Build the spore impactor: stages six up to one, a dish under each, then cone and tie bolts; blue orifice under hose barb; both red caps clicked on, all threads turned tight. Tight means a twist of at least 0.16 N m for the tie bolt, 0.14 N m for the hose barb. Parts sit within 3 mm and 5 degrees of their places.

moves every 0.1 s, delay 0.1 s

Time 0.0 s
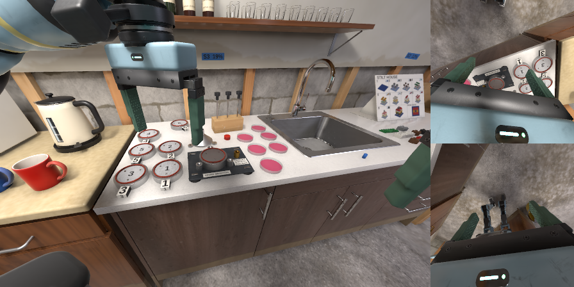C531 R566537273501600501593500462110e618508223 L477531308500600500407500537110e406505304 E523532

hold
B503499503
B511496512
B522492524
B532489535
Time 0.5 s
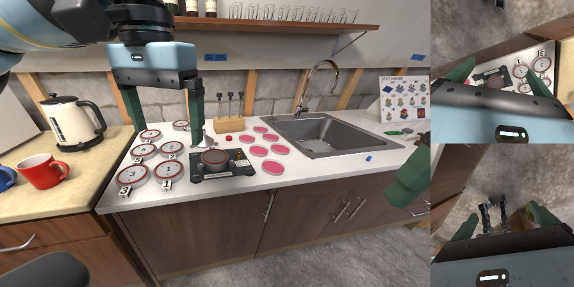C531 R566537273501600501593500462110e618508222 L477531308500600500407500537110e407505305 E523532

B542486545
B550483554
B556482561
B560481565
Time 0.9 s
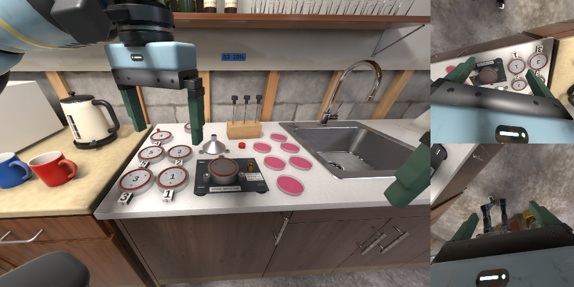C531 R566537273501600501593500462110e617508218 L477531308500600500407500537110e407505304 E523532

B562480567
B562480567
B561481566
B557482562
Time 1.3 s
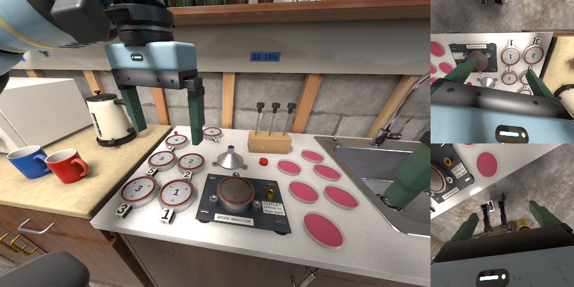C531 R566537273500600501593500462110e616508217 L477531308500600500407500537110e406505304 E523532

B551484556
B544486548
B535488538
B524491527
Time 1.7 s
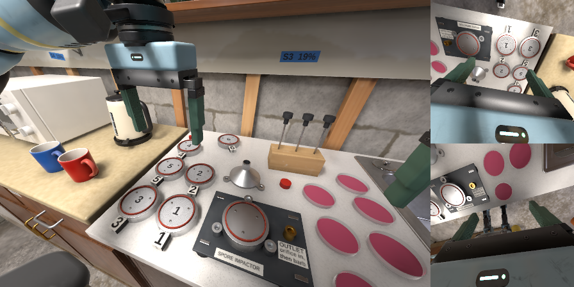C532 R566537273500600500593500462110e617508219 L477531308500600500407500537110e406505303 E523532

B514495515
hold
hold
hold
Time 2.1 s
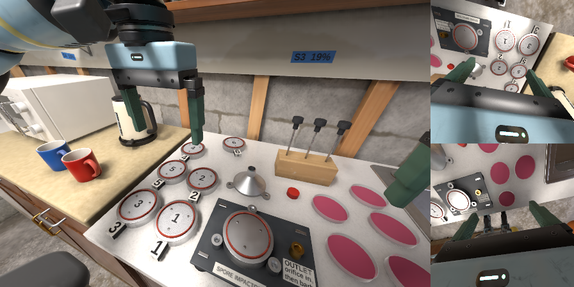C531 R566537273501600500593500462110e618508223 L477531308500600500407500537110e406505304 E523532

hold
hold
hold
hold
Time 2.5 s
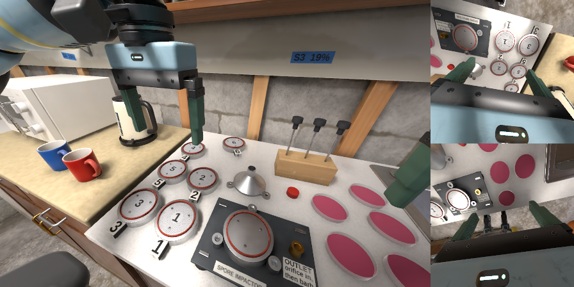C531 R566537273501600501593500462110e618508223 L477531308500600500407500537110e406505304 E523532

hold
E494501
E474507
E445514
E422519
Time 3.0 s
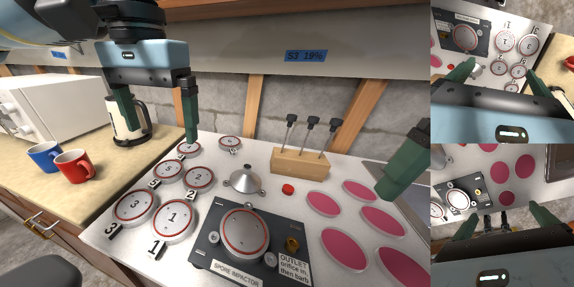C532 R563537277501600501595500468110e618508230 L473531306500600500405500532110e402504299 E519532

E419520
E439515
hold
hold
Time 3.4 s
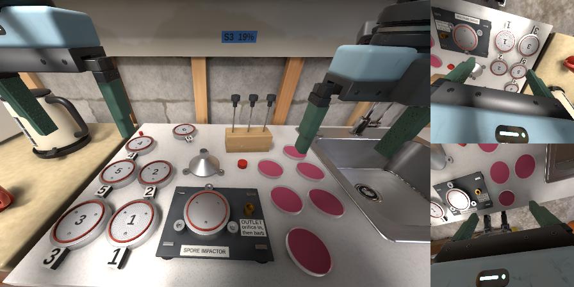C537 R545535295500600501600500498110e613506267 L451529295500600500400500501110e386503266 E502537

hold
hold
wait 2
R500510503500496500490 L502507511501498501460
R501522507500491500500 L504515524502496501460
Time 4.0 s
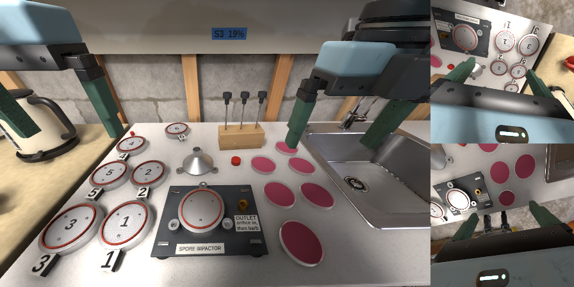C537 R544535296500600501600500501110e612506270 L449529294500600500400500498110e385503263 E500537

R501537514500486500500 L507524540503493501460
R501548518500482500500e505525511 L509529551505491502465
R502554519499479500500e505527511 L510533556506491502500e520508522
R502554518500478500500e505528511 L510533557506491502500e522508522
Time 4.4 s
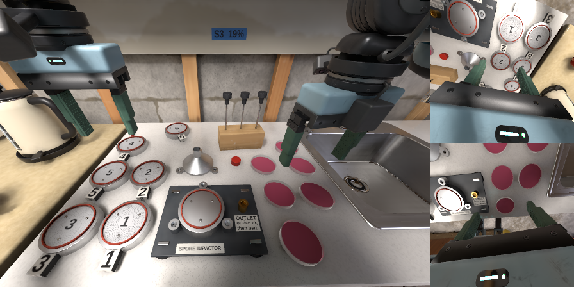C537 R544550301500600501598499521100e613514274 L451538309497600504401498489061e390506270 E500537

R501554518500478501500e503529510 L510533556506490502500e524509523
R501552517500480500500e502527509 L510534557506490502500
R501541514500484500500 L510534557507491501500
R501527510500489500500 L510534557507491501500
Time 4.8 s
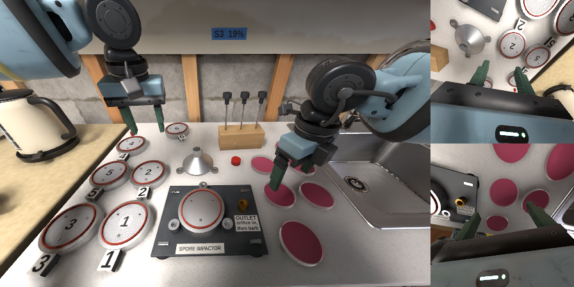C537 R544573309500600500586500551100e614526278 L455553334493599511403496474054e400510280 E500537

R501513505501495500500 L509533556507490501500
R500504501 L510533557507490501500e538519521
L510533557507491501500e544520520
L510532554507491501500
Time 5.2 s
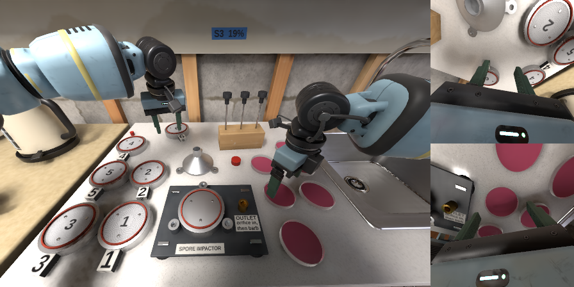C537 R545581312500600500581499559100e614530280 L459567358489598519408497460054e415519290 E500537

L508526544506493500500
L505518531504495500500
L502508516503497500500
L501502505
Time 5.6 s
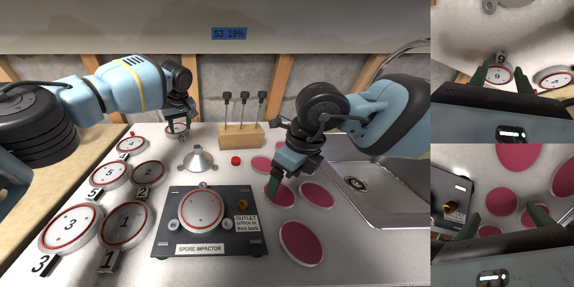C537 R544581312500600500581499559100e614530280 L462579377485596524413499451054e432529296 E500537

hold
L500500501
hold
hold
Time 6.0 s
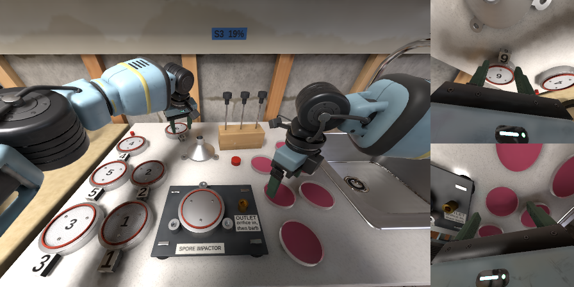C537 R544581312500600500581499559100e614530280 L462579379485596526414500450054e434530297 E500537

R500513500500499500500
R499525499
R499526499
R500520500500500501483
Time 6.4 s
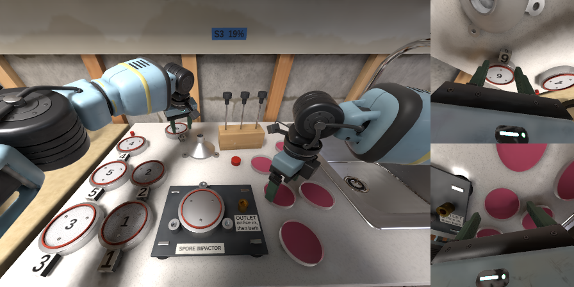C537 R544586312501600500580499560100e615533280 L462579379485595526413500450054e434530297 E500537

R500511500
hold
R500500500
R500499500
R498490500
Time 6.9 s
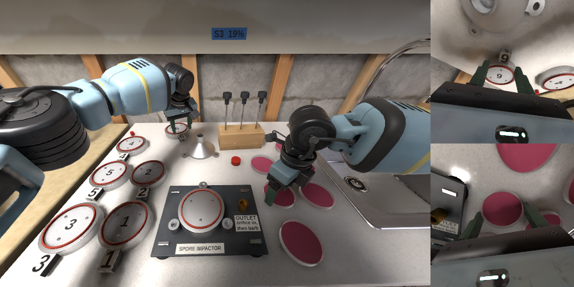C537 R544591312500600500580500560085e615536280 L462579379485595526413500450054e434530297 E500537

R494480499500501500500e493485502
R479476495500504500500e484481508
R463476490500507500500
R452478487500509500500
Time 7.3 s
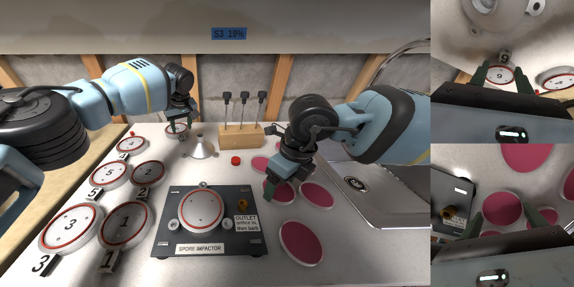C537 R540584311500600500582500558085e612531282 L462579379485595526413500450054e434530297 E500537

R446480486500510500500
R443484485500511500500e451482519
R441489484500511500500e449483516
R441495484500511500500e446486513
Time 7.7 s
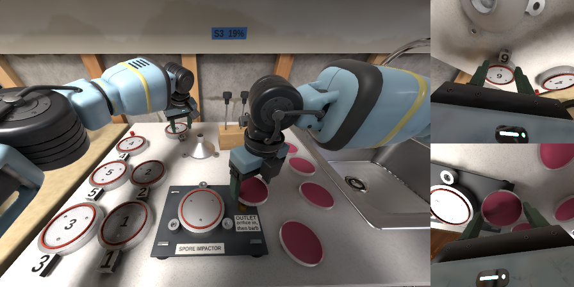C537 R518576304500600500589500545085e593524290 L462579378485596526413500450054e434530297 E500537

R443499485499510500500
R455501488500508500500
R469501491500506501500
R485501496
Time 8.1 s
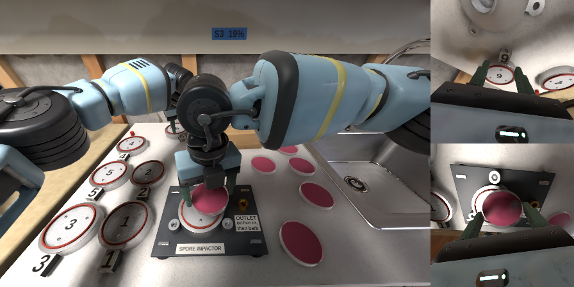C537 R494575298501600500595499531085e571520295 L462579379485596526414500450054e434530297 E500537

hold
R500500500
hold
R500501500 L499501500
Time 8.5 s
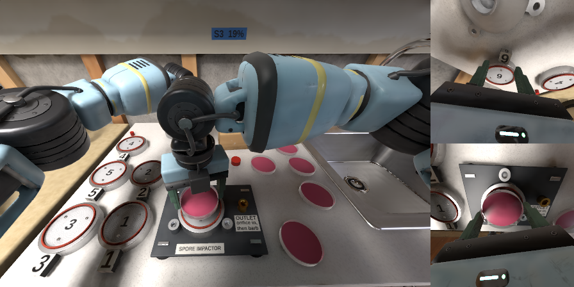C537 R490575297500600500596500529085e567520295 L462579379485595526413500450054e434530297 E500537

R502506498501500500500 L498508500
R503510497 L497516501
R502511498 L497522501
R501510500500500500515 L499524500
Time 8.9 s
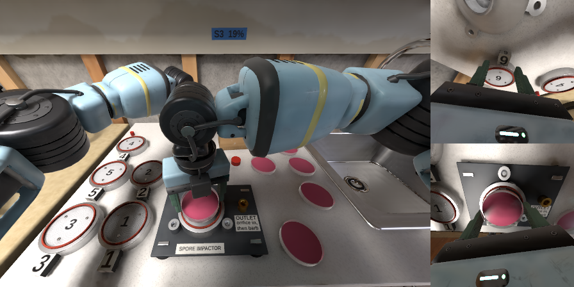C537 R491577296500600501596500529085e568521295 L461583379485596526413500450054e433532297 E500537

R501506500 L500520500
L500513500500500500463
hold
L500502500
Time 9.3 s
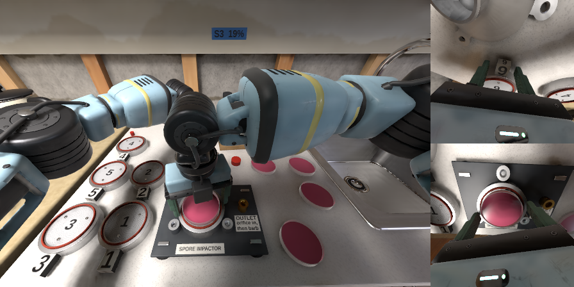C537 R491580296500600501596500529100e568522296 L461591379485596526413500450048e432536298 E500537

L500500500
hold
hold
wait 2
R500498500
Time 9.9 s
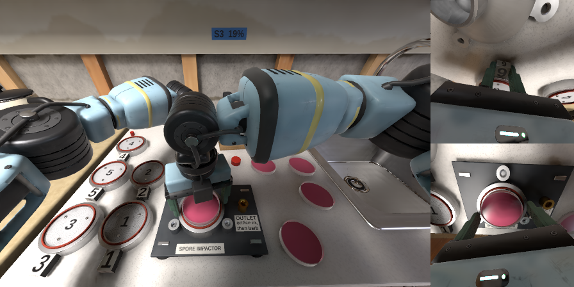C537 R491580296500600501596500529100e569522296 L461592379485596526413500450028e432536298 E500537

R500489500
R503480499 L500498500
R516482496500502500500e516488494 L500489498
R532490492500504500500e531490492 L500480493500501500500e493484497
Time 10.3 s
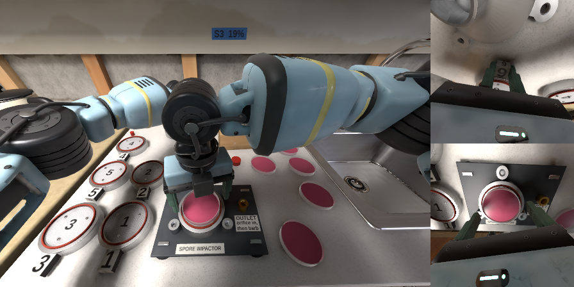C537 R492575295500600501596500528100e569520295 L461591378485596525413500450028e432536298 E500537

R543497489500506500500 L500478481500503500500e477477493
R548501487499507500500 L500481468500505500500
R551505487499507499500 L499483458500507500500
R554508486499507499500 L499482451500508500500
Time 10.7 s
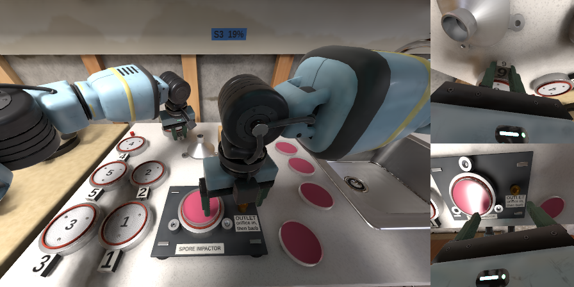C537 R511574291499600501598501519100e586518291 L461583369487596526411500455028e423528295 E500537

R557510486500507500500e556509474 L499480445500509500500e461478481
R560512485500508500500e558511467 L499479441500510500500e463478478
R556512485499507499500e552515466 L499479439499511500500e467481478
R543511488499505499500e539514471 L499479439499511500500e470484478
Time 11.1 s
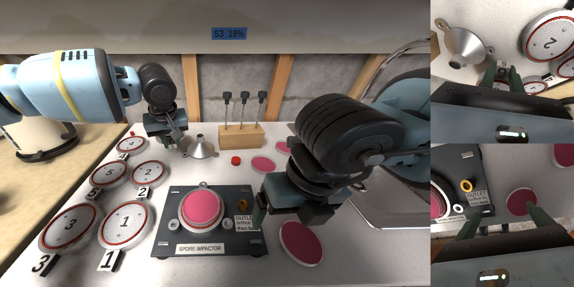C537 R536578285499600501600501508100e611522280 L461575345491596528405501468028e405519287 E500537

R528508493499504499500 L499479439500510500500e473486478
R513504498 L499479439500510500500e476487478
L499479439500510501500e479492481
L498479439500510501500e481497484
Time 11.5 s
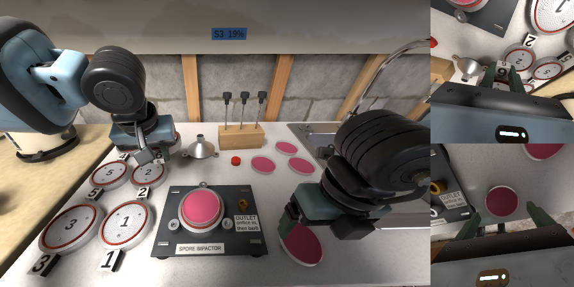C537 R547581283500600500600500503100e623527270 L461566318496596529401501483028e393513277 E500537

L499481444500510500500e484499486
L499485457500508500500e489504493
L499490472500505500500
L500495488
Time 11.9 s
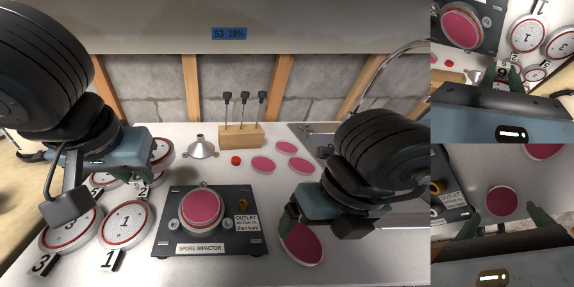C537 R547581283500600500600500503100e623527271 L461559297499596530400500496028e386512272 E500537

R500500500
hold
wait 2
R500501500
Re501497499 L501500500e500497501
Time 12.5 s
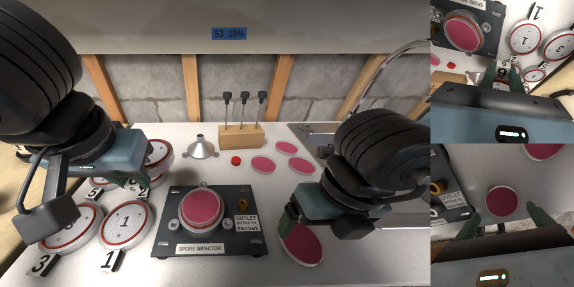C537 R546581283500600500600500503100e623527271 L461558295499596529400500497028e386512271 E500537

Re501495499 Le500494501
Re500493499 L500500500e500492500
Re500493500 Le499492500
R500501499e500491500 L500501500e499491500
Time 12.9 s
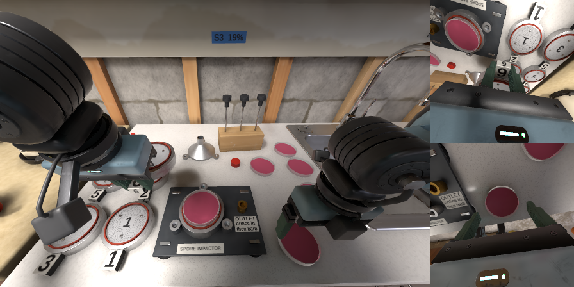C537 R547585284500600500600500503100e623528272 L461562296499596529400500497028e386514272 E500537

Re500490499 L500501500e500489500
R500502500e499489499 Le500488500
Re499487499 Le500486499
Re498486498 Le501485499
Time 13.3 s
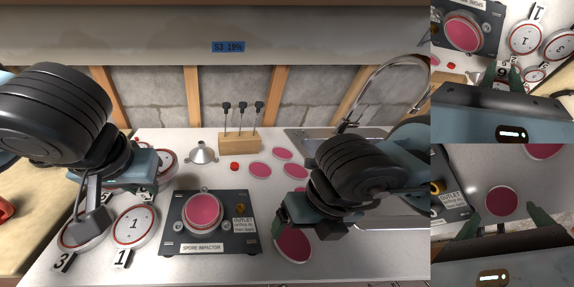C537 R546593287500600500600500503100e622532274 L461570299499596529400500497028e385517275 E500537

R500501499e498485498 Le501485498
Re498485497 Le501485498
Re497485497 Le502485497
Re497484496 Le502483496
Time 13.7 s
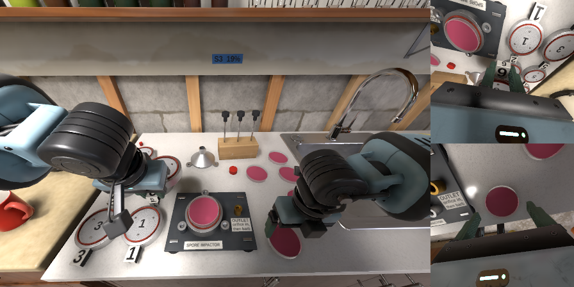C537 R546604292500600500600500503100e621537279 L461581304499596529400500497028e386522280 E500537

Re496485495 Le503485495
Re496484494 L501499500e503485495
Re496485494 Le503486494
R501500499e496488495 L500500499e503488494
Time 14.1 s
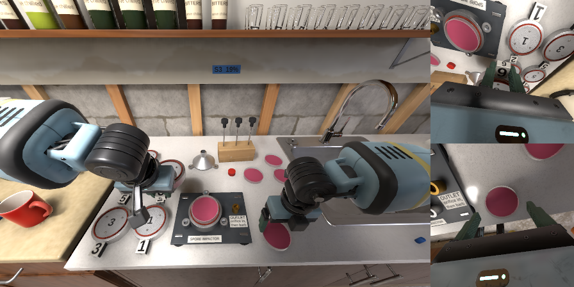C537 R546615300500600500600500503100e619541284 L461592312499596529400500497028e387526285 E500537

Re497490495 Le502490494
R500499500e497492496 L500498500501500500500e502492495
R500498501501500500500e498493497 L500497500e502494496
Re499496498 Le501496497
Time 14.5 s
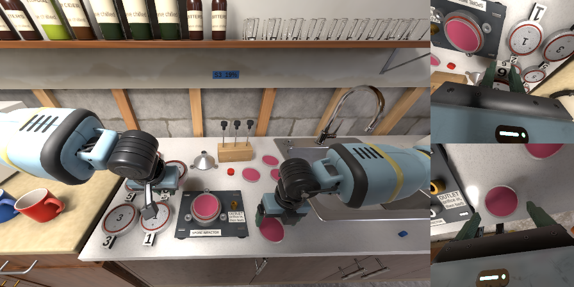C537 R546621306500600500600500503100e617542289 L461599318499596529400500497028e388528290 E500537

hold
hold
hold
hold
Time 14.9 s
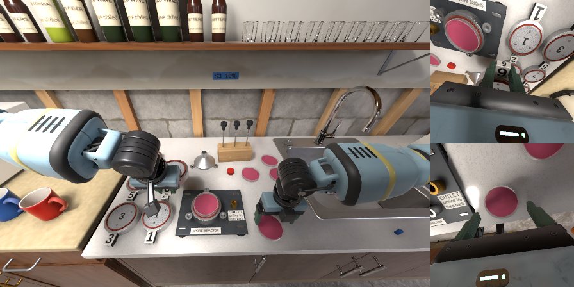C537 R546623307500600500600500503100e617543290 L461600320499596529400500497028e388529290 E500537

hold
L506505496
L514513491
L523523485
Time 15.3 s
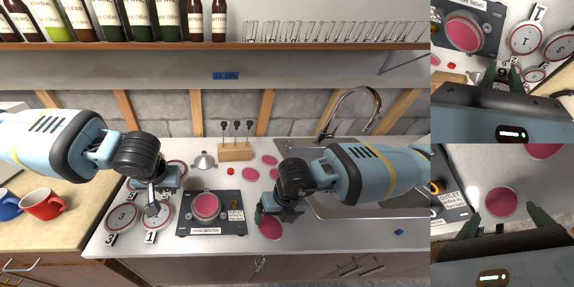C537 R546622307500600500600500503100e617543290 L462601319499596529400500497028e389529291 E500537

L529528481
L526525483
L518517488
L508508494
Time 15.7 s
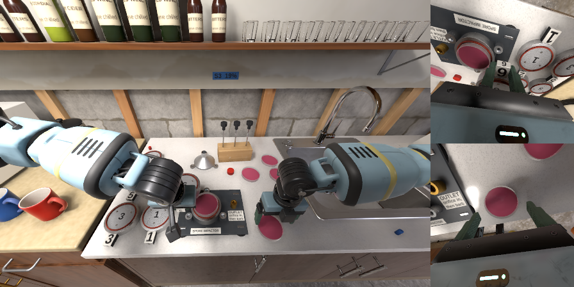C537 R546622307500600500600500503100e617543290 L473612312499595530400500497028e401534300 E500537

L502502498
hold
hold
L511499495e512497505
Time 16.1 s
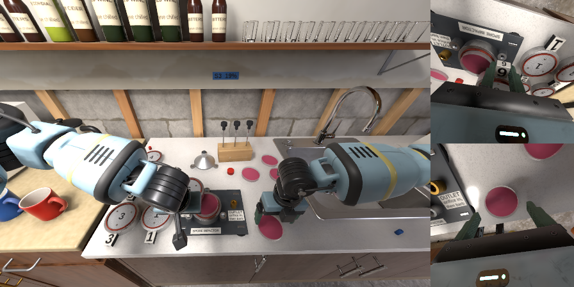C537 R546622307500600500600500503100e617543290 L475614311499595530400500497028e404536301 E500537

L523500490e526498510
L532501487501500500500e536501512
R500502500 L535503486e539504511
R499512500 L525511490e530509509
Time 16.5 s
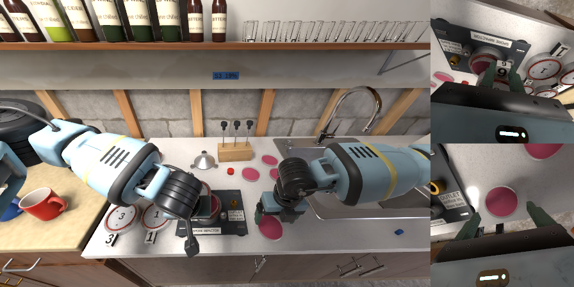C537 R546622307500600500600500503100e617542290 L483615307499595530400500497028e413536305 E500537

R498522500 L511518495e516513506
R498523500 L503517498e506512503
R499517501501499500483 L501510500500500499514e502506501
R500510500 L500505500
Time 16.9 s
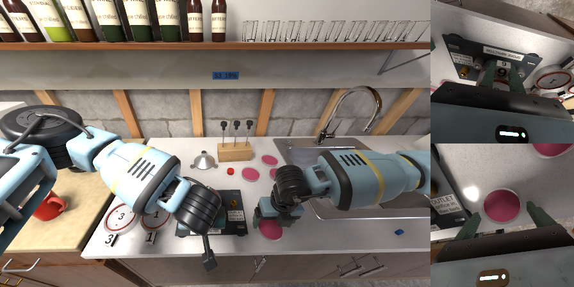C537 R546630307500600500600500503100e616546291 L490621304499595530400500497028e422541307 E500537

R500504499
hold
hold
hold
hold
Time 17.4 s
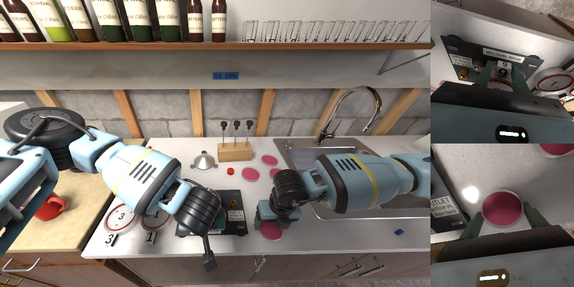C537 R546632307500600501600500504085e615548292 L490622304500595530400501497042e422541308 E500537

hold
R500498500 L500498500
R498488501 L499488500
R493477502 L497477501
R479471505500498500500 L484472506499501501500
R463470509500495500500 L469474512498502501512
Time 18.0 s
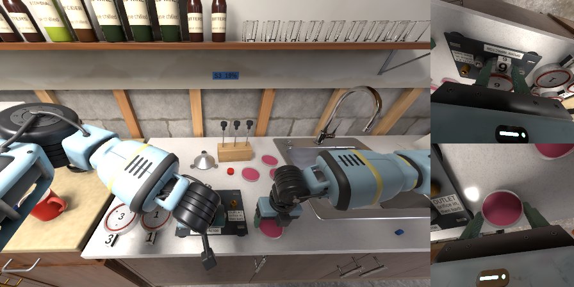C537 R544627308500600501600500504085e615545292 L490617305500595530400501497042e420538307 E500537

R451469512500493500500e460482524 L454479519497502500500e445485478
R446470513500493500500e453482524 L445485522496503500500e438490471
R443475514500493500500e449487523 L442492524495503500500e439499467
R441483514500492500500e445493521 L441501524495503501500e445506466
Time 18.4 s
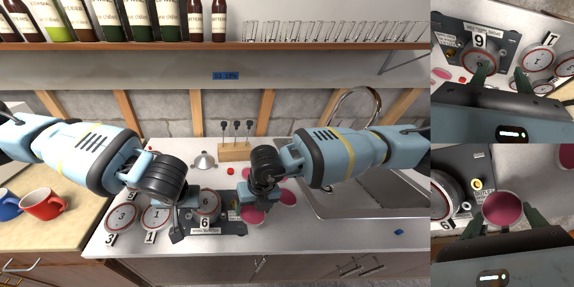C537 R525614312500600501599500513085e599538301 L472608312500597526400500500054e399532298 E500537

R440490515500492501500e443498517 L441508524496503501500e453510467
R442495515501493501500 L442512523496503501500e461512468
R453499512501494500500 L443516523496503501500e468514471
R467500508500495500500 L444518523496503501500e475513474
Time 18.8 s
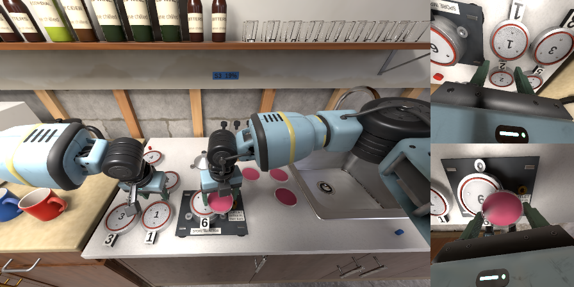C537 R500609318500600501597500524085e575537308 L446610321501598518400500504054e377536283 E500537

R484501504 L445519523496503500500e481512478
L447517523497503500500
L457514517497502501500
L470509512498502501500
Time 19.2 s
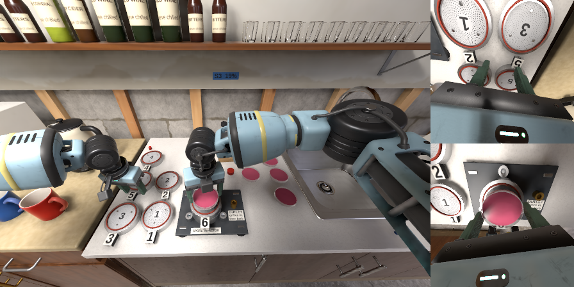C537 R491609320500600500596500528085e565538310 L422618331502599512400501509054e368542273 E500537

L485505507
L495502502
R500500500
hold
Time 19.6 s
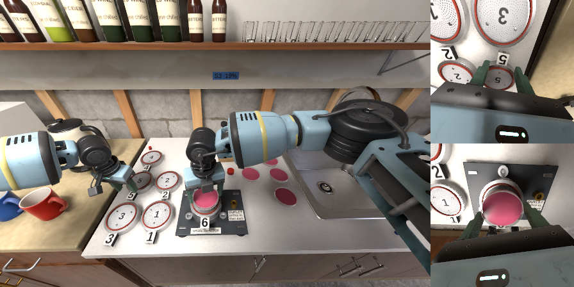C537 R491609320500600500596500528085e566538309 L413621334501599510401500511054e367544271 E500537

R500501500 L500501500
R499507501 L500509500500499500500
R499513502 L500518500
R499514501 L500522500
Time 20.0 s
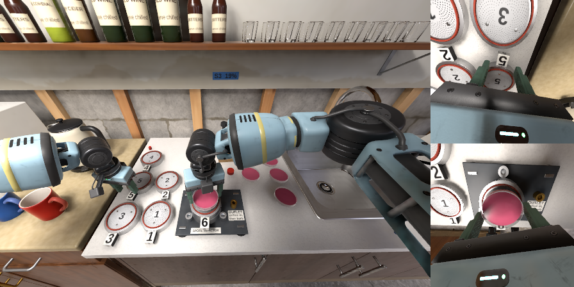C537 R490611321500600501596500528085e565539310 L413624334501599510400500510054e367544272 E500537

R500510500501500500515 L500522501
R500505500 L501519500e504504506
R500501500500500500500 L501514500500500500463
R500500500 L500507500
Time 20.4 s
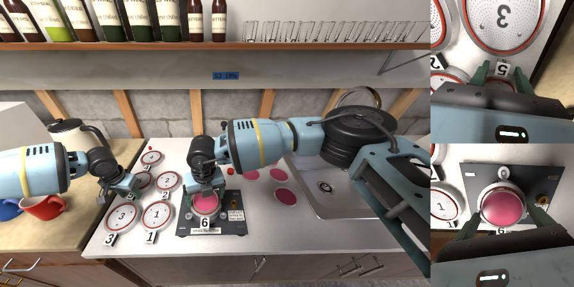C537 R490615321500600501596500528100e565541310 L414633334501599510400500510053e368547274 E500537

L500503500
hold
hold
hold
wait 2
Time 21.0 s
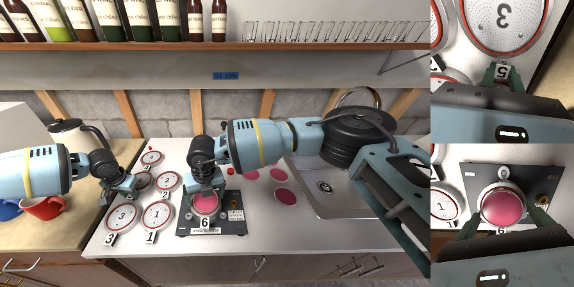C537 R490615321500600501596500528100e565541310 L413634334501599510400500510028e369548274 E500537

R500498500
R500489500
R502480502 L500498500
R512482511500502500500 L501488499
R524490521500503500500 L504475499
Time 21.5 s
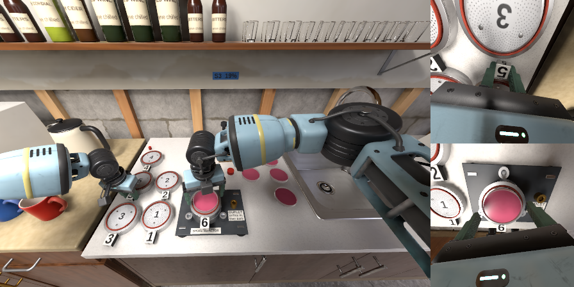C537 R491610321500600501596500528100e565539310 L413634334501600510400500510028e369548274 E500537

R536498531500505500500 L515462495501499500500
R544503538500506500500 L528454489500498500500
R547508541500507500500 L538454485500497500500e508478507
R547511541500507500500 L545461483500497500500
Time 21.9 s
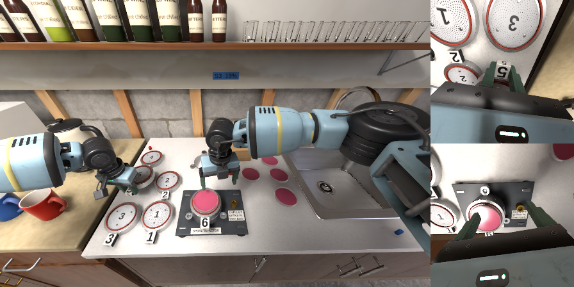C537 R505608334500600501598500522100e577539308 L420619332501599510400500508028e368543273 E500537

R547514541500507500500 L551472480500497500500
R546516541500506499500 L555483478500497500500
R545519539500506499500 L557493477500497500500e531488529
R543519537500506500500 L558501477500497499500e536490531
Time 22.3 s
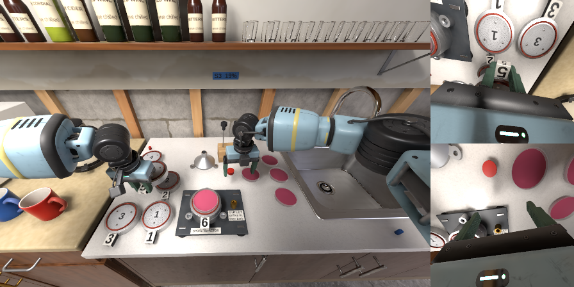C537 R525614352500600500599500512100e586544307 L441606323500599510400500503028e376535281 E500537

R535516530500505500500 L558505478500497499500e542493532
R524512521501504500500 L555507478500497500500e545497531
R511505511 L544504482500497500500e538498523
L530503487500498499500e527500515
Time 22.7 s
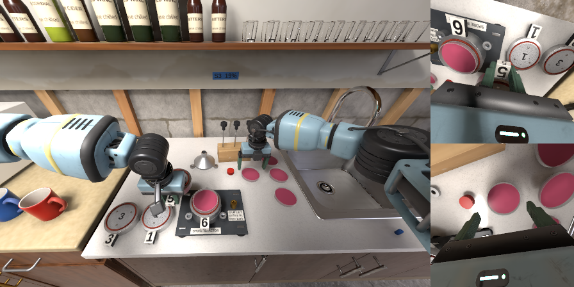C537 R539621365499600500600501504100e587550306 L466608314499599510400499498028e394532295 E500537

R499500500500500499500 L515502494e513500507
hold
hold
hold
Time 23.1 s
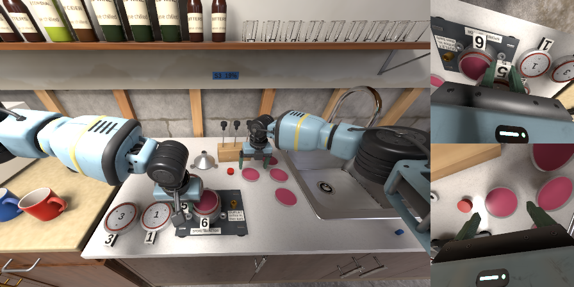C537 R540621366500600500600500504100e587550307 L475608311500599510400500497028e402532299 E500537

hold
L500499500501500500500
L506499497
L516500493
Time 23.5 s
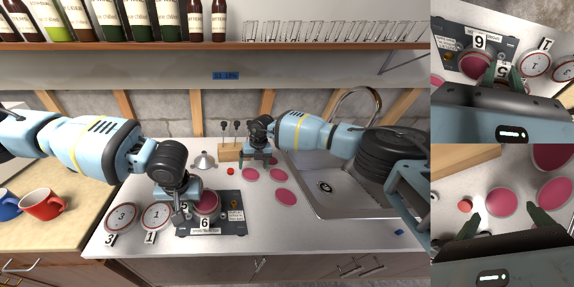C537 R540621366500600500600500504100e587550307 L475609311500599510400500497028e401532299 E500537

L527501488
L536501485
L532507487
L519516492
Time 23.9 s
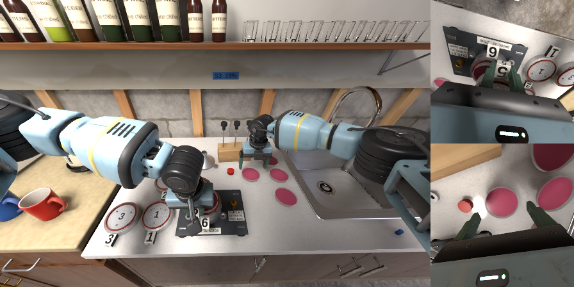C537 R540621366500600500600500503100e587550307 L485609306500599511400500497028e412532303 E500537

R499507499 L507519496e512508504
R498519499 L501514499
R498525499 L500508500500500500514
R499524499 L500504500
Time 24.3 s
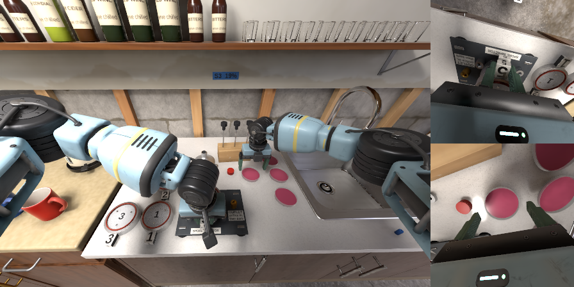C537 R540625366500600500600500503100e587552307 L491616304500599511400500497028e419535306 E500537

R500516500500500500483
R500507500
hold
hold
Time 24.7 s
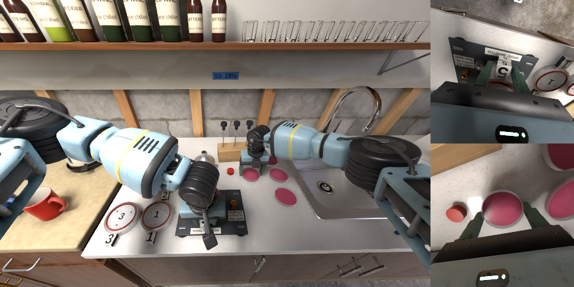C537 R540632365500600500600500503085e585556307 L490617304500599511400500497042e419536306 E500537

hold
hold
L500494500
L499483501
R499494499 L493473506
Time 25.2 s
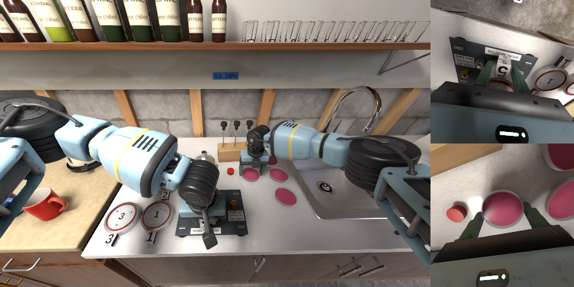C537 R540632366500600500600500503085e585556307 L490615304500599511400500497042e419535306 E500537

R498483498 L484468514
R490473492500498500500 L473469524500501500512
R478469482500497500500e503477499 L464473533
R469467473500496500500 L458479538500501500500
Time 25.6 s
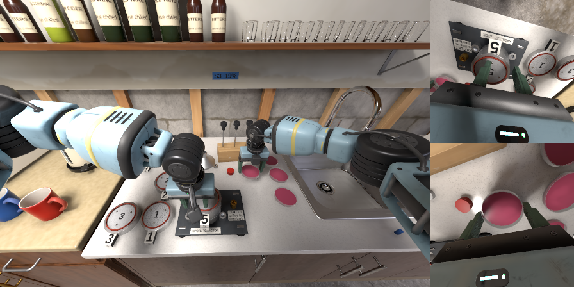C537 R537624363500600500600500505085e586552307 L482602312500599511400500498053e409529302 E500537

R464465468500495500500 L455486540e465498482
R461466465500494501500 L454495540500501501500
R459470464500494501500 L455502540
R457477462499494500500 L455511541500501500500
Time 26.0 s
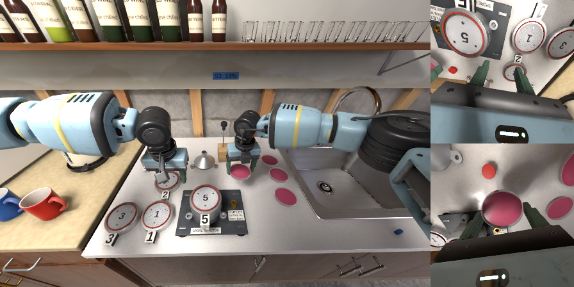C537 R521609349499600501599500513085e586542307 L462597329500599510400500499054e394529295 E500537

R455483461499493500500 L456516540501502500500
R454490459499493500500 L457520539e488513495
R454495459500494500500e469491504 L458523539e493513497
R461499464500495500500 L459524538500501500500e496515500
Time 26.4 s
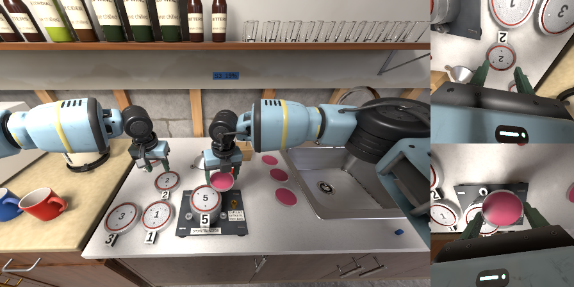C537 R502603331500600501597500523085e577537308 L443604346500599510400500501054e386535291 E500537

R470500473500495500500 L458523538
R482502484 L458525538501501500500
R493500494 L460523539501502500500
L465521534
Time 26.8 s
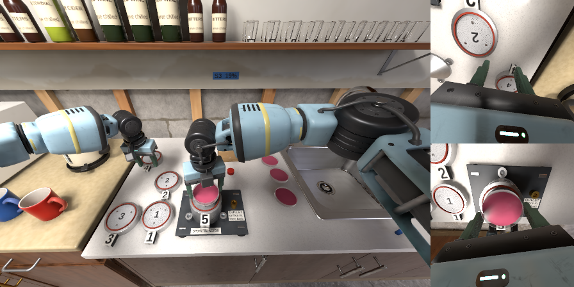C537 R491603320500600501596499528085e566535309 L424615362501600510400500502054e386543291 E500537

L475516525
L485509515
L495504506
R500500500
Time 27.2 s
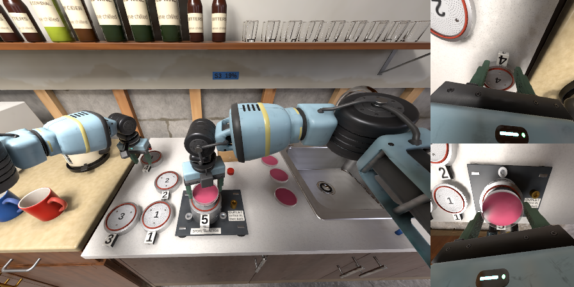C537 R491603320500600501596500528085e566535309 L413621371501600510400500503054e389549294 E500537

hold
hold
hold
R499507500 L500508501500499500500
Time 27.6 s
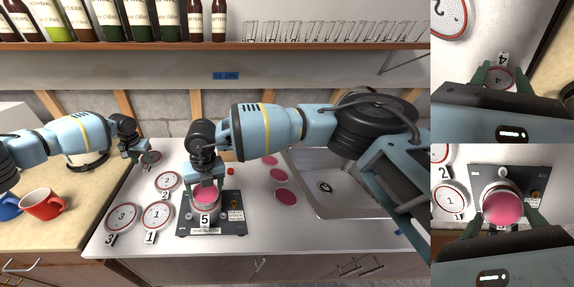C537 R491603320500600501596500528085e566535309 L414621371501599510400500503054e389549295 E500537

R499514499 L500517501500498500500e504505502
R500515500 L500524501
R500510500500500500515 L500523501501499500500
R500505500 L501520500
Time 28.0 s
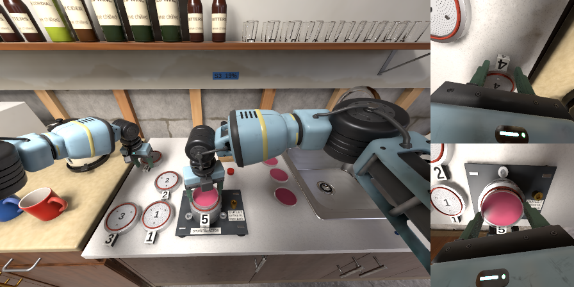C537 R491608321500600501596500528085e565537309 L413628372500599510400500501054e391552296 E500537

L501514499500500500463
L500507500
hold
hold
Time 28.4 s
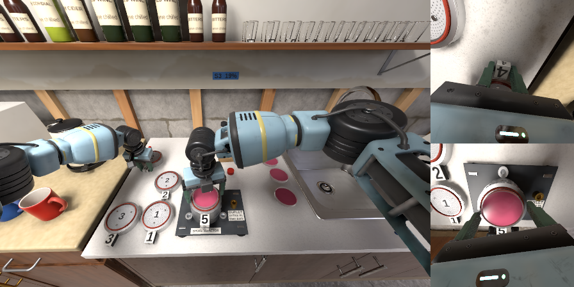C537 R491609321500600501596500528100e565538309 L414634371500599510400500501028e392555296 E500537

hold
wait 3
R500498500
R500489500
R503480500 L500497499
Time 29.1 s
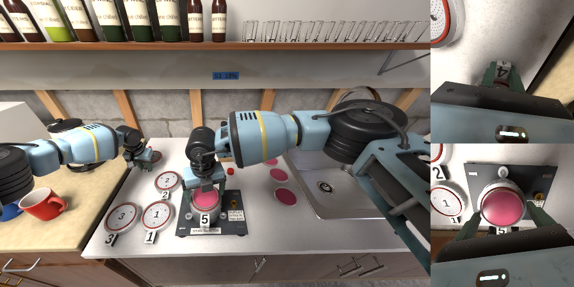C537 R491608320500600501596500528100e565538309 L414634371500599510400500501028e392555296 E500537

R516482503500501500500 L502488498
R532490506500503500500 L506477495
R549498509499504500500 L518472483
R560503511499505500500e553499488 L530471470500499500500e485476490
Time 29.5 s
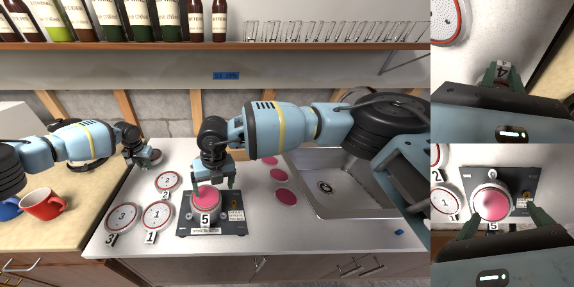C537 R500602322500600501597500525100e573535308 L416627369500599510400500501028e390553295 E500537

R563507511500506500500e554501484 L537471461e487475489
R562509511500506500500e552504481 L540471458500499500500e490478491
R562514511499505500500e548508480 L541471457e494480493
R562517511500505499500 L541472456
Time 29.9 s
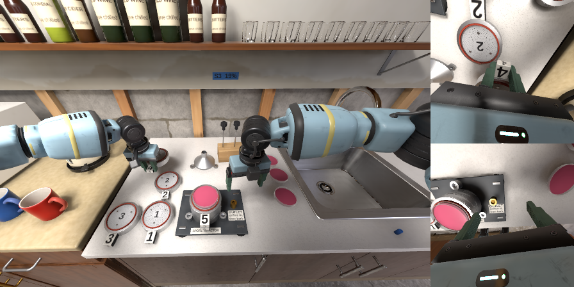C537 R527605328499600500599501517100e596535302 L432615353500599511400500499028e385543291 E500537

R561518511500505499500 L543471457500499500500
R559521511500505500500 L544474456
R559525511500506500500 L545479454499499500500e513483506
R556525510500505499500 L545485453e518484509
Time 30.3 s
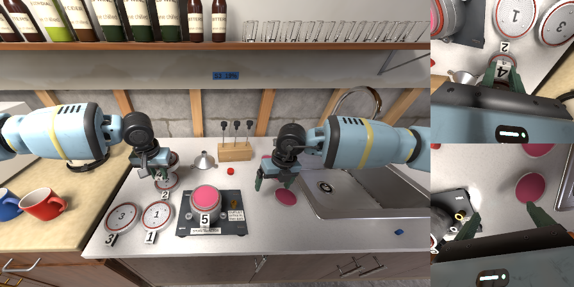C537 R553614333499600500600501509100e614541292 L450603335499599511400500498028e385535290 E500537

R544520508500504499500 L546493453e524487513
R530515506500503500500 L544500455500499500500e528491516
R515508503 L535505464e527497515
R505502501 L525506474e521499511
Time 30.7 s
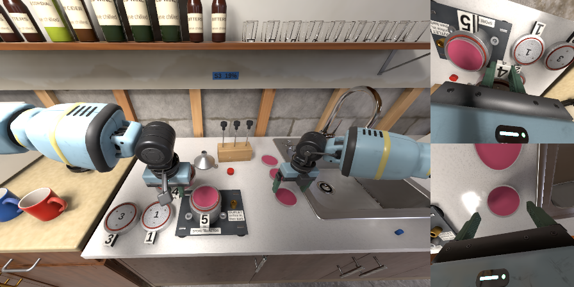C537 R570622336499600500600501504100e623546284 L470601315499599511400499497028e395529295 E500537

L513504486e511499505
hold
hold
hold
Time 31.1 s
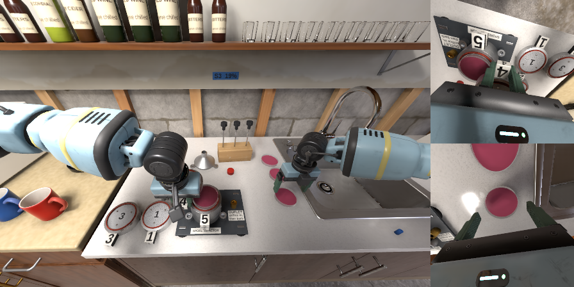C537 R571622337499600500600501504100e623546284 L475603311499599511400500497028e401529299 E500537

R499512500 L511499496
R498523500 L523500491
R499526500 L533501487500500500500
R500520500500500500483 L536503485
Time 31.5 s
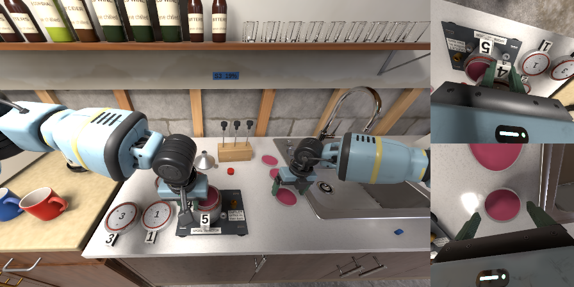C537 R570629336500600500600500504100e623548285 L481603308499599511400499497028e406529301 E500537

R500511500 L526511489
L512518494e516508506
L503517498e507507503
L500512500500500500514e503505502
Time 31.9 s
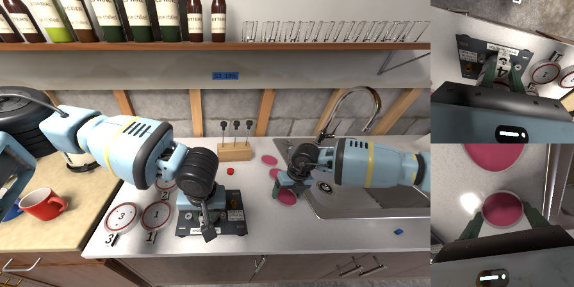C537 R570633337500600500600500504086e622551286 L490609304499599510400499497028e417532305 E500537

L500506501
hold
hold
R500498500
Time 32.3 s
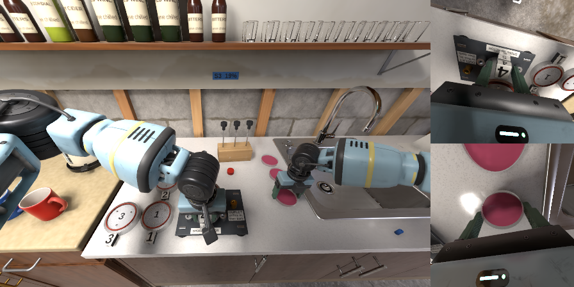C537 R570633337500600500600500504086e622551286 L490611304499599510400499497042e418533305 E500537

R498489499e500491500
R493479499
R478474496500498500500
R462473493500497500500 L500498500
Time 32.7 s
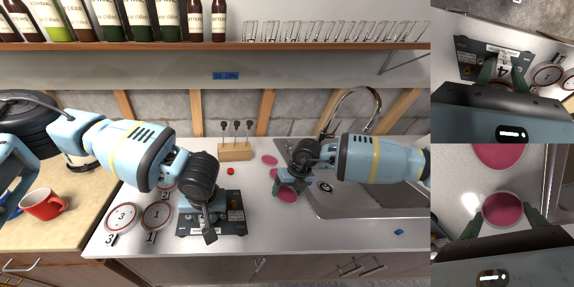C537 R568627336500600500600500504086e622548286 L490611304499599510400499497042e418533305 E500537

R451472492500496500500 L499489500
R446470491500495500500 L496478500
R445470490500495500500e468482522 L484471498498500500500
R445470489500495500500 L469470496497501500512
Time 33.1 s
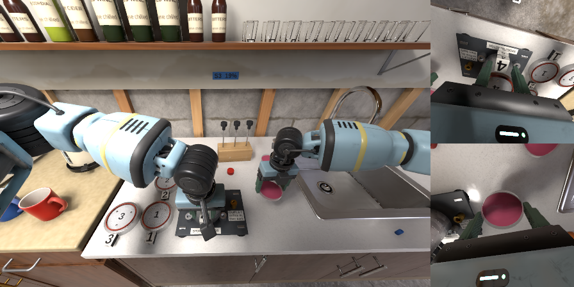C537 R546614332500600500599500511086e613542293 L489605304499599510400499497042e417530304 E500537

R444471489500495500500 L454477495496501500500
R442473489500495500500 L444486495495501500500e442498472
R442477490500495500500 L440499494494502500500e441506468
R441481490500495500500 L439510494494502500500e445516465
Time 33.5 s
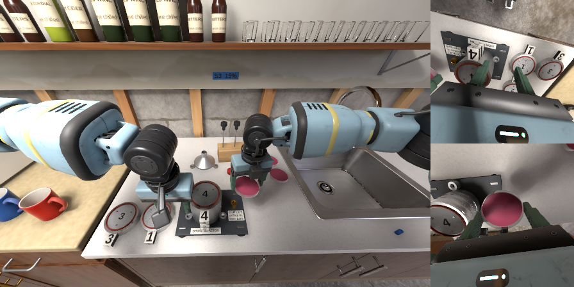C537 R522602327500600501598500518086e597535302 L468596302500600504400500498054e397527295 E500537

R440488489500494500500 L442521494494501501500e450522465
R441491489500494501500 L444525495495501501500e457522463
R453498491500496501500 L446530494494502501500e461524462
R468501494500497501500 L446531494495502500500e466523459
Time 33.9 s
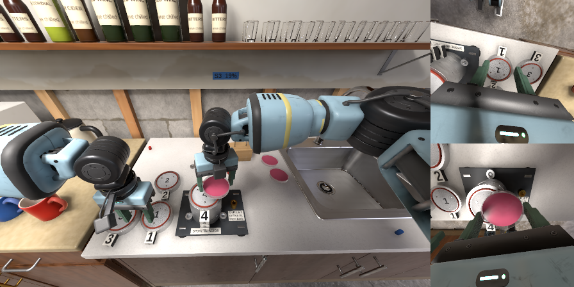C537 R497597322500600500596500527086e575532307 L443605299500600495400500501054e374535279 E500537

R484501497 L447530495495501500500
L450529495495501501500
L460523496497501501500
L472516497498501501500
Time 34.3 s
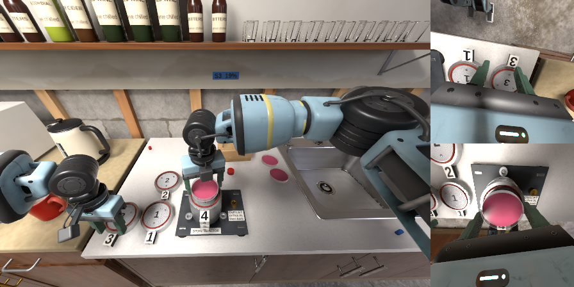C537 R491597320500600500596500528086e566532308 L421618296500599487400500503054e361545261 E500537

L485508499
L496503500499500500500
L500500501
hold
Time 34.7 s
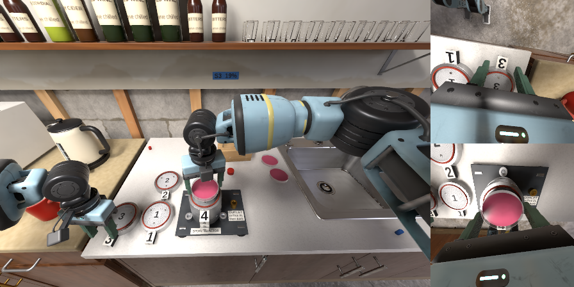C537 R491597320499600500596500528086e567532308 L415621295500599485400500504054e359547256 E500537

R500501500 L500501500
R499508500 L500507500
R499514500 L500515500500501500500
R500515500500500499500 L500522500
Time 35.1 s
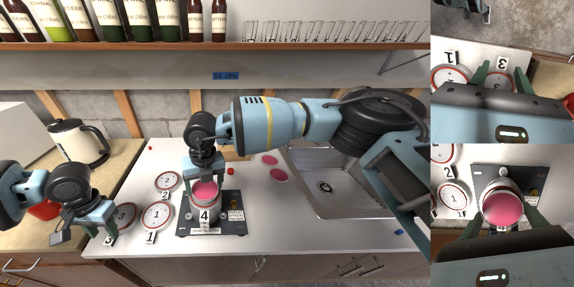C537 R490600320499600500596501528086e566533309 L415623295500599485400500504054e359548256 E500537

R501511500501500499514 L500524500
R500505500 L500520500
L500513500501500500463e502500504
L500507500
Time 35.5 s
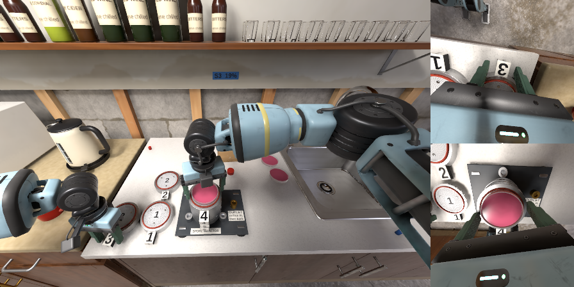C537 R491603320500600501596500528100e566535309 L415633295499599485400500505054e360550258 E500537

R500500500
hold
hold
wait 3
R500498500
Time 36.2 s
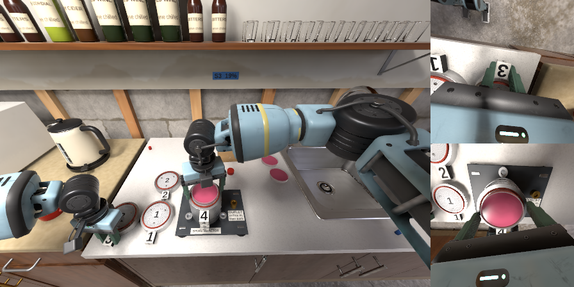C537 R491604321500600501596500528100e566535309 L415634295499599486400500505028e360550259 E500537

R500489500
R503480502 L500498500
R515481508500501500500 L501487500
R529489515499503500500 L504473501
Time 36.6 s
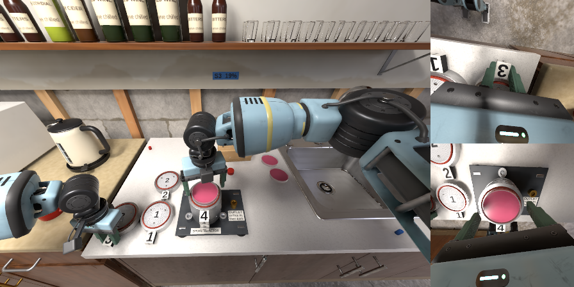C537 R492598321500600501596500528100e567533308 L415633295499599485400500505028e360550259 E500537

R544496522499504500500e536497494 L513458503
R553501528500505500500e542500492 L523447506500499501500
R557505530500505500500e543504490 L531445508
R558510529500505500500e540508490 L536449508499499500500
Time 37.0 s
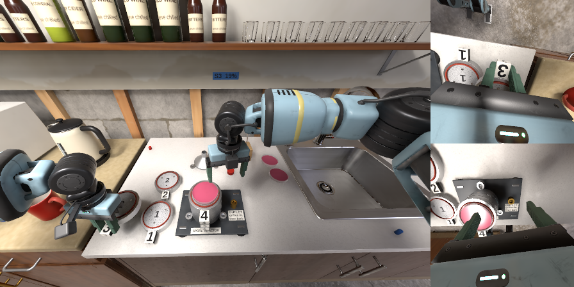C537 R511597332500600501598500522100e581532306 L422614297499599486400500504028e361545261 E500537

R556511529500505500500 L544457511500498500500
R555514529500505499500 L552468512500498500500
R555517529500504499500 L558481514500498500500e541478545
R555521528500504500500 L561492515500498499500e548483544
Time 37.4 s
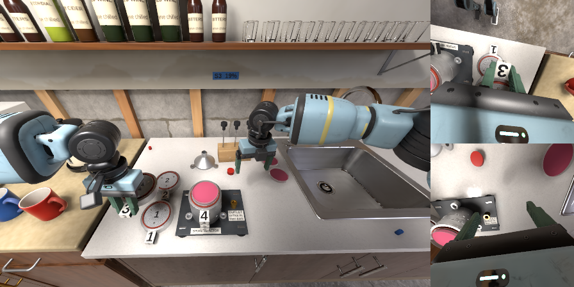C537 R535602345500600500599500515100e597536302 L442597302499599485400499501028e372535276 E500537

R554524528500505500500 L563498515500497499500e551490542
R552526527501505500500 L560500514e552494536
R551529526500504499500 L548502512501498499500
R548526525501504499500 L534500509
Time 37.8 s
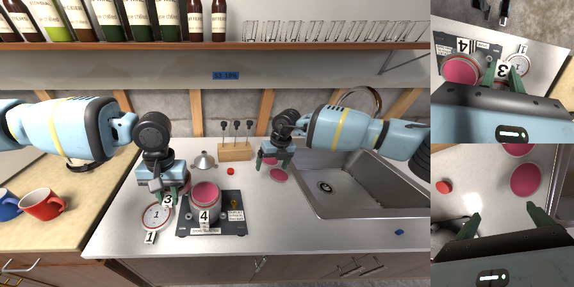C537 R558613357500600500600500508100e606543298 L468596308499599484400499498028e394529294 E500537

R538524519 L516502504
R526516514500502500500 L504500502
R513507507
R503503502501501500500
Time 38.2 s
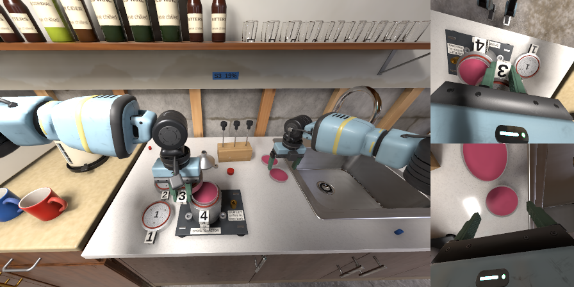C537 R573621365500600500600500504100e607549298 L475597311500599485400500497028e402529299 E500537

hold
hold
R498512499 L511500495
R496524499 L523501490
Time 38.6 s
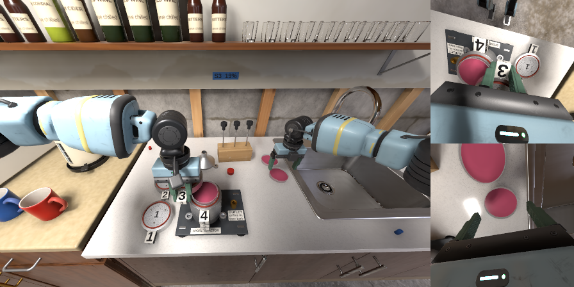C537 R574622365500600501600500503100e607550298 L475597311500599485400500497028e402529299 E500537

R498526499499500499500 L533502486
R500519500500500499483 L535503485500499500500e532497510
R500510500 L525511489e525501508
R500504499 L512518495e513507506
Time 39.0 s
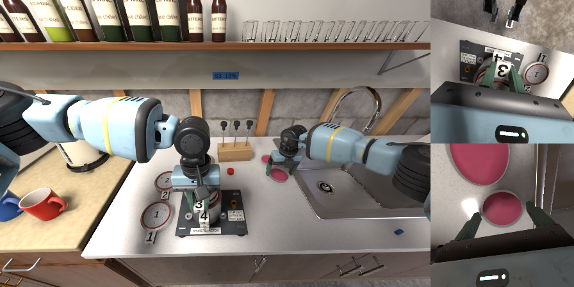C537 R573632365501600500600499504090e605555298 L488598305500599485400499496028e412529303 E500537

L503518498
L500512500500500500514
L500505501
hold
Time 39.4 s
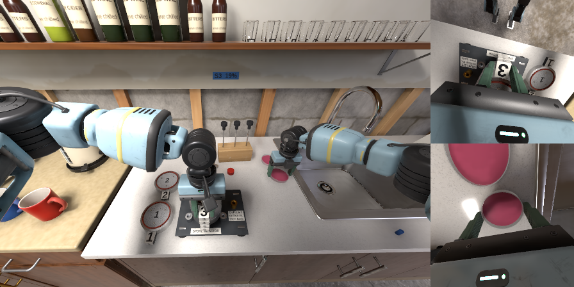C537 R573632365501600500600499504085e606555298 L490605304500599485400499496041e416532305 E500537

hold
R499499500
R498489499e500491500
R494478498 L500500500
R481470491500498500500
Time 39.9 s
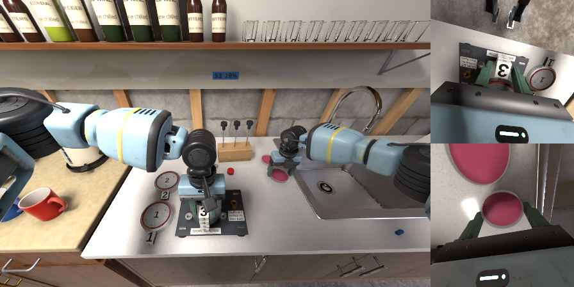C537 R572631364501600500600499504085e606554298 L490605304500599485400499496042e416532305 E500537

R467469482499497500500 L500499499
R458465479500497500500 L499488500
R455464477500496501500 L497476502501500500500
R453466476500496501500 L486469511503499500500
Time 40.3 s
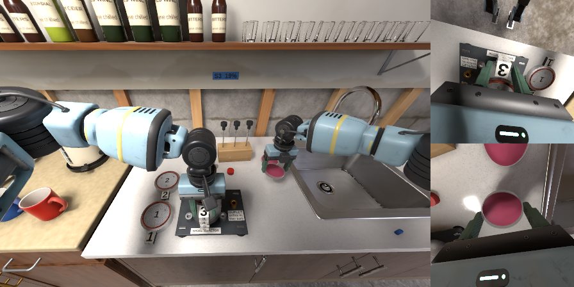C537 R560617358501600500600499507085e606546298 L490603304500599485400499496042e416531304 E500537

R451468475500496500500e485479506 L472466520505499500512
R449471474499496500500e480480508 L460469529506499500500
R448474474499495500500e477483509 L454476533507498501500
R447478473499495500500e474486509 L454497535508498501500
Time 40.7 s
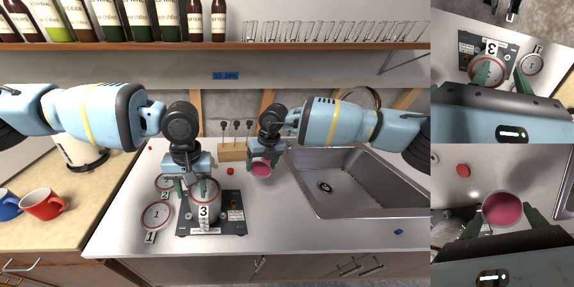C537 R539603347501600501599499513085e600537301 L479589312500600492400500495054e405525299 E500537

R447481472500495501500e470487510 L456520534508498501500
R446485472500495501500e467489509 L462540529507498501500
R445489472500495500500e462491510 L468551523505498500500
R445491472500496500500e458492508 L472554521505499500500e485525496
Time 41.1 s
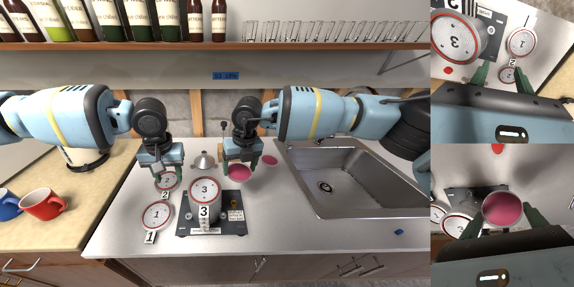C537 R516595334500600501598500521085e587532305 L460596326499600502400499491054e392529293 E500537

R447495472500496500500e458495507 L473554520505499500500e489525497
R458495478500496501500e465497504 L479541516505499500500
R471499485499497501500e476499502 L485531510
R486499492 L493514506502500500500
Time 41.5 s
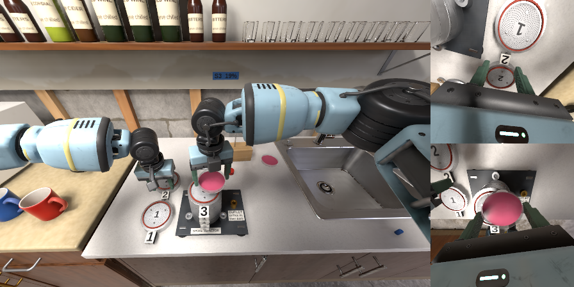C537 R494592323501600501596499527085e570529307 L449617334499600509401500490054e387540292 E500537

R496499498 L499504502
hold
L501500500
R500501500 L500501500500499500500
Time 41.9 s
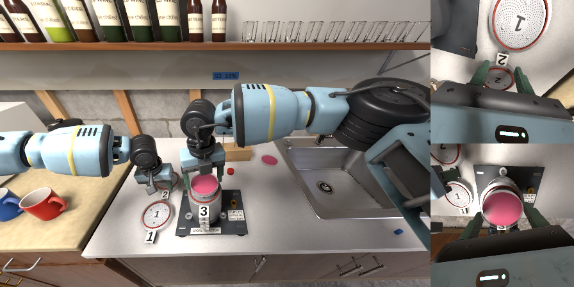C537 R490592321500600500596500528085e566529308 L447621335499599510401500490054e386542292 E500537

R500507500 L501508500500498500500
R500513499 L502516500500498500500
R500513499 L501522500500498500500
R500509500500500500515 L500524500
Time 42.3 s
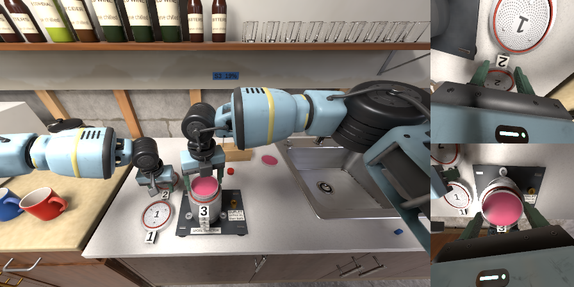C537 R490595321500600500596500528085e566530308 L447625335499599510401500488054e387543292 E500537

R500505500 L500520500
L500514500500500500463
L500507500
hold
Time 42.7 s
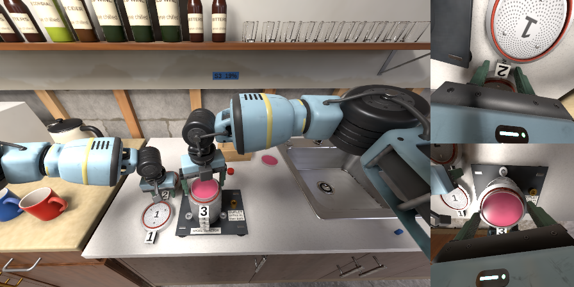C537 R490597321500600500596500528100e566532308 L447633335499599510401500487053e388548294 E500537

hold
hold
hold
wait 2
R500498500
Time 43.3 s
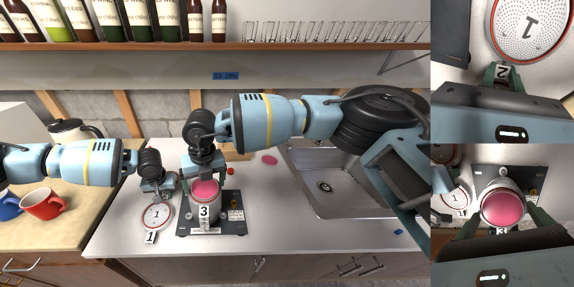C537 R490597321500600500596500528100e566532308 L447634335498599510401500487028e388548294 E500537

R500489500
R502480502501500500500 L500498500
R512481511502501500500 L501489500
R525488521502502500500 L503477498e499486499
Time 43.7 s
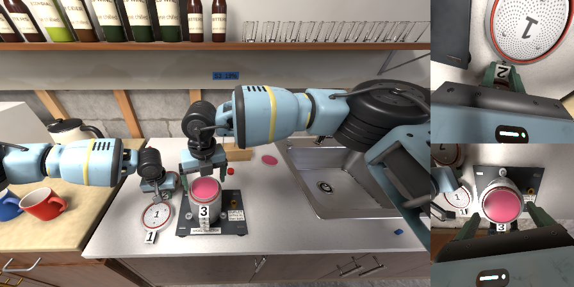C537 R491592321500600501596500528100e567529308 L447633335499600510401500487028e388548294 E500537

R538494532503503500500 L510464491e500478498
R546499539505504500500 L518454483500502501500
R549503542506505500500 L522449480500503501500
R549507542505505500500 L523450478500503500500
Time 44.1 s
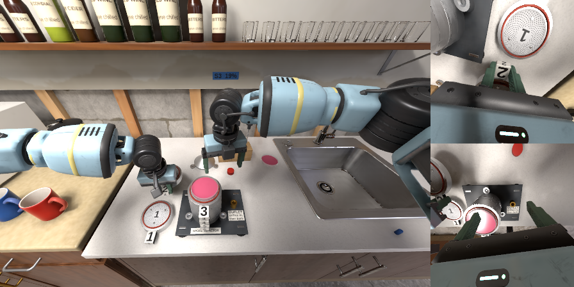C537 R508589336500600507597499523100e578528306 L453616331499599510401500488028e388540293 E500537

R548509541505504500500 L524450478500503500500e509472500
R548512541505504501500e526508493 L525451477500503500500e513470501
R548516541505504501500 L529458474500503500500e517474503
R547519540506504500500 L531469471500503500500e521479505
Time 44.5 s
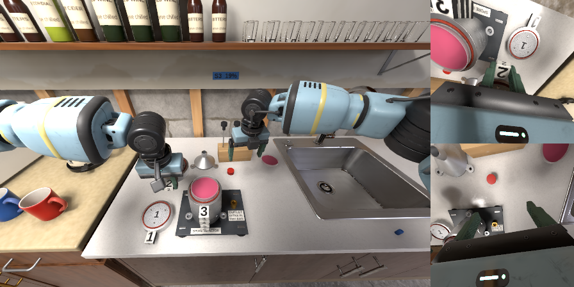C537 R529594354499599514599499516100e591532303 L464595320499599510400500492028e391529292 E500537

R546523539506504500500 L527486475500503500500
R545525539505504501500 L520499482500502500500
R543530537505504501500 L511504490
R542531537505504500500
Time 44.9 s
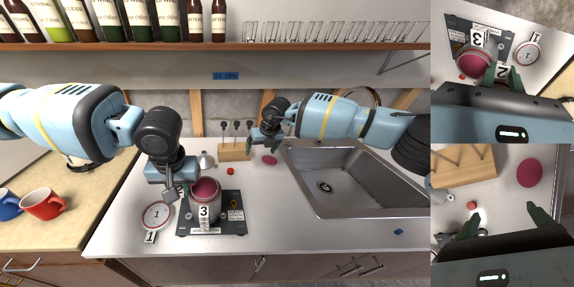C537 R549604372499598521599499510100e598539302 L474591311499600510400499496028e399523295 E500537

R541531536505504500500
R539531534505503501500
R531526527504502501500
R521518519503502501500
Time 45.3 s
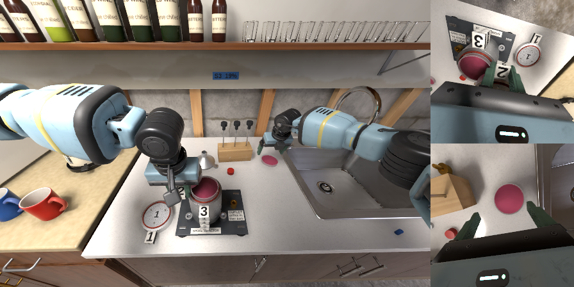C537 R566618387499596528600499505100e598549302 L475591311499600510400500496028e400523296 E500537

R509508510
hold
hold
hold
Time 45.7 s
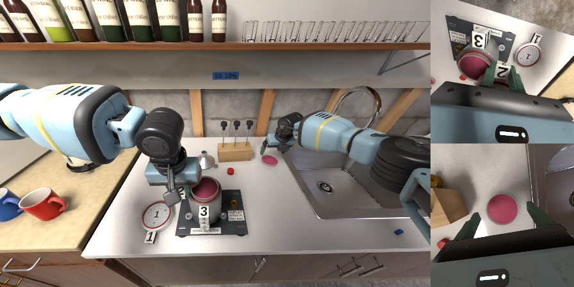C537 R570621391499596529600500504100e596554303 L475591311499600510400500496028e400523296 E500537

hold
hold
R498512499 L511500496501501500500
R496523498 L523500490
R498526498 L533501486
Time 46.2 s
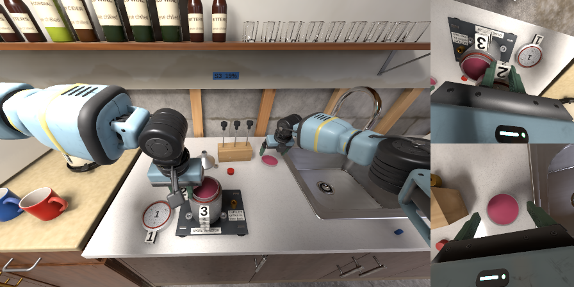C537 R570624391499596529600500504100e596554303 L478591310499599510400500497028e402523297 E500537

R500519500501500500482 L536503486
R500512500 L526511489e528500509
L512519495e515505506
L503517499
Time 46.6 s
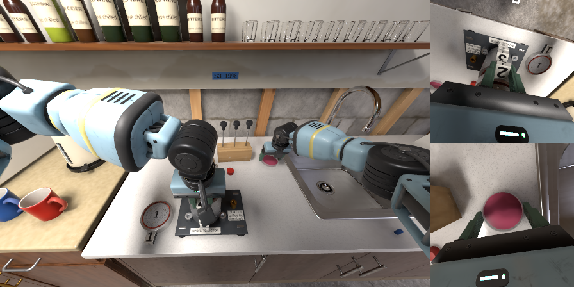C537 R569631390499595530600500504085e594559304 L490594305499599510400499497028e415522302 E500537

L500512500500500500514
L500506500500500500500
hold
hold
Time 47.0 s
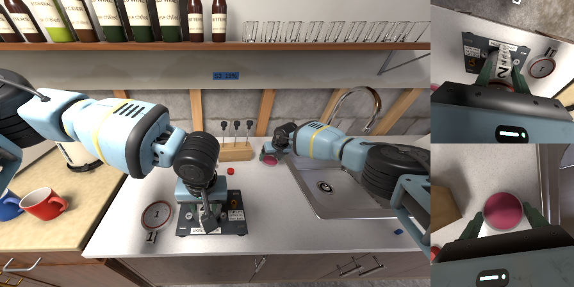C537 R569631391499595530600500504085e594559304 L490599305499599510400500497042e417525303 E500537

R500499499
R499489498
R496477496
R484467488500499500500
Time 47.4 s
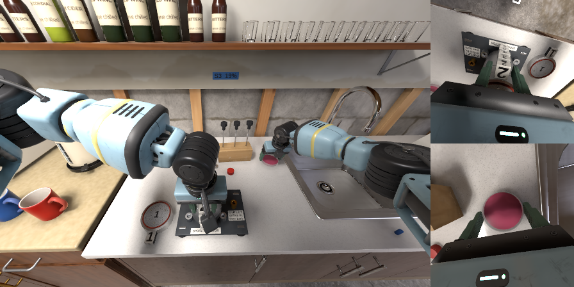C537 R569628390499595530600500503085e595558303 L490599305499599510400500497042e417525303 E500537

R472465477499497500500 L500498499
R466462471500497500500e512470494 L500490499
R463461469500497500500 L498480500
R461460467499496500500 L488471499498500500500
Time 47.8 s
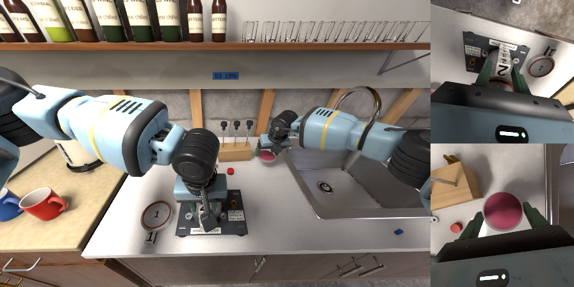C537 R557613380498595530600499507085e601547301 L490596304499599510400499497042e417524302 E500537

R461462466499496500500 L475469497496500500512
R459464466499497501500 L462483494494500500500
R457468465499496501500 L453503493492500500500e453510483
R455472463500496500500 L455525494492500500500e457520486
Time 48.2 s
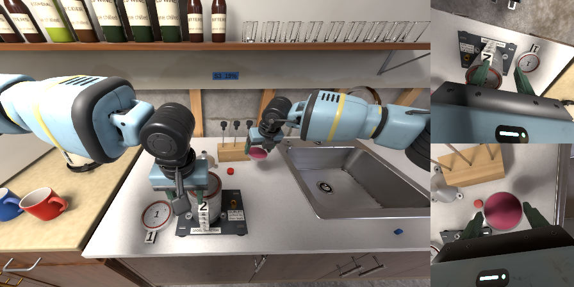C537 R540597365496595530599500512085e601537300 L478587303500600504400500497054e405521297 E500537

R454475462500496500500 L461538495493500500500e464526489
R454481461499496500500 L464545495494500500500e468530489
R453484460499495500500 L466544495495500500500e471529487
R452489459500495500500 L466544495495500500500e474527486
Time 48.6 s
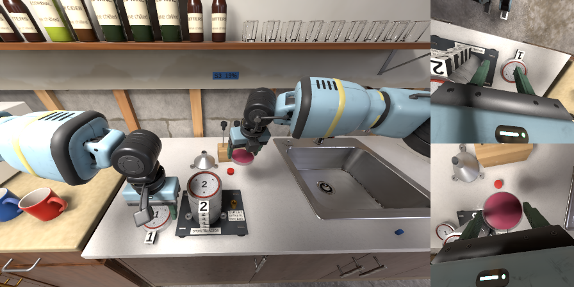C537 R520587347495595530598499519085e595529301 L461603300500600493400500497054e388531291 E500537

R452495459500496500500e469487507 L467543495495500500500e477525486
R452498459500496501500e465489507 L474533497496500500500
R454499461500496501500e464491505 L483521498497500500500
R464501469499496500500 L492511499
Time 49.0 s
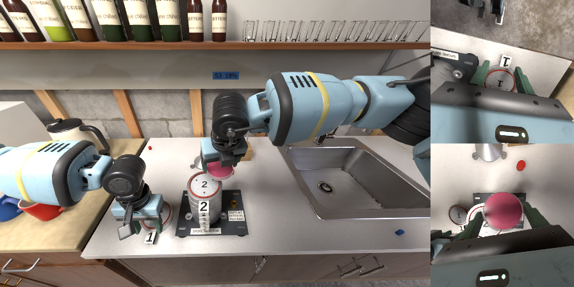C537 R500585329493595530597499525085e582523303 L448619298501599486400500497054e379541285 E500537

R475501478499497500500
R488502489
R496500497
hold
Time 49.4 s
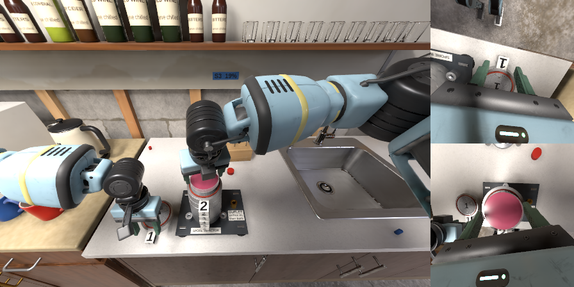C537 R490585321492595529596499528085e571522305 L447621298501599485400500497054e377543284 E500537

L500500500
R500501500 L500501500
R500507501 L499508500500501500500
R500512501 L498515499500502500500
R500512501 L498521499
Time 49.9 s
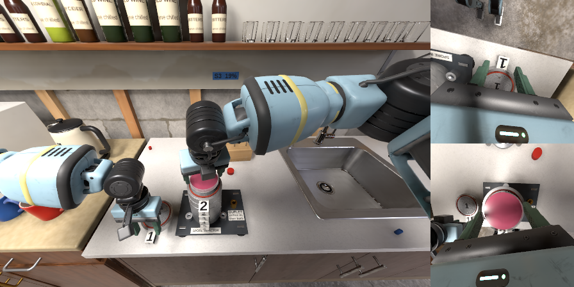C537 R490586322492595529596500528085e571522305 L447623298500599486400500497054e377544284 E500537

R500509500500500500515 L499523500500501500500
R500505500 L500520500
L501513500500500500463
L501506500
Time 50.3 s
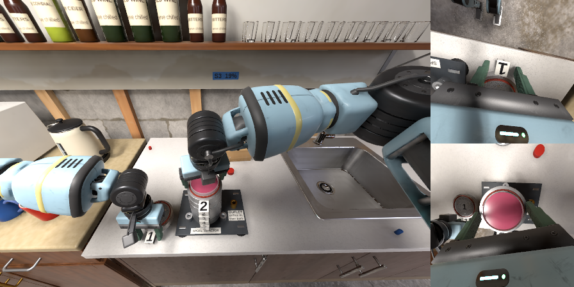C537 R490590322492595529596500528100e571525306 L446632298500599485400500499054e378549286 E500537

hold
hold
hold
L500500500
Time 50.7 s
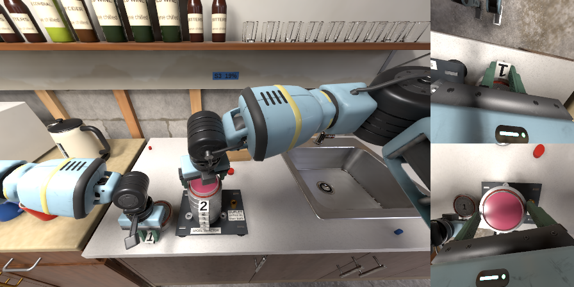C537 R490590322492595529596500528100e571525306 L446633298500599485400500499028e379549286 E500537

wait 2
R500498500
R500490500
R502481500 L500498500
R513481500499500500500 L500489500
R527488501496500499500 L502476501
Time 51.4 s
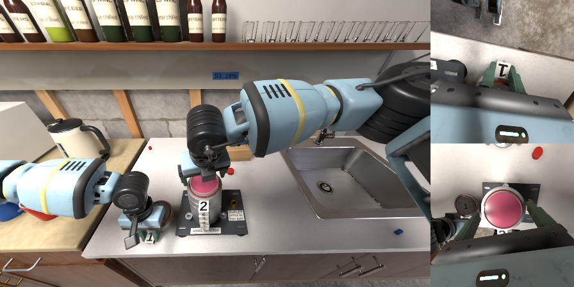C537 R491586322492595529596500528100e571523305 L446633297500599485400500499028e379549286 E500537

R543494501494500499500 L507459503
R555499501493500498500e549503488 L512447506e505471502
R560501502492500498500e551504484 L515442507e508468503
R560501502492500498500 L516441506e510470503
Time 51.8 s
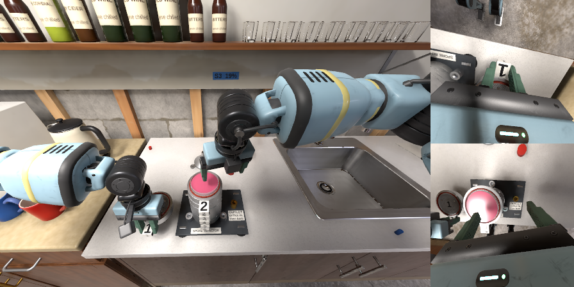C537 R508583322494597522596500528100e588522301 L449617299500599485400500499028e379541285 E500537

R560500501492500497500 L515441507e511470502
R560501501492500497500 L515442507500499500500e513470502
R559501501492500497500 L517444508e516473503
R557500501493500497500 L521451509e520475506
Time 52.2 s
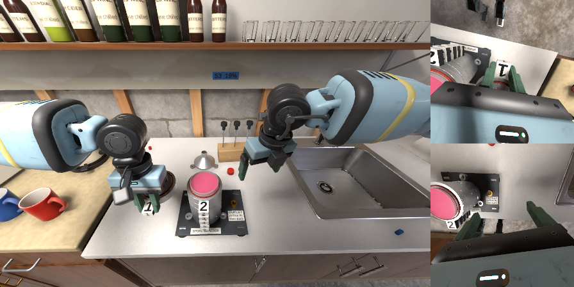C537 R534583323497599510596500528100e609526292 L456591301500599485400500498028e383528286 E500537

R545499501494500498500 L531476514
R531502501495500498500 L538504517500499501500
R516500502 L534514516
L523515512
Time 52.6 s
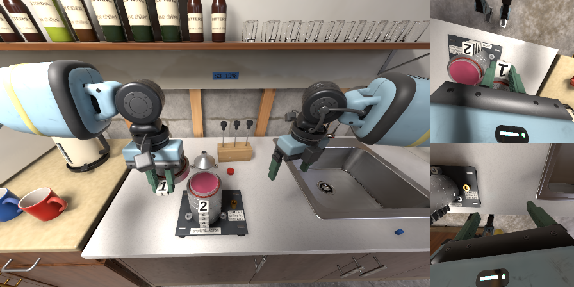C537 R554583323500600501596500529100e620530284 L468580307500599485400499497028e396521293 E500537

L510510505
L502503501
L500500500
R500500500
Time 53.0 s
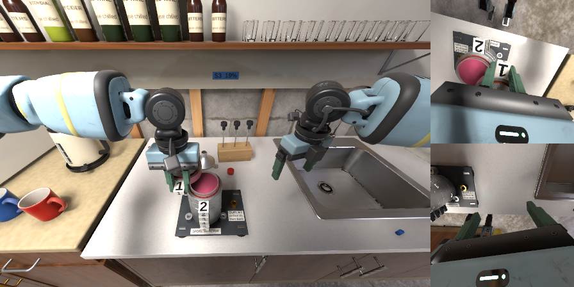C537 R555583323500600500596500529100e621530283 L475584310500599485400499497028e402523297 E500537

L502500500
L511500495
L522500490
L532501487e526494508
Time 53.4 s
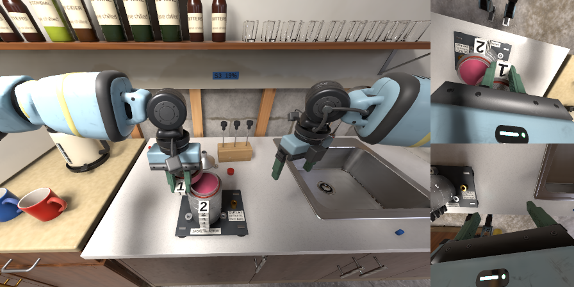C537 R555583323500600500596499529100e621530283 L477584309500599485400499497028e403523297 E500537

L536503486500499499500e530495508
L526511489e522501507
L512519495e511508506
L502518499e504507504
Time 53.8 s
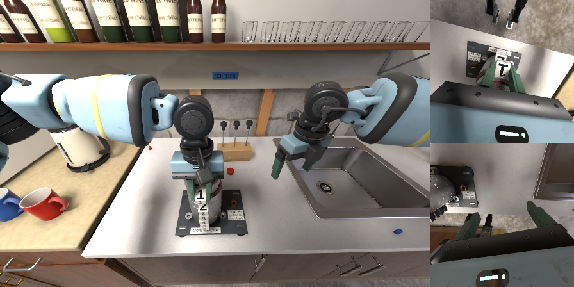C537 R555583324500600501596500529100e620530284 L490587305500599485400500496028e414522302 E500537

L500511500500500500514e501505502
L500505500
L500501500501500500500
hold
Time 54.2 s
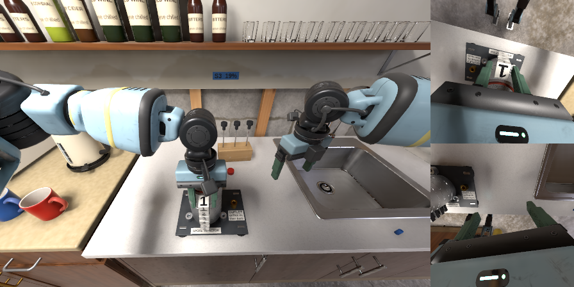C537 R555583324500600501596499529100e621530283 L491593304500599485400500496042e416525303 E500537

hold
hold
R498500501500501500460 L500500500
R491503506500502500460
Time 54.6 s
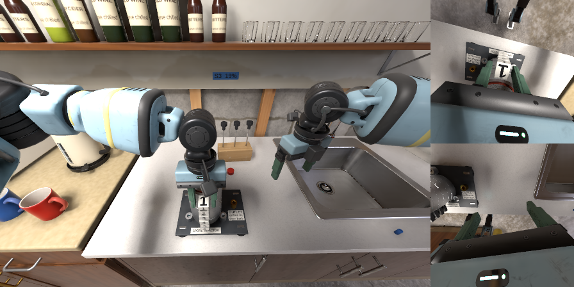C537 R555583324500600500596500528100e621530284 L490593305501599485400500496042e416525303 E500537

R482507512501503500460 L500498500
R468512520502506500467 L499490500
R458516526503508500500 L498481501500499499500
R453518529503508500500 L491479502499493495500
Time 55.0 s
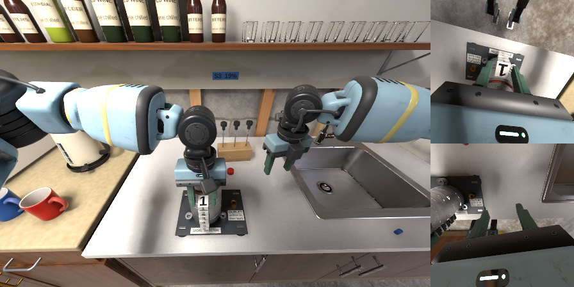C537 R544587331500600502598499522054e614530290 L490590304501599486400500496042e415524302 E500537

R451518530503508500500e452502529 L482482502497486491500
R450518530504509500500 L473485504494479487500
R450518530504509500500 L467488505491474484500
R451519530503509500500 L464489505489473482500e436519465
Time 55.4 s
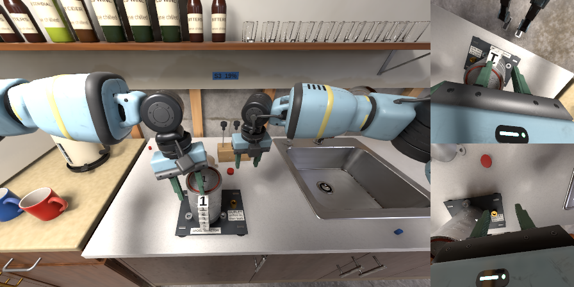C537 R523595343501600506600498509054e593532302 L482582306520596482405514472042e400524297 E500537

R452518530504509500500 L464488505487473482500
R452517530504509500500 L465487505484474483500
R453517530504509501500 L465487505482476484500
R455517529504508501500 L466487505481478485500
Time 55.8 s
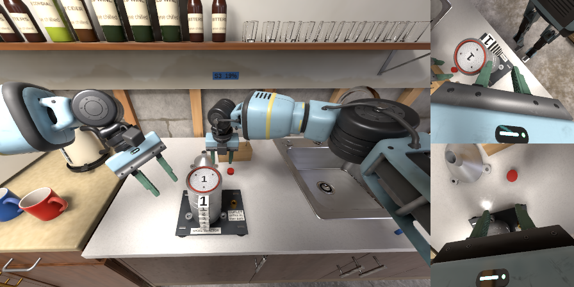C537 R502602356502599510600498495054e569538309 L466577307552582478430526433042e375534280 E500537

R458516527504507501500 L467488505481480486500
R465513523503506501500 L467487505479482486500
R474509517502505500500 L465487505477483485500
R485505510502503500500 L470488505480486487500
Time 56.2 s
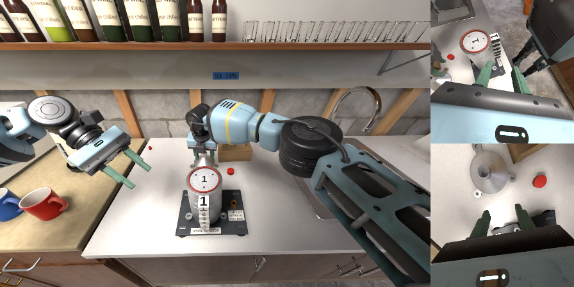C537 R486609366502599514599500485054e544546308 L451571309576560475459514410042e363542265 E500537

R494502504 L478491503485491491500
L489495501491495495500
L497499501496498498500
hold
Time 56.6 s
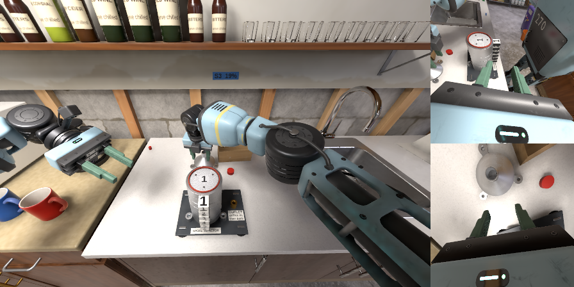C537 R483610368503599515599500483054e537548306 L443568310586545476472501404042e359546257 E500537

L500500500
R500500501
R501499506503497501500
R501499513508492502500
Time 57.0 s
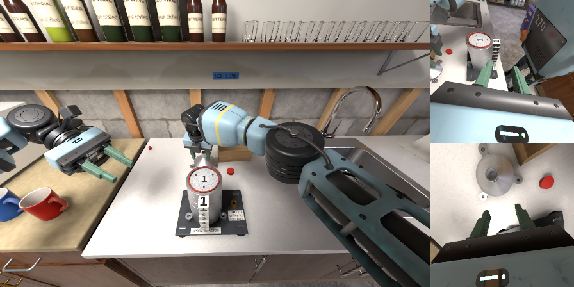C537 R483610368502599515599500484054e537548306 L443568310586545475472500404042e359546257 E500537

R502498524515486502500
R502498534522481502500
R502498536524479501500
R502499532522481499500
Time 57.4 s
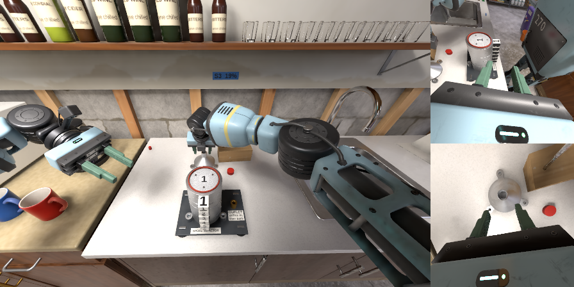C537 R483609380493592539600504507054e544547308 L443568310586545475472500404042e359546257 E500537

R501509522516488499500
R500523511508495500500
R500527504503498500500
R500520501501499500463
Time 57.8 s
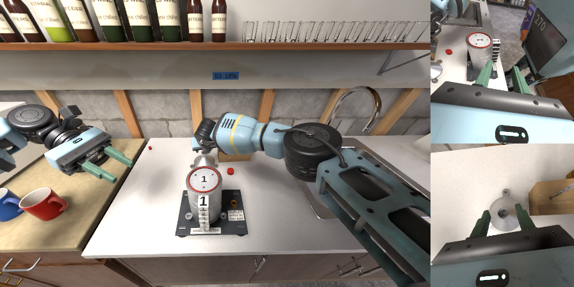C537 R484615388487583555597500523054e548550309 L443568310586545475472500404042e359546257 E500537

R500511500500500500500
hold
hold
hold
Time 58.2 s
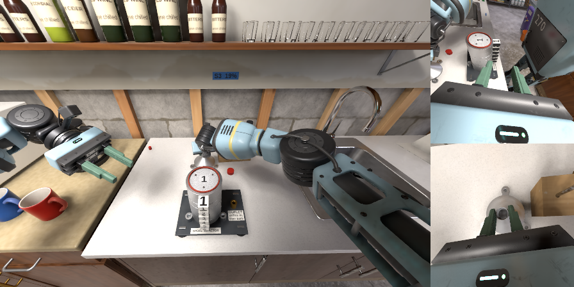C537 R484619388487582555597500523026e547554309 L443568310586545475472500404042e359546257 E500537

R500491499
R500478499
R501460495
R503447489e515461500
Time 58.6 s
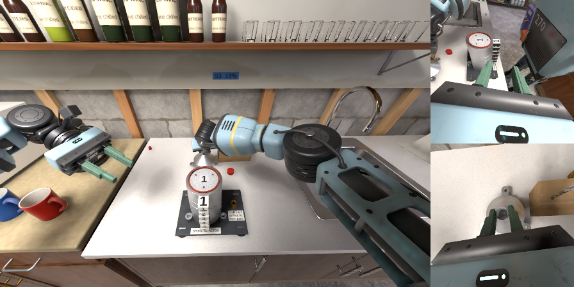C537 R484613387487582555597500523026e548551309 L443568310586545475472500404042e359546257 E500537

R504439486
R504437485
R503438484
R503438484
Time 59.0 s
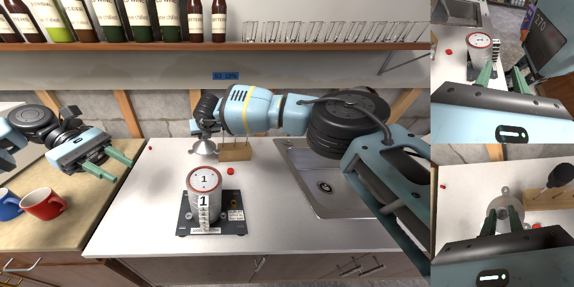C537 R485587381487582555597500524026e555534309 L443568310586545475472500404042e359546257 E500537

R506443476
R508451464
R511468452
R513487443
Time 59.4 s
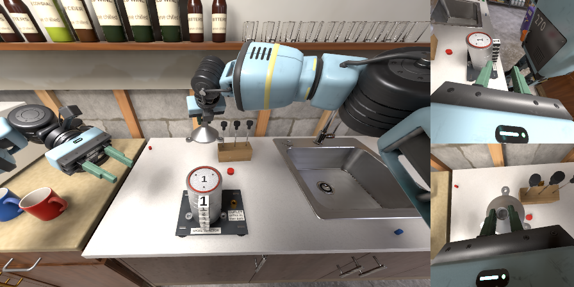C537 R488564368487582555597500524026e563519304 L443568310586545475472500404042e359546257 E500537

R514502439
R514508439e525484488
R511510449e519487489 Le500497500
R509508462e512492493
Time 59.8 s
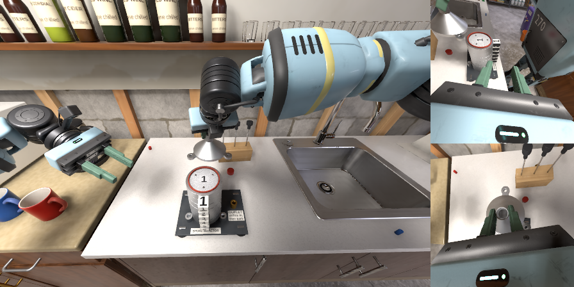C537 R494564342487582556597500524026e576510299 L443568310586545475472500404042e359546257 E500537

R505504478e507496496
R502504491499500501500e503500499
hold
hold
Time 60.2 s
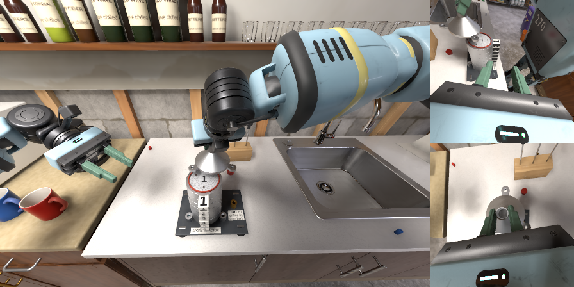C537 R496566335486582556597500524026e580508297 L443568310586545475472501404042e359546257 E500537

R496501493
R491501484500500499500
R487501475
R486503471
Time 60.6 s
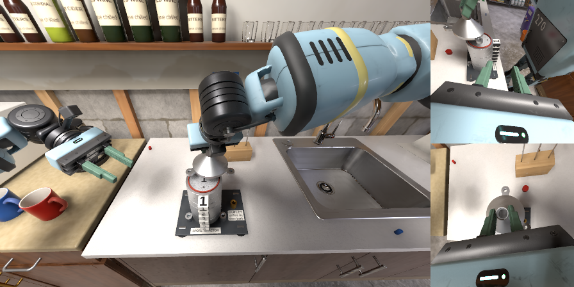C537 R494567330487582555597500524026e578507297 L443568310586545475472500404042e359546257 E500537

R490509478
R494514489
R498514496
R500509499500500500516
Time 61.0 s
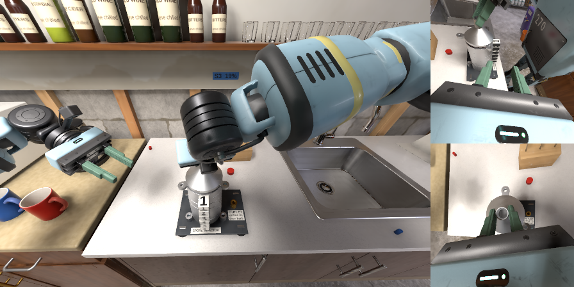C537 R490571322487582555597500524026e572506297 L443568310586545475472500404042e359546257 E500537

R500504500
hold
hold
R500499500
R500490500
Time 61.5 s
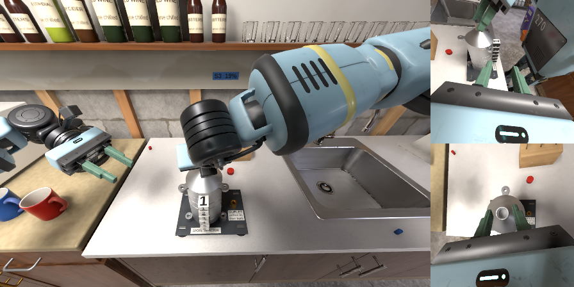C537 R490573322487582555597500524042e572507298 L443568310586545475472500404042e359546257 E500537

R501479503
R504475513500501500500
R507477526499502500506
R510481542498503500500e508502500
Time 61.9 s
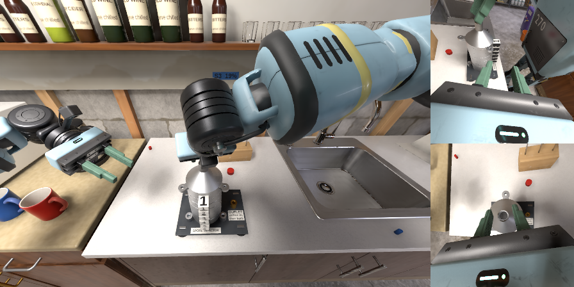C537 R491566325487582555597500523042e574505297 L443568310586545475472500404042e359546257 E500537

R513488553498504500500e505506503
R515496557499505500500
R515503557499505500500
R514511557499504499500
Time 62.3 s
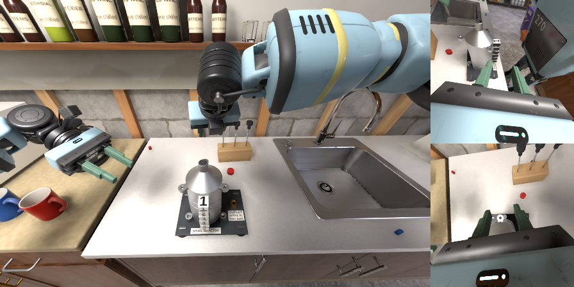C537 R496560345490584554598500517048e576508298 L443568310586545475472500404042e359546257 E500537

R514515557499504499500
R514518556499505500500
R514519555499505500500
R514520554499504500500
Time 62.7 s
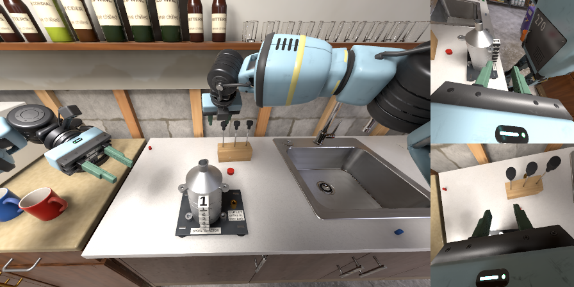C537 R502565370494585552599500510048e572517303 L443568310586545475472500404042e359546257 E500537

R513519552499504499500
R510515542500504499500
R506510528
R503505514501501500500
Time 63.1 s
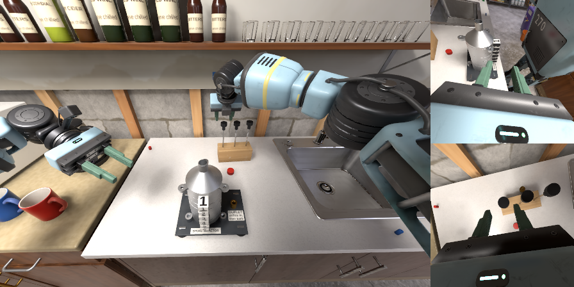C537 R507573392498587550600500504048e560528307 L443568310586545475472500404042e359546256 E500537

hold
R499500500
hold
hold
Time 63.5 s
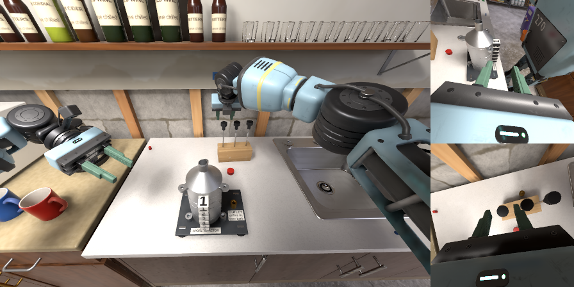C537 R508574395498586550600500503048e557531308 L443568310586545475472500404042e359546257 E500537

hold
R499510501
R499520501
R499523501
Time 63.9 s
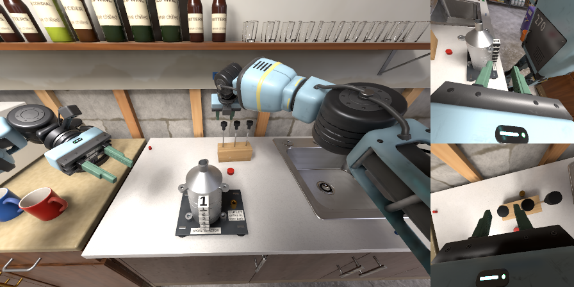C537 R508576396498586551600500503048e557531308 L443568310586545475472500404042e359546257 E500537

R500516501500500500471
R500509500
hold
hold
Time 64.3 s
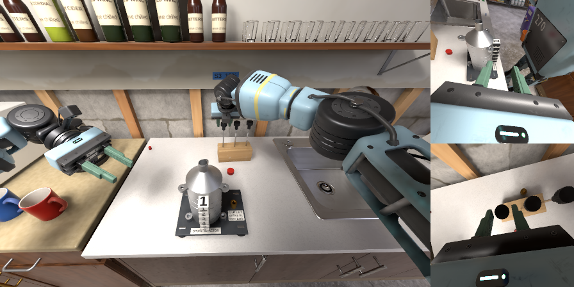C537 R508583396499586550600500503033e558535309 L443568310586545475472500404042e359546257 E500537

hold
hold
R500498500
R500488500
R500477500
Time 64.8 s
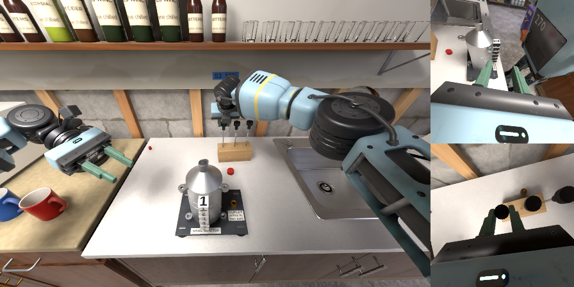C537 R508583396499586550600500503029e558535309 L443568310586545475472500404042e359546257 E500537

R500468499
R500464499
R500462496
R499464490
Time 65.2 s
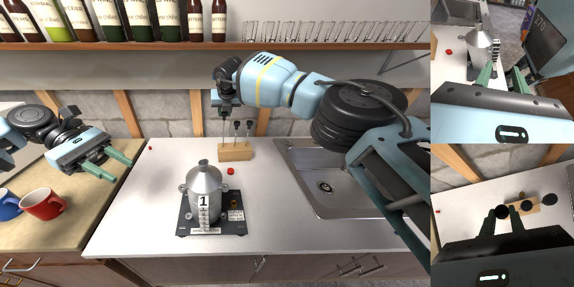C537 R508568395499586550600500503029e556529307 L443568310586545475472500404042e359546257 E500537

R499469476
R499474463e530470490
R499474452
R499473446499500501500
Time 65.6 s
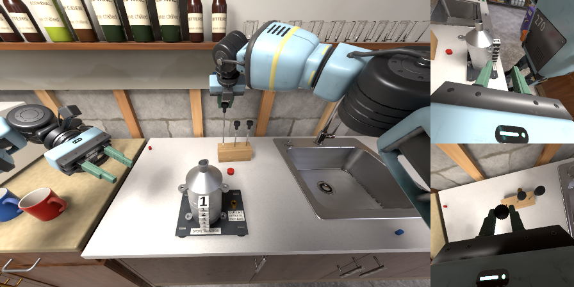C537 R507555383499586551600499503029e563519304 L443568310586545475472500404042e359546256 E500537

R498470444
R498471444
R497473443
R497474442e515476480
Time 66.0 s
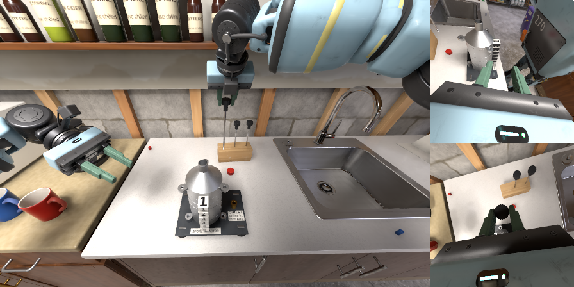C537 R507543359498586551600500504029e575506297 L443568310586545475472500404042e359546256 E500537

R497478440e513475478
R497482439
R498491439
R498496439
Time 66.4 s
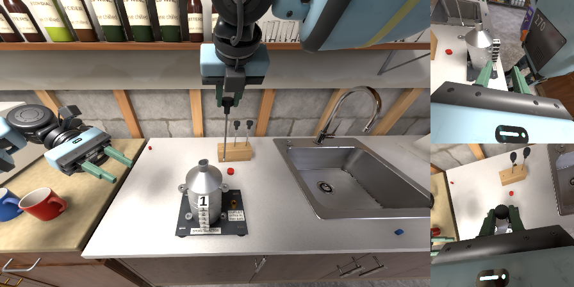C537 R506534333498586551600500504029e581496288 L443568310586545475472500404042e359546257 E500537

R498501449
R498504463e502490489
R499504480
R500502493
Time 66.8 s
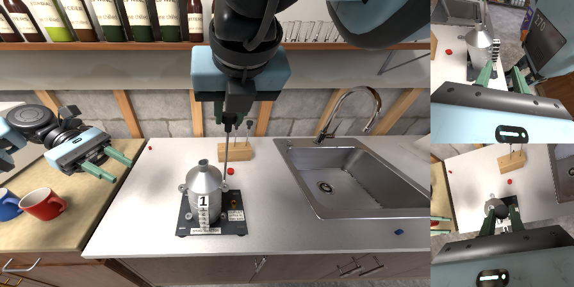C537 R506535314498586551600500504029e583491282 L443568310586545475472500404042e359546257 E500537

hold
hold
R500504499
R500508499
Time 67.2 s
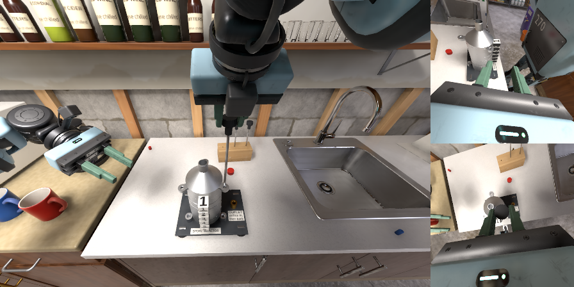C537 R506535313498586550600500503029e584491281 L443568310586545475472500404042e359546256 E500537

R500511499
R500513500
R500523500
R500534500
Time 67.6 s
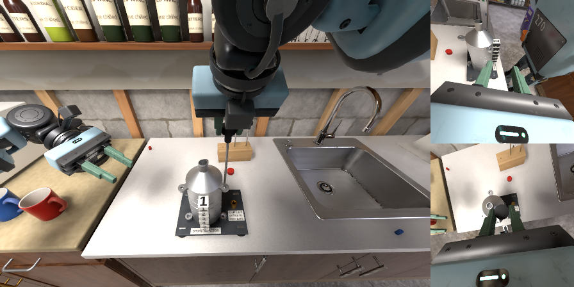C537 R506541313498586551600500503029e584492283 L443568310586545475472500404042e359546257 E500537

R500543500e497510511
R500548499e494511512
R500550499e492513514
R500551499
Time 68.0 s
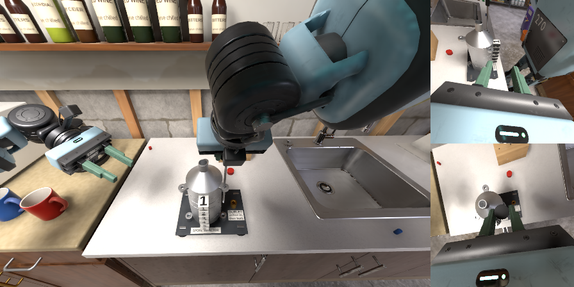C537 R506560313498586551600500503029e582496288 L443568311586545475472500404042e359545257 E500537

R500538499
R500526499
R500515500
R500505500
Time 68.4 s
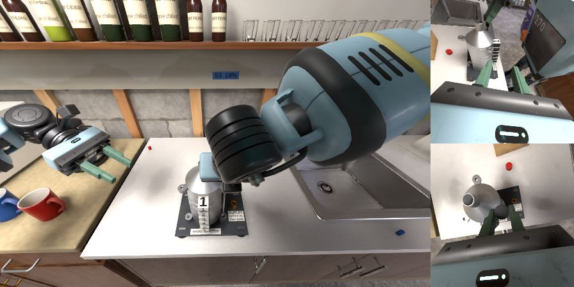C537 R506575312498586551600500504029e579502293 L443568310586545475472500404042e359546256 E500537

hold
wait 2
R500502500500500499500
R499505501
R499506501500501499500
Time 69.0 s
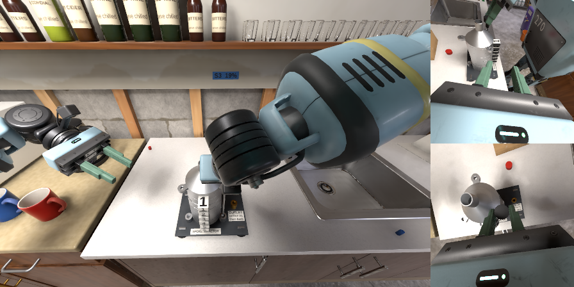C537 R506576312499586551600500504029e579503294 L443568310586545475472500404042e359546256 E500537

R500506500500501500517
R500504500500500500500
hold
hold
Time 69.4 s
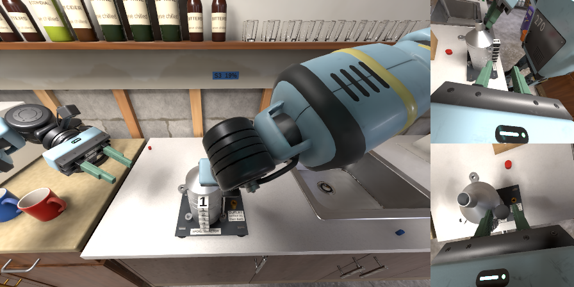C537 R505578313499586551600499503046e577504294 L443568310586545475472500404042e359546256 E500537

R500500500500499499500
R500499500497493496500
R500499500493484492500
R500499500489474488500
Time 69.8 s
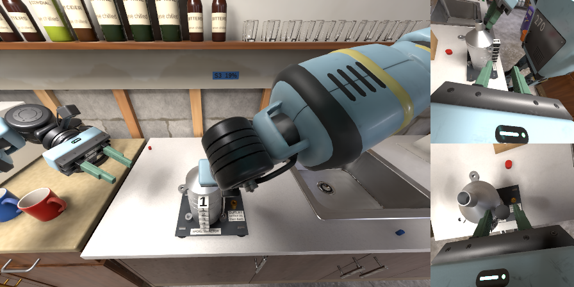C537 R505578313500587549600496507046e578504295 L443568310586545475472500404042e359546256 E500537

R500499500485466486500
R500499500484462486500e510521510
R500500500484460488500e508537517
R500500500484457490500
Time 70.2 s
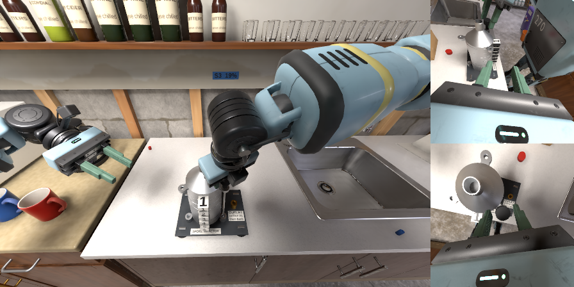C537 R505578313499595530583484553046e581510298 L443568310586545475472500404042e359546256 E500537

R501500500483456492500
R500499499485461495500
R499499499489471498500
R499500500494483500500
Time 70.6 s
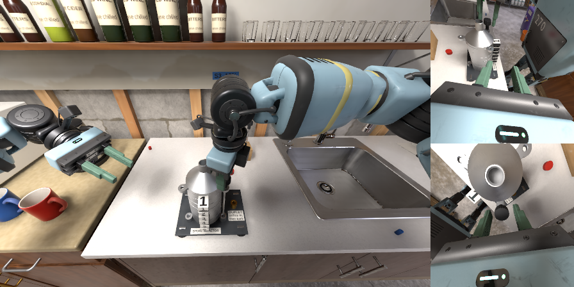C537 R505578313500600506535495594046e582522303 L443568310586545475472500404042e359546257 E500537

R500500500498493500500
hold
hold
hold
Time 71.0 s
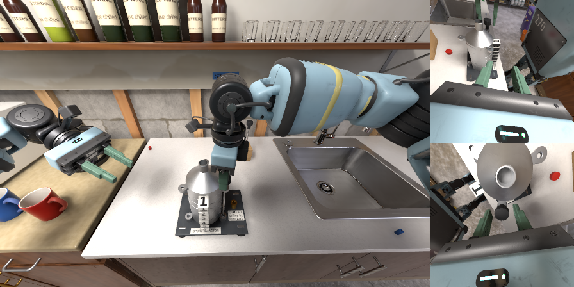C537 R505577313500600500519500598046e582525304 L443568310586545475472500404042e359546257 E500537

hold
R501501499500500500473
hold
hold
hold
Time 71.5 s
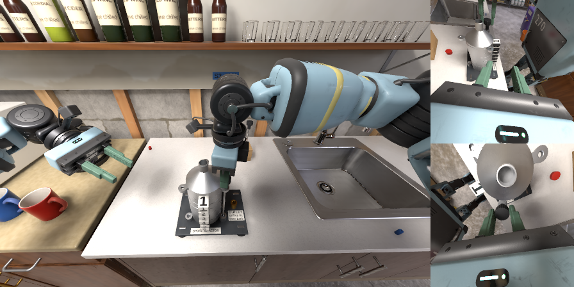C537 R506578312500600500519500598029e582525304 L443568310586545475472500404042e359546257 E500537

R500500500500504500500
R500500500500525500500
R500500500500547500500
R500500500500556500500e499486495
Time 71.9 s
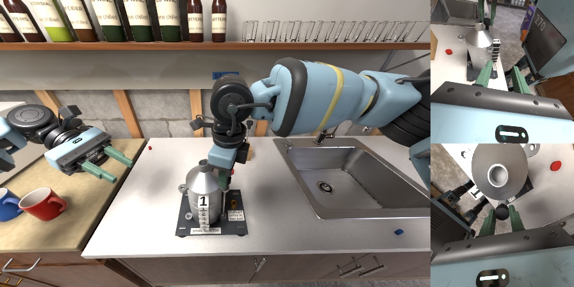C537 R506578312500600500544500590029e582524304 L443568310586545475472500404042e359546257 E500537

R500499500500554499500
R500498500500534499500
R500497500500512500500
R500496500
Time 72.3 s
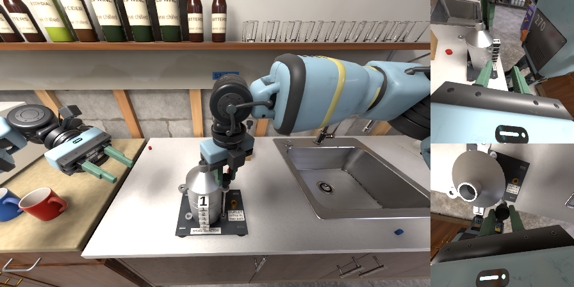C537 R506578312500600500588500548029e582520302 L443568310586545475472500404042e359546257 E500537

hold
hold
R500498500500524500500
R500500500500547500500e498487495
R500500500500555500500
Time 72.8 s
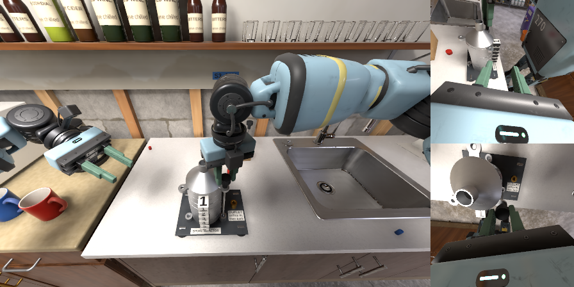C537 R506578312500600500597500525029e582519302 L443568310586545475472500404042e359546257 E500537

R500500500500556500500
R500500500500556500500e497485493
R500500500500556499500
R499500500500556499500e494483492
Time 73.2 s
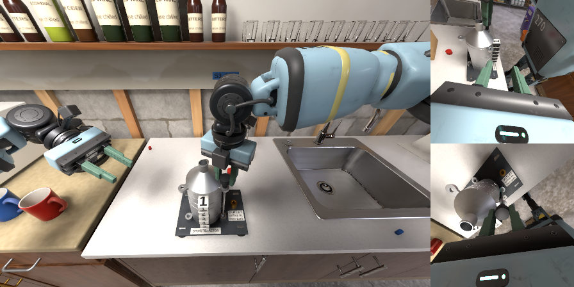C537 R506578312500600500583500445029e581512299 L443568310586545475472500404042e359546257 E500537

R499500500500556500500
R499500501500556500500e493483491
R499500501500556500500
R499500501500557500500e491483490
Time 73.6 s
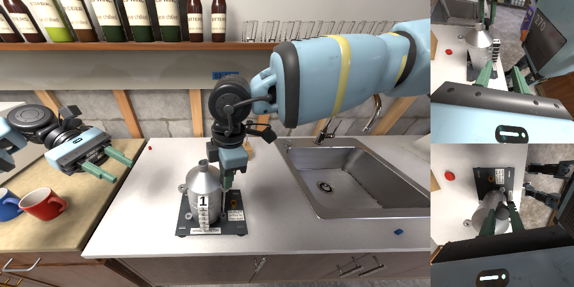C537 R506578313500600500514500401029e579505296 L443568310586545475472500404042e359546257 E500537

R499500501500556500500
R499500501500556500500e489480487
R499500501500556500500
R499500501500556500500
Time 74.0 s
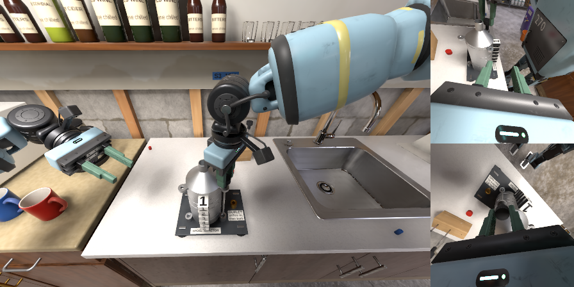C537 R506578312500600500435500424029e575497291 L443568310586545475472500404042e359546257 E500537

R499500501500556500500
R499499502500556500500e483481483
R500499502500556500500
R500499502500556500500
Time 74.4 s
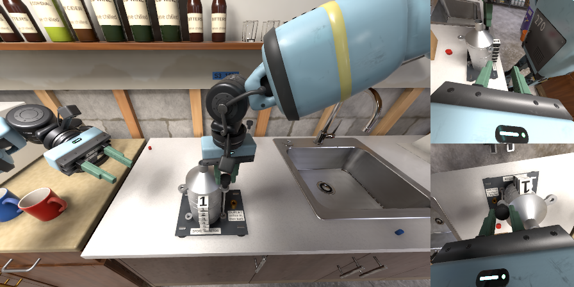C537 R505578312500600500400500497029e569490284 L443568310586545475472500404042e359546256 E500537

R500499502500557500500
R500499502500557500500
R500499502500556499500
R500499502501554499500e473487479
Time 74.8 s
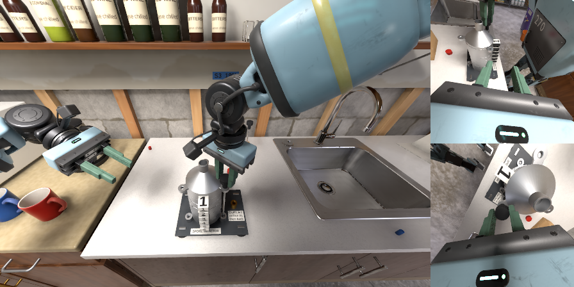C537 R506578312500600500432500573029e561483276 L443568310586545475472500404042e359546256 E500537

R500499502501550499510e479491484
R500499502500534500509
R500499502500514500500
R501500500
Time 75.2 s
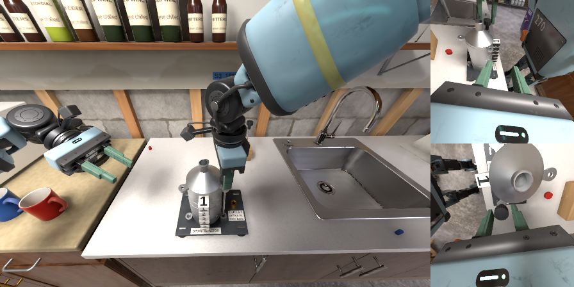C537 R505578313499600500486500599038e554480271 L443568310586545475472500404042e359546257 E500537

hold
hold
hold
hold
R500501499500475500500e528514524
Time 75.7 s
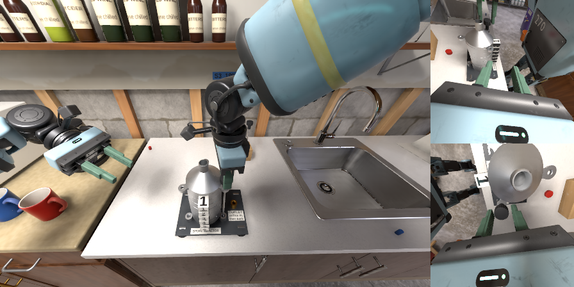C537 R506578312500600500486500599038e553480270 L443568310586545475472500404042e359546257 E500537

R500501498499451500500e554531546
R501501501500443500500e554544550
R501499503501443500500
R500502501500442500500
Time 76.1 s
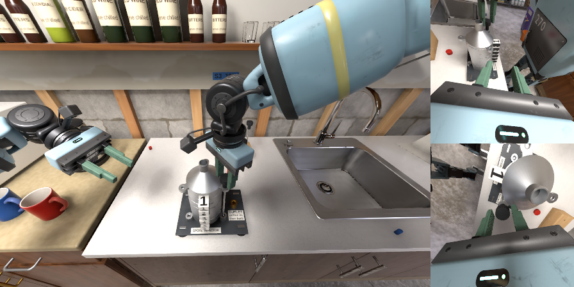C537 R505578312500600500434500575038e569491285 L443568310586545475472501404042e359546256 E500537

R498497499501441500500
R500501499500442500500
R501502500499442500500e509517511
R500501501499442500500
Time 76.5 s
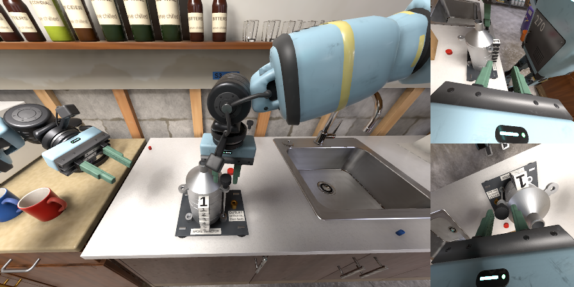C537 R506577312500600501400500498038e577500292 L443568310586545475472500404042e359546256 E500537

R499500500500442500500
R499502499500442500500
R500500499500442500500
R500500500500442500500e505515507
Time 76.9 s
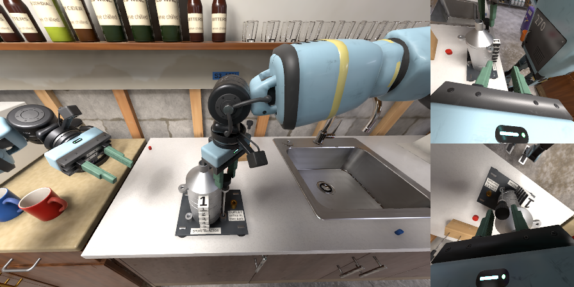C537 R506578312501600500438501422038e580509297 L443568310586545475472500404042e359546257 E500537

R500500500500442501500
R500500500500442500500
R500501500499441500500e502514506
R499500500499441500500
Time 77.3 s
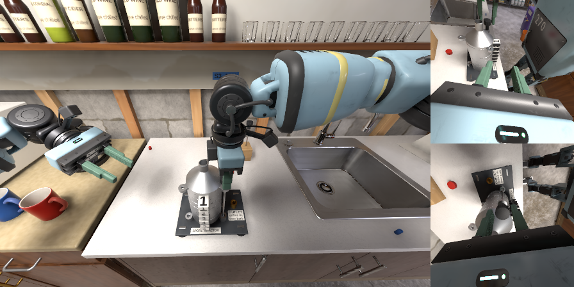C537 R506578313500600501520501402038e581516301 L443568310586545475472500404042e359546257 E500537

R500500500500442500500
R500501500500442500500
R500500500500442500500e501511504
R500500500500442500500
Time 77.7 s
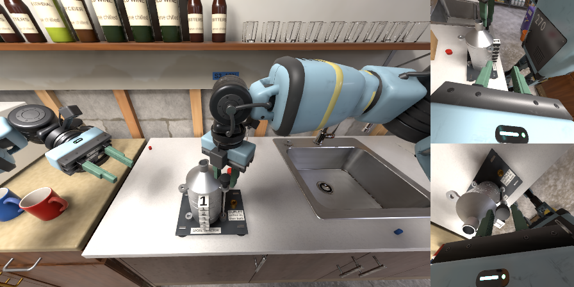C537 R506578313500600500588500453038e582522303 L443568310586545475472500404042e359546257 E500537

R500500500500441500500
R500500500500441500500e501511504
R500500500500446500481
R500500499500466500500
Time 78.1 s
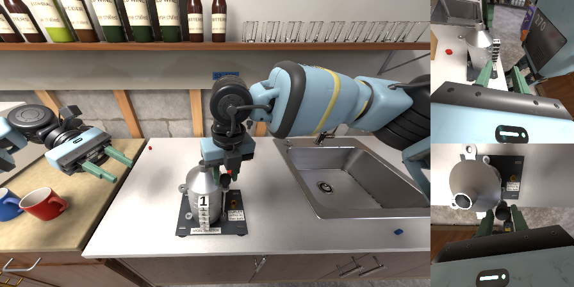C537 R506578313500600501593499538038e582527305 L443568310586545475472500404042e359546257 E500537

hold
R500500500
R500500500500500500500
hold
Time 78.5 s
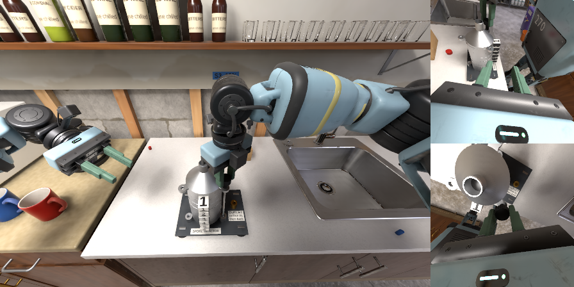C537 R506578312500600501577499563029e582529305 L443568310586545475472500404042e359546256 E500537

hold
R500500500500524500500
R500500500500548500500e500489496
R500500500500557500500
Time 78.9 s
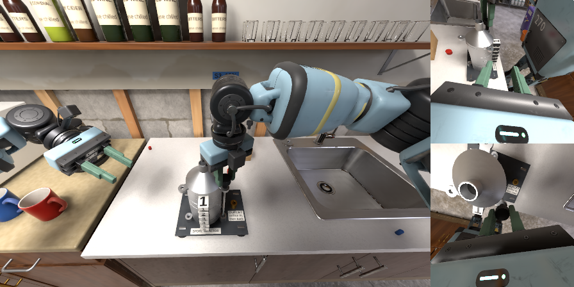C537 R506578312500600501590499543029e582528305 L443568310586545475472500404042e359546256 E500537

R500500500500558500500
R500500500500558500500e499487496
R500500500500558500500
R499500500500558500500
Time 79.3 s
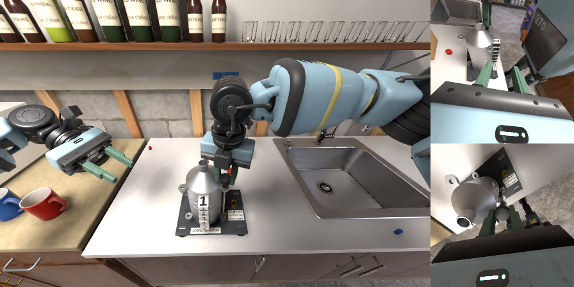C537 R506578313500600500591500459029e582523303 L443568310586545475472500404042e359546257 E500537

R499500500500558500500e498485495
R499500500500558500500
R499500500500558500500
R499500500500558500500e496484493
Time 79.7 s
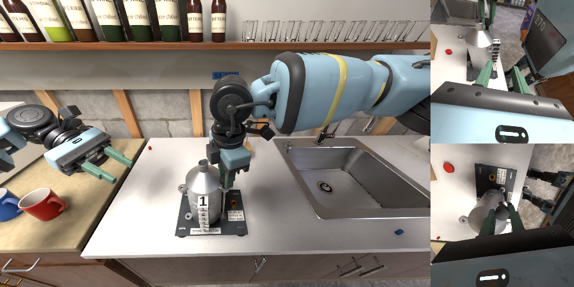C537 R506578312500600500528500404029e582517301 L443568310586545475472500404042e359546257 E500537

R499500500500558500500
R499500501500558500500
R499500501500558500500e495484492
R499500501500558500500
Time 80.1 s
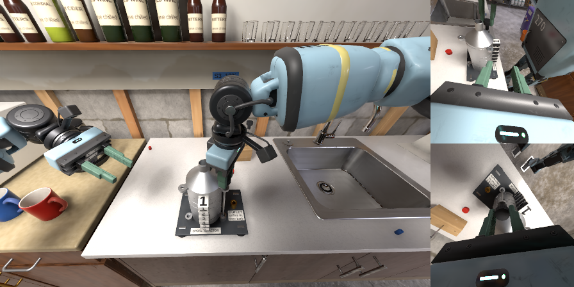C537 R506578312500600500445500417029e580511298 L443568310586545475472500404042e359546257 E500537

R499500501500558500500
R499500501500558500500e492482490
R499500502500557500500
R499499502500558500500
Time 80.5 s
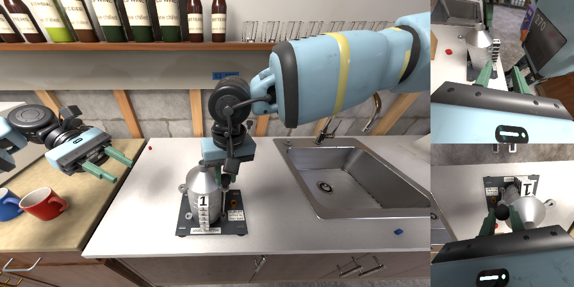C537 R506578312500600500401500489029e578503294 L443568310586545475472500404042e359546257 E500537

R500499502500558500500e488480487
R500499502500558500500
R500499502500558500500
R500499502500558500500
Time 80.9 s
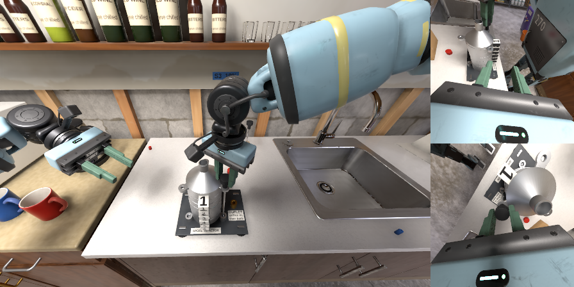C537 R506578312500600500427500569029e573495289 L443568310586545475472500404042e359546257 E500537

R500499502500553499510
R500499502500533499509
R500499501500512500500
hold
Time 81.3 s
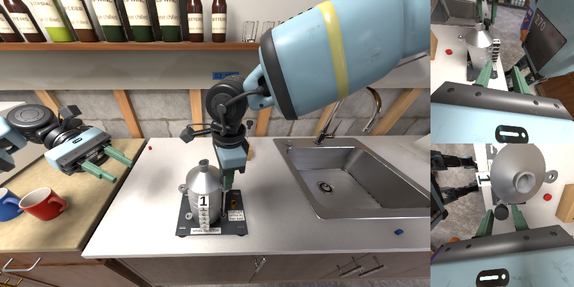C537 R505578313500600500481500598038e568489283 L443568310586545475472500404042e359546257 E500537

R501500499500500500500
hold
hold
hold
R500501500500476500500
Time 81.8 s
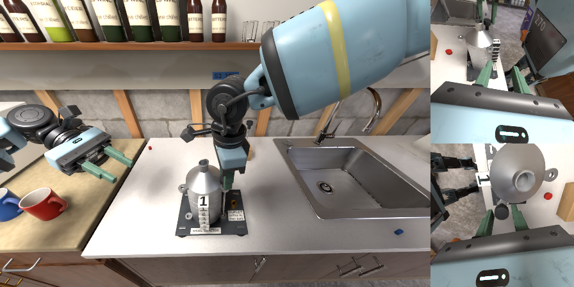C537 R506578313500600500481500598038e568489283 L443568310586545475472500404042e359546257 E500537

R500501500500453500500
R501501500500444500500e513516514
R500500500500443500500
R500500500500444500500
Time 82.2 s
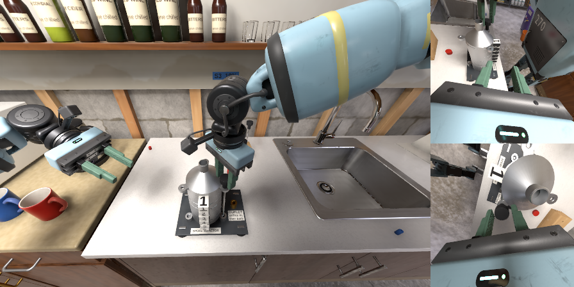C537 R506578312500600500432500573038e572494287 L443568310586545475472500404042e359546257 E500537

R500500500500444500500
R500500500500444500500
R500500500500443500500
R500501500500444500500e506515509
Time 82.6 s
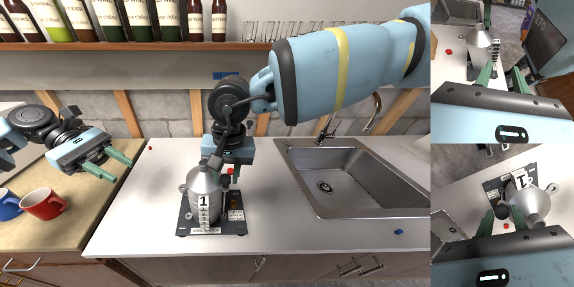C537 R506578313500600500400500497038e577502294 L443568310586545475472500404042e359546257 E500537

R500500500500444500500
R500500500500443500500
R500500500500443500500
R500501500500444500500e504515507
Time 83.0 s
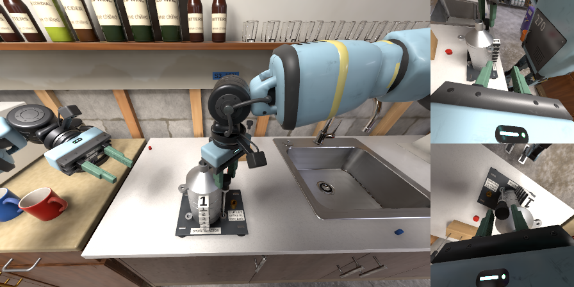C537 R506578312501600500436501423038e580509297 L443568310586545475472500404042e359546257 E500537

R500501500500444501500
R500500500500443500500
R500501500500443500500e502513506
R499500500500444500500
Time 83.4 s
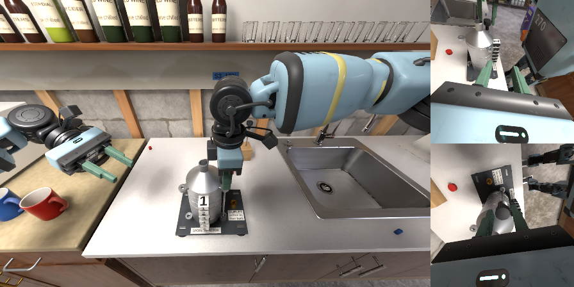C537 R506579313500600501516501401038e581516301 L443568311586545475472500404042e359546257 E500537

R500500500500444500500
R500500499499443500500
R500500500499443500500e501511504
R500500500500444500500
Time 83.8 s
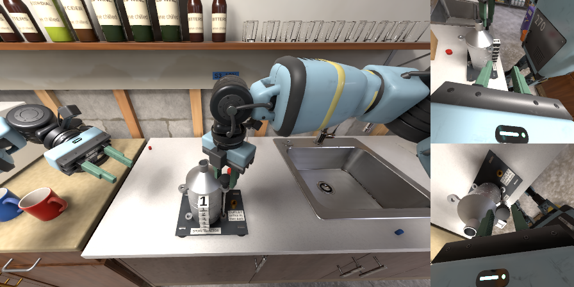C537 R506578312500600500585500447038e582522303 L443568310586545475472500404042e359546257 E500537

R500500500500444500500
R500501500500443500500e500511503
R500500500500443500500
R500500500500443500500
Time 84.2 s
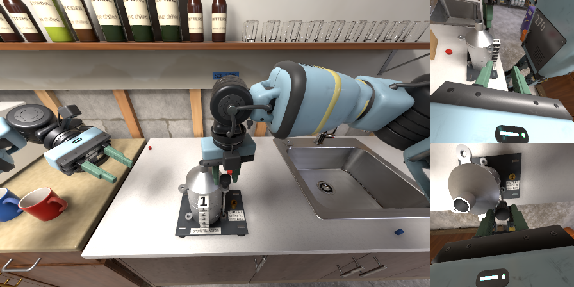C537 R506578313500600500596500528038e582527305 L443568310586545475472500404042e359546257 E500537

R500501500500447500481
R499500500500467500500
hold
hold
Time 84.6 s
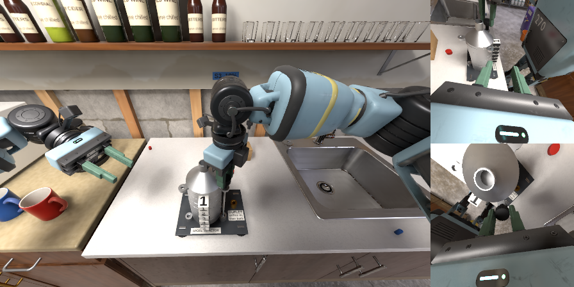C537 R506578313500600501555499584029e582532306 L443568310586545475472500404042e359546257 E500537

R500500500500500500500
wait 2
R500500500500524500500e501492498
R500500500500547500500
R500500500500556500500
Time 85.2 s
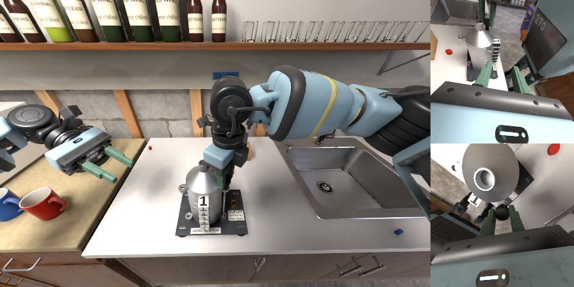C537 R505578313500600500564499576029e582530306 L443568310586545475472500404042e359546257 E500537

R500500500500556500500e501489497
R500500500500556500500
R500500500500557500500
R500500500500557500500e499487495
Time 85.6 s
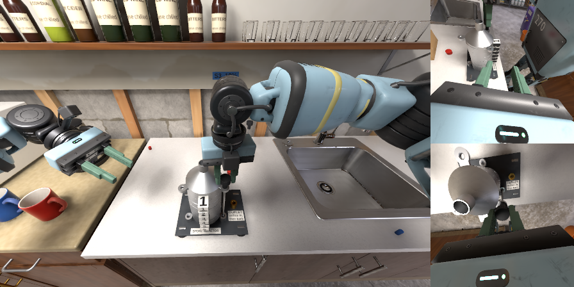C537 R506578312500600500600500503029e582525304 L443568310586545475472500404042e359546257 E500537

R499500500500557500500
R499500500500557500500
R499500500500556500500e498486495
R499500500500556500500
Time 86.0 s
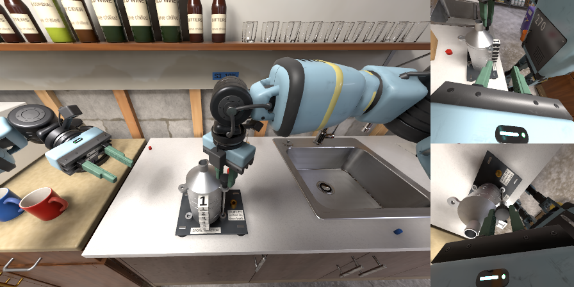C537 R506579313500600500568500427029e582521303 L443568311586545475472500404042e359546257 E500537

R499500500500557500500
R499500500500557499500e496484494
R499500501500557500500
R499500501500557500500
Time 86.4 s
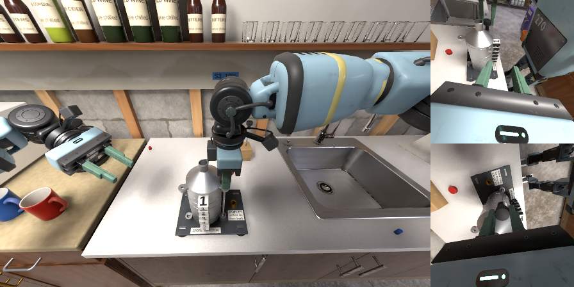C537 R506579313500600500490501400029e581514300 L443568310586545475472500404042e359546257 E500537

R499500501500556500500e493483492
R499500501500556500500
R499500501500557500500
R499500501500557500500
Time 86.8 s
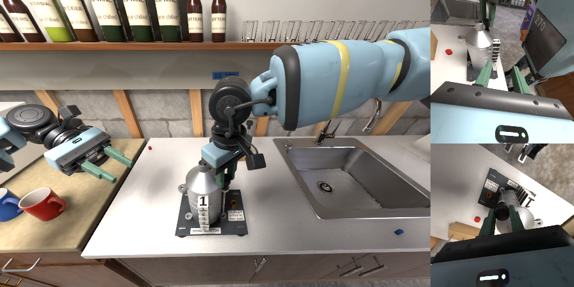C537 R506578312500600500419500441029e579507296 L443568310586545475472500404042e359546257 E500537

R499500502500557500500e491483490
R499500502500556500500
R500500502500556500500
R500500502500557500500e488480486
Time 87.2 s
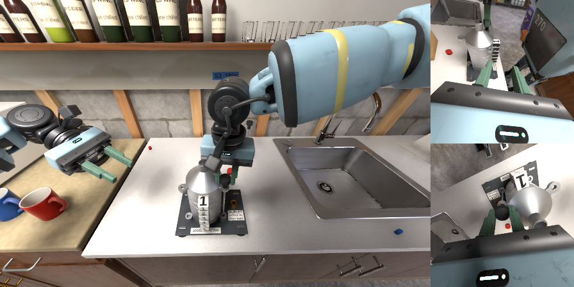C537 R506579312500600500402500522029e576500293 L443568310586545475472501404042e359546257 E500537

R500499502500557500500
R500499502500556500500
R500499502500553500510
R500499502500534499509
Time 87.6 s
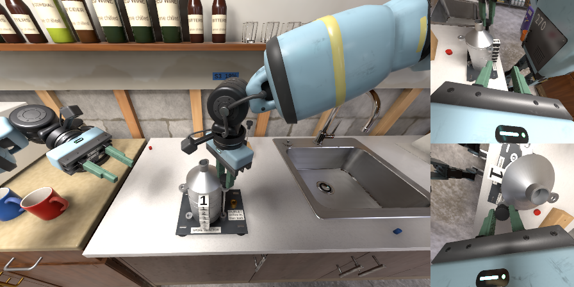C537 R505579313500600500452500588029e571493287 L443569311586545475472500404042e359546257 E500537

hold
hold
hold
hold
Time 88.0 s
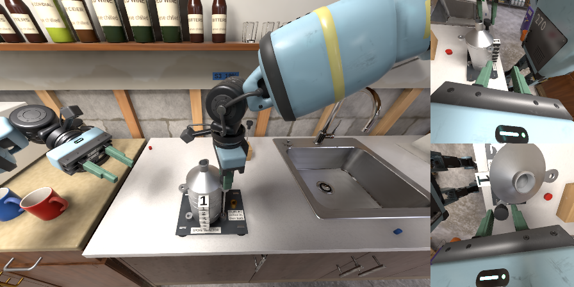C537 R505579313500600500480500598038e568490284 L443569311586545475472500404042e359546257 E500537

hold
R500501500500477500500
R500501500500453500500
R501501500500444500500
R501500500500444500500
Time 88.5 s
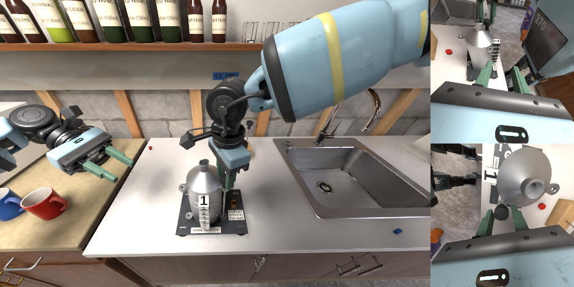C537 R505579313501600500448500586038e571493288 L443569311586545475472500404042e359546257 E500537

R500500499500443500500e511518513
R499500500500443500500
R500500500500443500500
R500499500500444501500e507515509
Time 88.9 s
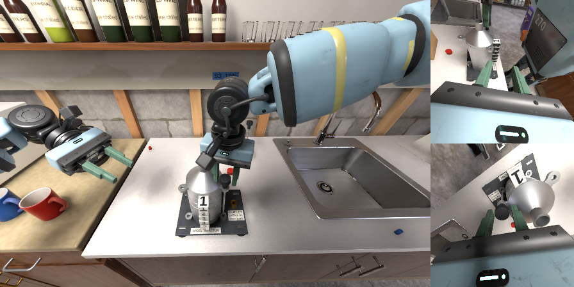C537 R506579313501600500402501517038e576501293 L443568310586545475472500404042e359546257 E500537

R500501500499444500500
R500501500500444500500
R500500500500443500500
R500500499500443500500e504515507
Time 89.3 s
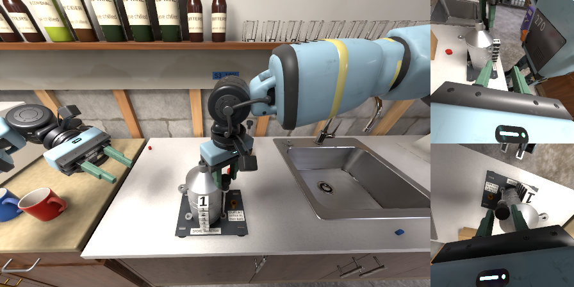C537 R506578312500600500422501438038e579508297 L443568310586545475472500404042e359546256 E500537

R500501500500444500500
R500500500500444500500
R500502500499443500500e503515507
R500500500499443500500
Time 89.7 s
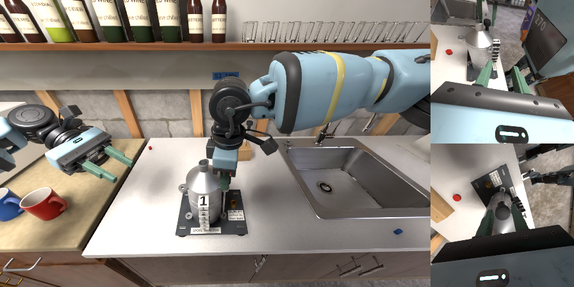C537 R506579313501600501495501400038e581516301 L443568311586545475472500404042e359546257 E500537

R500500500500444500500
R500499500500444501500e502512504
R500500500500443500500
R500501500500443500500
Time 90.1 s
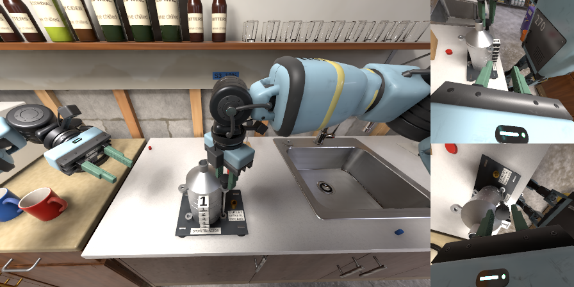C537 R506578312500600500572500430038e582521303 L443568310586545475472500404042e359546257 E500537

R500501500500443500500e500512504
R500500500500444500500
R500500499500443500500
R500501500500443500500e499510503
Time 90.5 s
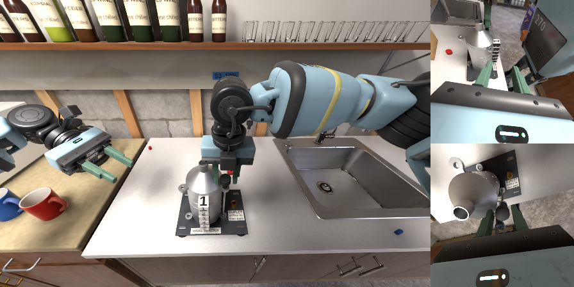C537 R506579313500600501600500508038e582526304 L443568310586545475472500404042e359546257 E500537

R500500500499444500500
R500500500500448500481
R499501500500467500500
R500500500500488500500
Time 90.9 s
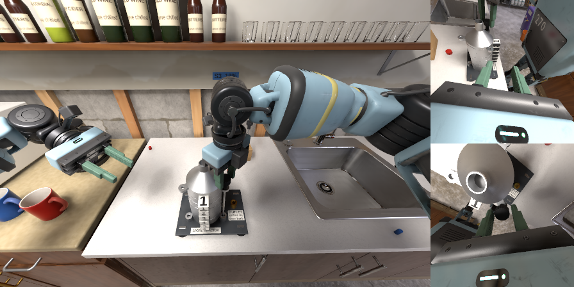C537 R506579313500600500562500579033e582531306 L443568310586545475472500404042e359546257 E500537

R500500500500498500500
hold
hold
R500500500500524500500
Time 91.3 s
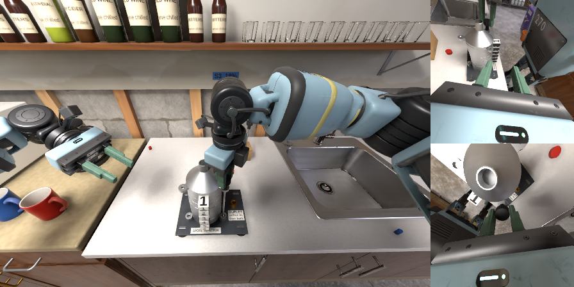C537 R506579313500600500553500585029e582532306 L443568310586545475472500404042e359546257 E500537

R500500500500547500500e500489498
R500500500500556500500
R500500500500557500500
R500500500500557500500e499488496
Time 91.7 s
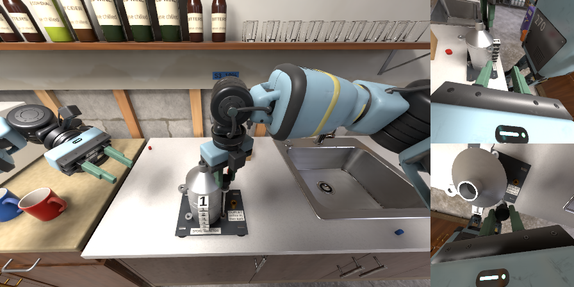C537 R506578312500600500590500544029e582528305 L443568310586545475472500404042e359546256 E500537

R500500500500557500500
R500500500500556499500
R500500500500557499500e498487496
R499500500500557500500
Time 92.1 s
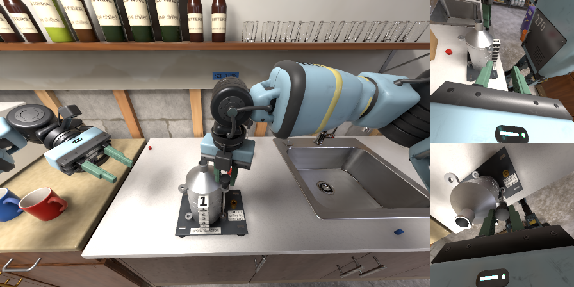C537 R506579313500600501593500462029e582524304 L443568310586545475472500404042e359546257 E500537

R499500500500556500500e498485495
R499500500500556500500
R499500500500557500500
R499500500500557500500e497486494
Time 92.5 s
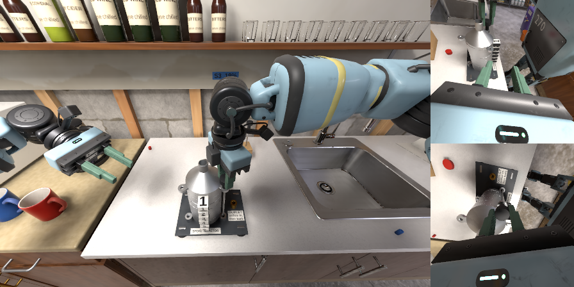C537 R506579312500600501533500405029e582518301 L443568310586545475472500404042e359546257 E500537

R499500501500557500500
R499500501500557500500e495484493
R499500501500557500500
R499500501500557500500
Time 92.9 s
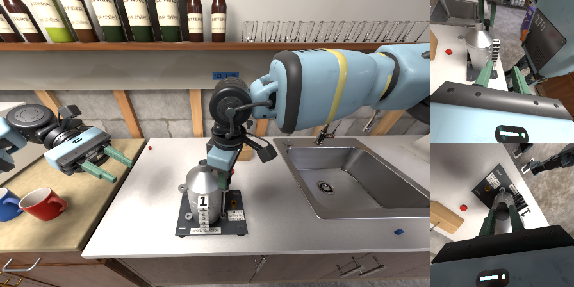C537 R506579312500600501450501413029e580511299 L443568310586545475472500404042e359546257 E500537

R499500501500556500500e493483491
R499499501500556500500
R499499501500557500500
R500499501500557500500e491482489
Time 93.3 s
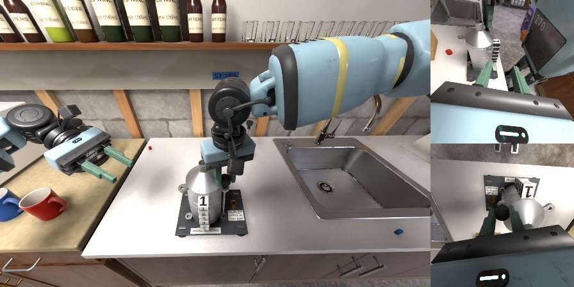C537 R506579312500600500402500480029e578504295 L443568310586545475472501404042e359546257 E500537

R500499501500557500500
R500499502500556500500
R500499502500556500500e487481487
R500499502500557500500
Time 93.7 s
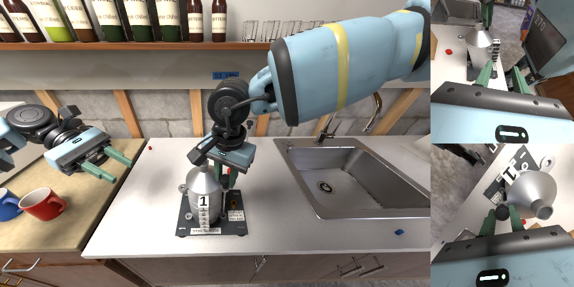C537 R506579312500600500420500560029e574497290 L443568310586545475472500404042e359546257 E500537

R500499502500553500510
R500499502500533500509
R500499501500512500500
hold
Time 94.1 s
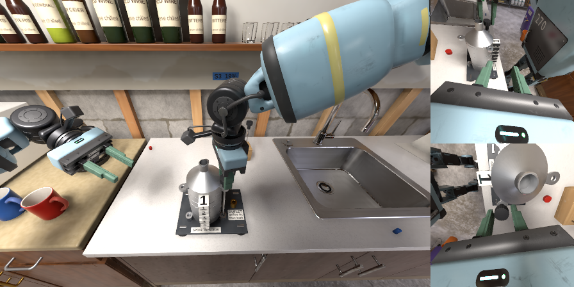C537 R506580314500600500479500598038e569491286 L443569311586545475472500404042e359546258 E500537

hold
hold
R500500500
R500500500500496499500
R500500500500477500500
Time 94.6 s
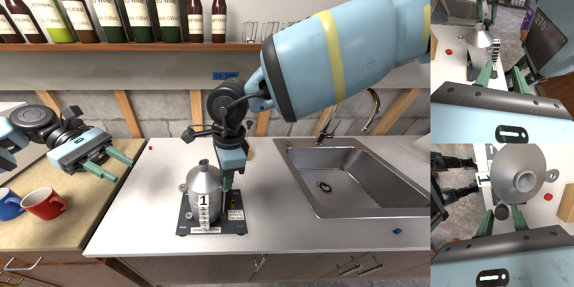C537 R505579313500600500480500598038e569491285 L443569311586545475472500404042e359546257 E500537

R500500500500456500500
R501501500500446500500
R500501501500444500500
R500500500500444500500e511517512
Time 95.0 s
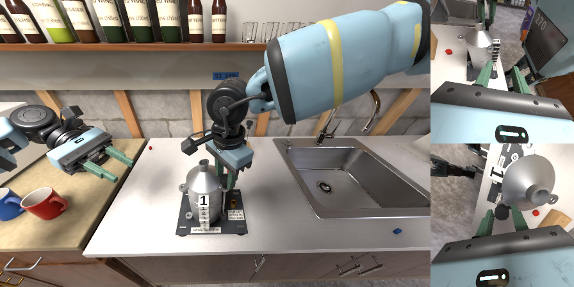C537 R506579313500600500432500573038e573496290 L443569311586545475472500404042e359546257 E500537

R500500500500444500500
R500500499500444500500
R500500500500444500500e507515509
R500501500500444500500
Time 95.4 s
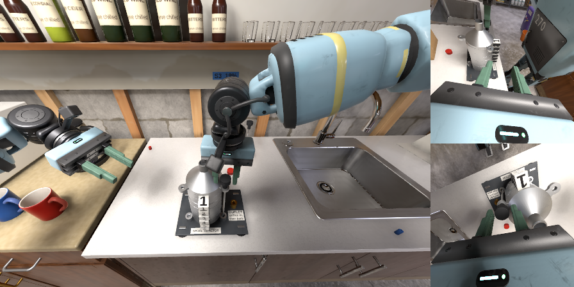C537 R506579313501600500400501498038e577503294 L443568310586545475472500404042e359546257 E500537

R499501500500444500500
R500500500500444500500
R500500500499444500500e505515507
R500500499499444500500
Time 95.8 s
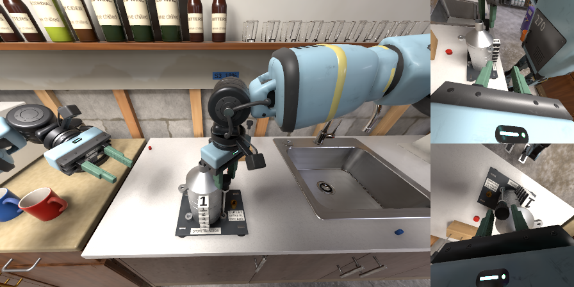C537 R506579313501600501435501424038e580511298 L443568310586545475472500404042e359546257 E500537

R500500500500444501500
R500501500500444501500e503514506
R500500500500444500500
R500500500500444500500
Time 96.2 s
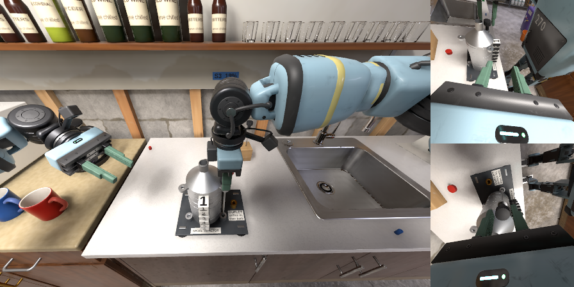C537 R506579313500600500514500401038e582517301 L443568310586545475472500404042e359546257 E500537

R500500500500444500500
R500500500500444500500e501510504
R500501499500448500481
R500500500500467500500
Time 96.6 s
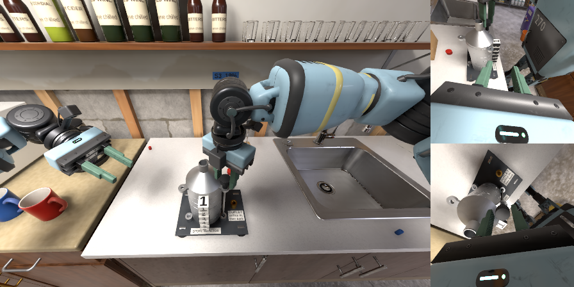C537 R506579312500600500583500444038e582523303 L443568310586545475472500404042e359546256 E500537

hold
hold
R500500500500504500500
R500500500500523500500
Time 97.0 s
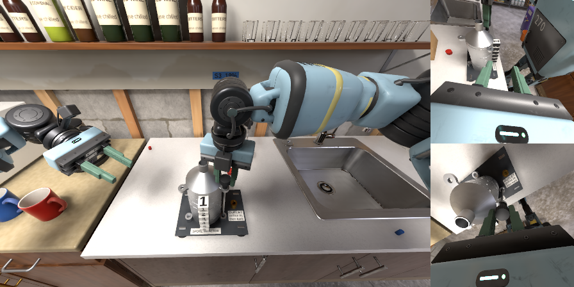C537 R506579312500600500596500470029e582524304 L443568310586545475472500404042e359546256 E500537

R500500500500543500500e499489496
R500500500500552500500
R500500500500554500500
R500500501500554500500e497487495
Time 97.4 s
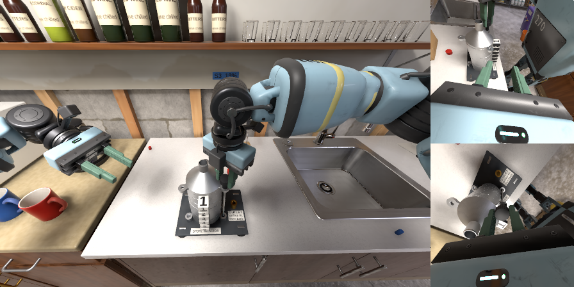C537 R506579312500600500567500426029e582521303 L443568310586545475472500404042e359546257 E500537

R500500501500554500500
R500500501500554500500
R500500501500554500500e496485494
R500500501500554500500
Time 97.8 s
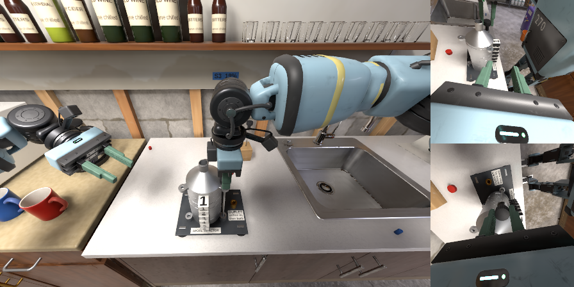C537 R506579313500600500493500400029e581516301 L443568310586545475472500404042e359546257 E500537

R500500501500555500500
R500500501500555500500
R500500501500554500500e492482491
R500500501500554500500
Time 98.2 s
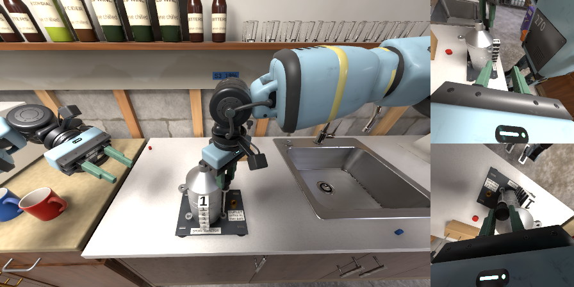C537 R506579312500600501422500437029e580510298 L443568310586545475472500404042e359546257 E500537

R500500501500554500500
R500500501500554500500
R500500501500554500500
R500499501500554500500e489483489
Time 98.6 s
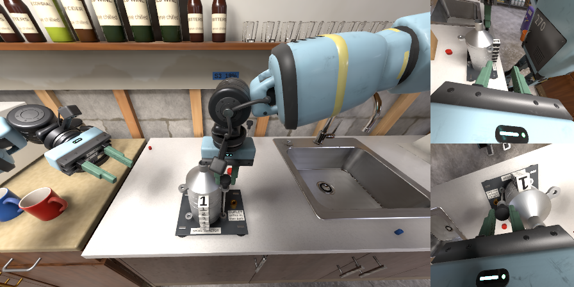C537 R506579312500600501401500513029e577502294 L443568310586545475472500404042e359546257 E500537

R500499501500554500500
R500499501500554500500
R500499501500551500500e486481485
R499499501500533500500
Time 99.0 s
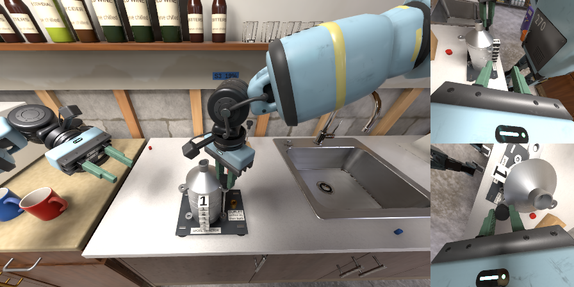C537 R506580313500600500440500580029e573495289 L443568310586545475472500404042e359546257 E500537

R499499501500513500500
hold
hold
R499499501500500500513
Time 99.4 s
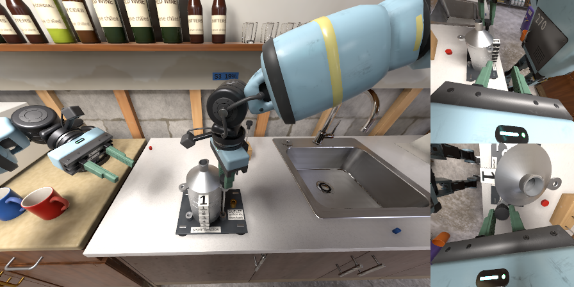C537 R506580314500600500466500594029e570493287 L443569311586545475472500404042e359546258 E500537

hold
hold
hold
R500499500
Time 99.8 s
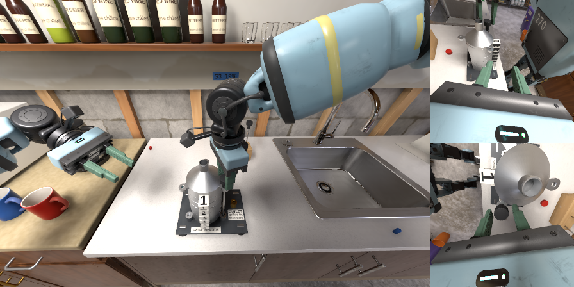C537 R505580314500600500466500594042e570492287 L443569311586545475472500404042e359546257 E500537

R500490500
R501481501500497500500
R502481509502486500500
R504489518503473500506
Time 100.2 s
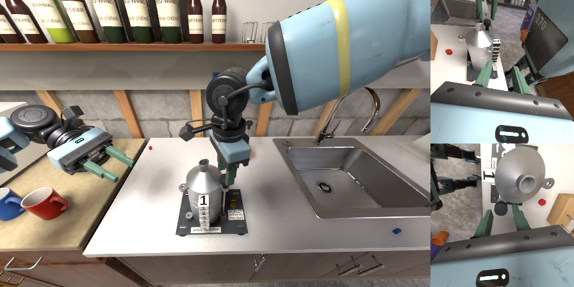C537 R506574314500600501462500592042e571491286 L443569311586545475472500404042e359546258 E500537

R506496527504460499500
R507499533506452498500
R507501535507448496500
R508501535507447495500
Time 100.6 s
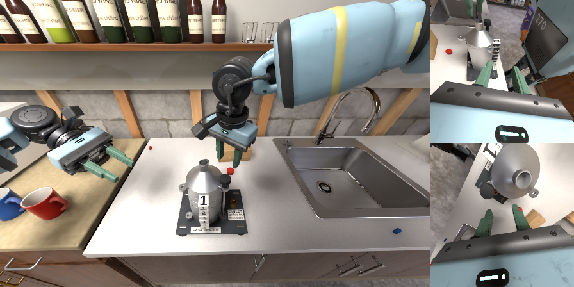C537 R508572326500600508415496553042e576497290 L443569311586545475472500404042e359546257 E500537

R508500535506447494500
R508500535506448493500e504515510
R507501535507448491500
R507501534507448490500
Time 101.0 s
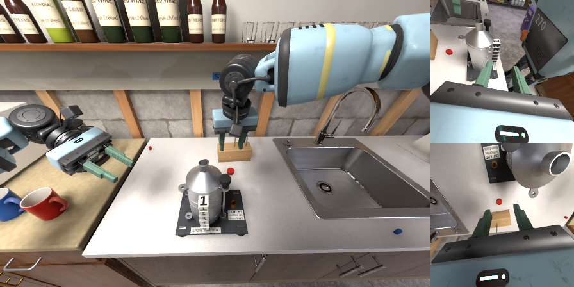C537 R511572341500599517403504477048e578505295 L443569310586545475472500404042e359545257 E500537

R507499535507448489500
R508502535507448488500
R508502534507450487500
R507501533506451486500e497510506
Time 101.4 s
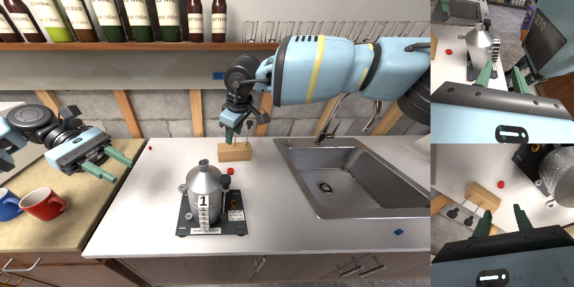C537 R514572356500596527449523417048e579512299 L443568310586545475472500404042e359546257 E500537

R507502533506451485500e495509506
R507503533507452484500
R507502533507453483500
R507503533506453481500
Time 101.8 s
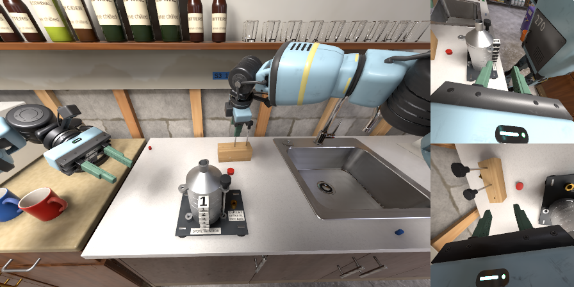C537 R517573370499594535521535409048e578517302 L443568310586545475472500404042e359546256 E500537

R507503533506453480500
R507502533507453480500
R507501532507455479500
R507502531506457478500
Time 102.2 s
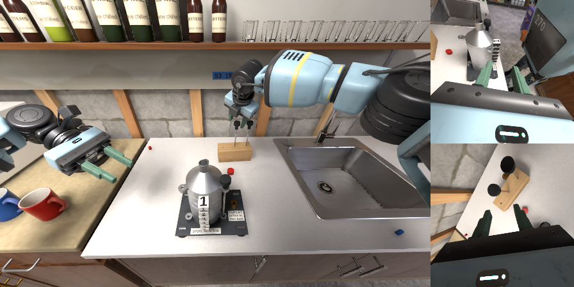C537 R520574385499590544583526450048e575523305 L443568310586545475472500404042e359546256 E500537

R505502528505462480500
R504502522505470484500
R503501515504480489500
R502500506502491495500
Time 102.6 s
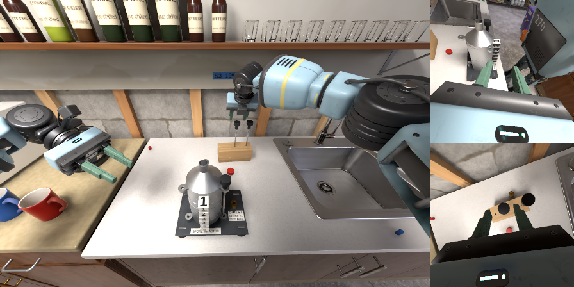C537 R523575396499587550600502499048e570528307 L443568310586545475472500404042e359546256 E500537

hold
R500499500500500500500
hold
hold
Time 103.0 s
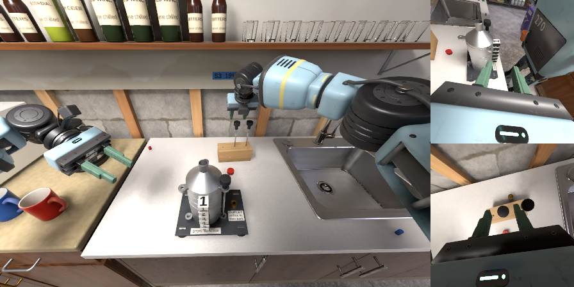C537 R523574397498586551600500503048e570528307 L443568310586545475472500404042e359546257 E500537

R500511500
R500520500
R500522501
R500516501500500500471
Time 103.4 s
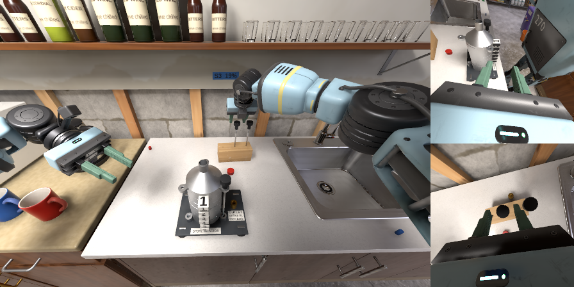C537 R523580397498586550600500503048e570530308 L443568310586545475472500404042e359546256 E500537

R500509500
hold
hold
R500499500
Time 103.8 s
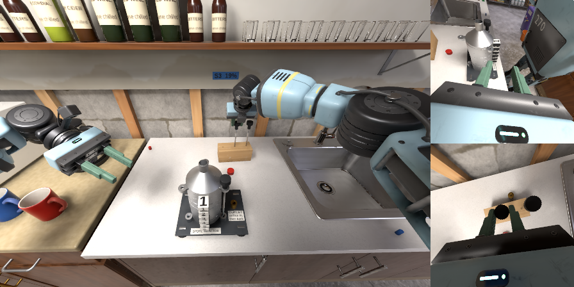C537 R523583397498586550600500503029e570532308 L443568310586545475472500404042e359546256 E500537

R500490500
R500478500
R500468500e494484496
R499465499e492483496
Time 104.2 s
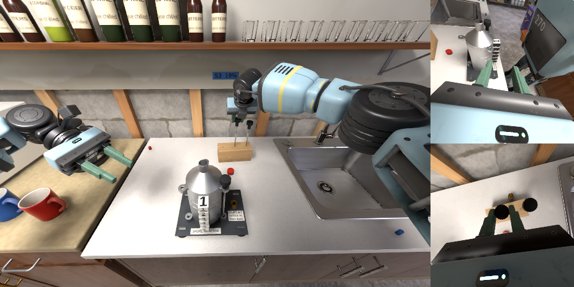C537 R523577397498586550600500503029e570531308 L443568310586545475472500404042e359546256 E500537

R497463498e492483496
R494467495499499500500
R482471486499496500500
R470475475500493500500
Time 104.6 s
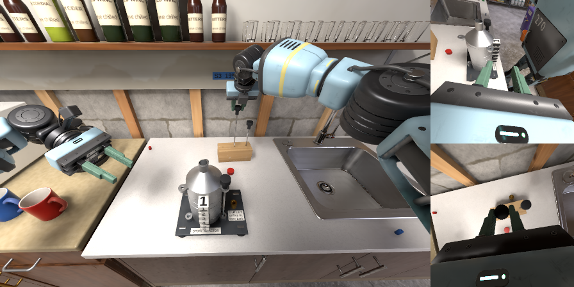C537 R521562395498587550600500505029e567524306 L443568310586545475472500404042e359546257 E500537

R461478467499492500500
R457477465499491500500
R456477464499490500500
R455476463499490500500
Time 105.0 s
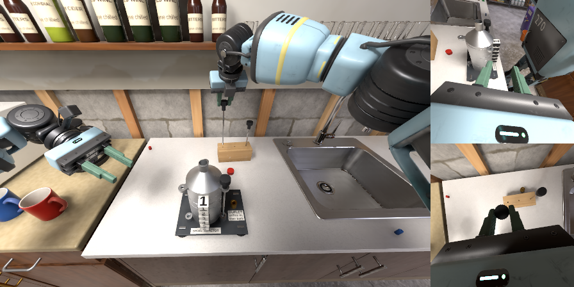C537 R504552381492587549598500517029e565516303 L443568310586545475472500404042e359546257 E500537

R456476463499491500500
R456476462499490500500
R459478461500490500500
R462479458500490501500
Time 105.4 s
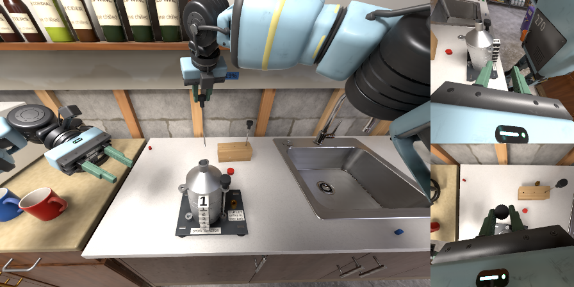C537 R485542364485588546595500532029e558509300 L443568310586545475472500404042e359546257 E500537

R468482452500490501500e494481488
R474484447500489501500
R484489443500490500500
R493494441500490500500
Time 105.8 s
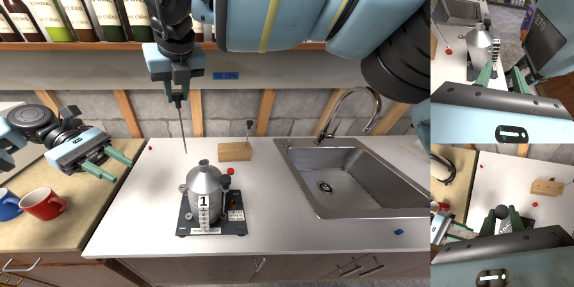C537 R472535342477587544589500546029e556502294 L443568310586545475472500404042e359546257 E500537

R503499441501491501500
R510503444500492501500e527488491
R511504456500494501500e523491491
R509503470500496500500
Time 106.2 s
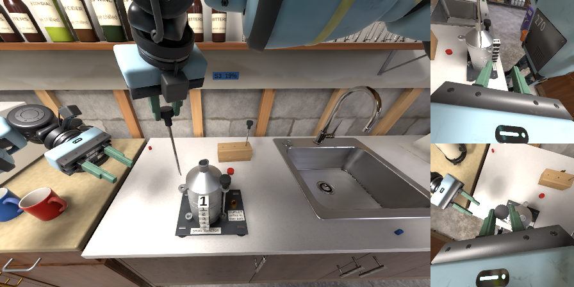C537 R474535318471586542582500557029e565496290 L443568310586545475472500404042e359546257 E500537

R505502485
hold
hold
hold
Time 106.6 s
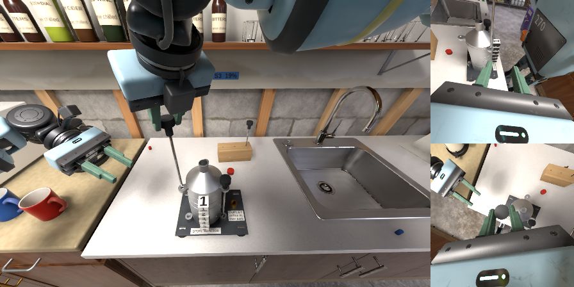C537 R476535312471586541581499559029e569494288 L443568310586545475472500404042e359546256 E500537

R502503500499499500500
R503506500499499501500
R502507500499500501500
R500507500
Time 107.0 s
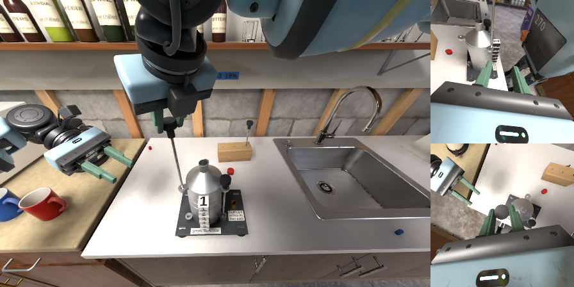C537 R476537312470587540580501560029e570495289 L443568310586545475472500404042e359546257 E500537

R500505500
hold
R500500500
hold
R500502500
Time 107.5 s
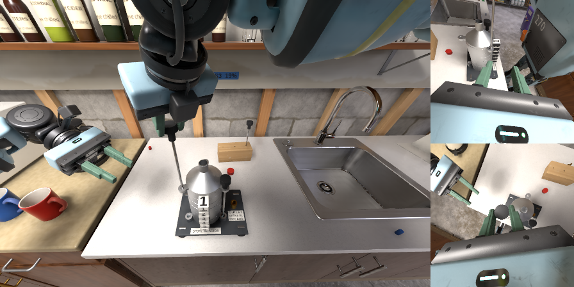C537 R476538312470587540580501559029e570496290 L443568310586545475472500404042e359546257 E500537

R500512500
R500525499
R500539499
R500550499e498514511
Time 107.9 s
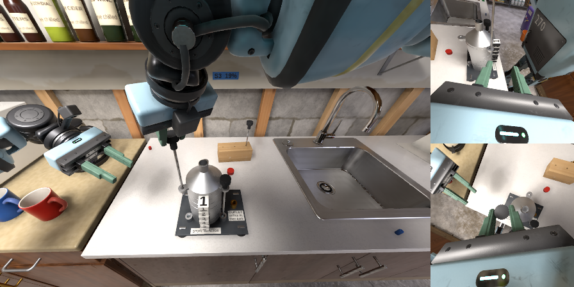C537 R476546312470587540580501559029e570498291 L443568310586545475472500404042e359546257 E500537

R500554500e496513510
R500552499
R500544499
R500532499
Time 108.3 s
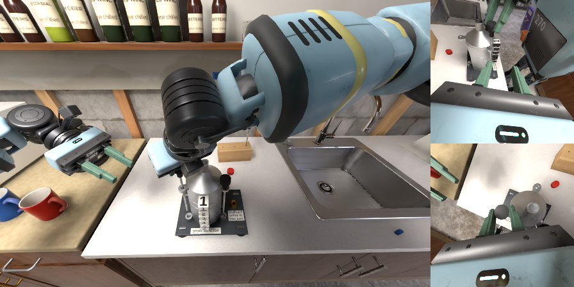C537 R476569312470587540580501559029e568504296 L443568310586545475472500404042e359546257 E500537

R500517499
hold
hold
hold
R500503501500500499500
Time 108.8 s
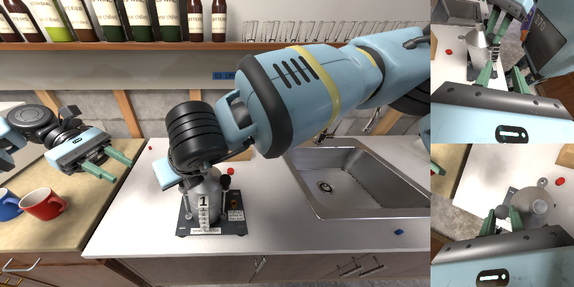C537 R476575312470587540580501559029e567507298 L443568310586545475472500404042e359546257 E500537

R500507502
R499508501500501499500
R500506500500501500518
R500504500
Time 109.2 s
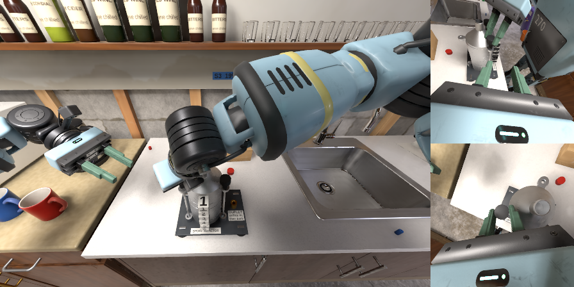C537 R476578312471587540581500559029e566508299 L443568310586545475472500404042e359546257 E500537

hold
hold
R500500500500499499500
R500499500498494495500
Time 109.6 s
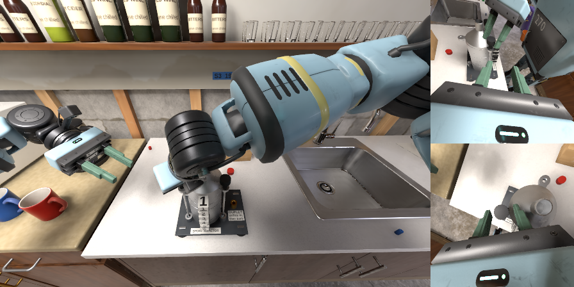C537 R476579312471587540581500559047e565509299 L443568310586545475472500404042e359546257 E500537

R500499500496488490500
R500499500493480484500
R500499500490473480500
R500499500488468480500
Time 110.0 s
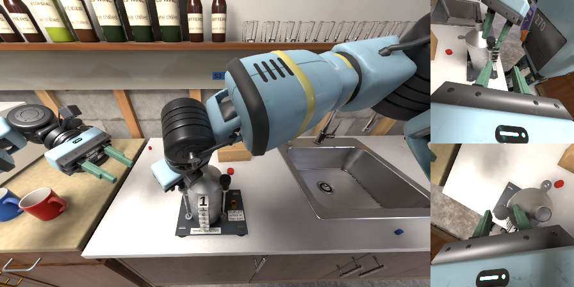C537 R476578312478593530569493572047e563510300 L443568310586545475472500404042e359546257 E500537

R500499499486466482500
R500499500487471486500
R500499500490479490500
R500499500495489495500
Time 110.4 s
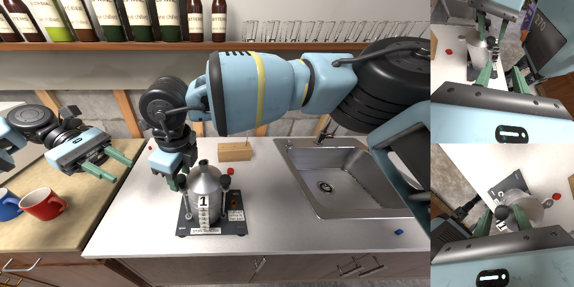C537 R476578312496600505527496596047e555517303 L443568310586545475472500404042e359546257 E500537

hold
R501500500500499500500
hold
hold
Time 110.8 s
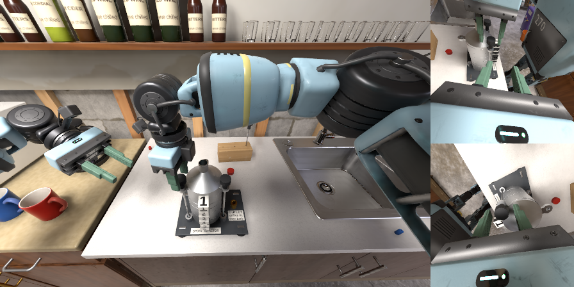C537 R476577312500600500517500599047e553519304 L443568310586545475472500404042e359546257 E500537

R500500499
R500500499500501500472
hold
hold
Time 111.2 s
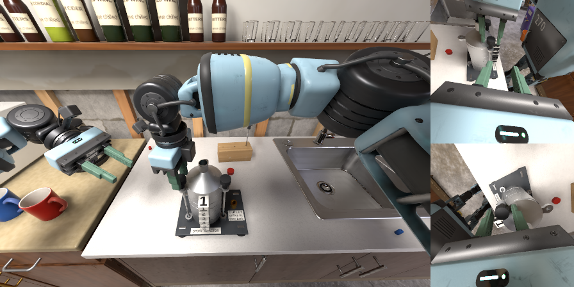C537 R476577312500600500518500598032e553519304 L443568310586545475472500404042e359546257 E500537

hold
R500500500500504500500
R500500500500524500500e499491496
R500500500500546500500
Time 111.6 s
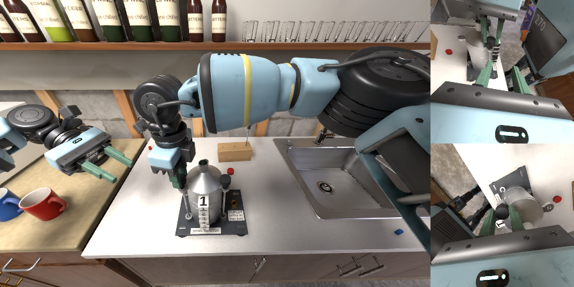C537 R476577312500600500525500597029e553519304 L443568310586545475472500404042e359546257 E500537

R500500500500556500500
R500500500500554499500e496485492
R500499500500534499500
R500497500500513500500
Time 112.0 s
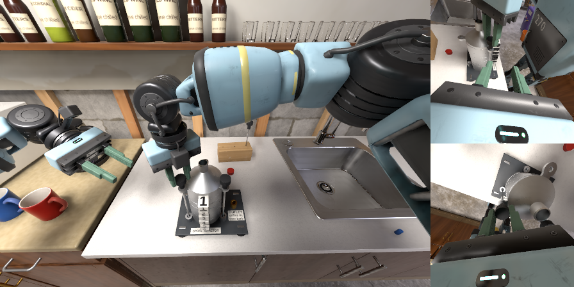C537 R476578312500600500585500553029e552513301 L443568310586545475472500404042e359546257 E500537

hold
hold
hold
hold
R500498500500523500500
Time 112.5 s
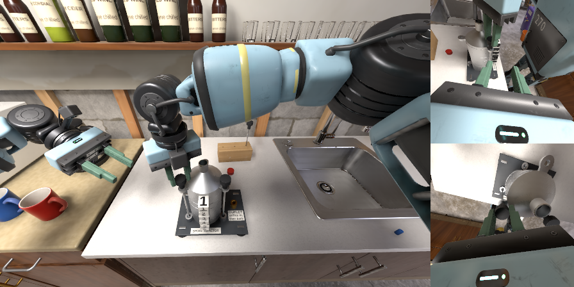C537 R476578312500600500587500549029e552512300 L443568310586545475472500404042e359546257 E500537

R500500501500547500500e496486492
R500500501500556499500
R500500501500556499500
R500500501500556500500e493482487
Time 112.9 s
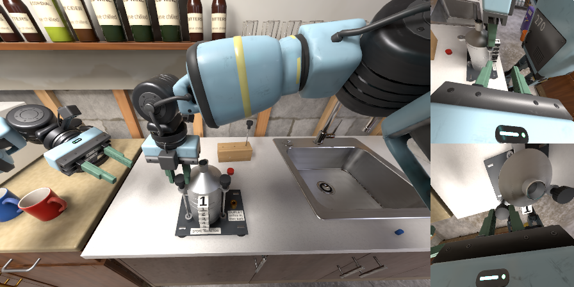C537 R476577311500600500599500485029e550507297 L443568310586545475472500404042e359546257 E500537

R500500501500557500500
R500500501500557499500
R500500501500557499500
R500500501500557499500e488483483
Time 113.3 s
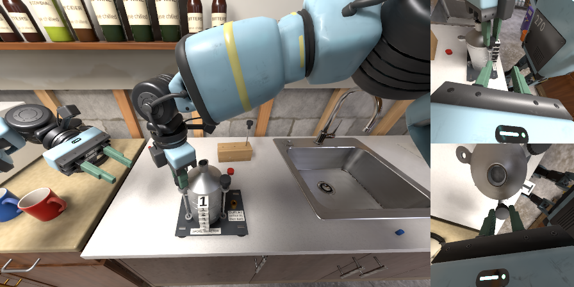C537 R476577311500600500554500416029e547500292 L443568310586545475472500404042e359546256 E500537

R500500501500556500500
R500500501500553500500
R500500501500551499500e492494492
R500500501500550499500e498498497
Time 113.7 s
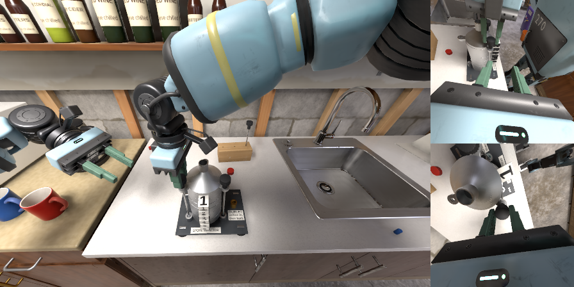C537 R476578312500600500476500403029e543494286 L443569311586545475472500404042e359546257 E500537

R500500501500549500500e500500500
R500500501500549500500e500500500
R500500501500549500500e497499498
R500500501500549500500e500500500
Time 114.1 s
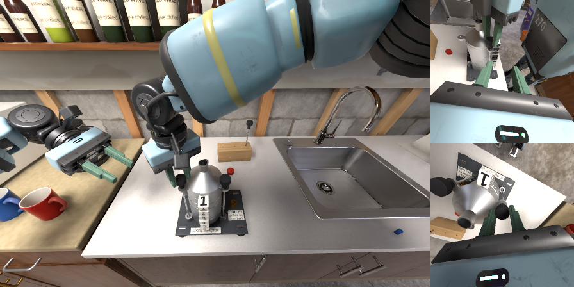C537 R476578312500600500417500445029e542494285 L443568310586545475472500404042e359546257 E500537

R500500501500549500500e503502503
R500500501500549500500e502502503
R500500501500550500500e500501501
R500500501500550500500e500500500
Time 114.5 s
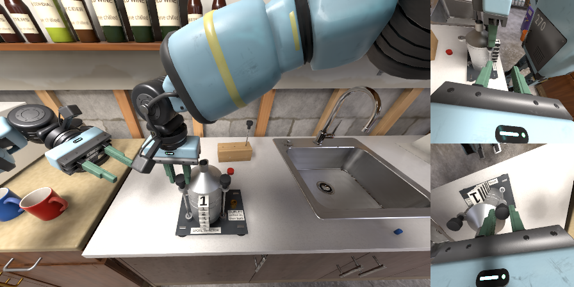C537 R476578312500600500401500515029e542494285 L443568311586545475472500404042e359546257 E500537

R500500501500549500500e501500500
R500500501500549500500e500500500
R500500501500549500500e501500500
R500500501500549500500e500499499
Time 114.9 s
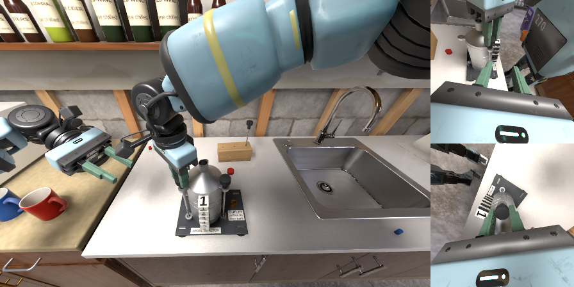C537 R476578312500600500437500578029e542494285 L443568310586545475472500404042e359546257 E500537

R500500501500547500510e501500500
R500500501500531500509
R500500501500512500500
R500499500
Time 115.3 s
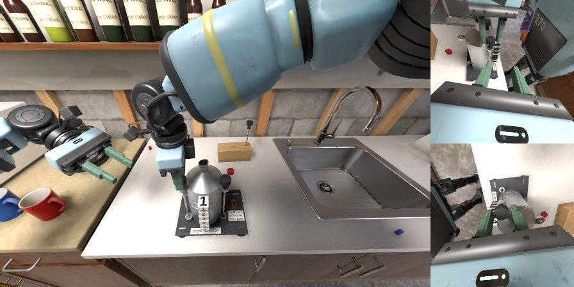C537 R476578312500600500487500599038e542494285 L443568310586545475472500404042e359546257 E500537

hold
hold
hold
R500500500500476500500
R500500500500452500500
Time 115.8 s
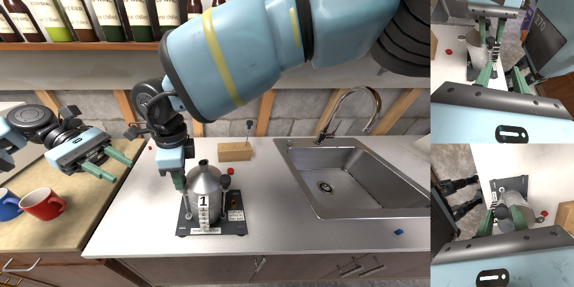C537 R476578312500600500487500599038e542494284 L443568310586545475472500404042e359546257 E500537

R500501500500443500500
R500500500500443500500
R500500500500442500500
R500500500500442500500
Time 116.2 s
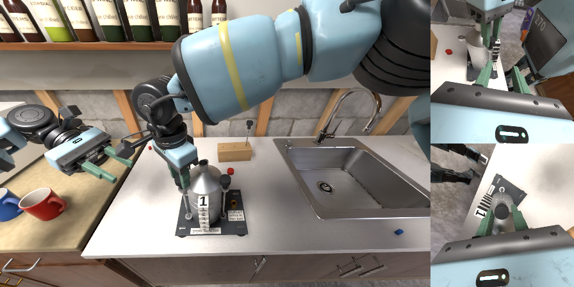C537 R476578312500600500421500561038e547500291 L443568310586545475472500404042e359546257 E500537

R500501499500442500500
R500500500500443500500
R500500500500443500500
R500500500500442500500e504513508
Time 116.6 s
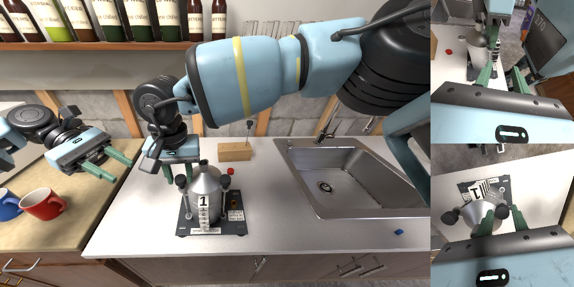C537 R476578312500600500402500479038e550508298 L443568310586545475472500404042e359546257 E500537

R500501500500442500500
R500500500500443500500
R500501500500443500500
R500500500500442500500
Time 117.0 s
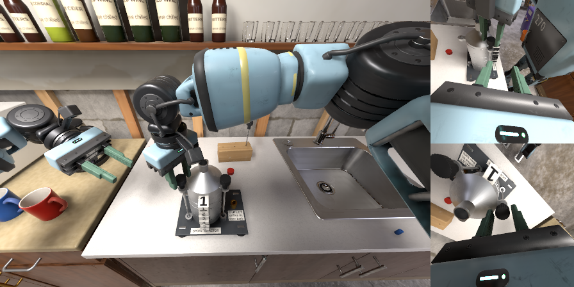C537 R476578312500600500452500412038e552514301 L443568310586545475472500404042e359546257 E500537

R500500499500442500500
R500500500500443500500e502511505
R500501500500443500500
R500501500500442500500
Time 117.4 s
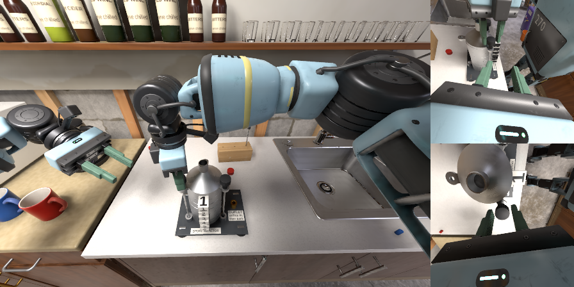C537 R476578312500600501536500407038e553520304 L443568310586545475472500404042e359546257 E500537

R500500500500442500500
R500500500499442500500
R500500500499442500500e500509502
R500500500500442500500
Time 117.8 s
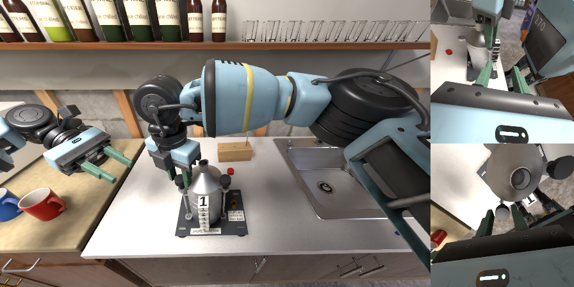C537 R476578311500600500594500467038e553526306 L443568310586545475472500404042e359546256 E500537

R499500500500443501500
R500502499500443500500
R500500500500442500500
R500499500500446500481
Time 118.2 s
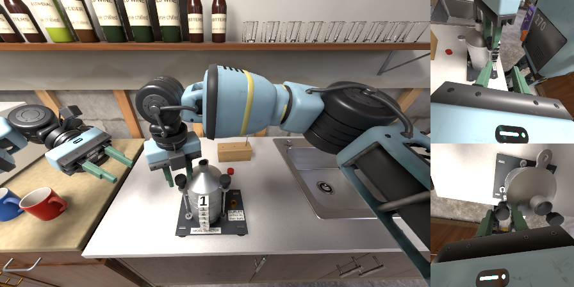C537 R476578312500600500586500550038e553530307 L443568310586545475472500404042e359546257 E500537

R500500500500467500500
R500500500500488500500
hold
hold
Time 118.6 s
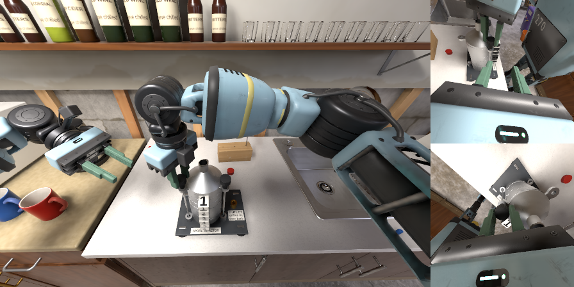C537 R476578312500600500550500587029e553533308 L443568310586545475472500404042e359546257 E500537

hold
R500500500500524500500e501493499
R500500500500547500500
R500500500500556500500
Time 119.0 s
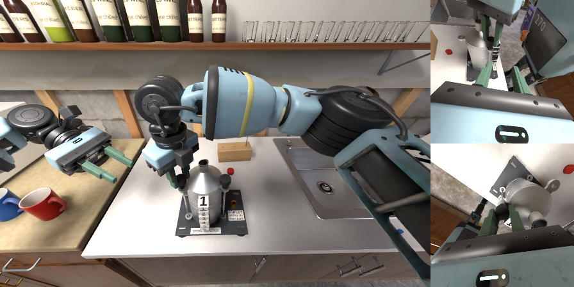C537 R476578312500600500569500572029e553532308 L443568310586545475472500404042e359546257 E500537

R500500500500557499500
R500500500500557499500
R500500500500557500500
R500500500500557499500e500487496
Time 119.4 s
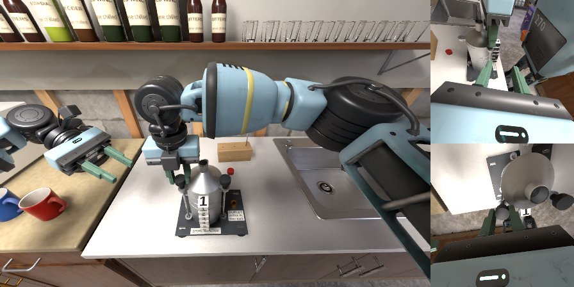C537 R476578312500600500600500496029e553528307 L443568310586545475472500404042e359546257 E500537

R500500500500556499500
R500500500500556499500
R500500500500557499500
R500500500500557499500
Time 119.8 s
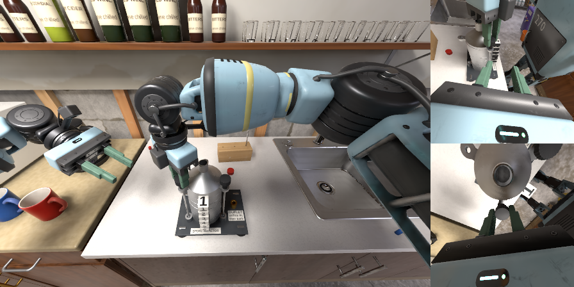C537 R476578312500600500563500423029e553523305 L443568310586545475472500404042e359546257 E500537

R500500500500557499500e498485494
R500500500500557500500
R500500501500557500500
R500500501500557500500
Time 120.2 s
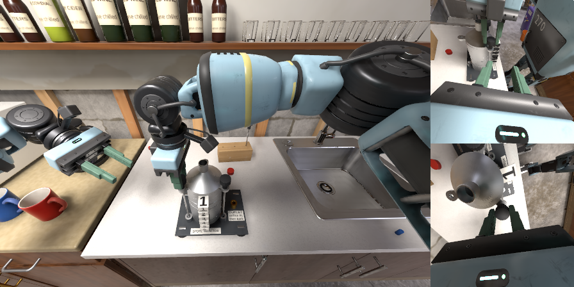C537 R476578311500600501483500401029e553517303 L443568310586545475472500404042e359546257 E500537

R500500501500557500500e496485492
R500500501500556500500
R500500501500556500500
R500500501500557500500
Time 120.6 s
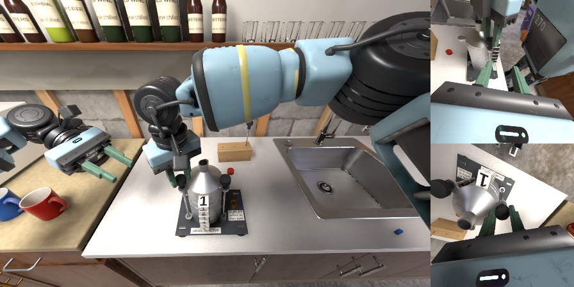C537 R476578312500600501415500447029e552512300 L443568310586545475472500404042e359546257 E500537

R500500501500557500500e493482488
R500500501500557500500
R500500501500557500500
R500500501500557500500
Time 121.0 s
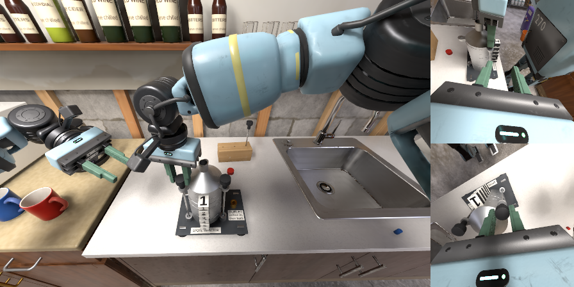C537 R476579312500600500404500530029e549505296 L443568311586545475472500404042e359546257 E500537

R500499501500556500500
R500499501500556500500
R500499501500553500510
R500499501500533500509
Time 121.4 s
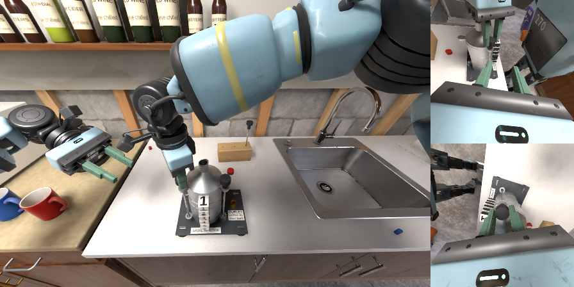C537 R476579312500600500458500591029e546498290 L443568311586545475472500404042e359546257 E500537

R500499501500512500500
hold
hold
hold
R500500500500476500500
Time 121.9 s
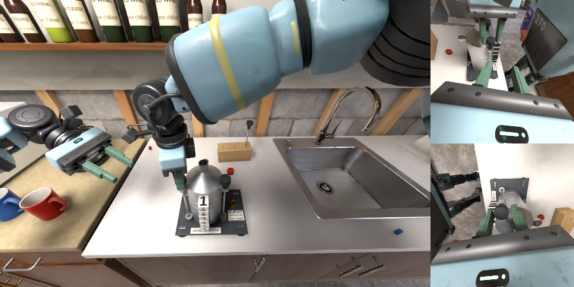C537 R476578312500600500477500597038e544496287 L443568311586545475472500404042e359546257 E500537

R500501500500452500500
R501501500500444500500e509514514
R500500500500443500500
R500500500500443500500
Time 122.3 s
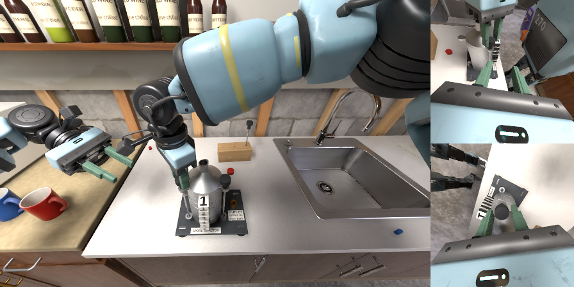C537 R476578312500600500429500570038e547500292 L443568310586545475472500404042e359546257 E500537

R500500500500443500500
R500501500500443500500
R500501500500443500500
R500500500500443500500
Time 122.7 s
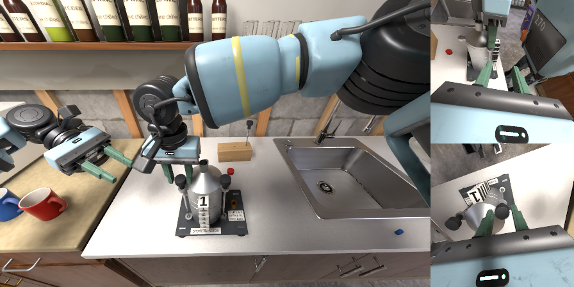C537 R476578312500600500400500492038e550507297 L443568310586545475472500404042e359546257 E500537

R500500500500443500500e504514508
R500500500500443500500
R499500499500443500500
R499501499500443501500
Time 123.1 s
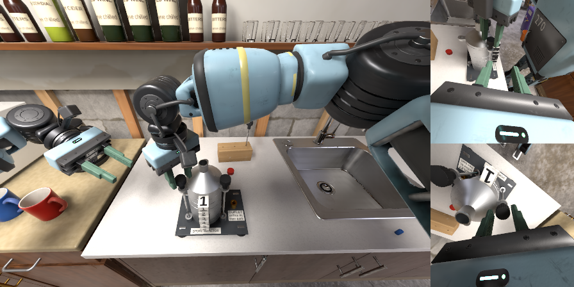C537 R476578312501600500441501419038e552514301 L443568310586545475472500404042e359546257 E500537

R500501500500443501500e503513506
R501500500500443500500
R500500500500443500500
R500501500500443500500
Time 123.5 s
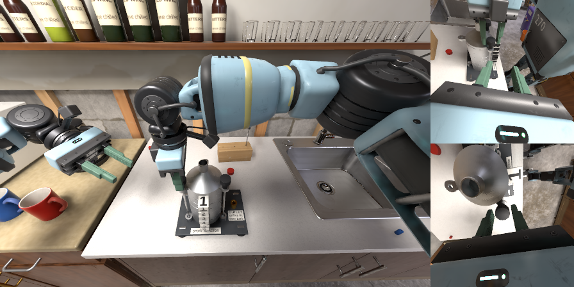C537 R476578312500600501522501402038e553520304 L443568310586545475472500404042e359546257 E500537

R500500500500443500500e500509503
R500500500500443500500
R500500500500443500500
R500501500500443500500
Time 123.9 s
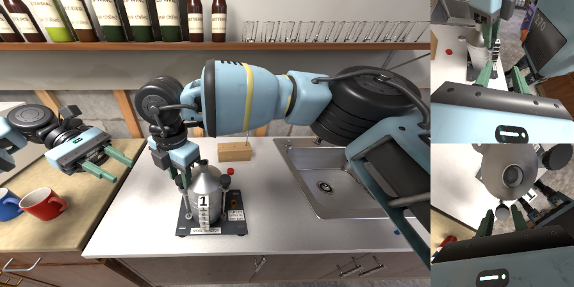C537 R476578312500600500588500453038e553525306 L443568310586545475472500404042e359546257 E500537

R500500500500443500500
R500500500500443500500
R500500500500443500500
R500500500500443500500e499506502
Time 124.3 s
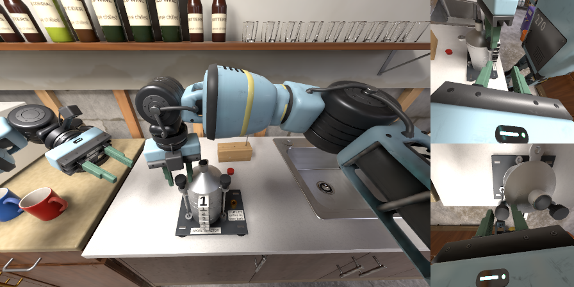C537 R476578312500600500593500536038e553530307 L443568310586545475472500404042e359546257 E500537

R499500500500446500481
R500500500500466500500
hold
hold
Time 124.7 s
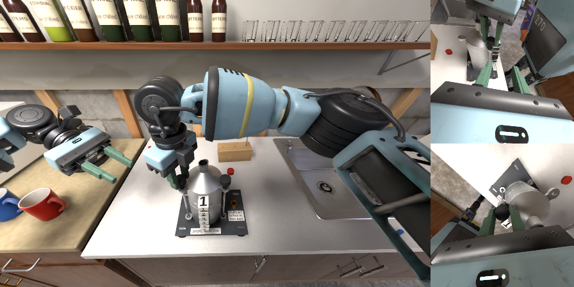C537 R476578311500600500547500588029e553533308 L443568310586545475472500404042e359546256 E500537

R500500500500500500500
hold
hold
R500500500500524500500
R500500500500548500500
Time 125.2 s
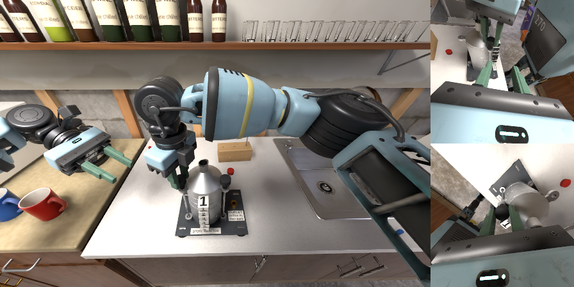C537 R476578312500600500549500587029e553533308 L443568310586545475472500404042e359546256 E500537

R500500500500557500500
R500500500500557500500e501489497
R500500500500557499500
R500500500500557499500
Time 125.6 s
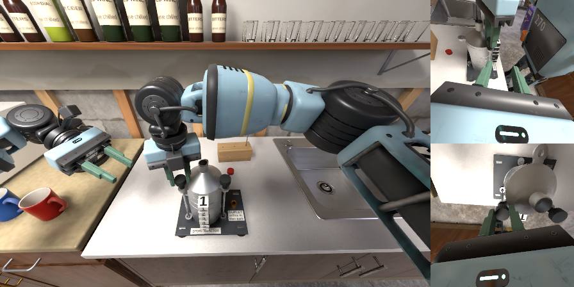C537 R476578312500600500598500521029e553530307 L443568310586545475472500404042e359546257 E500537

R500500500500557500500
R500500500500557500500
R500500500500557499500e499485495
R500500500500557499500
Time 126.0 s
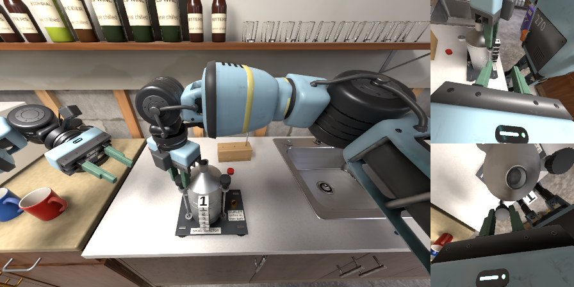C537 R476578312500600500580500440029e553526306 L443568310586545475472500404042e359546257 E500537

R499500500500557500500
R499500500500557500500
R499500500500557500500
R499500500500557500500
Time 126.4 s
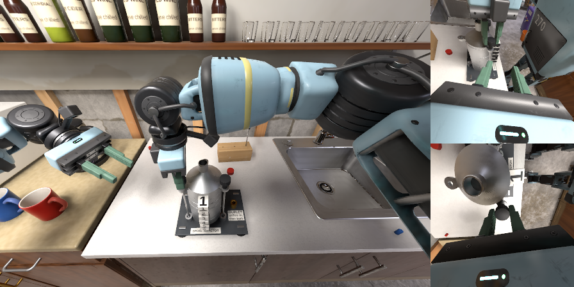C537 R476578312500600501508501400029e553520304 L443568310586545475472500404042e359546257 E500537

R499500501500558500500e498485493
R499500501500557500500
R499500501500557500500
R499500501500557500500e495484491
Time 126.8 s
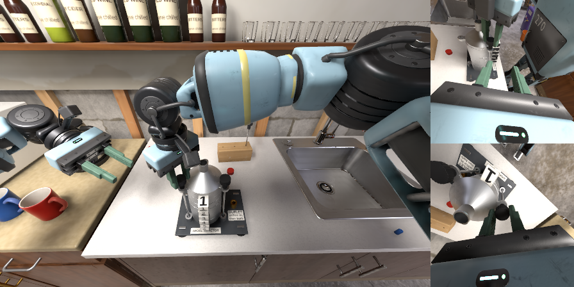C537 R476579312500600501429501429029e552514302 L443568310586545475472500404042e359546257 E500537

R500500501500557500500
R500499501500557500500
R500499501500557500500
R500499502500557500500e492482487
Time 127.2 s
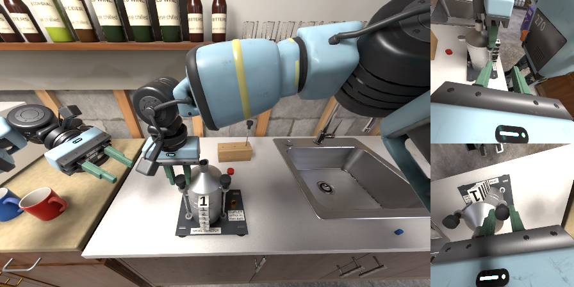C537 R476579311500600500400500507029e550507298 L443568310586545475472500404042e359546257 E500537

R500499502500558500500
R500499502500558500500
R500499502500557500500
R500499501500553500510
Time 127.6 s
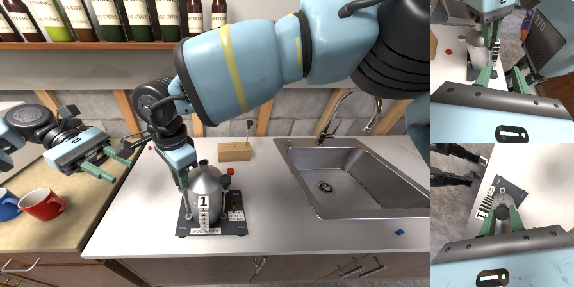C537 R476578311500600500440500580029e547500292 L443568310586545475472500404042e359546256 E500537

R501499501500534500509
hold
hold
R500500500
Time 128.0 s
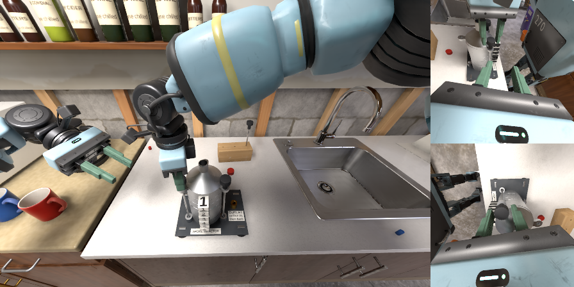C537 R476578311500600500477500597038e544496287 L443568310586545475472500404042e359546256 E500537

hold
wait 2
R500500500500476500500
R500500500500453500500
R500501501500444500500
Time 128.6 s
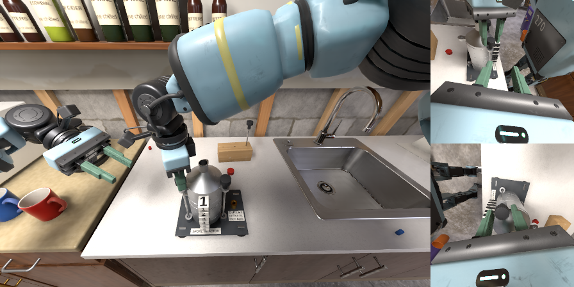C537 R476578311500600500454500589038e545497289 L443568310586545475472500404042e359546256 E500537

R500501500501443500500
R500500500500443500500
R500500500500443500500
R500500500500443500500e505515510
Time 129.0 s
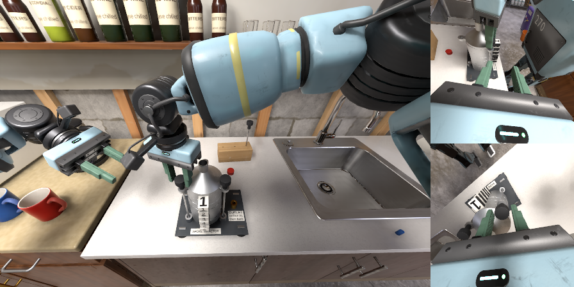C537 R476578311500600500403500524038e549504295 L443568310586545475472500404042e359546256 E500537

R500501499500443500500
R500500500500443500500
R500502500500443500500
R500500500500443500500
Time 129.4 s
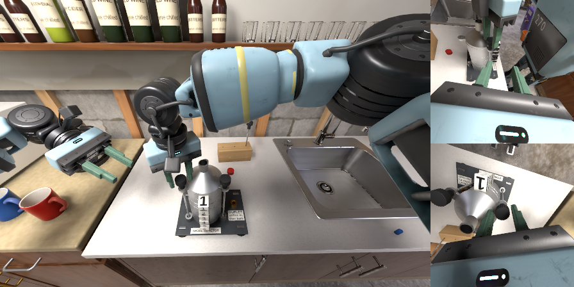C537 R476579312501600500419501442038e551512300 L443568310586545475472500404042e359546257 E500537

R500500500500443500500e503512506
R500500500500443500500
R500500499500443500500
R500500500500443500500
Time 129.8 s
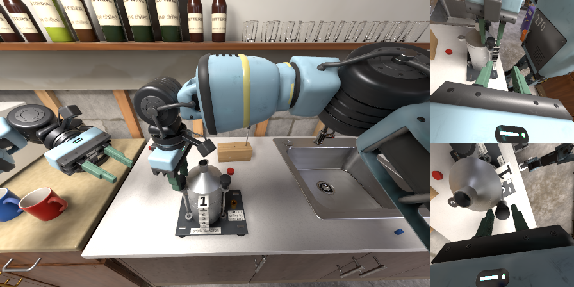C537 R476578312501600501491501400038e553518303 L443568310586545475472500404042e359546257 E500537

R500500500500443500500
R500501500499443500500e501510504
R500501500499443500500
R500500500500443500500
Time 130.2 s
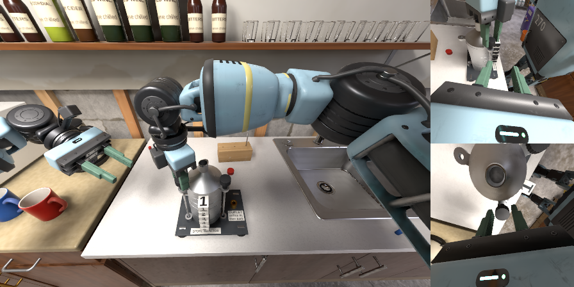C537 R476579311500600500569500428038e553523305 L443568310586545475472500404042e359546256 E500537

R500499500500443500500
R500500500500443500500
R499501500500443501500
R500501500500443500500
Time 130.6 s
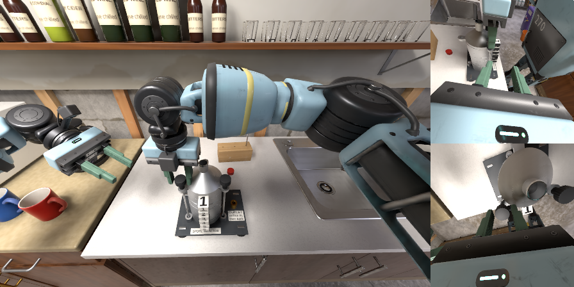C537 R476578311500600500600500505038e553528307 L443568310586545475472500404042e359546256 E500537

R500500500500443500500e499506501
R500500500500443500500
R500500499500447500481
R500501499500466500500
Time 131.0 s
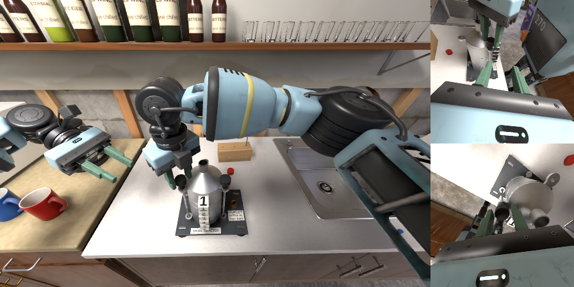C537 R476579312500600500562500578038e553532308 L443568310586545475472500404042e359546257 E500537

hold
R500500500500498500500
hold
hold
R500500500500524500500
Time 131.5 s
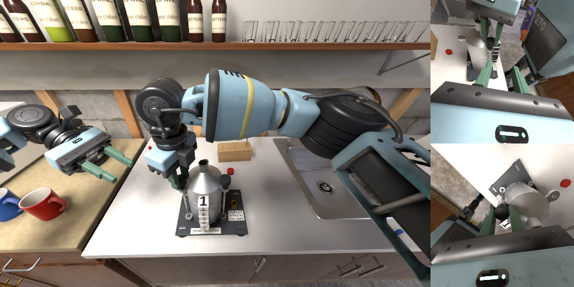C537 R476579312500600500545500589029e553533308 L443568310586545475472500404042e359546257 E500537

R500500500500548500500
R500500500500556500500
R500500500500557500500e500488497
R500500500500557500500
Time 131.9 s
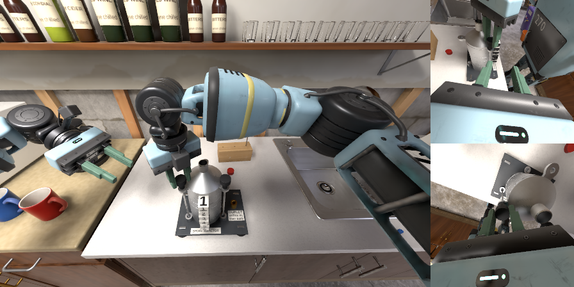C537 R476579312500600500585500552029e553532308 L443568310586545475472500404042e359546257 E500537

R500500501500557500500
R500500501500557499500
R500500501500558499500
R500499501500558500500e499487496
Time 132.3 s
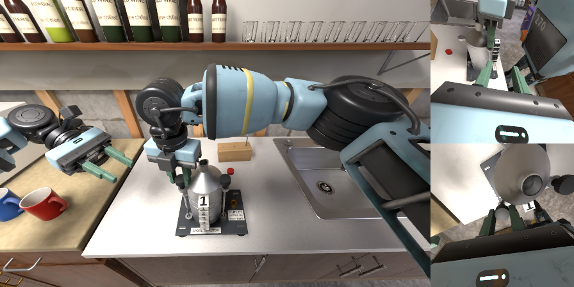C537 R476579312500600500595500469029e553527307 L443568310586545475472500404042e359546257 E500537

R500499501500557500500
R500499501500557500500
R500499501500557500500
R500499501500557500500e498485494
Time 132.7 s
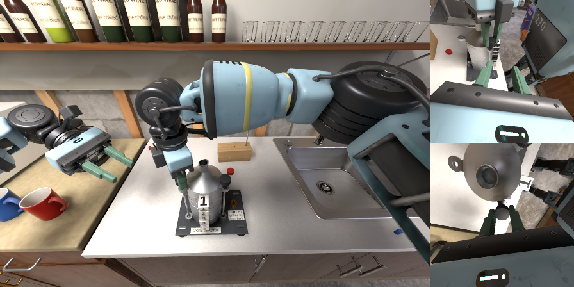C537 R476579312500600501539501408029e553522305 L443568310586545475472500404042e359546257 E500537

R500499501500557500500
R500499501500558500500
R500499501500558500500
R500499500500557500500
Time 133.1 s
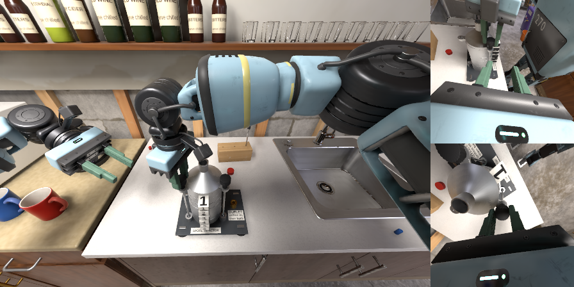C537 R476579312500600501455501410029e552517303 L443568310586545475472500404042e359546257 E500537

R500499500500557500500e496483491
R500499500500557500500
R500499501500557500500
R500499501500557500500
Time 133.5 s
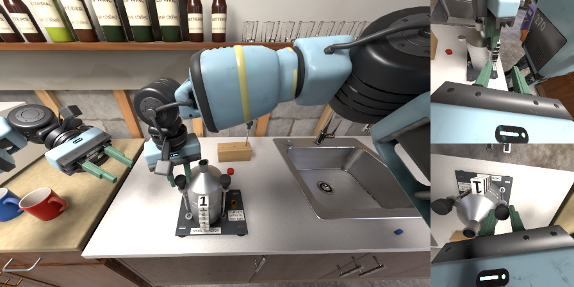C537 R476579312500600501403501475029e551510299 L443568310586545475472500404042e359546257 E500537

R500499501500557500500e492483488
R500499501500557500500
R500499501500557500500
R500499501500557500500
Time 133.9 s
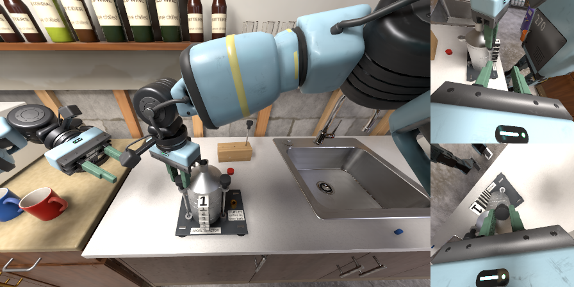C537 R476579312500600500418500557029e548503294 L443568310586545475472500404042e359546257 E500537

R500499501500553500510
R500499501500534500509
hold
hold
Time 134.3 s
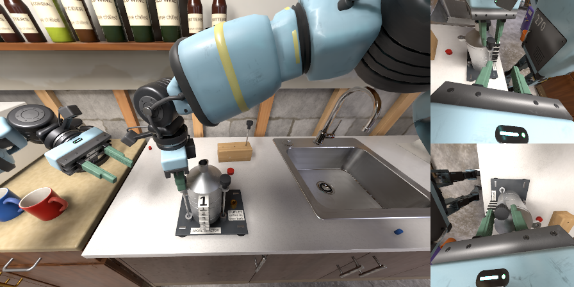C537 R476579312500600500475500597038e545498289 L443568310586545475472500404042e359546257 E500537

R500500500500500500500
hold
hold
R500500499500476500500
R500500499500453500500
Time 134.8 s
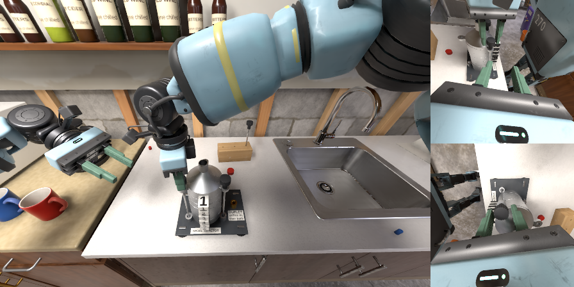C537 R476579312500600500477500597038e545497289 L443568310586545475472500404042e359546257 E500537

R500501500500445500500
R500500501500445500500
R500500500500445500500e506514511
R500500500500445500500
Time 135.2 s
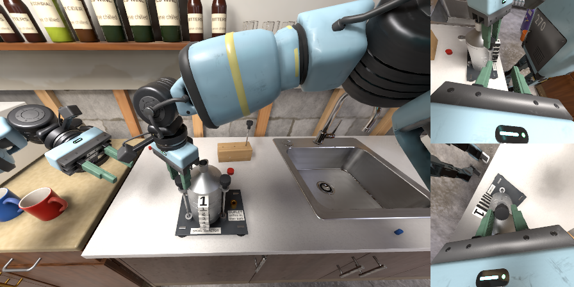C537 R476579312500600500416500554038e548504295 L443568310586545475472500404042e359546257 E500537

R500500500500445500500
R500500500500445500500
R500501500500444500500
R500501500500444500500
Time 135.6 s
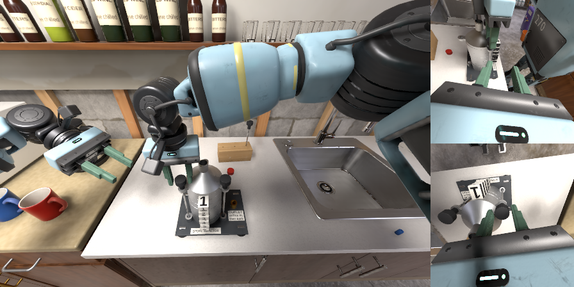C537 R476579312501600500403501475038e551510299 L443568310586545475472500404042e359546257 E500537

R500500500500445500500e504512506
R500500500500445501500
R500500499500445501500
R500501499500444500500
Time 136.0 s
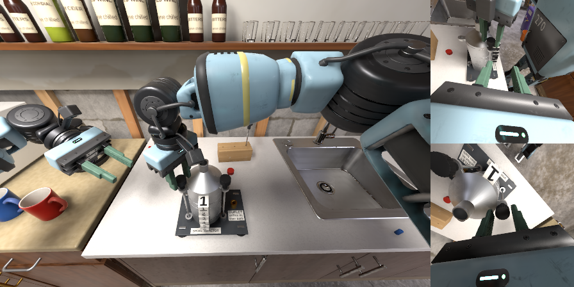C537 R476579312500600501454501411038e553517303 L443568310586545475472501404042e359546257 E500537

R500500500500444500500
R500500500500445500500e500510504
R500501500500445500500
R500501500500448500481
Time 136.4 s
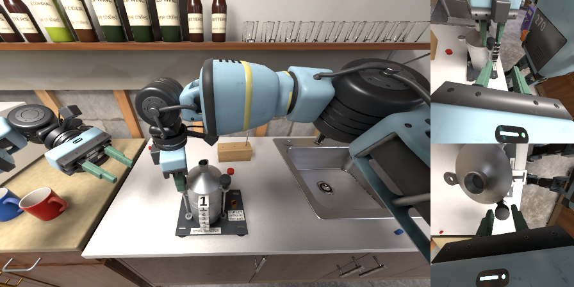C537 R476579312500600500535500406038e553522305 L443568310586545475472500404042e359546257 E500537

R500500500500468500500
R500500501500488500500
R500500501500498500500
R500500501500504500500
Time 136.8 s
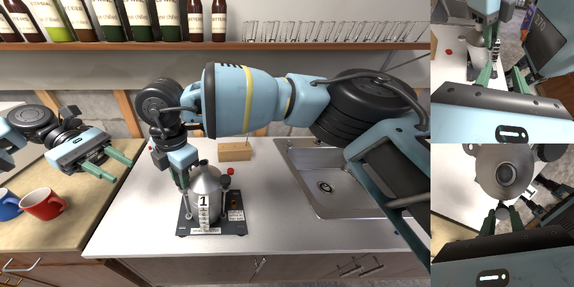C537 R476579312500600500575500434029e553525306 L443568310586545475472500404042e359546257 E500537

R500500501500523500500
R500500501500543500500
R500500501500552500500e499486495
R500500501500554500500
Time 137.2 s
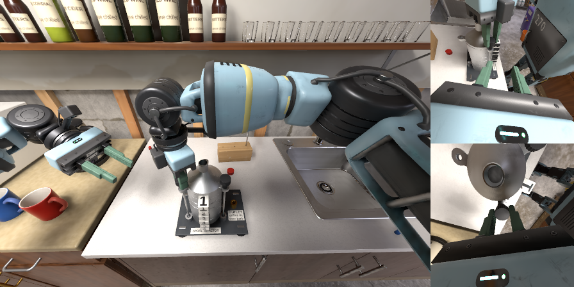C537 R476579312500600500551500414029e553524306 L443568310586545475472500404042e359546257 E500537

R500500501500554499500
R500500501500554499500
R500500501500554500500
R500500501500554500500
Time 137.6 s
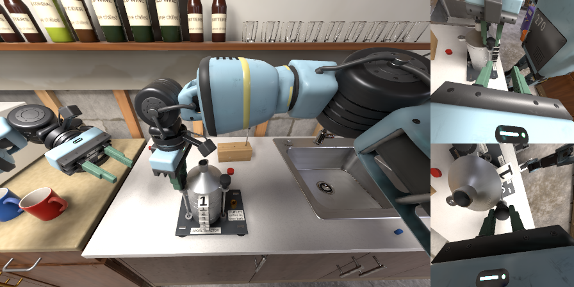C537 R476579312500600500474500404029e553518304 L443568310586545475472500404042e359546257 E500537

R500500500500554500500e498484492
R500500500500553500500
R500499500500553500500
R500499501500554500500
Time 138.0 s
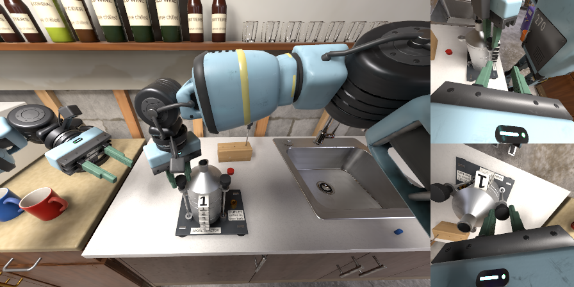C537 R476579312500600500412500452029e552513301 L443568310586545475472500404042e359546257 E500537

R500499501500554500500
R500499501500553500500e494483489
R500499501500553500500
R500499501500554500500
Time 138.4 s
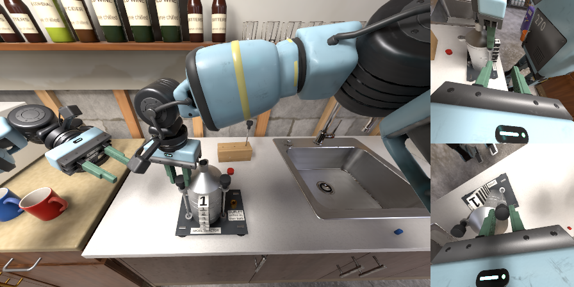C537 R476579312500600500404500529029e550506297 L443568310586545475472500404042e359546257 E500537

R500499501500554500500
R500499501500550500500
R499499500500532500500
R498499500500512500500
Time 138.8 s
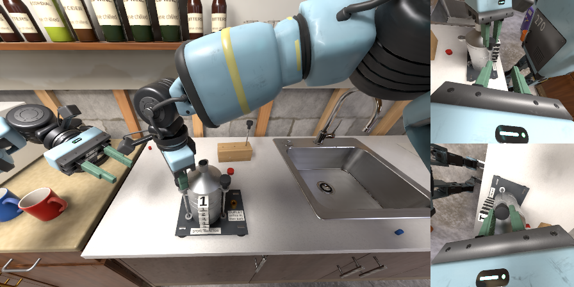C537 R476579311500600500452500588030e546500291 L443568310586545475472500404042e359546257 E500537

hold
hold
R499499501500501500513
hold
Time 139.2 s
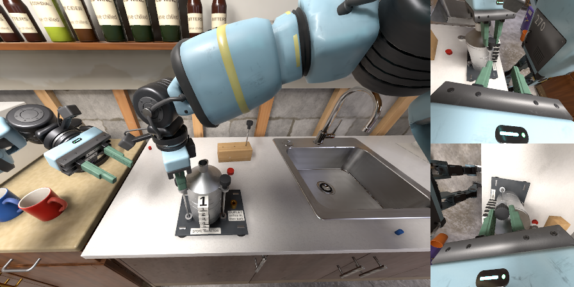C537 R476579311501600500461500592029e546499290 L443568310586545475472500404042e359546257 E500537

hold
hold
R500495500
R500484500500499500500
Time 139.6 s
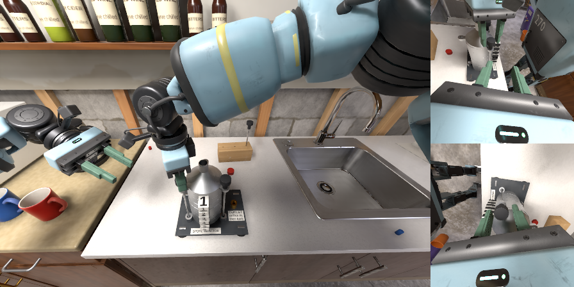C537 R476579312501600500462500593042e546499290 L443568310586545475472500404042e359546256 E500537

R504476505501492500500
R511476514502479500500
R518478524503466499506
R523481532504455498500
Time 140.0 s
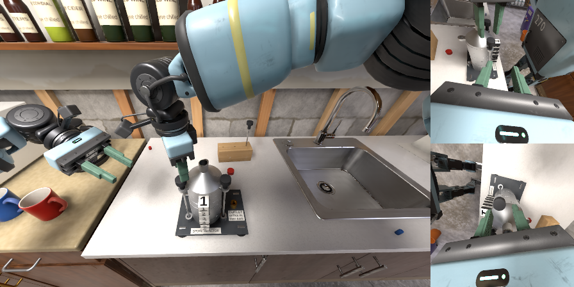C537 R478570314500600502449499586042e549497290 L443568310586545475472500404042e359546257 E500537

R525485535505449498500
R526488536506448497500e524510509
R526490535506449495500
R525493534505450494500
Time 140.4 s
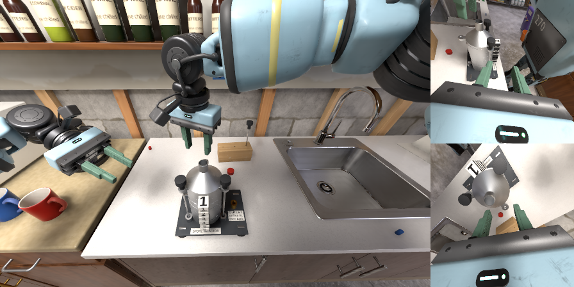C537 R488563329500600509405497531048e560502295 L443568310586545475472500404042e359546256 E500537

R524498534505450493500
R524500534506450493500
R525502534505451492500
R525506534505451490500
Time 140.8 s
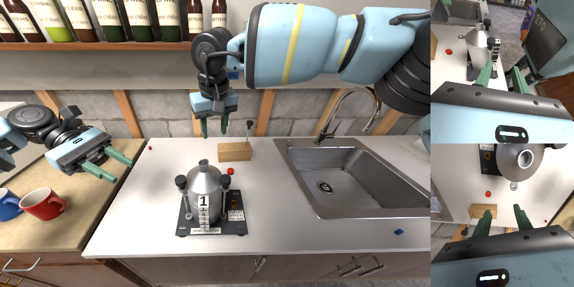C537 R499561344500599517410507458048e568508299 L443568310586545475472500404042e359546257 E500537

R524508534506451490500e511512506
R524509534506451489500
R524509533505451488500e513520507
R524509532505453487500e511523508
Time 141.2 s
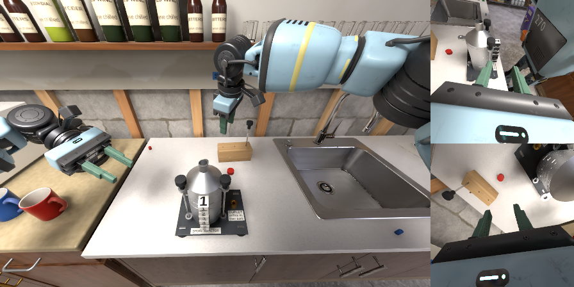C537 R510564359500597525463523410048e573514301 L443568310586545475472500404042e359546257 E500537

R524509533505454487500
R523509533506454486500
R523510532506455485500
R524509532505455484500
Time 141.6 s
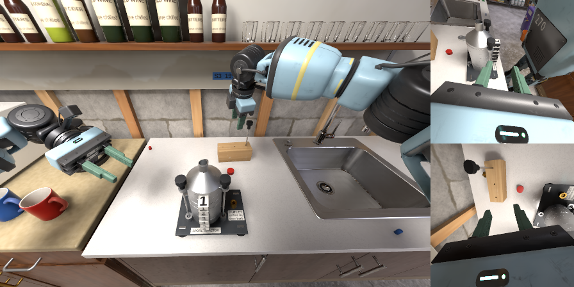C537 R520568374499595531533530411048e577523305 L443568311586545475472500404042e359546257 E500537

R523509532505455483500
R522509532505456482500
R522508531506457482500
R521507528505461483500
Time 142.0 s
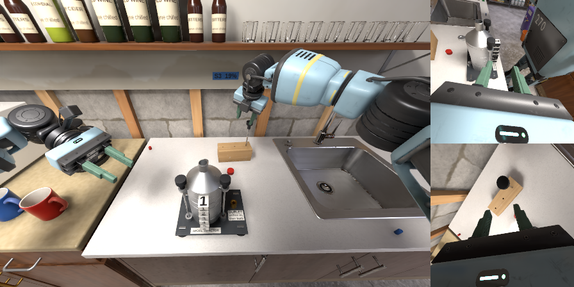C537 R530572388499592538587519455048e577529306 L443568310586545475472500404042e359546257 E500537

R518506523504469486500
R511504516503478490500
R505502508502489495500
hold
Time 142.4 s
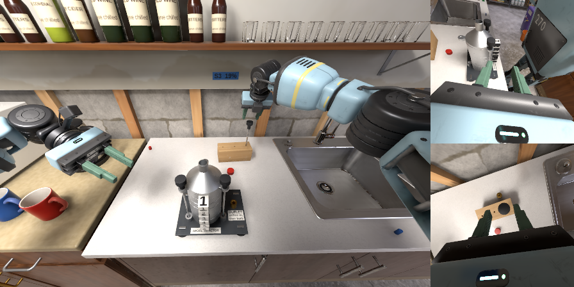C537 R537575398499590543600501500048e576533307 L443568310586545475472500404042e359546257 E500537

hold
R500500499500500500500
R500500500
hold
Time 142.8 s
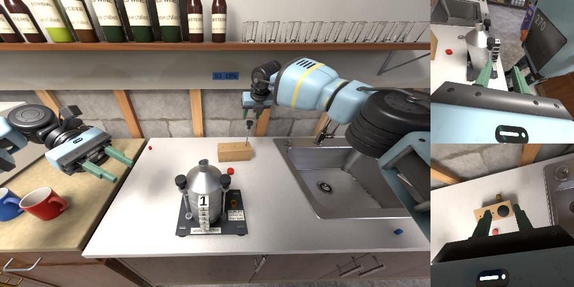C537 R538575399499590544600500503048e576533308 L443568310586545475472500404042e359546257 E500537

hold
R499510499
R499520499
R501522500
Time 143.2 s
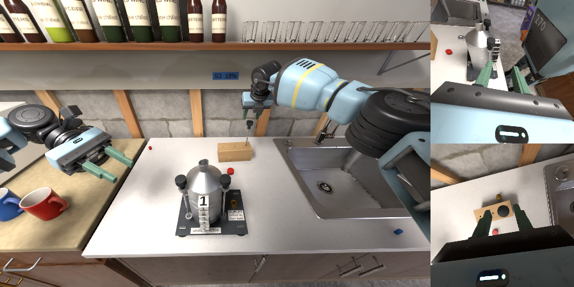C537 R537576399498590544600500503048e576533308 L443568311586545475472500404042e359546257 E500537

R501516501500500500471
R500509500
hold
hold
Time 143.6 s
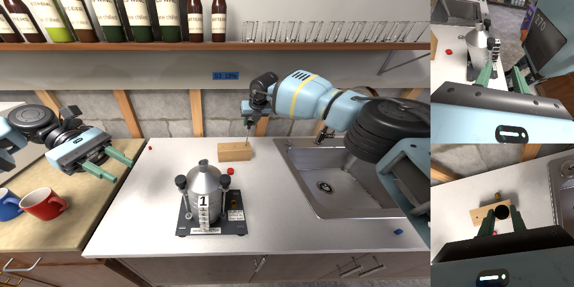C537 R537584399498590544600500503029e577537308 L443568310586545475472500404042e359546257 E500537

R500498500
R500489500
R500479500
R500470500
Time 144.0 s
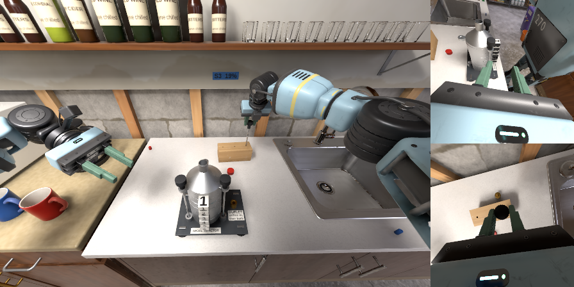C537 R537582399498590544600500503029e577536308 L443568310586545475472500404042e359546257 E500537

R500466500
R499463499
R495464495500499499500
R487467485499495499500
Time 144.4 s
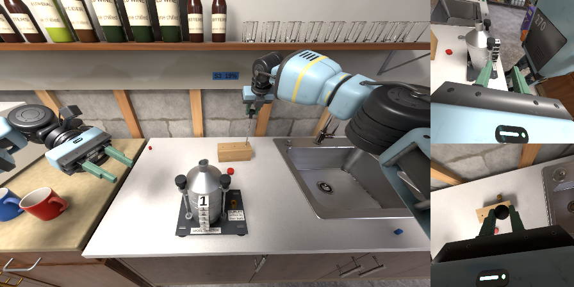C537 R537568398498590544600500503029e574530307 L443568310586545475472500404042e359546257 E500537

R478469474499492500500
R472470465499490500500
R469469461499489500500e510477490
R467470460499488500500e506478490
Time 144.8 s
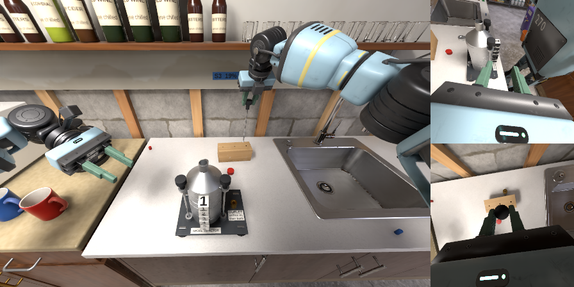C537 R529554388495590543599499514029e577522304 L443568310586545475472500404042e359546257 E500537

R466473458499488501500e504482492
R464475457499488501500e502484491
R464481456499487500500e499486493
R463484455500486500500e499487493
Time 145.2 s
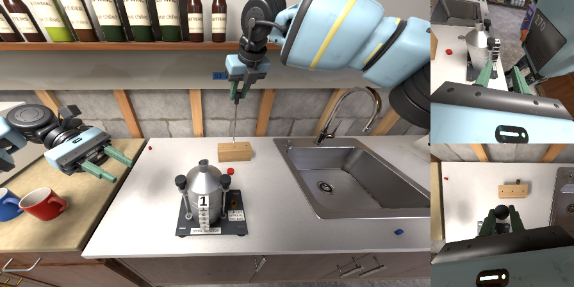C537 R514542370487591540595500531029e579513300 L443568310586545475472500404042e359546257 E500537

R463488454500487501500
R463490454500487501500
R464494456500487501500
R471497465500490501500
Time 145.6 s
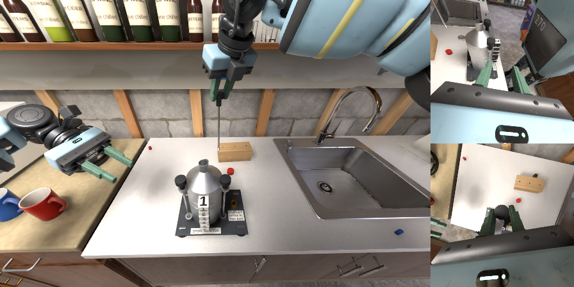C537 R499536349479590537587499550029e577508297 L443568310586545475472500404042e359546257 E500537

R481498476501493500500
R490499488
hold
hold
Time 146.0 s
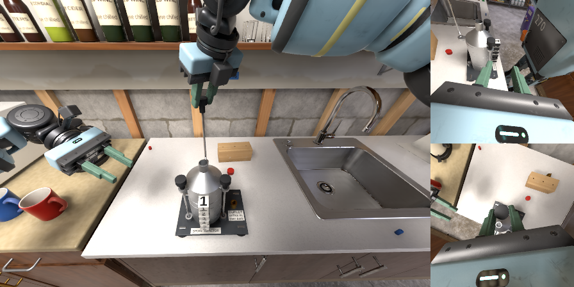C537 R490535338475590536581499559029e575506297 L443568310586545475472500404042e359546257 E500537

hold
R501504498501499501500
R501508496501499502500
R501510497
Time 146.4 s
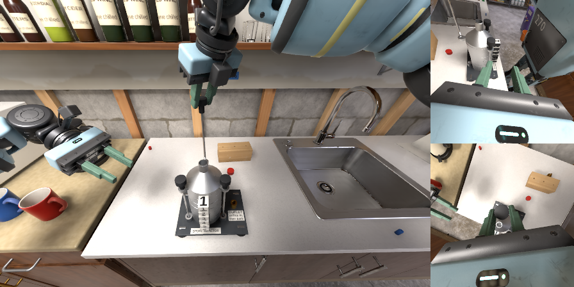C537 R490536338474590536580499560029e576507297 L443568310586545475472500404042e359546257 E500537

R501512500
R500522500
R500534500e506511505
R500543500e506514506
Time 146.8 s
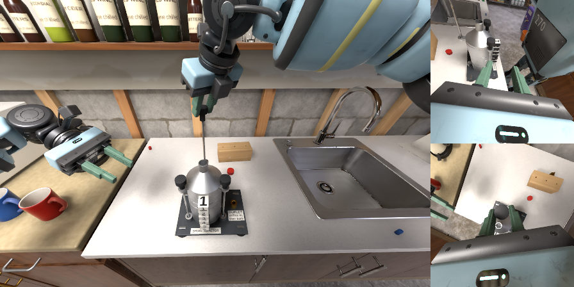C537 R490542337473589536580500560029e578510298 L443568310586545475472500404042e359546257 E500537

R500548500e506518508
R500550500e505519508
R501550500e503521509
R500538499
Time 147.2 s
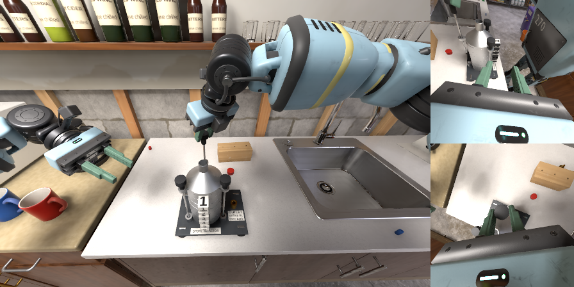C537 R490563337473589536580500560029e580517301 L443568310586545475472500404042e359546257 E500537

R500529499
R500514500
R500505500
hold
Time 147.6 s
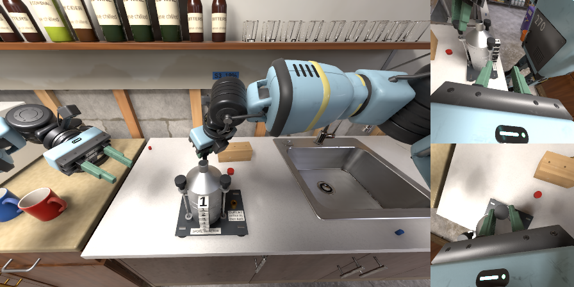C537 R490575337473589536580500560029e581523303 L443568310586545475472500404042e359546256 E500537

hold
R500503500
R500506501500500499500
R500507501
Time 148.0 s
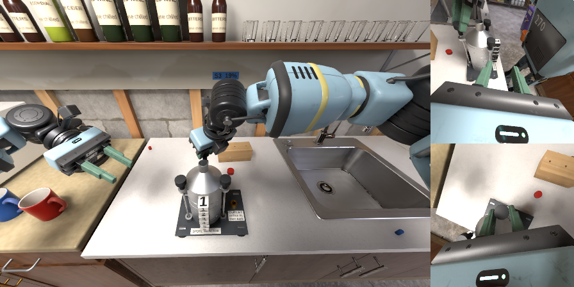C537 R490577337473589536580500560029e581523304 L443568310586545475472500404042e359546256 E500537

R500506501500500500517
R500504500499500500500
hold
hold
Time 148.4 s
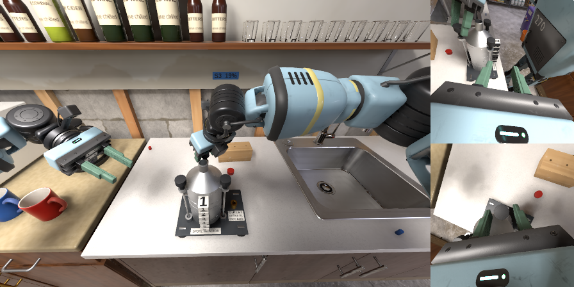C537 R490579338474589536580500559046e580524304 L443568310586545475472500404042e359546256 E500537

R500500499499499499500
R500499499496495495500
R500499501492490489500
R500498502487482483500
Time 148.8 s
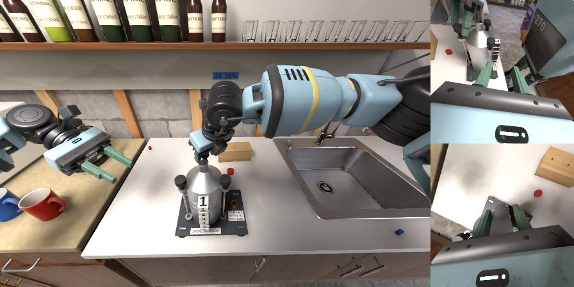C537 R490578337477592531577498564046e579524304 L443568310586545475472500404042e359546256 E500537

R499498500482476479500
R499498499482478483500
R499498499487484489500
R501499500493492494500
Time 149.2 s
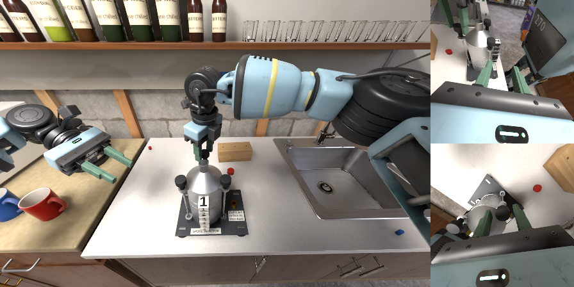C537 R490578337497600504554499584046e565525306 L443568310586545475472500404042e359546256 E500537

hold
R501500500
R500500500501500500500
hold
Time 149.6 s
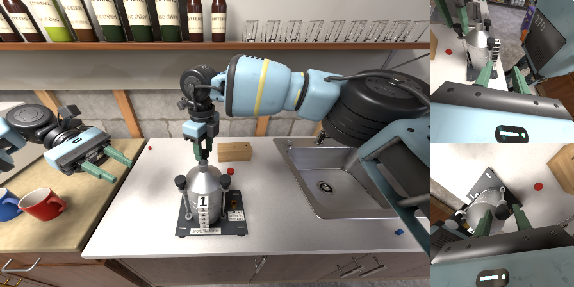C537 R490577337500600500550500587046e560526307 L443568310586545475472500404042e359546256 E500537

R500500500500500500473
hold
hold
R500500500
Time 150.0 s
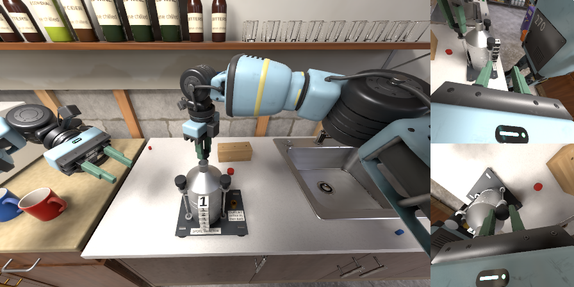C537 R490577337500600500550500587029e561526306 L443568310586545475472500404042e359546256 E500537

R500500500500504500500
R500500500500524500500
R500500500500546500500
R500500500500556500500e499489496
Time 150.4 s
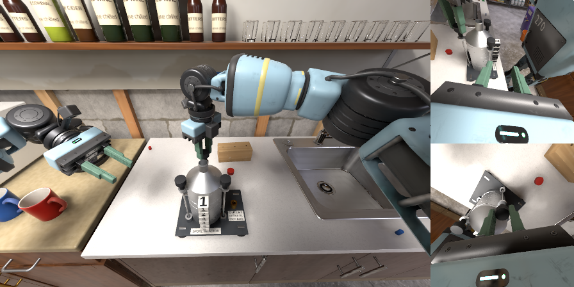C537 R490577337500600500570500572029e561525306 L443568310586545475472500404042e359546256 E500537

R500500500500554500500
R500498500500535500500
R500497500
hold
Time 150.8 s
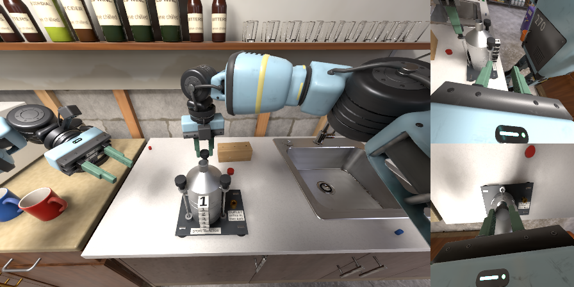C537 R490577338500600500599500517029e560522305 L443568310586545475472500404042e359546256 E500537

hold
R500498500500523500500
R500500500500547500500
R500500500500555500500e496489496
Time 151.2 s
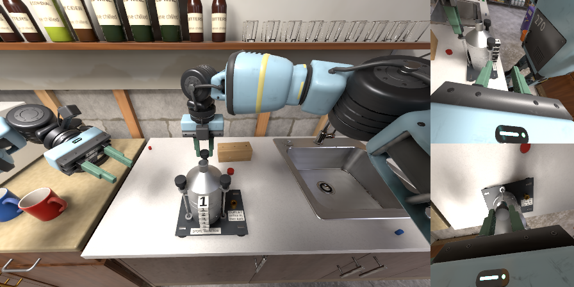C537 R490578338500600500600500494029e560521305 L443568310586545475472500404042e359546256 E500537

R499500500500556500500
R499500500500556500500
R499500501500556500500
R499500501500556500500e495487494
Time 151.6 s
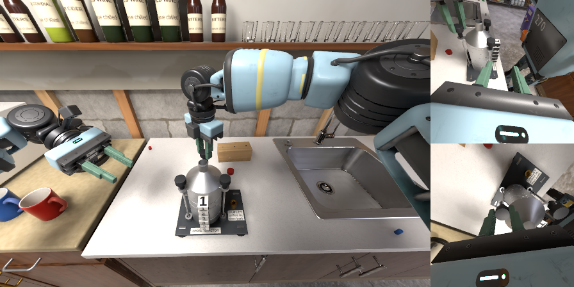C537 R490578338500600500562500422029e559517304 L443568310586545475472500404042e359546257 E500537

R499500501500556500500
R499500501500556500500
R499500501500556500500
R499500502500556500500e492487492
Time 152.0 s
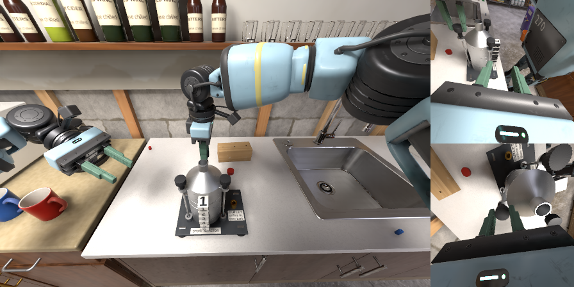C537 R490578337500600500483500401029e557512301 L443568310586545475472500404042e359546257 E500537

R499500502500556500500
R499499502500556500500
R499499502500556500500
R499499503500556500500e488487490
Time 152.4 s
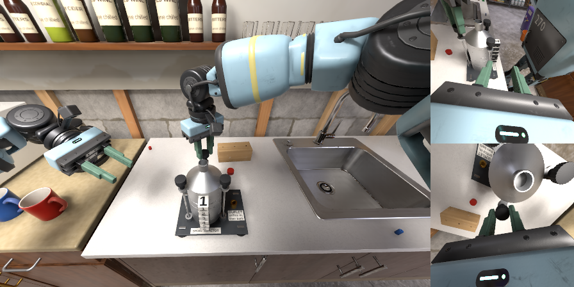C537 R490578337500600500416500446029e554507298 L443568310586545475472500404042e359546257 E500537

R499499503501556500500
R500499503501556500500
R500499503501556500500
R500499503501556500500
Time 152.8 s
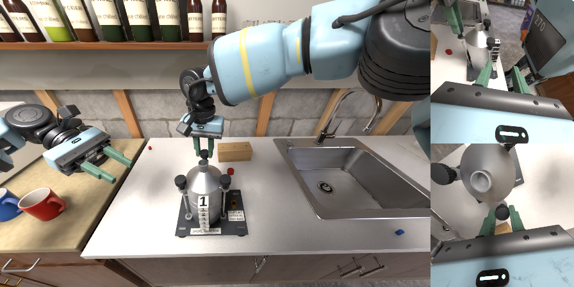C537 R490578337500600500404500527029e550501293 L443568310586545475472500404042e359546256 E500537

R500499503501556500500
R500499503501554500500
R501499503501552500500e490493492
R501499503501551500500e495497497
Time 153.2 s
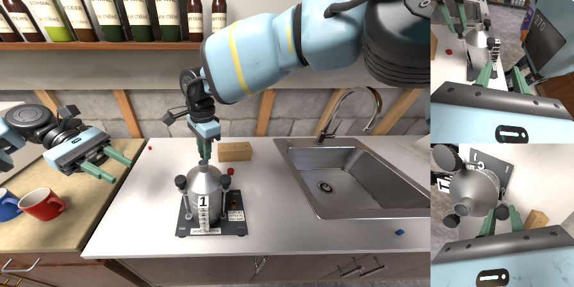C537 R490578337500600500454500589029e544498289 L443568310586545475472500404042e359546256 E500537

R501499502500551500510e500499500
R501499502500538500509e502501502
R501499502500517500500
hold
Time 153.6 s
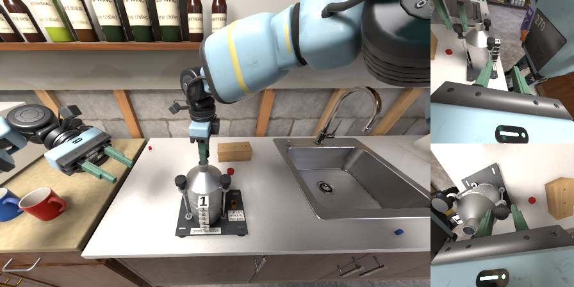C537 R490578338500600500515500599038e543497288 L443568310586545475472500404042e359546257 E500537

hold
hold
hold
R500500500500496500500e503501503
R500501499500476500500e516511513 Le500501500
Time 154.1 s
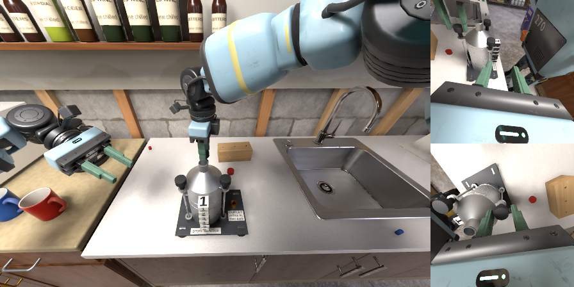C537 R490578338500600500515500599038e544497289 L443568310586545475472500404042e359546257 E500537

R500501500500455499500e523519520
R501500501500446500500
R500501500500444500500
R499499500501443500500
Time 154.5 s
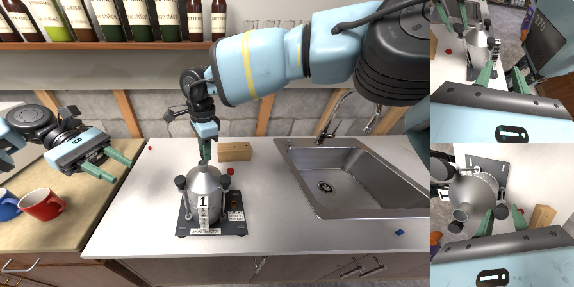C537 R490578337500600500451500587038e551503295 L443568310586545475472500404042e359546256 E500537

R500500499500443500500
R500501500500444500500
R500501501500444500500
R500500500500443500500
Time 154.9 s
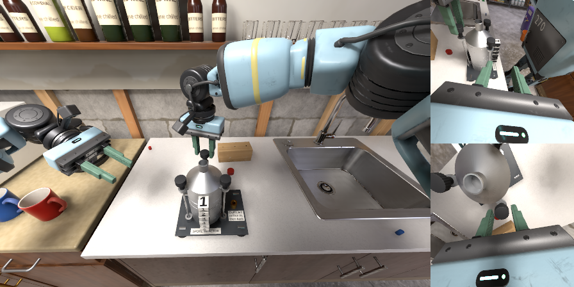C537 R490578337500600501402500521038e555509299 L443568310586545475472500404042e359546256 E500537

R500500500500443500500e505510505
R500500500500444500500
R500500499500443500500
R500502499500443500500
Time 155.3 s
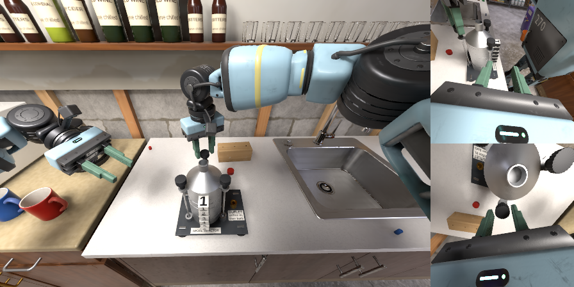C537 R490578338500600500420500440038e558514302 L443568310586545475472500404042e359546257 E500537

R500500500500443500500
R500500500500443500500
R500500500500444500500e502507503
R500500500500444500500
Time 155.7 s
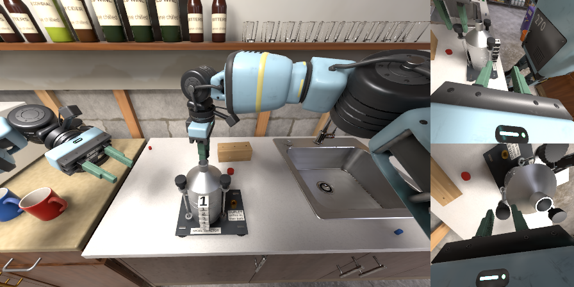C537 R490578338500600500493500400038e560520305 L443568310586545475472500404042e359546257 E500537

R499500500500443500500
R499500500500443500500
R500500500500443500500
R501500500500443500500
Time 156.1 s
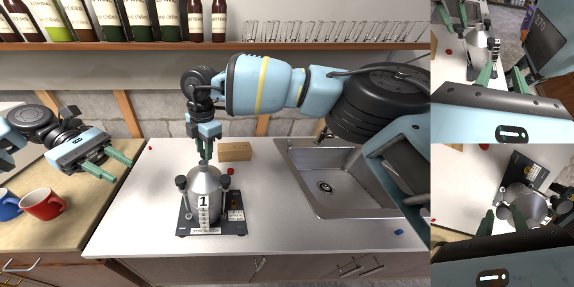C537 R490578338500600500570500429038e560523306 L443568310586545475472500404042e359546257 E500537

R500500500500443500500e501506502
R500501500500443500500
R500500500500444500500
R500500500500444500500
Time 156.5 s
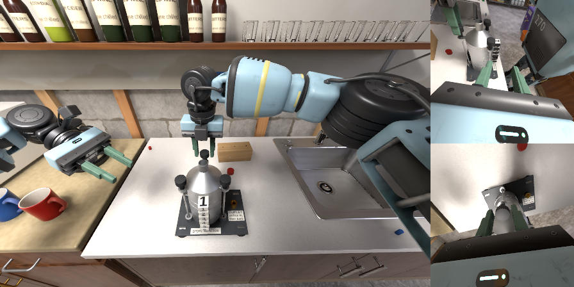C537 R490578338500600500600500506038e561527307 L443568310586545475472500404042e359546257 E500537

R500500500500447500481
R500500500500466500500
hold
hold
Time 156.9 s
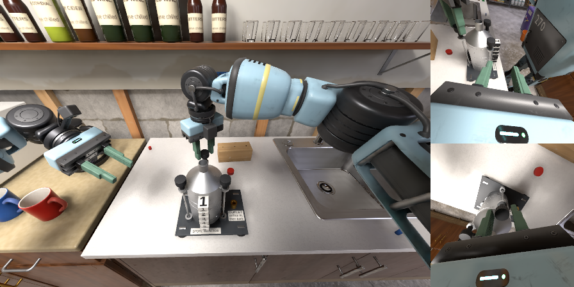C537 R490578338500600500578500563038e561530308 L443568310586545475472500404042e359546256 E500537

hold
hold
hold
hold
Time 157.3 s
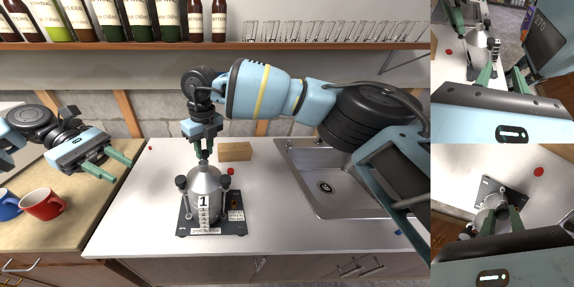C537 R490578338500600500578500563029e561530308 L443568310586545475472500404042e359546257 E500537

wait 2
R500500500500523500500e500494498
R500500500500547500500
R500500500500556500500
R500500500500556500500
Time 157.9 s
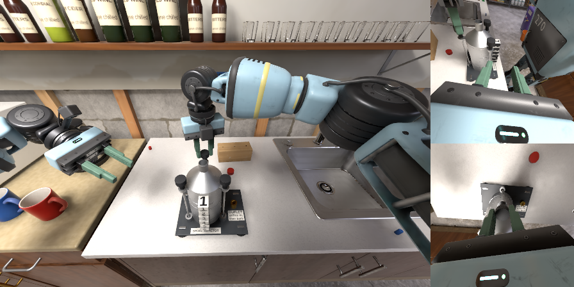C537 R490578338500600500597500523029e561528307 L443568310586545475472500404042e359546257 E500537

R500500500500556500500
R500500500500556500500e499490497
R499500500500557500500
R499500500500557500500
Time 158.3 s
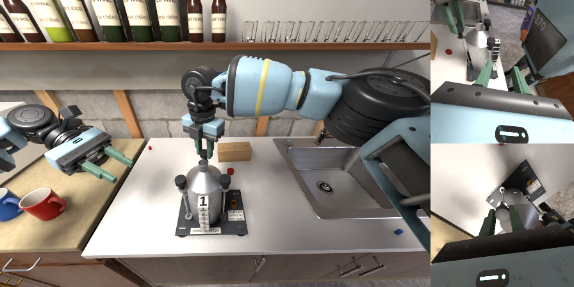C537 R490578338500600500582500442029e561525307 L443568310586545475472500404042e359546257 E500537

R499500500500556500500
R499500501500556500500e497489496
R499500501500557500500
R499500501500557500500
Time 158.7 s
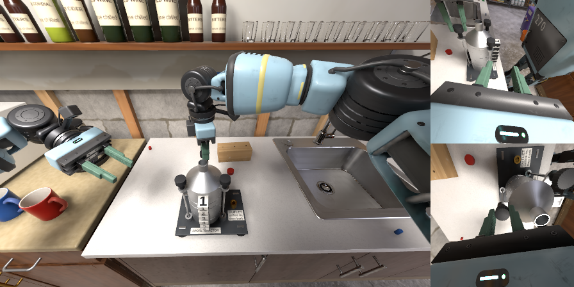C537 R490578338500600501511501401029e560521305 L443568310586545475472500404042e359546257 E500537

R499500501500556500500
R499500502500556500500
R499500502500557500500e494487494
R499500502500557500500
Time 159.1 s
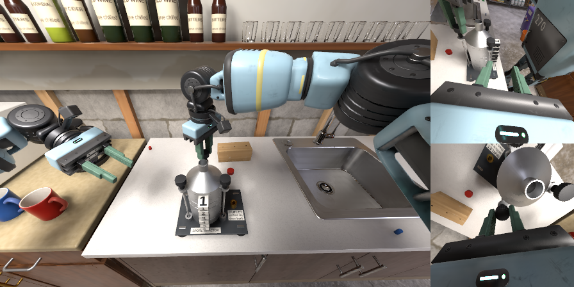C537 R490578338500600500433501426029e559517304 L443568310586545475472500404042e359546257 E500537

R499500502500557500500
R499500503500557500500
R499500503501556500500
R500500503501556500500
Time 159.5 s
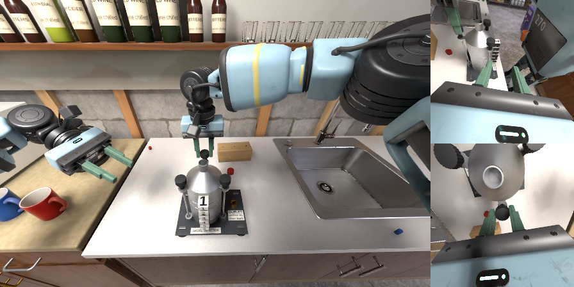C537 R490578337500600500400500501029e557512301 L443568310586545475472500404042e359546257 E500537

R500500503501557500500e492486491
R500500503501557500500
R500499503501557500500
R501499503501556500500
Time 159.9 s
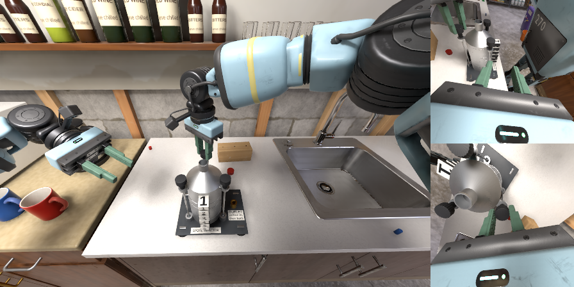C537 R490578338500600500435500576029e554507298 L443568311586545475472500404042e359546257 E500537

R501499502501556500500
R501499502500553500510e487487489
R501499502500533500509
R501499502501512500500
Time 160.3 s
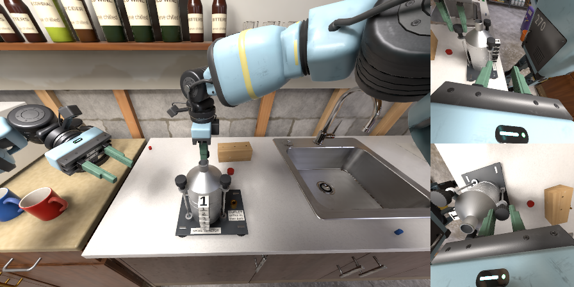C537 R490578338500600500507500600038e549502294 L443568310586545475472500404042e359546257 E500537

R500500500
hold
hold
hold
R500500500500476500500
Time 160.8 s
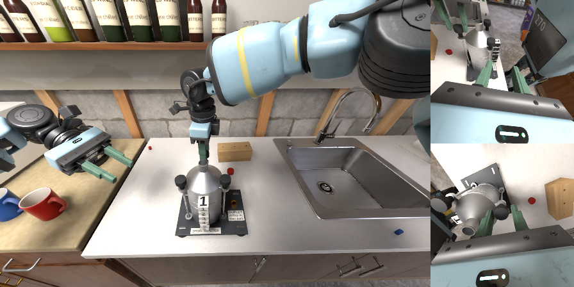C537 R490578338500600501511499599038e548501293 L443568310586545475472500404042e359546257 E500537

R500500500500452499500
R501501500500443499500
R500501500500443500500
R500501500500443500500
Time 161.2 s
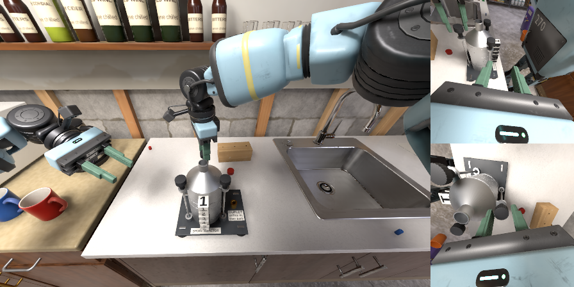C537 R490578338500600501456500590038e552504296 L443568310586545475472500404042e359546257 E500537

R500500500500443500500
R500500500500443500500
R500500500500443500500
R500500500500443500500e504510506
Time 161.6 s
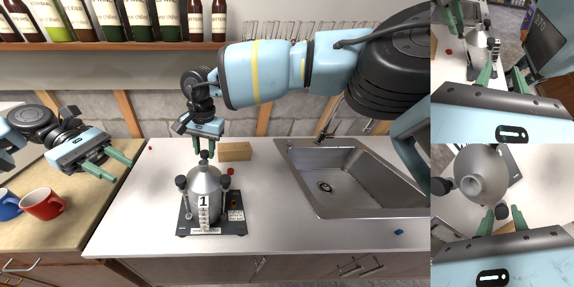C537 R490578338500600501403500526038e556510300 L443568310586545475472500404042e359546257 E500537

R500500500500443500500
R499500500500442500500
R500501500500442499500
R500501500500443500500
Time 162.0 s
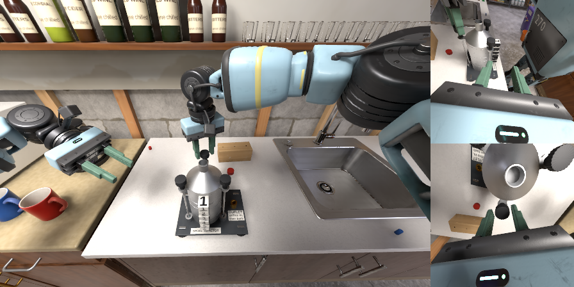C537 R490578338500600500418500443038e558515303 L443568310586545475472500404042e359546257 E500537

R500501500500443500500
R501500500500443500500e503508503
R500500500500442500500
R499500500500442500500
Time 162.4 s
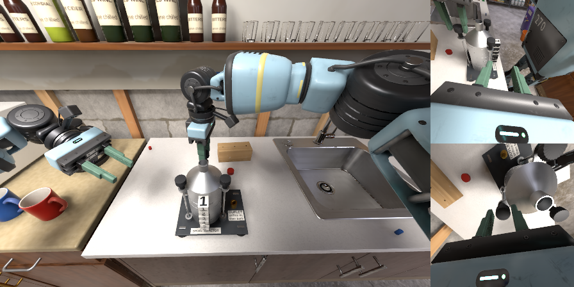C537 R490578338500600500489500401038e560520305 L443568310586545475472500404042e359546257 E500537

R500502499500443500500
R500500500500443500500
R500500500500443500500
R500500500500443500500e500505502
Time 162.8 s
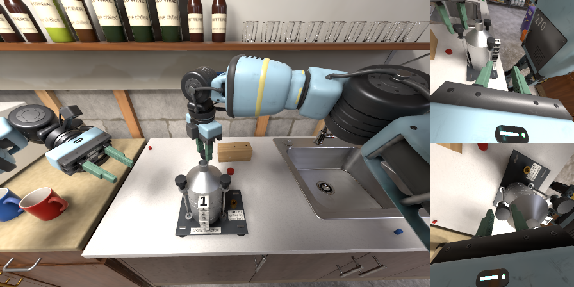C537 R490578338500600501569501427038e561525306 L443568311586545475472500404042e359546257 E500537

R500500500500442500500
R500500500500442500500
R500500500500443500500
R500500500500443500500
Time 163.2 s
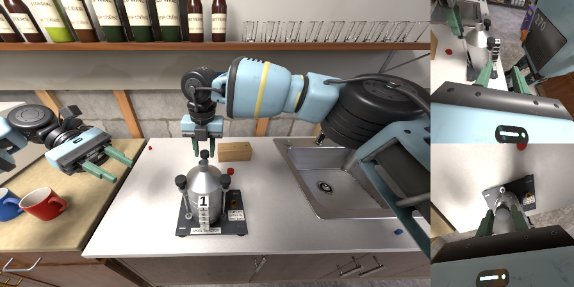C537 R490578338500600500600500505038e561528307 L443568310586545475472500404042e359546257 E500537

R500500500500446500481
R500501500500466500500
R500500500
R500500500500498499500
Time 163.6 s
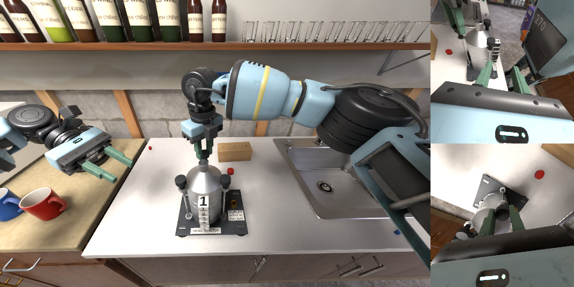C537 R490578338499600500572500569029e561531308 L443568310586545475472500404042e359546257 E500537

hold
hold
R501500500501524500500e501494499
R501500500501548500500
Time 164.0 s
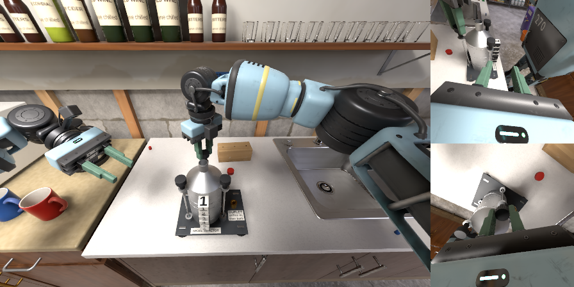C537 R490578338500600500571500571029e561531308 L443568310586545475472500404042e359546257 E500537

R500500500500557500500
R500500500500558500500
R500500500500558500500e499490497
R500500500500557500500
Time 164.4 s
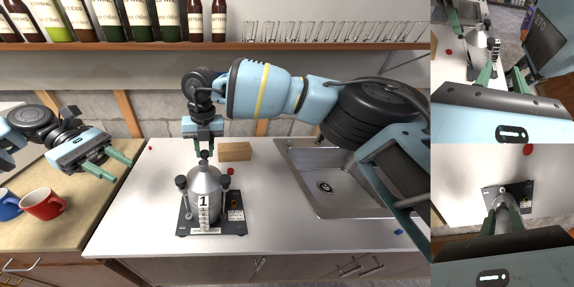C537 R490578338500600500600500500029e561528307 L443568310586545475472500404042e359546257 E500537

R499500500500557500500
R499500500500558500500
R499500500500558500500
R499500500500558500500e496489497
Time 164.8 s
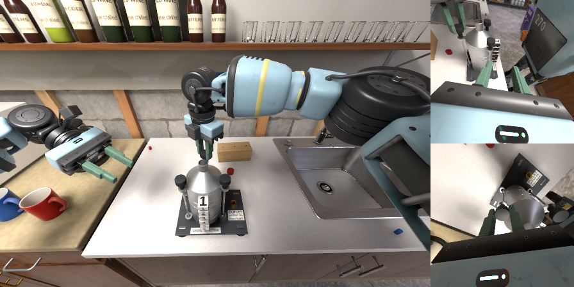C537 R490579338500600501565501424029e561524306 L443568310586545475472500404042e359546257 E500537

R499500501500558500500
R499500501500557500500
R498500501500557500500
R498500502500558500500e495489495
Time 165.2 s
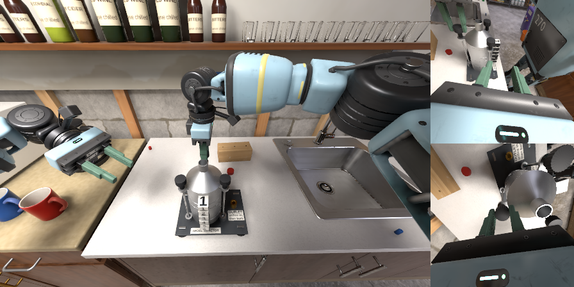C537 R490578338500600501485501401029e560520305 L443568310586545475472500404042e359546257 E500537

R499500502500558500500
R499500502500558501500
R499499502500558501500e495487494
R499499503501557500500
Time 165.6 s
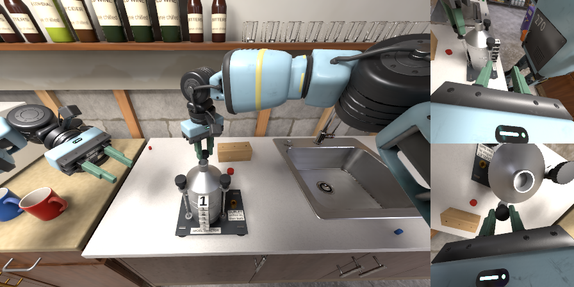C537 R490579337500600500415500448029e559516303 L443568310586545475472500404042e359546257 E500537

R499499503501558500500
R500499503501558500500
R500499503501558500500
R500499503501557500500e491486491
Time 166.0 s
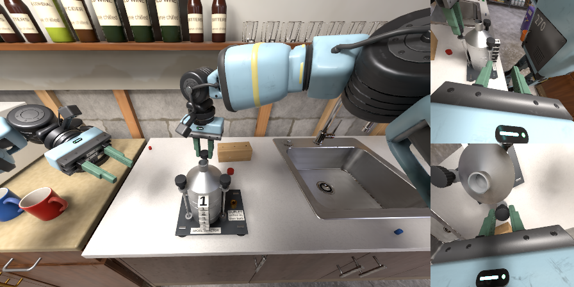C537 R490579337500600500405500531029e556510300 L443568310586545475472500404042e359546257 E500537

R500499503501558500500
R501499503501558500500
R501499503500557500500
R501499502500553500510
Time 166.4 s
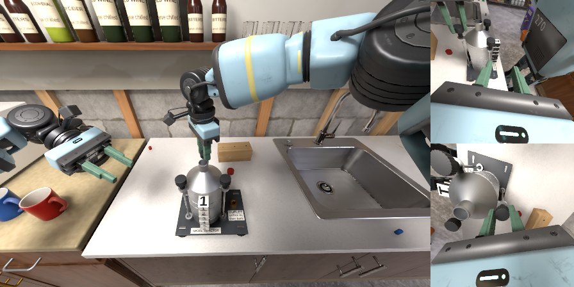C537 R490579337500600500462500592029e552505296 L443568310586545475472500404042e359546257 E500537

R501499502501534500509
hold
R500500500500502500500
hold
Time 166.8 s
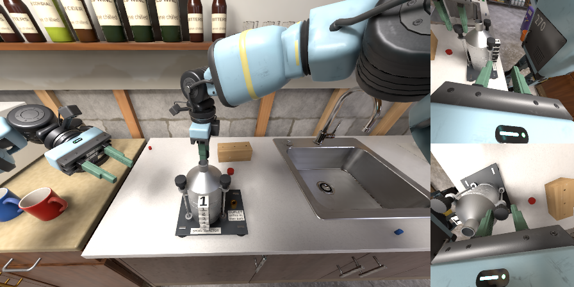C537 R490579338500600501512499599038e550502294 L443568310586545475472500404042e359546257 E500537

hold
R500500500500475499500
R500500500500451499500
R500501501500443500500e509511509
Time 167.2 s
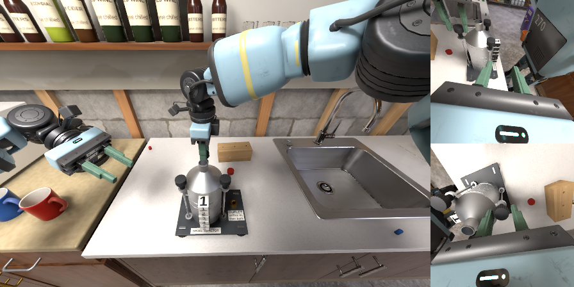C537 R490578338500600501498499600038e550503294 L443568310586545475472500404042e359546257 E500537

R500501500500443500500
R500500500500443500500
R500500500500442500500
R500500500500442500500
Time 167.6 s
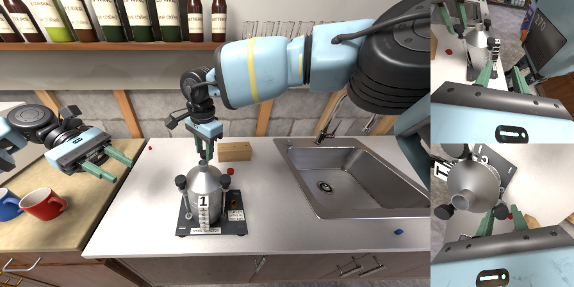C537 R490579338500600500423500564038e554508298 L443568310586545475472500404042e359546257 E500537

R500501500500443500500
R500501500500442500500
R500500500500442500500e504509505
R500500499500443500500
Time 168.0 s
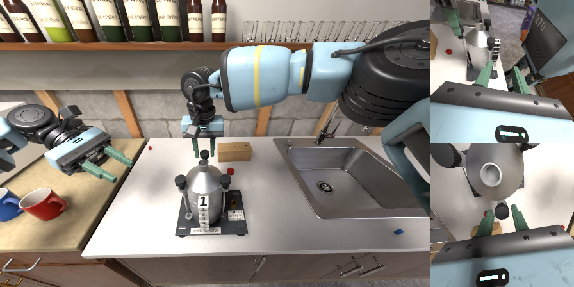C537 R490579338500600500402500482038e558514302 L443568310586545475472500404042e359546257 E500537

R500500500501442500500
R500500500500442500500
R500500500500442500500
R500501500500443500500
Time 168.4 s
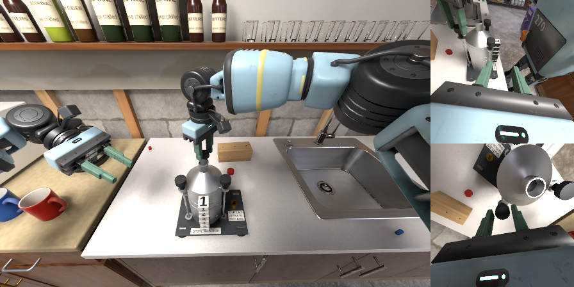C537 R490578338500600501450500413038e559518304 L443568310586545475472500404042e359546257 E500537

R500501500500443500500e502508503
R500500500500442500500
R500500500500442500500
R500501500500442500500
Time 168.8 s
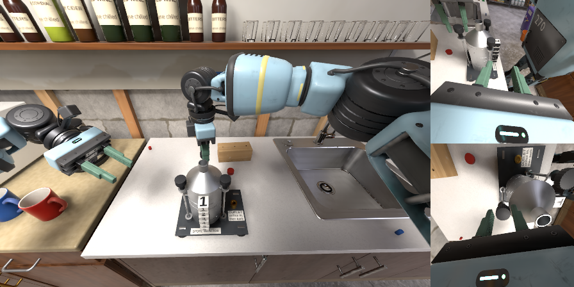C537 R490578338500600500534501406038e560522305 L443568310586545475472500404042e359546256 E500537

R500500500500442500500
R500499500500443500500e500505501
R500500500500443500500
R500500499500442500500
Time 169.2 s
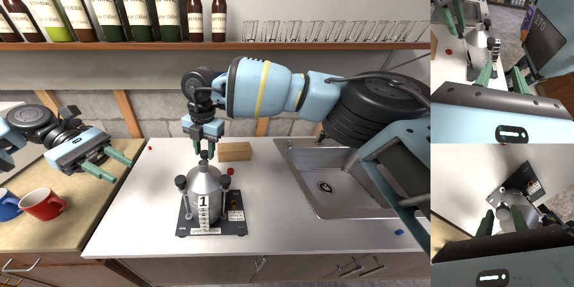C537 R490578338500600500594500465038e561526307 L443568310586545475472500404042e359546257 E500537

R500502500500442500500
R500500500500443500500
R500500500500446500481
R500500500500466500500
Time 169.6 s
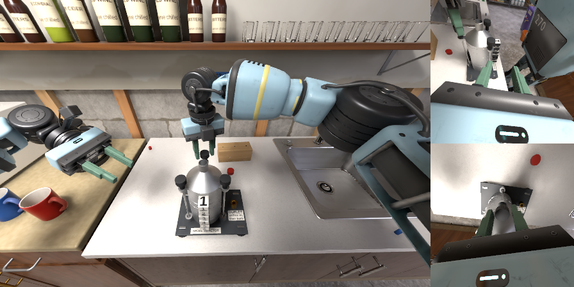C537 R490579338500600500588500548038e561530308 L443568310586545475472500404042e359546257 E500537

R500500500501488500500
hold
R500500500500500500500
hold
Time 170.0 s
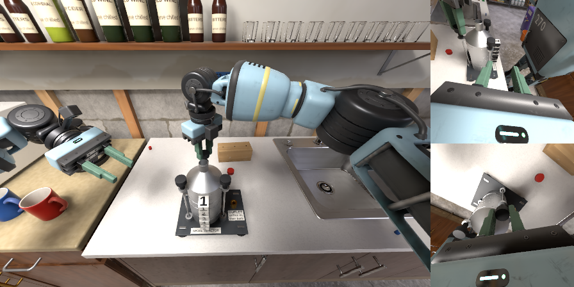C537 R490579338500600500569500572029e561531308 L443568310586545475472500404042e359546257 E500537

hold
R501500500500524499500e499494499
R501500500500548499500
R500500500500557500500
R500500500500558500500
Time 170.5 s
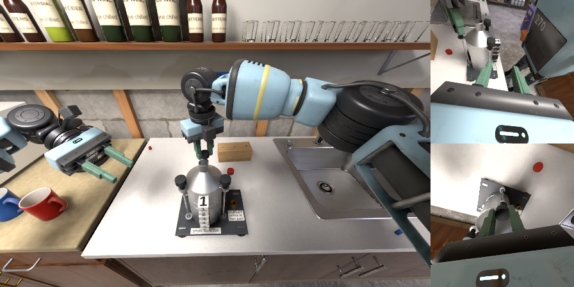C537 R490579338500600500590500544029e561529308 L443568310586545475472500404042e359546257 E500537

R500500500500558500500e499491497
R500500500500557500500
R499500500500558500500
R499500500500558500500
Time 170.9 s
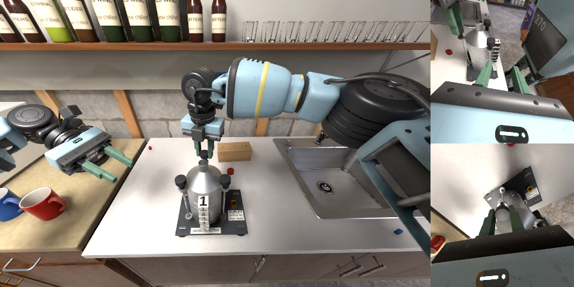C537 R490579338500600501592500460029e561526307 L443568310586545475472500404042e359546257 E500537

R499500500500557500500e498490497
R499500500500558500500
R499500501500558500500
R499500501500557500500
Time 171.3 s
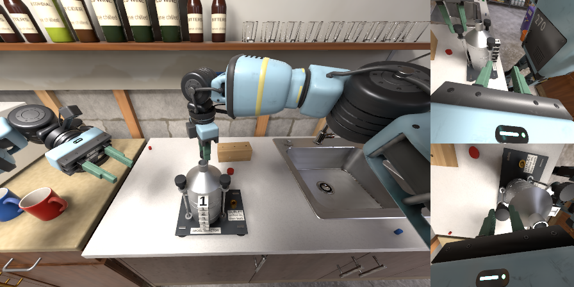C537 R490579338500600501529501404029e560523306 L443568310586545475472500404042e359546257 E500537

R499500501500558500500e496488495
R499500502500558500500
R499500502500558500500
R499500502500558500500
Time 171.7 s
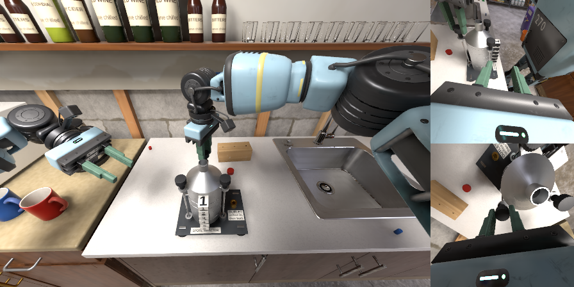C537 R490579338500600500446501416029e559518304 L443568311586545475472500404042e359546257 E500537

R499500502500558500500
R499500503501558500500e494486493
R499500503501558500500
R500499503501558500500
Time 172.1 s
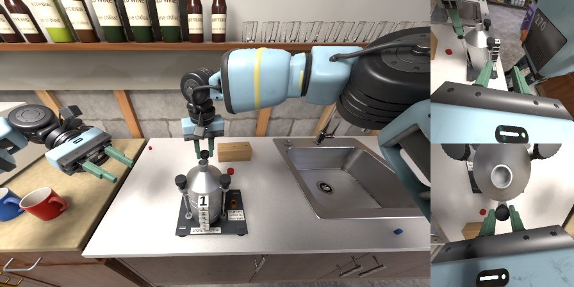C537 R490579337500600500401500486029e557514302 L443568310586545475472500404042e359546257 E500537

R500499503501557500500
R500499503501557500500
R500499503501558500500e490485490
R501499503501558500500
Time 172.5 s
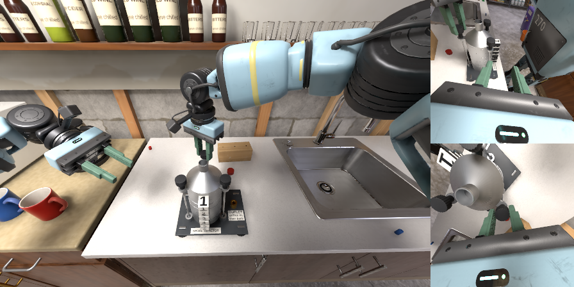C537 R490579337500600500425500566029e555509299 L443568310586545475472500404042e359546257 E500537

R501499502501558500500
R501499502500554500510
R501499502500534500509
R501499502501512500500
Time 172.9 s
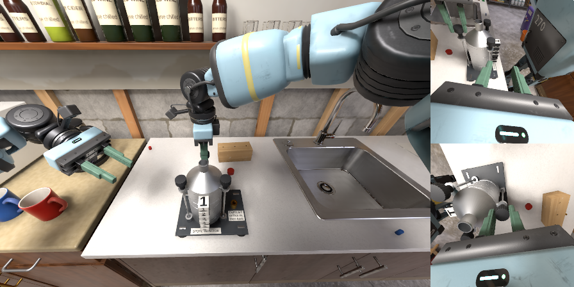C537 R490579337500600500500500600031e551503294 L443568310586545475472500404042e359546256 E500537

R500500500
R500500500500500499500
R500500500
hold
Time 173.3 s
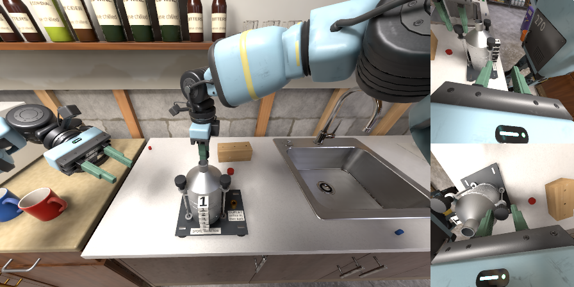C537 R490579338500600500511500599038e550502294 L443568310586545475472500404042e359546256 E500537

hold
R500500500500477500500
R500500500500453500500
R500501500500445500500
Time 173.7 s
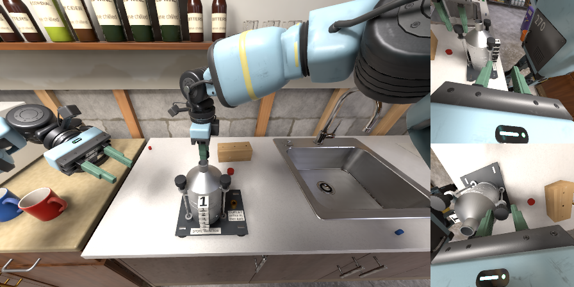C537 R490579338501600500498500600038e550503295 L443568310586545475472500404042e359546257 E500537

R500501500500445500500
R500500500500444500500
R500500500500444500500e506509506
R500500500500445500500
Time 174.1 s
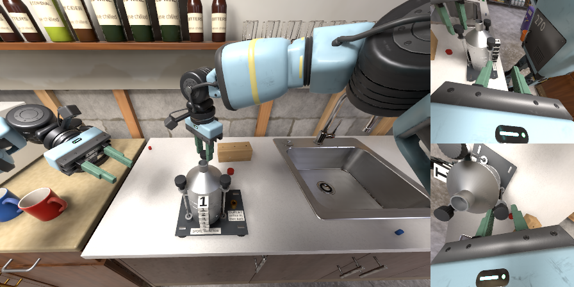C537 R490579338500600500424500566038e555509299 L443568310586545475472500404042e359546256 E500537

R500500499500445500500
R500501500500445500500
R500501500500444500500
R499500500500444500500
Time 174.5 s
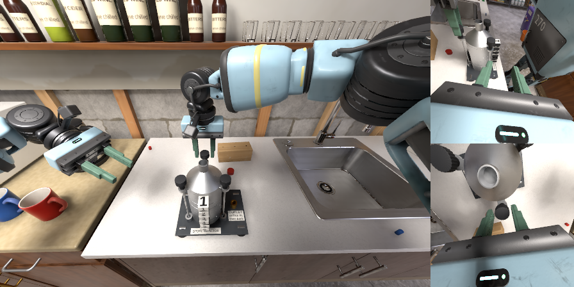C537 R490579338500600501401500489038e558513301 L443568310586545475472500404042e359546257 E500537

R500500500500445500500
R500500500500445500500
R500500500500445500500e502508503
R500500500500444500500
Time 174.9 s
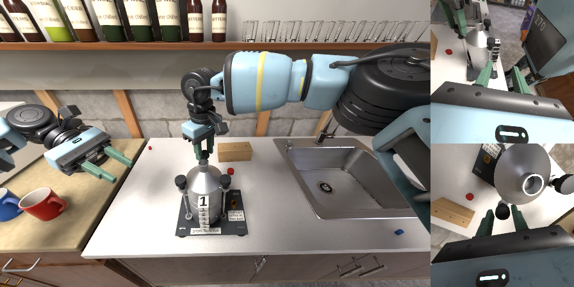C537 R490579338500600500442500419038e560519304 L443568310586545475472500404042e359546257 E500537

R500500500500444500500
R500502500500445500500
R499500500500448500481
R500500500500467500500
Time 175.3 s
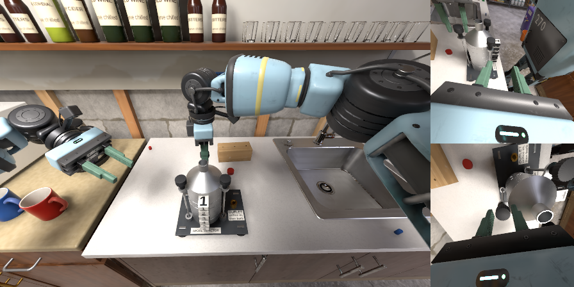C537 R490579338500600501521501402038e560523306 L443568310586545475472500404042e359546257 E500537

R500500500
hold
R500500501500504500500
R500500501501522500500e499493498
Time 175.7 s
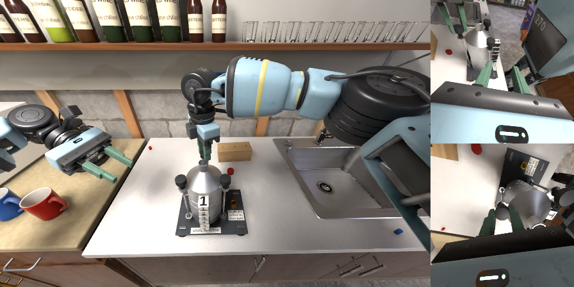C537 R490579338500600500548500413029e561525307 L443568310586545475472500404042e359546257 E500537

R500500501501543500500
R500500501500552500500
R500500501500553500500
R500500501501554500500e497487495
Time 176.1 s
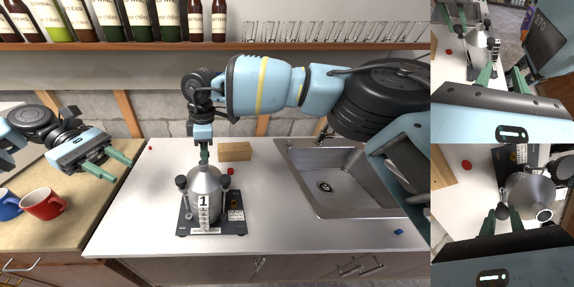C537 R490579338500600500498500400029e560522305 L443568310586545475472500404042e359546257 E500537

R500500501500554500500
R500500501500553500500
R500500501500553500500
R500500501500554500500
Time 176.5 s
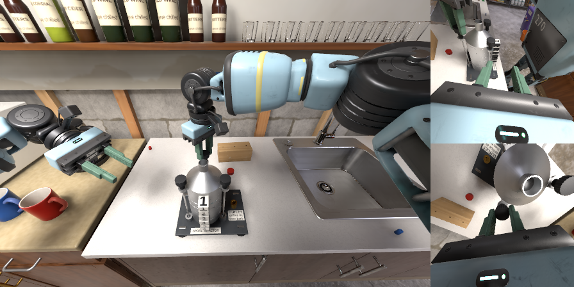C537 R490579338500600500427500432029e559517304 L443568310586545475472500404042e359546257 E500537

R500500501500554500500
R500500501500553500500e493486493
R500500501500553500500
R500500501500553500500
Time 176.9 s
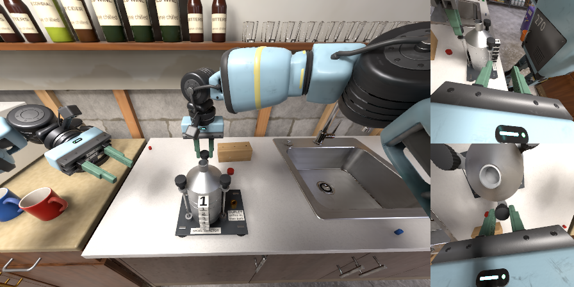C537 R490579338500600500400500505029e557512301 L443568310586545475472500404042e359546257 E500537

R500500501500553500500
R500500501500554500500
R500500501500554500500
R500500502500554500500
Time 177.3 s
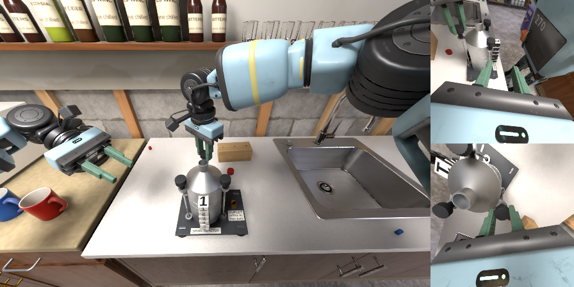C537 R490579337500600500434500575029e554508298 L443568310586545475472500404042e359546257 E500537

R500499502500550500500
R499499502500532500500
R498499502500513500500
hold
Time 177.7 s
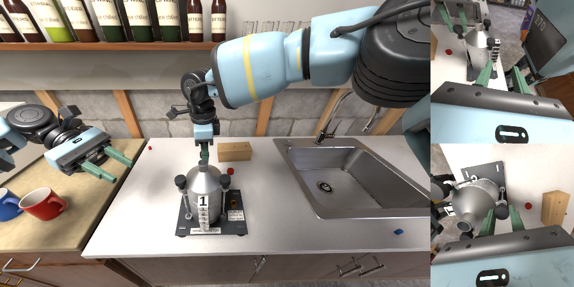C537 R490579337500600500493500600029e551504296 L443568310586545475472500404042e359546257 E500537

hold
R499500502501501500513
hold
R499500501500500500500
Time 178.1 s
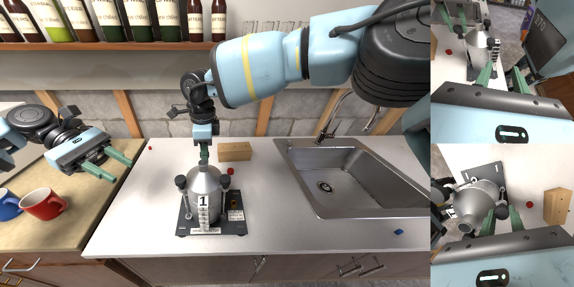C537 R490579338500600500496500600034e551504295 L443568310586545475472500404042e359546257 E500537

hold
R500498499
R500489499
R503480501500499500500
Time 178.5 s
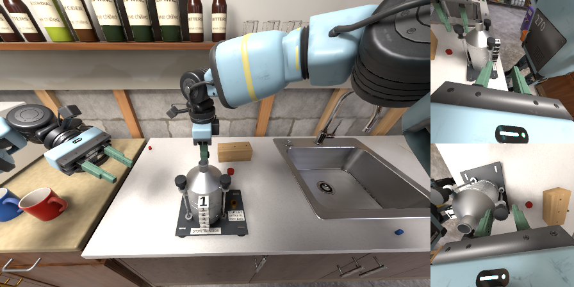C537 R490579338500600500496500600042e551504295 L443568310586545475472500404042e359546257 E500537

R516480506502495501500
R531487511503491502496
R547494514505486502500
R558499515507482502500e552493493
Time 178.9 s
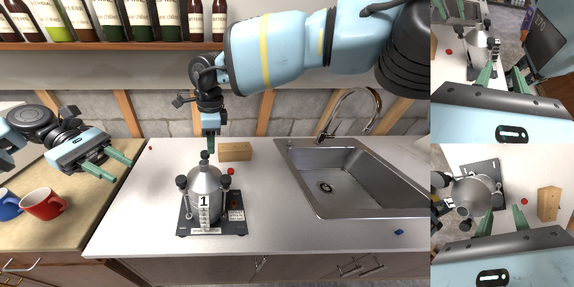C537 R497571340499600503489497599038e558501294 L443568310586545475472500404042e359546257 E500537

R563502512507480501500e559496489
R563504508508480501500e566509491
R563510504508480500500
R563508502509480500500
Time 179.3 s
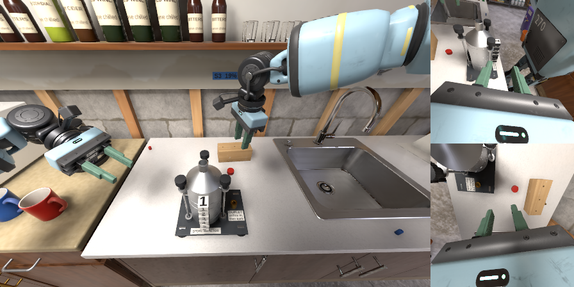C537 R523572346494599512462486591038e584501291 L443569310586545475472500404042e359546257 E500537

R562514496508480499500e564526480
R560516492509480499500e564532475
R560517490509480498500e561537469
R559517487509480498500e556538462
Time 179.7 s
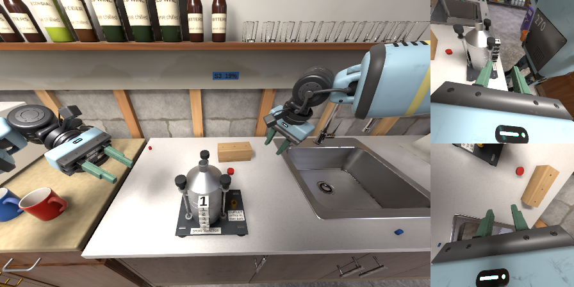C537 R550577345489597523436475573038e612511281 L443568310586545475472500404042e359546257 E500537

R558521483509481497500e552545457
R556522481510482497500
R554524479510482496500
R553523477510482496500
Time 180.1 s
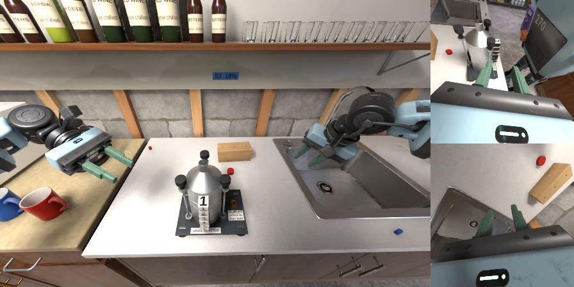C537 R575586339484593533417469547038e635530263 L443569310586545475472500404042e359546257 E500537

R553524476510482495500
R554525475510483495500
R553525475510483494500
R553525475511483494500
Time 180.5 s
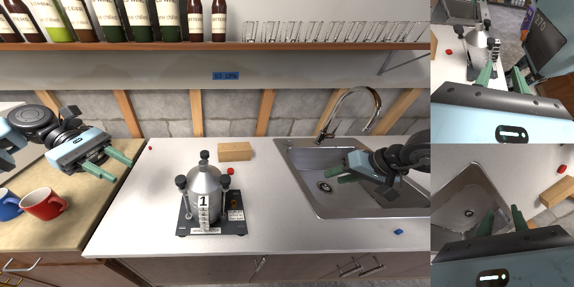C537 R598596329480588543406470518038e646549237 L443568310586545475472500404042e359546257 E500537

R553524475511483494500
R552524475511484493500e490530452
R552524476511484492500e488527459
R553525476511484492500e488524467
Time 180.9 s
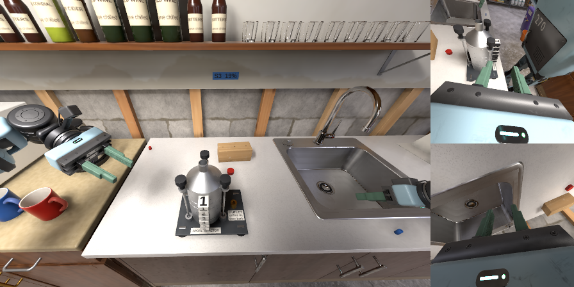C537 R622607318476582552403478490038e644564213 L443568310586545475472500404042e359546257 E500537

R553524476512484492500e487521473
R550523476512485491500e487520480
R540519481509488492500e491516489
R528512487507492495500e494511494
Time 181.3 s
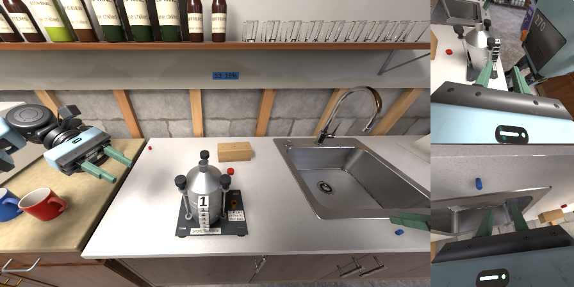C537 R644617307472575560406493465038e638574200 L443568310586545475472500404042e359546256 E500537

R514507494503496497500e497506498
R504503498e499503500
Re500500500
R500500500500500500500
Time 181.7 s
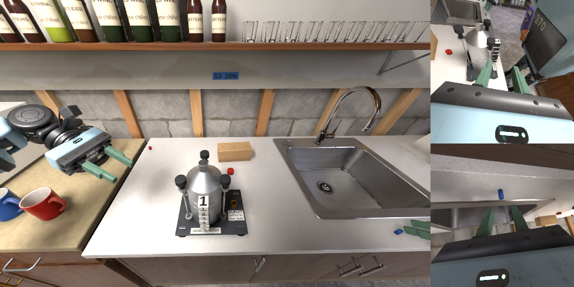C537 R652621304471573562409500458038e637577199 L443568310586545475472500404042e359546257 E500537

hold
hold
R498509501
R495518502
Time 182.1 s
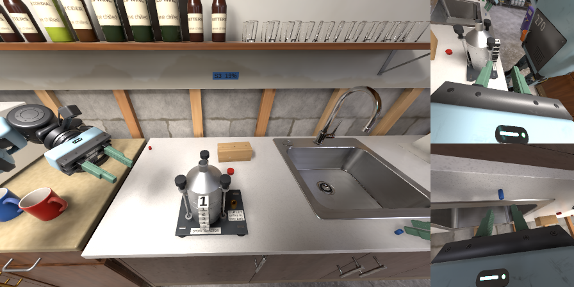C537 R652621304471573562409500458038e637577199 L443568310586545475472500404042e359546257 E500537

R497519502
R499515501500500499469
R500509500
hold
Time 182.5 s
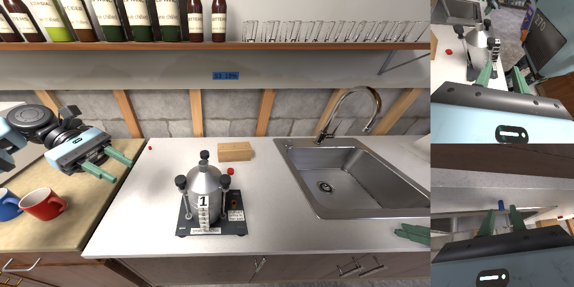C537 R651629305472573562409501458026e637578200 L443568310586545475472500404042e359546257 E500537

hold
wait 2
R499499500500500500496
R498490500
R493482501500499500500
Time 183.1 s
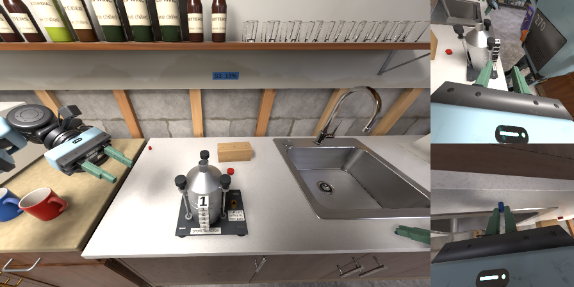C537 R651629305472573562409501458011e637578200 L443568310586545475472500404042e359546257 E500537

R478485503499496500500e501496499
R461493506498493499500e501498500
R448496508498491499500e503495504
R440498509498489499500e505493507
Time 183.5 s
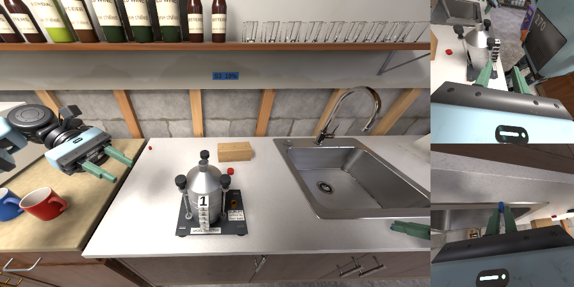C537 R641623306469574560412501453011e637576199 L443568310586545475472500404042e359546257 E500537

R437496509499489499500e508488512
R438498508499489500500e513472519
R438496509499489500500e517459529
R437497509499488500500e515460539
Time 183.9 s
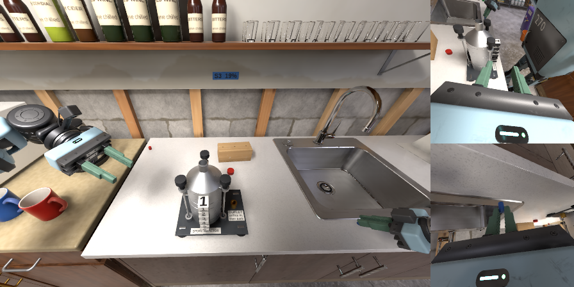C537 R615622310462576552420501440011e641569204 L443568310586545475472500404042e359546257 E500537

R436498509499488500500e510470545
R437498509499489501500e508480549
R438495509500489501500
R437497508500489501500
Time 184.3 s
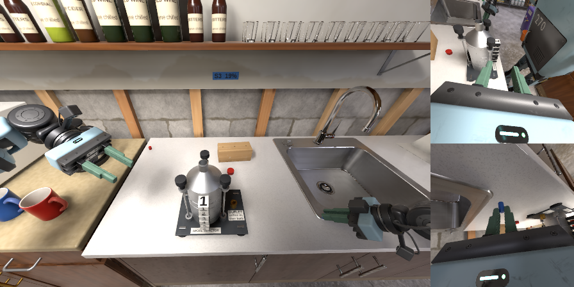C537 R587621314453577544432500427011e646556224 L443568310586545475472501404042e359546257 E500537

R437495510501489501500
R437497509501489501500
R438497509501489502500
R438497509501489502500
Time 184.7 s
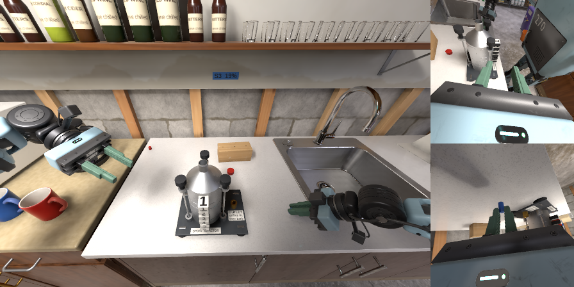C537 R559620317446576536445500416011e643552249 L443568310586545475472500404042e359546257 E500537

R438497509501489502500e473498559
R441497508502490502500e469498554
R453497506502492502500
R467498504501494501500
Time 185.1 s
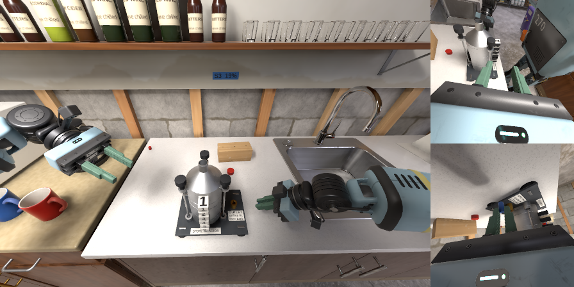C537 R533618320439574527459500409011e632551274 L443568310586545475472500404042e359546257 E500537

R484499502
R496499501
hold
hold
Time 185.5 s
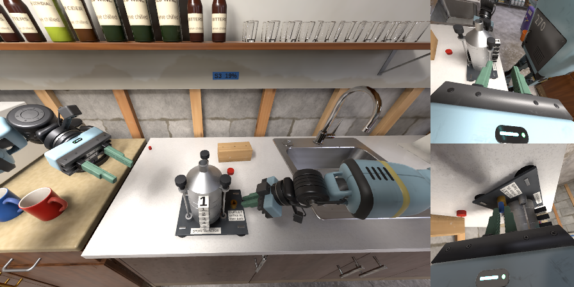C537 R524618321437573525464500407011e626551281 L443568310586545475472500404042e359546257 E500537

hold
hold
R490499505
R480499509
R478501509
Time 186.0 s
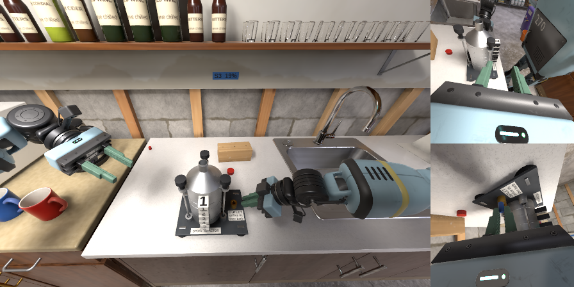C537 R522618322437573525464500407011e625551283 L443568310586545475472500404042e359546257 E500537

R482503507
R490506504501500501500
R498510501e496504503
R501511500e498503502
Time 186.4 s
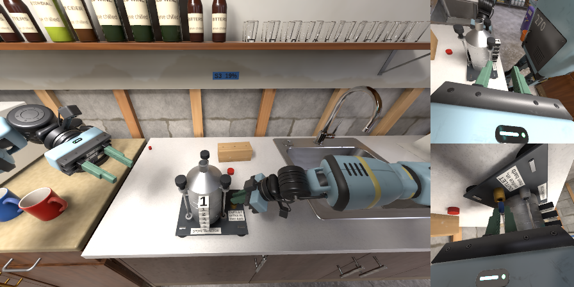C537 R515619325436573525464501407011e619554288 L443568310586545475472500404042e359546257 E500537

R500510500500500500515e498504501
Re499504501
R500502500
hold
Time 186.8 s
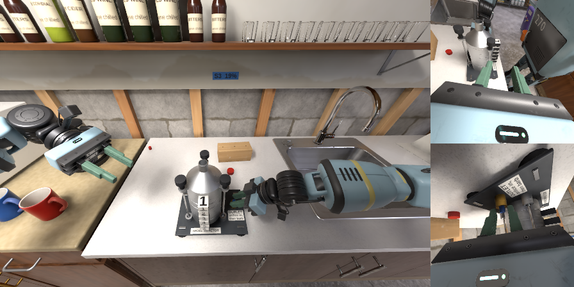C537 R515622325436573525464501407026e618555289 L443568310586545475472501404042e359546257 E500537

R501496500
R505486498
R509475497
R508467497
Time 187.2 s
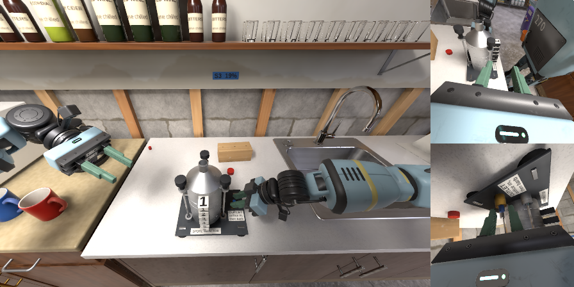C537 R516620324436573525464501407026e619554288 L443568310586545475472500404042e359546256 E500537

R505468498
R501480499
R500493500
hold
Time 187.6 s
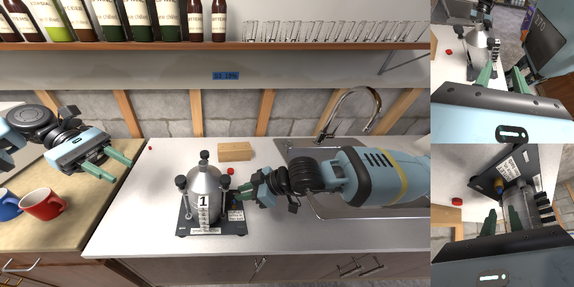C537 R518608324436573525464501407026e623547285 L443568310586545475472500404042e359546257 E500537

hold
L500499500
R500498501 L500498500
Re502501503 L500498500e498503501
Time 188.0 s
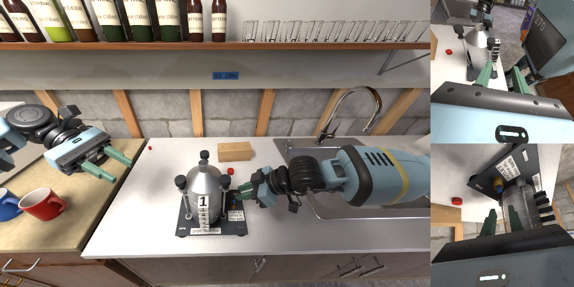C537 R518608324436573525464501407026e623547285 L443568310586545475472500404042e359546257 E500537

Re504507505 Le497510502
R500501499e506514506 Le497517503
Re506513504 L500496499e497517503
R500498500e505514504 Le498518504
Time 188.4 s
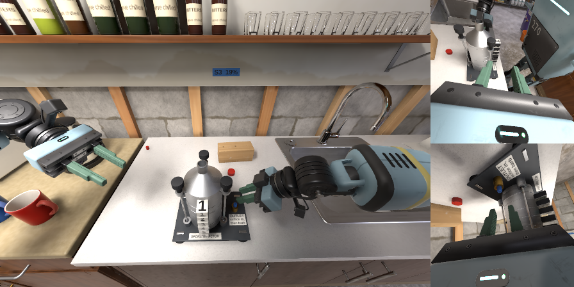C537 R518602317436573525464501407026e624544279 L443562303586545475472500404042e358544251 E500537

R500499501e504514504 L500499500e498518504
Re503512504 L500500500e499515504
R499500500 L500500500e499512502
R500500500 L500500500e500508502
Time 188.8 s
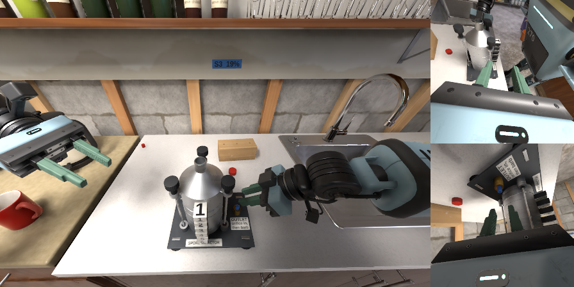C537 R518593310436573525464501407026e626540274 L443552296586545475472500404042e357542245 E500537

L500500500
hold
hold
hold
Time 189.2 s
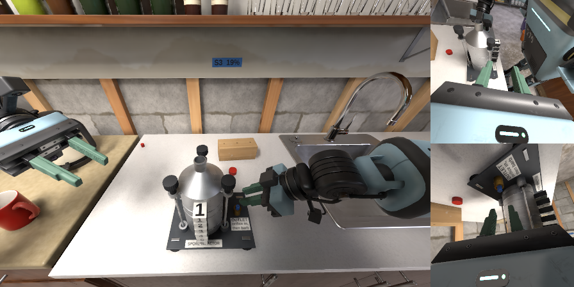C537 R518592309436573525464501407026e627540274 L443551296586545475472501404042e357543245 E500537

hold
hold
L500501500 B502496500
B506489501
B511481502
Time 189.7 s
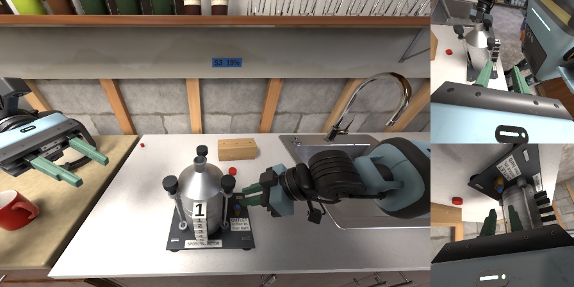C537 R518592310436573525464501407026e627541274 L443552296586545475472501404042e358543246 E500537

B514475503
B517471504
R500500500 B519469504
B519467504
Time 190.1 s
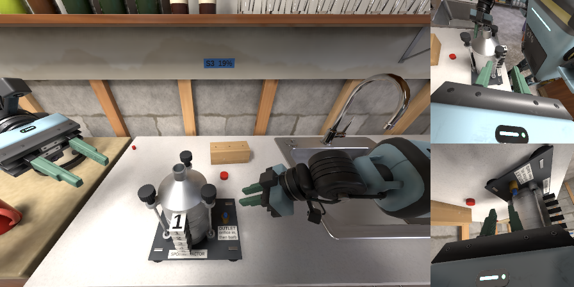C537 R518592310436573525464501407026e625540273 L443552296586545475472500404042e356543245 E500537

B519467504
B517470504
B515474503
B512480502
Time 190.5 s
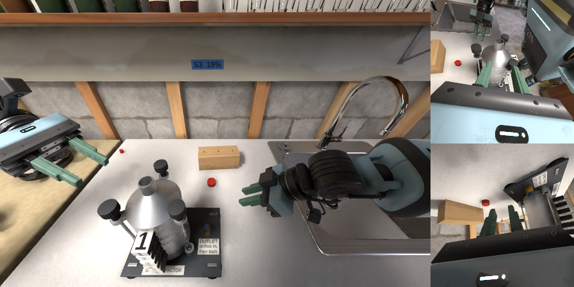C537 R518592309436573525464501407026e624540273 L443552296586545475472500404042e355543244 E500537

B508487501
B504494501
hold
hold
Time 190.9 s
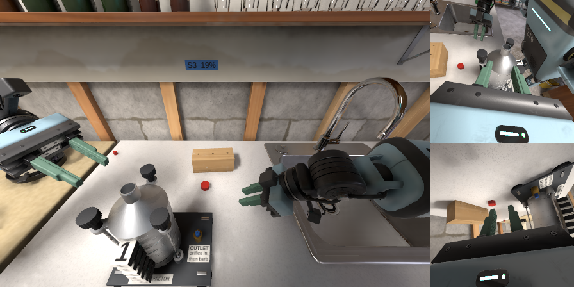C537 R518592309436573525464501407026e626540274 L443552296586545475472500404042e357543245 E500537

hold
hold
hold
hold
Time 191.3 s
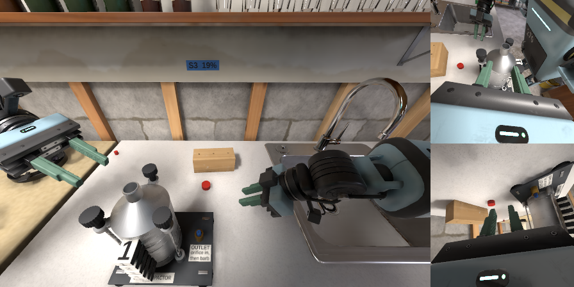C537 R518592309436573525464501407026e626540274 L443552296586545475472500404042e357543245 E500537

hold
R498499510505495495526
R496498521510489490500
R493497534515482485500
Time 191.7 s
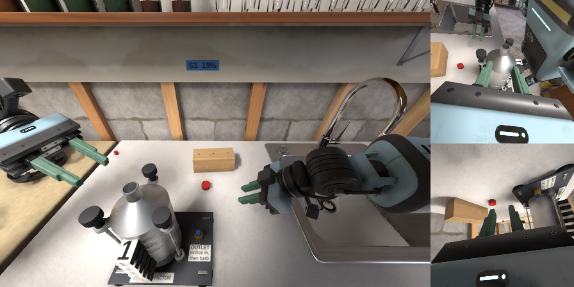C537 R517592312439575526469507405035e625540276 L443552296586545475472500404042e357543245 E500537

R492497544518476480500
R491496548519472477500e463482528
R491495549518471477500e460482526
R491496548517470477500e459487524
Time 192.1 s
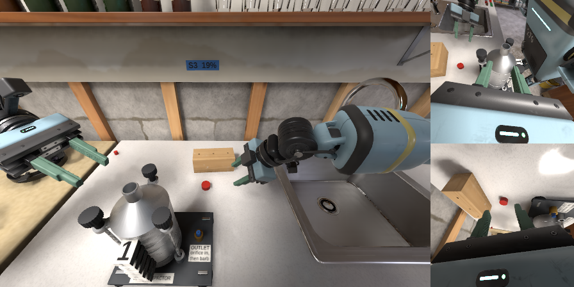C537 R514590331453584526511535407052e613533286 L443552296586545475472500404042e357543245 E500537

R492495549516469477500e458491522
R492496549514468476500e454494521
R491494549512468476500
R491495548510468476500
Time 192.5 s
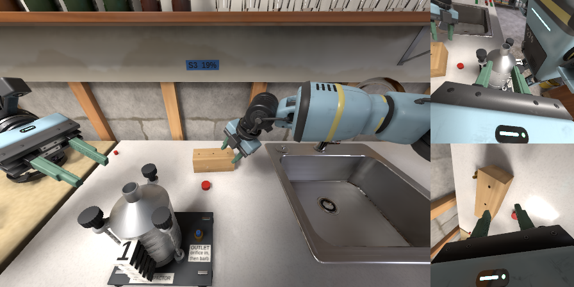C537 R510588352471592528564540434052e594529296 L443552296586545475472500404042e357543245 E500537

R492496548508468477500
R493495543507471479500
R494496538505474481500
R495496534504477483500
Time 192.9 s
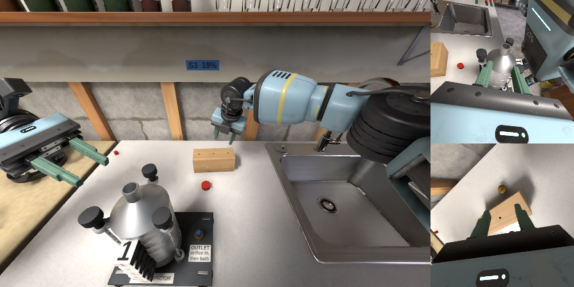C537 R506585371489595529595519474052e571530302 L443552296586545475472500404042e357543245 E500537

R496497528502481486500
R498498522501485489500
R499499513501492494500
hold
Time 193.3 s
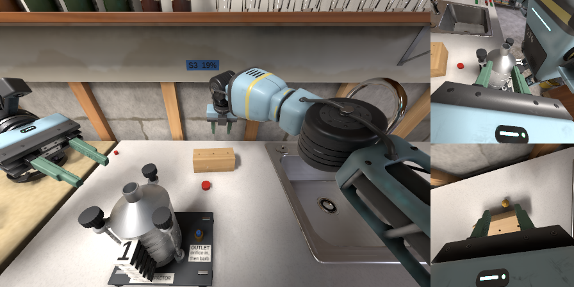C537 R504584382499596529600501500052e548535302 L443552296586545475472500404042e357543245 E500537

R502500501501500499500
hold
R501502501
R501511500
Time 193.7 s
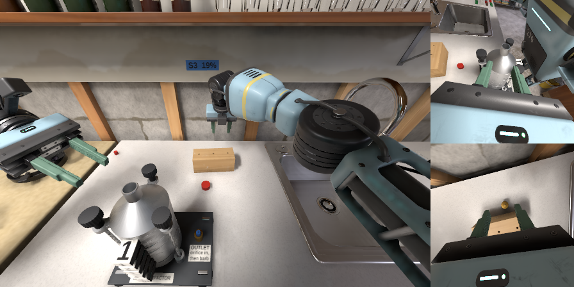C537 R504584383500596530600500501052e546536302 L443552296586545475472500404042e357543245 E500537

R502521499
R502529499
R501534499
R500536500
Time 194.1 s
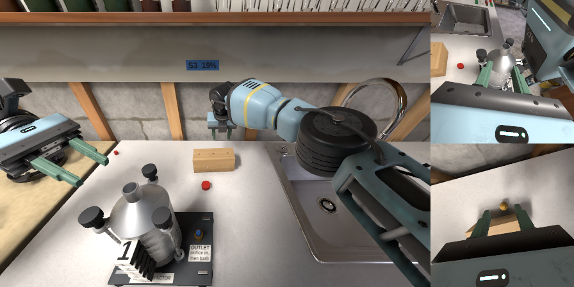C537 R505594382500596530600500501052e548539303 L443552296586545475472500404042e357543245 E500537

R500535500
R500534500
R500532500
R500526500
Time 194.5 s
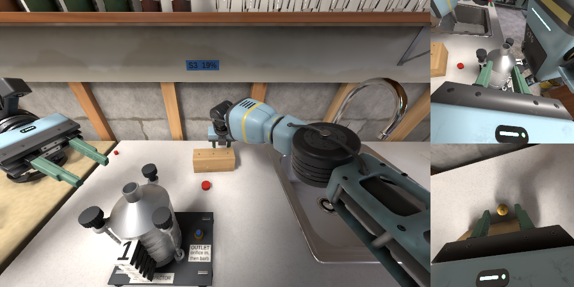C537 R505609382500596530600500501052e549547303 L443552296586545475472500404042e357543245 E500537

R500518500500499500465
R500508500
hold
hold
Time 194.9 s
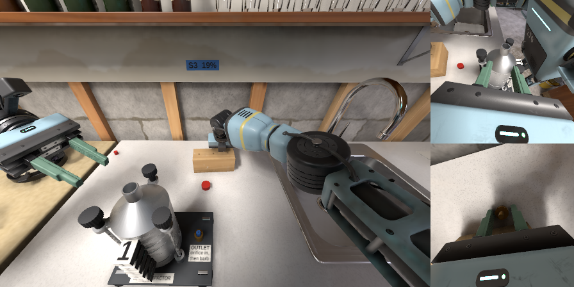C537 R505616382500596530600500501030e548552303 L443552296586545475472500404042e357543245 E500537

hold
hold
R500498500
R500488500
R500476500
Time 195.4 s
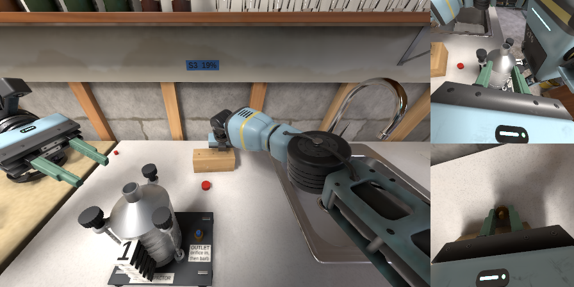C537 R505615382500596530600500501027e548551303 L443552296586545475472500404042e357543245 E500537

R500467500
R500463499500501500500
R500464497
R501468492500502500500
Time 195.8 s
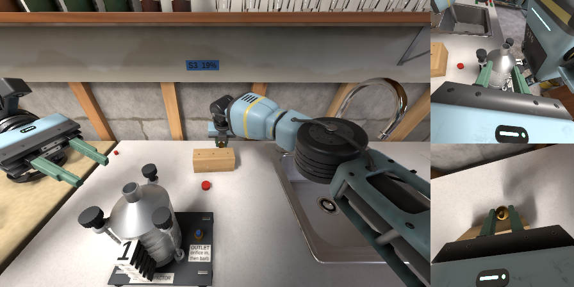C537 R505600382500595530600500501027e550544303 L443552296586545475472500404042e357543245 E500537

R504478481500504500500e525475499
R507488471499506500500e532474498
R508493464499507500500e533478497
R509495457499509500500e535479494
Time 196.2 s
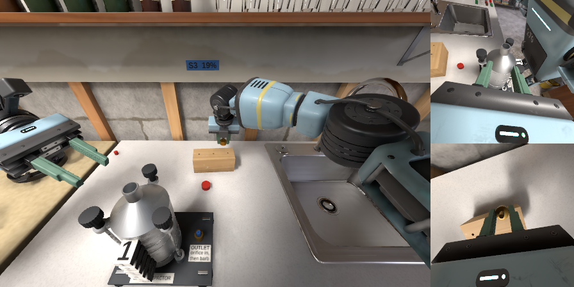C537 R507592373502595530600500494027e559534303 L443552296586545475472500404042e357543245 E500537

R510495450499510501500e535477492
R512499443499512501500
R514501438499513500500
R514504436499513500500
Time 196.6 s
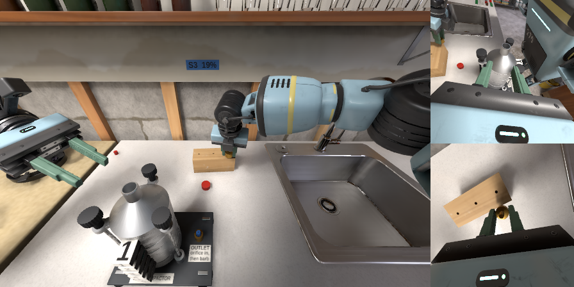C537 R512590350506595529598501478027e574524300 L443552296586545475472500404042e357543245 E500537

R513512437499513500500
R512523440499513499500e511494495
R512533445499512499500e505500499
R510536456500509500500
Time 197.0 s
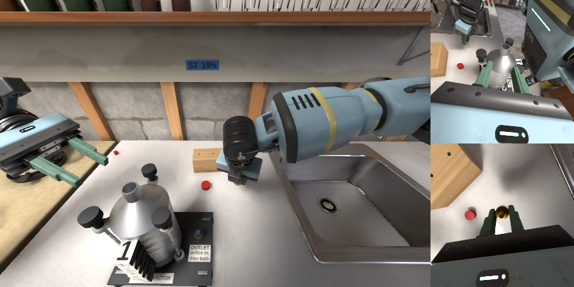C537 R518597324512595528592500460027e583519296 L443552296586545475472500404042e357543245 E500537

R506531471500506500500
R503521484
R501509494499501500500
R500502499
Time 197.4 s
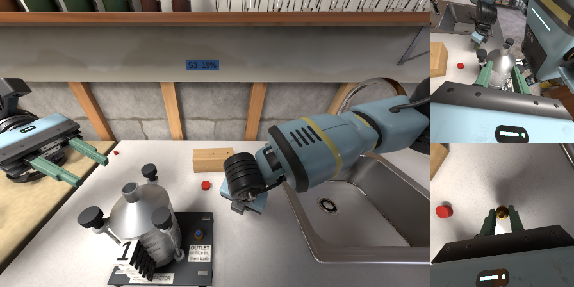C537 R521609313514595527588500453027e582523298 L443552296586545475472500404042e357543245 E500537

R500500500
hold
R500505500
R500513500
R500517500
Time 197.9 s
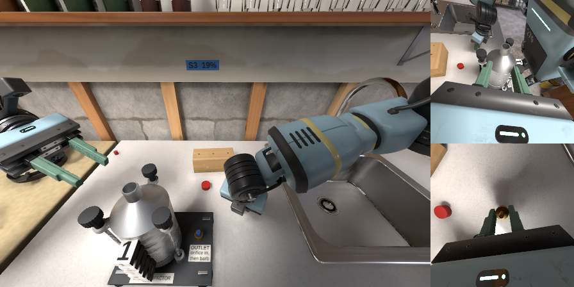C537 R521610313514595526588500453027e582524298 L443552296586545475472500404042e357543245 E500537

R499514500
R499508500500500500515
hold
R500501500
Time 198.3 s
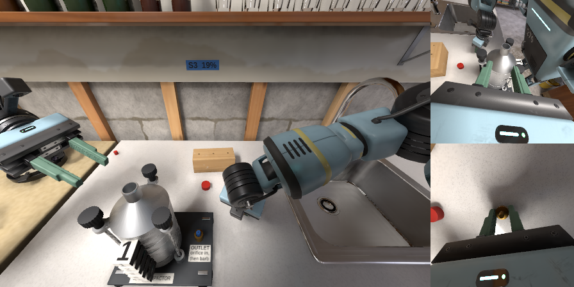C537 R520616313514595526588500453029e581528299 L443552296586545475472500404042e357543245 E500537

hold
R500495500
R500484500
R500479500502506502500e503486495
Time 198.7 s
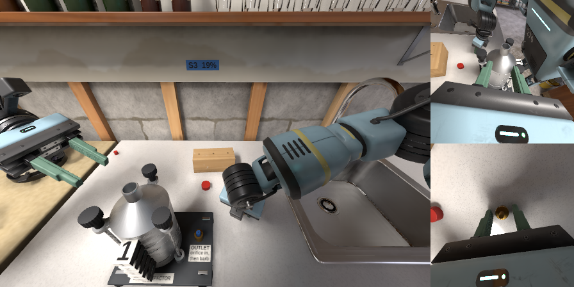C537 R520615313514595526588500453042e581527299 L443552296586545475472500404042e357543245 E500537

R500483500505517504500e500488496
R500489500509529507510e498493498
R500493501513539510500
R500498500514544513500
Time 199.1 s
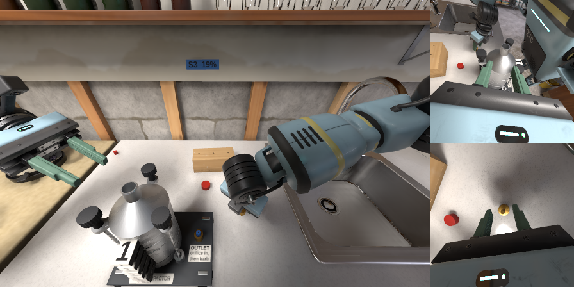C537 R521607313515594530574509433050e582522297 L443551296586545475472501404042e357543245 E500537

R500498500515546515500
R500497500516546516500
R500498500517546517500e494504503
R500498500517545519500
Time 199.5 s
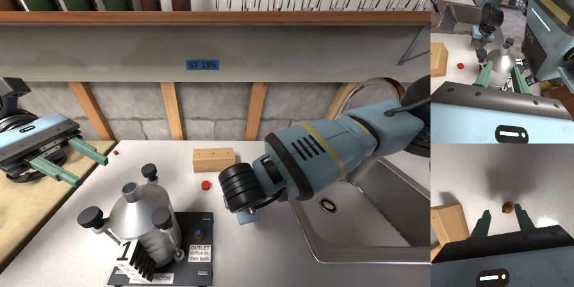C537 R521606313518590540513538408052e580524299 L443552296586545475472500404042e357543245 E500537

R500497500517545520500
R500498500518544521500
R500498501518543522500e496511504
R500497500519542524500
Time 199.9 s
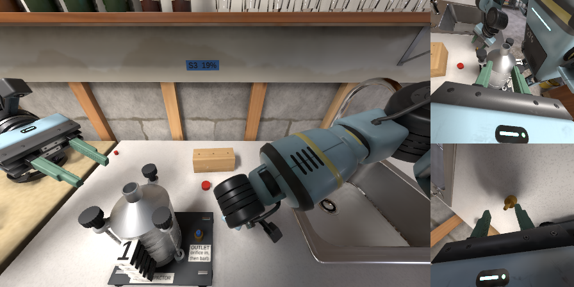C537 R521606313521584549443552436052e578529300 L443552296586545475472500404042e357543245 E500537

R500496500519541524500
R500497500519540525500
R500498500519539526500e498517504
R500498500517534524500e494508502
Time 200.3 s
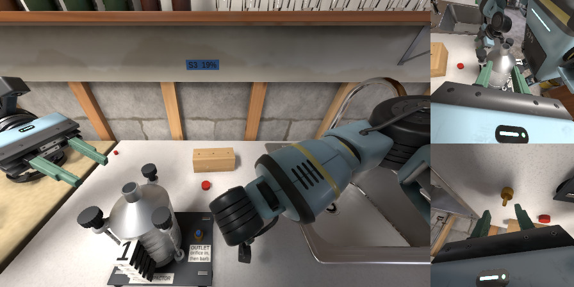C537 R521604313524578558405532497052e577535302 L443551296586545475472500404042e357543245 E500537

R500498500513525518500e490494500
R500499500508515511500e491488499
hold
R500500500501501501500
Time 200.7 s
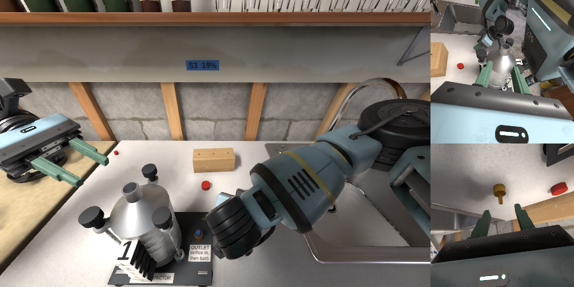C537 R521604313526573563407501537052e574535303 L443552296586545475472500404042e357543245 E500537

hold
hold
R501513501
R501526501
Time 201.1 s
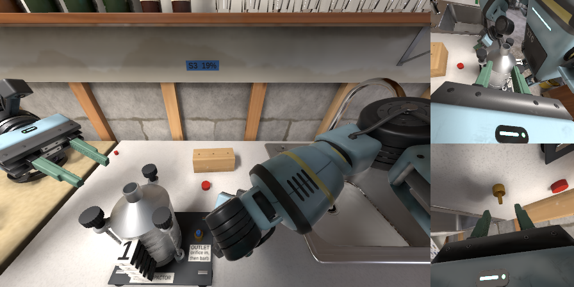C537 R521604313526573564407500538052e574535302 L443552296586545475472500404042e357543245 E500537

R501528501499500500500
R500521501500500500465
R500511500500500500500
R500504499
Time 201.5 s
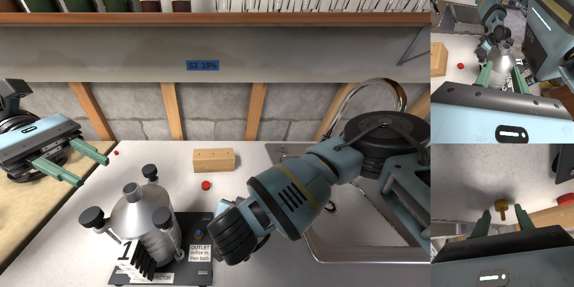C537 R521614314526573563407500538049e572542304 L443552296586545475472500404042e357543245 E500537

hold
R500500500
hold
R500498500e499495500
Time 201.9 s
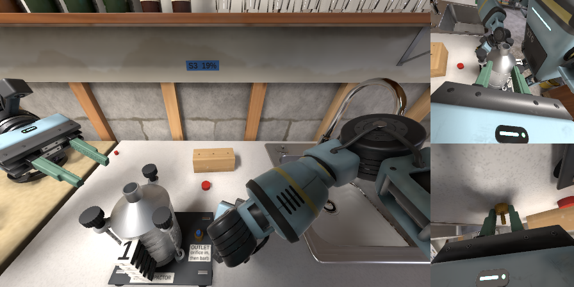C537 R521615314526573563407500538027e572543304 L443552296586545475472500404042e357543245 E500537

R499490501499499499500
R497482503496495497500
R493484509487486491500
R489491514479477486500e504479496
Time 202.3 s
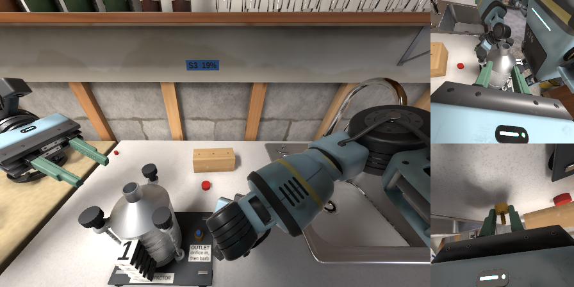C537 R520610315525575561405506532027e573538303 L443552296586545475472500404042e357543245 E500537

R486495516476471485500e501478496
R485496516476468486500e495476495
R485495516477467488500e491473494
R486495516477467490500e492483496
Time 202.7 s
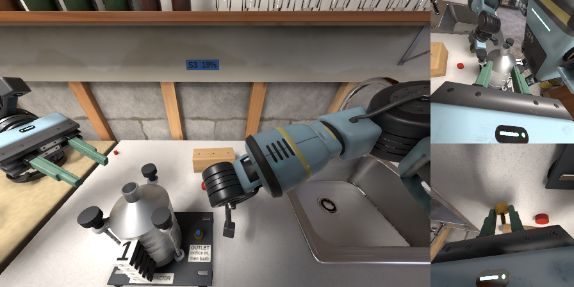C537 R514607321522588542406531483027e573529301 L443552296586545475472501404042e357543245 E500537

R486497515478467492500e494501501
R486495516479466494500e496509503
R487497515479465496500e496513504
R486493515479464498500
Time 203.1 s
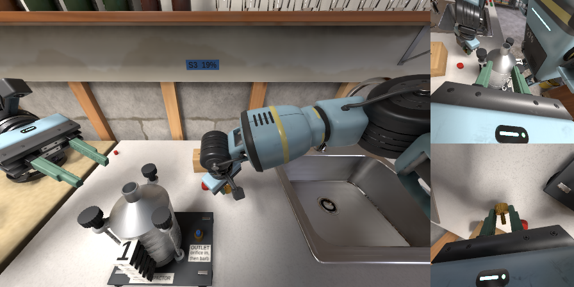C537 R508606328517596520432526432027e570527301 L443552296586545475472500404042e357543245 E500537

R486497509479462500500
R486496505479461502500
R486496495478458505500
R486496482477454509500
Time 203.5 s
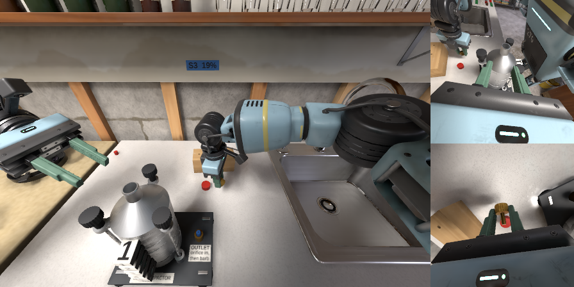C537 R502604331511599496480498402027e565534303 L443552296586545475472500404042e357543245 E500537

R486497472477453514500
R487497468477453517500
R487496467478454520500
R486496466478455523500
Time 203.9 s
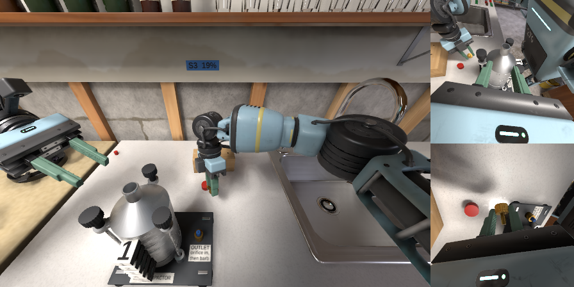C537 R496602319504594467551470420027e563543304 L443552296586545475472500404042e357543245 E500537

R486496467479457527500
R486495467481459530500
R489495472484467528500e496522499
R492496480488476522500
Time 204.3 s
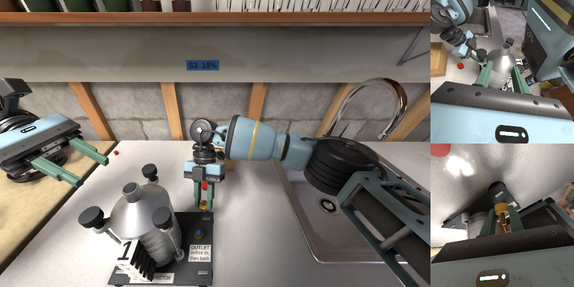C537 R490600305497580440596485476027e561555304 L443552296586545475472500404042e357543245 E500537

R495498489493486514500
R498499495
hold
hold
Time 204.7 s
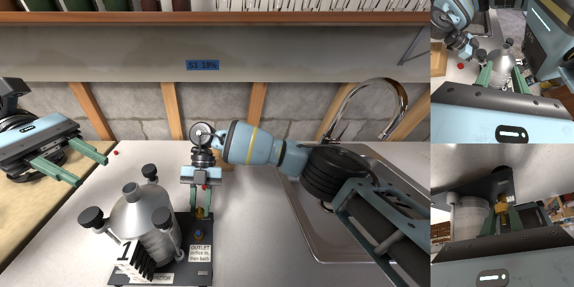C537 R488599300496574432600500494027e560560304 L443552296586545475472500404042e357543245 E500537

R500500499500500500500
R499500492
R499500483
R499499478501500500500
R499500479
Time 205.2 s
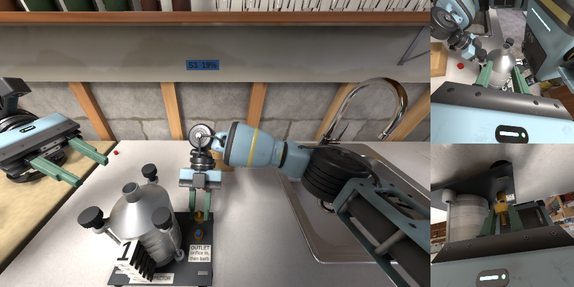C537 R488599297496574433600500494027e562560304 L443552296586545475472500404042e357543245 E500537

R499504487
R499509495
R500510499
R500509500
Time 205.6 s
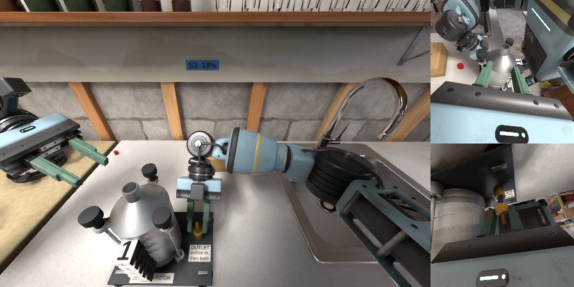C537 R488601291496574433600500494027e564562303 L443552296586545475472500404042e357543245 E500537

R500508501
R500508500
R500505500
hold
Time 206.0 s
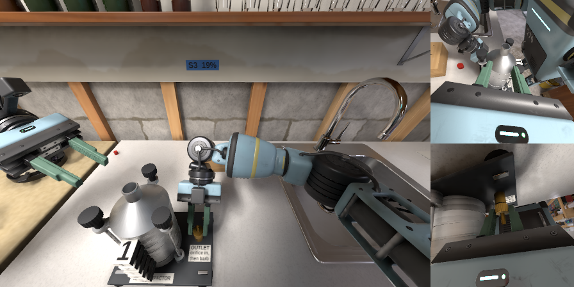C537 R488604291496574433600500494027e563564303 L443552296586545475472500404042e357543245 E500537

hold
R499502500501519500500
R498501501501539499500e549502495
R498501501501550500500
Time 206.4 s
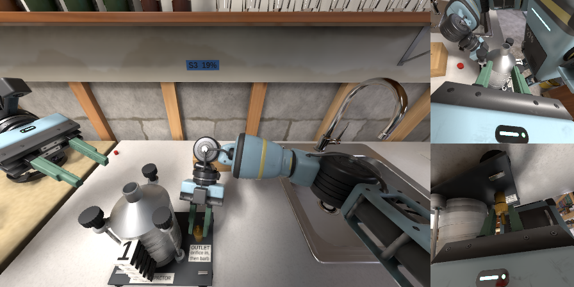C537 R488604291483574435597500475027e568564303 L443552296586545475472500404042e357543245 E500537

R498501502501552500500
R498501502500549499500
R498501503499544499500e537479489
R499500503499537500500e525463494
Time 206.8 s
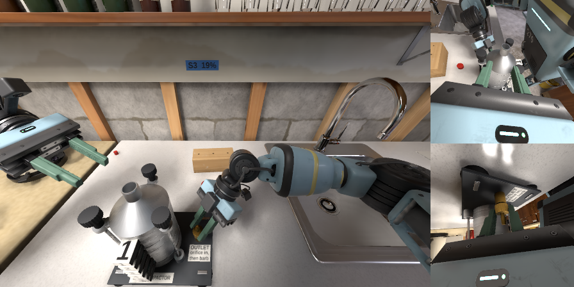C537 R487604291444575464555501416027e591564298 L443552296586545475472500404042e357543245 E500537

R499500503500531500500e513459498
R500500502500527499500
R500500502499525499500
R500500502499523500500
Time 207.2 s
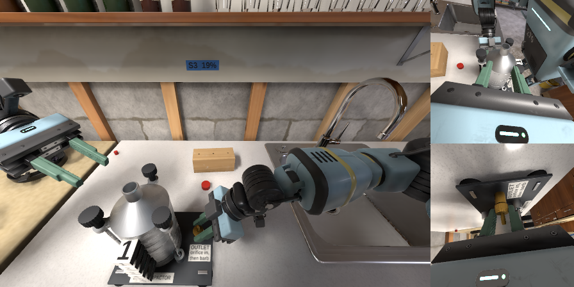C537 R487605292434575493512501401027e599550296 L443552296586545475472500404042e357543245 E500537

R500501501499524500500
R500501501499527500500
R500501501499531500500e486522505
R500501502499536499500
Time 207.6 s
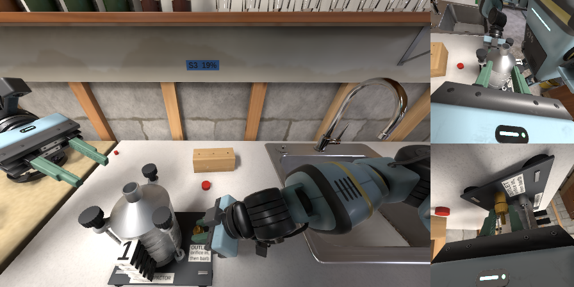C537 R487604292436574519473501404027e598554296 L443552296586545475472500404042e357543245 E500537

R500501502500541500500
R500501502500545500500e443525513
R500501502500546500500e433513512
R500501501500535501511e446499508
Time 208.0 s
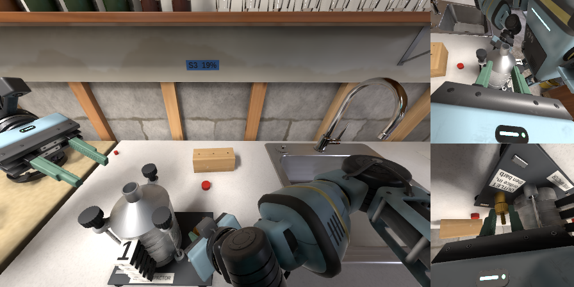C537 R487604293459574553422501438027e581565301 L443552296586545475472500404042e357543245 E500537

R499500501500517501500
R500501500
hold
hold
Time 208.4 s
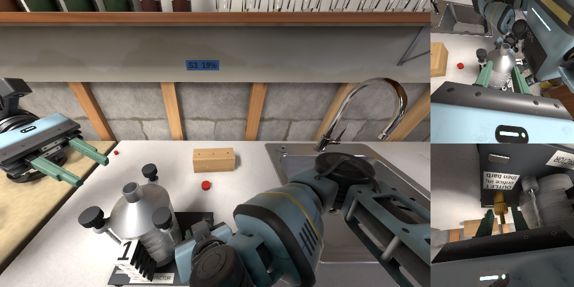C537 R487605293472574561409500458038e566565303 L443552296586545475472500404042e357543245 E500537

hold
hold
hold
hold
R500500500500497500500
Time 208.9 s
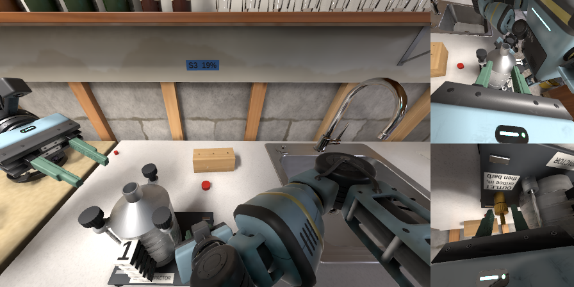C537 R487605293472574561409500458038e567565303 L443552296586545475472500404042e357543245 E500537

R499501500500481500500
R499501500500464500500
R500500499500457500500e563477490
R500499498499456500500
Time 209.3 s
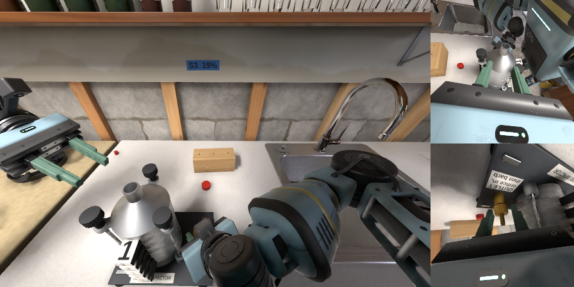C537 R487605293457574551424501435038e579562302 L443552296586545475472500404042e358543245 E500537

R499499498499458500500e542470488
R499499498500462501500
R499498499500469501500e512463495
R500498500499475501500e500460497
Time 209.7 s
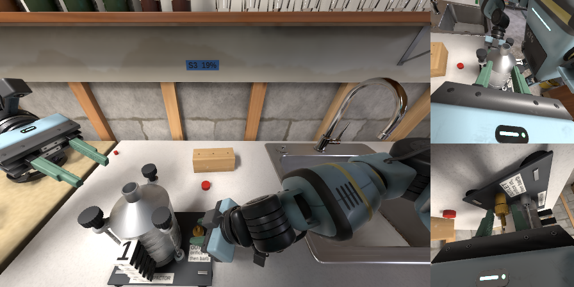C537 R487605292436575517475501403038e596549297 L443552296586545475472500404042e357543245 E500537

R500499500500479501500
R500500500500481501500
R500501500500481500500e498499501
R500500500500481500500e502520502
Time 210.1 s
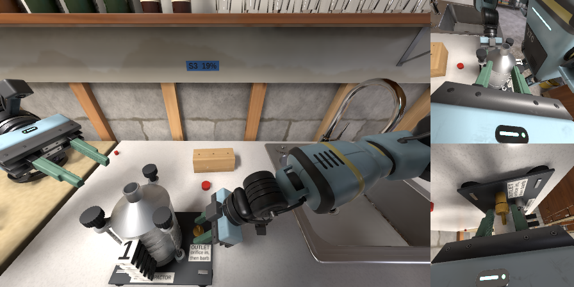C537 R487605292433574495509500400038e595537297 L443552296586545475472500404042e357543245 E500537

R500500498500481500500e504532502
R500500498500477500500e499540503
R500500498500468500500e488540505
R501502498500461500500
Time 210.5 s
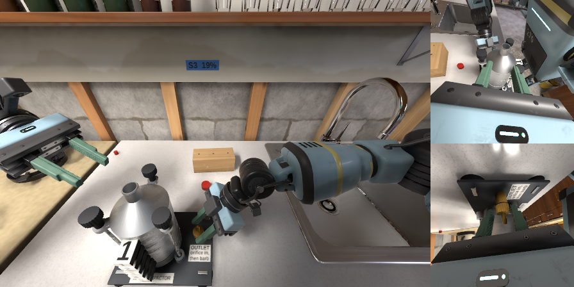C537 R487604292438575475538501408038e596548298 L443552296586545475472501404042e357543245 E500537

R501500498500454500500
R501500497500449500500
R501500498500449500500
R502500499500455500479
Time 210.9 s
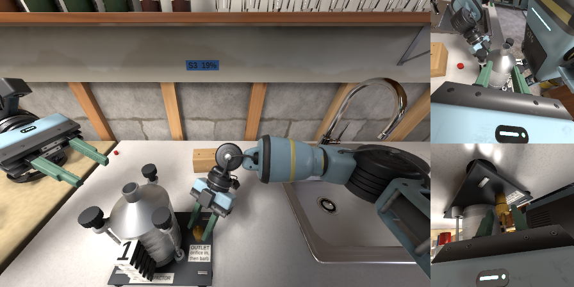C537 R487605291467574442587500451038e579558302 L443552296586545475472500404042e357543245 E500537

R502500499500473500500
R501500499501490500500
hold
R500501500501503500500
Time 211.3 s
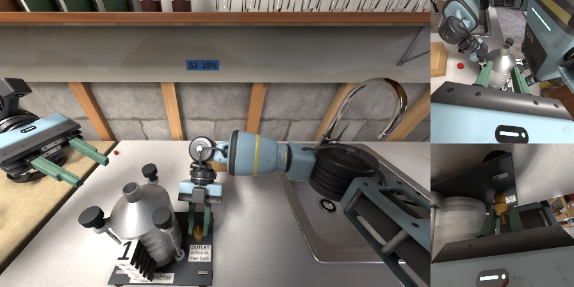C537 R488605291494574433600500492027e564559304 L443552296586545475472500404042e357543245 E500537

R499501500501519500500e524498499
R498501501501537500500
R498501501500548500500
R498501502500552500500e558492487
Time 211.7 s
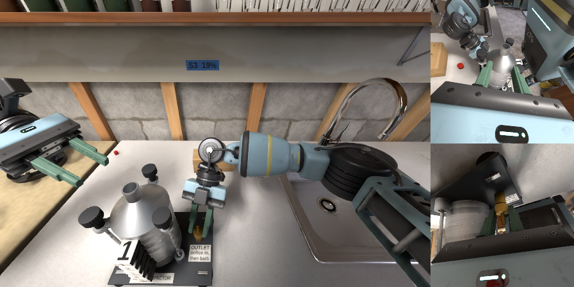C537 R487605291476575438594500465027e574558303 L443552296586545475472500404042e357543245 E500537

R498501503500548499500
R499501503500541499500e532475490
R499501503500534500500
R499501503500528500500
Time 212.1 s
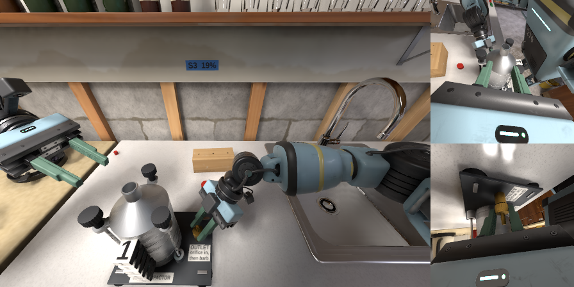C537 R487605292441574468549501413027e594552298 L443552296586545475472500404042e357543246 E500537

R499501503500523499500
R499501503500522499500e498474499
R500501502500521500500e496479499
R500501502499519500500
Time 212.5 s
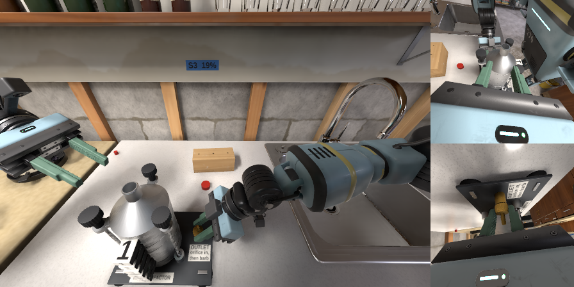C537 R487605292434574492513501401027e597542297 L443552296586545475472500404042e357543246 E500537

R500501502499520499500
R500502502499525499500
R500502502500531499500e489530506
R500502502500536499500
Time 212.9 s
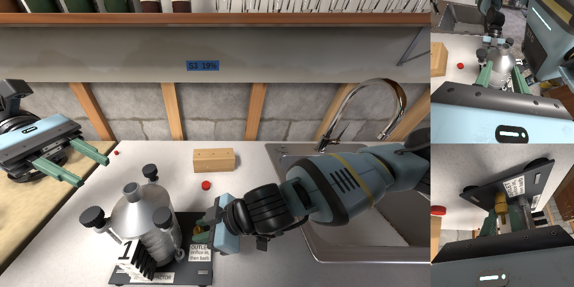C537 R487605292435574514480501402027e597547297 L443552296586545475472500404042e357543246 E500537

R500502503499540500500e460528512
R500502503500543500500
R500502503500543500511e439522511
R500501502500531501500
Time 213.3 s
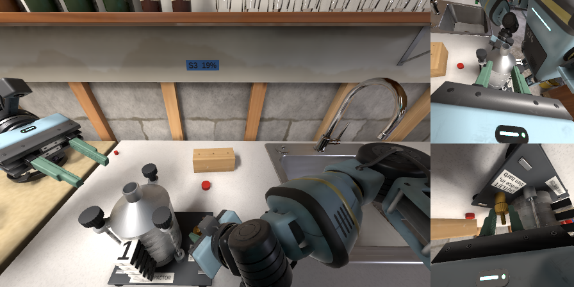C537 R487605293453574548429501429027e581558302 L443552296586545475472500404042e357543245 E500537

R500501501500513501500
R501501500500503500500
R501500500
hold
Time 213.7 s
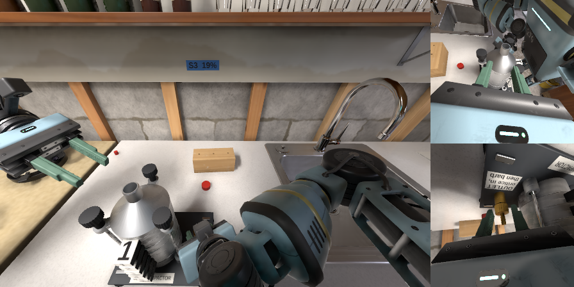C537 R487605293467574559412500452038e570562303 L443552296586545475472500404042e357543245 E500537

hold
hold
hold
R499500500500482500500
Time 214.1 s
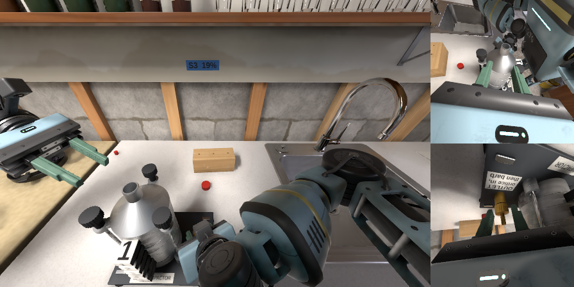C537 R487605293467574559413500451038e570562303 L443552296586545475472500404042e357543245 E500537

R499501499499464500500
R501500499499456500500e560476488
R500500498500456500500
R499499498500459500500e535469488
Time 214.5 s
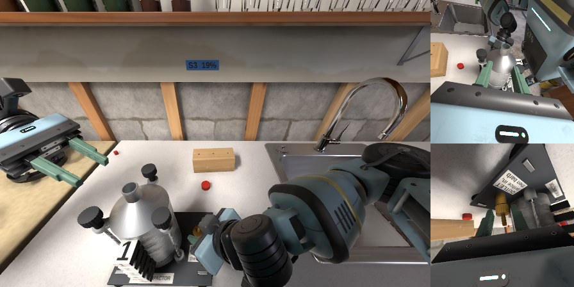C537 R487605293444575536447501415038e586556300 L443552296586545475472500404042e357543245 E500537

R499499498500463501500e518458491
R500498499499471501500
R500499500499479501500
R500499500500482501500e492470499
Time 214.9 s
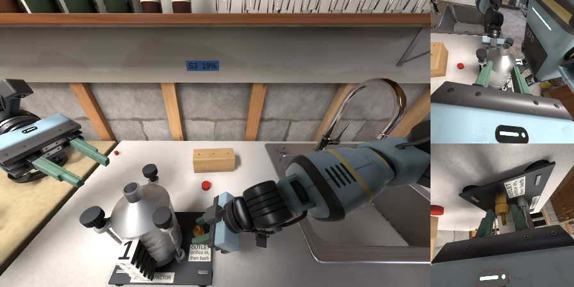C537 R487606292434575505493500400038e596541297 L443552296586545475472500404042e357543245 E500537

R500499500501483500500
R500500501501483500500e498500501
R500501500500482500500e507527502
R501501499499481500500e509538502
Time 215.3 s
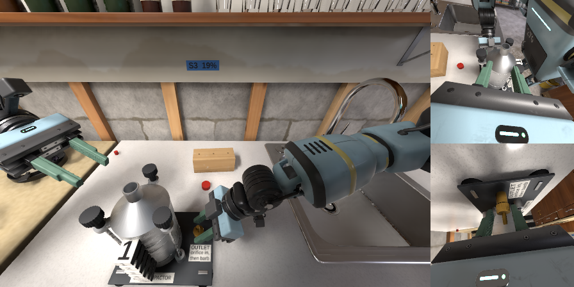C537 R487605292434574488519501402038e594533297 L443552296586545475472500404042e358543245 E500537

R500499498500479500500e502539503
R500501497500471499500e492544505
R501501498500462499500
R501500498500454501500
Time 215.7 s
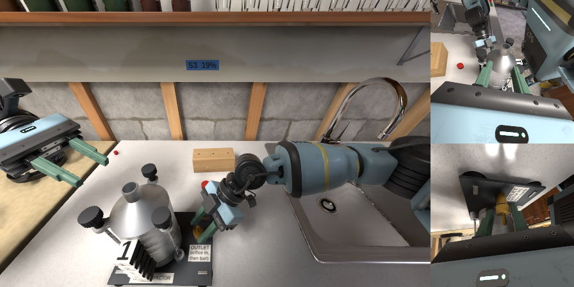C537 R487605292445575464555500416038e594551298 L443552296586545475472500404042e357543245 E500537

R501500497500450501500
R501500498500450500500
R502500499500454500479
R502500499500469500500
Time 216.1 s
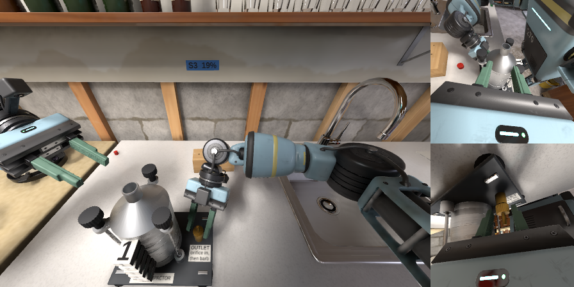C537 R487605291482574435596501473038e574558303 L443552296586545475472500404042e357543245 E500537

hold
R500500500501498500500
R500500500501501500500e501495501
R499501500501515500500e519496500
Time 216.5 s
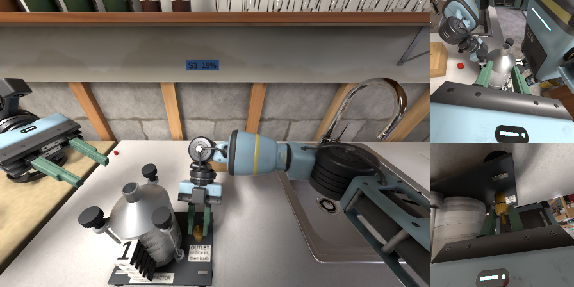C537 R488605291494574433600500492027e564558304 L443552296586545475472500404042e357543245 E500537

R498501501501533500500
R498501501501547500500
R498501502500553500500
R498501503500551499500e550485486
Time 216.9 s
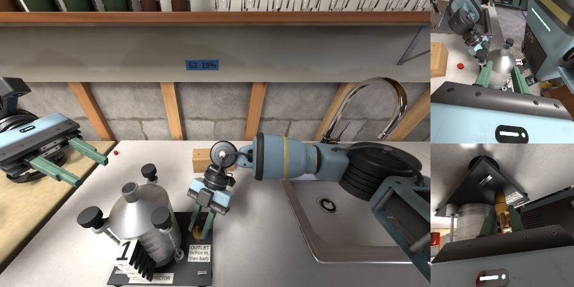C537 R487605291461575446582501443027e579557302 L443552296586545475472500404042e357543245 E500537

R498501503500546499500e534473489
R499501503500537500500e521466492
R499501503500528500500
R499501503500523500500
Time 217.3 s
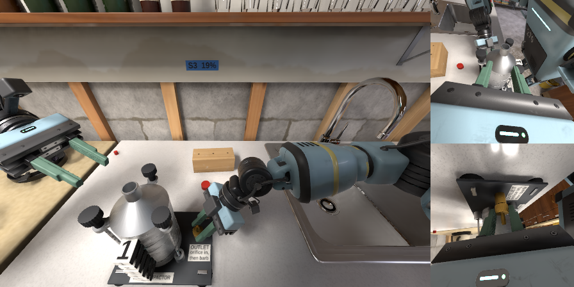C537 R487605292437574478534501406027e595548298 L443552296586545475472500404042e357543246 E500537

R499500503500521500500
R500500503500520500500e496479499
R500501502499519500500
R500501502499518500500
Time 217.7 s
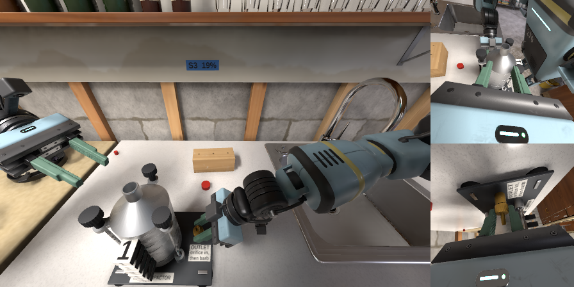C537 R487605292433574498504501400027e595537297 L443552296586545475472500404042e357543245 E500537

R500501502499522500500e501523502
R500502502500528499500
R500502502500534499500
R500502503500539500500e469531511
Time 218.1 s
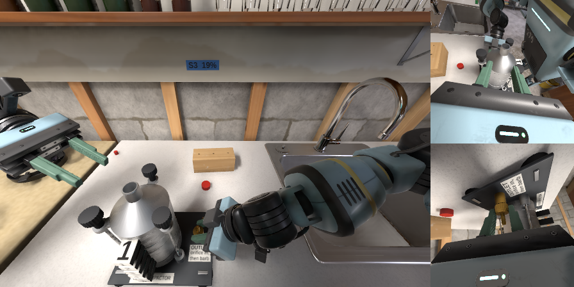C537 R487605292438575523467502406027e595546298 L443552296586545475472500404042e357543245 E500537

R500501503500542501500
R500501503500543501500e443522512
R500501503500537501511
R500501502500520501500
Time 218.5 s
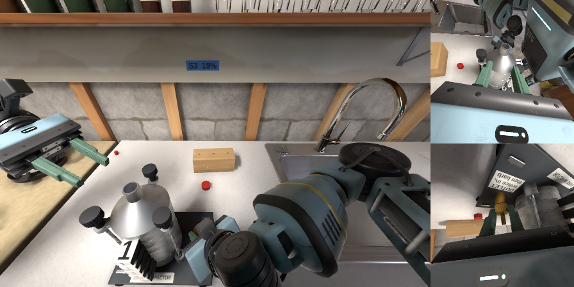C537 R487605293462574555419501442027e577558303 L443552296586545475472500404042e357543245 E500537

R500501502500506501500
hold
R499501502500500500500
hold
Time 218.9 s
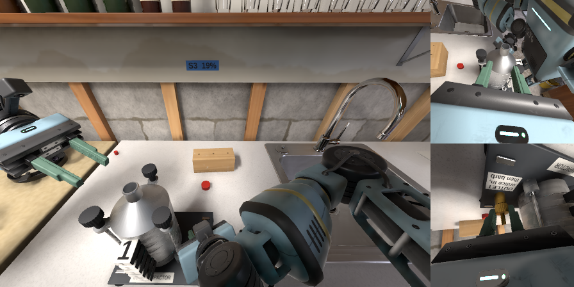C537 R487605293468574559413501451027e569560304 L443552296586545475472500404042e357543246 E500537

R500501501
hold
hold
hold
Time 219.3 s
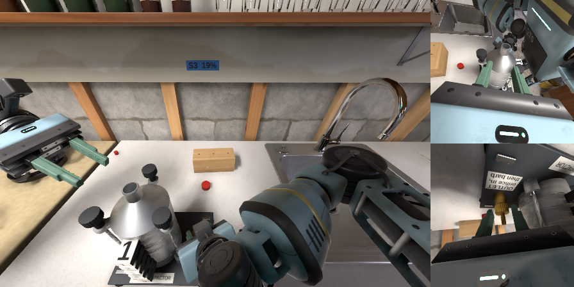C537 R487605294468574559413501451038e569560303 L443552296586545475472500404042e357543245 E500537

hold
R499501500499482500500
R499500499499464500500e553482493
R500500499500457500500
R500500498500456500500e550473486
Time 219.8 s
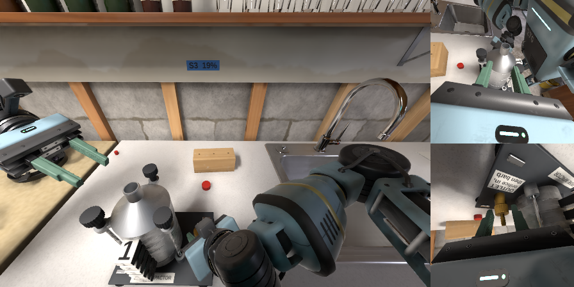C537 R487605293454574549428501431038e581557302 L443552296586545475472500404042e358543245 E500537

R499499498500459501500
R499498498499463501500e520462491
R499498499499471501500e503457496
R500497501500479501500e494459497
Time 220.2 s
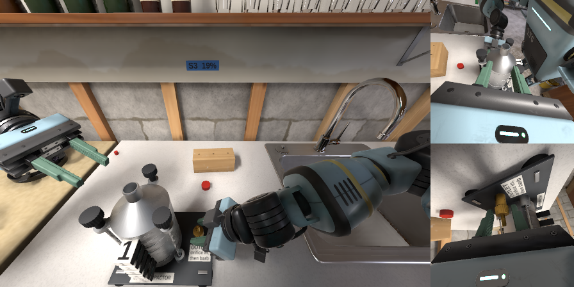C537 R487606292435575514480501402038e596544298 L443552296586545475472500404042e357543245 E500537

R500499500500483501500
R500499500500485500500
R500502500500485500500e497499501
R500500501501483500500e508523502
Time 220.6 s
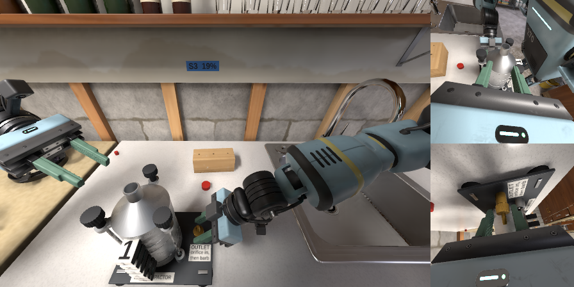C537 R487606292433574495508500400038e592530297 L443553296586545475472500404042e357543246 E500537

R501500499500482500500e510537503
R501500498500482500500e505538503
R500501498500476500500e500544503
R500500499500466500500
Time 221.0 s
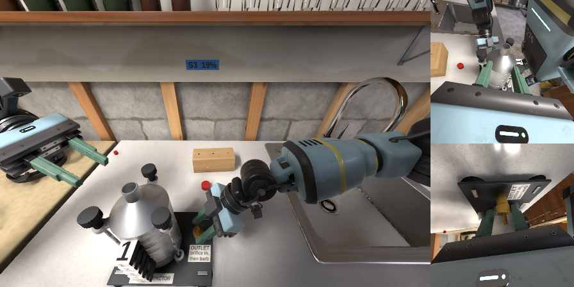C537 R487605292437575478533500406038e595542297 L443551296586545475472500404042e357543245 E500537

R501501498500458500500
R501501497500452500500
R501500497500449500500
R501499498500451500500
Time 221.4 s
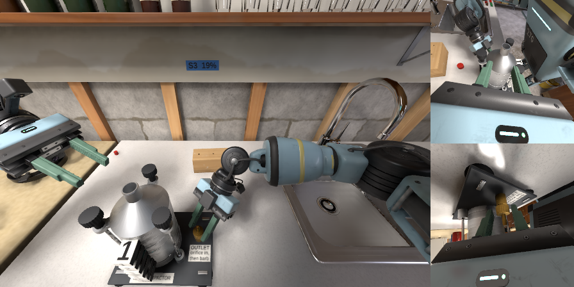C537 R487605291460575447580500440038e583556301 L443552296586545475472500404042e357543245 E500537

R502500499500461500479
R502500499500479500500
hold
R500500501501499500500
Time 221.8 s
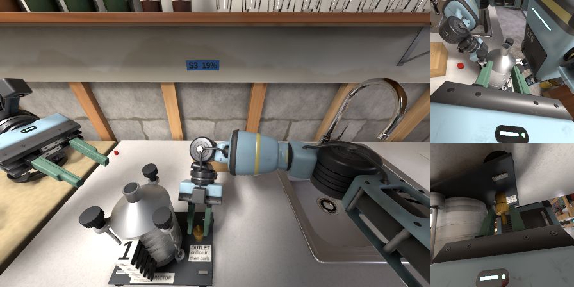C537 R488605291494574433600500491027e565558304 L443552296586545475472500404042e358543245 E500537

R499501501501507500500
R499501501501524500500
R498501501501540500500e550497495
R498501502501551500500
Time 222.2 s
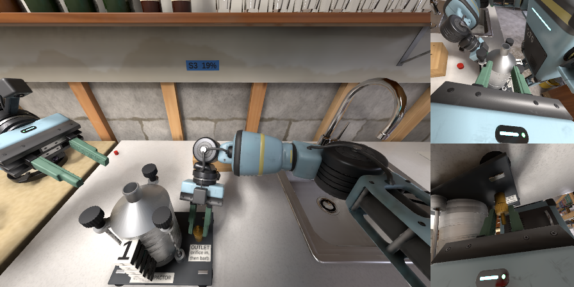C537 R488605291484574435597500477027e570558304 L443552296586545475472500404042e357543245 E500537

R498501503501553499500
R498501503500549499500e543481487
R499501504500542500500e528468490
R499501503500533500500e513466494
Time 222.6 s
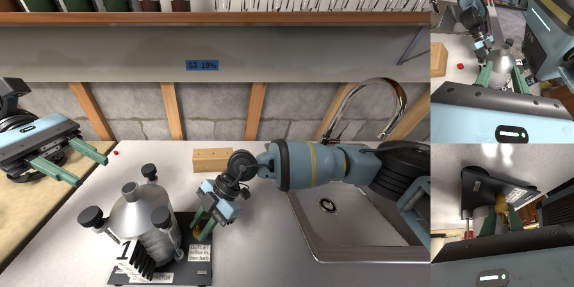C537 R487605291445575463556501417027e592553299 L443552296586545475472500404042e357543246 E500537

R499501503500525500500
R499500503500521500500
R500500503500520500500e494471498
R500500502500519500500
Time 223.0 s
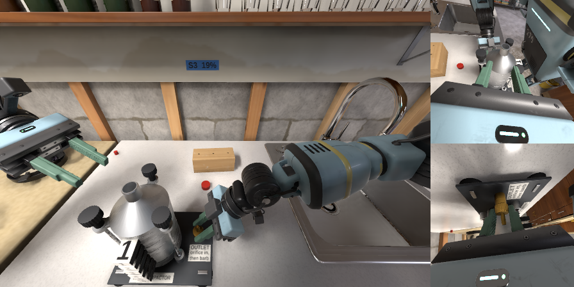C537 R487605292434575488519501402027e596540297 L443552296586545475472500404042e357543245 E500537

R500501502499518500500e500500500
R500501502499518500500
R500501502500523500500
R500502502500530500500e494535505
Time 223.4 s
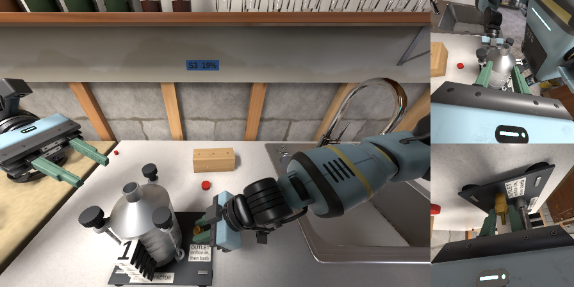C537 R487605292434574506491501400027e596539297 L443552296586545475472500404042e357543245 E500537

R500502503499536500500
R500502503499541500500e464530513
R500501503500543500500
R500501503500544500511e440523512
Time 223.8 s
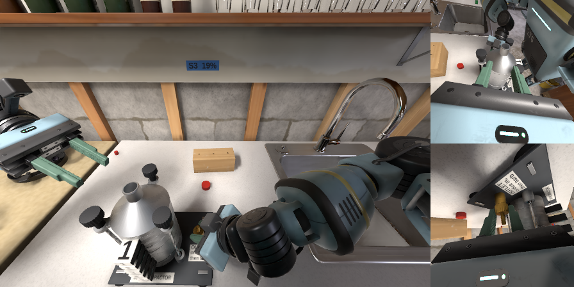C537 R487605293446574539443501418027e588553301 L443552296586545475472500404042e357543245 E500537

R500501503500533501500
R500501502501515501500
hold
hold
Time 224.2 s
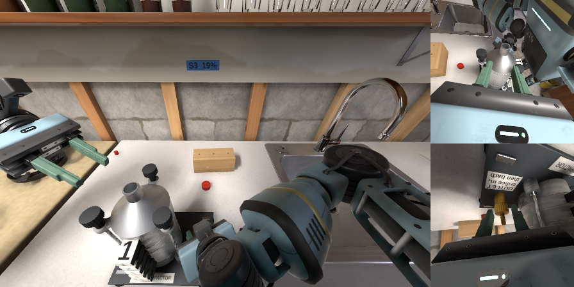C537 R487605294468574559413501451038e570560303 L443552296586545475472500404042e358543245 E500537

hold
hold
hold
hold
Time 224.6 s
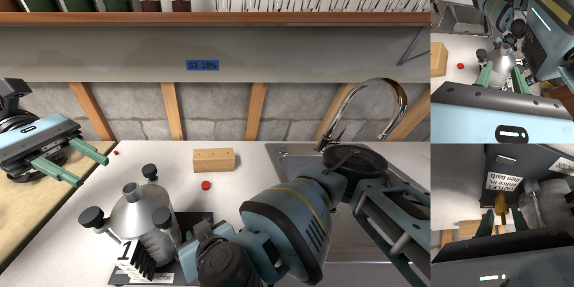C537 R487605294468574559413501451038e569560303 L443552296586545475472500404042e357543245 E500537

R499500500499482500500
R499500499499464500500e553481493
R500500499500457500500
R500500498500456500500e550473486
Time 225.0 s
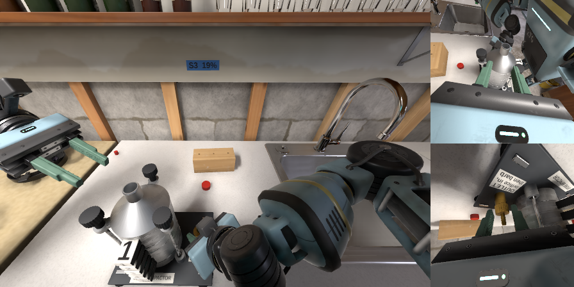C537 R487605293451575545434501425038e580556302 L443552296586545475472500404042e357543245 E500537

R499499498499459501500
R499499498499463501500e519463491
R500499499500471501500
R500498500500480501500e495464497
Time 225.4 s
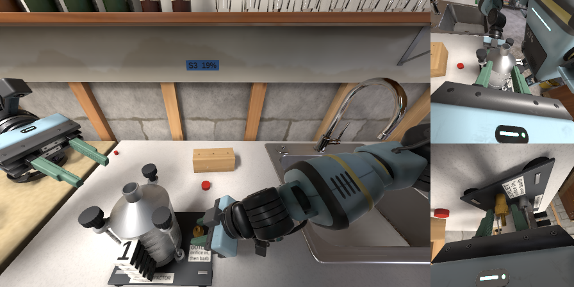C537 R487606292434575510485501401038e595543298 L443552296586545475472500404042e357543245 E500537

R500499500500485501500e488462498
R500499501500486500500e488472499
R500500501500486500500
R500500500501484500500e503516502
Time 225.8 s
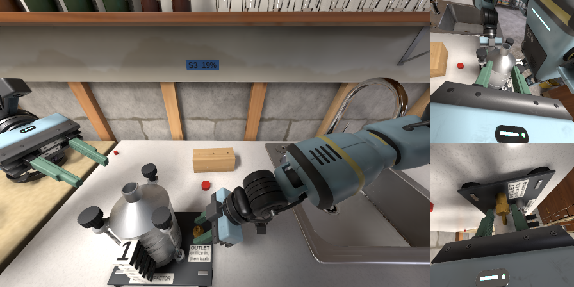C537 R487605292434575494509500400038e592528296 L443551296586545475472500404042e357543245 E500537

R500500499501483500500
R501501498499482500500e508540503
R500500498499479500500e504545503
R500501498500470500500e493547505
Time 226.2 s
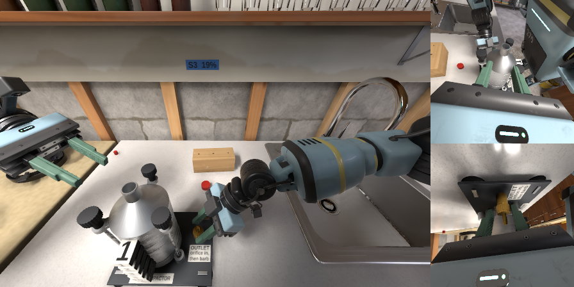C537 R487605292437575477534500406038e594539297 L443551296586545475472500404042e357543245 E500537

R501501498500461500500
R501500498500453500500
R501500498500448500500
R501500497500449500500
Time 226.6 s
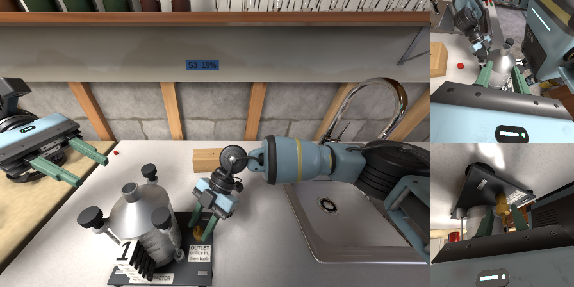C537 R487605291462574445582500443038e585555301 L443552296586545475472500404042e357543245 E500537

R502500498500456500479
R502500499501473500500
hold
R500501500501499500500
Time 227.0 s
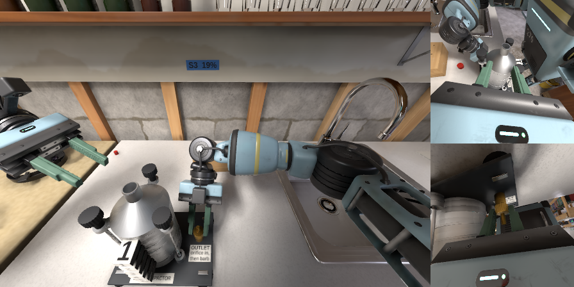C537 R488605291494574433600500492027e565557304 L443552296586545475472500404042e357543245 E500537

R500501500500503500500e503496500
R499501501500519500500
R498501501501537500500
R498502502501548500500
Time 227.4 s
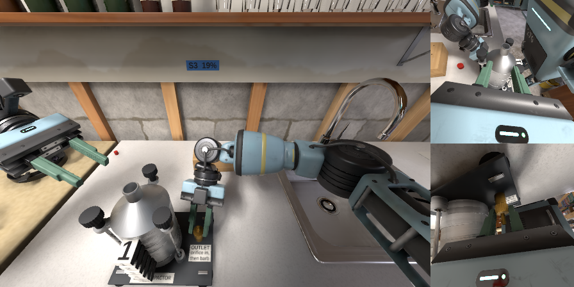C537 R488605291482574435596500473027e568557304 L443552296586545475472500404042e357543245 E500537

R498502502500553500500e558490487
R498502503500550499500
R498501504500544499500e533471489
R499501504500535499500e517466493
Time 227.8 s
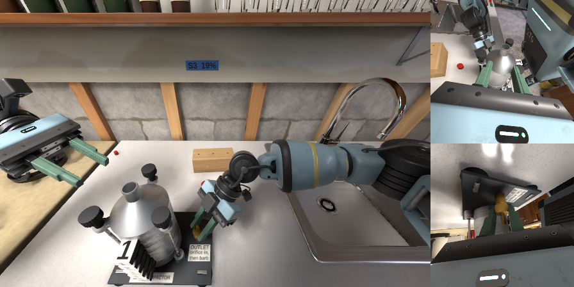C537 R487605292444574464554501416027e591553300 L443552296586545475472500404042e357543246 E500537

R499501503500526500500
R499501503500522500500
R499500503500520500500
R499500503500518500500e492475499
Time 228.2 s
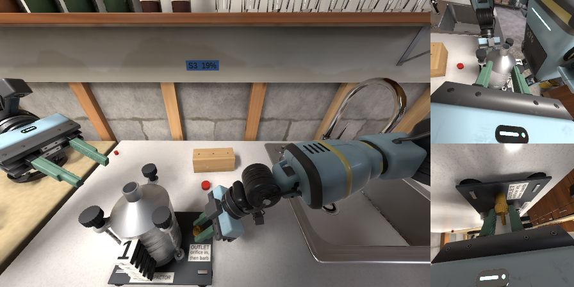C537 R487605292434574489517501402027e595540297 L443552296586545475472500404042e357543246 E500537

R500501502500517499500
R500501502500517499500
R500501502500520500500e504525502
R499502502500526500500
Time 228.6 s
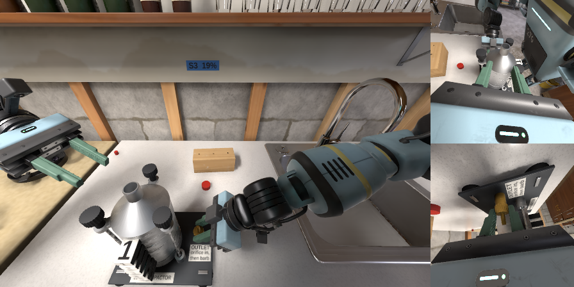C537 R487605292434575506492501400027e595537297 L443552296586545475472500404042e357543245 E500537

R500502503500533500500e488536507
R500502503500539500500
R500502504500543500500e456529514
R500502504500544501500e443524513
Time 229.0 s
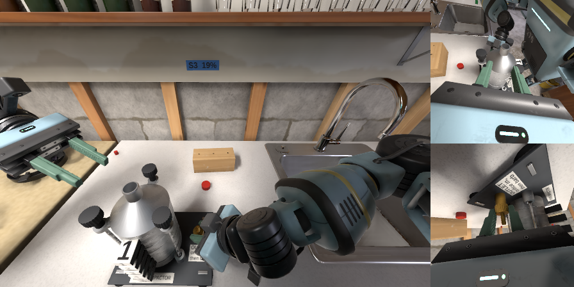C537 R487605293446574539443501418027e590551300 L443552296586545475472500404042e357543245 E500537

R500501503500540501511e444520509
R500501503500525501500
hold
hold
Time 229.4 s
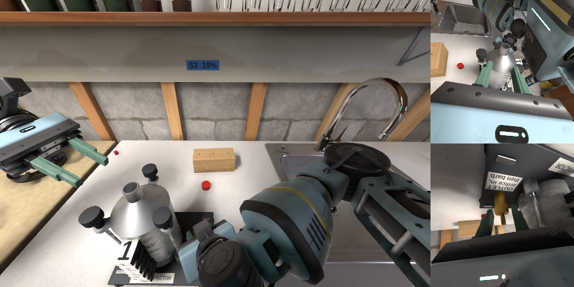C537 R487605294468574559413501452038e570558304 L443552296586545475472500404042e358543245 E500537

hold
hold
hold
hold
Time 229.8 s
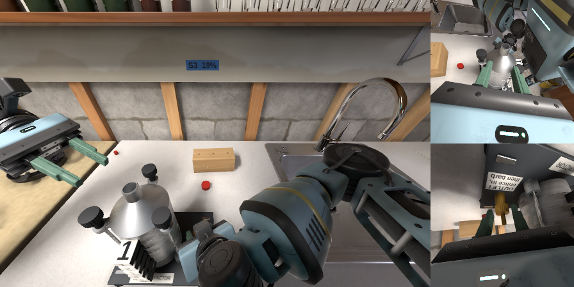C537 R487605294468574559413500451038e569559304 L443552296586545475472500404042e357543245 E500537

hold
R499500500500482500500
R499500499500464500500
R500500498500457500500e559477488
R500500497499456500500
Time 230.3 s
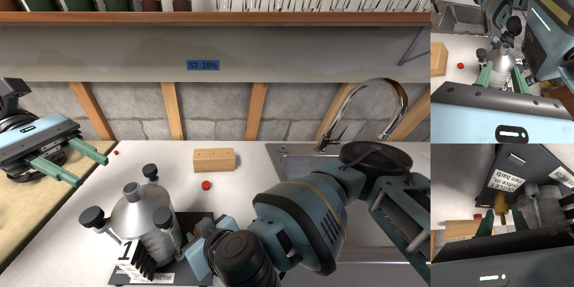C537 R487605294454574549428501431038e580556302 L443552296586545475472500404042e358543245 E500537

R499500498499459500500e535467488
R499500499500463501500
R500498500500472501500
R500497500500481501500e495463497
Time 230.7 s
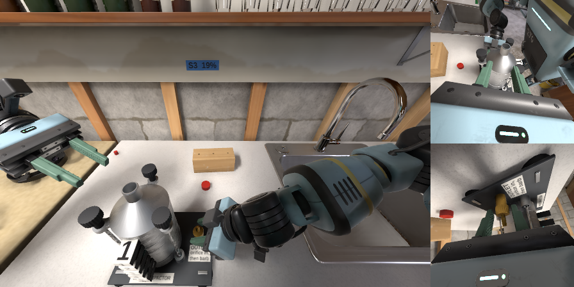C537 R487606292435575514480501402038e595543298 L443552296586545475472500404042e357543245 E500537

R500499499500485500500
R500500500500486500500
R500500501500487500500
R500500501500486500500e501506501
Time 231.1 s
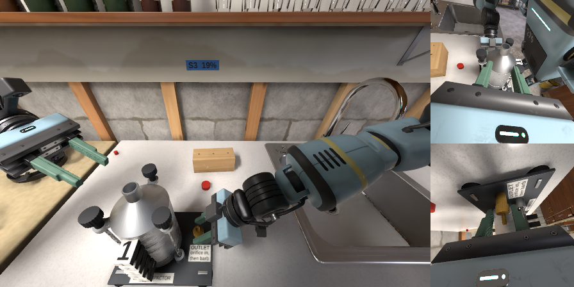C537 R487605292433575497506501400038e592529297 L443552296586545475472500404042e357543245 E500537

R500501499500484500500
R501501498500483500500e512540503
R501500498500483500500e508541503
R500500498500476500500e500546504
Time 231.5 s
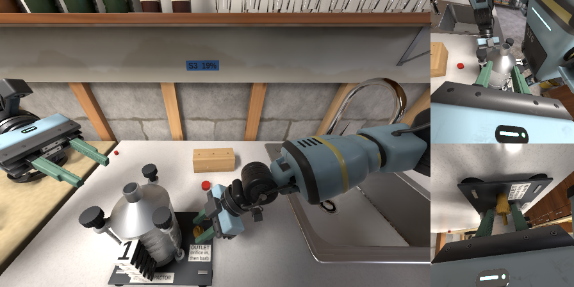C537 R487606292436575482528501404038e594537298 L443552296586545475472500404042e357543245 E500537

R500501498500466500500
R501500499500457500500
R501501498500449500500
R501500497500447500500
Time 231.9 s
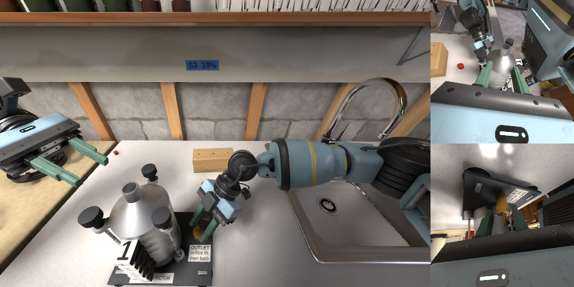C537 R487605292452575454569500428038e588553300 L443552296586545475472500404042e357543245 E500537

R501500497500451500500
R502500499500464500478
R502500500500483500500
hold
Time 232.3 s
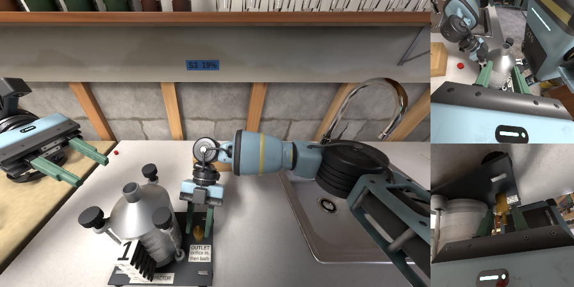C537 R488605291491574433599501488037e566557304 L443552296586545475472500404042e358543245 E500537

R500501500501500500500
hold
hold
R499501500501510500500
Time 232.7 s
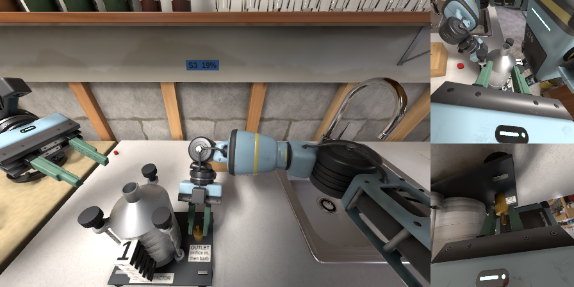C537 R488605291494574433600500492027e564557304 L443552296586545475472500404042e357543245 E500537

R498501501501528499500e535497497
R498502501500543500500
R498502502500551500500e559492489
R498502503500552499500
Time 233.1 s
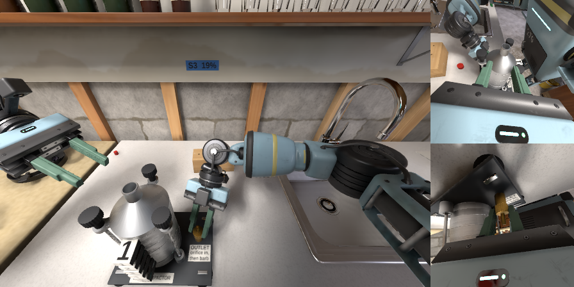C537 R487605291471574440590501457027e577556303 L443552296586545475472500404042e357543245 E500537

R498502503500548499500
R498501504500540500500e523466491
R499501503500530500500e508463495
R499501503500523499500
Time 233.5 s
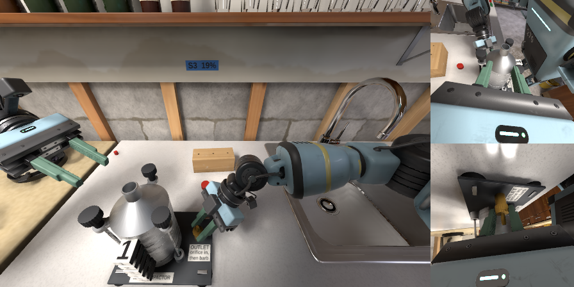C537 R486605292439574473541501409027e594547298 L443552296586545475472500404042e357543246 E500537

R499500503500520499500
R499500503500518500500
R499500503500517500500e493481499
R499501502500516500500
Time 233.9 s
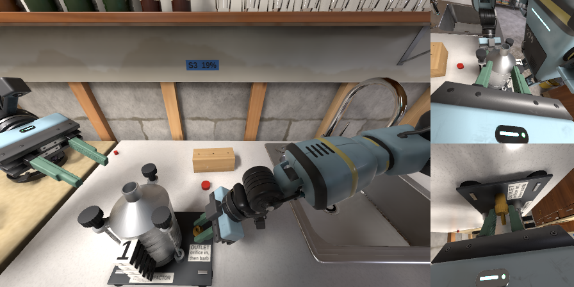C537 R487605292434574493512501401027e594534297 L443552296586545475472500404042e357543245 E500537

R499501502500516500500
R499501502500520500500e504528502
R499502502500528500500
R499502503500535500500e485538508
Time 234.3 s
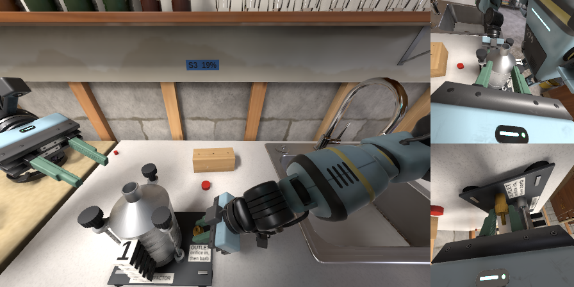C537 R487605292434575510486501401027e595539297 L443552296586545475472500404042e357543245 E500537

R499502504500539500500
R499502504500542500500e454526515
R500502504500544500500e442523513
R500501504500538501511e446519508
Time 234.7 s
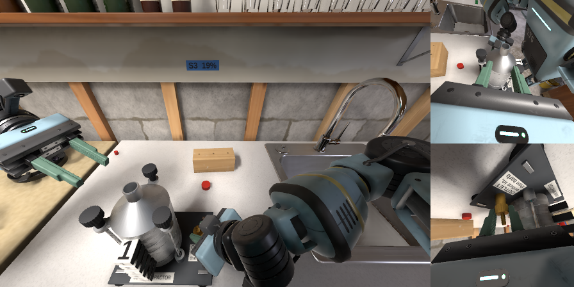C537 R487605293450574544435501424027e583553302 L443552296586545475472500404042e357543246 E500537

R499501503500521501500
hold
hold
hold
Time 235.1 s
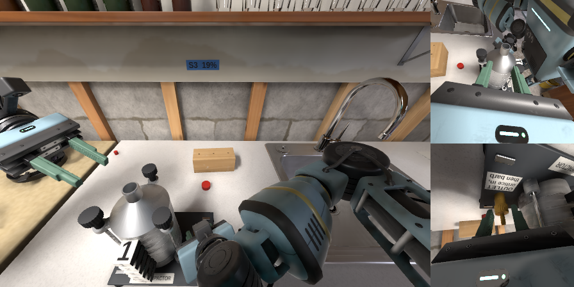C537 R487605293468574559412501452038e569558304 L443552296586545475472500404042e358543245 E500537

hold
hold
hold
hold
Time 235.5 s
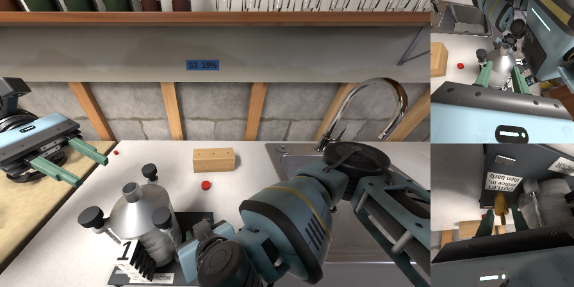C537 R487605293468574559413500451038e569558304 L443552296586545475472500404042e357543245 E500537

R500500500500482500500
R499500499500464500500e553483492
R500500499500457500500
R500500498499456500500e550473486
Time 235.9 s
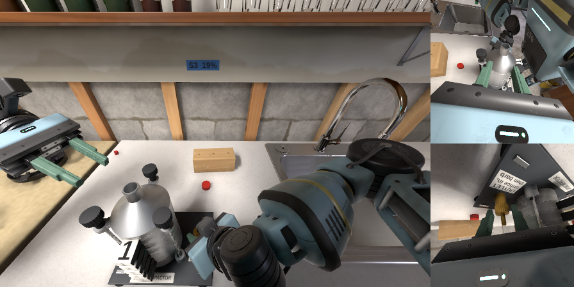C537 R487606294451574545434501425038e580555303 L443552296586545475472501404042e357543245 E500537

R499500498499459501500e535467488
R499498498500463501500
R500498499500471501500
R500498501500481501500
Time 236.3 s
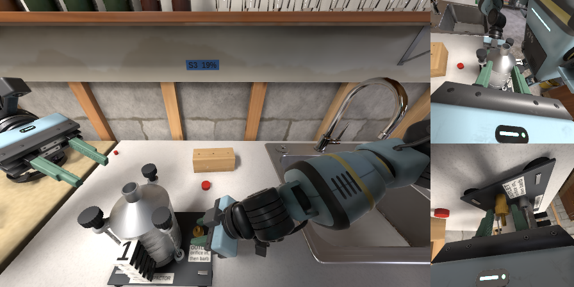C537 R487605292434575510485501401038e595541298 L443552296586545475472500404042e357543245 E500537

R500499500500485501500e490469498
R500500500500486500500e487471498
R500500501500486500500e493487499
R500500500500485500500e502514502
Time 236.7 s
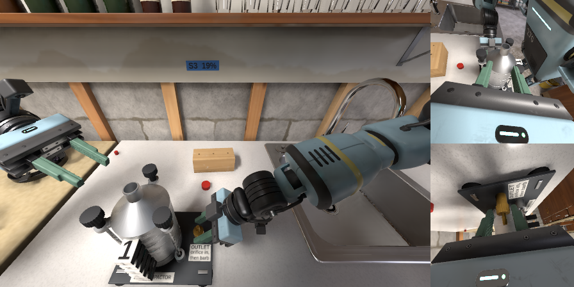C537 R487606293433574495508501400038e592530297 L443552296586545475472501404042e357544246 E500537

R500502499500483500500
R500500499500482500500e510539503
R500498498500481500500e506540502
R501501497500473499500e496546504
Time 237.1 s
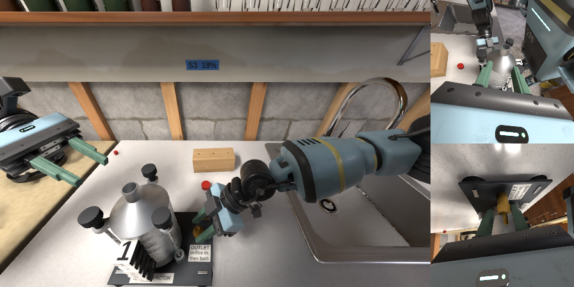C537 R486605292437574478533501406038e594539298 L443552296586545475472501404042e357543245 E500537

R501502498500463500500
R501500498500454501500
R501500498500448500500
R501500498500449500500
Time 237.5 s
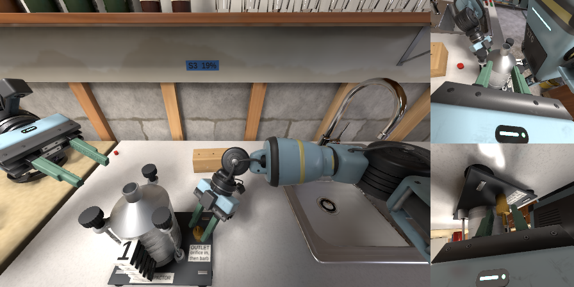C537 R487606292459574447580500440038e586555301 L443552296586545475472500404042e357543245 E500537

R501500498500453500479
R502500499501469500500
Re484495502
R500501501501498500500
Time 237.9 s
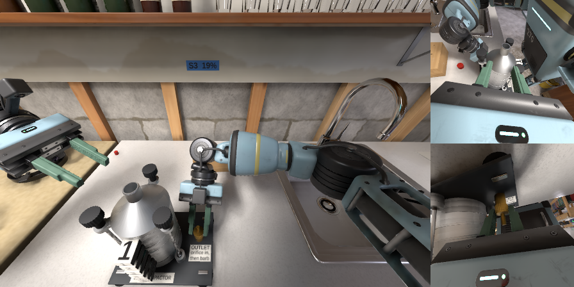C537 R488605291494574433600500491027e565558304 L443552296586545475472500404042e357543245 E500537

R500501501500501500500
R499501501501515500500
R498501501501534500500
R498501502501547500500e556496492
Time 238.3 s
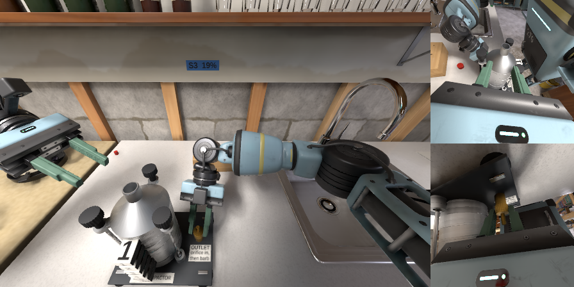C537 R488605291484574435597500477027e567557304 L443552296586545475472500404042e357543245 E500537

R498502503501553500500
R498502503500551499500
R498502504500546499500e535474489
R498501504500537500500e519464493
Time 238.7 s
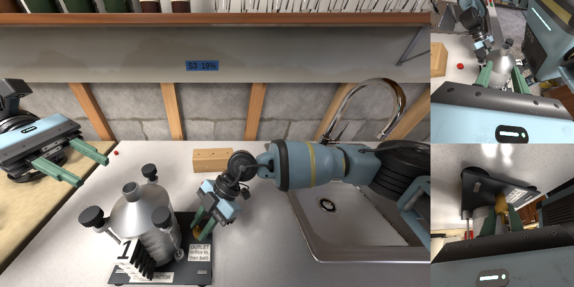C537 R487605292445575463556500417027e590554300 L443552296586545475472500404042e357543246 E500537

R499501504500528500500
R499501504500522500500
R499501504500520500500
R499501503500519500500e491472499
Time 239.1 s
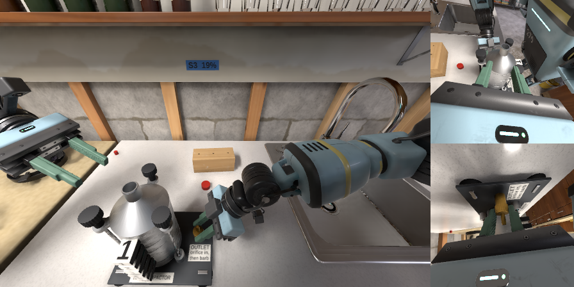C537 R487605292434574487519500402027e595540297 L443551296586545475472500404042e357543246 E500537

R499501503500517500500
R499501502500516499500
R499501502500518499500e504521502
R499502502500524500500
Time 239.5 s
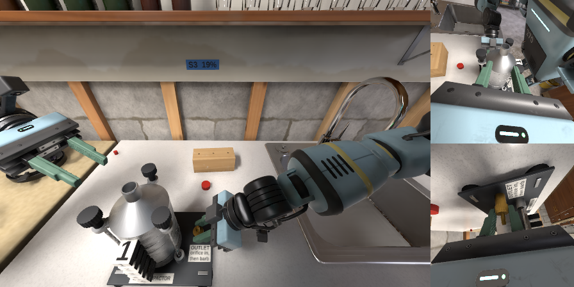C537 R487605292434575505494501400027e595535297 L443551296586545475472500404042e357543245 E500537

R499502503500531500500e494536506
R499502503500538500500
R500502504500542500500e461531513
R500502504500544501500e447526513
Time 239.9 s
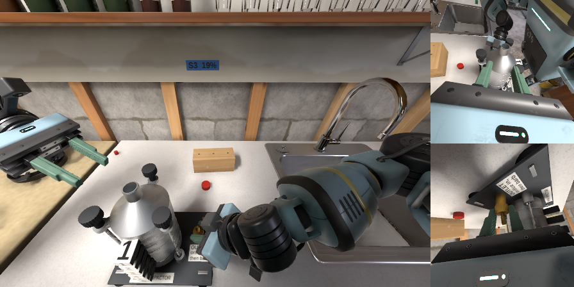C537 R487605293444575536448501415027e591549300 L443552296586545475472500404042e357543245 E500537

R500502504500543501511e441523510
R500501503501530501500
hold
hold
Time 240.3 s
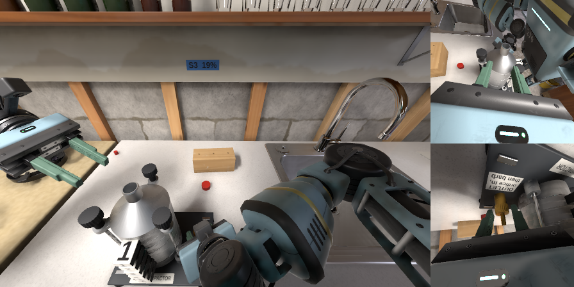C537 R487605293468574559413501451038e570559303 L443552296586545475472500404042e358543245 E500537

hold
hold
hold
hold
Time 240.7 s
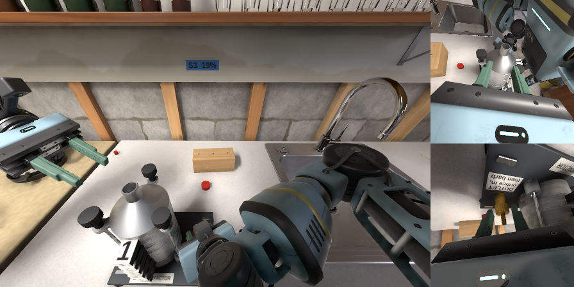C537 R487605293467574559413501451038e569559304 L443552296586545475472500404042e357543245 E500537

R499501500499482500500
R499501500499464500500e553483492
R500500499500457500500
R500499497500456500500e549472486
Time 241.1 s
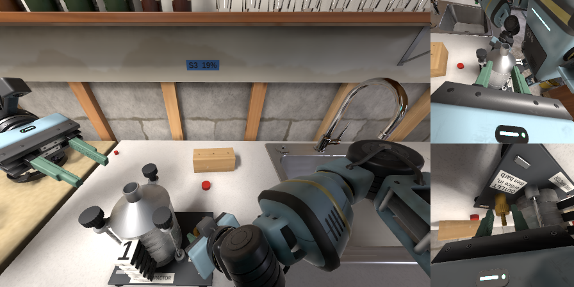C537 R487606294451574545434501425038e580556302 L443552296586545475472500404042e357543245 E500537

R499500497499459501500
R499499499499463501500e518461491
R500498500500472501500
R500497500500481501500e495465497
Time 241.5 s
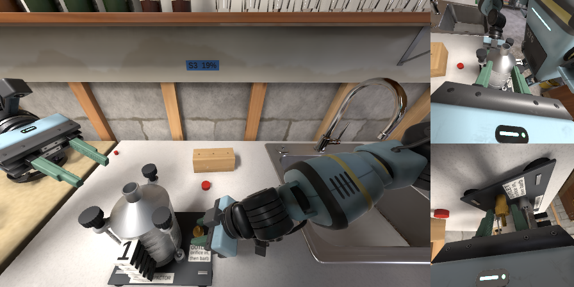C537 R487606293434575510485501401038e595542298 L443552296586545475472500404042e357543245 E500537

R500499499499486500500e487463498
R500500500500487500500
R500500501501487500500e489481499
R500500501501487500500
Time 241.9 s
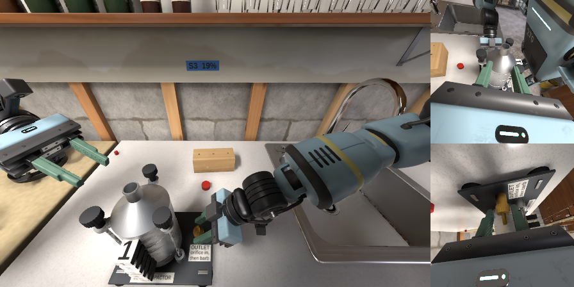C537 R487606292433575496507501400038e591528297 L443552296586545475472500404042e357543245 E500537

R500500499500485500500
R500500499500484500500e514540503
R501501498499484500500
R500501499500479500500e504544503
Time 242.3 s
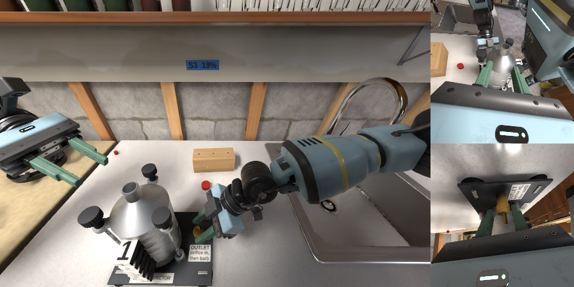C537 R487606292436575481529501404038e593536298 L443552296586545475472501404042e357543245 E500537

R500502498500469500500e492548506
R501501498500459500500
R501499498500451500500
R501500497500447500500
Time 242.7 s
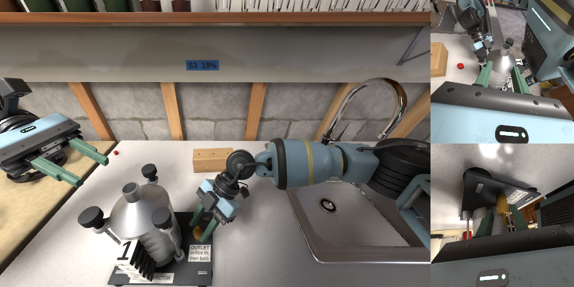C537 R487606292454575452572500431038e589553300 L443552296586545475472500404042e357543245 E500537

R501500498500450500500
R502500499500459500479
R502500499500477500500e471496502
hold
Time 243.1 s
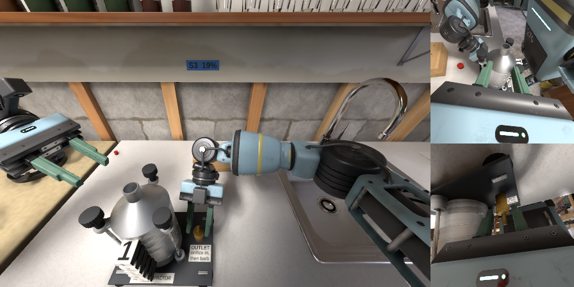C537 R488605291492574433599501489038e567557304 L443552296586545475472500404042e358543245 E500537

R501501500501499499500
R501501500
hold
R500501500500506500500
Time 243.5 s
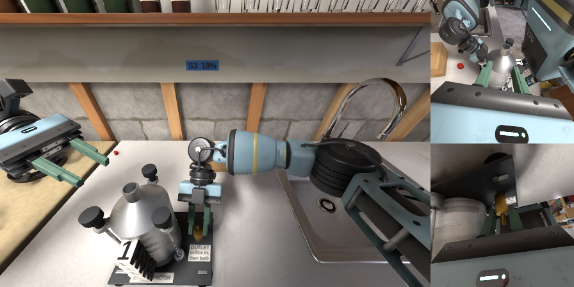C537 R488605291494574433600500492027e564556304 L443552296586545475472500404042e357543245 E500537

R499501501500521500500
R498501501501537500500
R498502502501547500500
R498501502500550499500e554489488
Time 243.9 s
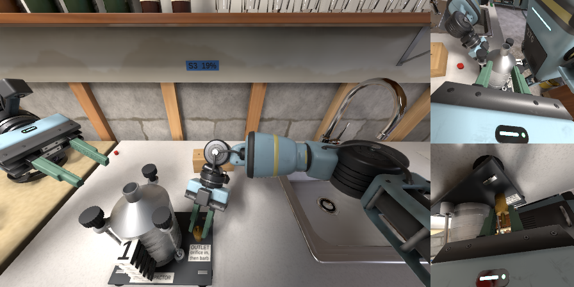C537 R487605291470575441589501455027e574556303 L443552296586545475472500404042e357543245 E500537

R498502503500546499500
R498501503500541499500
R498501503500534500500e517472493
R498501503500527500500e507465496
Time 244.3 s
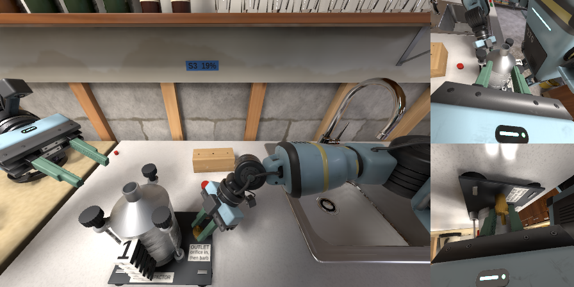C537 R487606292440575472544501410027e593550299 L443552296586545475472500404042e357543246 E500537

R499501504499523500500
R499500503499521500500e497474498
R499501502500520500500e500493499
R499501502500519500500e505516500
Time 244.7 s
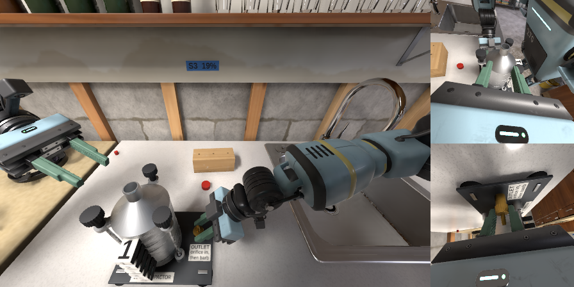C537 R487606292434574493512501401027e595537297 L443552296586545475472500404042e357543246 E500537

R499501502499522500500e508536500
R499501502499528500500
R499502503499534500500
R499502503500538500500
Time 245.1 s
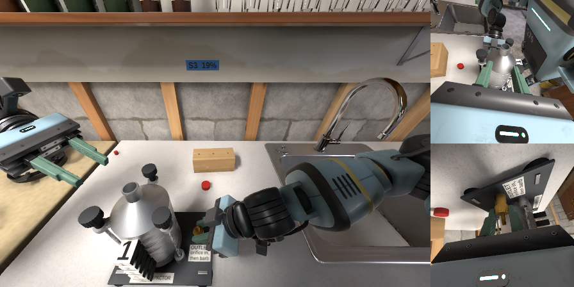C537 R487605292435574517475501403027e597549297 L443552296586545475472501404042e357543245 E500537

R499501504500540500500e462528512
R499501504499540500500e451514514
R500501503500531500500e457507510
R500501502501515500500
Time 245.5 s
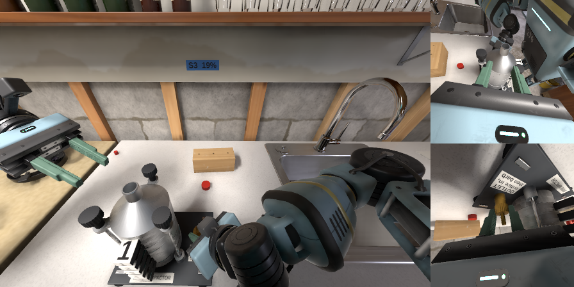C537 R487605293454574549427501431028e583560301 L443552296586545475472500404042e357543245 E500537

hold
hold
hold
R501501500500501500513
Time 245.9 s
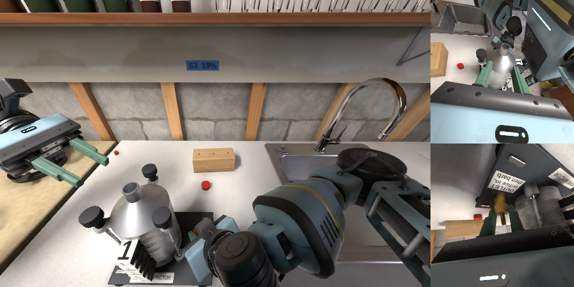C537 R487606294458574553423501437027e577561302 L443552296586545475472500404042e357543245 E500537

hold
R500500500
hold
R500499500499497500500
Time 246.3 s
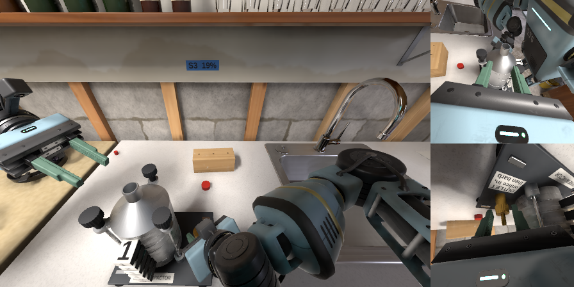C537 R487606293458574553422501437040e577561302 L443552296586545475472500404042e357543245 E500537

R500497500499491500500
R502491499500484500500
R506484497500479500500
R513474497498482498500e536466491
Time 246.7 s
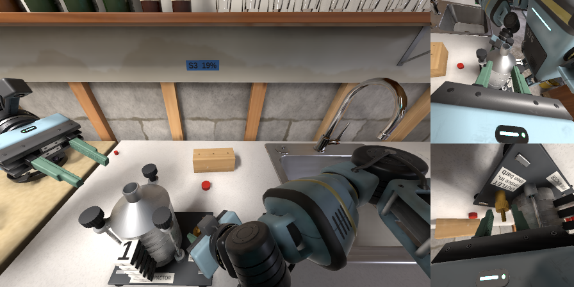C537 R488603293450574545434501425040e583558301 L443552296586545475472500404042e357543245 E500537

R522465500495491494500e531454490
R530460505493498490500e528451487
R534457509491500488500e527459483
R537454510490500486500e525463481
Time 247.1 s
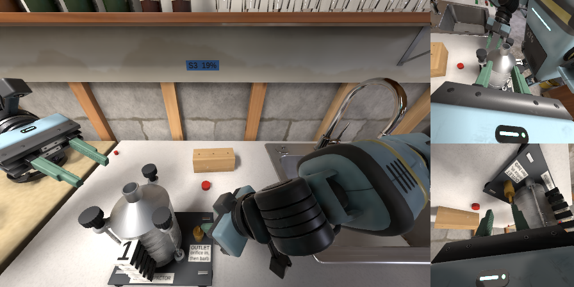C537 R498588294453582533444501417040e597541297 L443552296586545475472500404042e357543245 E500537

R540451511489500485500e520464480
R542450511488501484500e514470483
R542448510488500483500e509473485 Le500502500
R542449510489500483500
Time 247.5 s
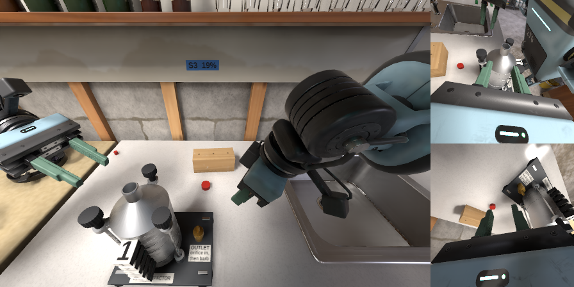C537 R515566298473595518444500417040e606526288 L443552296586545475472500404042e357543245 E500537

R542449510489500484500
R539453509489500485500
R531463508492500487500e494477492
R521476506495500491500e495477490
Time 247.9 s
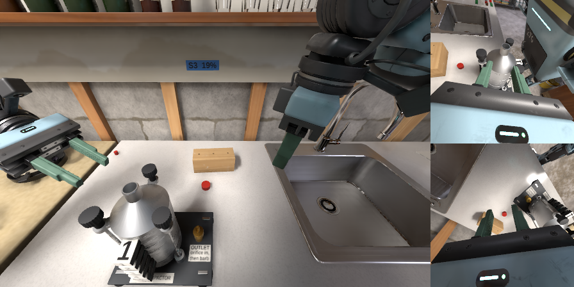C537 R532545302494600503445499417040e607516284 L443552296586545475472500404042e357543245 E500537

R510489503497501495500
hold
R501500501
hold
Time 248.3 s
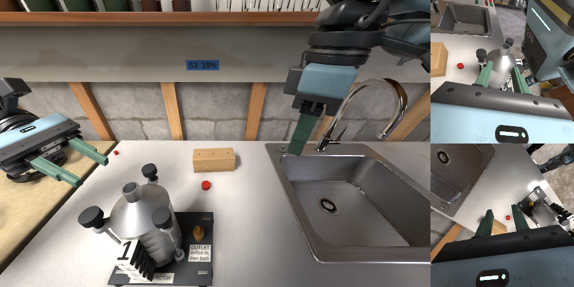C537 R536541303500600500444500417040e606510281 L443552296586545475472500404042e357543245 E500537

R500500500 L500500500501500503500
L499502502503500509500
L497504503505500517500
L496506505508500526500
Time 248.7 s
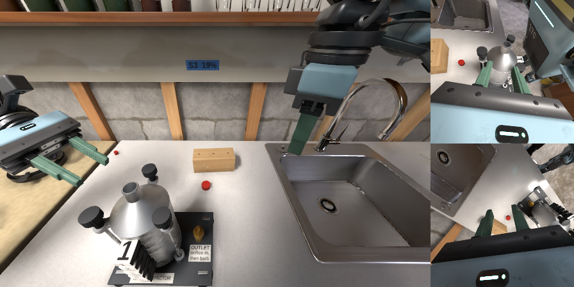C537 R536541303500600500444500417040e606510281 L443552296581554477472501404042e358542246 E500537

L494507506510500533500e511476521
L493506507511500536500e515471522
L492505508511500536500e517471523
L491505508511500536500e521472525
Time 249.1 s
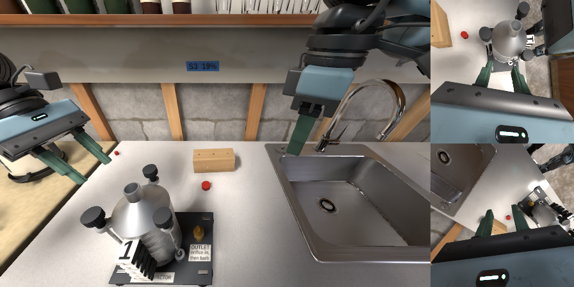C537 R536542304500600500444500417040e606510281 L440556300545588487472500404042e362534255 E500537

L491501507510500533500e522472522
L493500505508500525500
L495501503505500516500
L498500502
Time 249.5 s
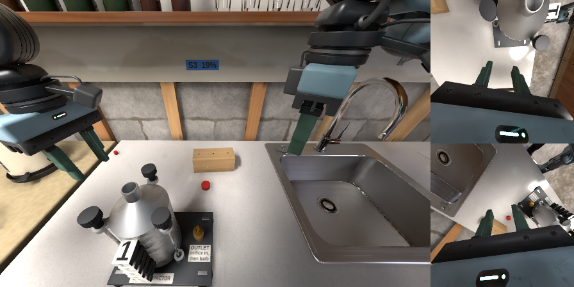C537 R536541303500600500444500417040e606510281 L436555302504600499472500404042e370522263 E500537

L499500501500500502500
hold
hold
hold
B500502500
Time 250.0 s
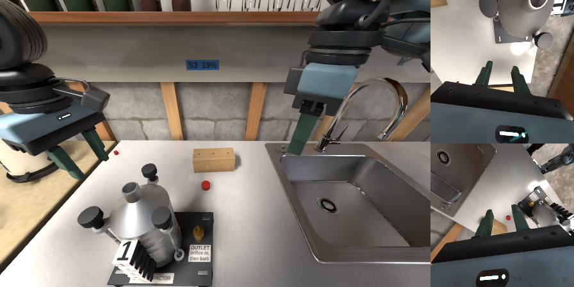C537 R536541303500600500444500417040e606510281 L436555302500600500472500404042e372521265 E500537

B499504500
B499507500
B499509500
B499511500
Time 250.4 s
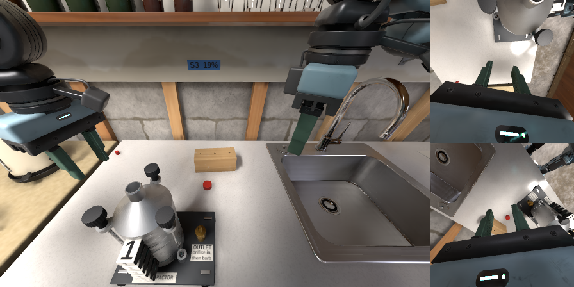C537 R536541303500600500444500417040e606510281 L436555302500600500472500404042e373521265 E500537

B498513500
B498516500
B498518501
B497520501
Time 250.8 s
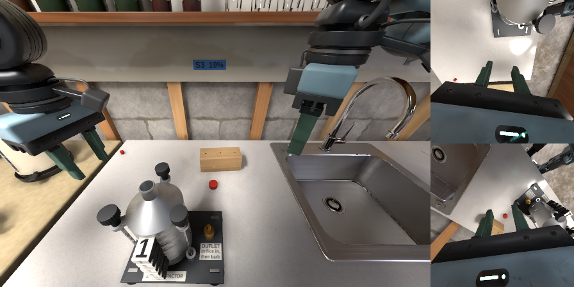C537 R536541303500600500444500417040e606510281 L436555302500600500472500404042e373521265 E500537

B497522500
B497524500
B497526500
B496528501
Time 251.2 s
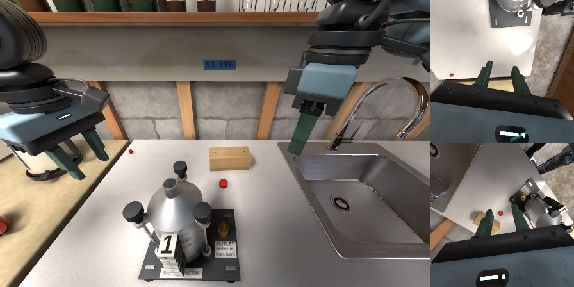C537 R536541303500600500444500417040e607510281 L436555302500600500472500404042e373521265 E500537

B496529501
B496531500
B496533500
B496534500
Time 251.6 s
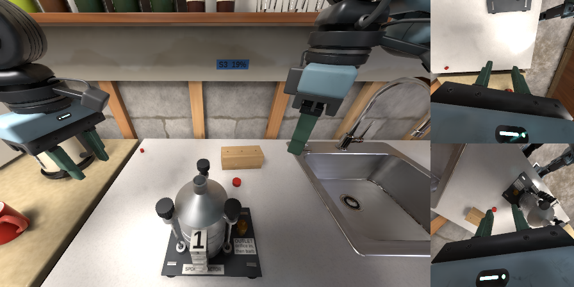C537 R536541303500600500444500417040e607510281 L436555302500600500472500404042e374521265 E500537

B496535501
B495536501
B495537501
B495538500
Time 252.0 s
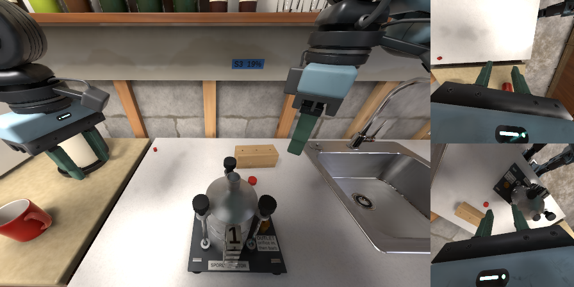C537 R536541303500600500444500417040e608510281 L436555302500600500472500404042e374521265 E500537

B495539500
B495539501
B495539501
B495540500
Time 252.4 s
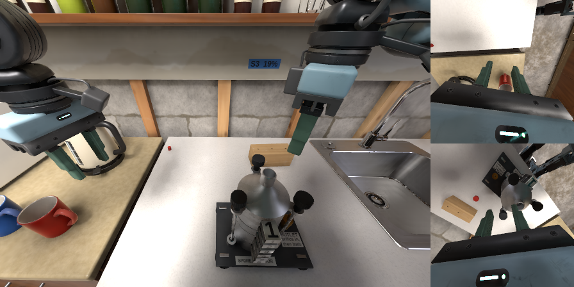C537 R536541303500600500444500417040e608510281 L436555302500600500472500404042e375521265 E500537

B495540500
B495540501
B495540501
B495540501
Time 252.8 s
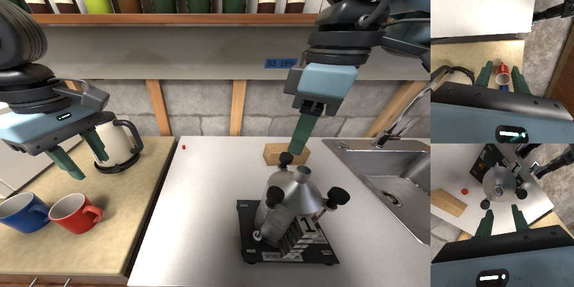C537 R536541303500600500444500417040e608510281 L436555302500600500472500404042e375521265 E500537

B495540500
B495539500
B495538501
L501500500 B495537501
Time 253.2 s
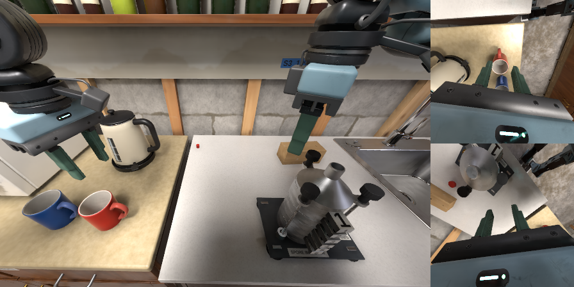C537 R536541303500600500444500417040e608510281 L436555302500600500472500404042e375521265 E500537

B495537500
B495536500
B495534501
B496532501
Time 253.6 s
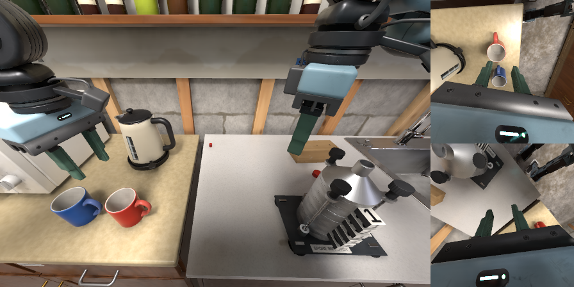C537 R536541303500600500444500417040e608510281 L436555302500600500472500404042e374521265 E500537

B496531500
B496530500
B496528501
B497526501
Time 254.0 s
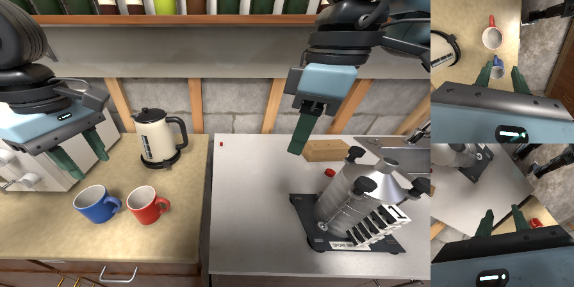C537 R536541303500600500444500417040e607510281 L436555302500600500472500404042e374521265 E500537

B497525500
B497523500
B497521500
B498518500
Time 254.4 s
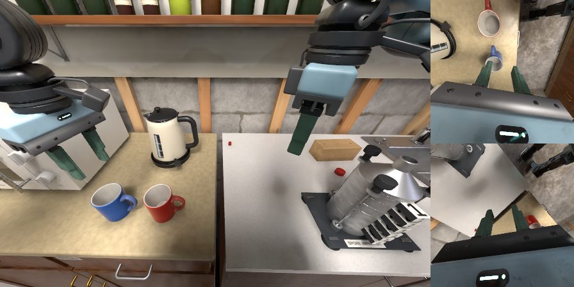C537 R536541303500600500444500417040e607510281 L436555302500600500472500404042e374521265 E500537

B498516500
B498514501
B499512501
B499509500
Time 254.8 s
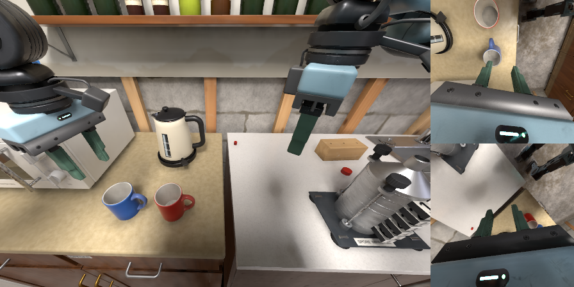C537 R536541303500600500444500417040e606510281 L436555302500600500472500404042e373521265 E500537

B499507500
B499505500
hold
hold
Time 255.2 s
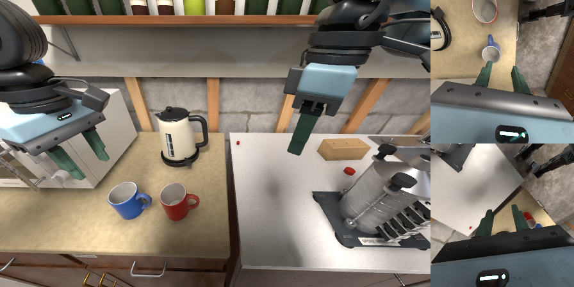C537 R536541303500600500444500417040e606510281 L436555302500600500472500404042e373521265 E500537

hold
R500508510502503500503
R498516521505506500500
R497525535507509500500
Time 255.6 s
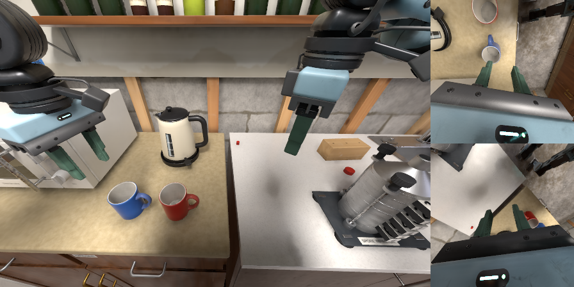C537 R536543306500600502441502419043e606511282 L436555302500600500472500404042e372521265 E500537

R497531546510512501500
R497532554512515502500
R497529557513516502500e490509511
R496525560513516503500
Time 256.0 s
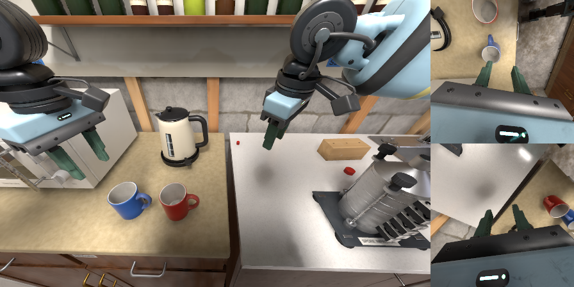C537 R534555326500599516427511433043e604517286 L436555302500600500472500404042e372521265 E500537

R496519562514517504500
R496515563514517505500
R496510564514517506500
R496506565515516507500
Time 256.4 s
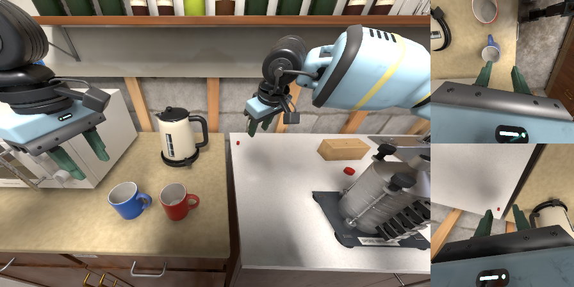C537 R532563353500594535412517456043e597521291 L436556302500600500472500404042e372521265 E500537

R496503565515516507500
R496505564515516508500e473509513
R496510563515515509500
R496521558514513509500
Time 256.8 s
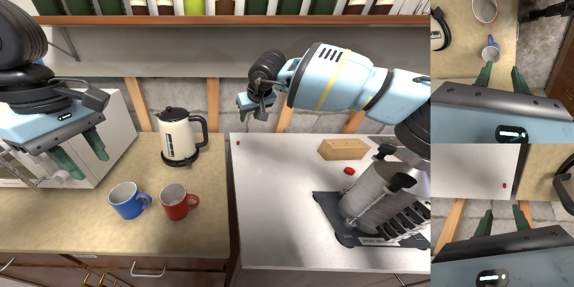C537 R530566381500585553403512481043e587526297 L436555302500600500472500404042e372521265 E500537

R496531552513512509500
R497543540510509507500
R498552529507506505500
R499557517505504503500
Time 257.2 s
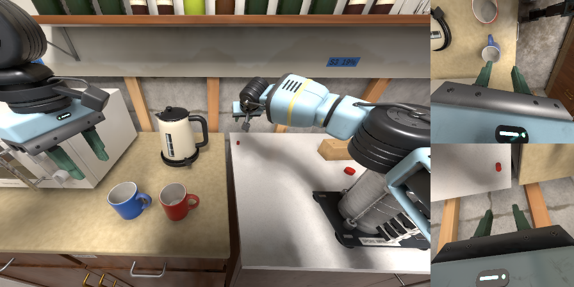C537 R529581401501575566400503498043e576537302 L436555302500600500472500404042e372521265 E500537

R500557508503502502500
R500546502
R500532500
R500516500
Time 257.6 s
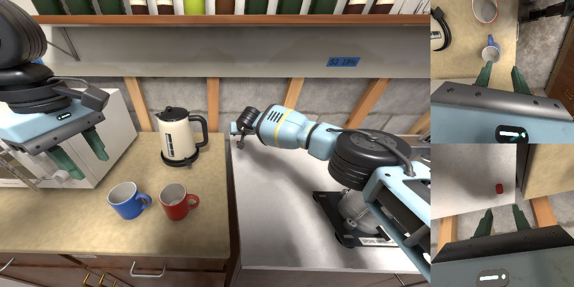C537 R528602404500573568400500501043e571550304 L436555302500600500472500404042e372521265 E500537

hold
hold
hold
R499510501
R498520503
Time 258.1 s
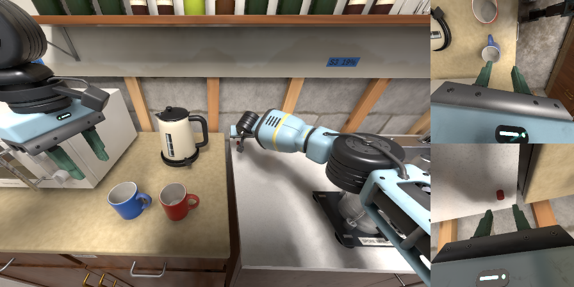C537 R528605404500573568400500501043e571553304 L436555302500600500472500404042e372521265 E500537

R498523502
R500516501500500500465
R500509500
hold
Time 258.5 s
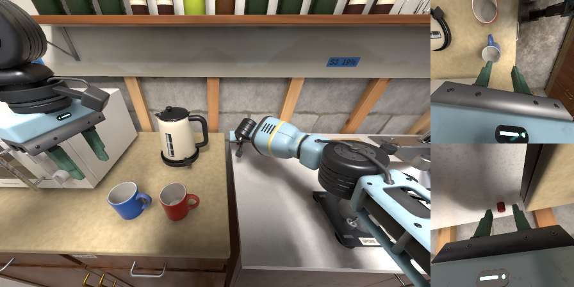C537 R528613405500573568400500501038e568557304 L436555302500600500472500404042e372521265 E500537

hold
hold
hold
R501498500
R500488500
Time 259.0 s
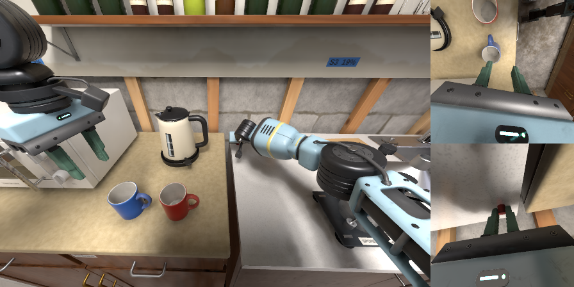C537 R528614405500573568400500501016e568558304 L436555302500600500472500404042e372521265 E500537

R500475500
R500457500
R501445499e508467500
R503438496500499500500
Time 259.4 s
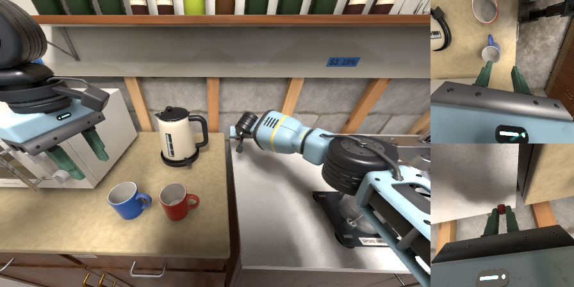C537 R528604405500573568400500501016e570552304 L436555302500600500472500404042e372521265 E500537

R505439492499497500500
R510441486498495499500
R514444479497494499500
R519451470496492499500
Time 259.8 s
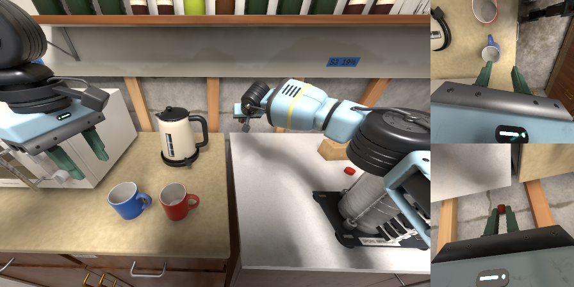C537 R530577401498574567400501496016e577537302 L436555302500600500472500404042e372521265 E500537

R523458463496489499500
R528468457496487499500
R531477452495485500500
R533487449495484500500e555497466
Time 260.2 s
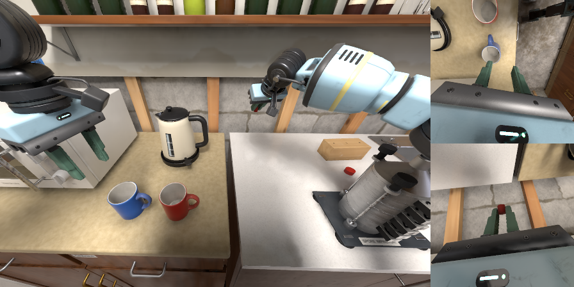C537 R540558386490577563402502481016e597528294 L436555302500600500472500404042e372521265 E500537

R533493448496484500500e552501463
R533497447497484500500
R533499447497483500500
R534499447498483501500
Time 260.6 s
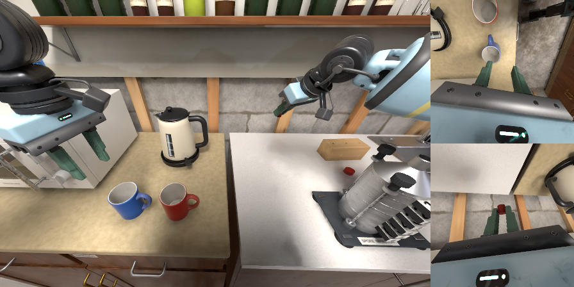C537 R555554364476580555409501459016e619529279 L436556302500600500472500404042e372521265 E500537

R534497447498483501500
R534495447499483501500
R533492447500484502500
R533491447500484503500
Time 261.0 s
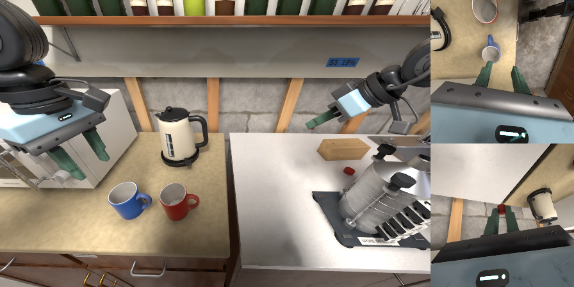C537 R569552341463580546422500437016e636535259 L436556302500600500472500404042e372521265 E500537

R534489448500484503500
R534487448501484503500
R533485449502484503500
R532482450503484504500
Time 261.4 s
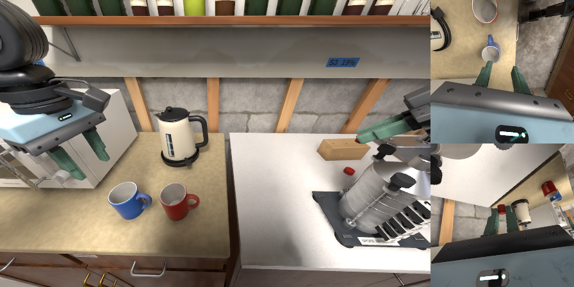C537 R584548318450578537439499421016e644542238 L436556302500600500472500404042e372521265 E500537

R531481452503485504500
R525484462502489503500
R518489474501492502500
R509494487e501504495
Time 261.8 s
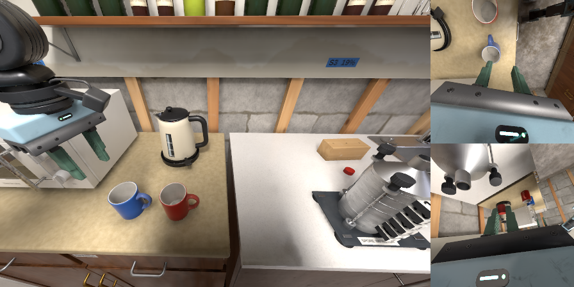C537 R597540298439574529457501410016e646546223 L436556302500600500472500404042e372521265 E500537

R503499496500499501500e501503500
hold
R500500501500500500500
R500500501
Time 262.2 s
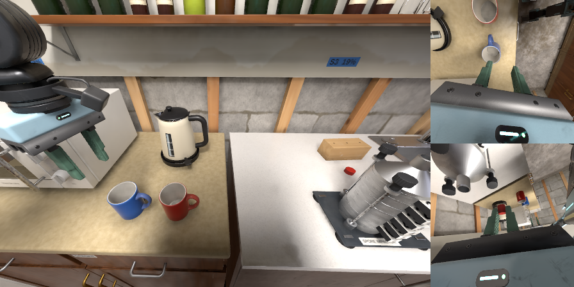C537 R599538294437573527460500408016e646547221 L436555302500600500472500404042e372521265 E500537

B500498500
B500494500
B500490500
B500485499
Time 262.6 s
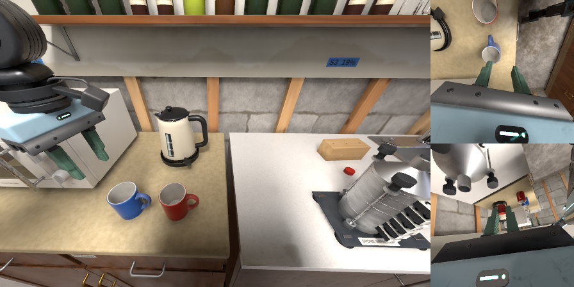C537 R599538294438573527460500408016e647547221 L436555302500600500472500404042e373521265 E500537

B500481499
B500478499
B500474499
B500471499
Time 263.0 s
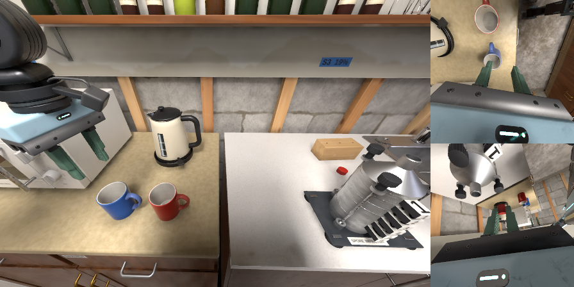C537 R599538294437573527460500408016e646547221 L436555302500600500472500404042e372521265 E500537

B500469499
B499467498
B499464498
B500463499
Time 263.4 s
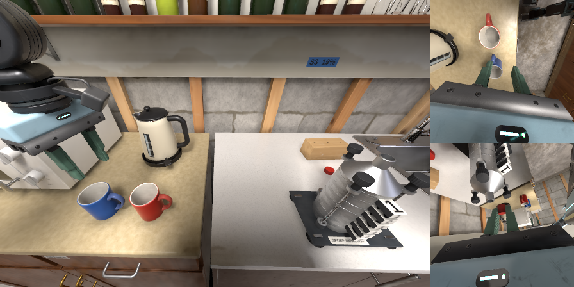C537 R599538294437573527460500408016e646547221 L436555302500600500472500404042e372521265 E500537

B500462499
B500462498
B500463498
B500464499
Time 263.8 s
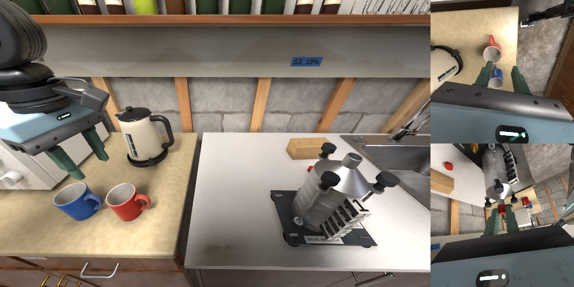C537 R599538294437573527460500408016e646547221 L436555302500600500472500404042e372521265 E500537

B500464499
B500465498
B499468498
B499471499
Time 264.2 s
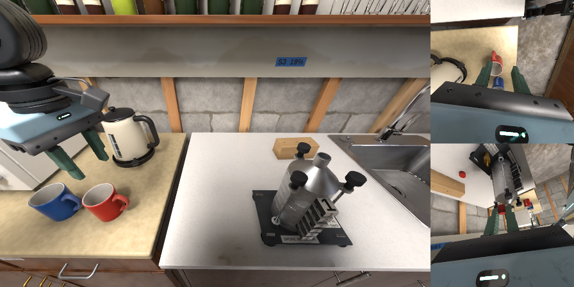C537 R599538294437573527460500408016e646547221 L436555302500600500472500404042e372521265 E500537

B500474499
B500477499
B500480499
B500484500
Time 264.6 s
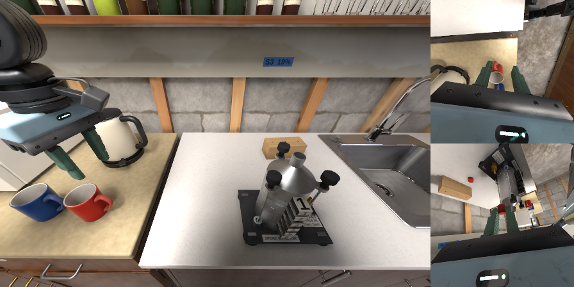C537 R599538294437573527460500408016e646547221 L436555302500600500472500404042e372521265 E500537

B500489500
B500493500
hold
hold
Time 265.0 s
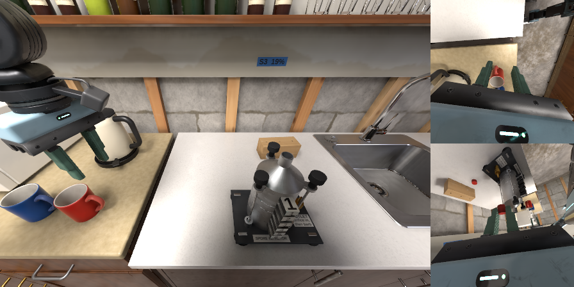C537 R599538294437573527460500408016e646547221 L436555302500600500472500404042e372521265 E500537

hold
hold
hold
hold
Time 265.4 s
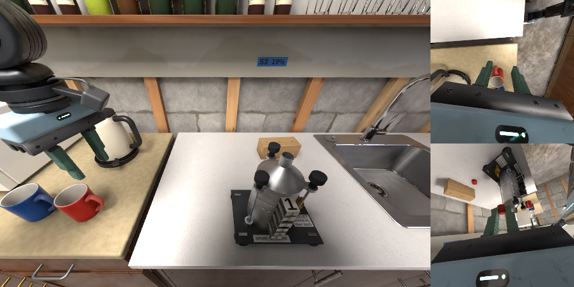C537 R599538294437573527460500408016e646547221 L436555302500600500472500404042e372521265 E500537

R495510503
R489521506
R482535510
R477546513
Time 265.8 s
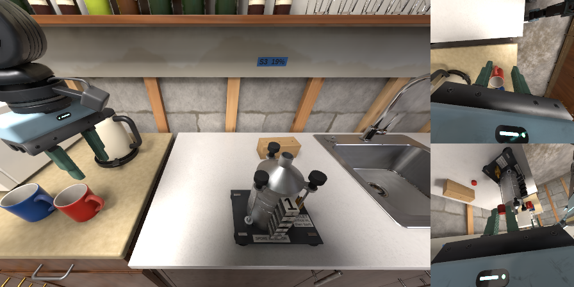C537 R597543296437573527460500408016e646548220 L436555302500600500472500404042e372521265 E500537

R475551514500499500500
R475552514
R474553514
R473552514
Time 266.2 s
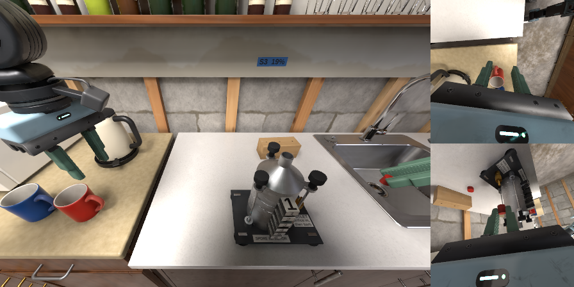C537 R586564302437573526461500408016e646549219 L436555302500600500472500404042e372521265 E500537

R474552514
R476550514501499500500
R480540511
R486527507
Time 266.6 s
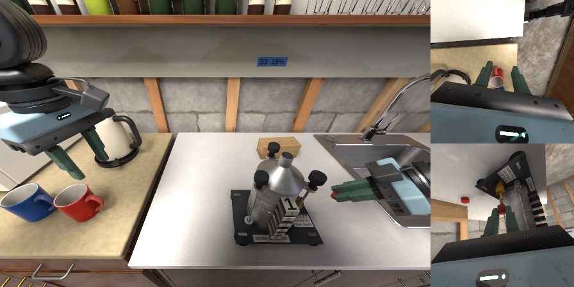C537 R575586308437573526462500407016e646549225 L436555302500600500472500404042e372521265 E500537

R493513504
R498504501
hold
hold
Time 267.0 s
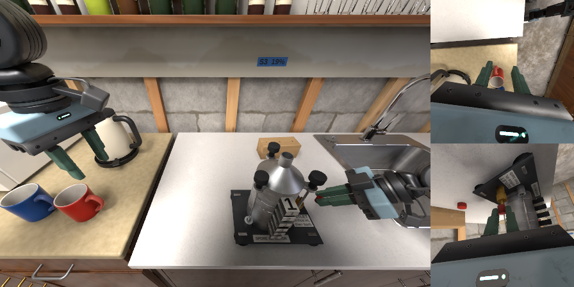C537 R571593310437573526462501407016e646550229 L436555302500600500472500404042e372521265 E500537

R492499504
R484498507
R479498509500500499500
R480499508
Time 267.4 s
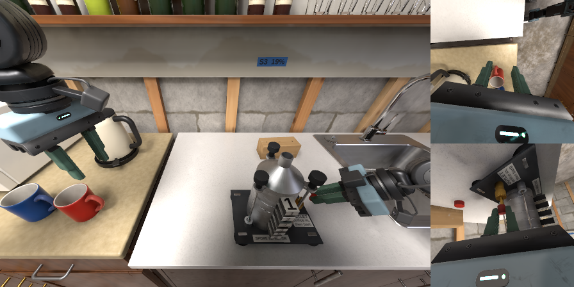C537 R567593312437573526462501407016e645550232 L436555302500600500472500404042e372521265 E500537

R487503505
R496508502e499497507
R500510500
R500508500500500500500
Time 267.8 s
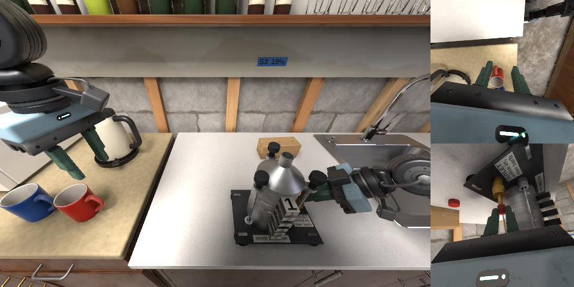C537 R562595313437573526462501407016e644549238 L436555302500600500472500404042e372521265 E500537

hold
hold
R501500500
hold
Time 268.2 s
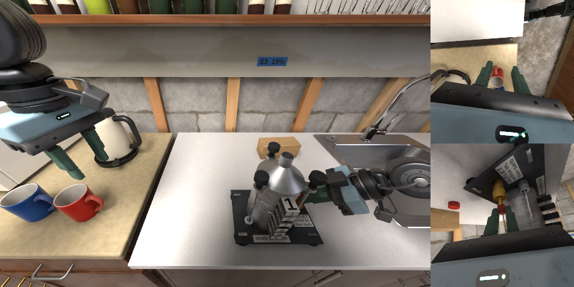C537 R562596313437573526462501407016e644549239 L436555302500600500472500404042e372521265 E500537

R500501500
R500504500
R500507500
R499507500
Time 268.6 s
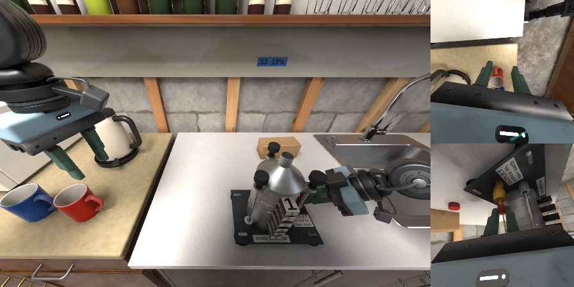C537 R562598313437573526462501407016e644549239 L436555302500600500472500404042e372521265 E500537

R498507500
R498509501
R497511501
hold
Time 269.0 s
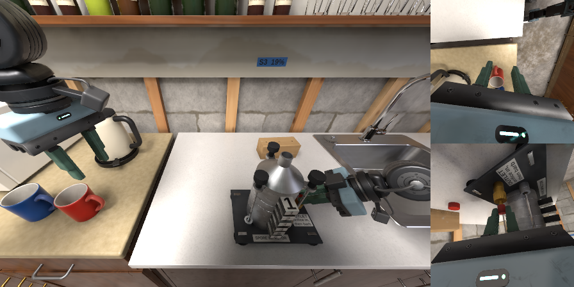C537 R562598314437573527462501407016e644550239 L436555302500600500472500404042e372521265 E500537

R498512501
hold
R498511501
hold
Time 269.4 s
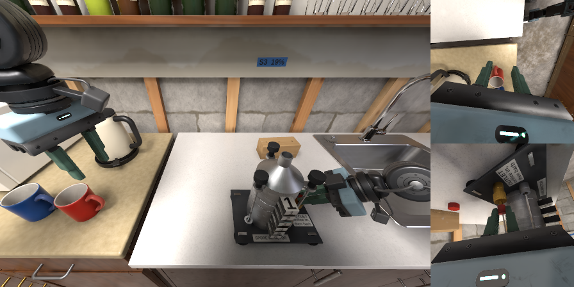C537 R562598314436572527462501407016e644550239 L436555302500600500472500404042e372521265 E500537

R498511501
R497512501
hold
R498511501
R500506501
R501500500
R501498500
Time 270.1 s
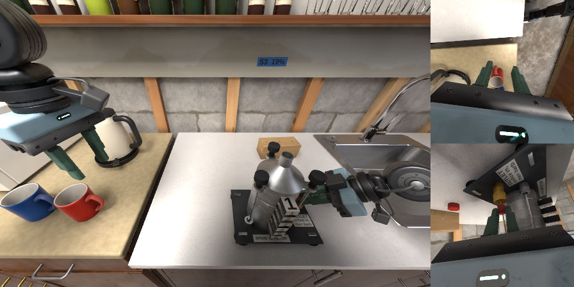C537 R562598313436573526462501407016e644550239 L436555302500600500472500404042e372521265 E500537

R501498500
hold
hold
R501498500500500500513
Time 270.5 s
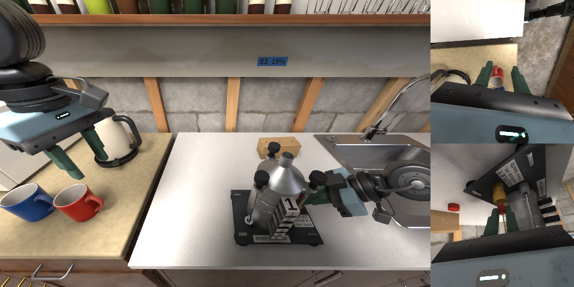C537 R562598313437573526463501407016e644549239 L436555302500600500472500404042e372520265 E500537

hold
hold
hold
R501499500
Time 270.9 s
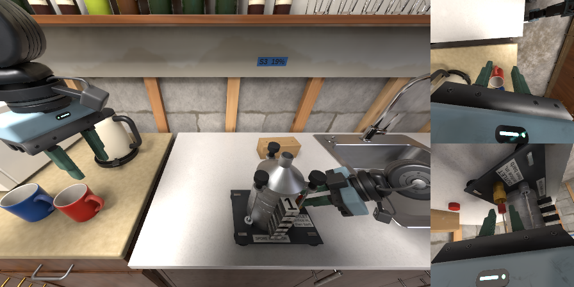C537 R562598313437573526463501407029e644549239 L436555302500600500472500404042e372521265 E500537

R504491498
R507482498499501499500
R507483507497505498500
R505490520494510496529
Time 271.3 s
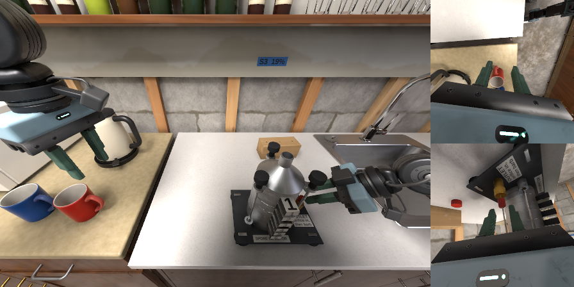C537 R564593313438574526461500408029e645549237 L436555302500600500472500404042e372521265 E500537

R502500537491517493500
R500508550488524491500
R499514556489528490500e476489558
R500519558491530490500e471490557
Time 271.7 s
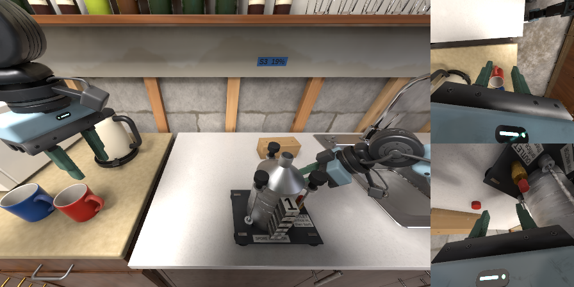C537 R565593330455584530436493423058e640546251 L436555302500600500472500404042e372520265 E500537

R501523557493531490500e467494554
R501526553495530491500e464497550
R500523542498524493500e470499537
R500516529500517495500
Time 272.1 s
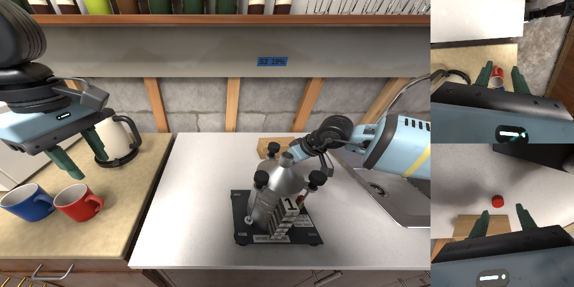C537 R565603354481592535409497459058e627543274 L436555302500600500472500404042e372520265 E500537

R501509515500509497500
hold
hold
hold
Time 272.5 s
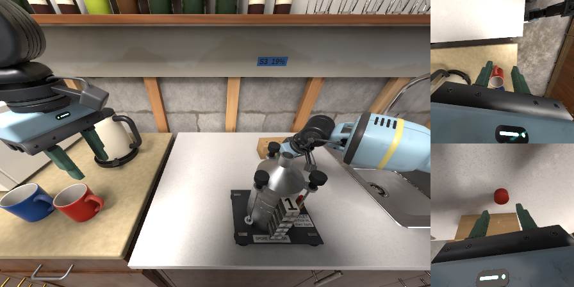C537 R565606359488592537405500469058e620544281 L436555302500600500472500404042e372520265 E500537

R499510497
R499520494
R500522495
R500517498500499501465
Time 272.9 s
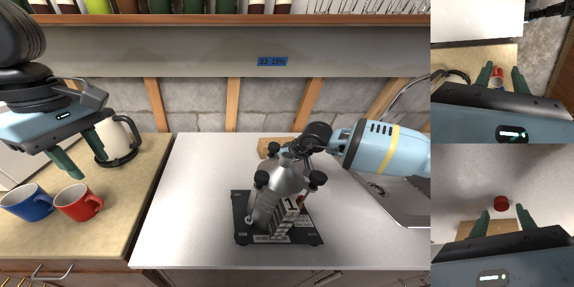C537 R565611358489592537405500469058e621545281 L436555302500600500472500404042e372520265 E500537

R500510500
R500503500500500500500
hold
hold
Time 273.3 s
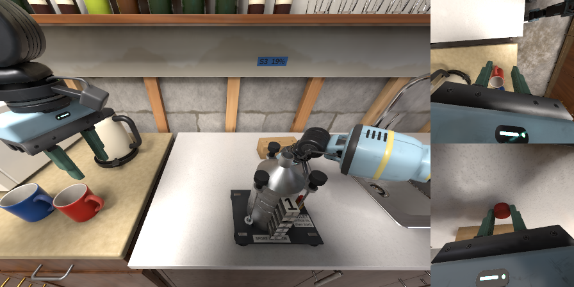C537 R565615358488592537405500469033e621548281 L436555302500600500472500404042e372521265 E500537

hold
R500498500
R500487499
R498474495500499500500
R494460485500497500500e508481490
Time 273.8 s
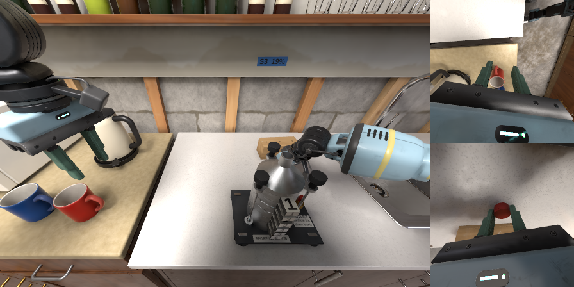C537 R565613357488592537405500469032e621547280 L436555302500600500472500404042e372521265 E500537

R490451474500495500500e510476486
R488445468500494500500
R488445466499493500500
R488446467498493500500
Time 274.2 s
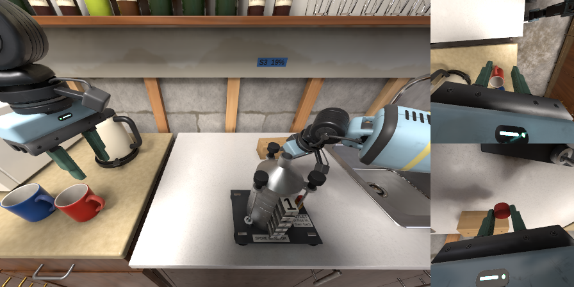C537 R561593348486592537407500463032e625539275 L436556302500600500472500404042e372521265 E500537

R488445467499493500500
R487444467499493500500e503478488 Le500500500
R487444467499493500500e502477489
R487445465500492500500e499477490
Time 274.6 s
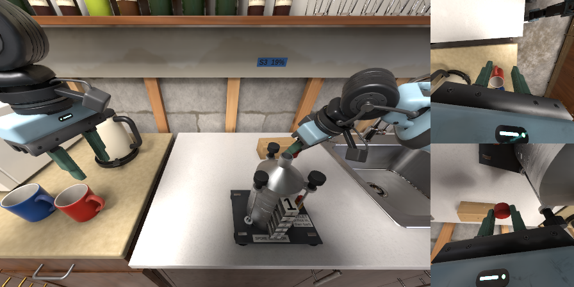C537 R556569333482592534412500453032e628530270 L436556302500600500472500404042e372521265 E500537

R486450461500492500500
R483464453499490501500
R480479448500489501500
R484497456500491501500
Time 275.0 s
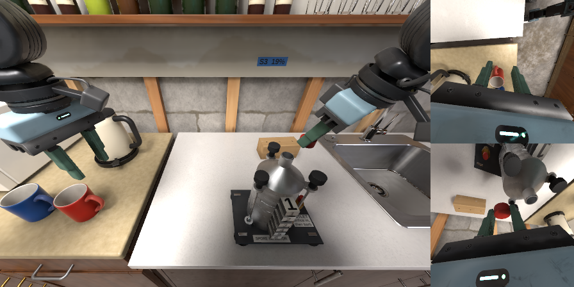C537 R550548316478592532418501442032e628521265 L436555302500600500472500404042e372520265 E500537

R488507468499493501500
R493507484
hold
R500501500500500500500
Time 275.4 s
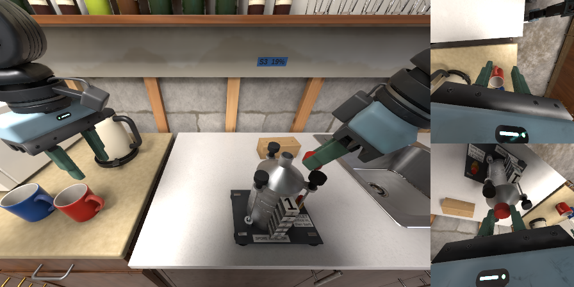C537 R545549301474592530424500435032e630521262 L436555302500600500472500404042e372521265 E500537

hold
R499500501
R494500508e494494505
R488499515
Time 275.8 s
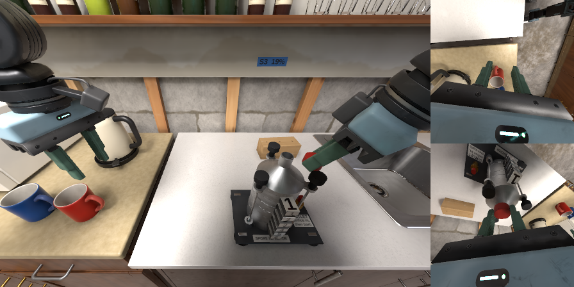C537 R545549301474592530424500435032e630521262 L436555302500600500472500404042e372521265 E500537

R484498519
R484500519
R489504513501500500500
R496508505
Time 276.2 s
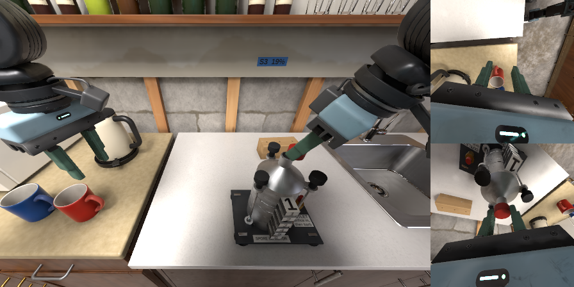C537 R539549308474592530424500435032e624518268 L436555302500600500472500404042e372520265 E500537

R499510500
R500509500
hold
hold
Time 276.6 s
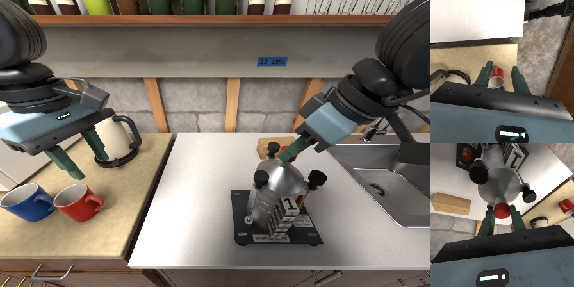C537 R538552310474592531424500435032e623519270 L436555302500600500472500404042e372520265 E500537

hold
R500504500
R500507500
R500509500
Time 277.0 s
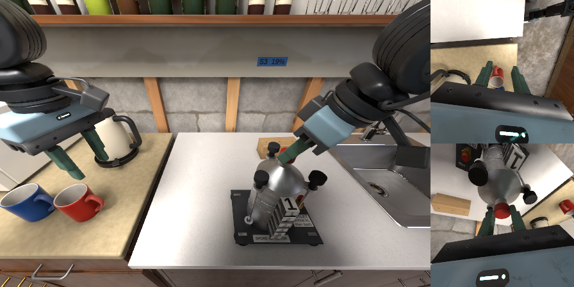C537 R538554310474592530424500435032e624520270 L436555302500600500472500404042e372520265 E500537

R500508501
R499510501
R499512502
hold
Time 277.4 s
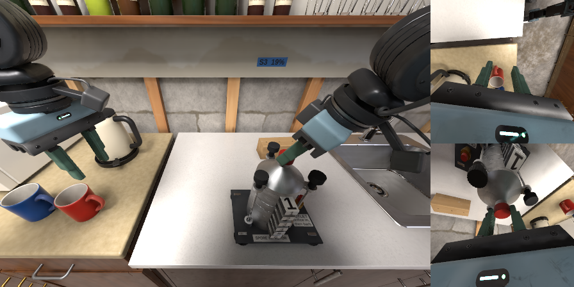C537 R537555311474591532424501435032e624521270 L436555302500600500472500404042e372521265 E500537

hold
R499514501
R499515501
hold
R500513501
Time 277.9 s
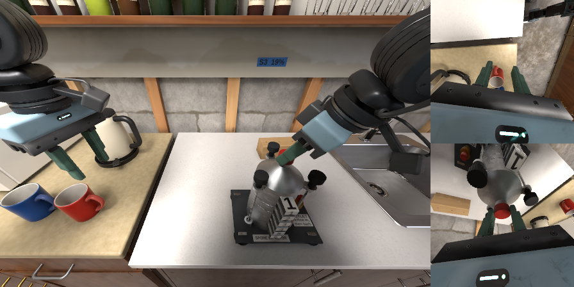C537 R537555311473591532424501435033e624521270 L436555302500600500472500404042e372521265 E500537

R501505500
R501498499e498494499
R501497499
R501496499
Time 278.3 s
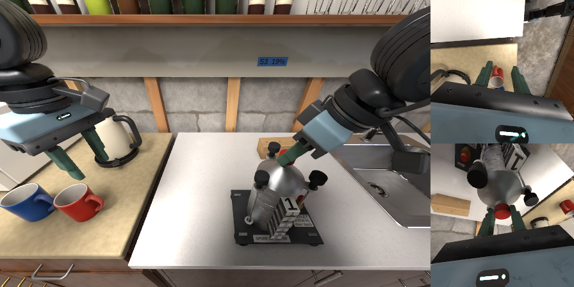C537 R538555310474592531424501435032e624520270 L436555302500600500472500404042e372521265 E500537

hold
hold
R500496499500500500514
hold
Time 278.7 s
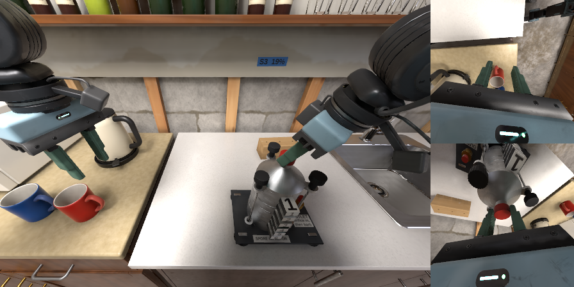C537 R538555310475592530424501435033e624520270 L436555302500600500472500404042e372520264 E500537

hold
hold
R500500500
R500491500
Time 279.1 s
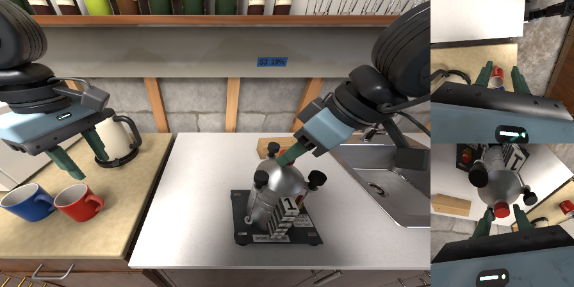C537 R538554310475592530424501435046e624519270 L436555302500600500472500404042e372521265 E500537

R503482500
R513481500
R527485500500500500533
R543490501
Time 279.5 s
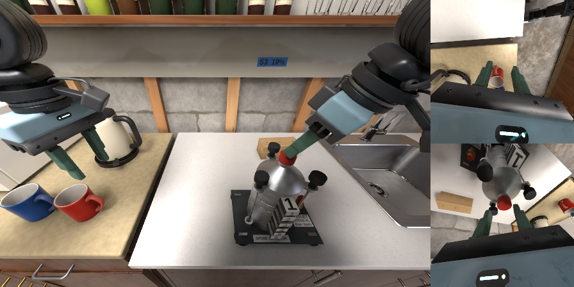C537 R542547310475592530424501435047e625518268 L436555302500600500472500404042e373521265 E500537

R554493501
R557495500
R555495500e521517467
R544496500
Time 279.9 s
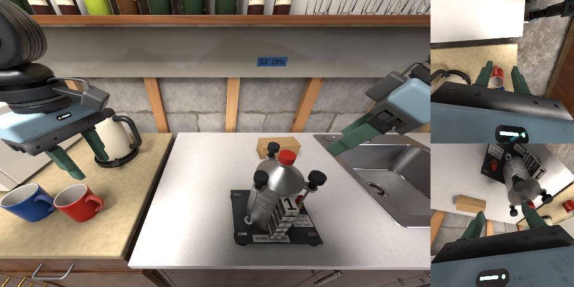C537 R564544310474592530424500435079e635526256 L436555302500600500472500404042e372521265 E500537

R530497500
R514499501
R504500501
hold
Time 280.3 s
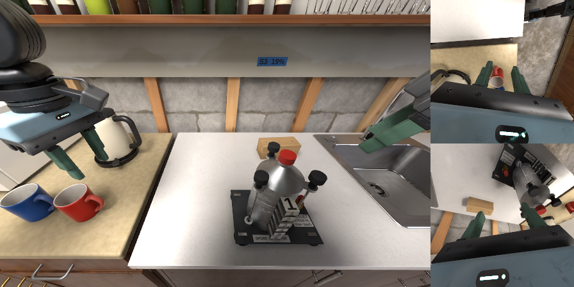C537 R575543310474592530424500435079e639530248 L436555302500600500472500404042e372520265 E500537

hold
hold
hold
hold
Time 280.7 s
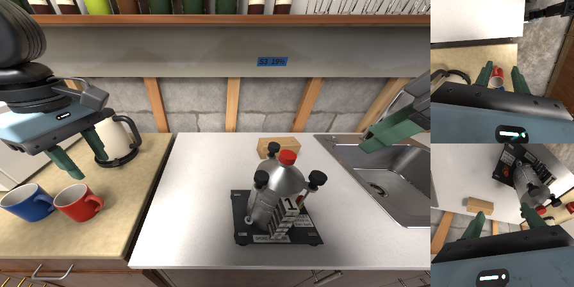C537 R575543310474592530424501435079e639530248 L436555302500600500472500404042e372520265 E500537

hold
hold
hold
hold
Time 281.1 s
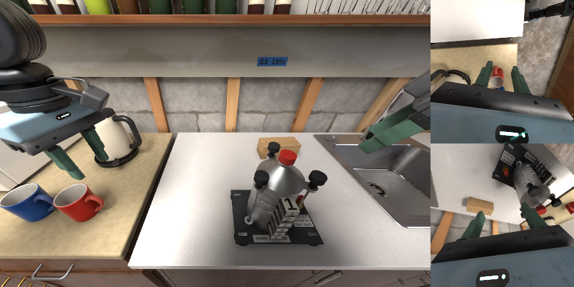C537 R575543310475592530424501435079e639530248 L436555302500600500472500404042e372520265 E500537

done
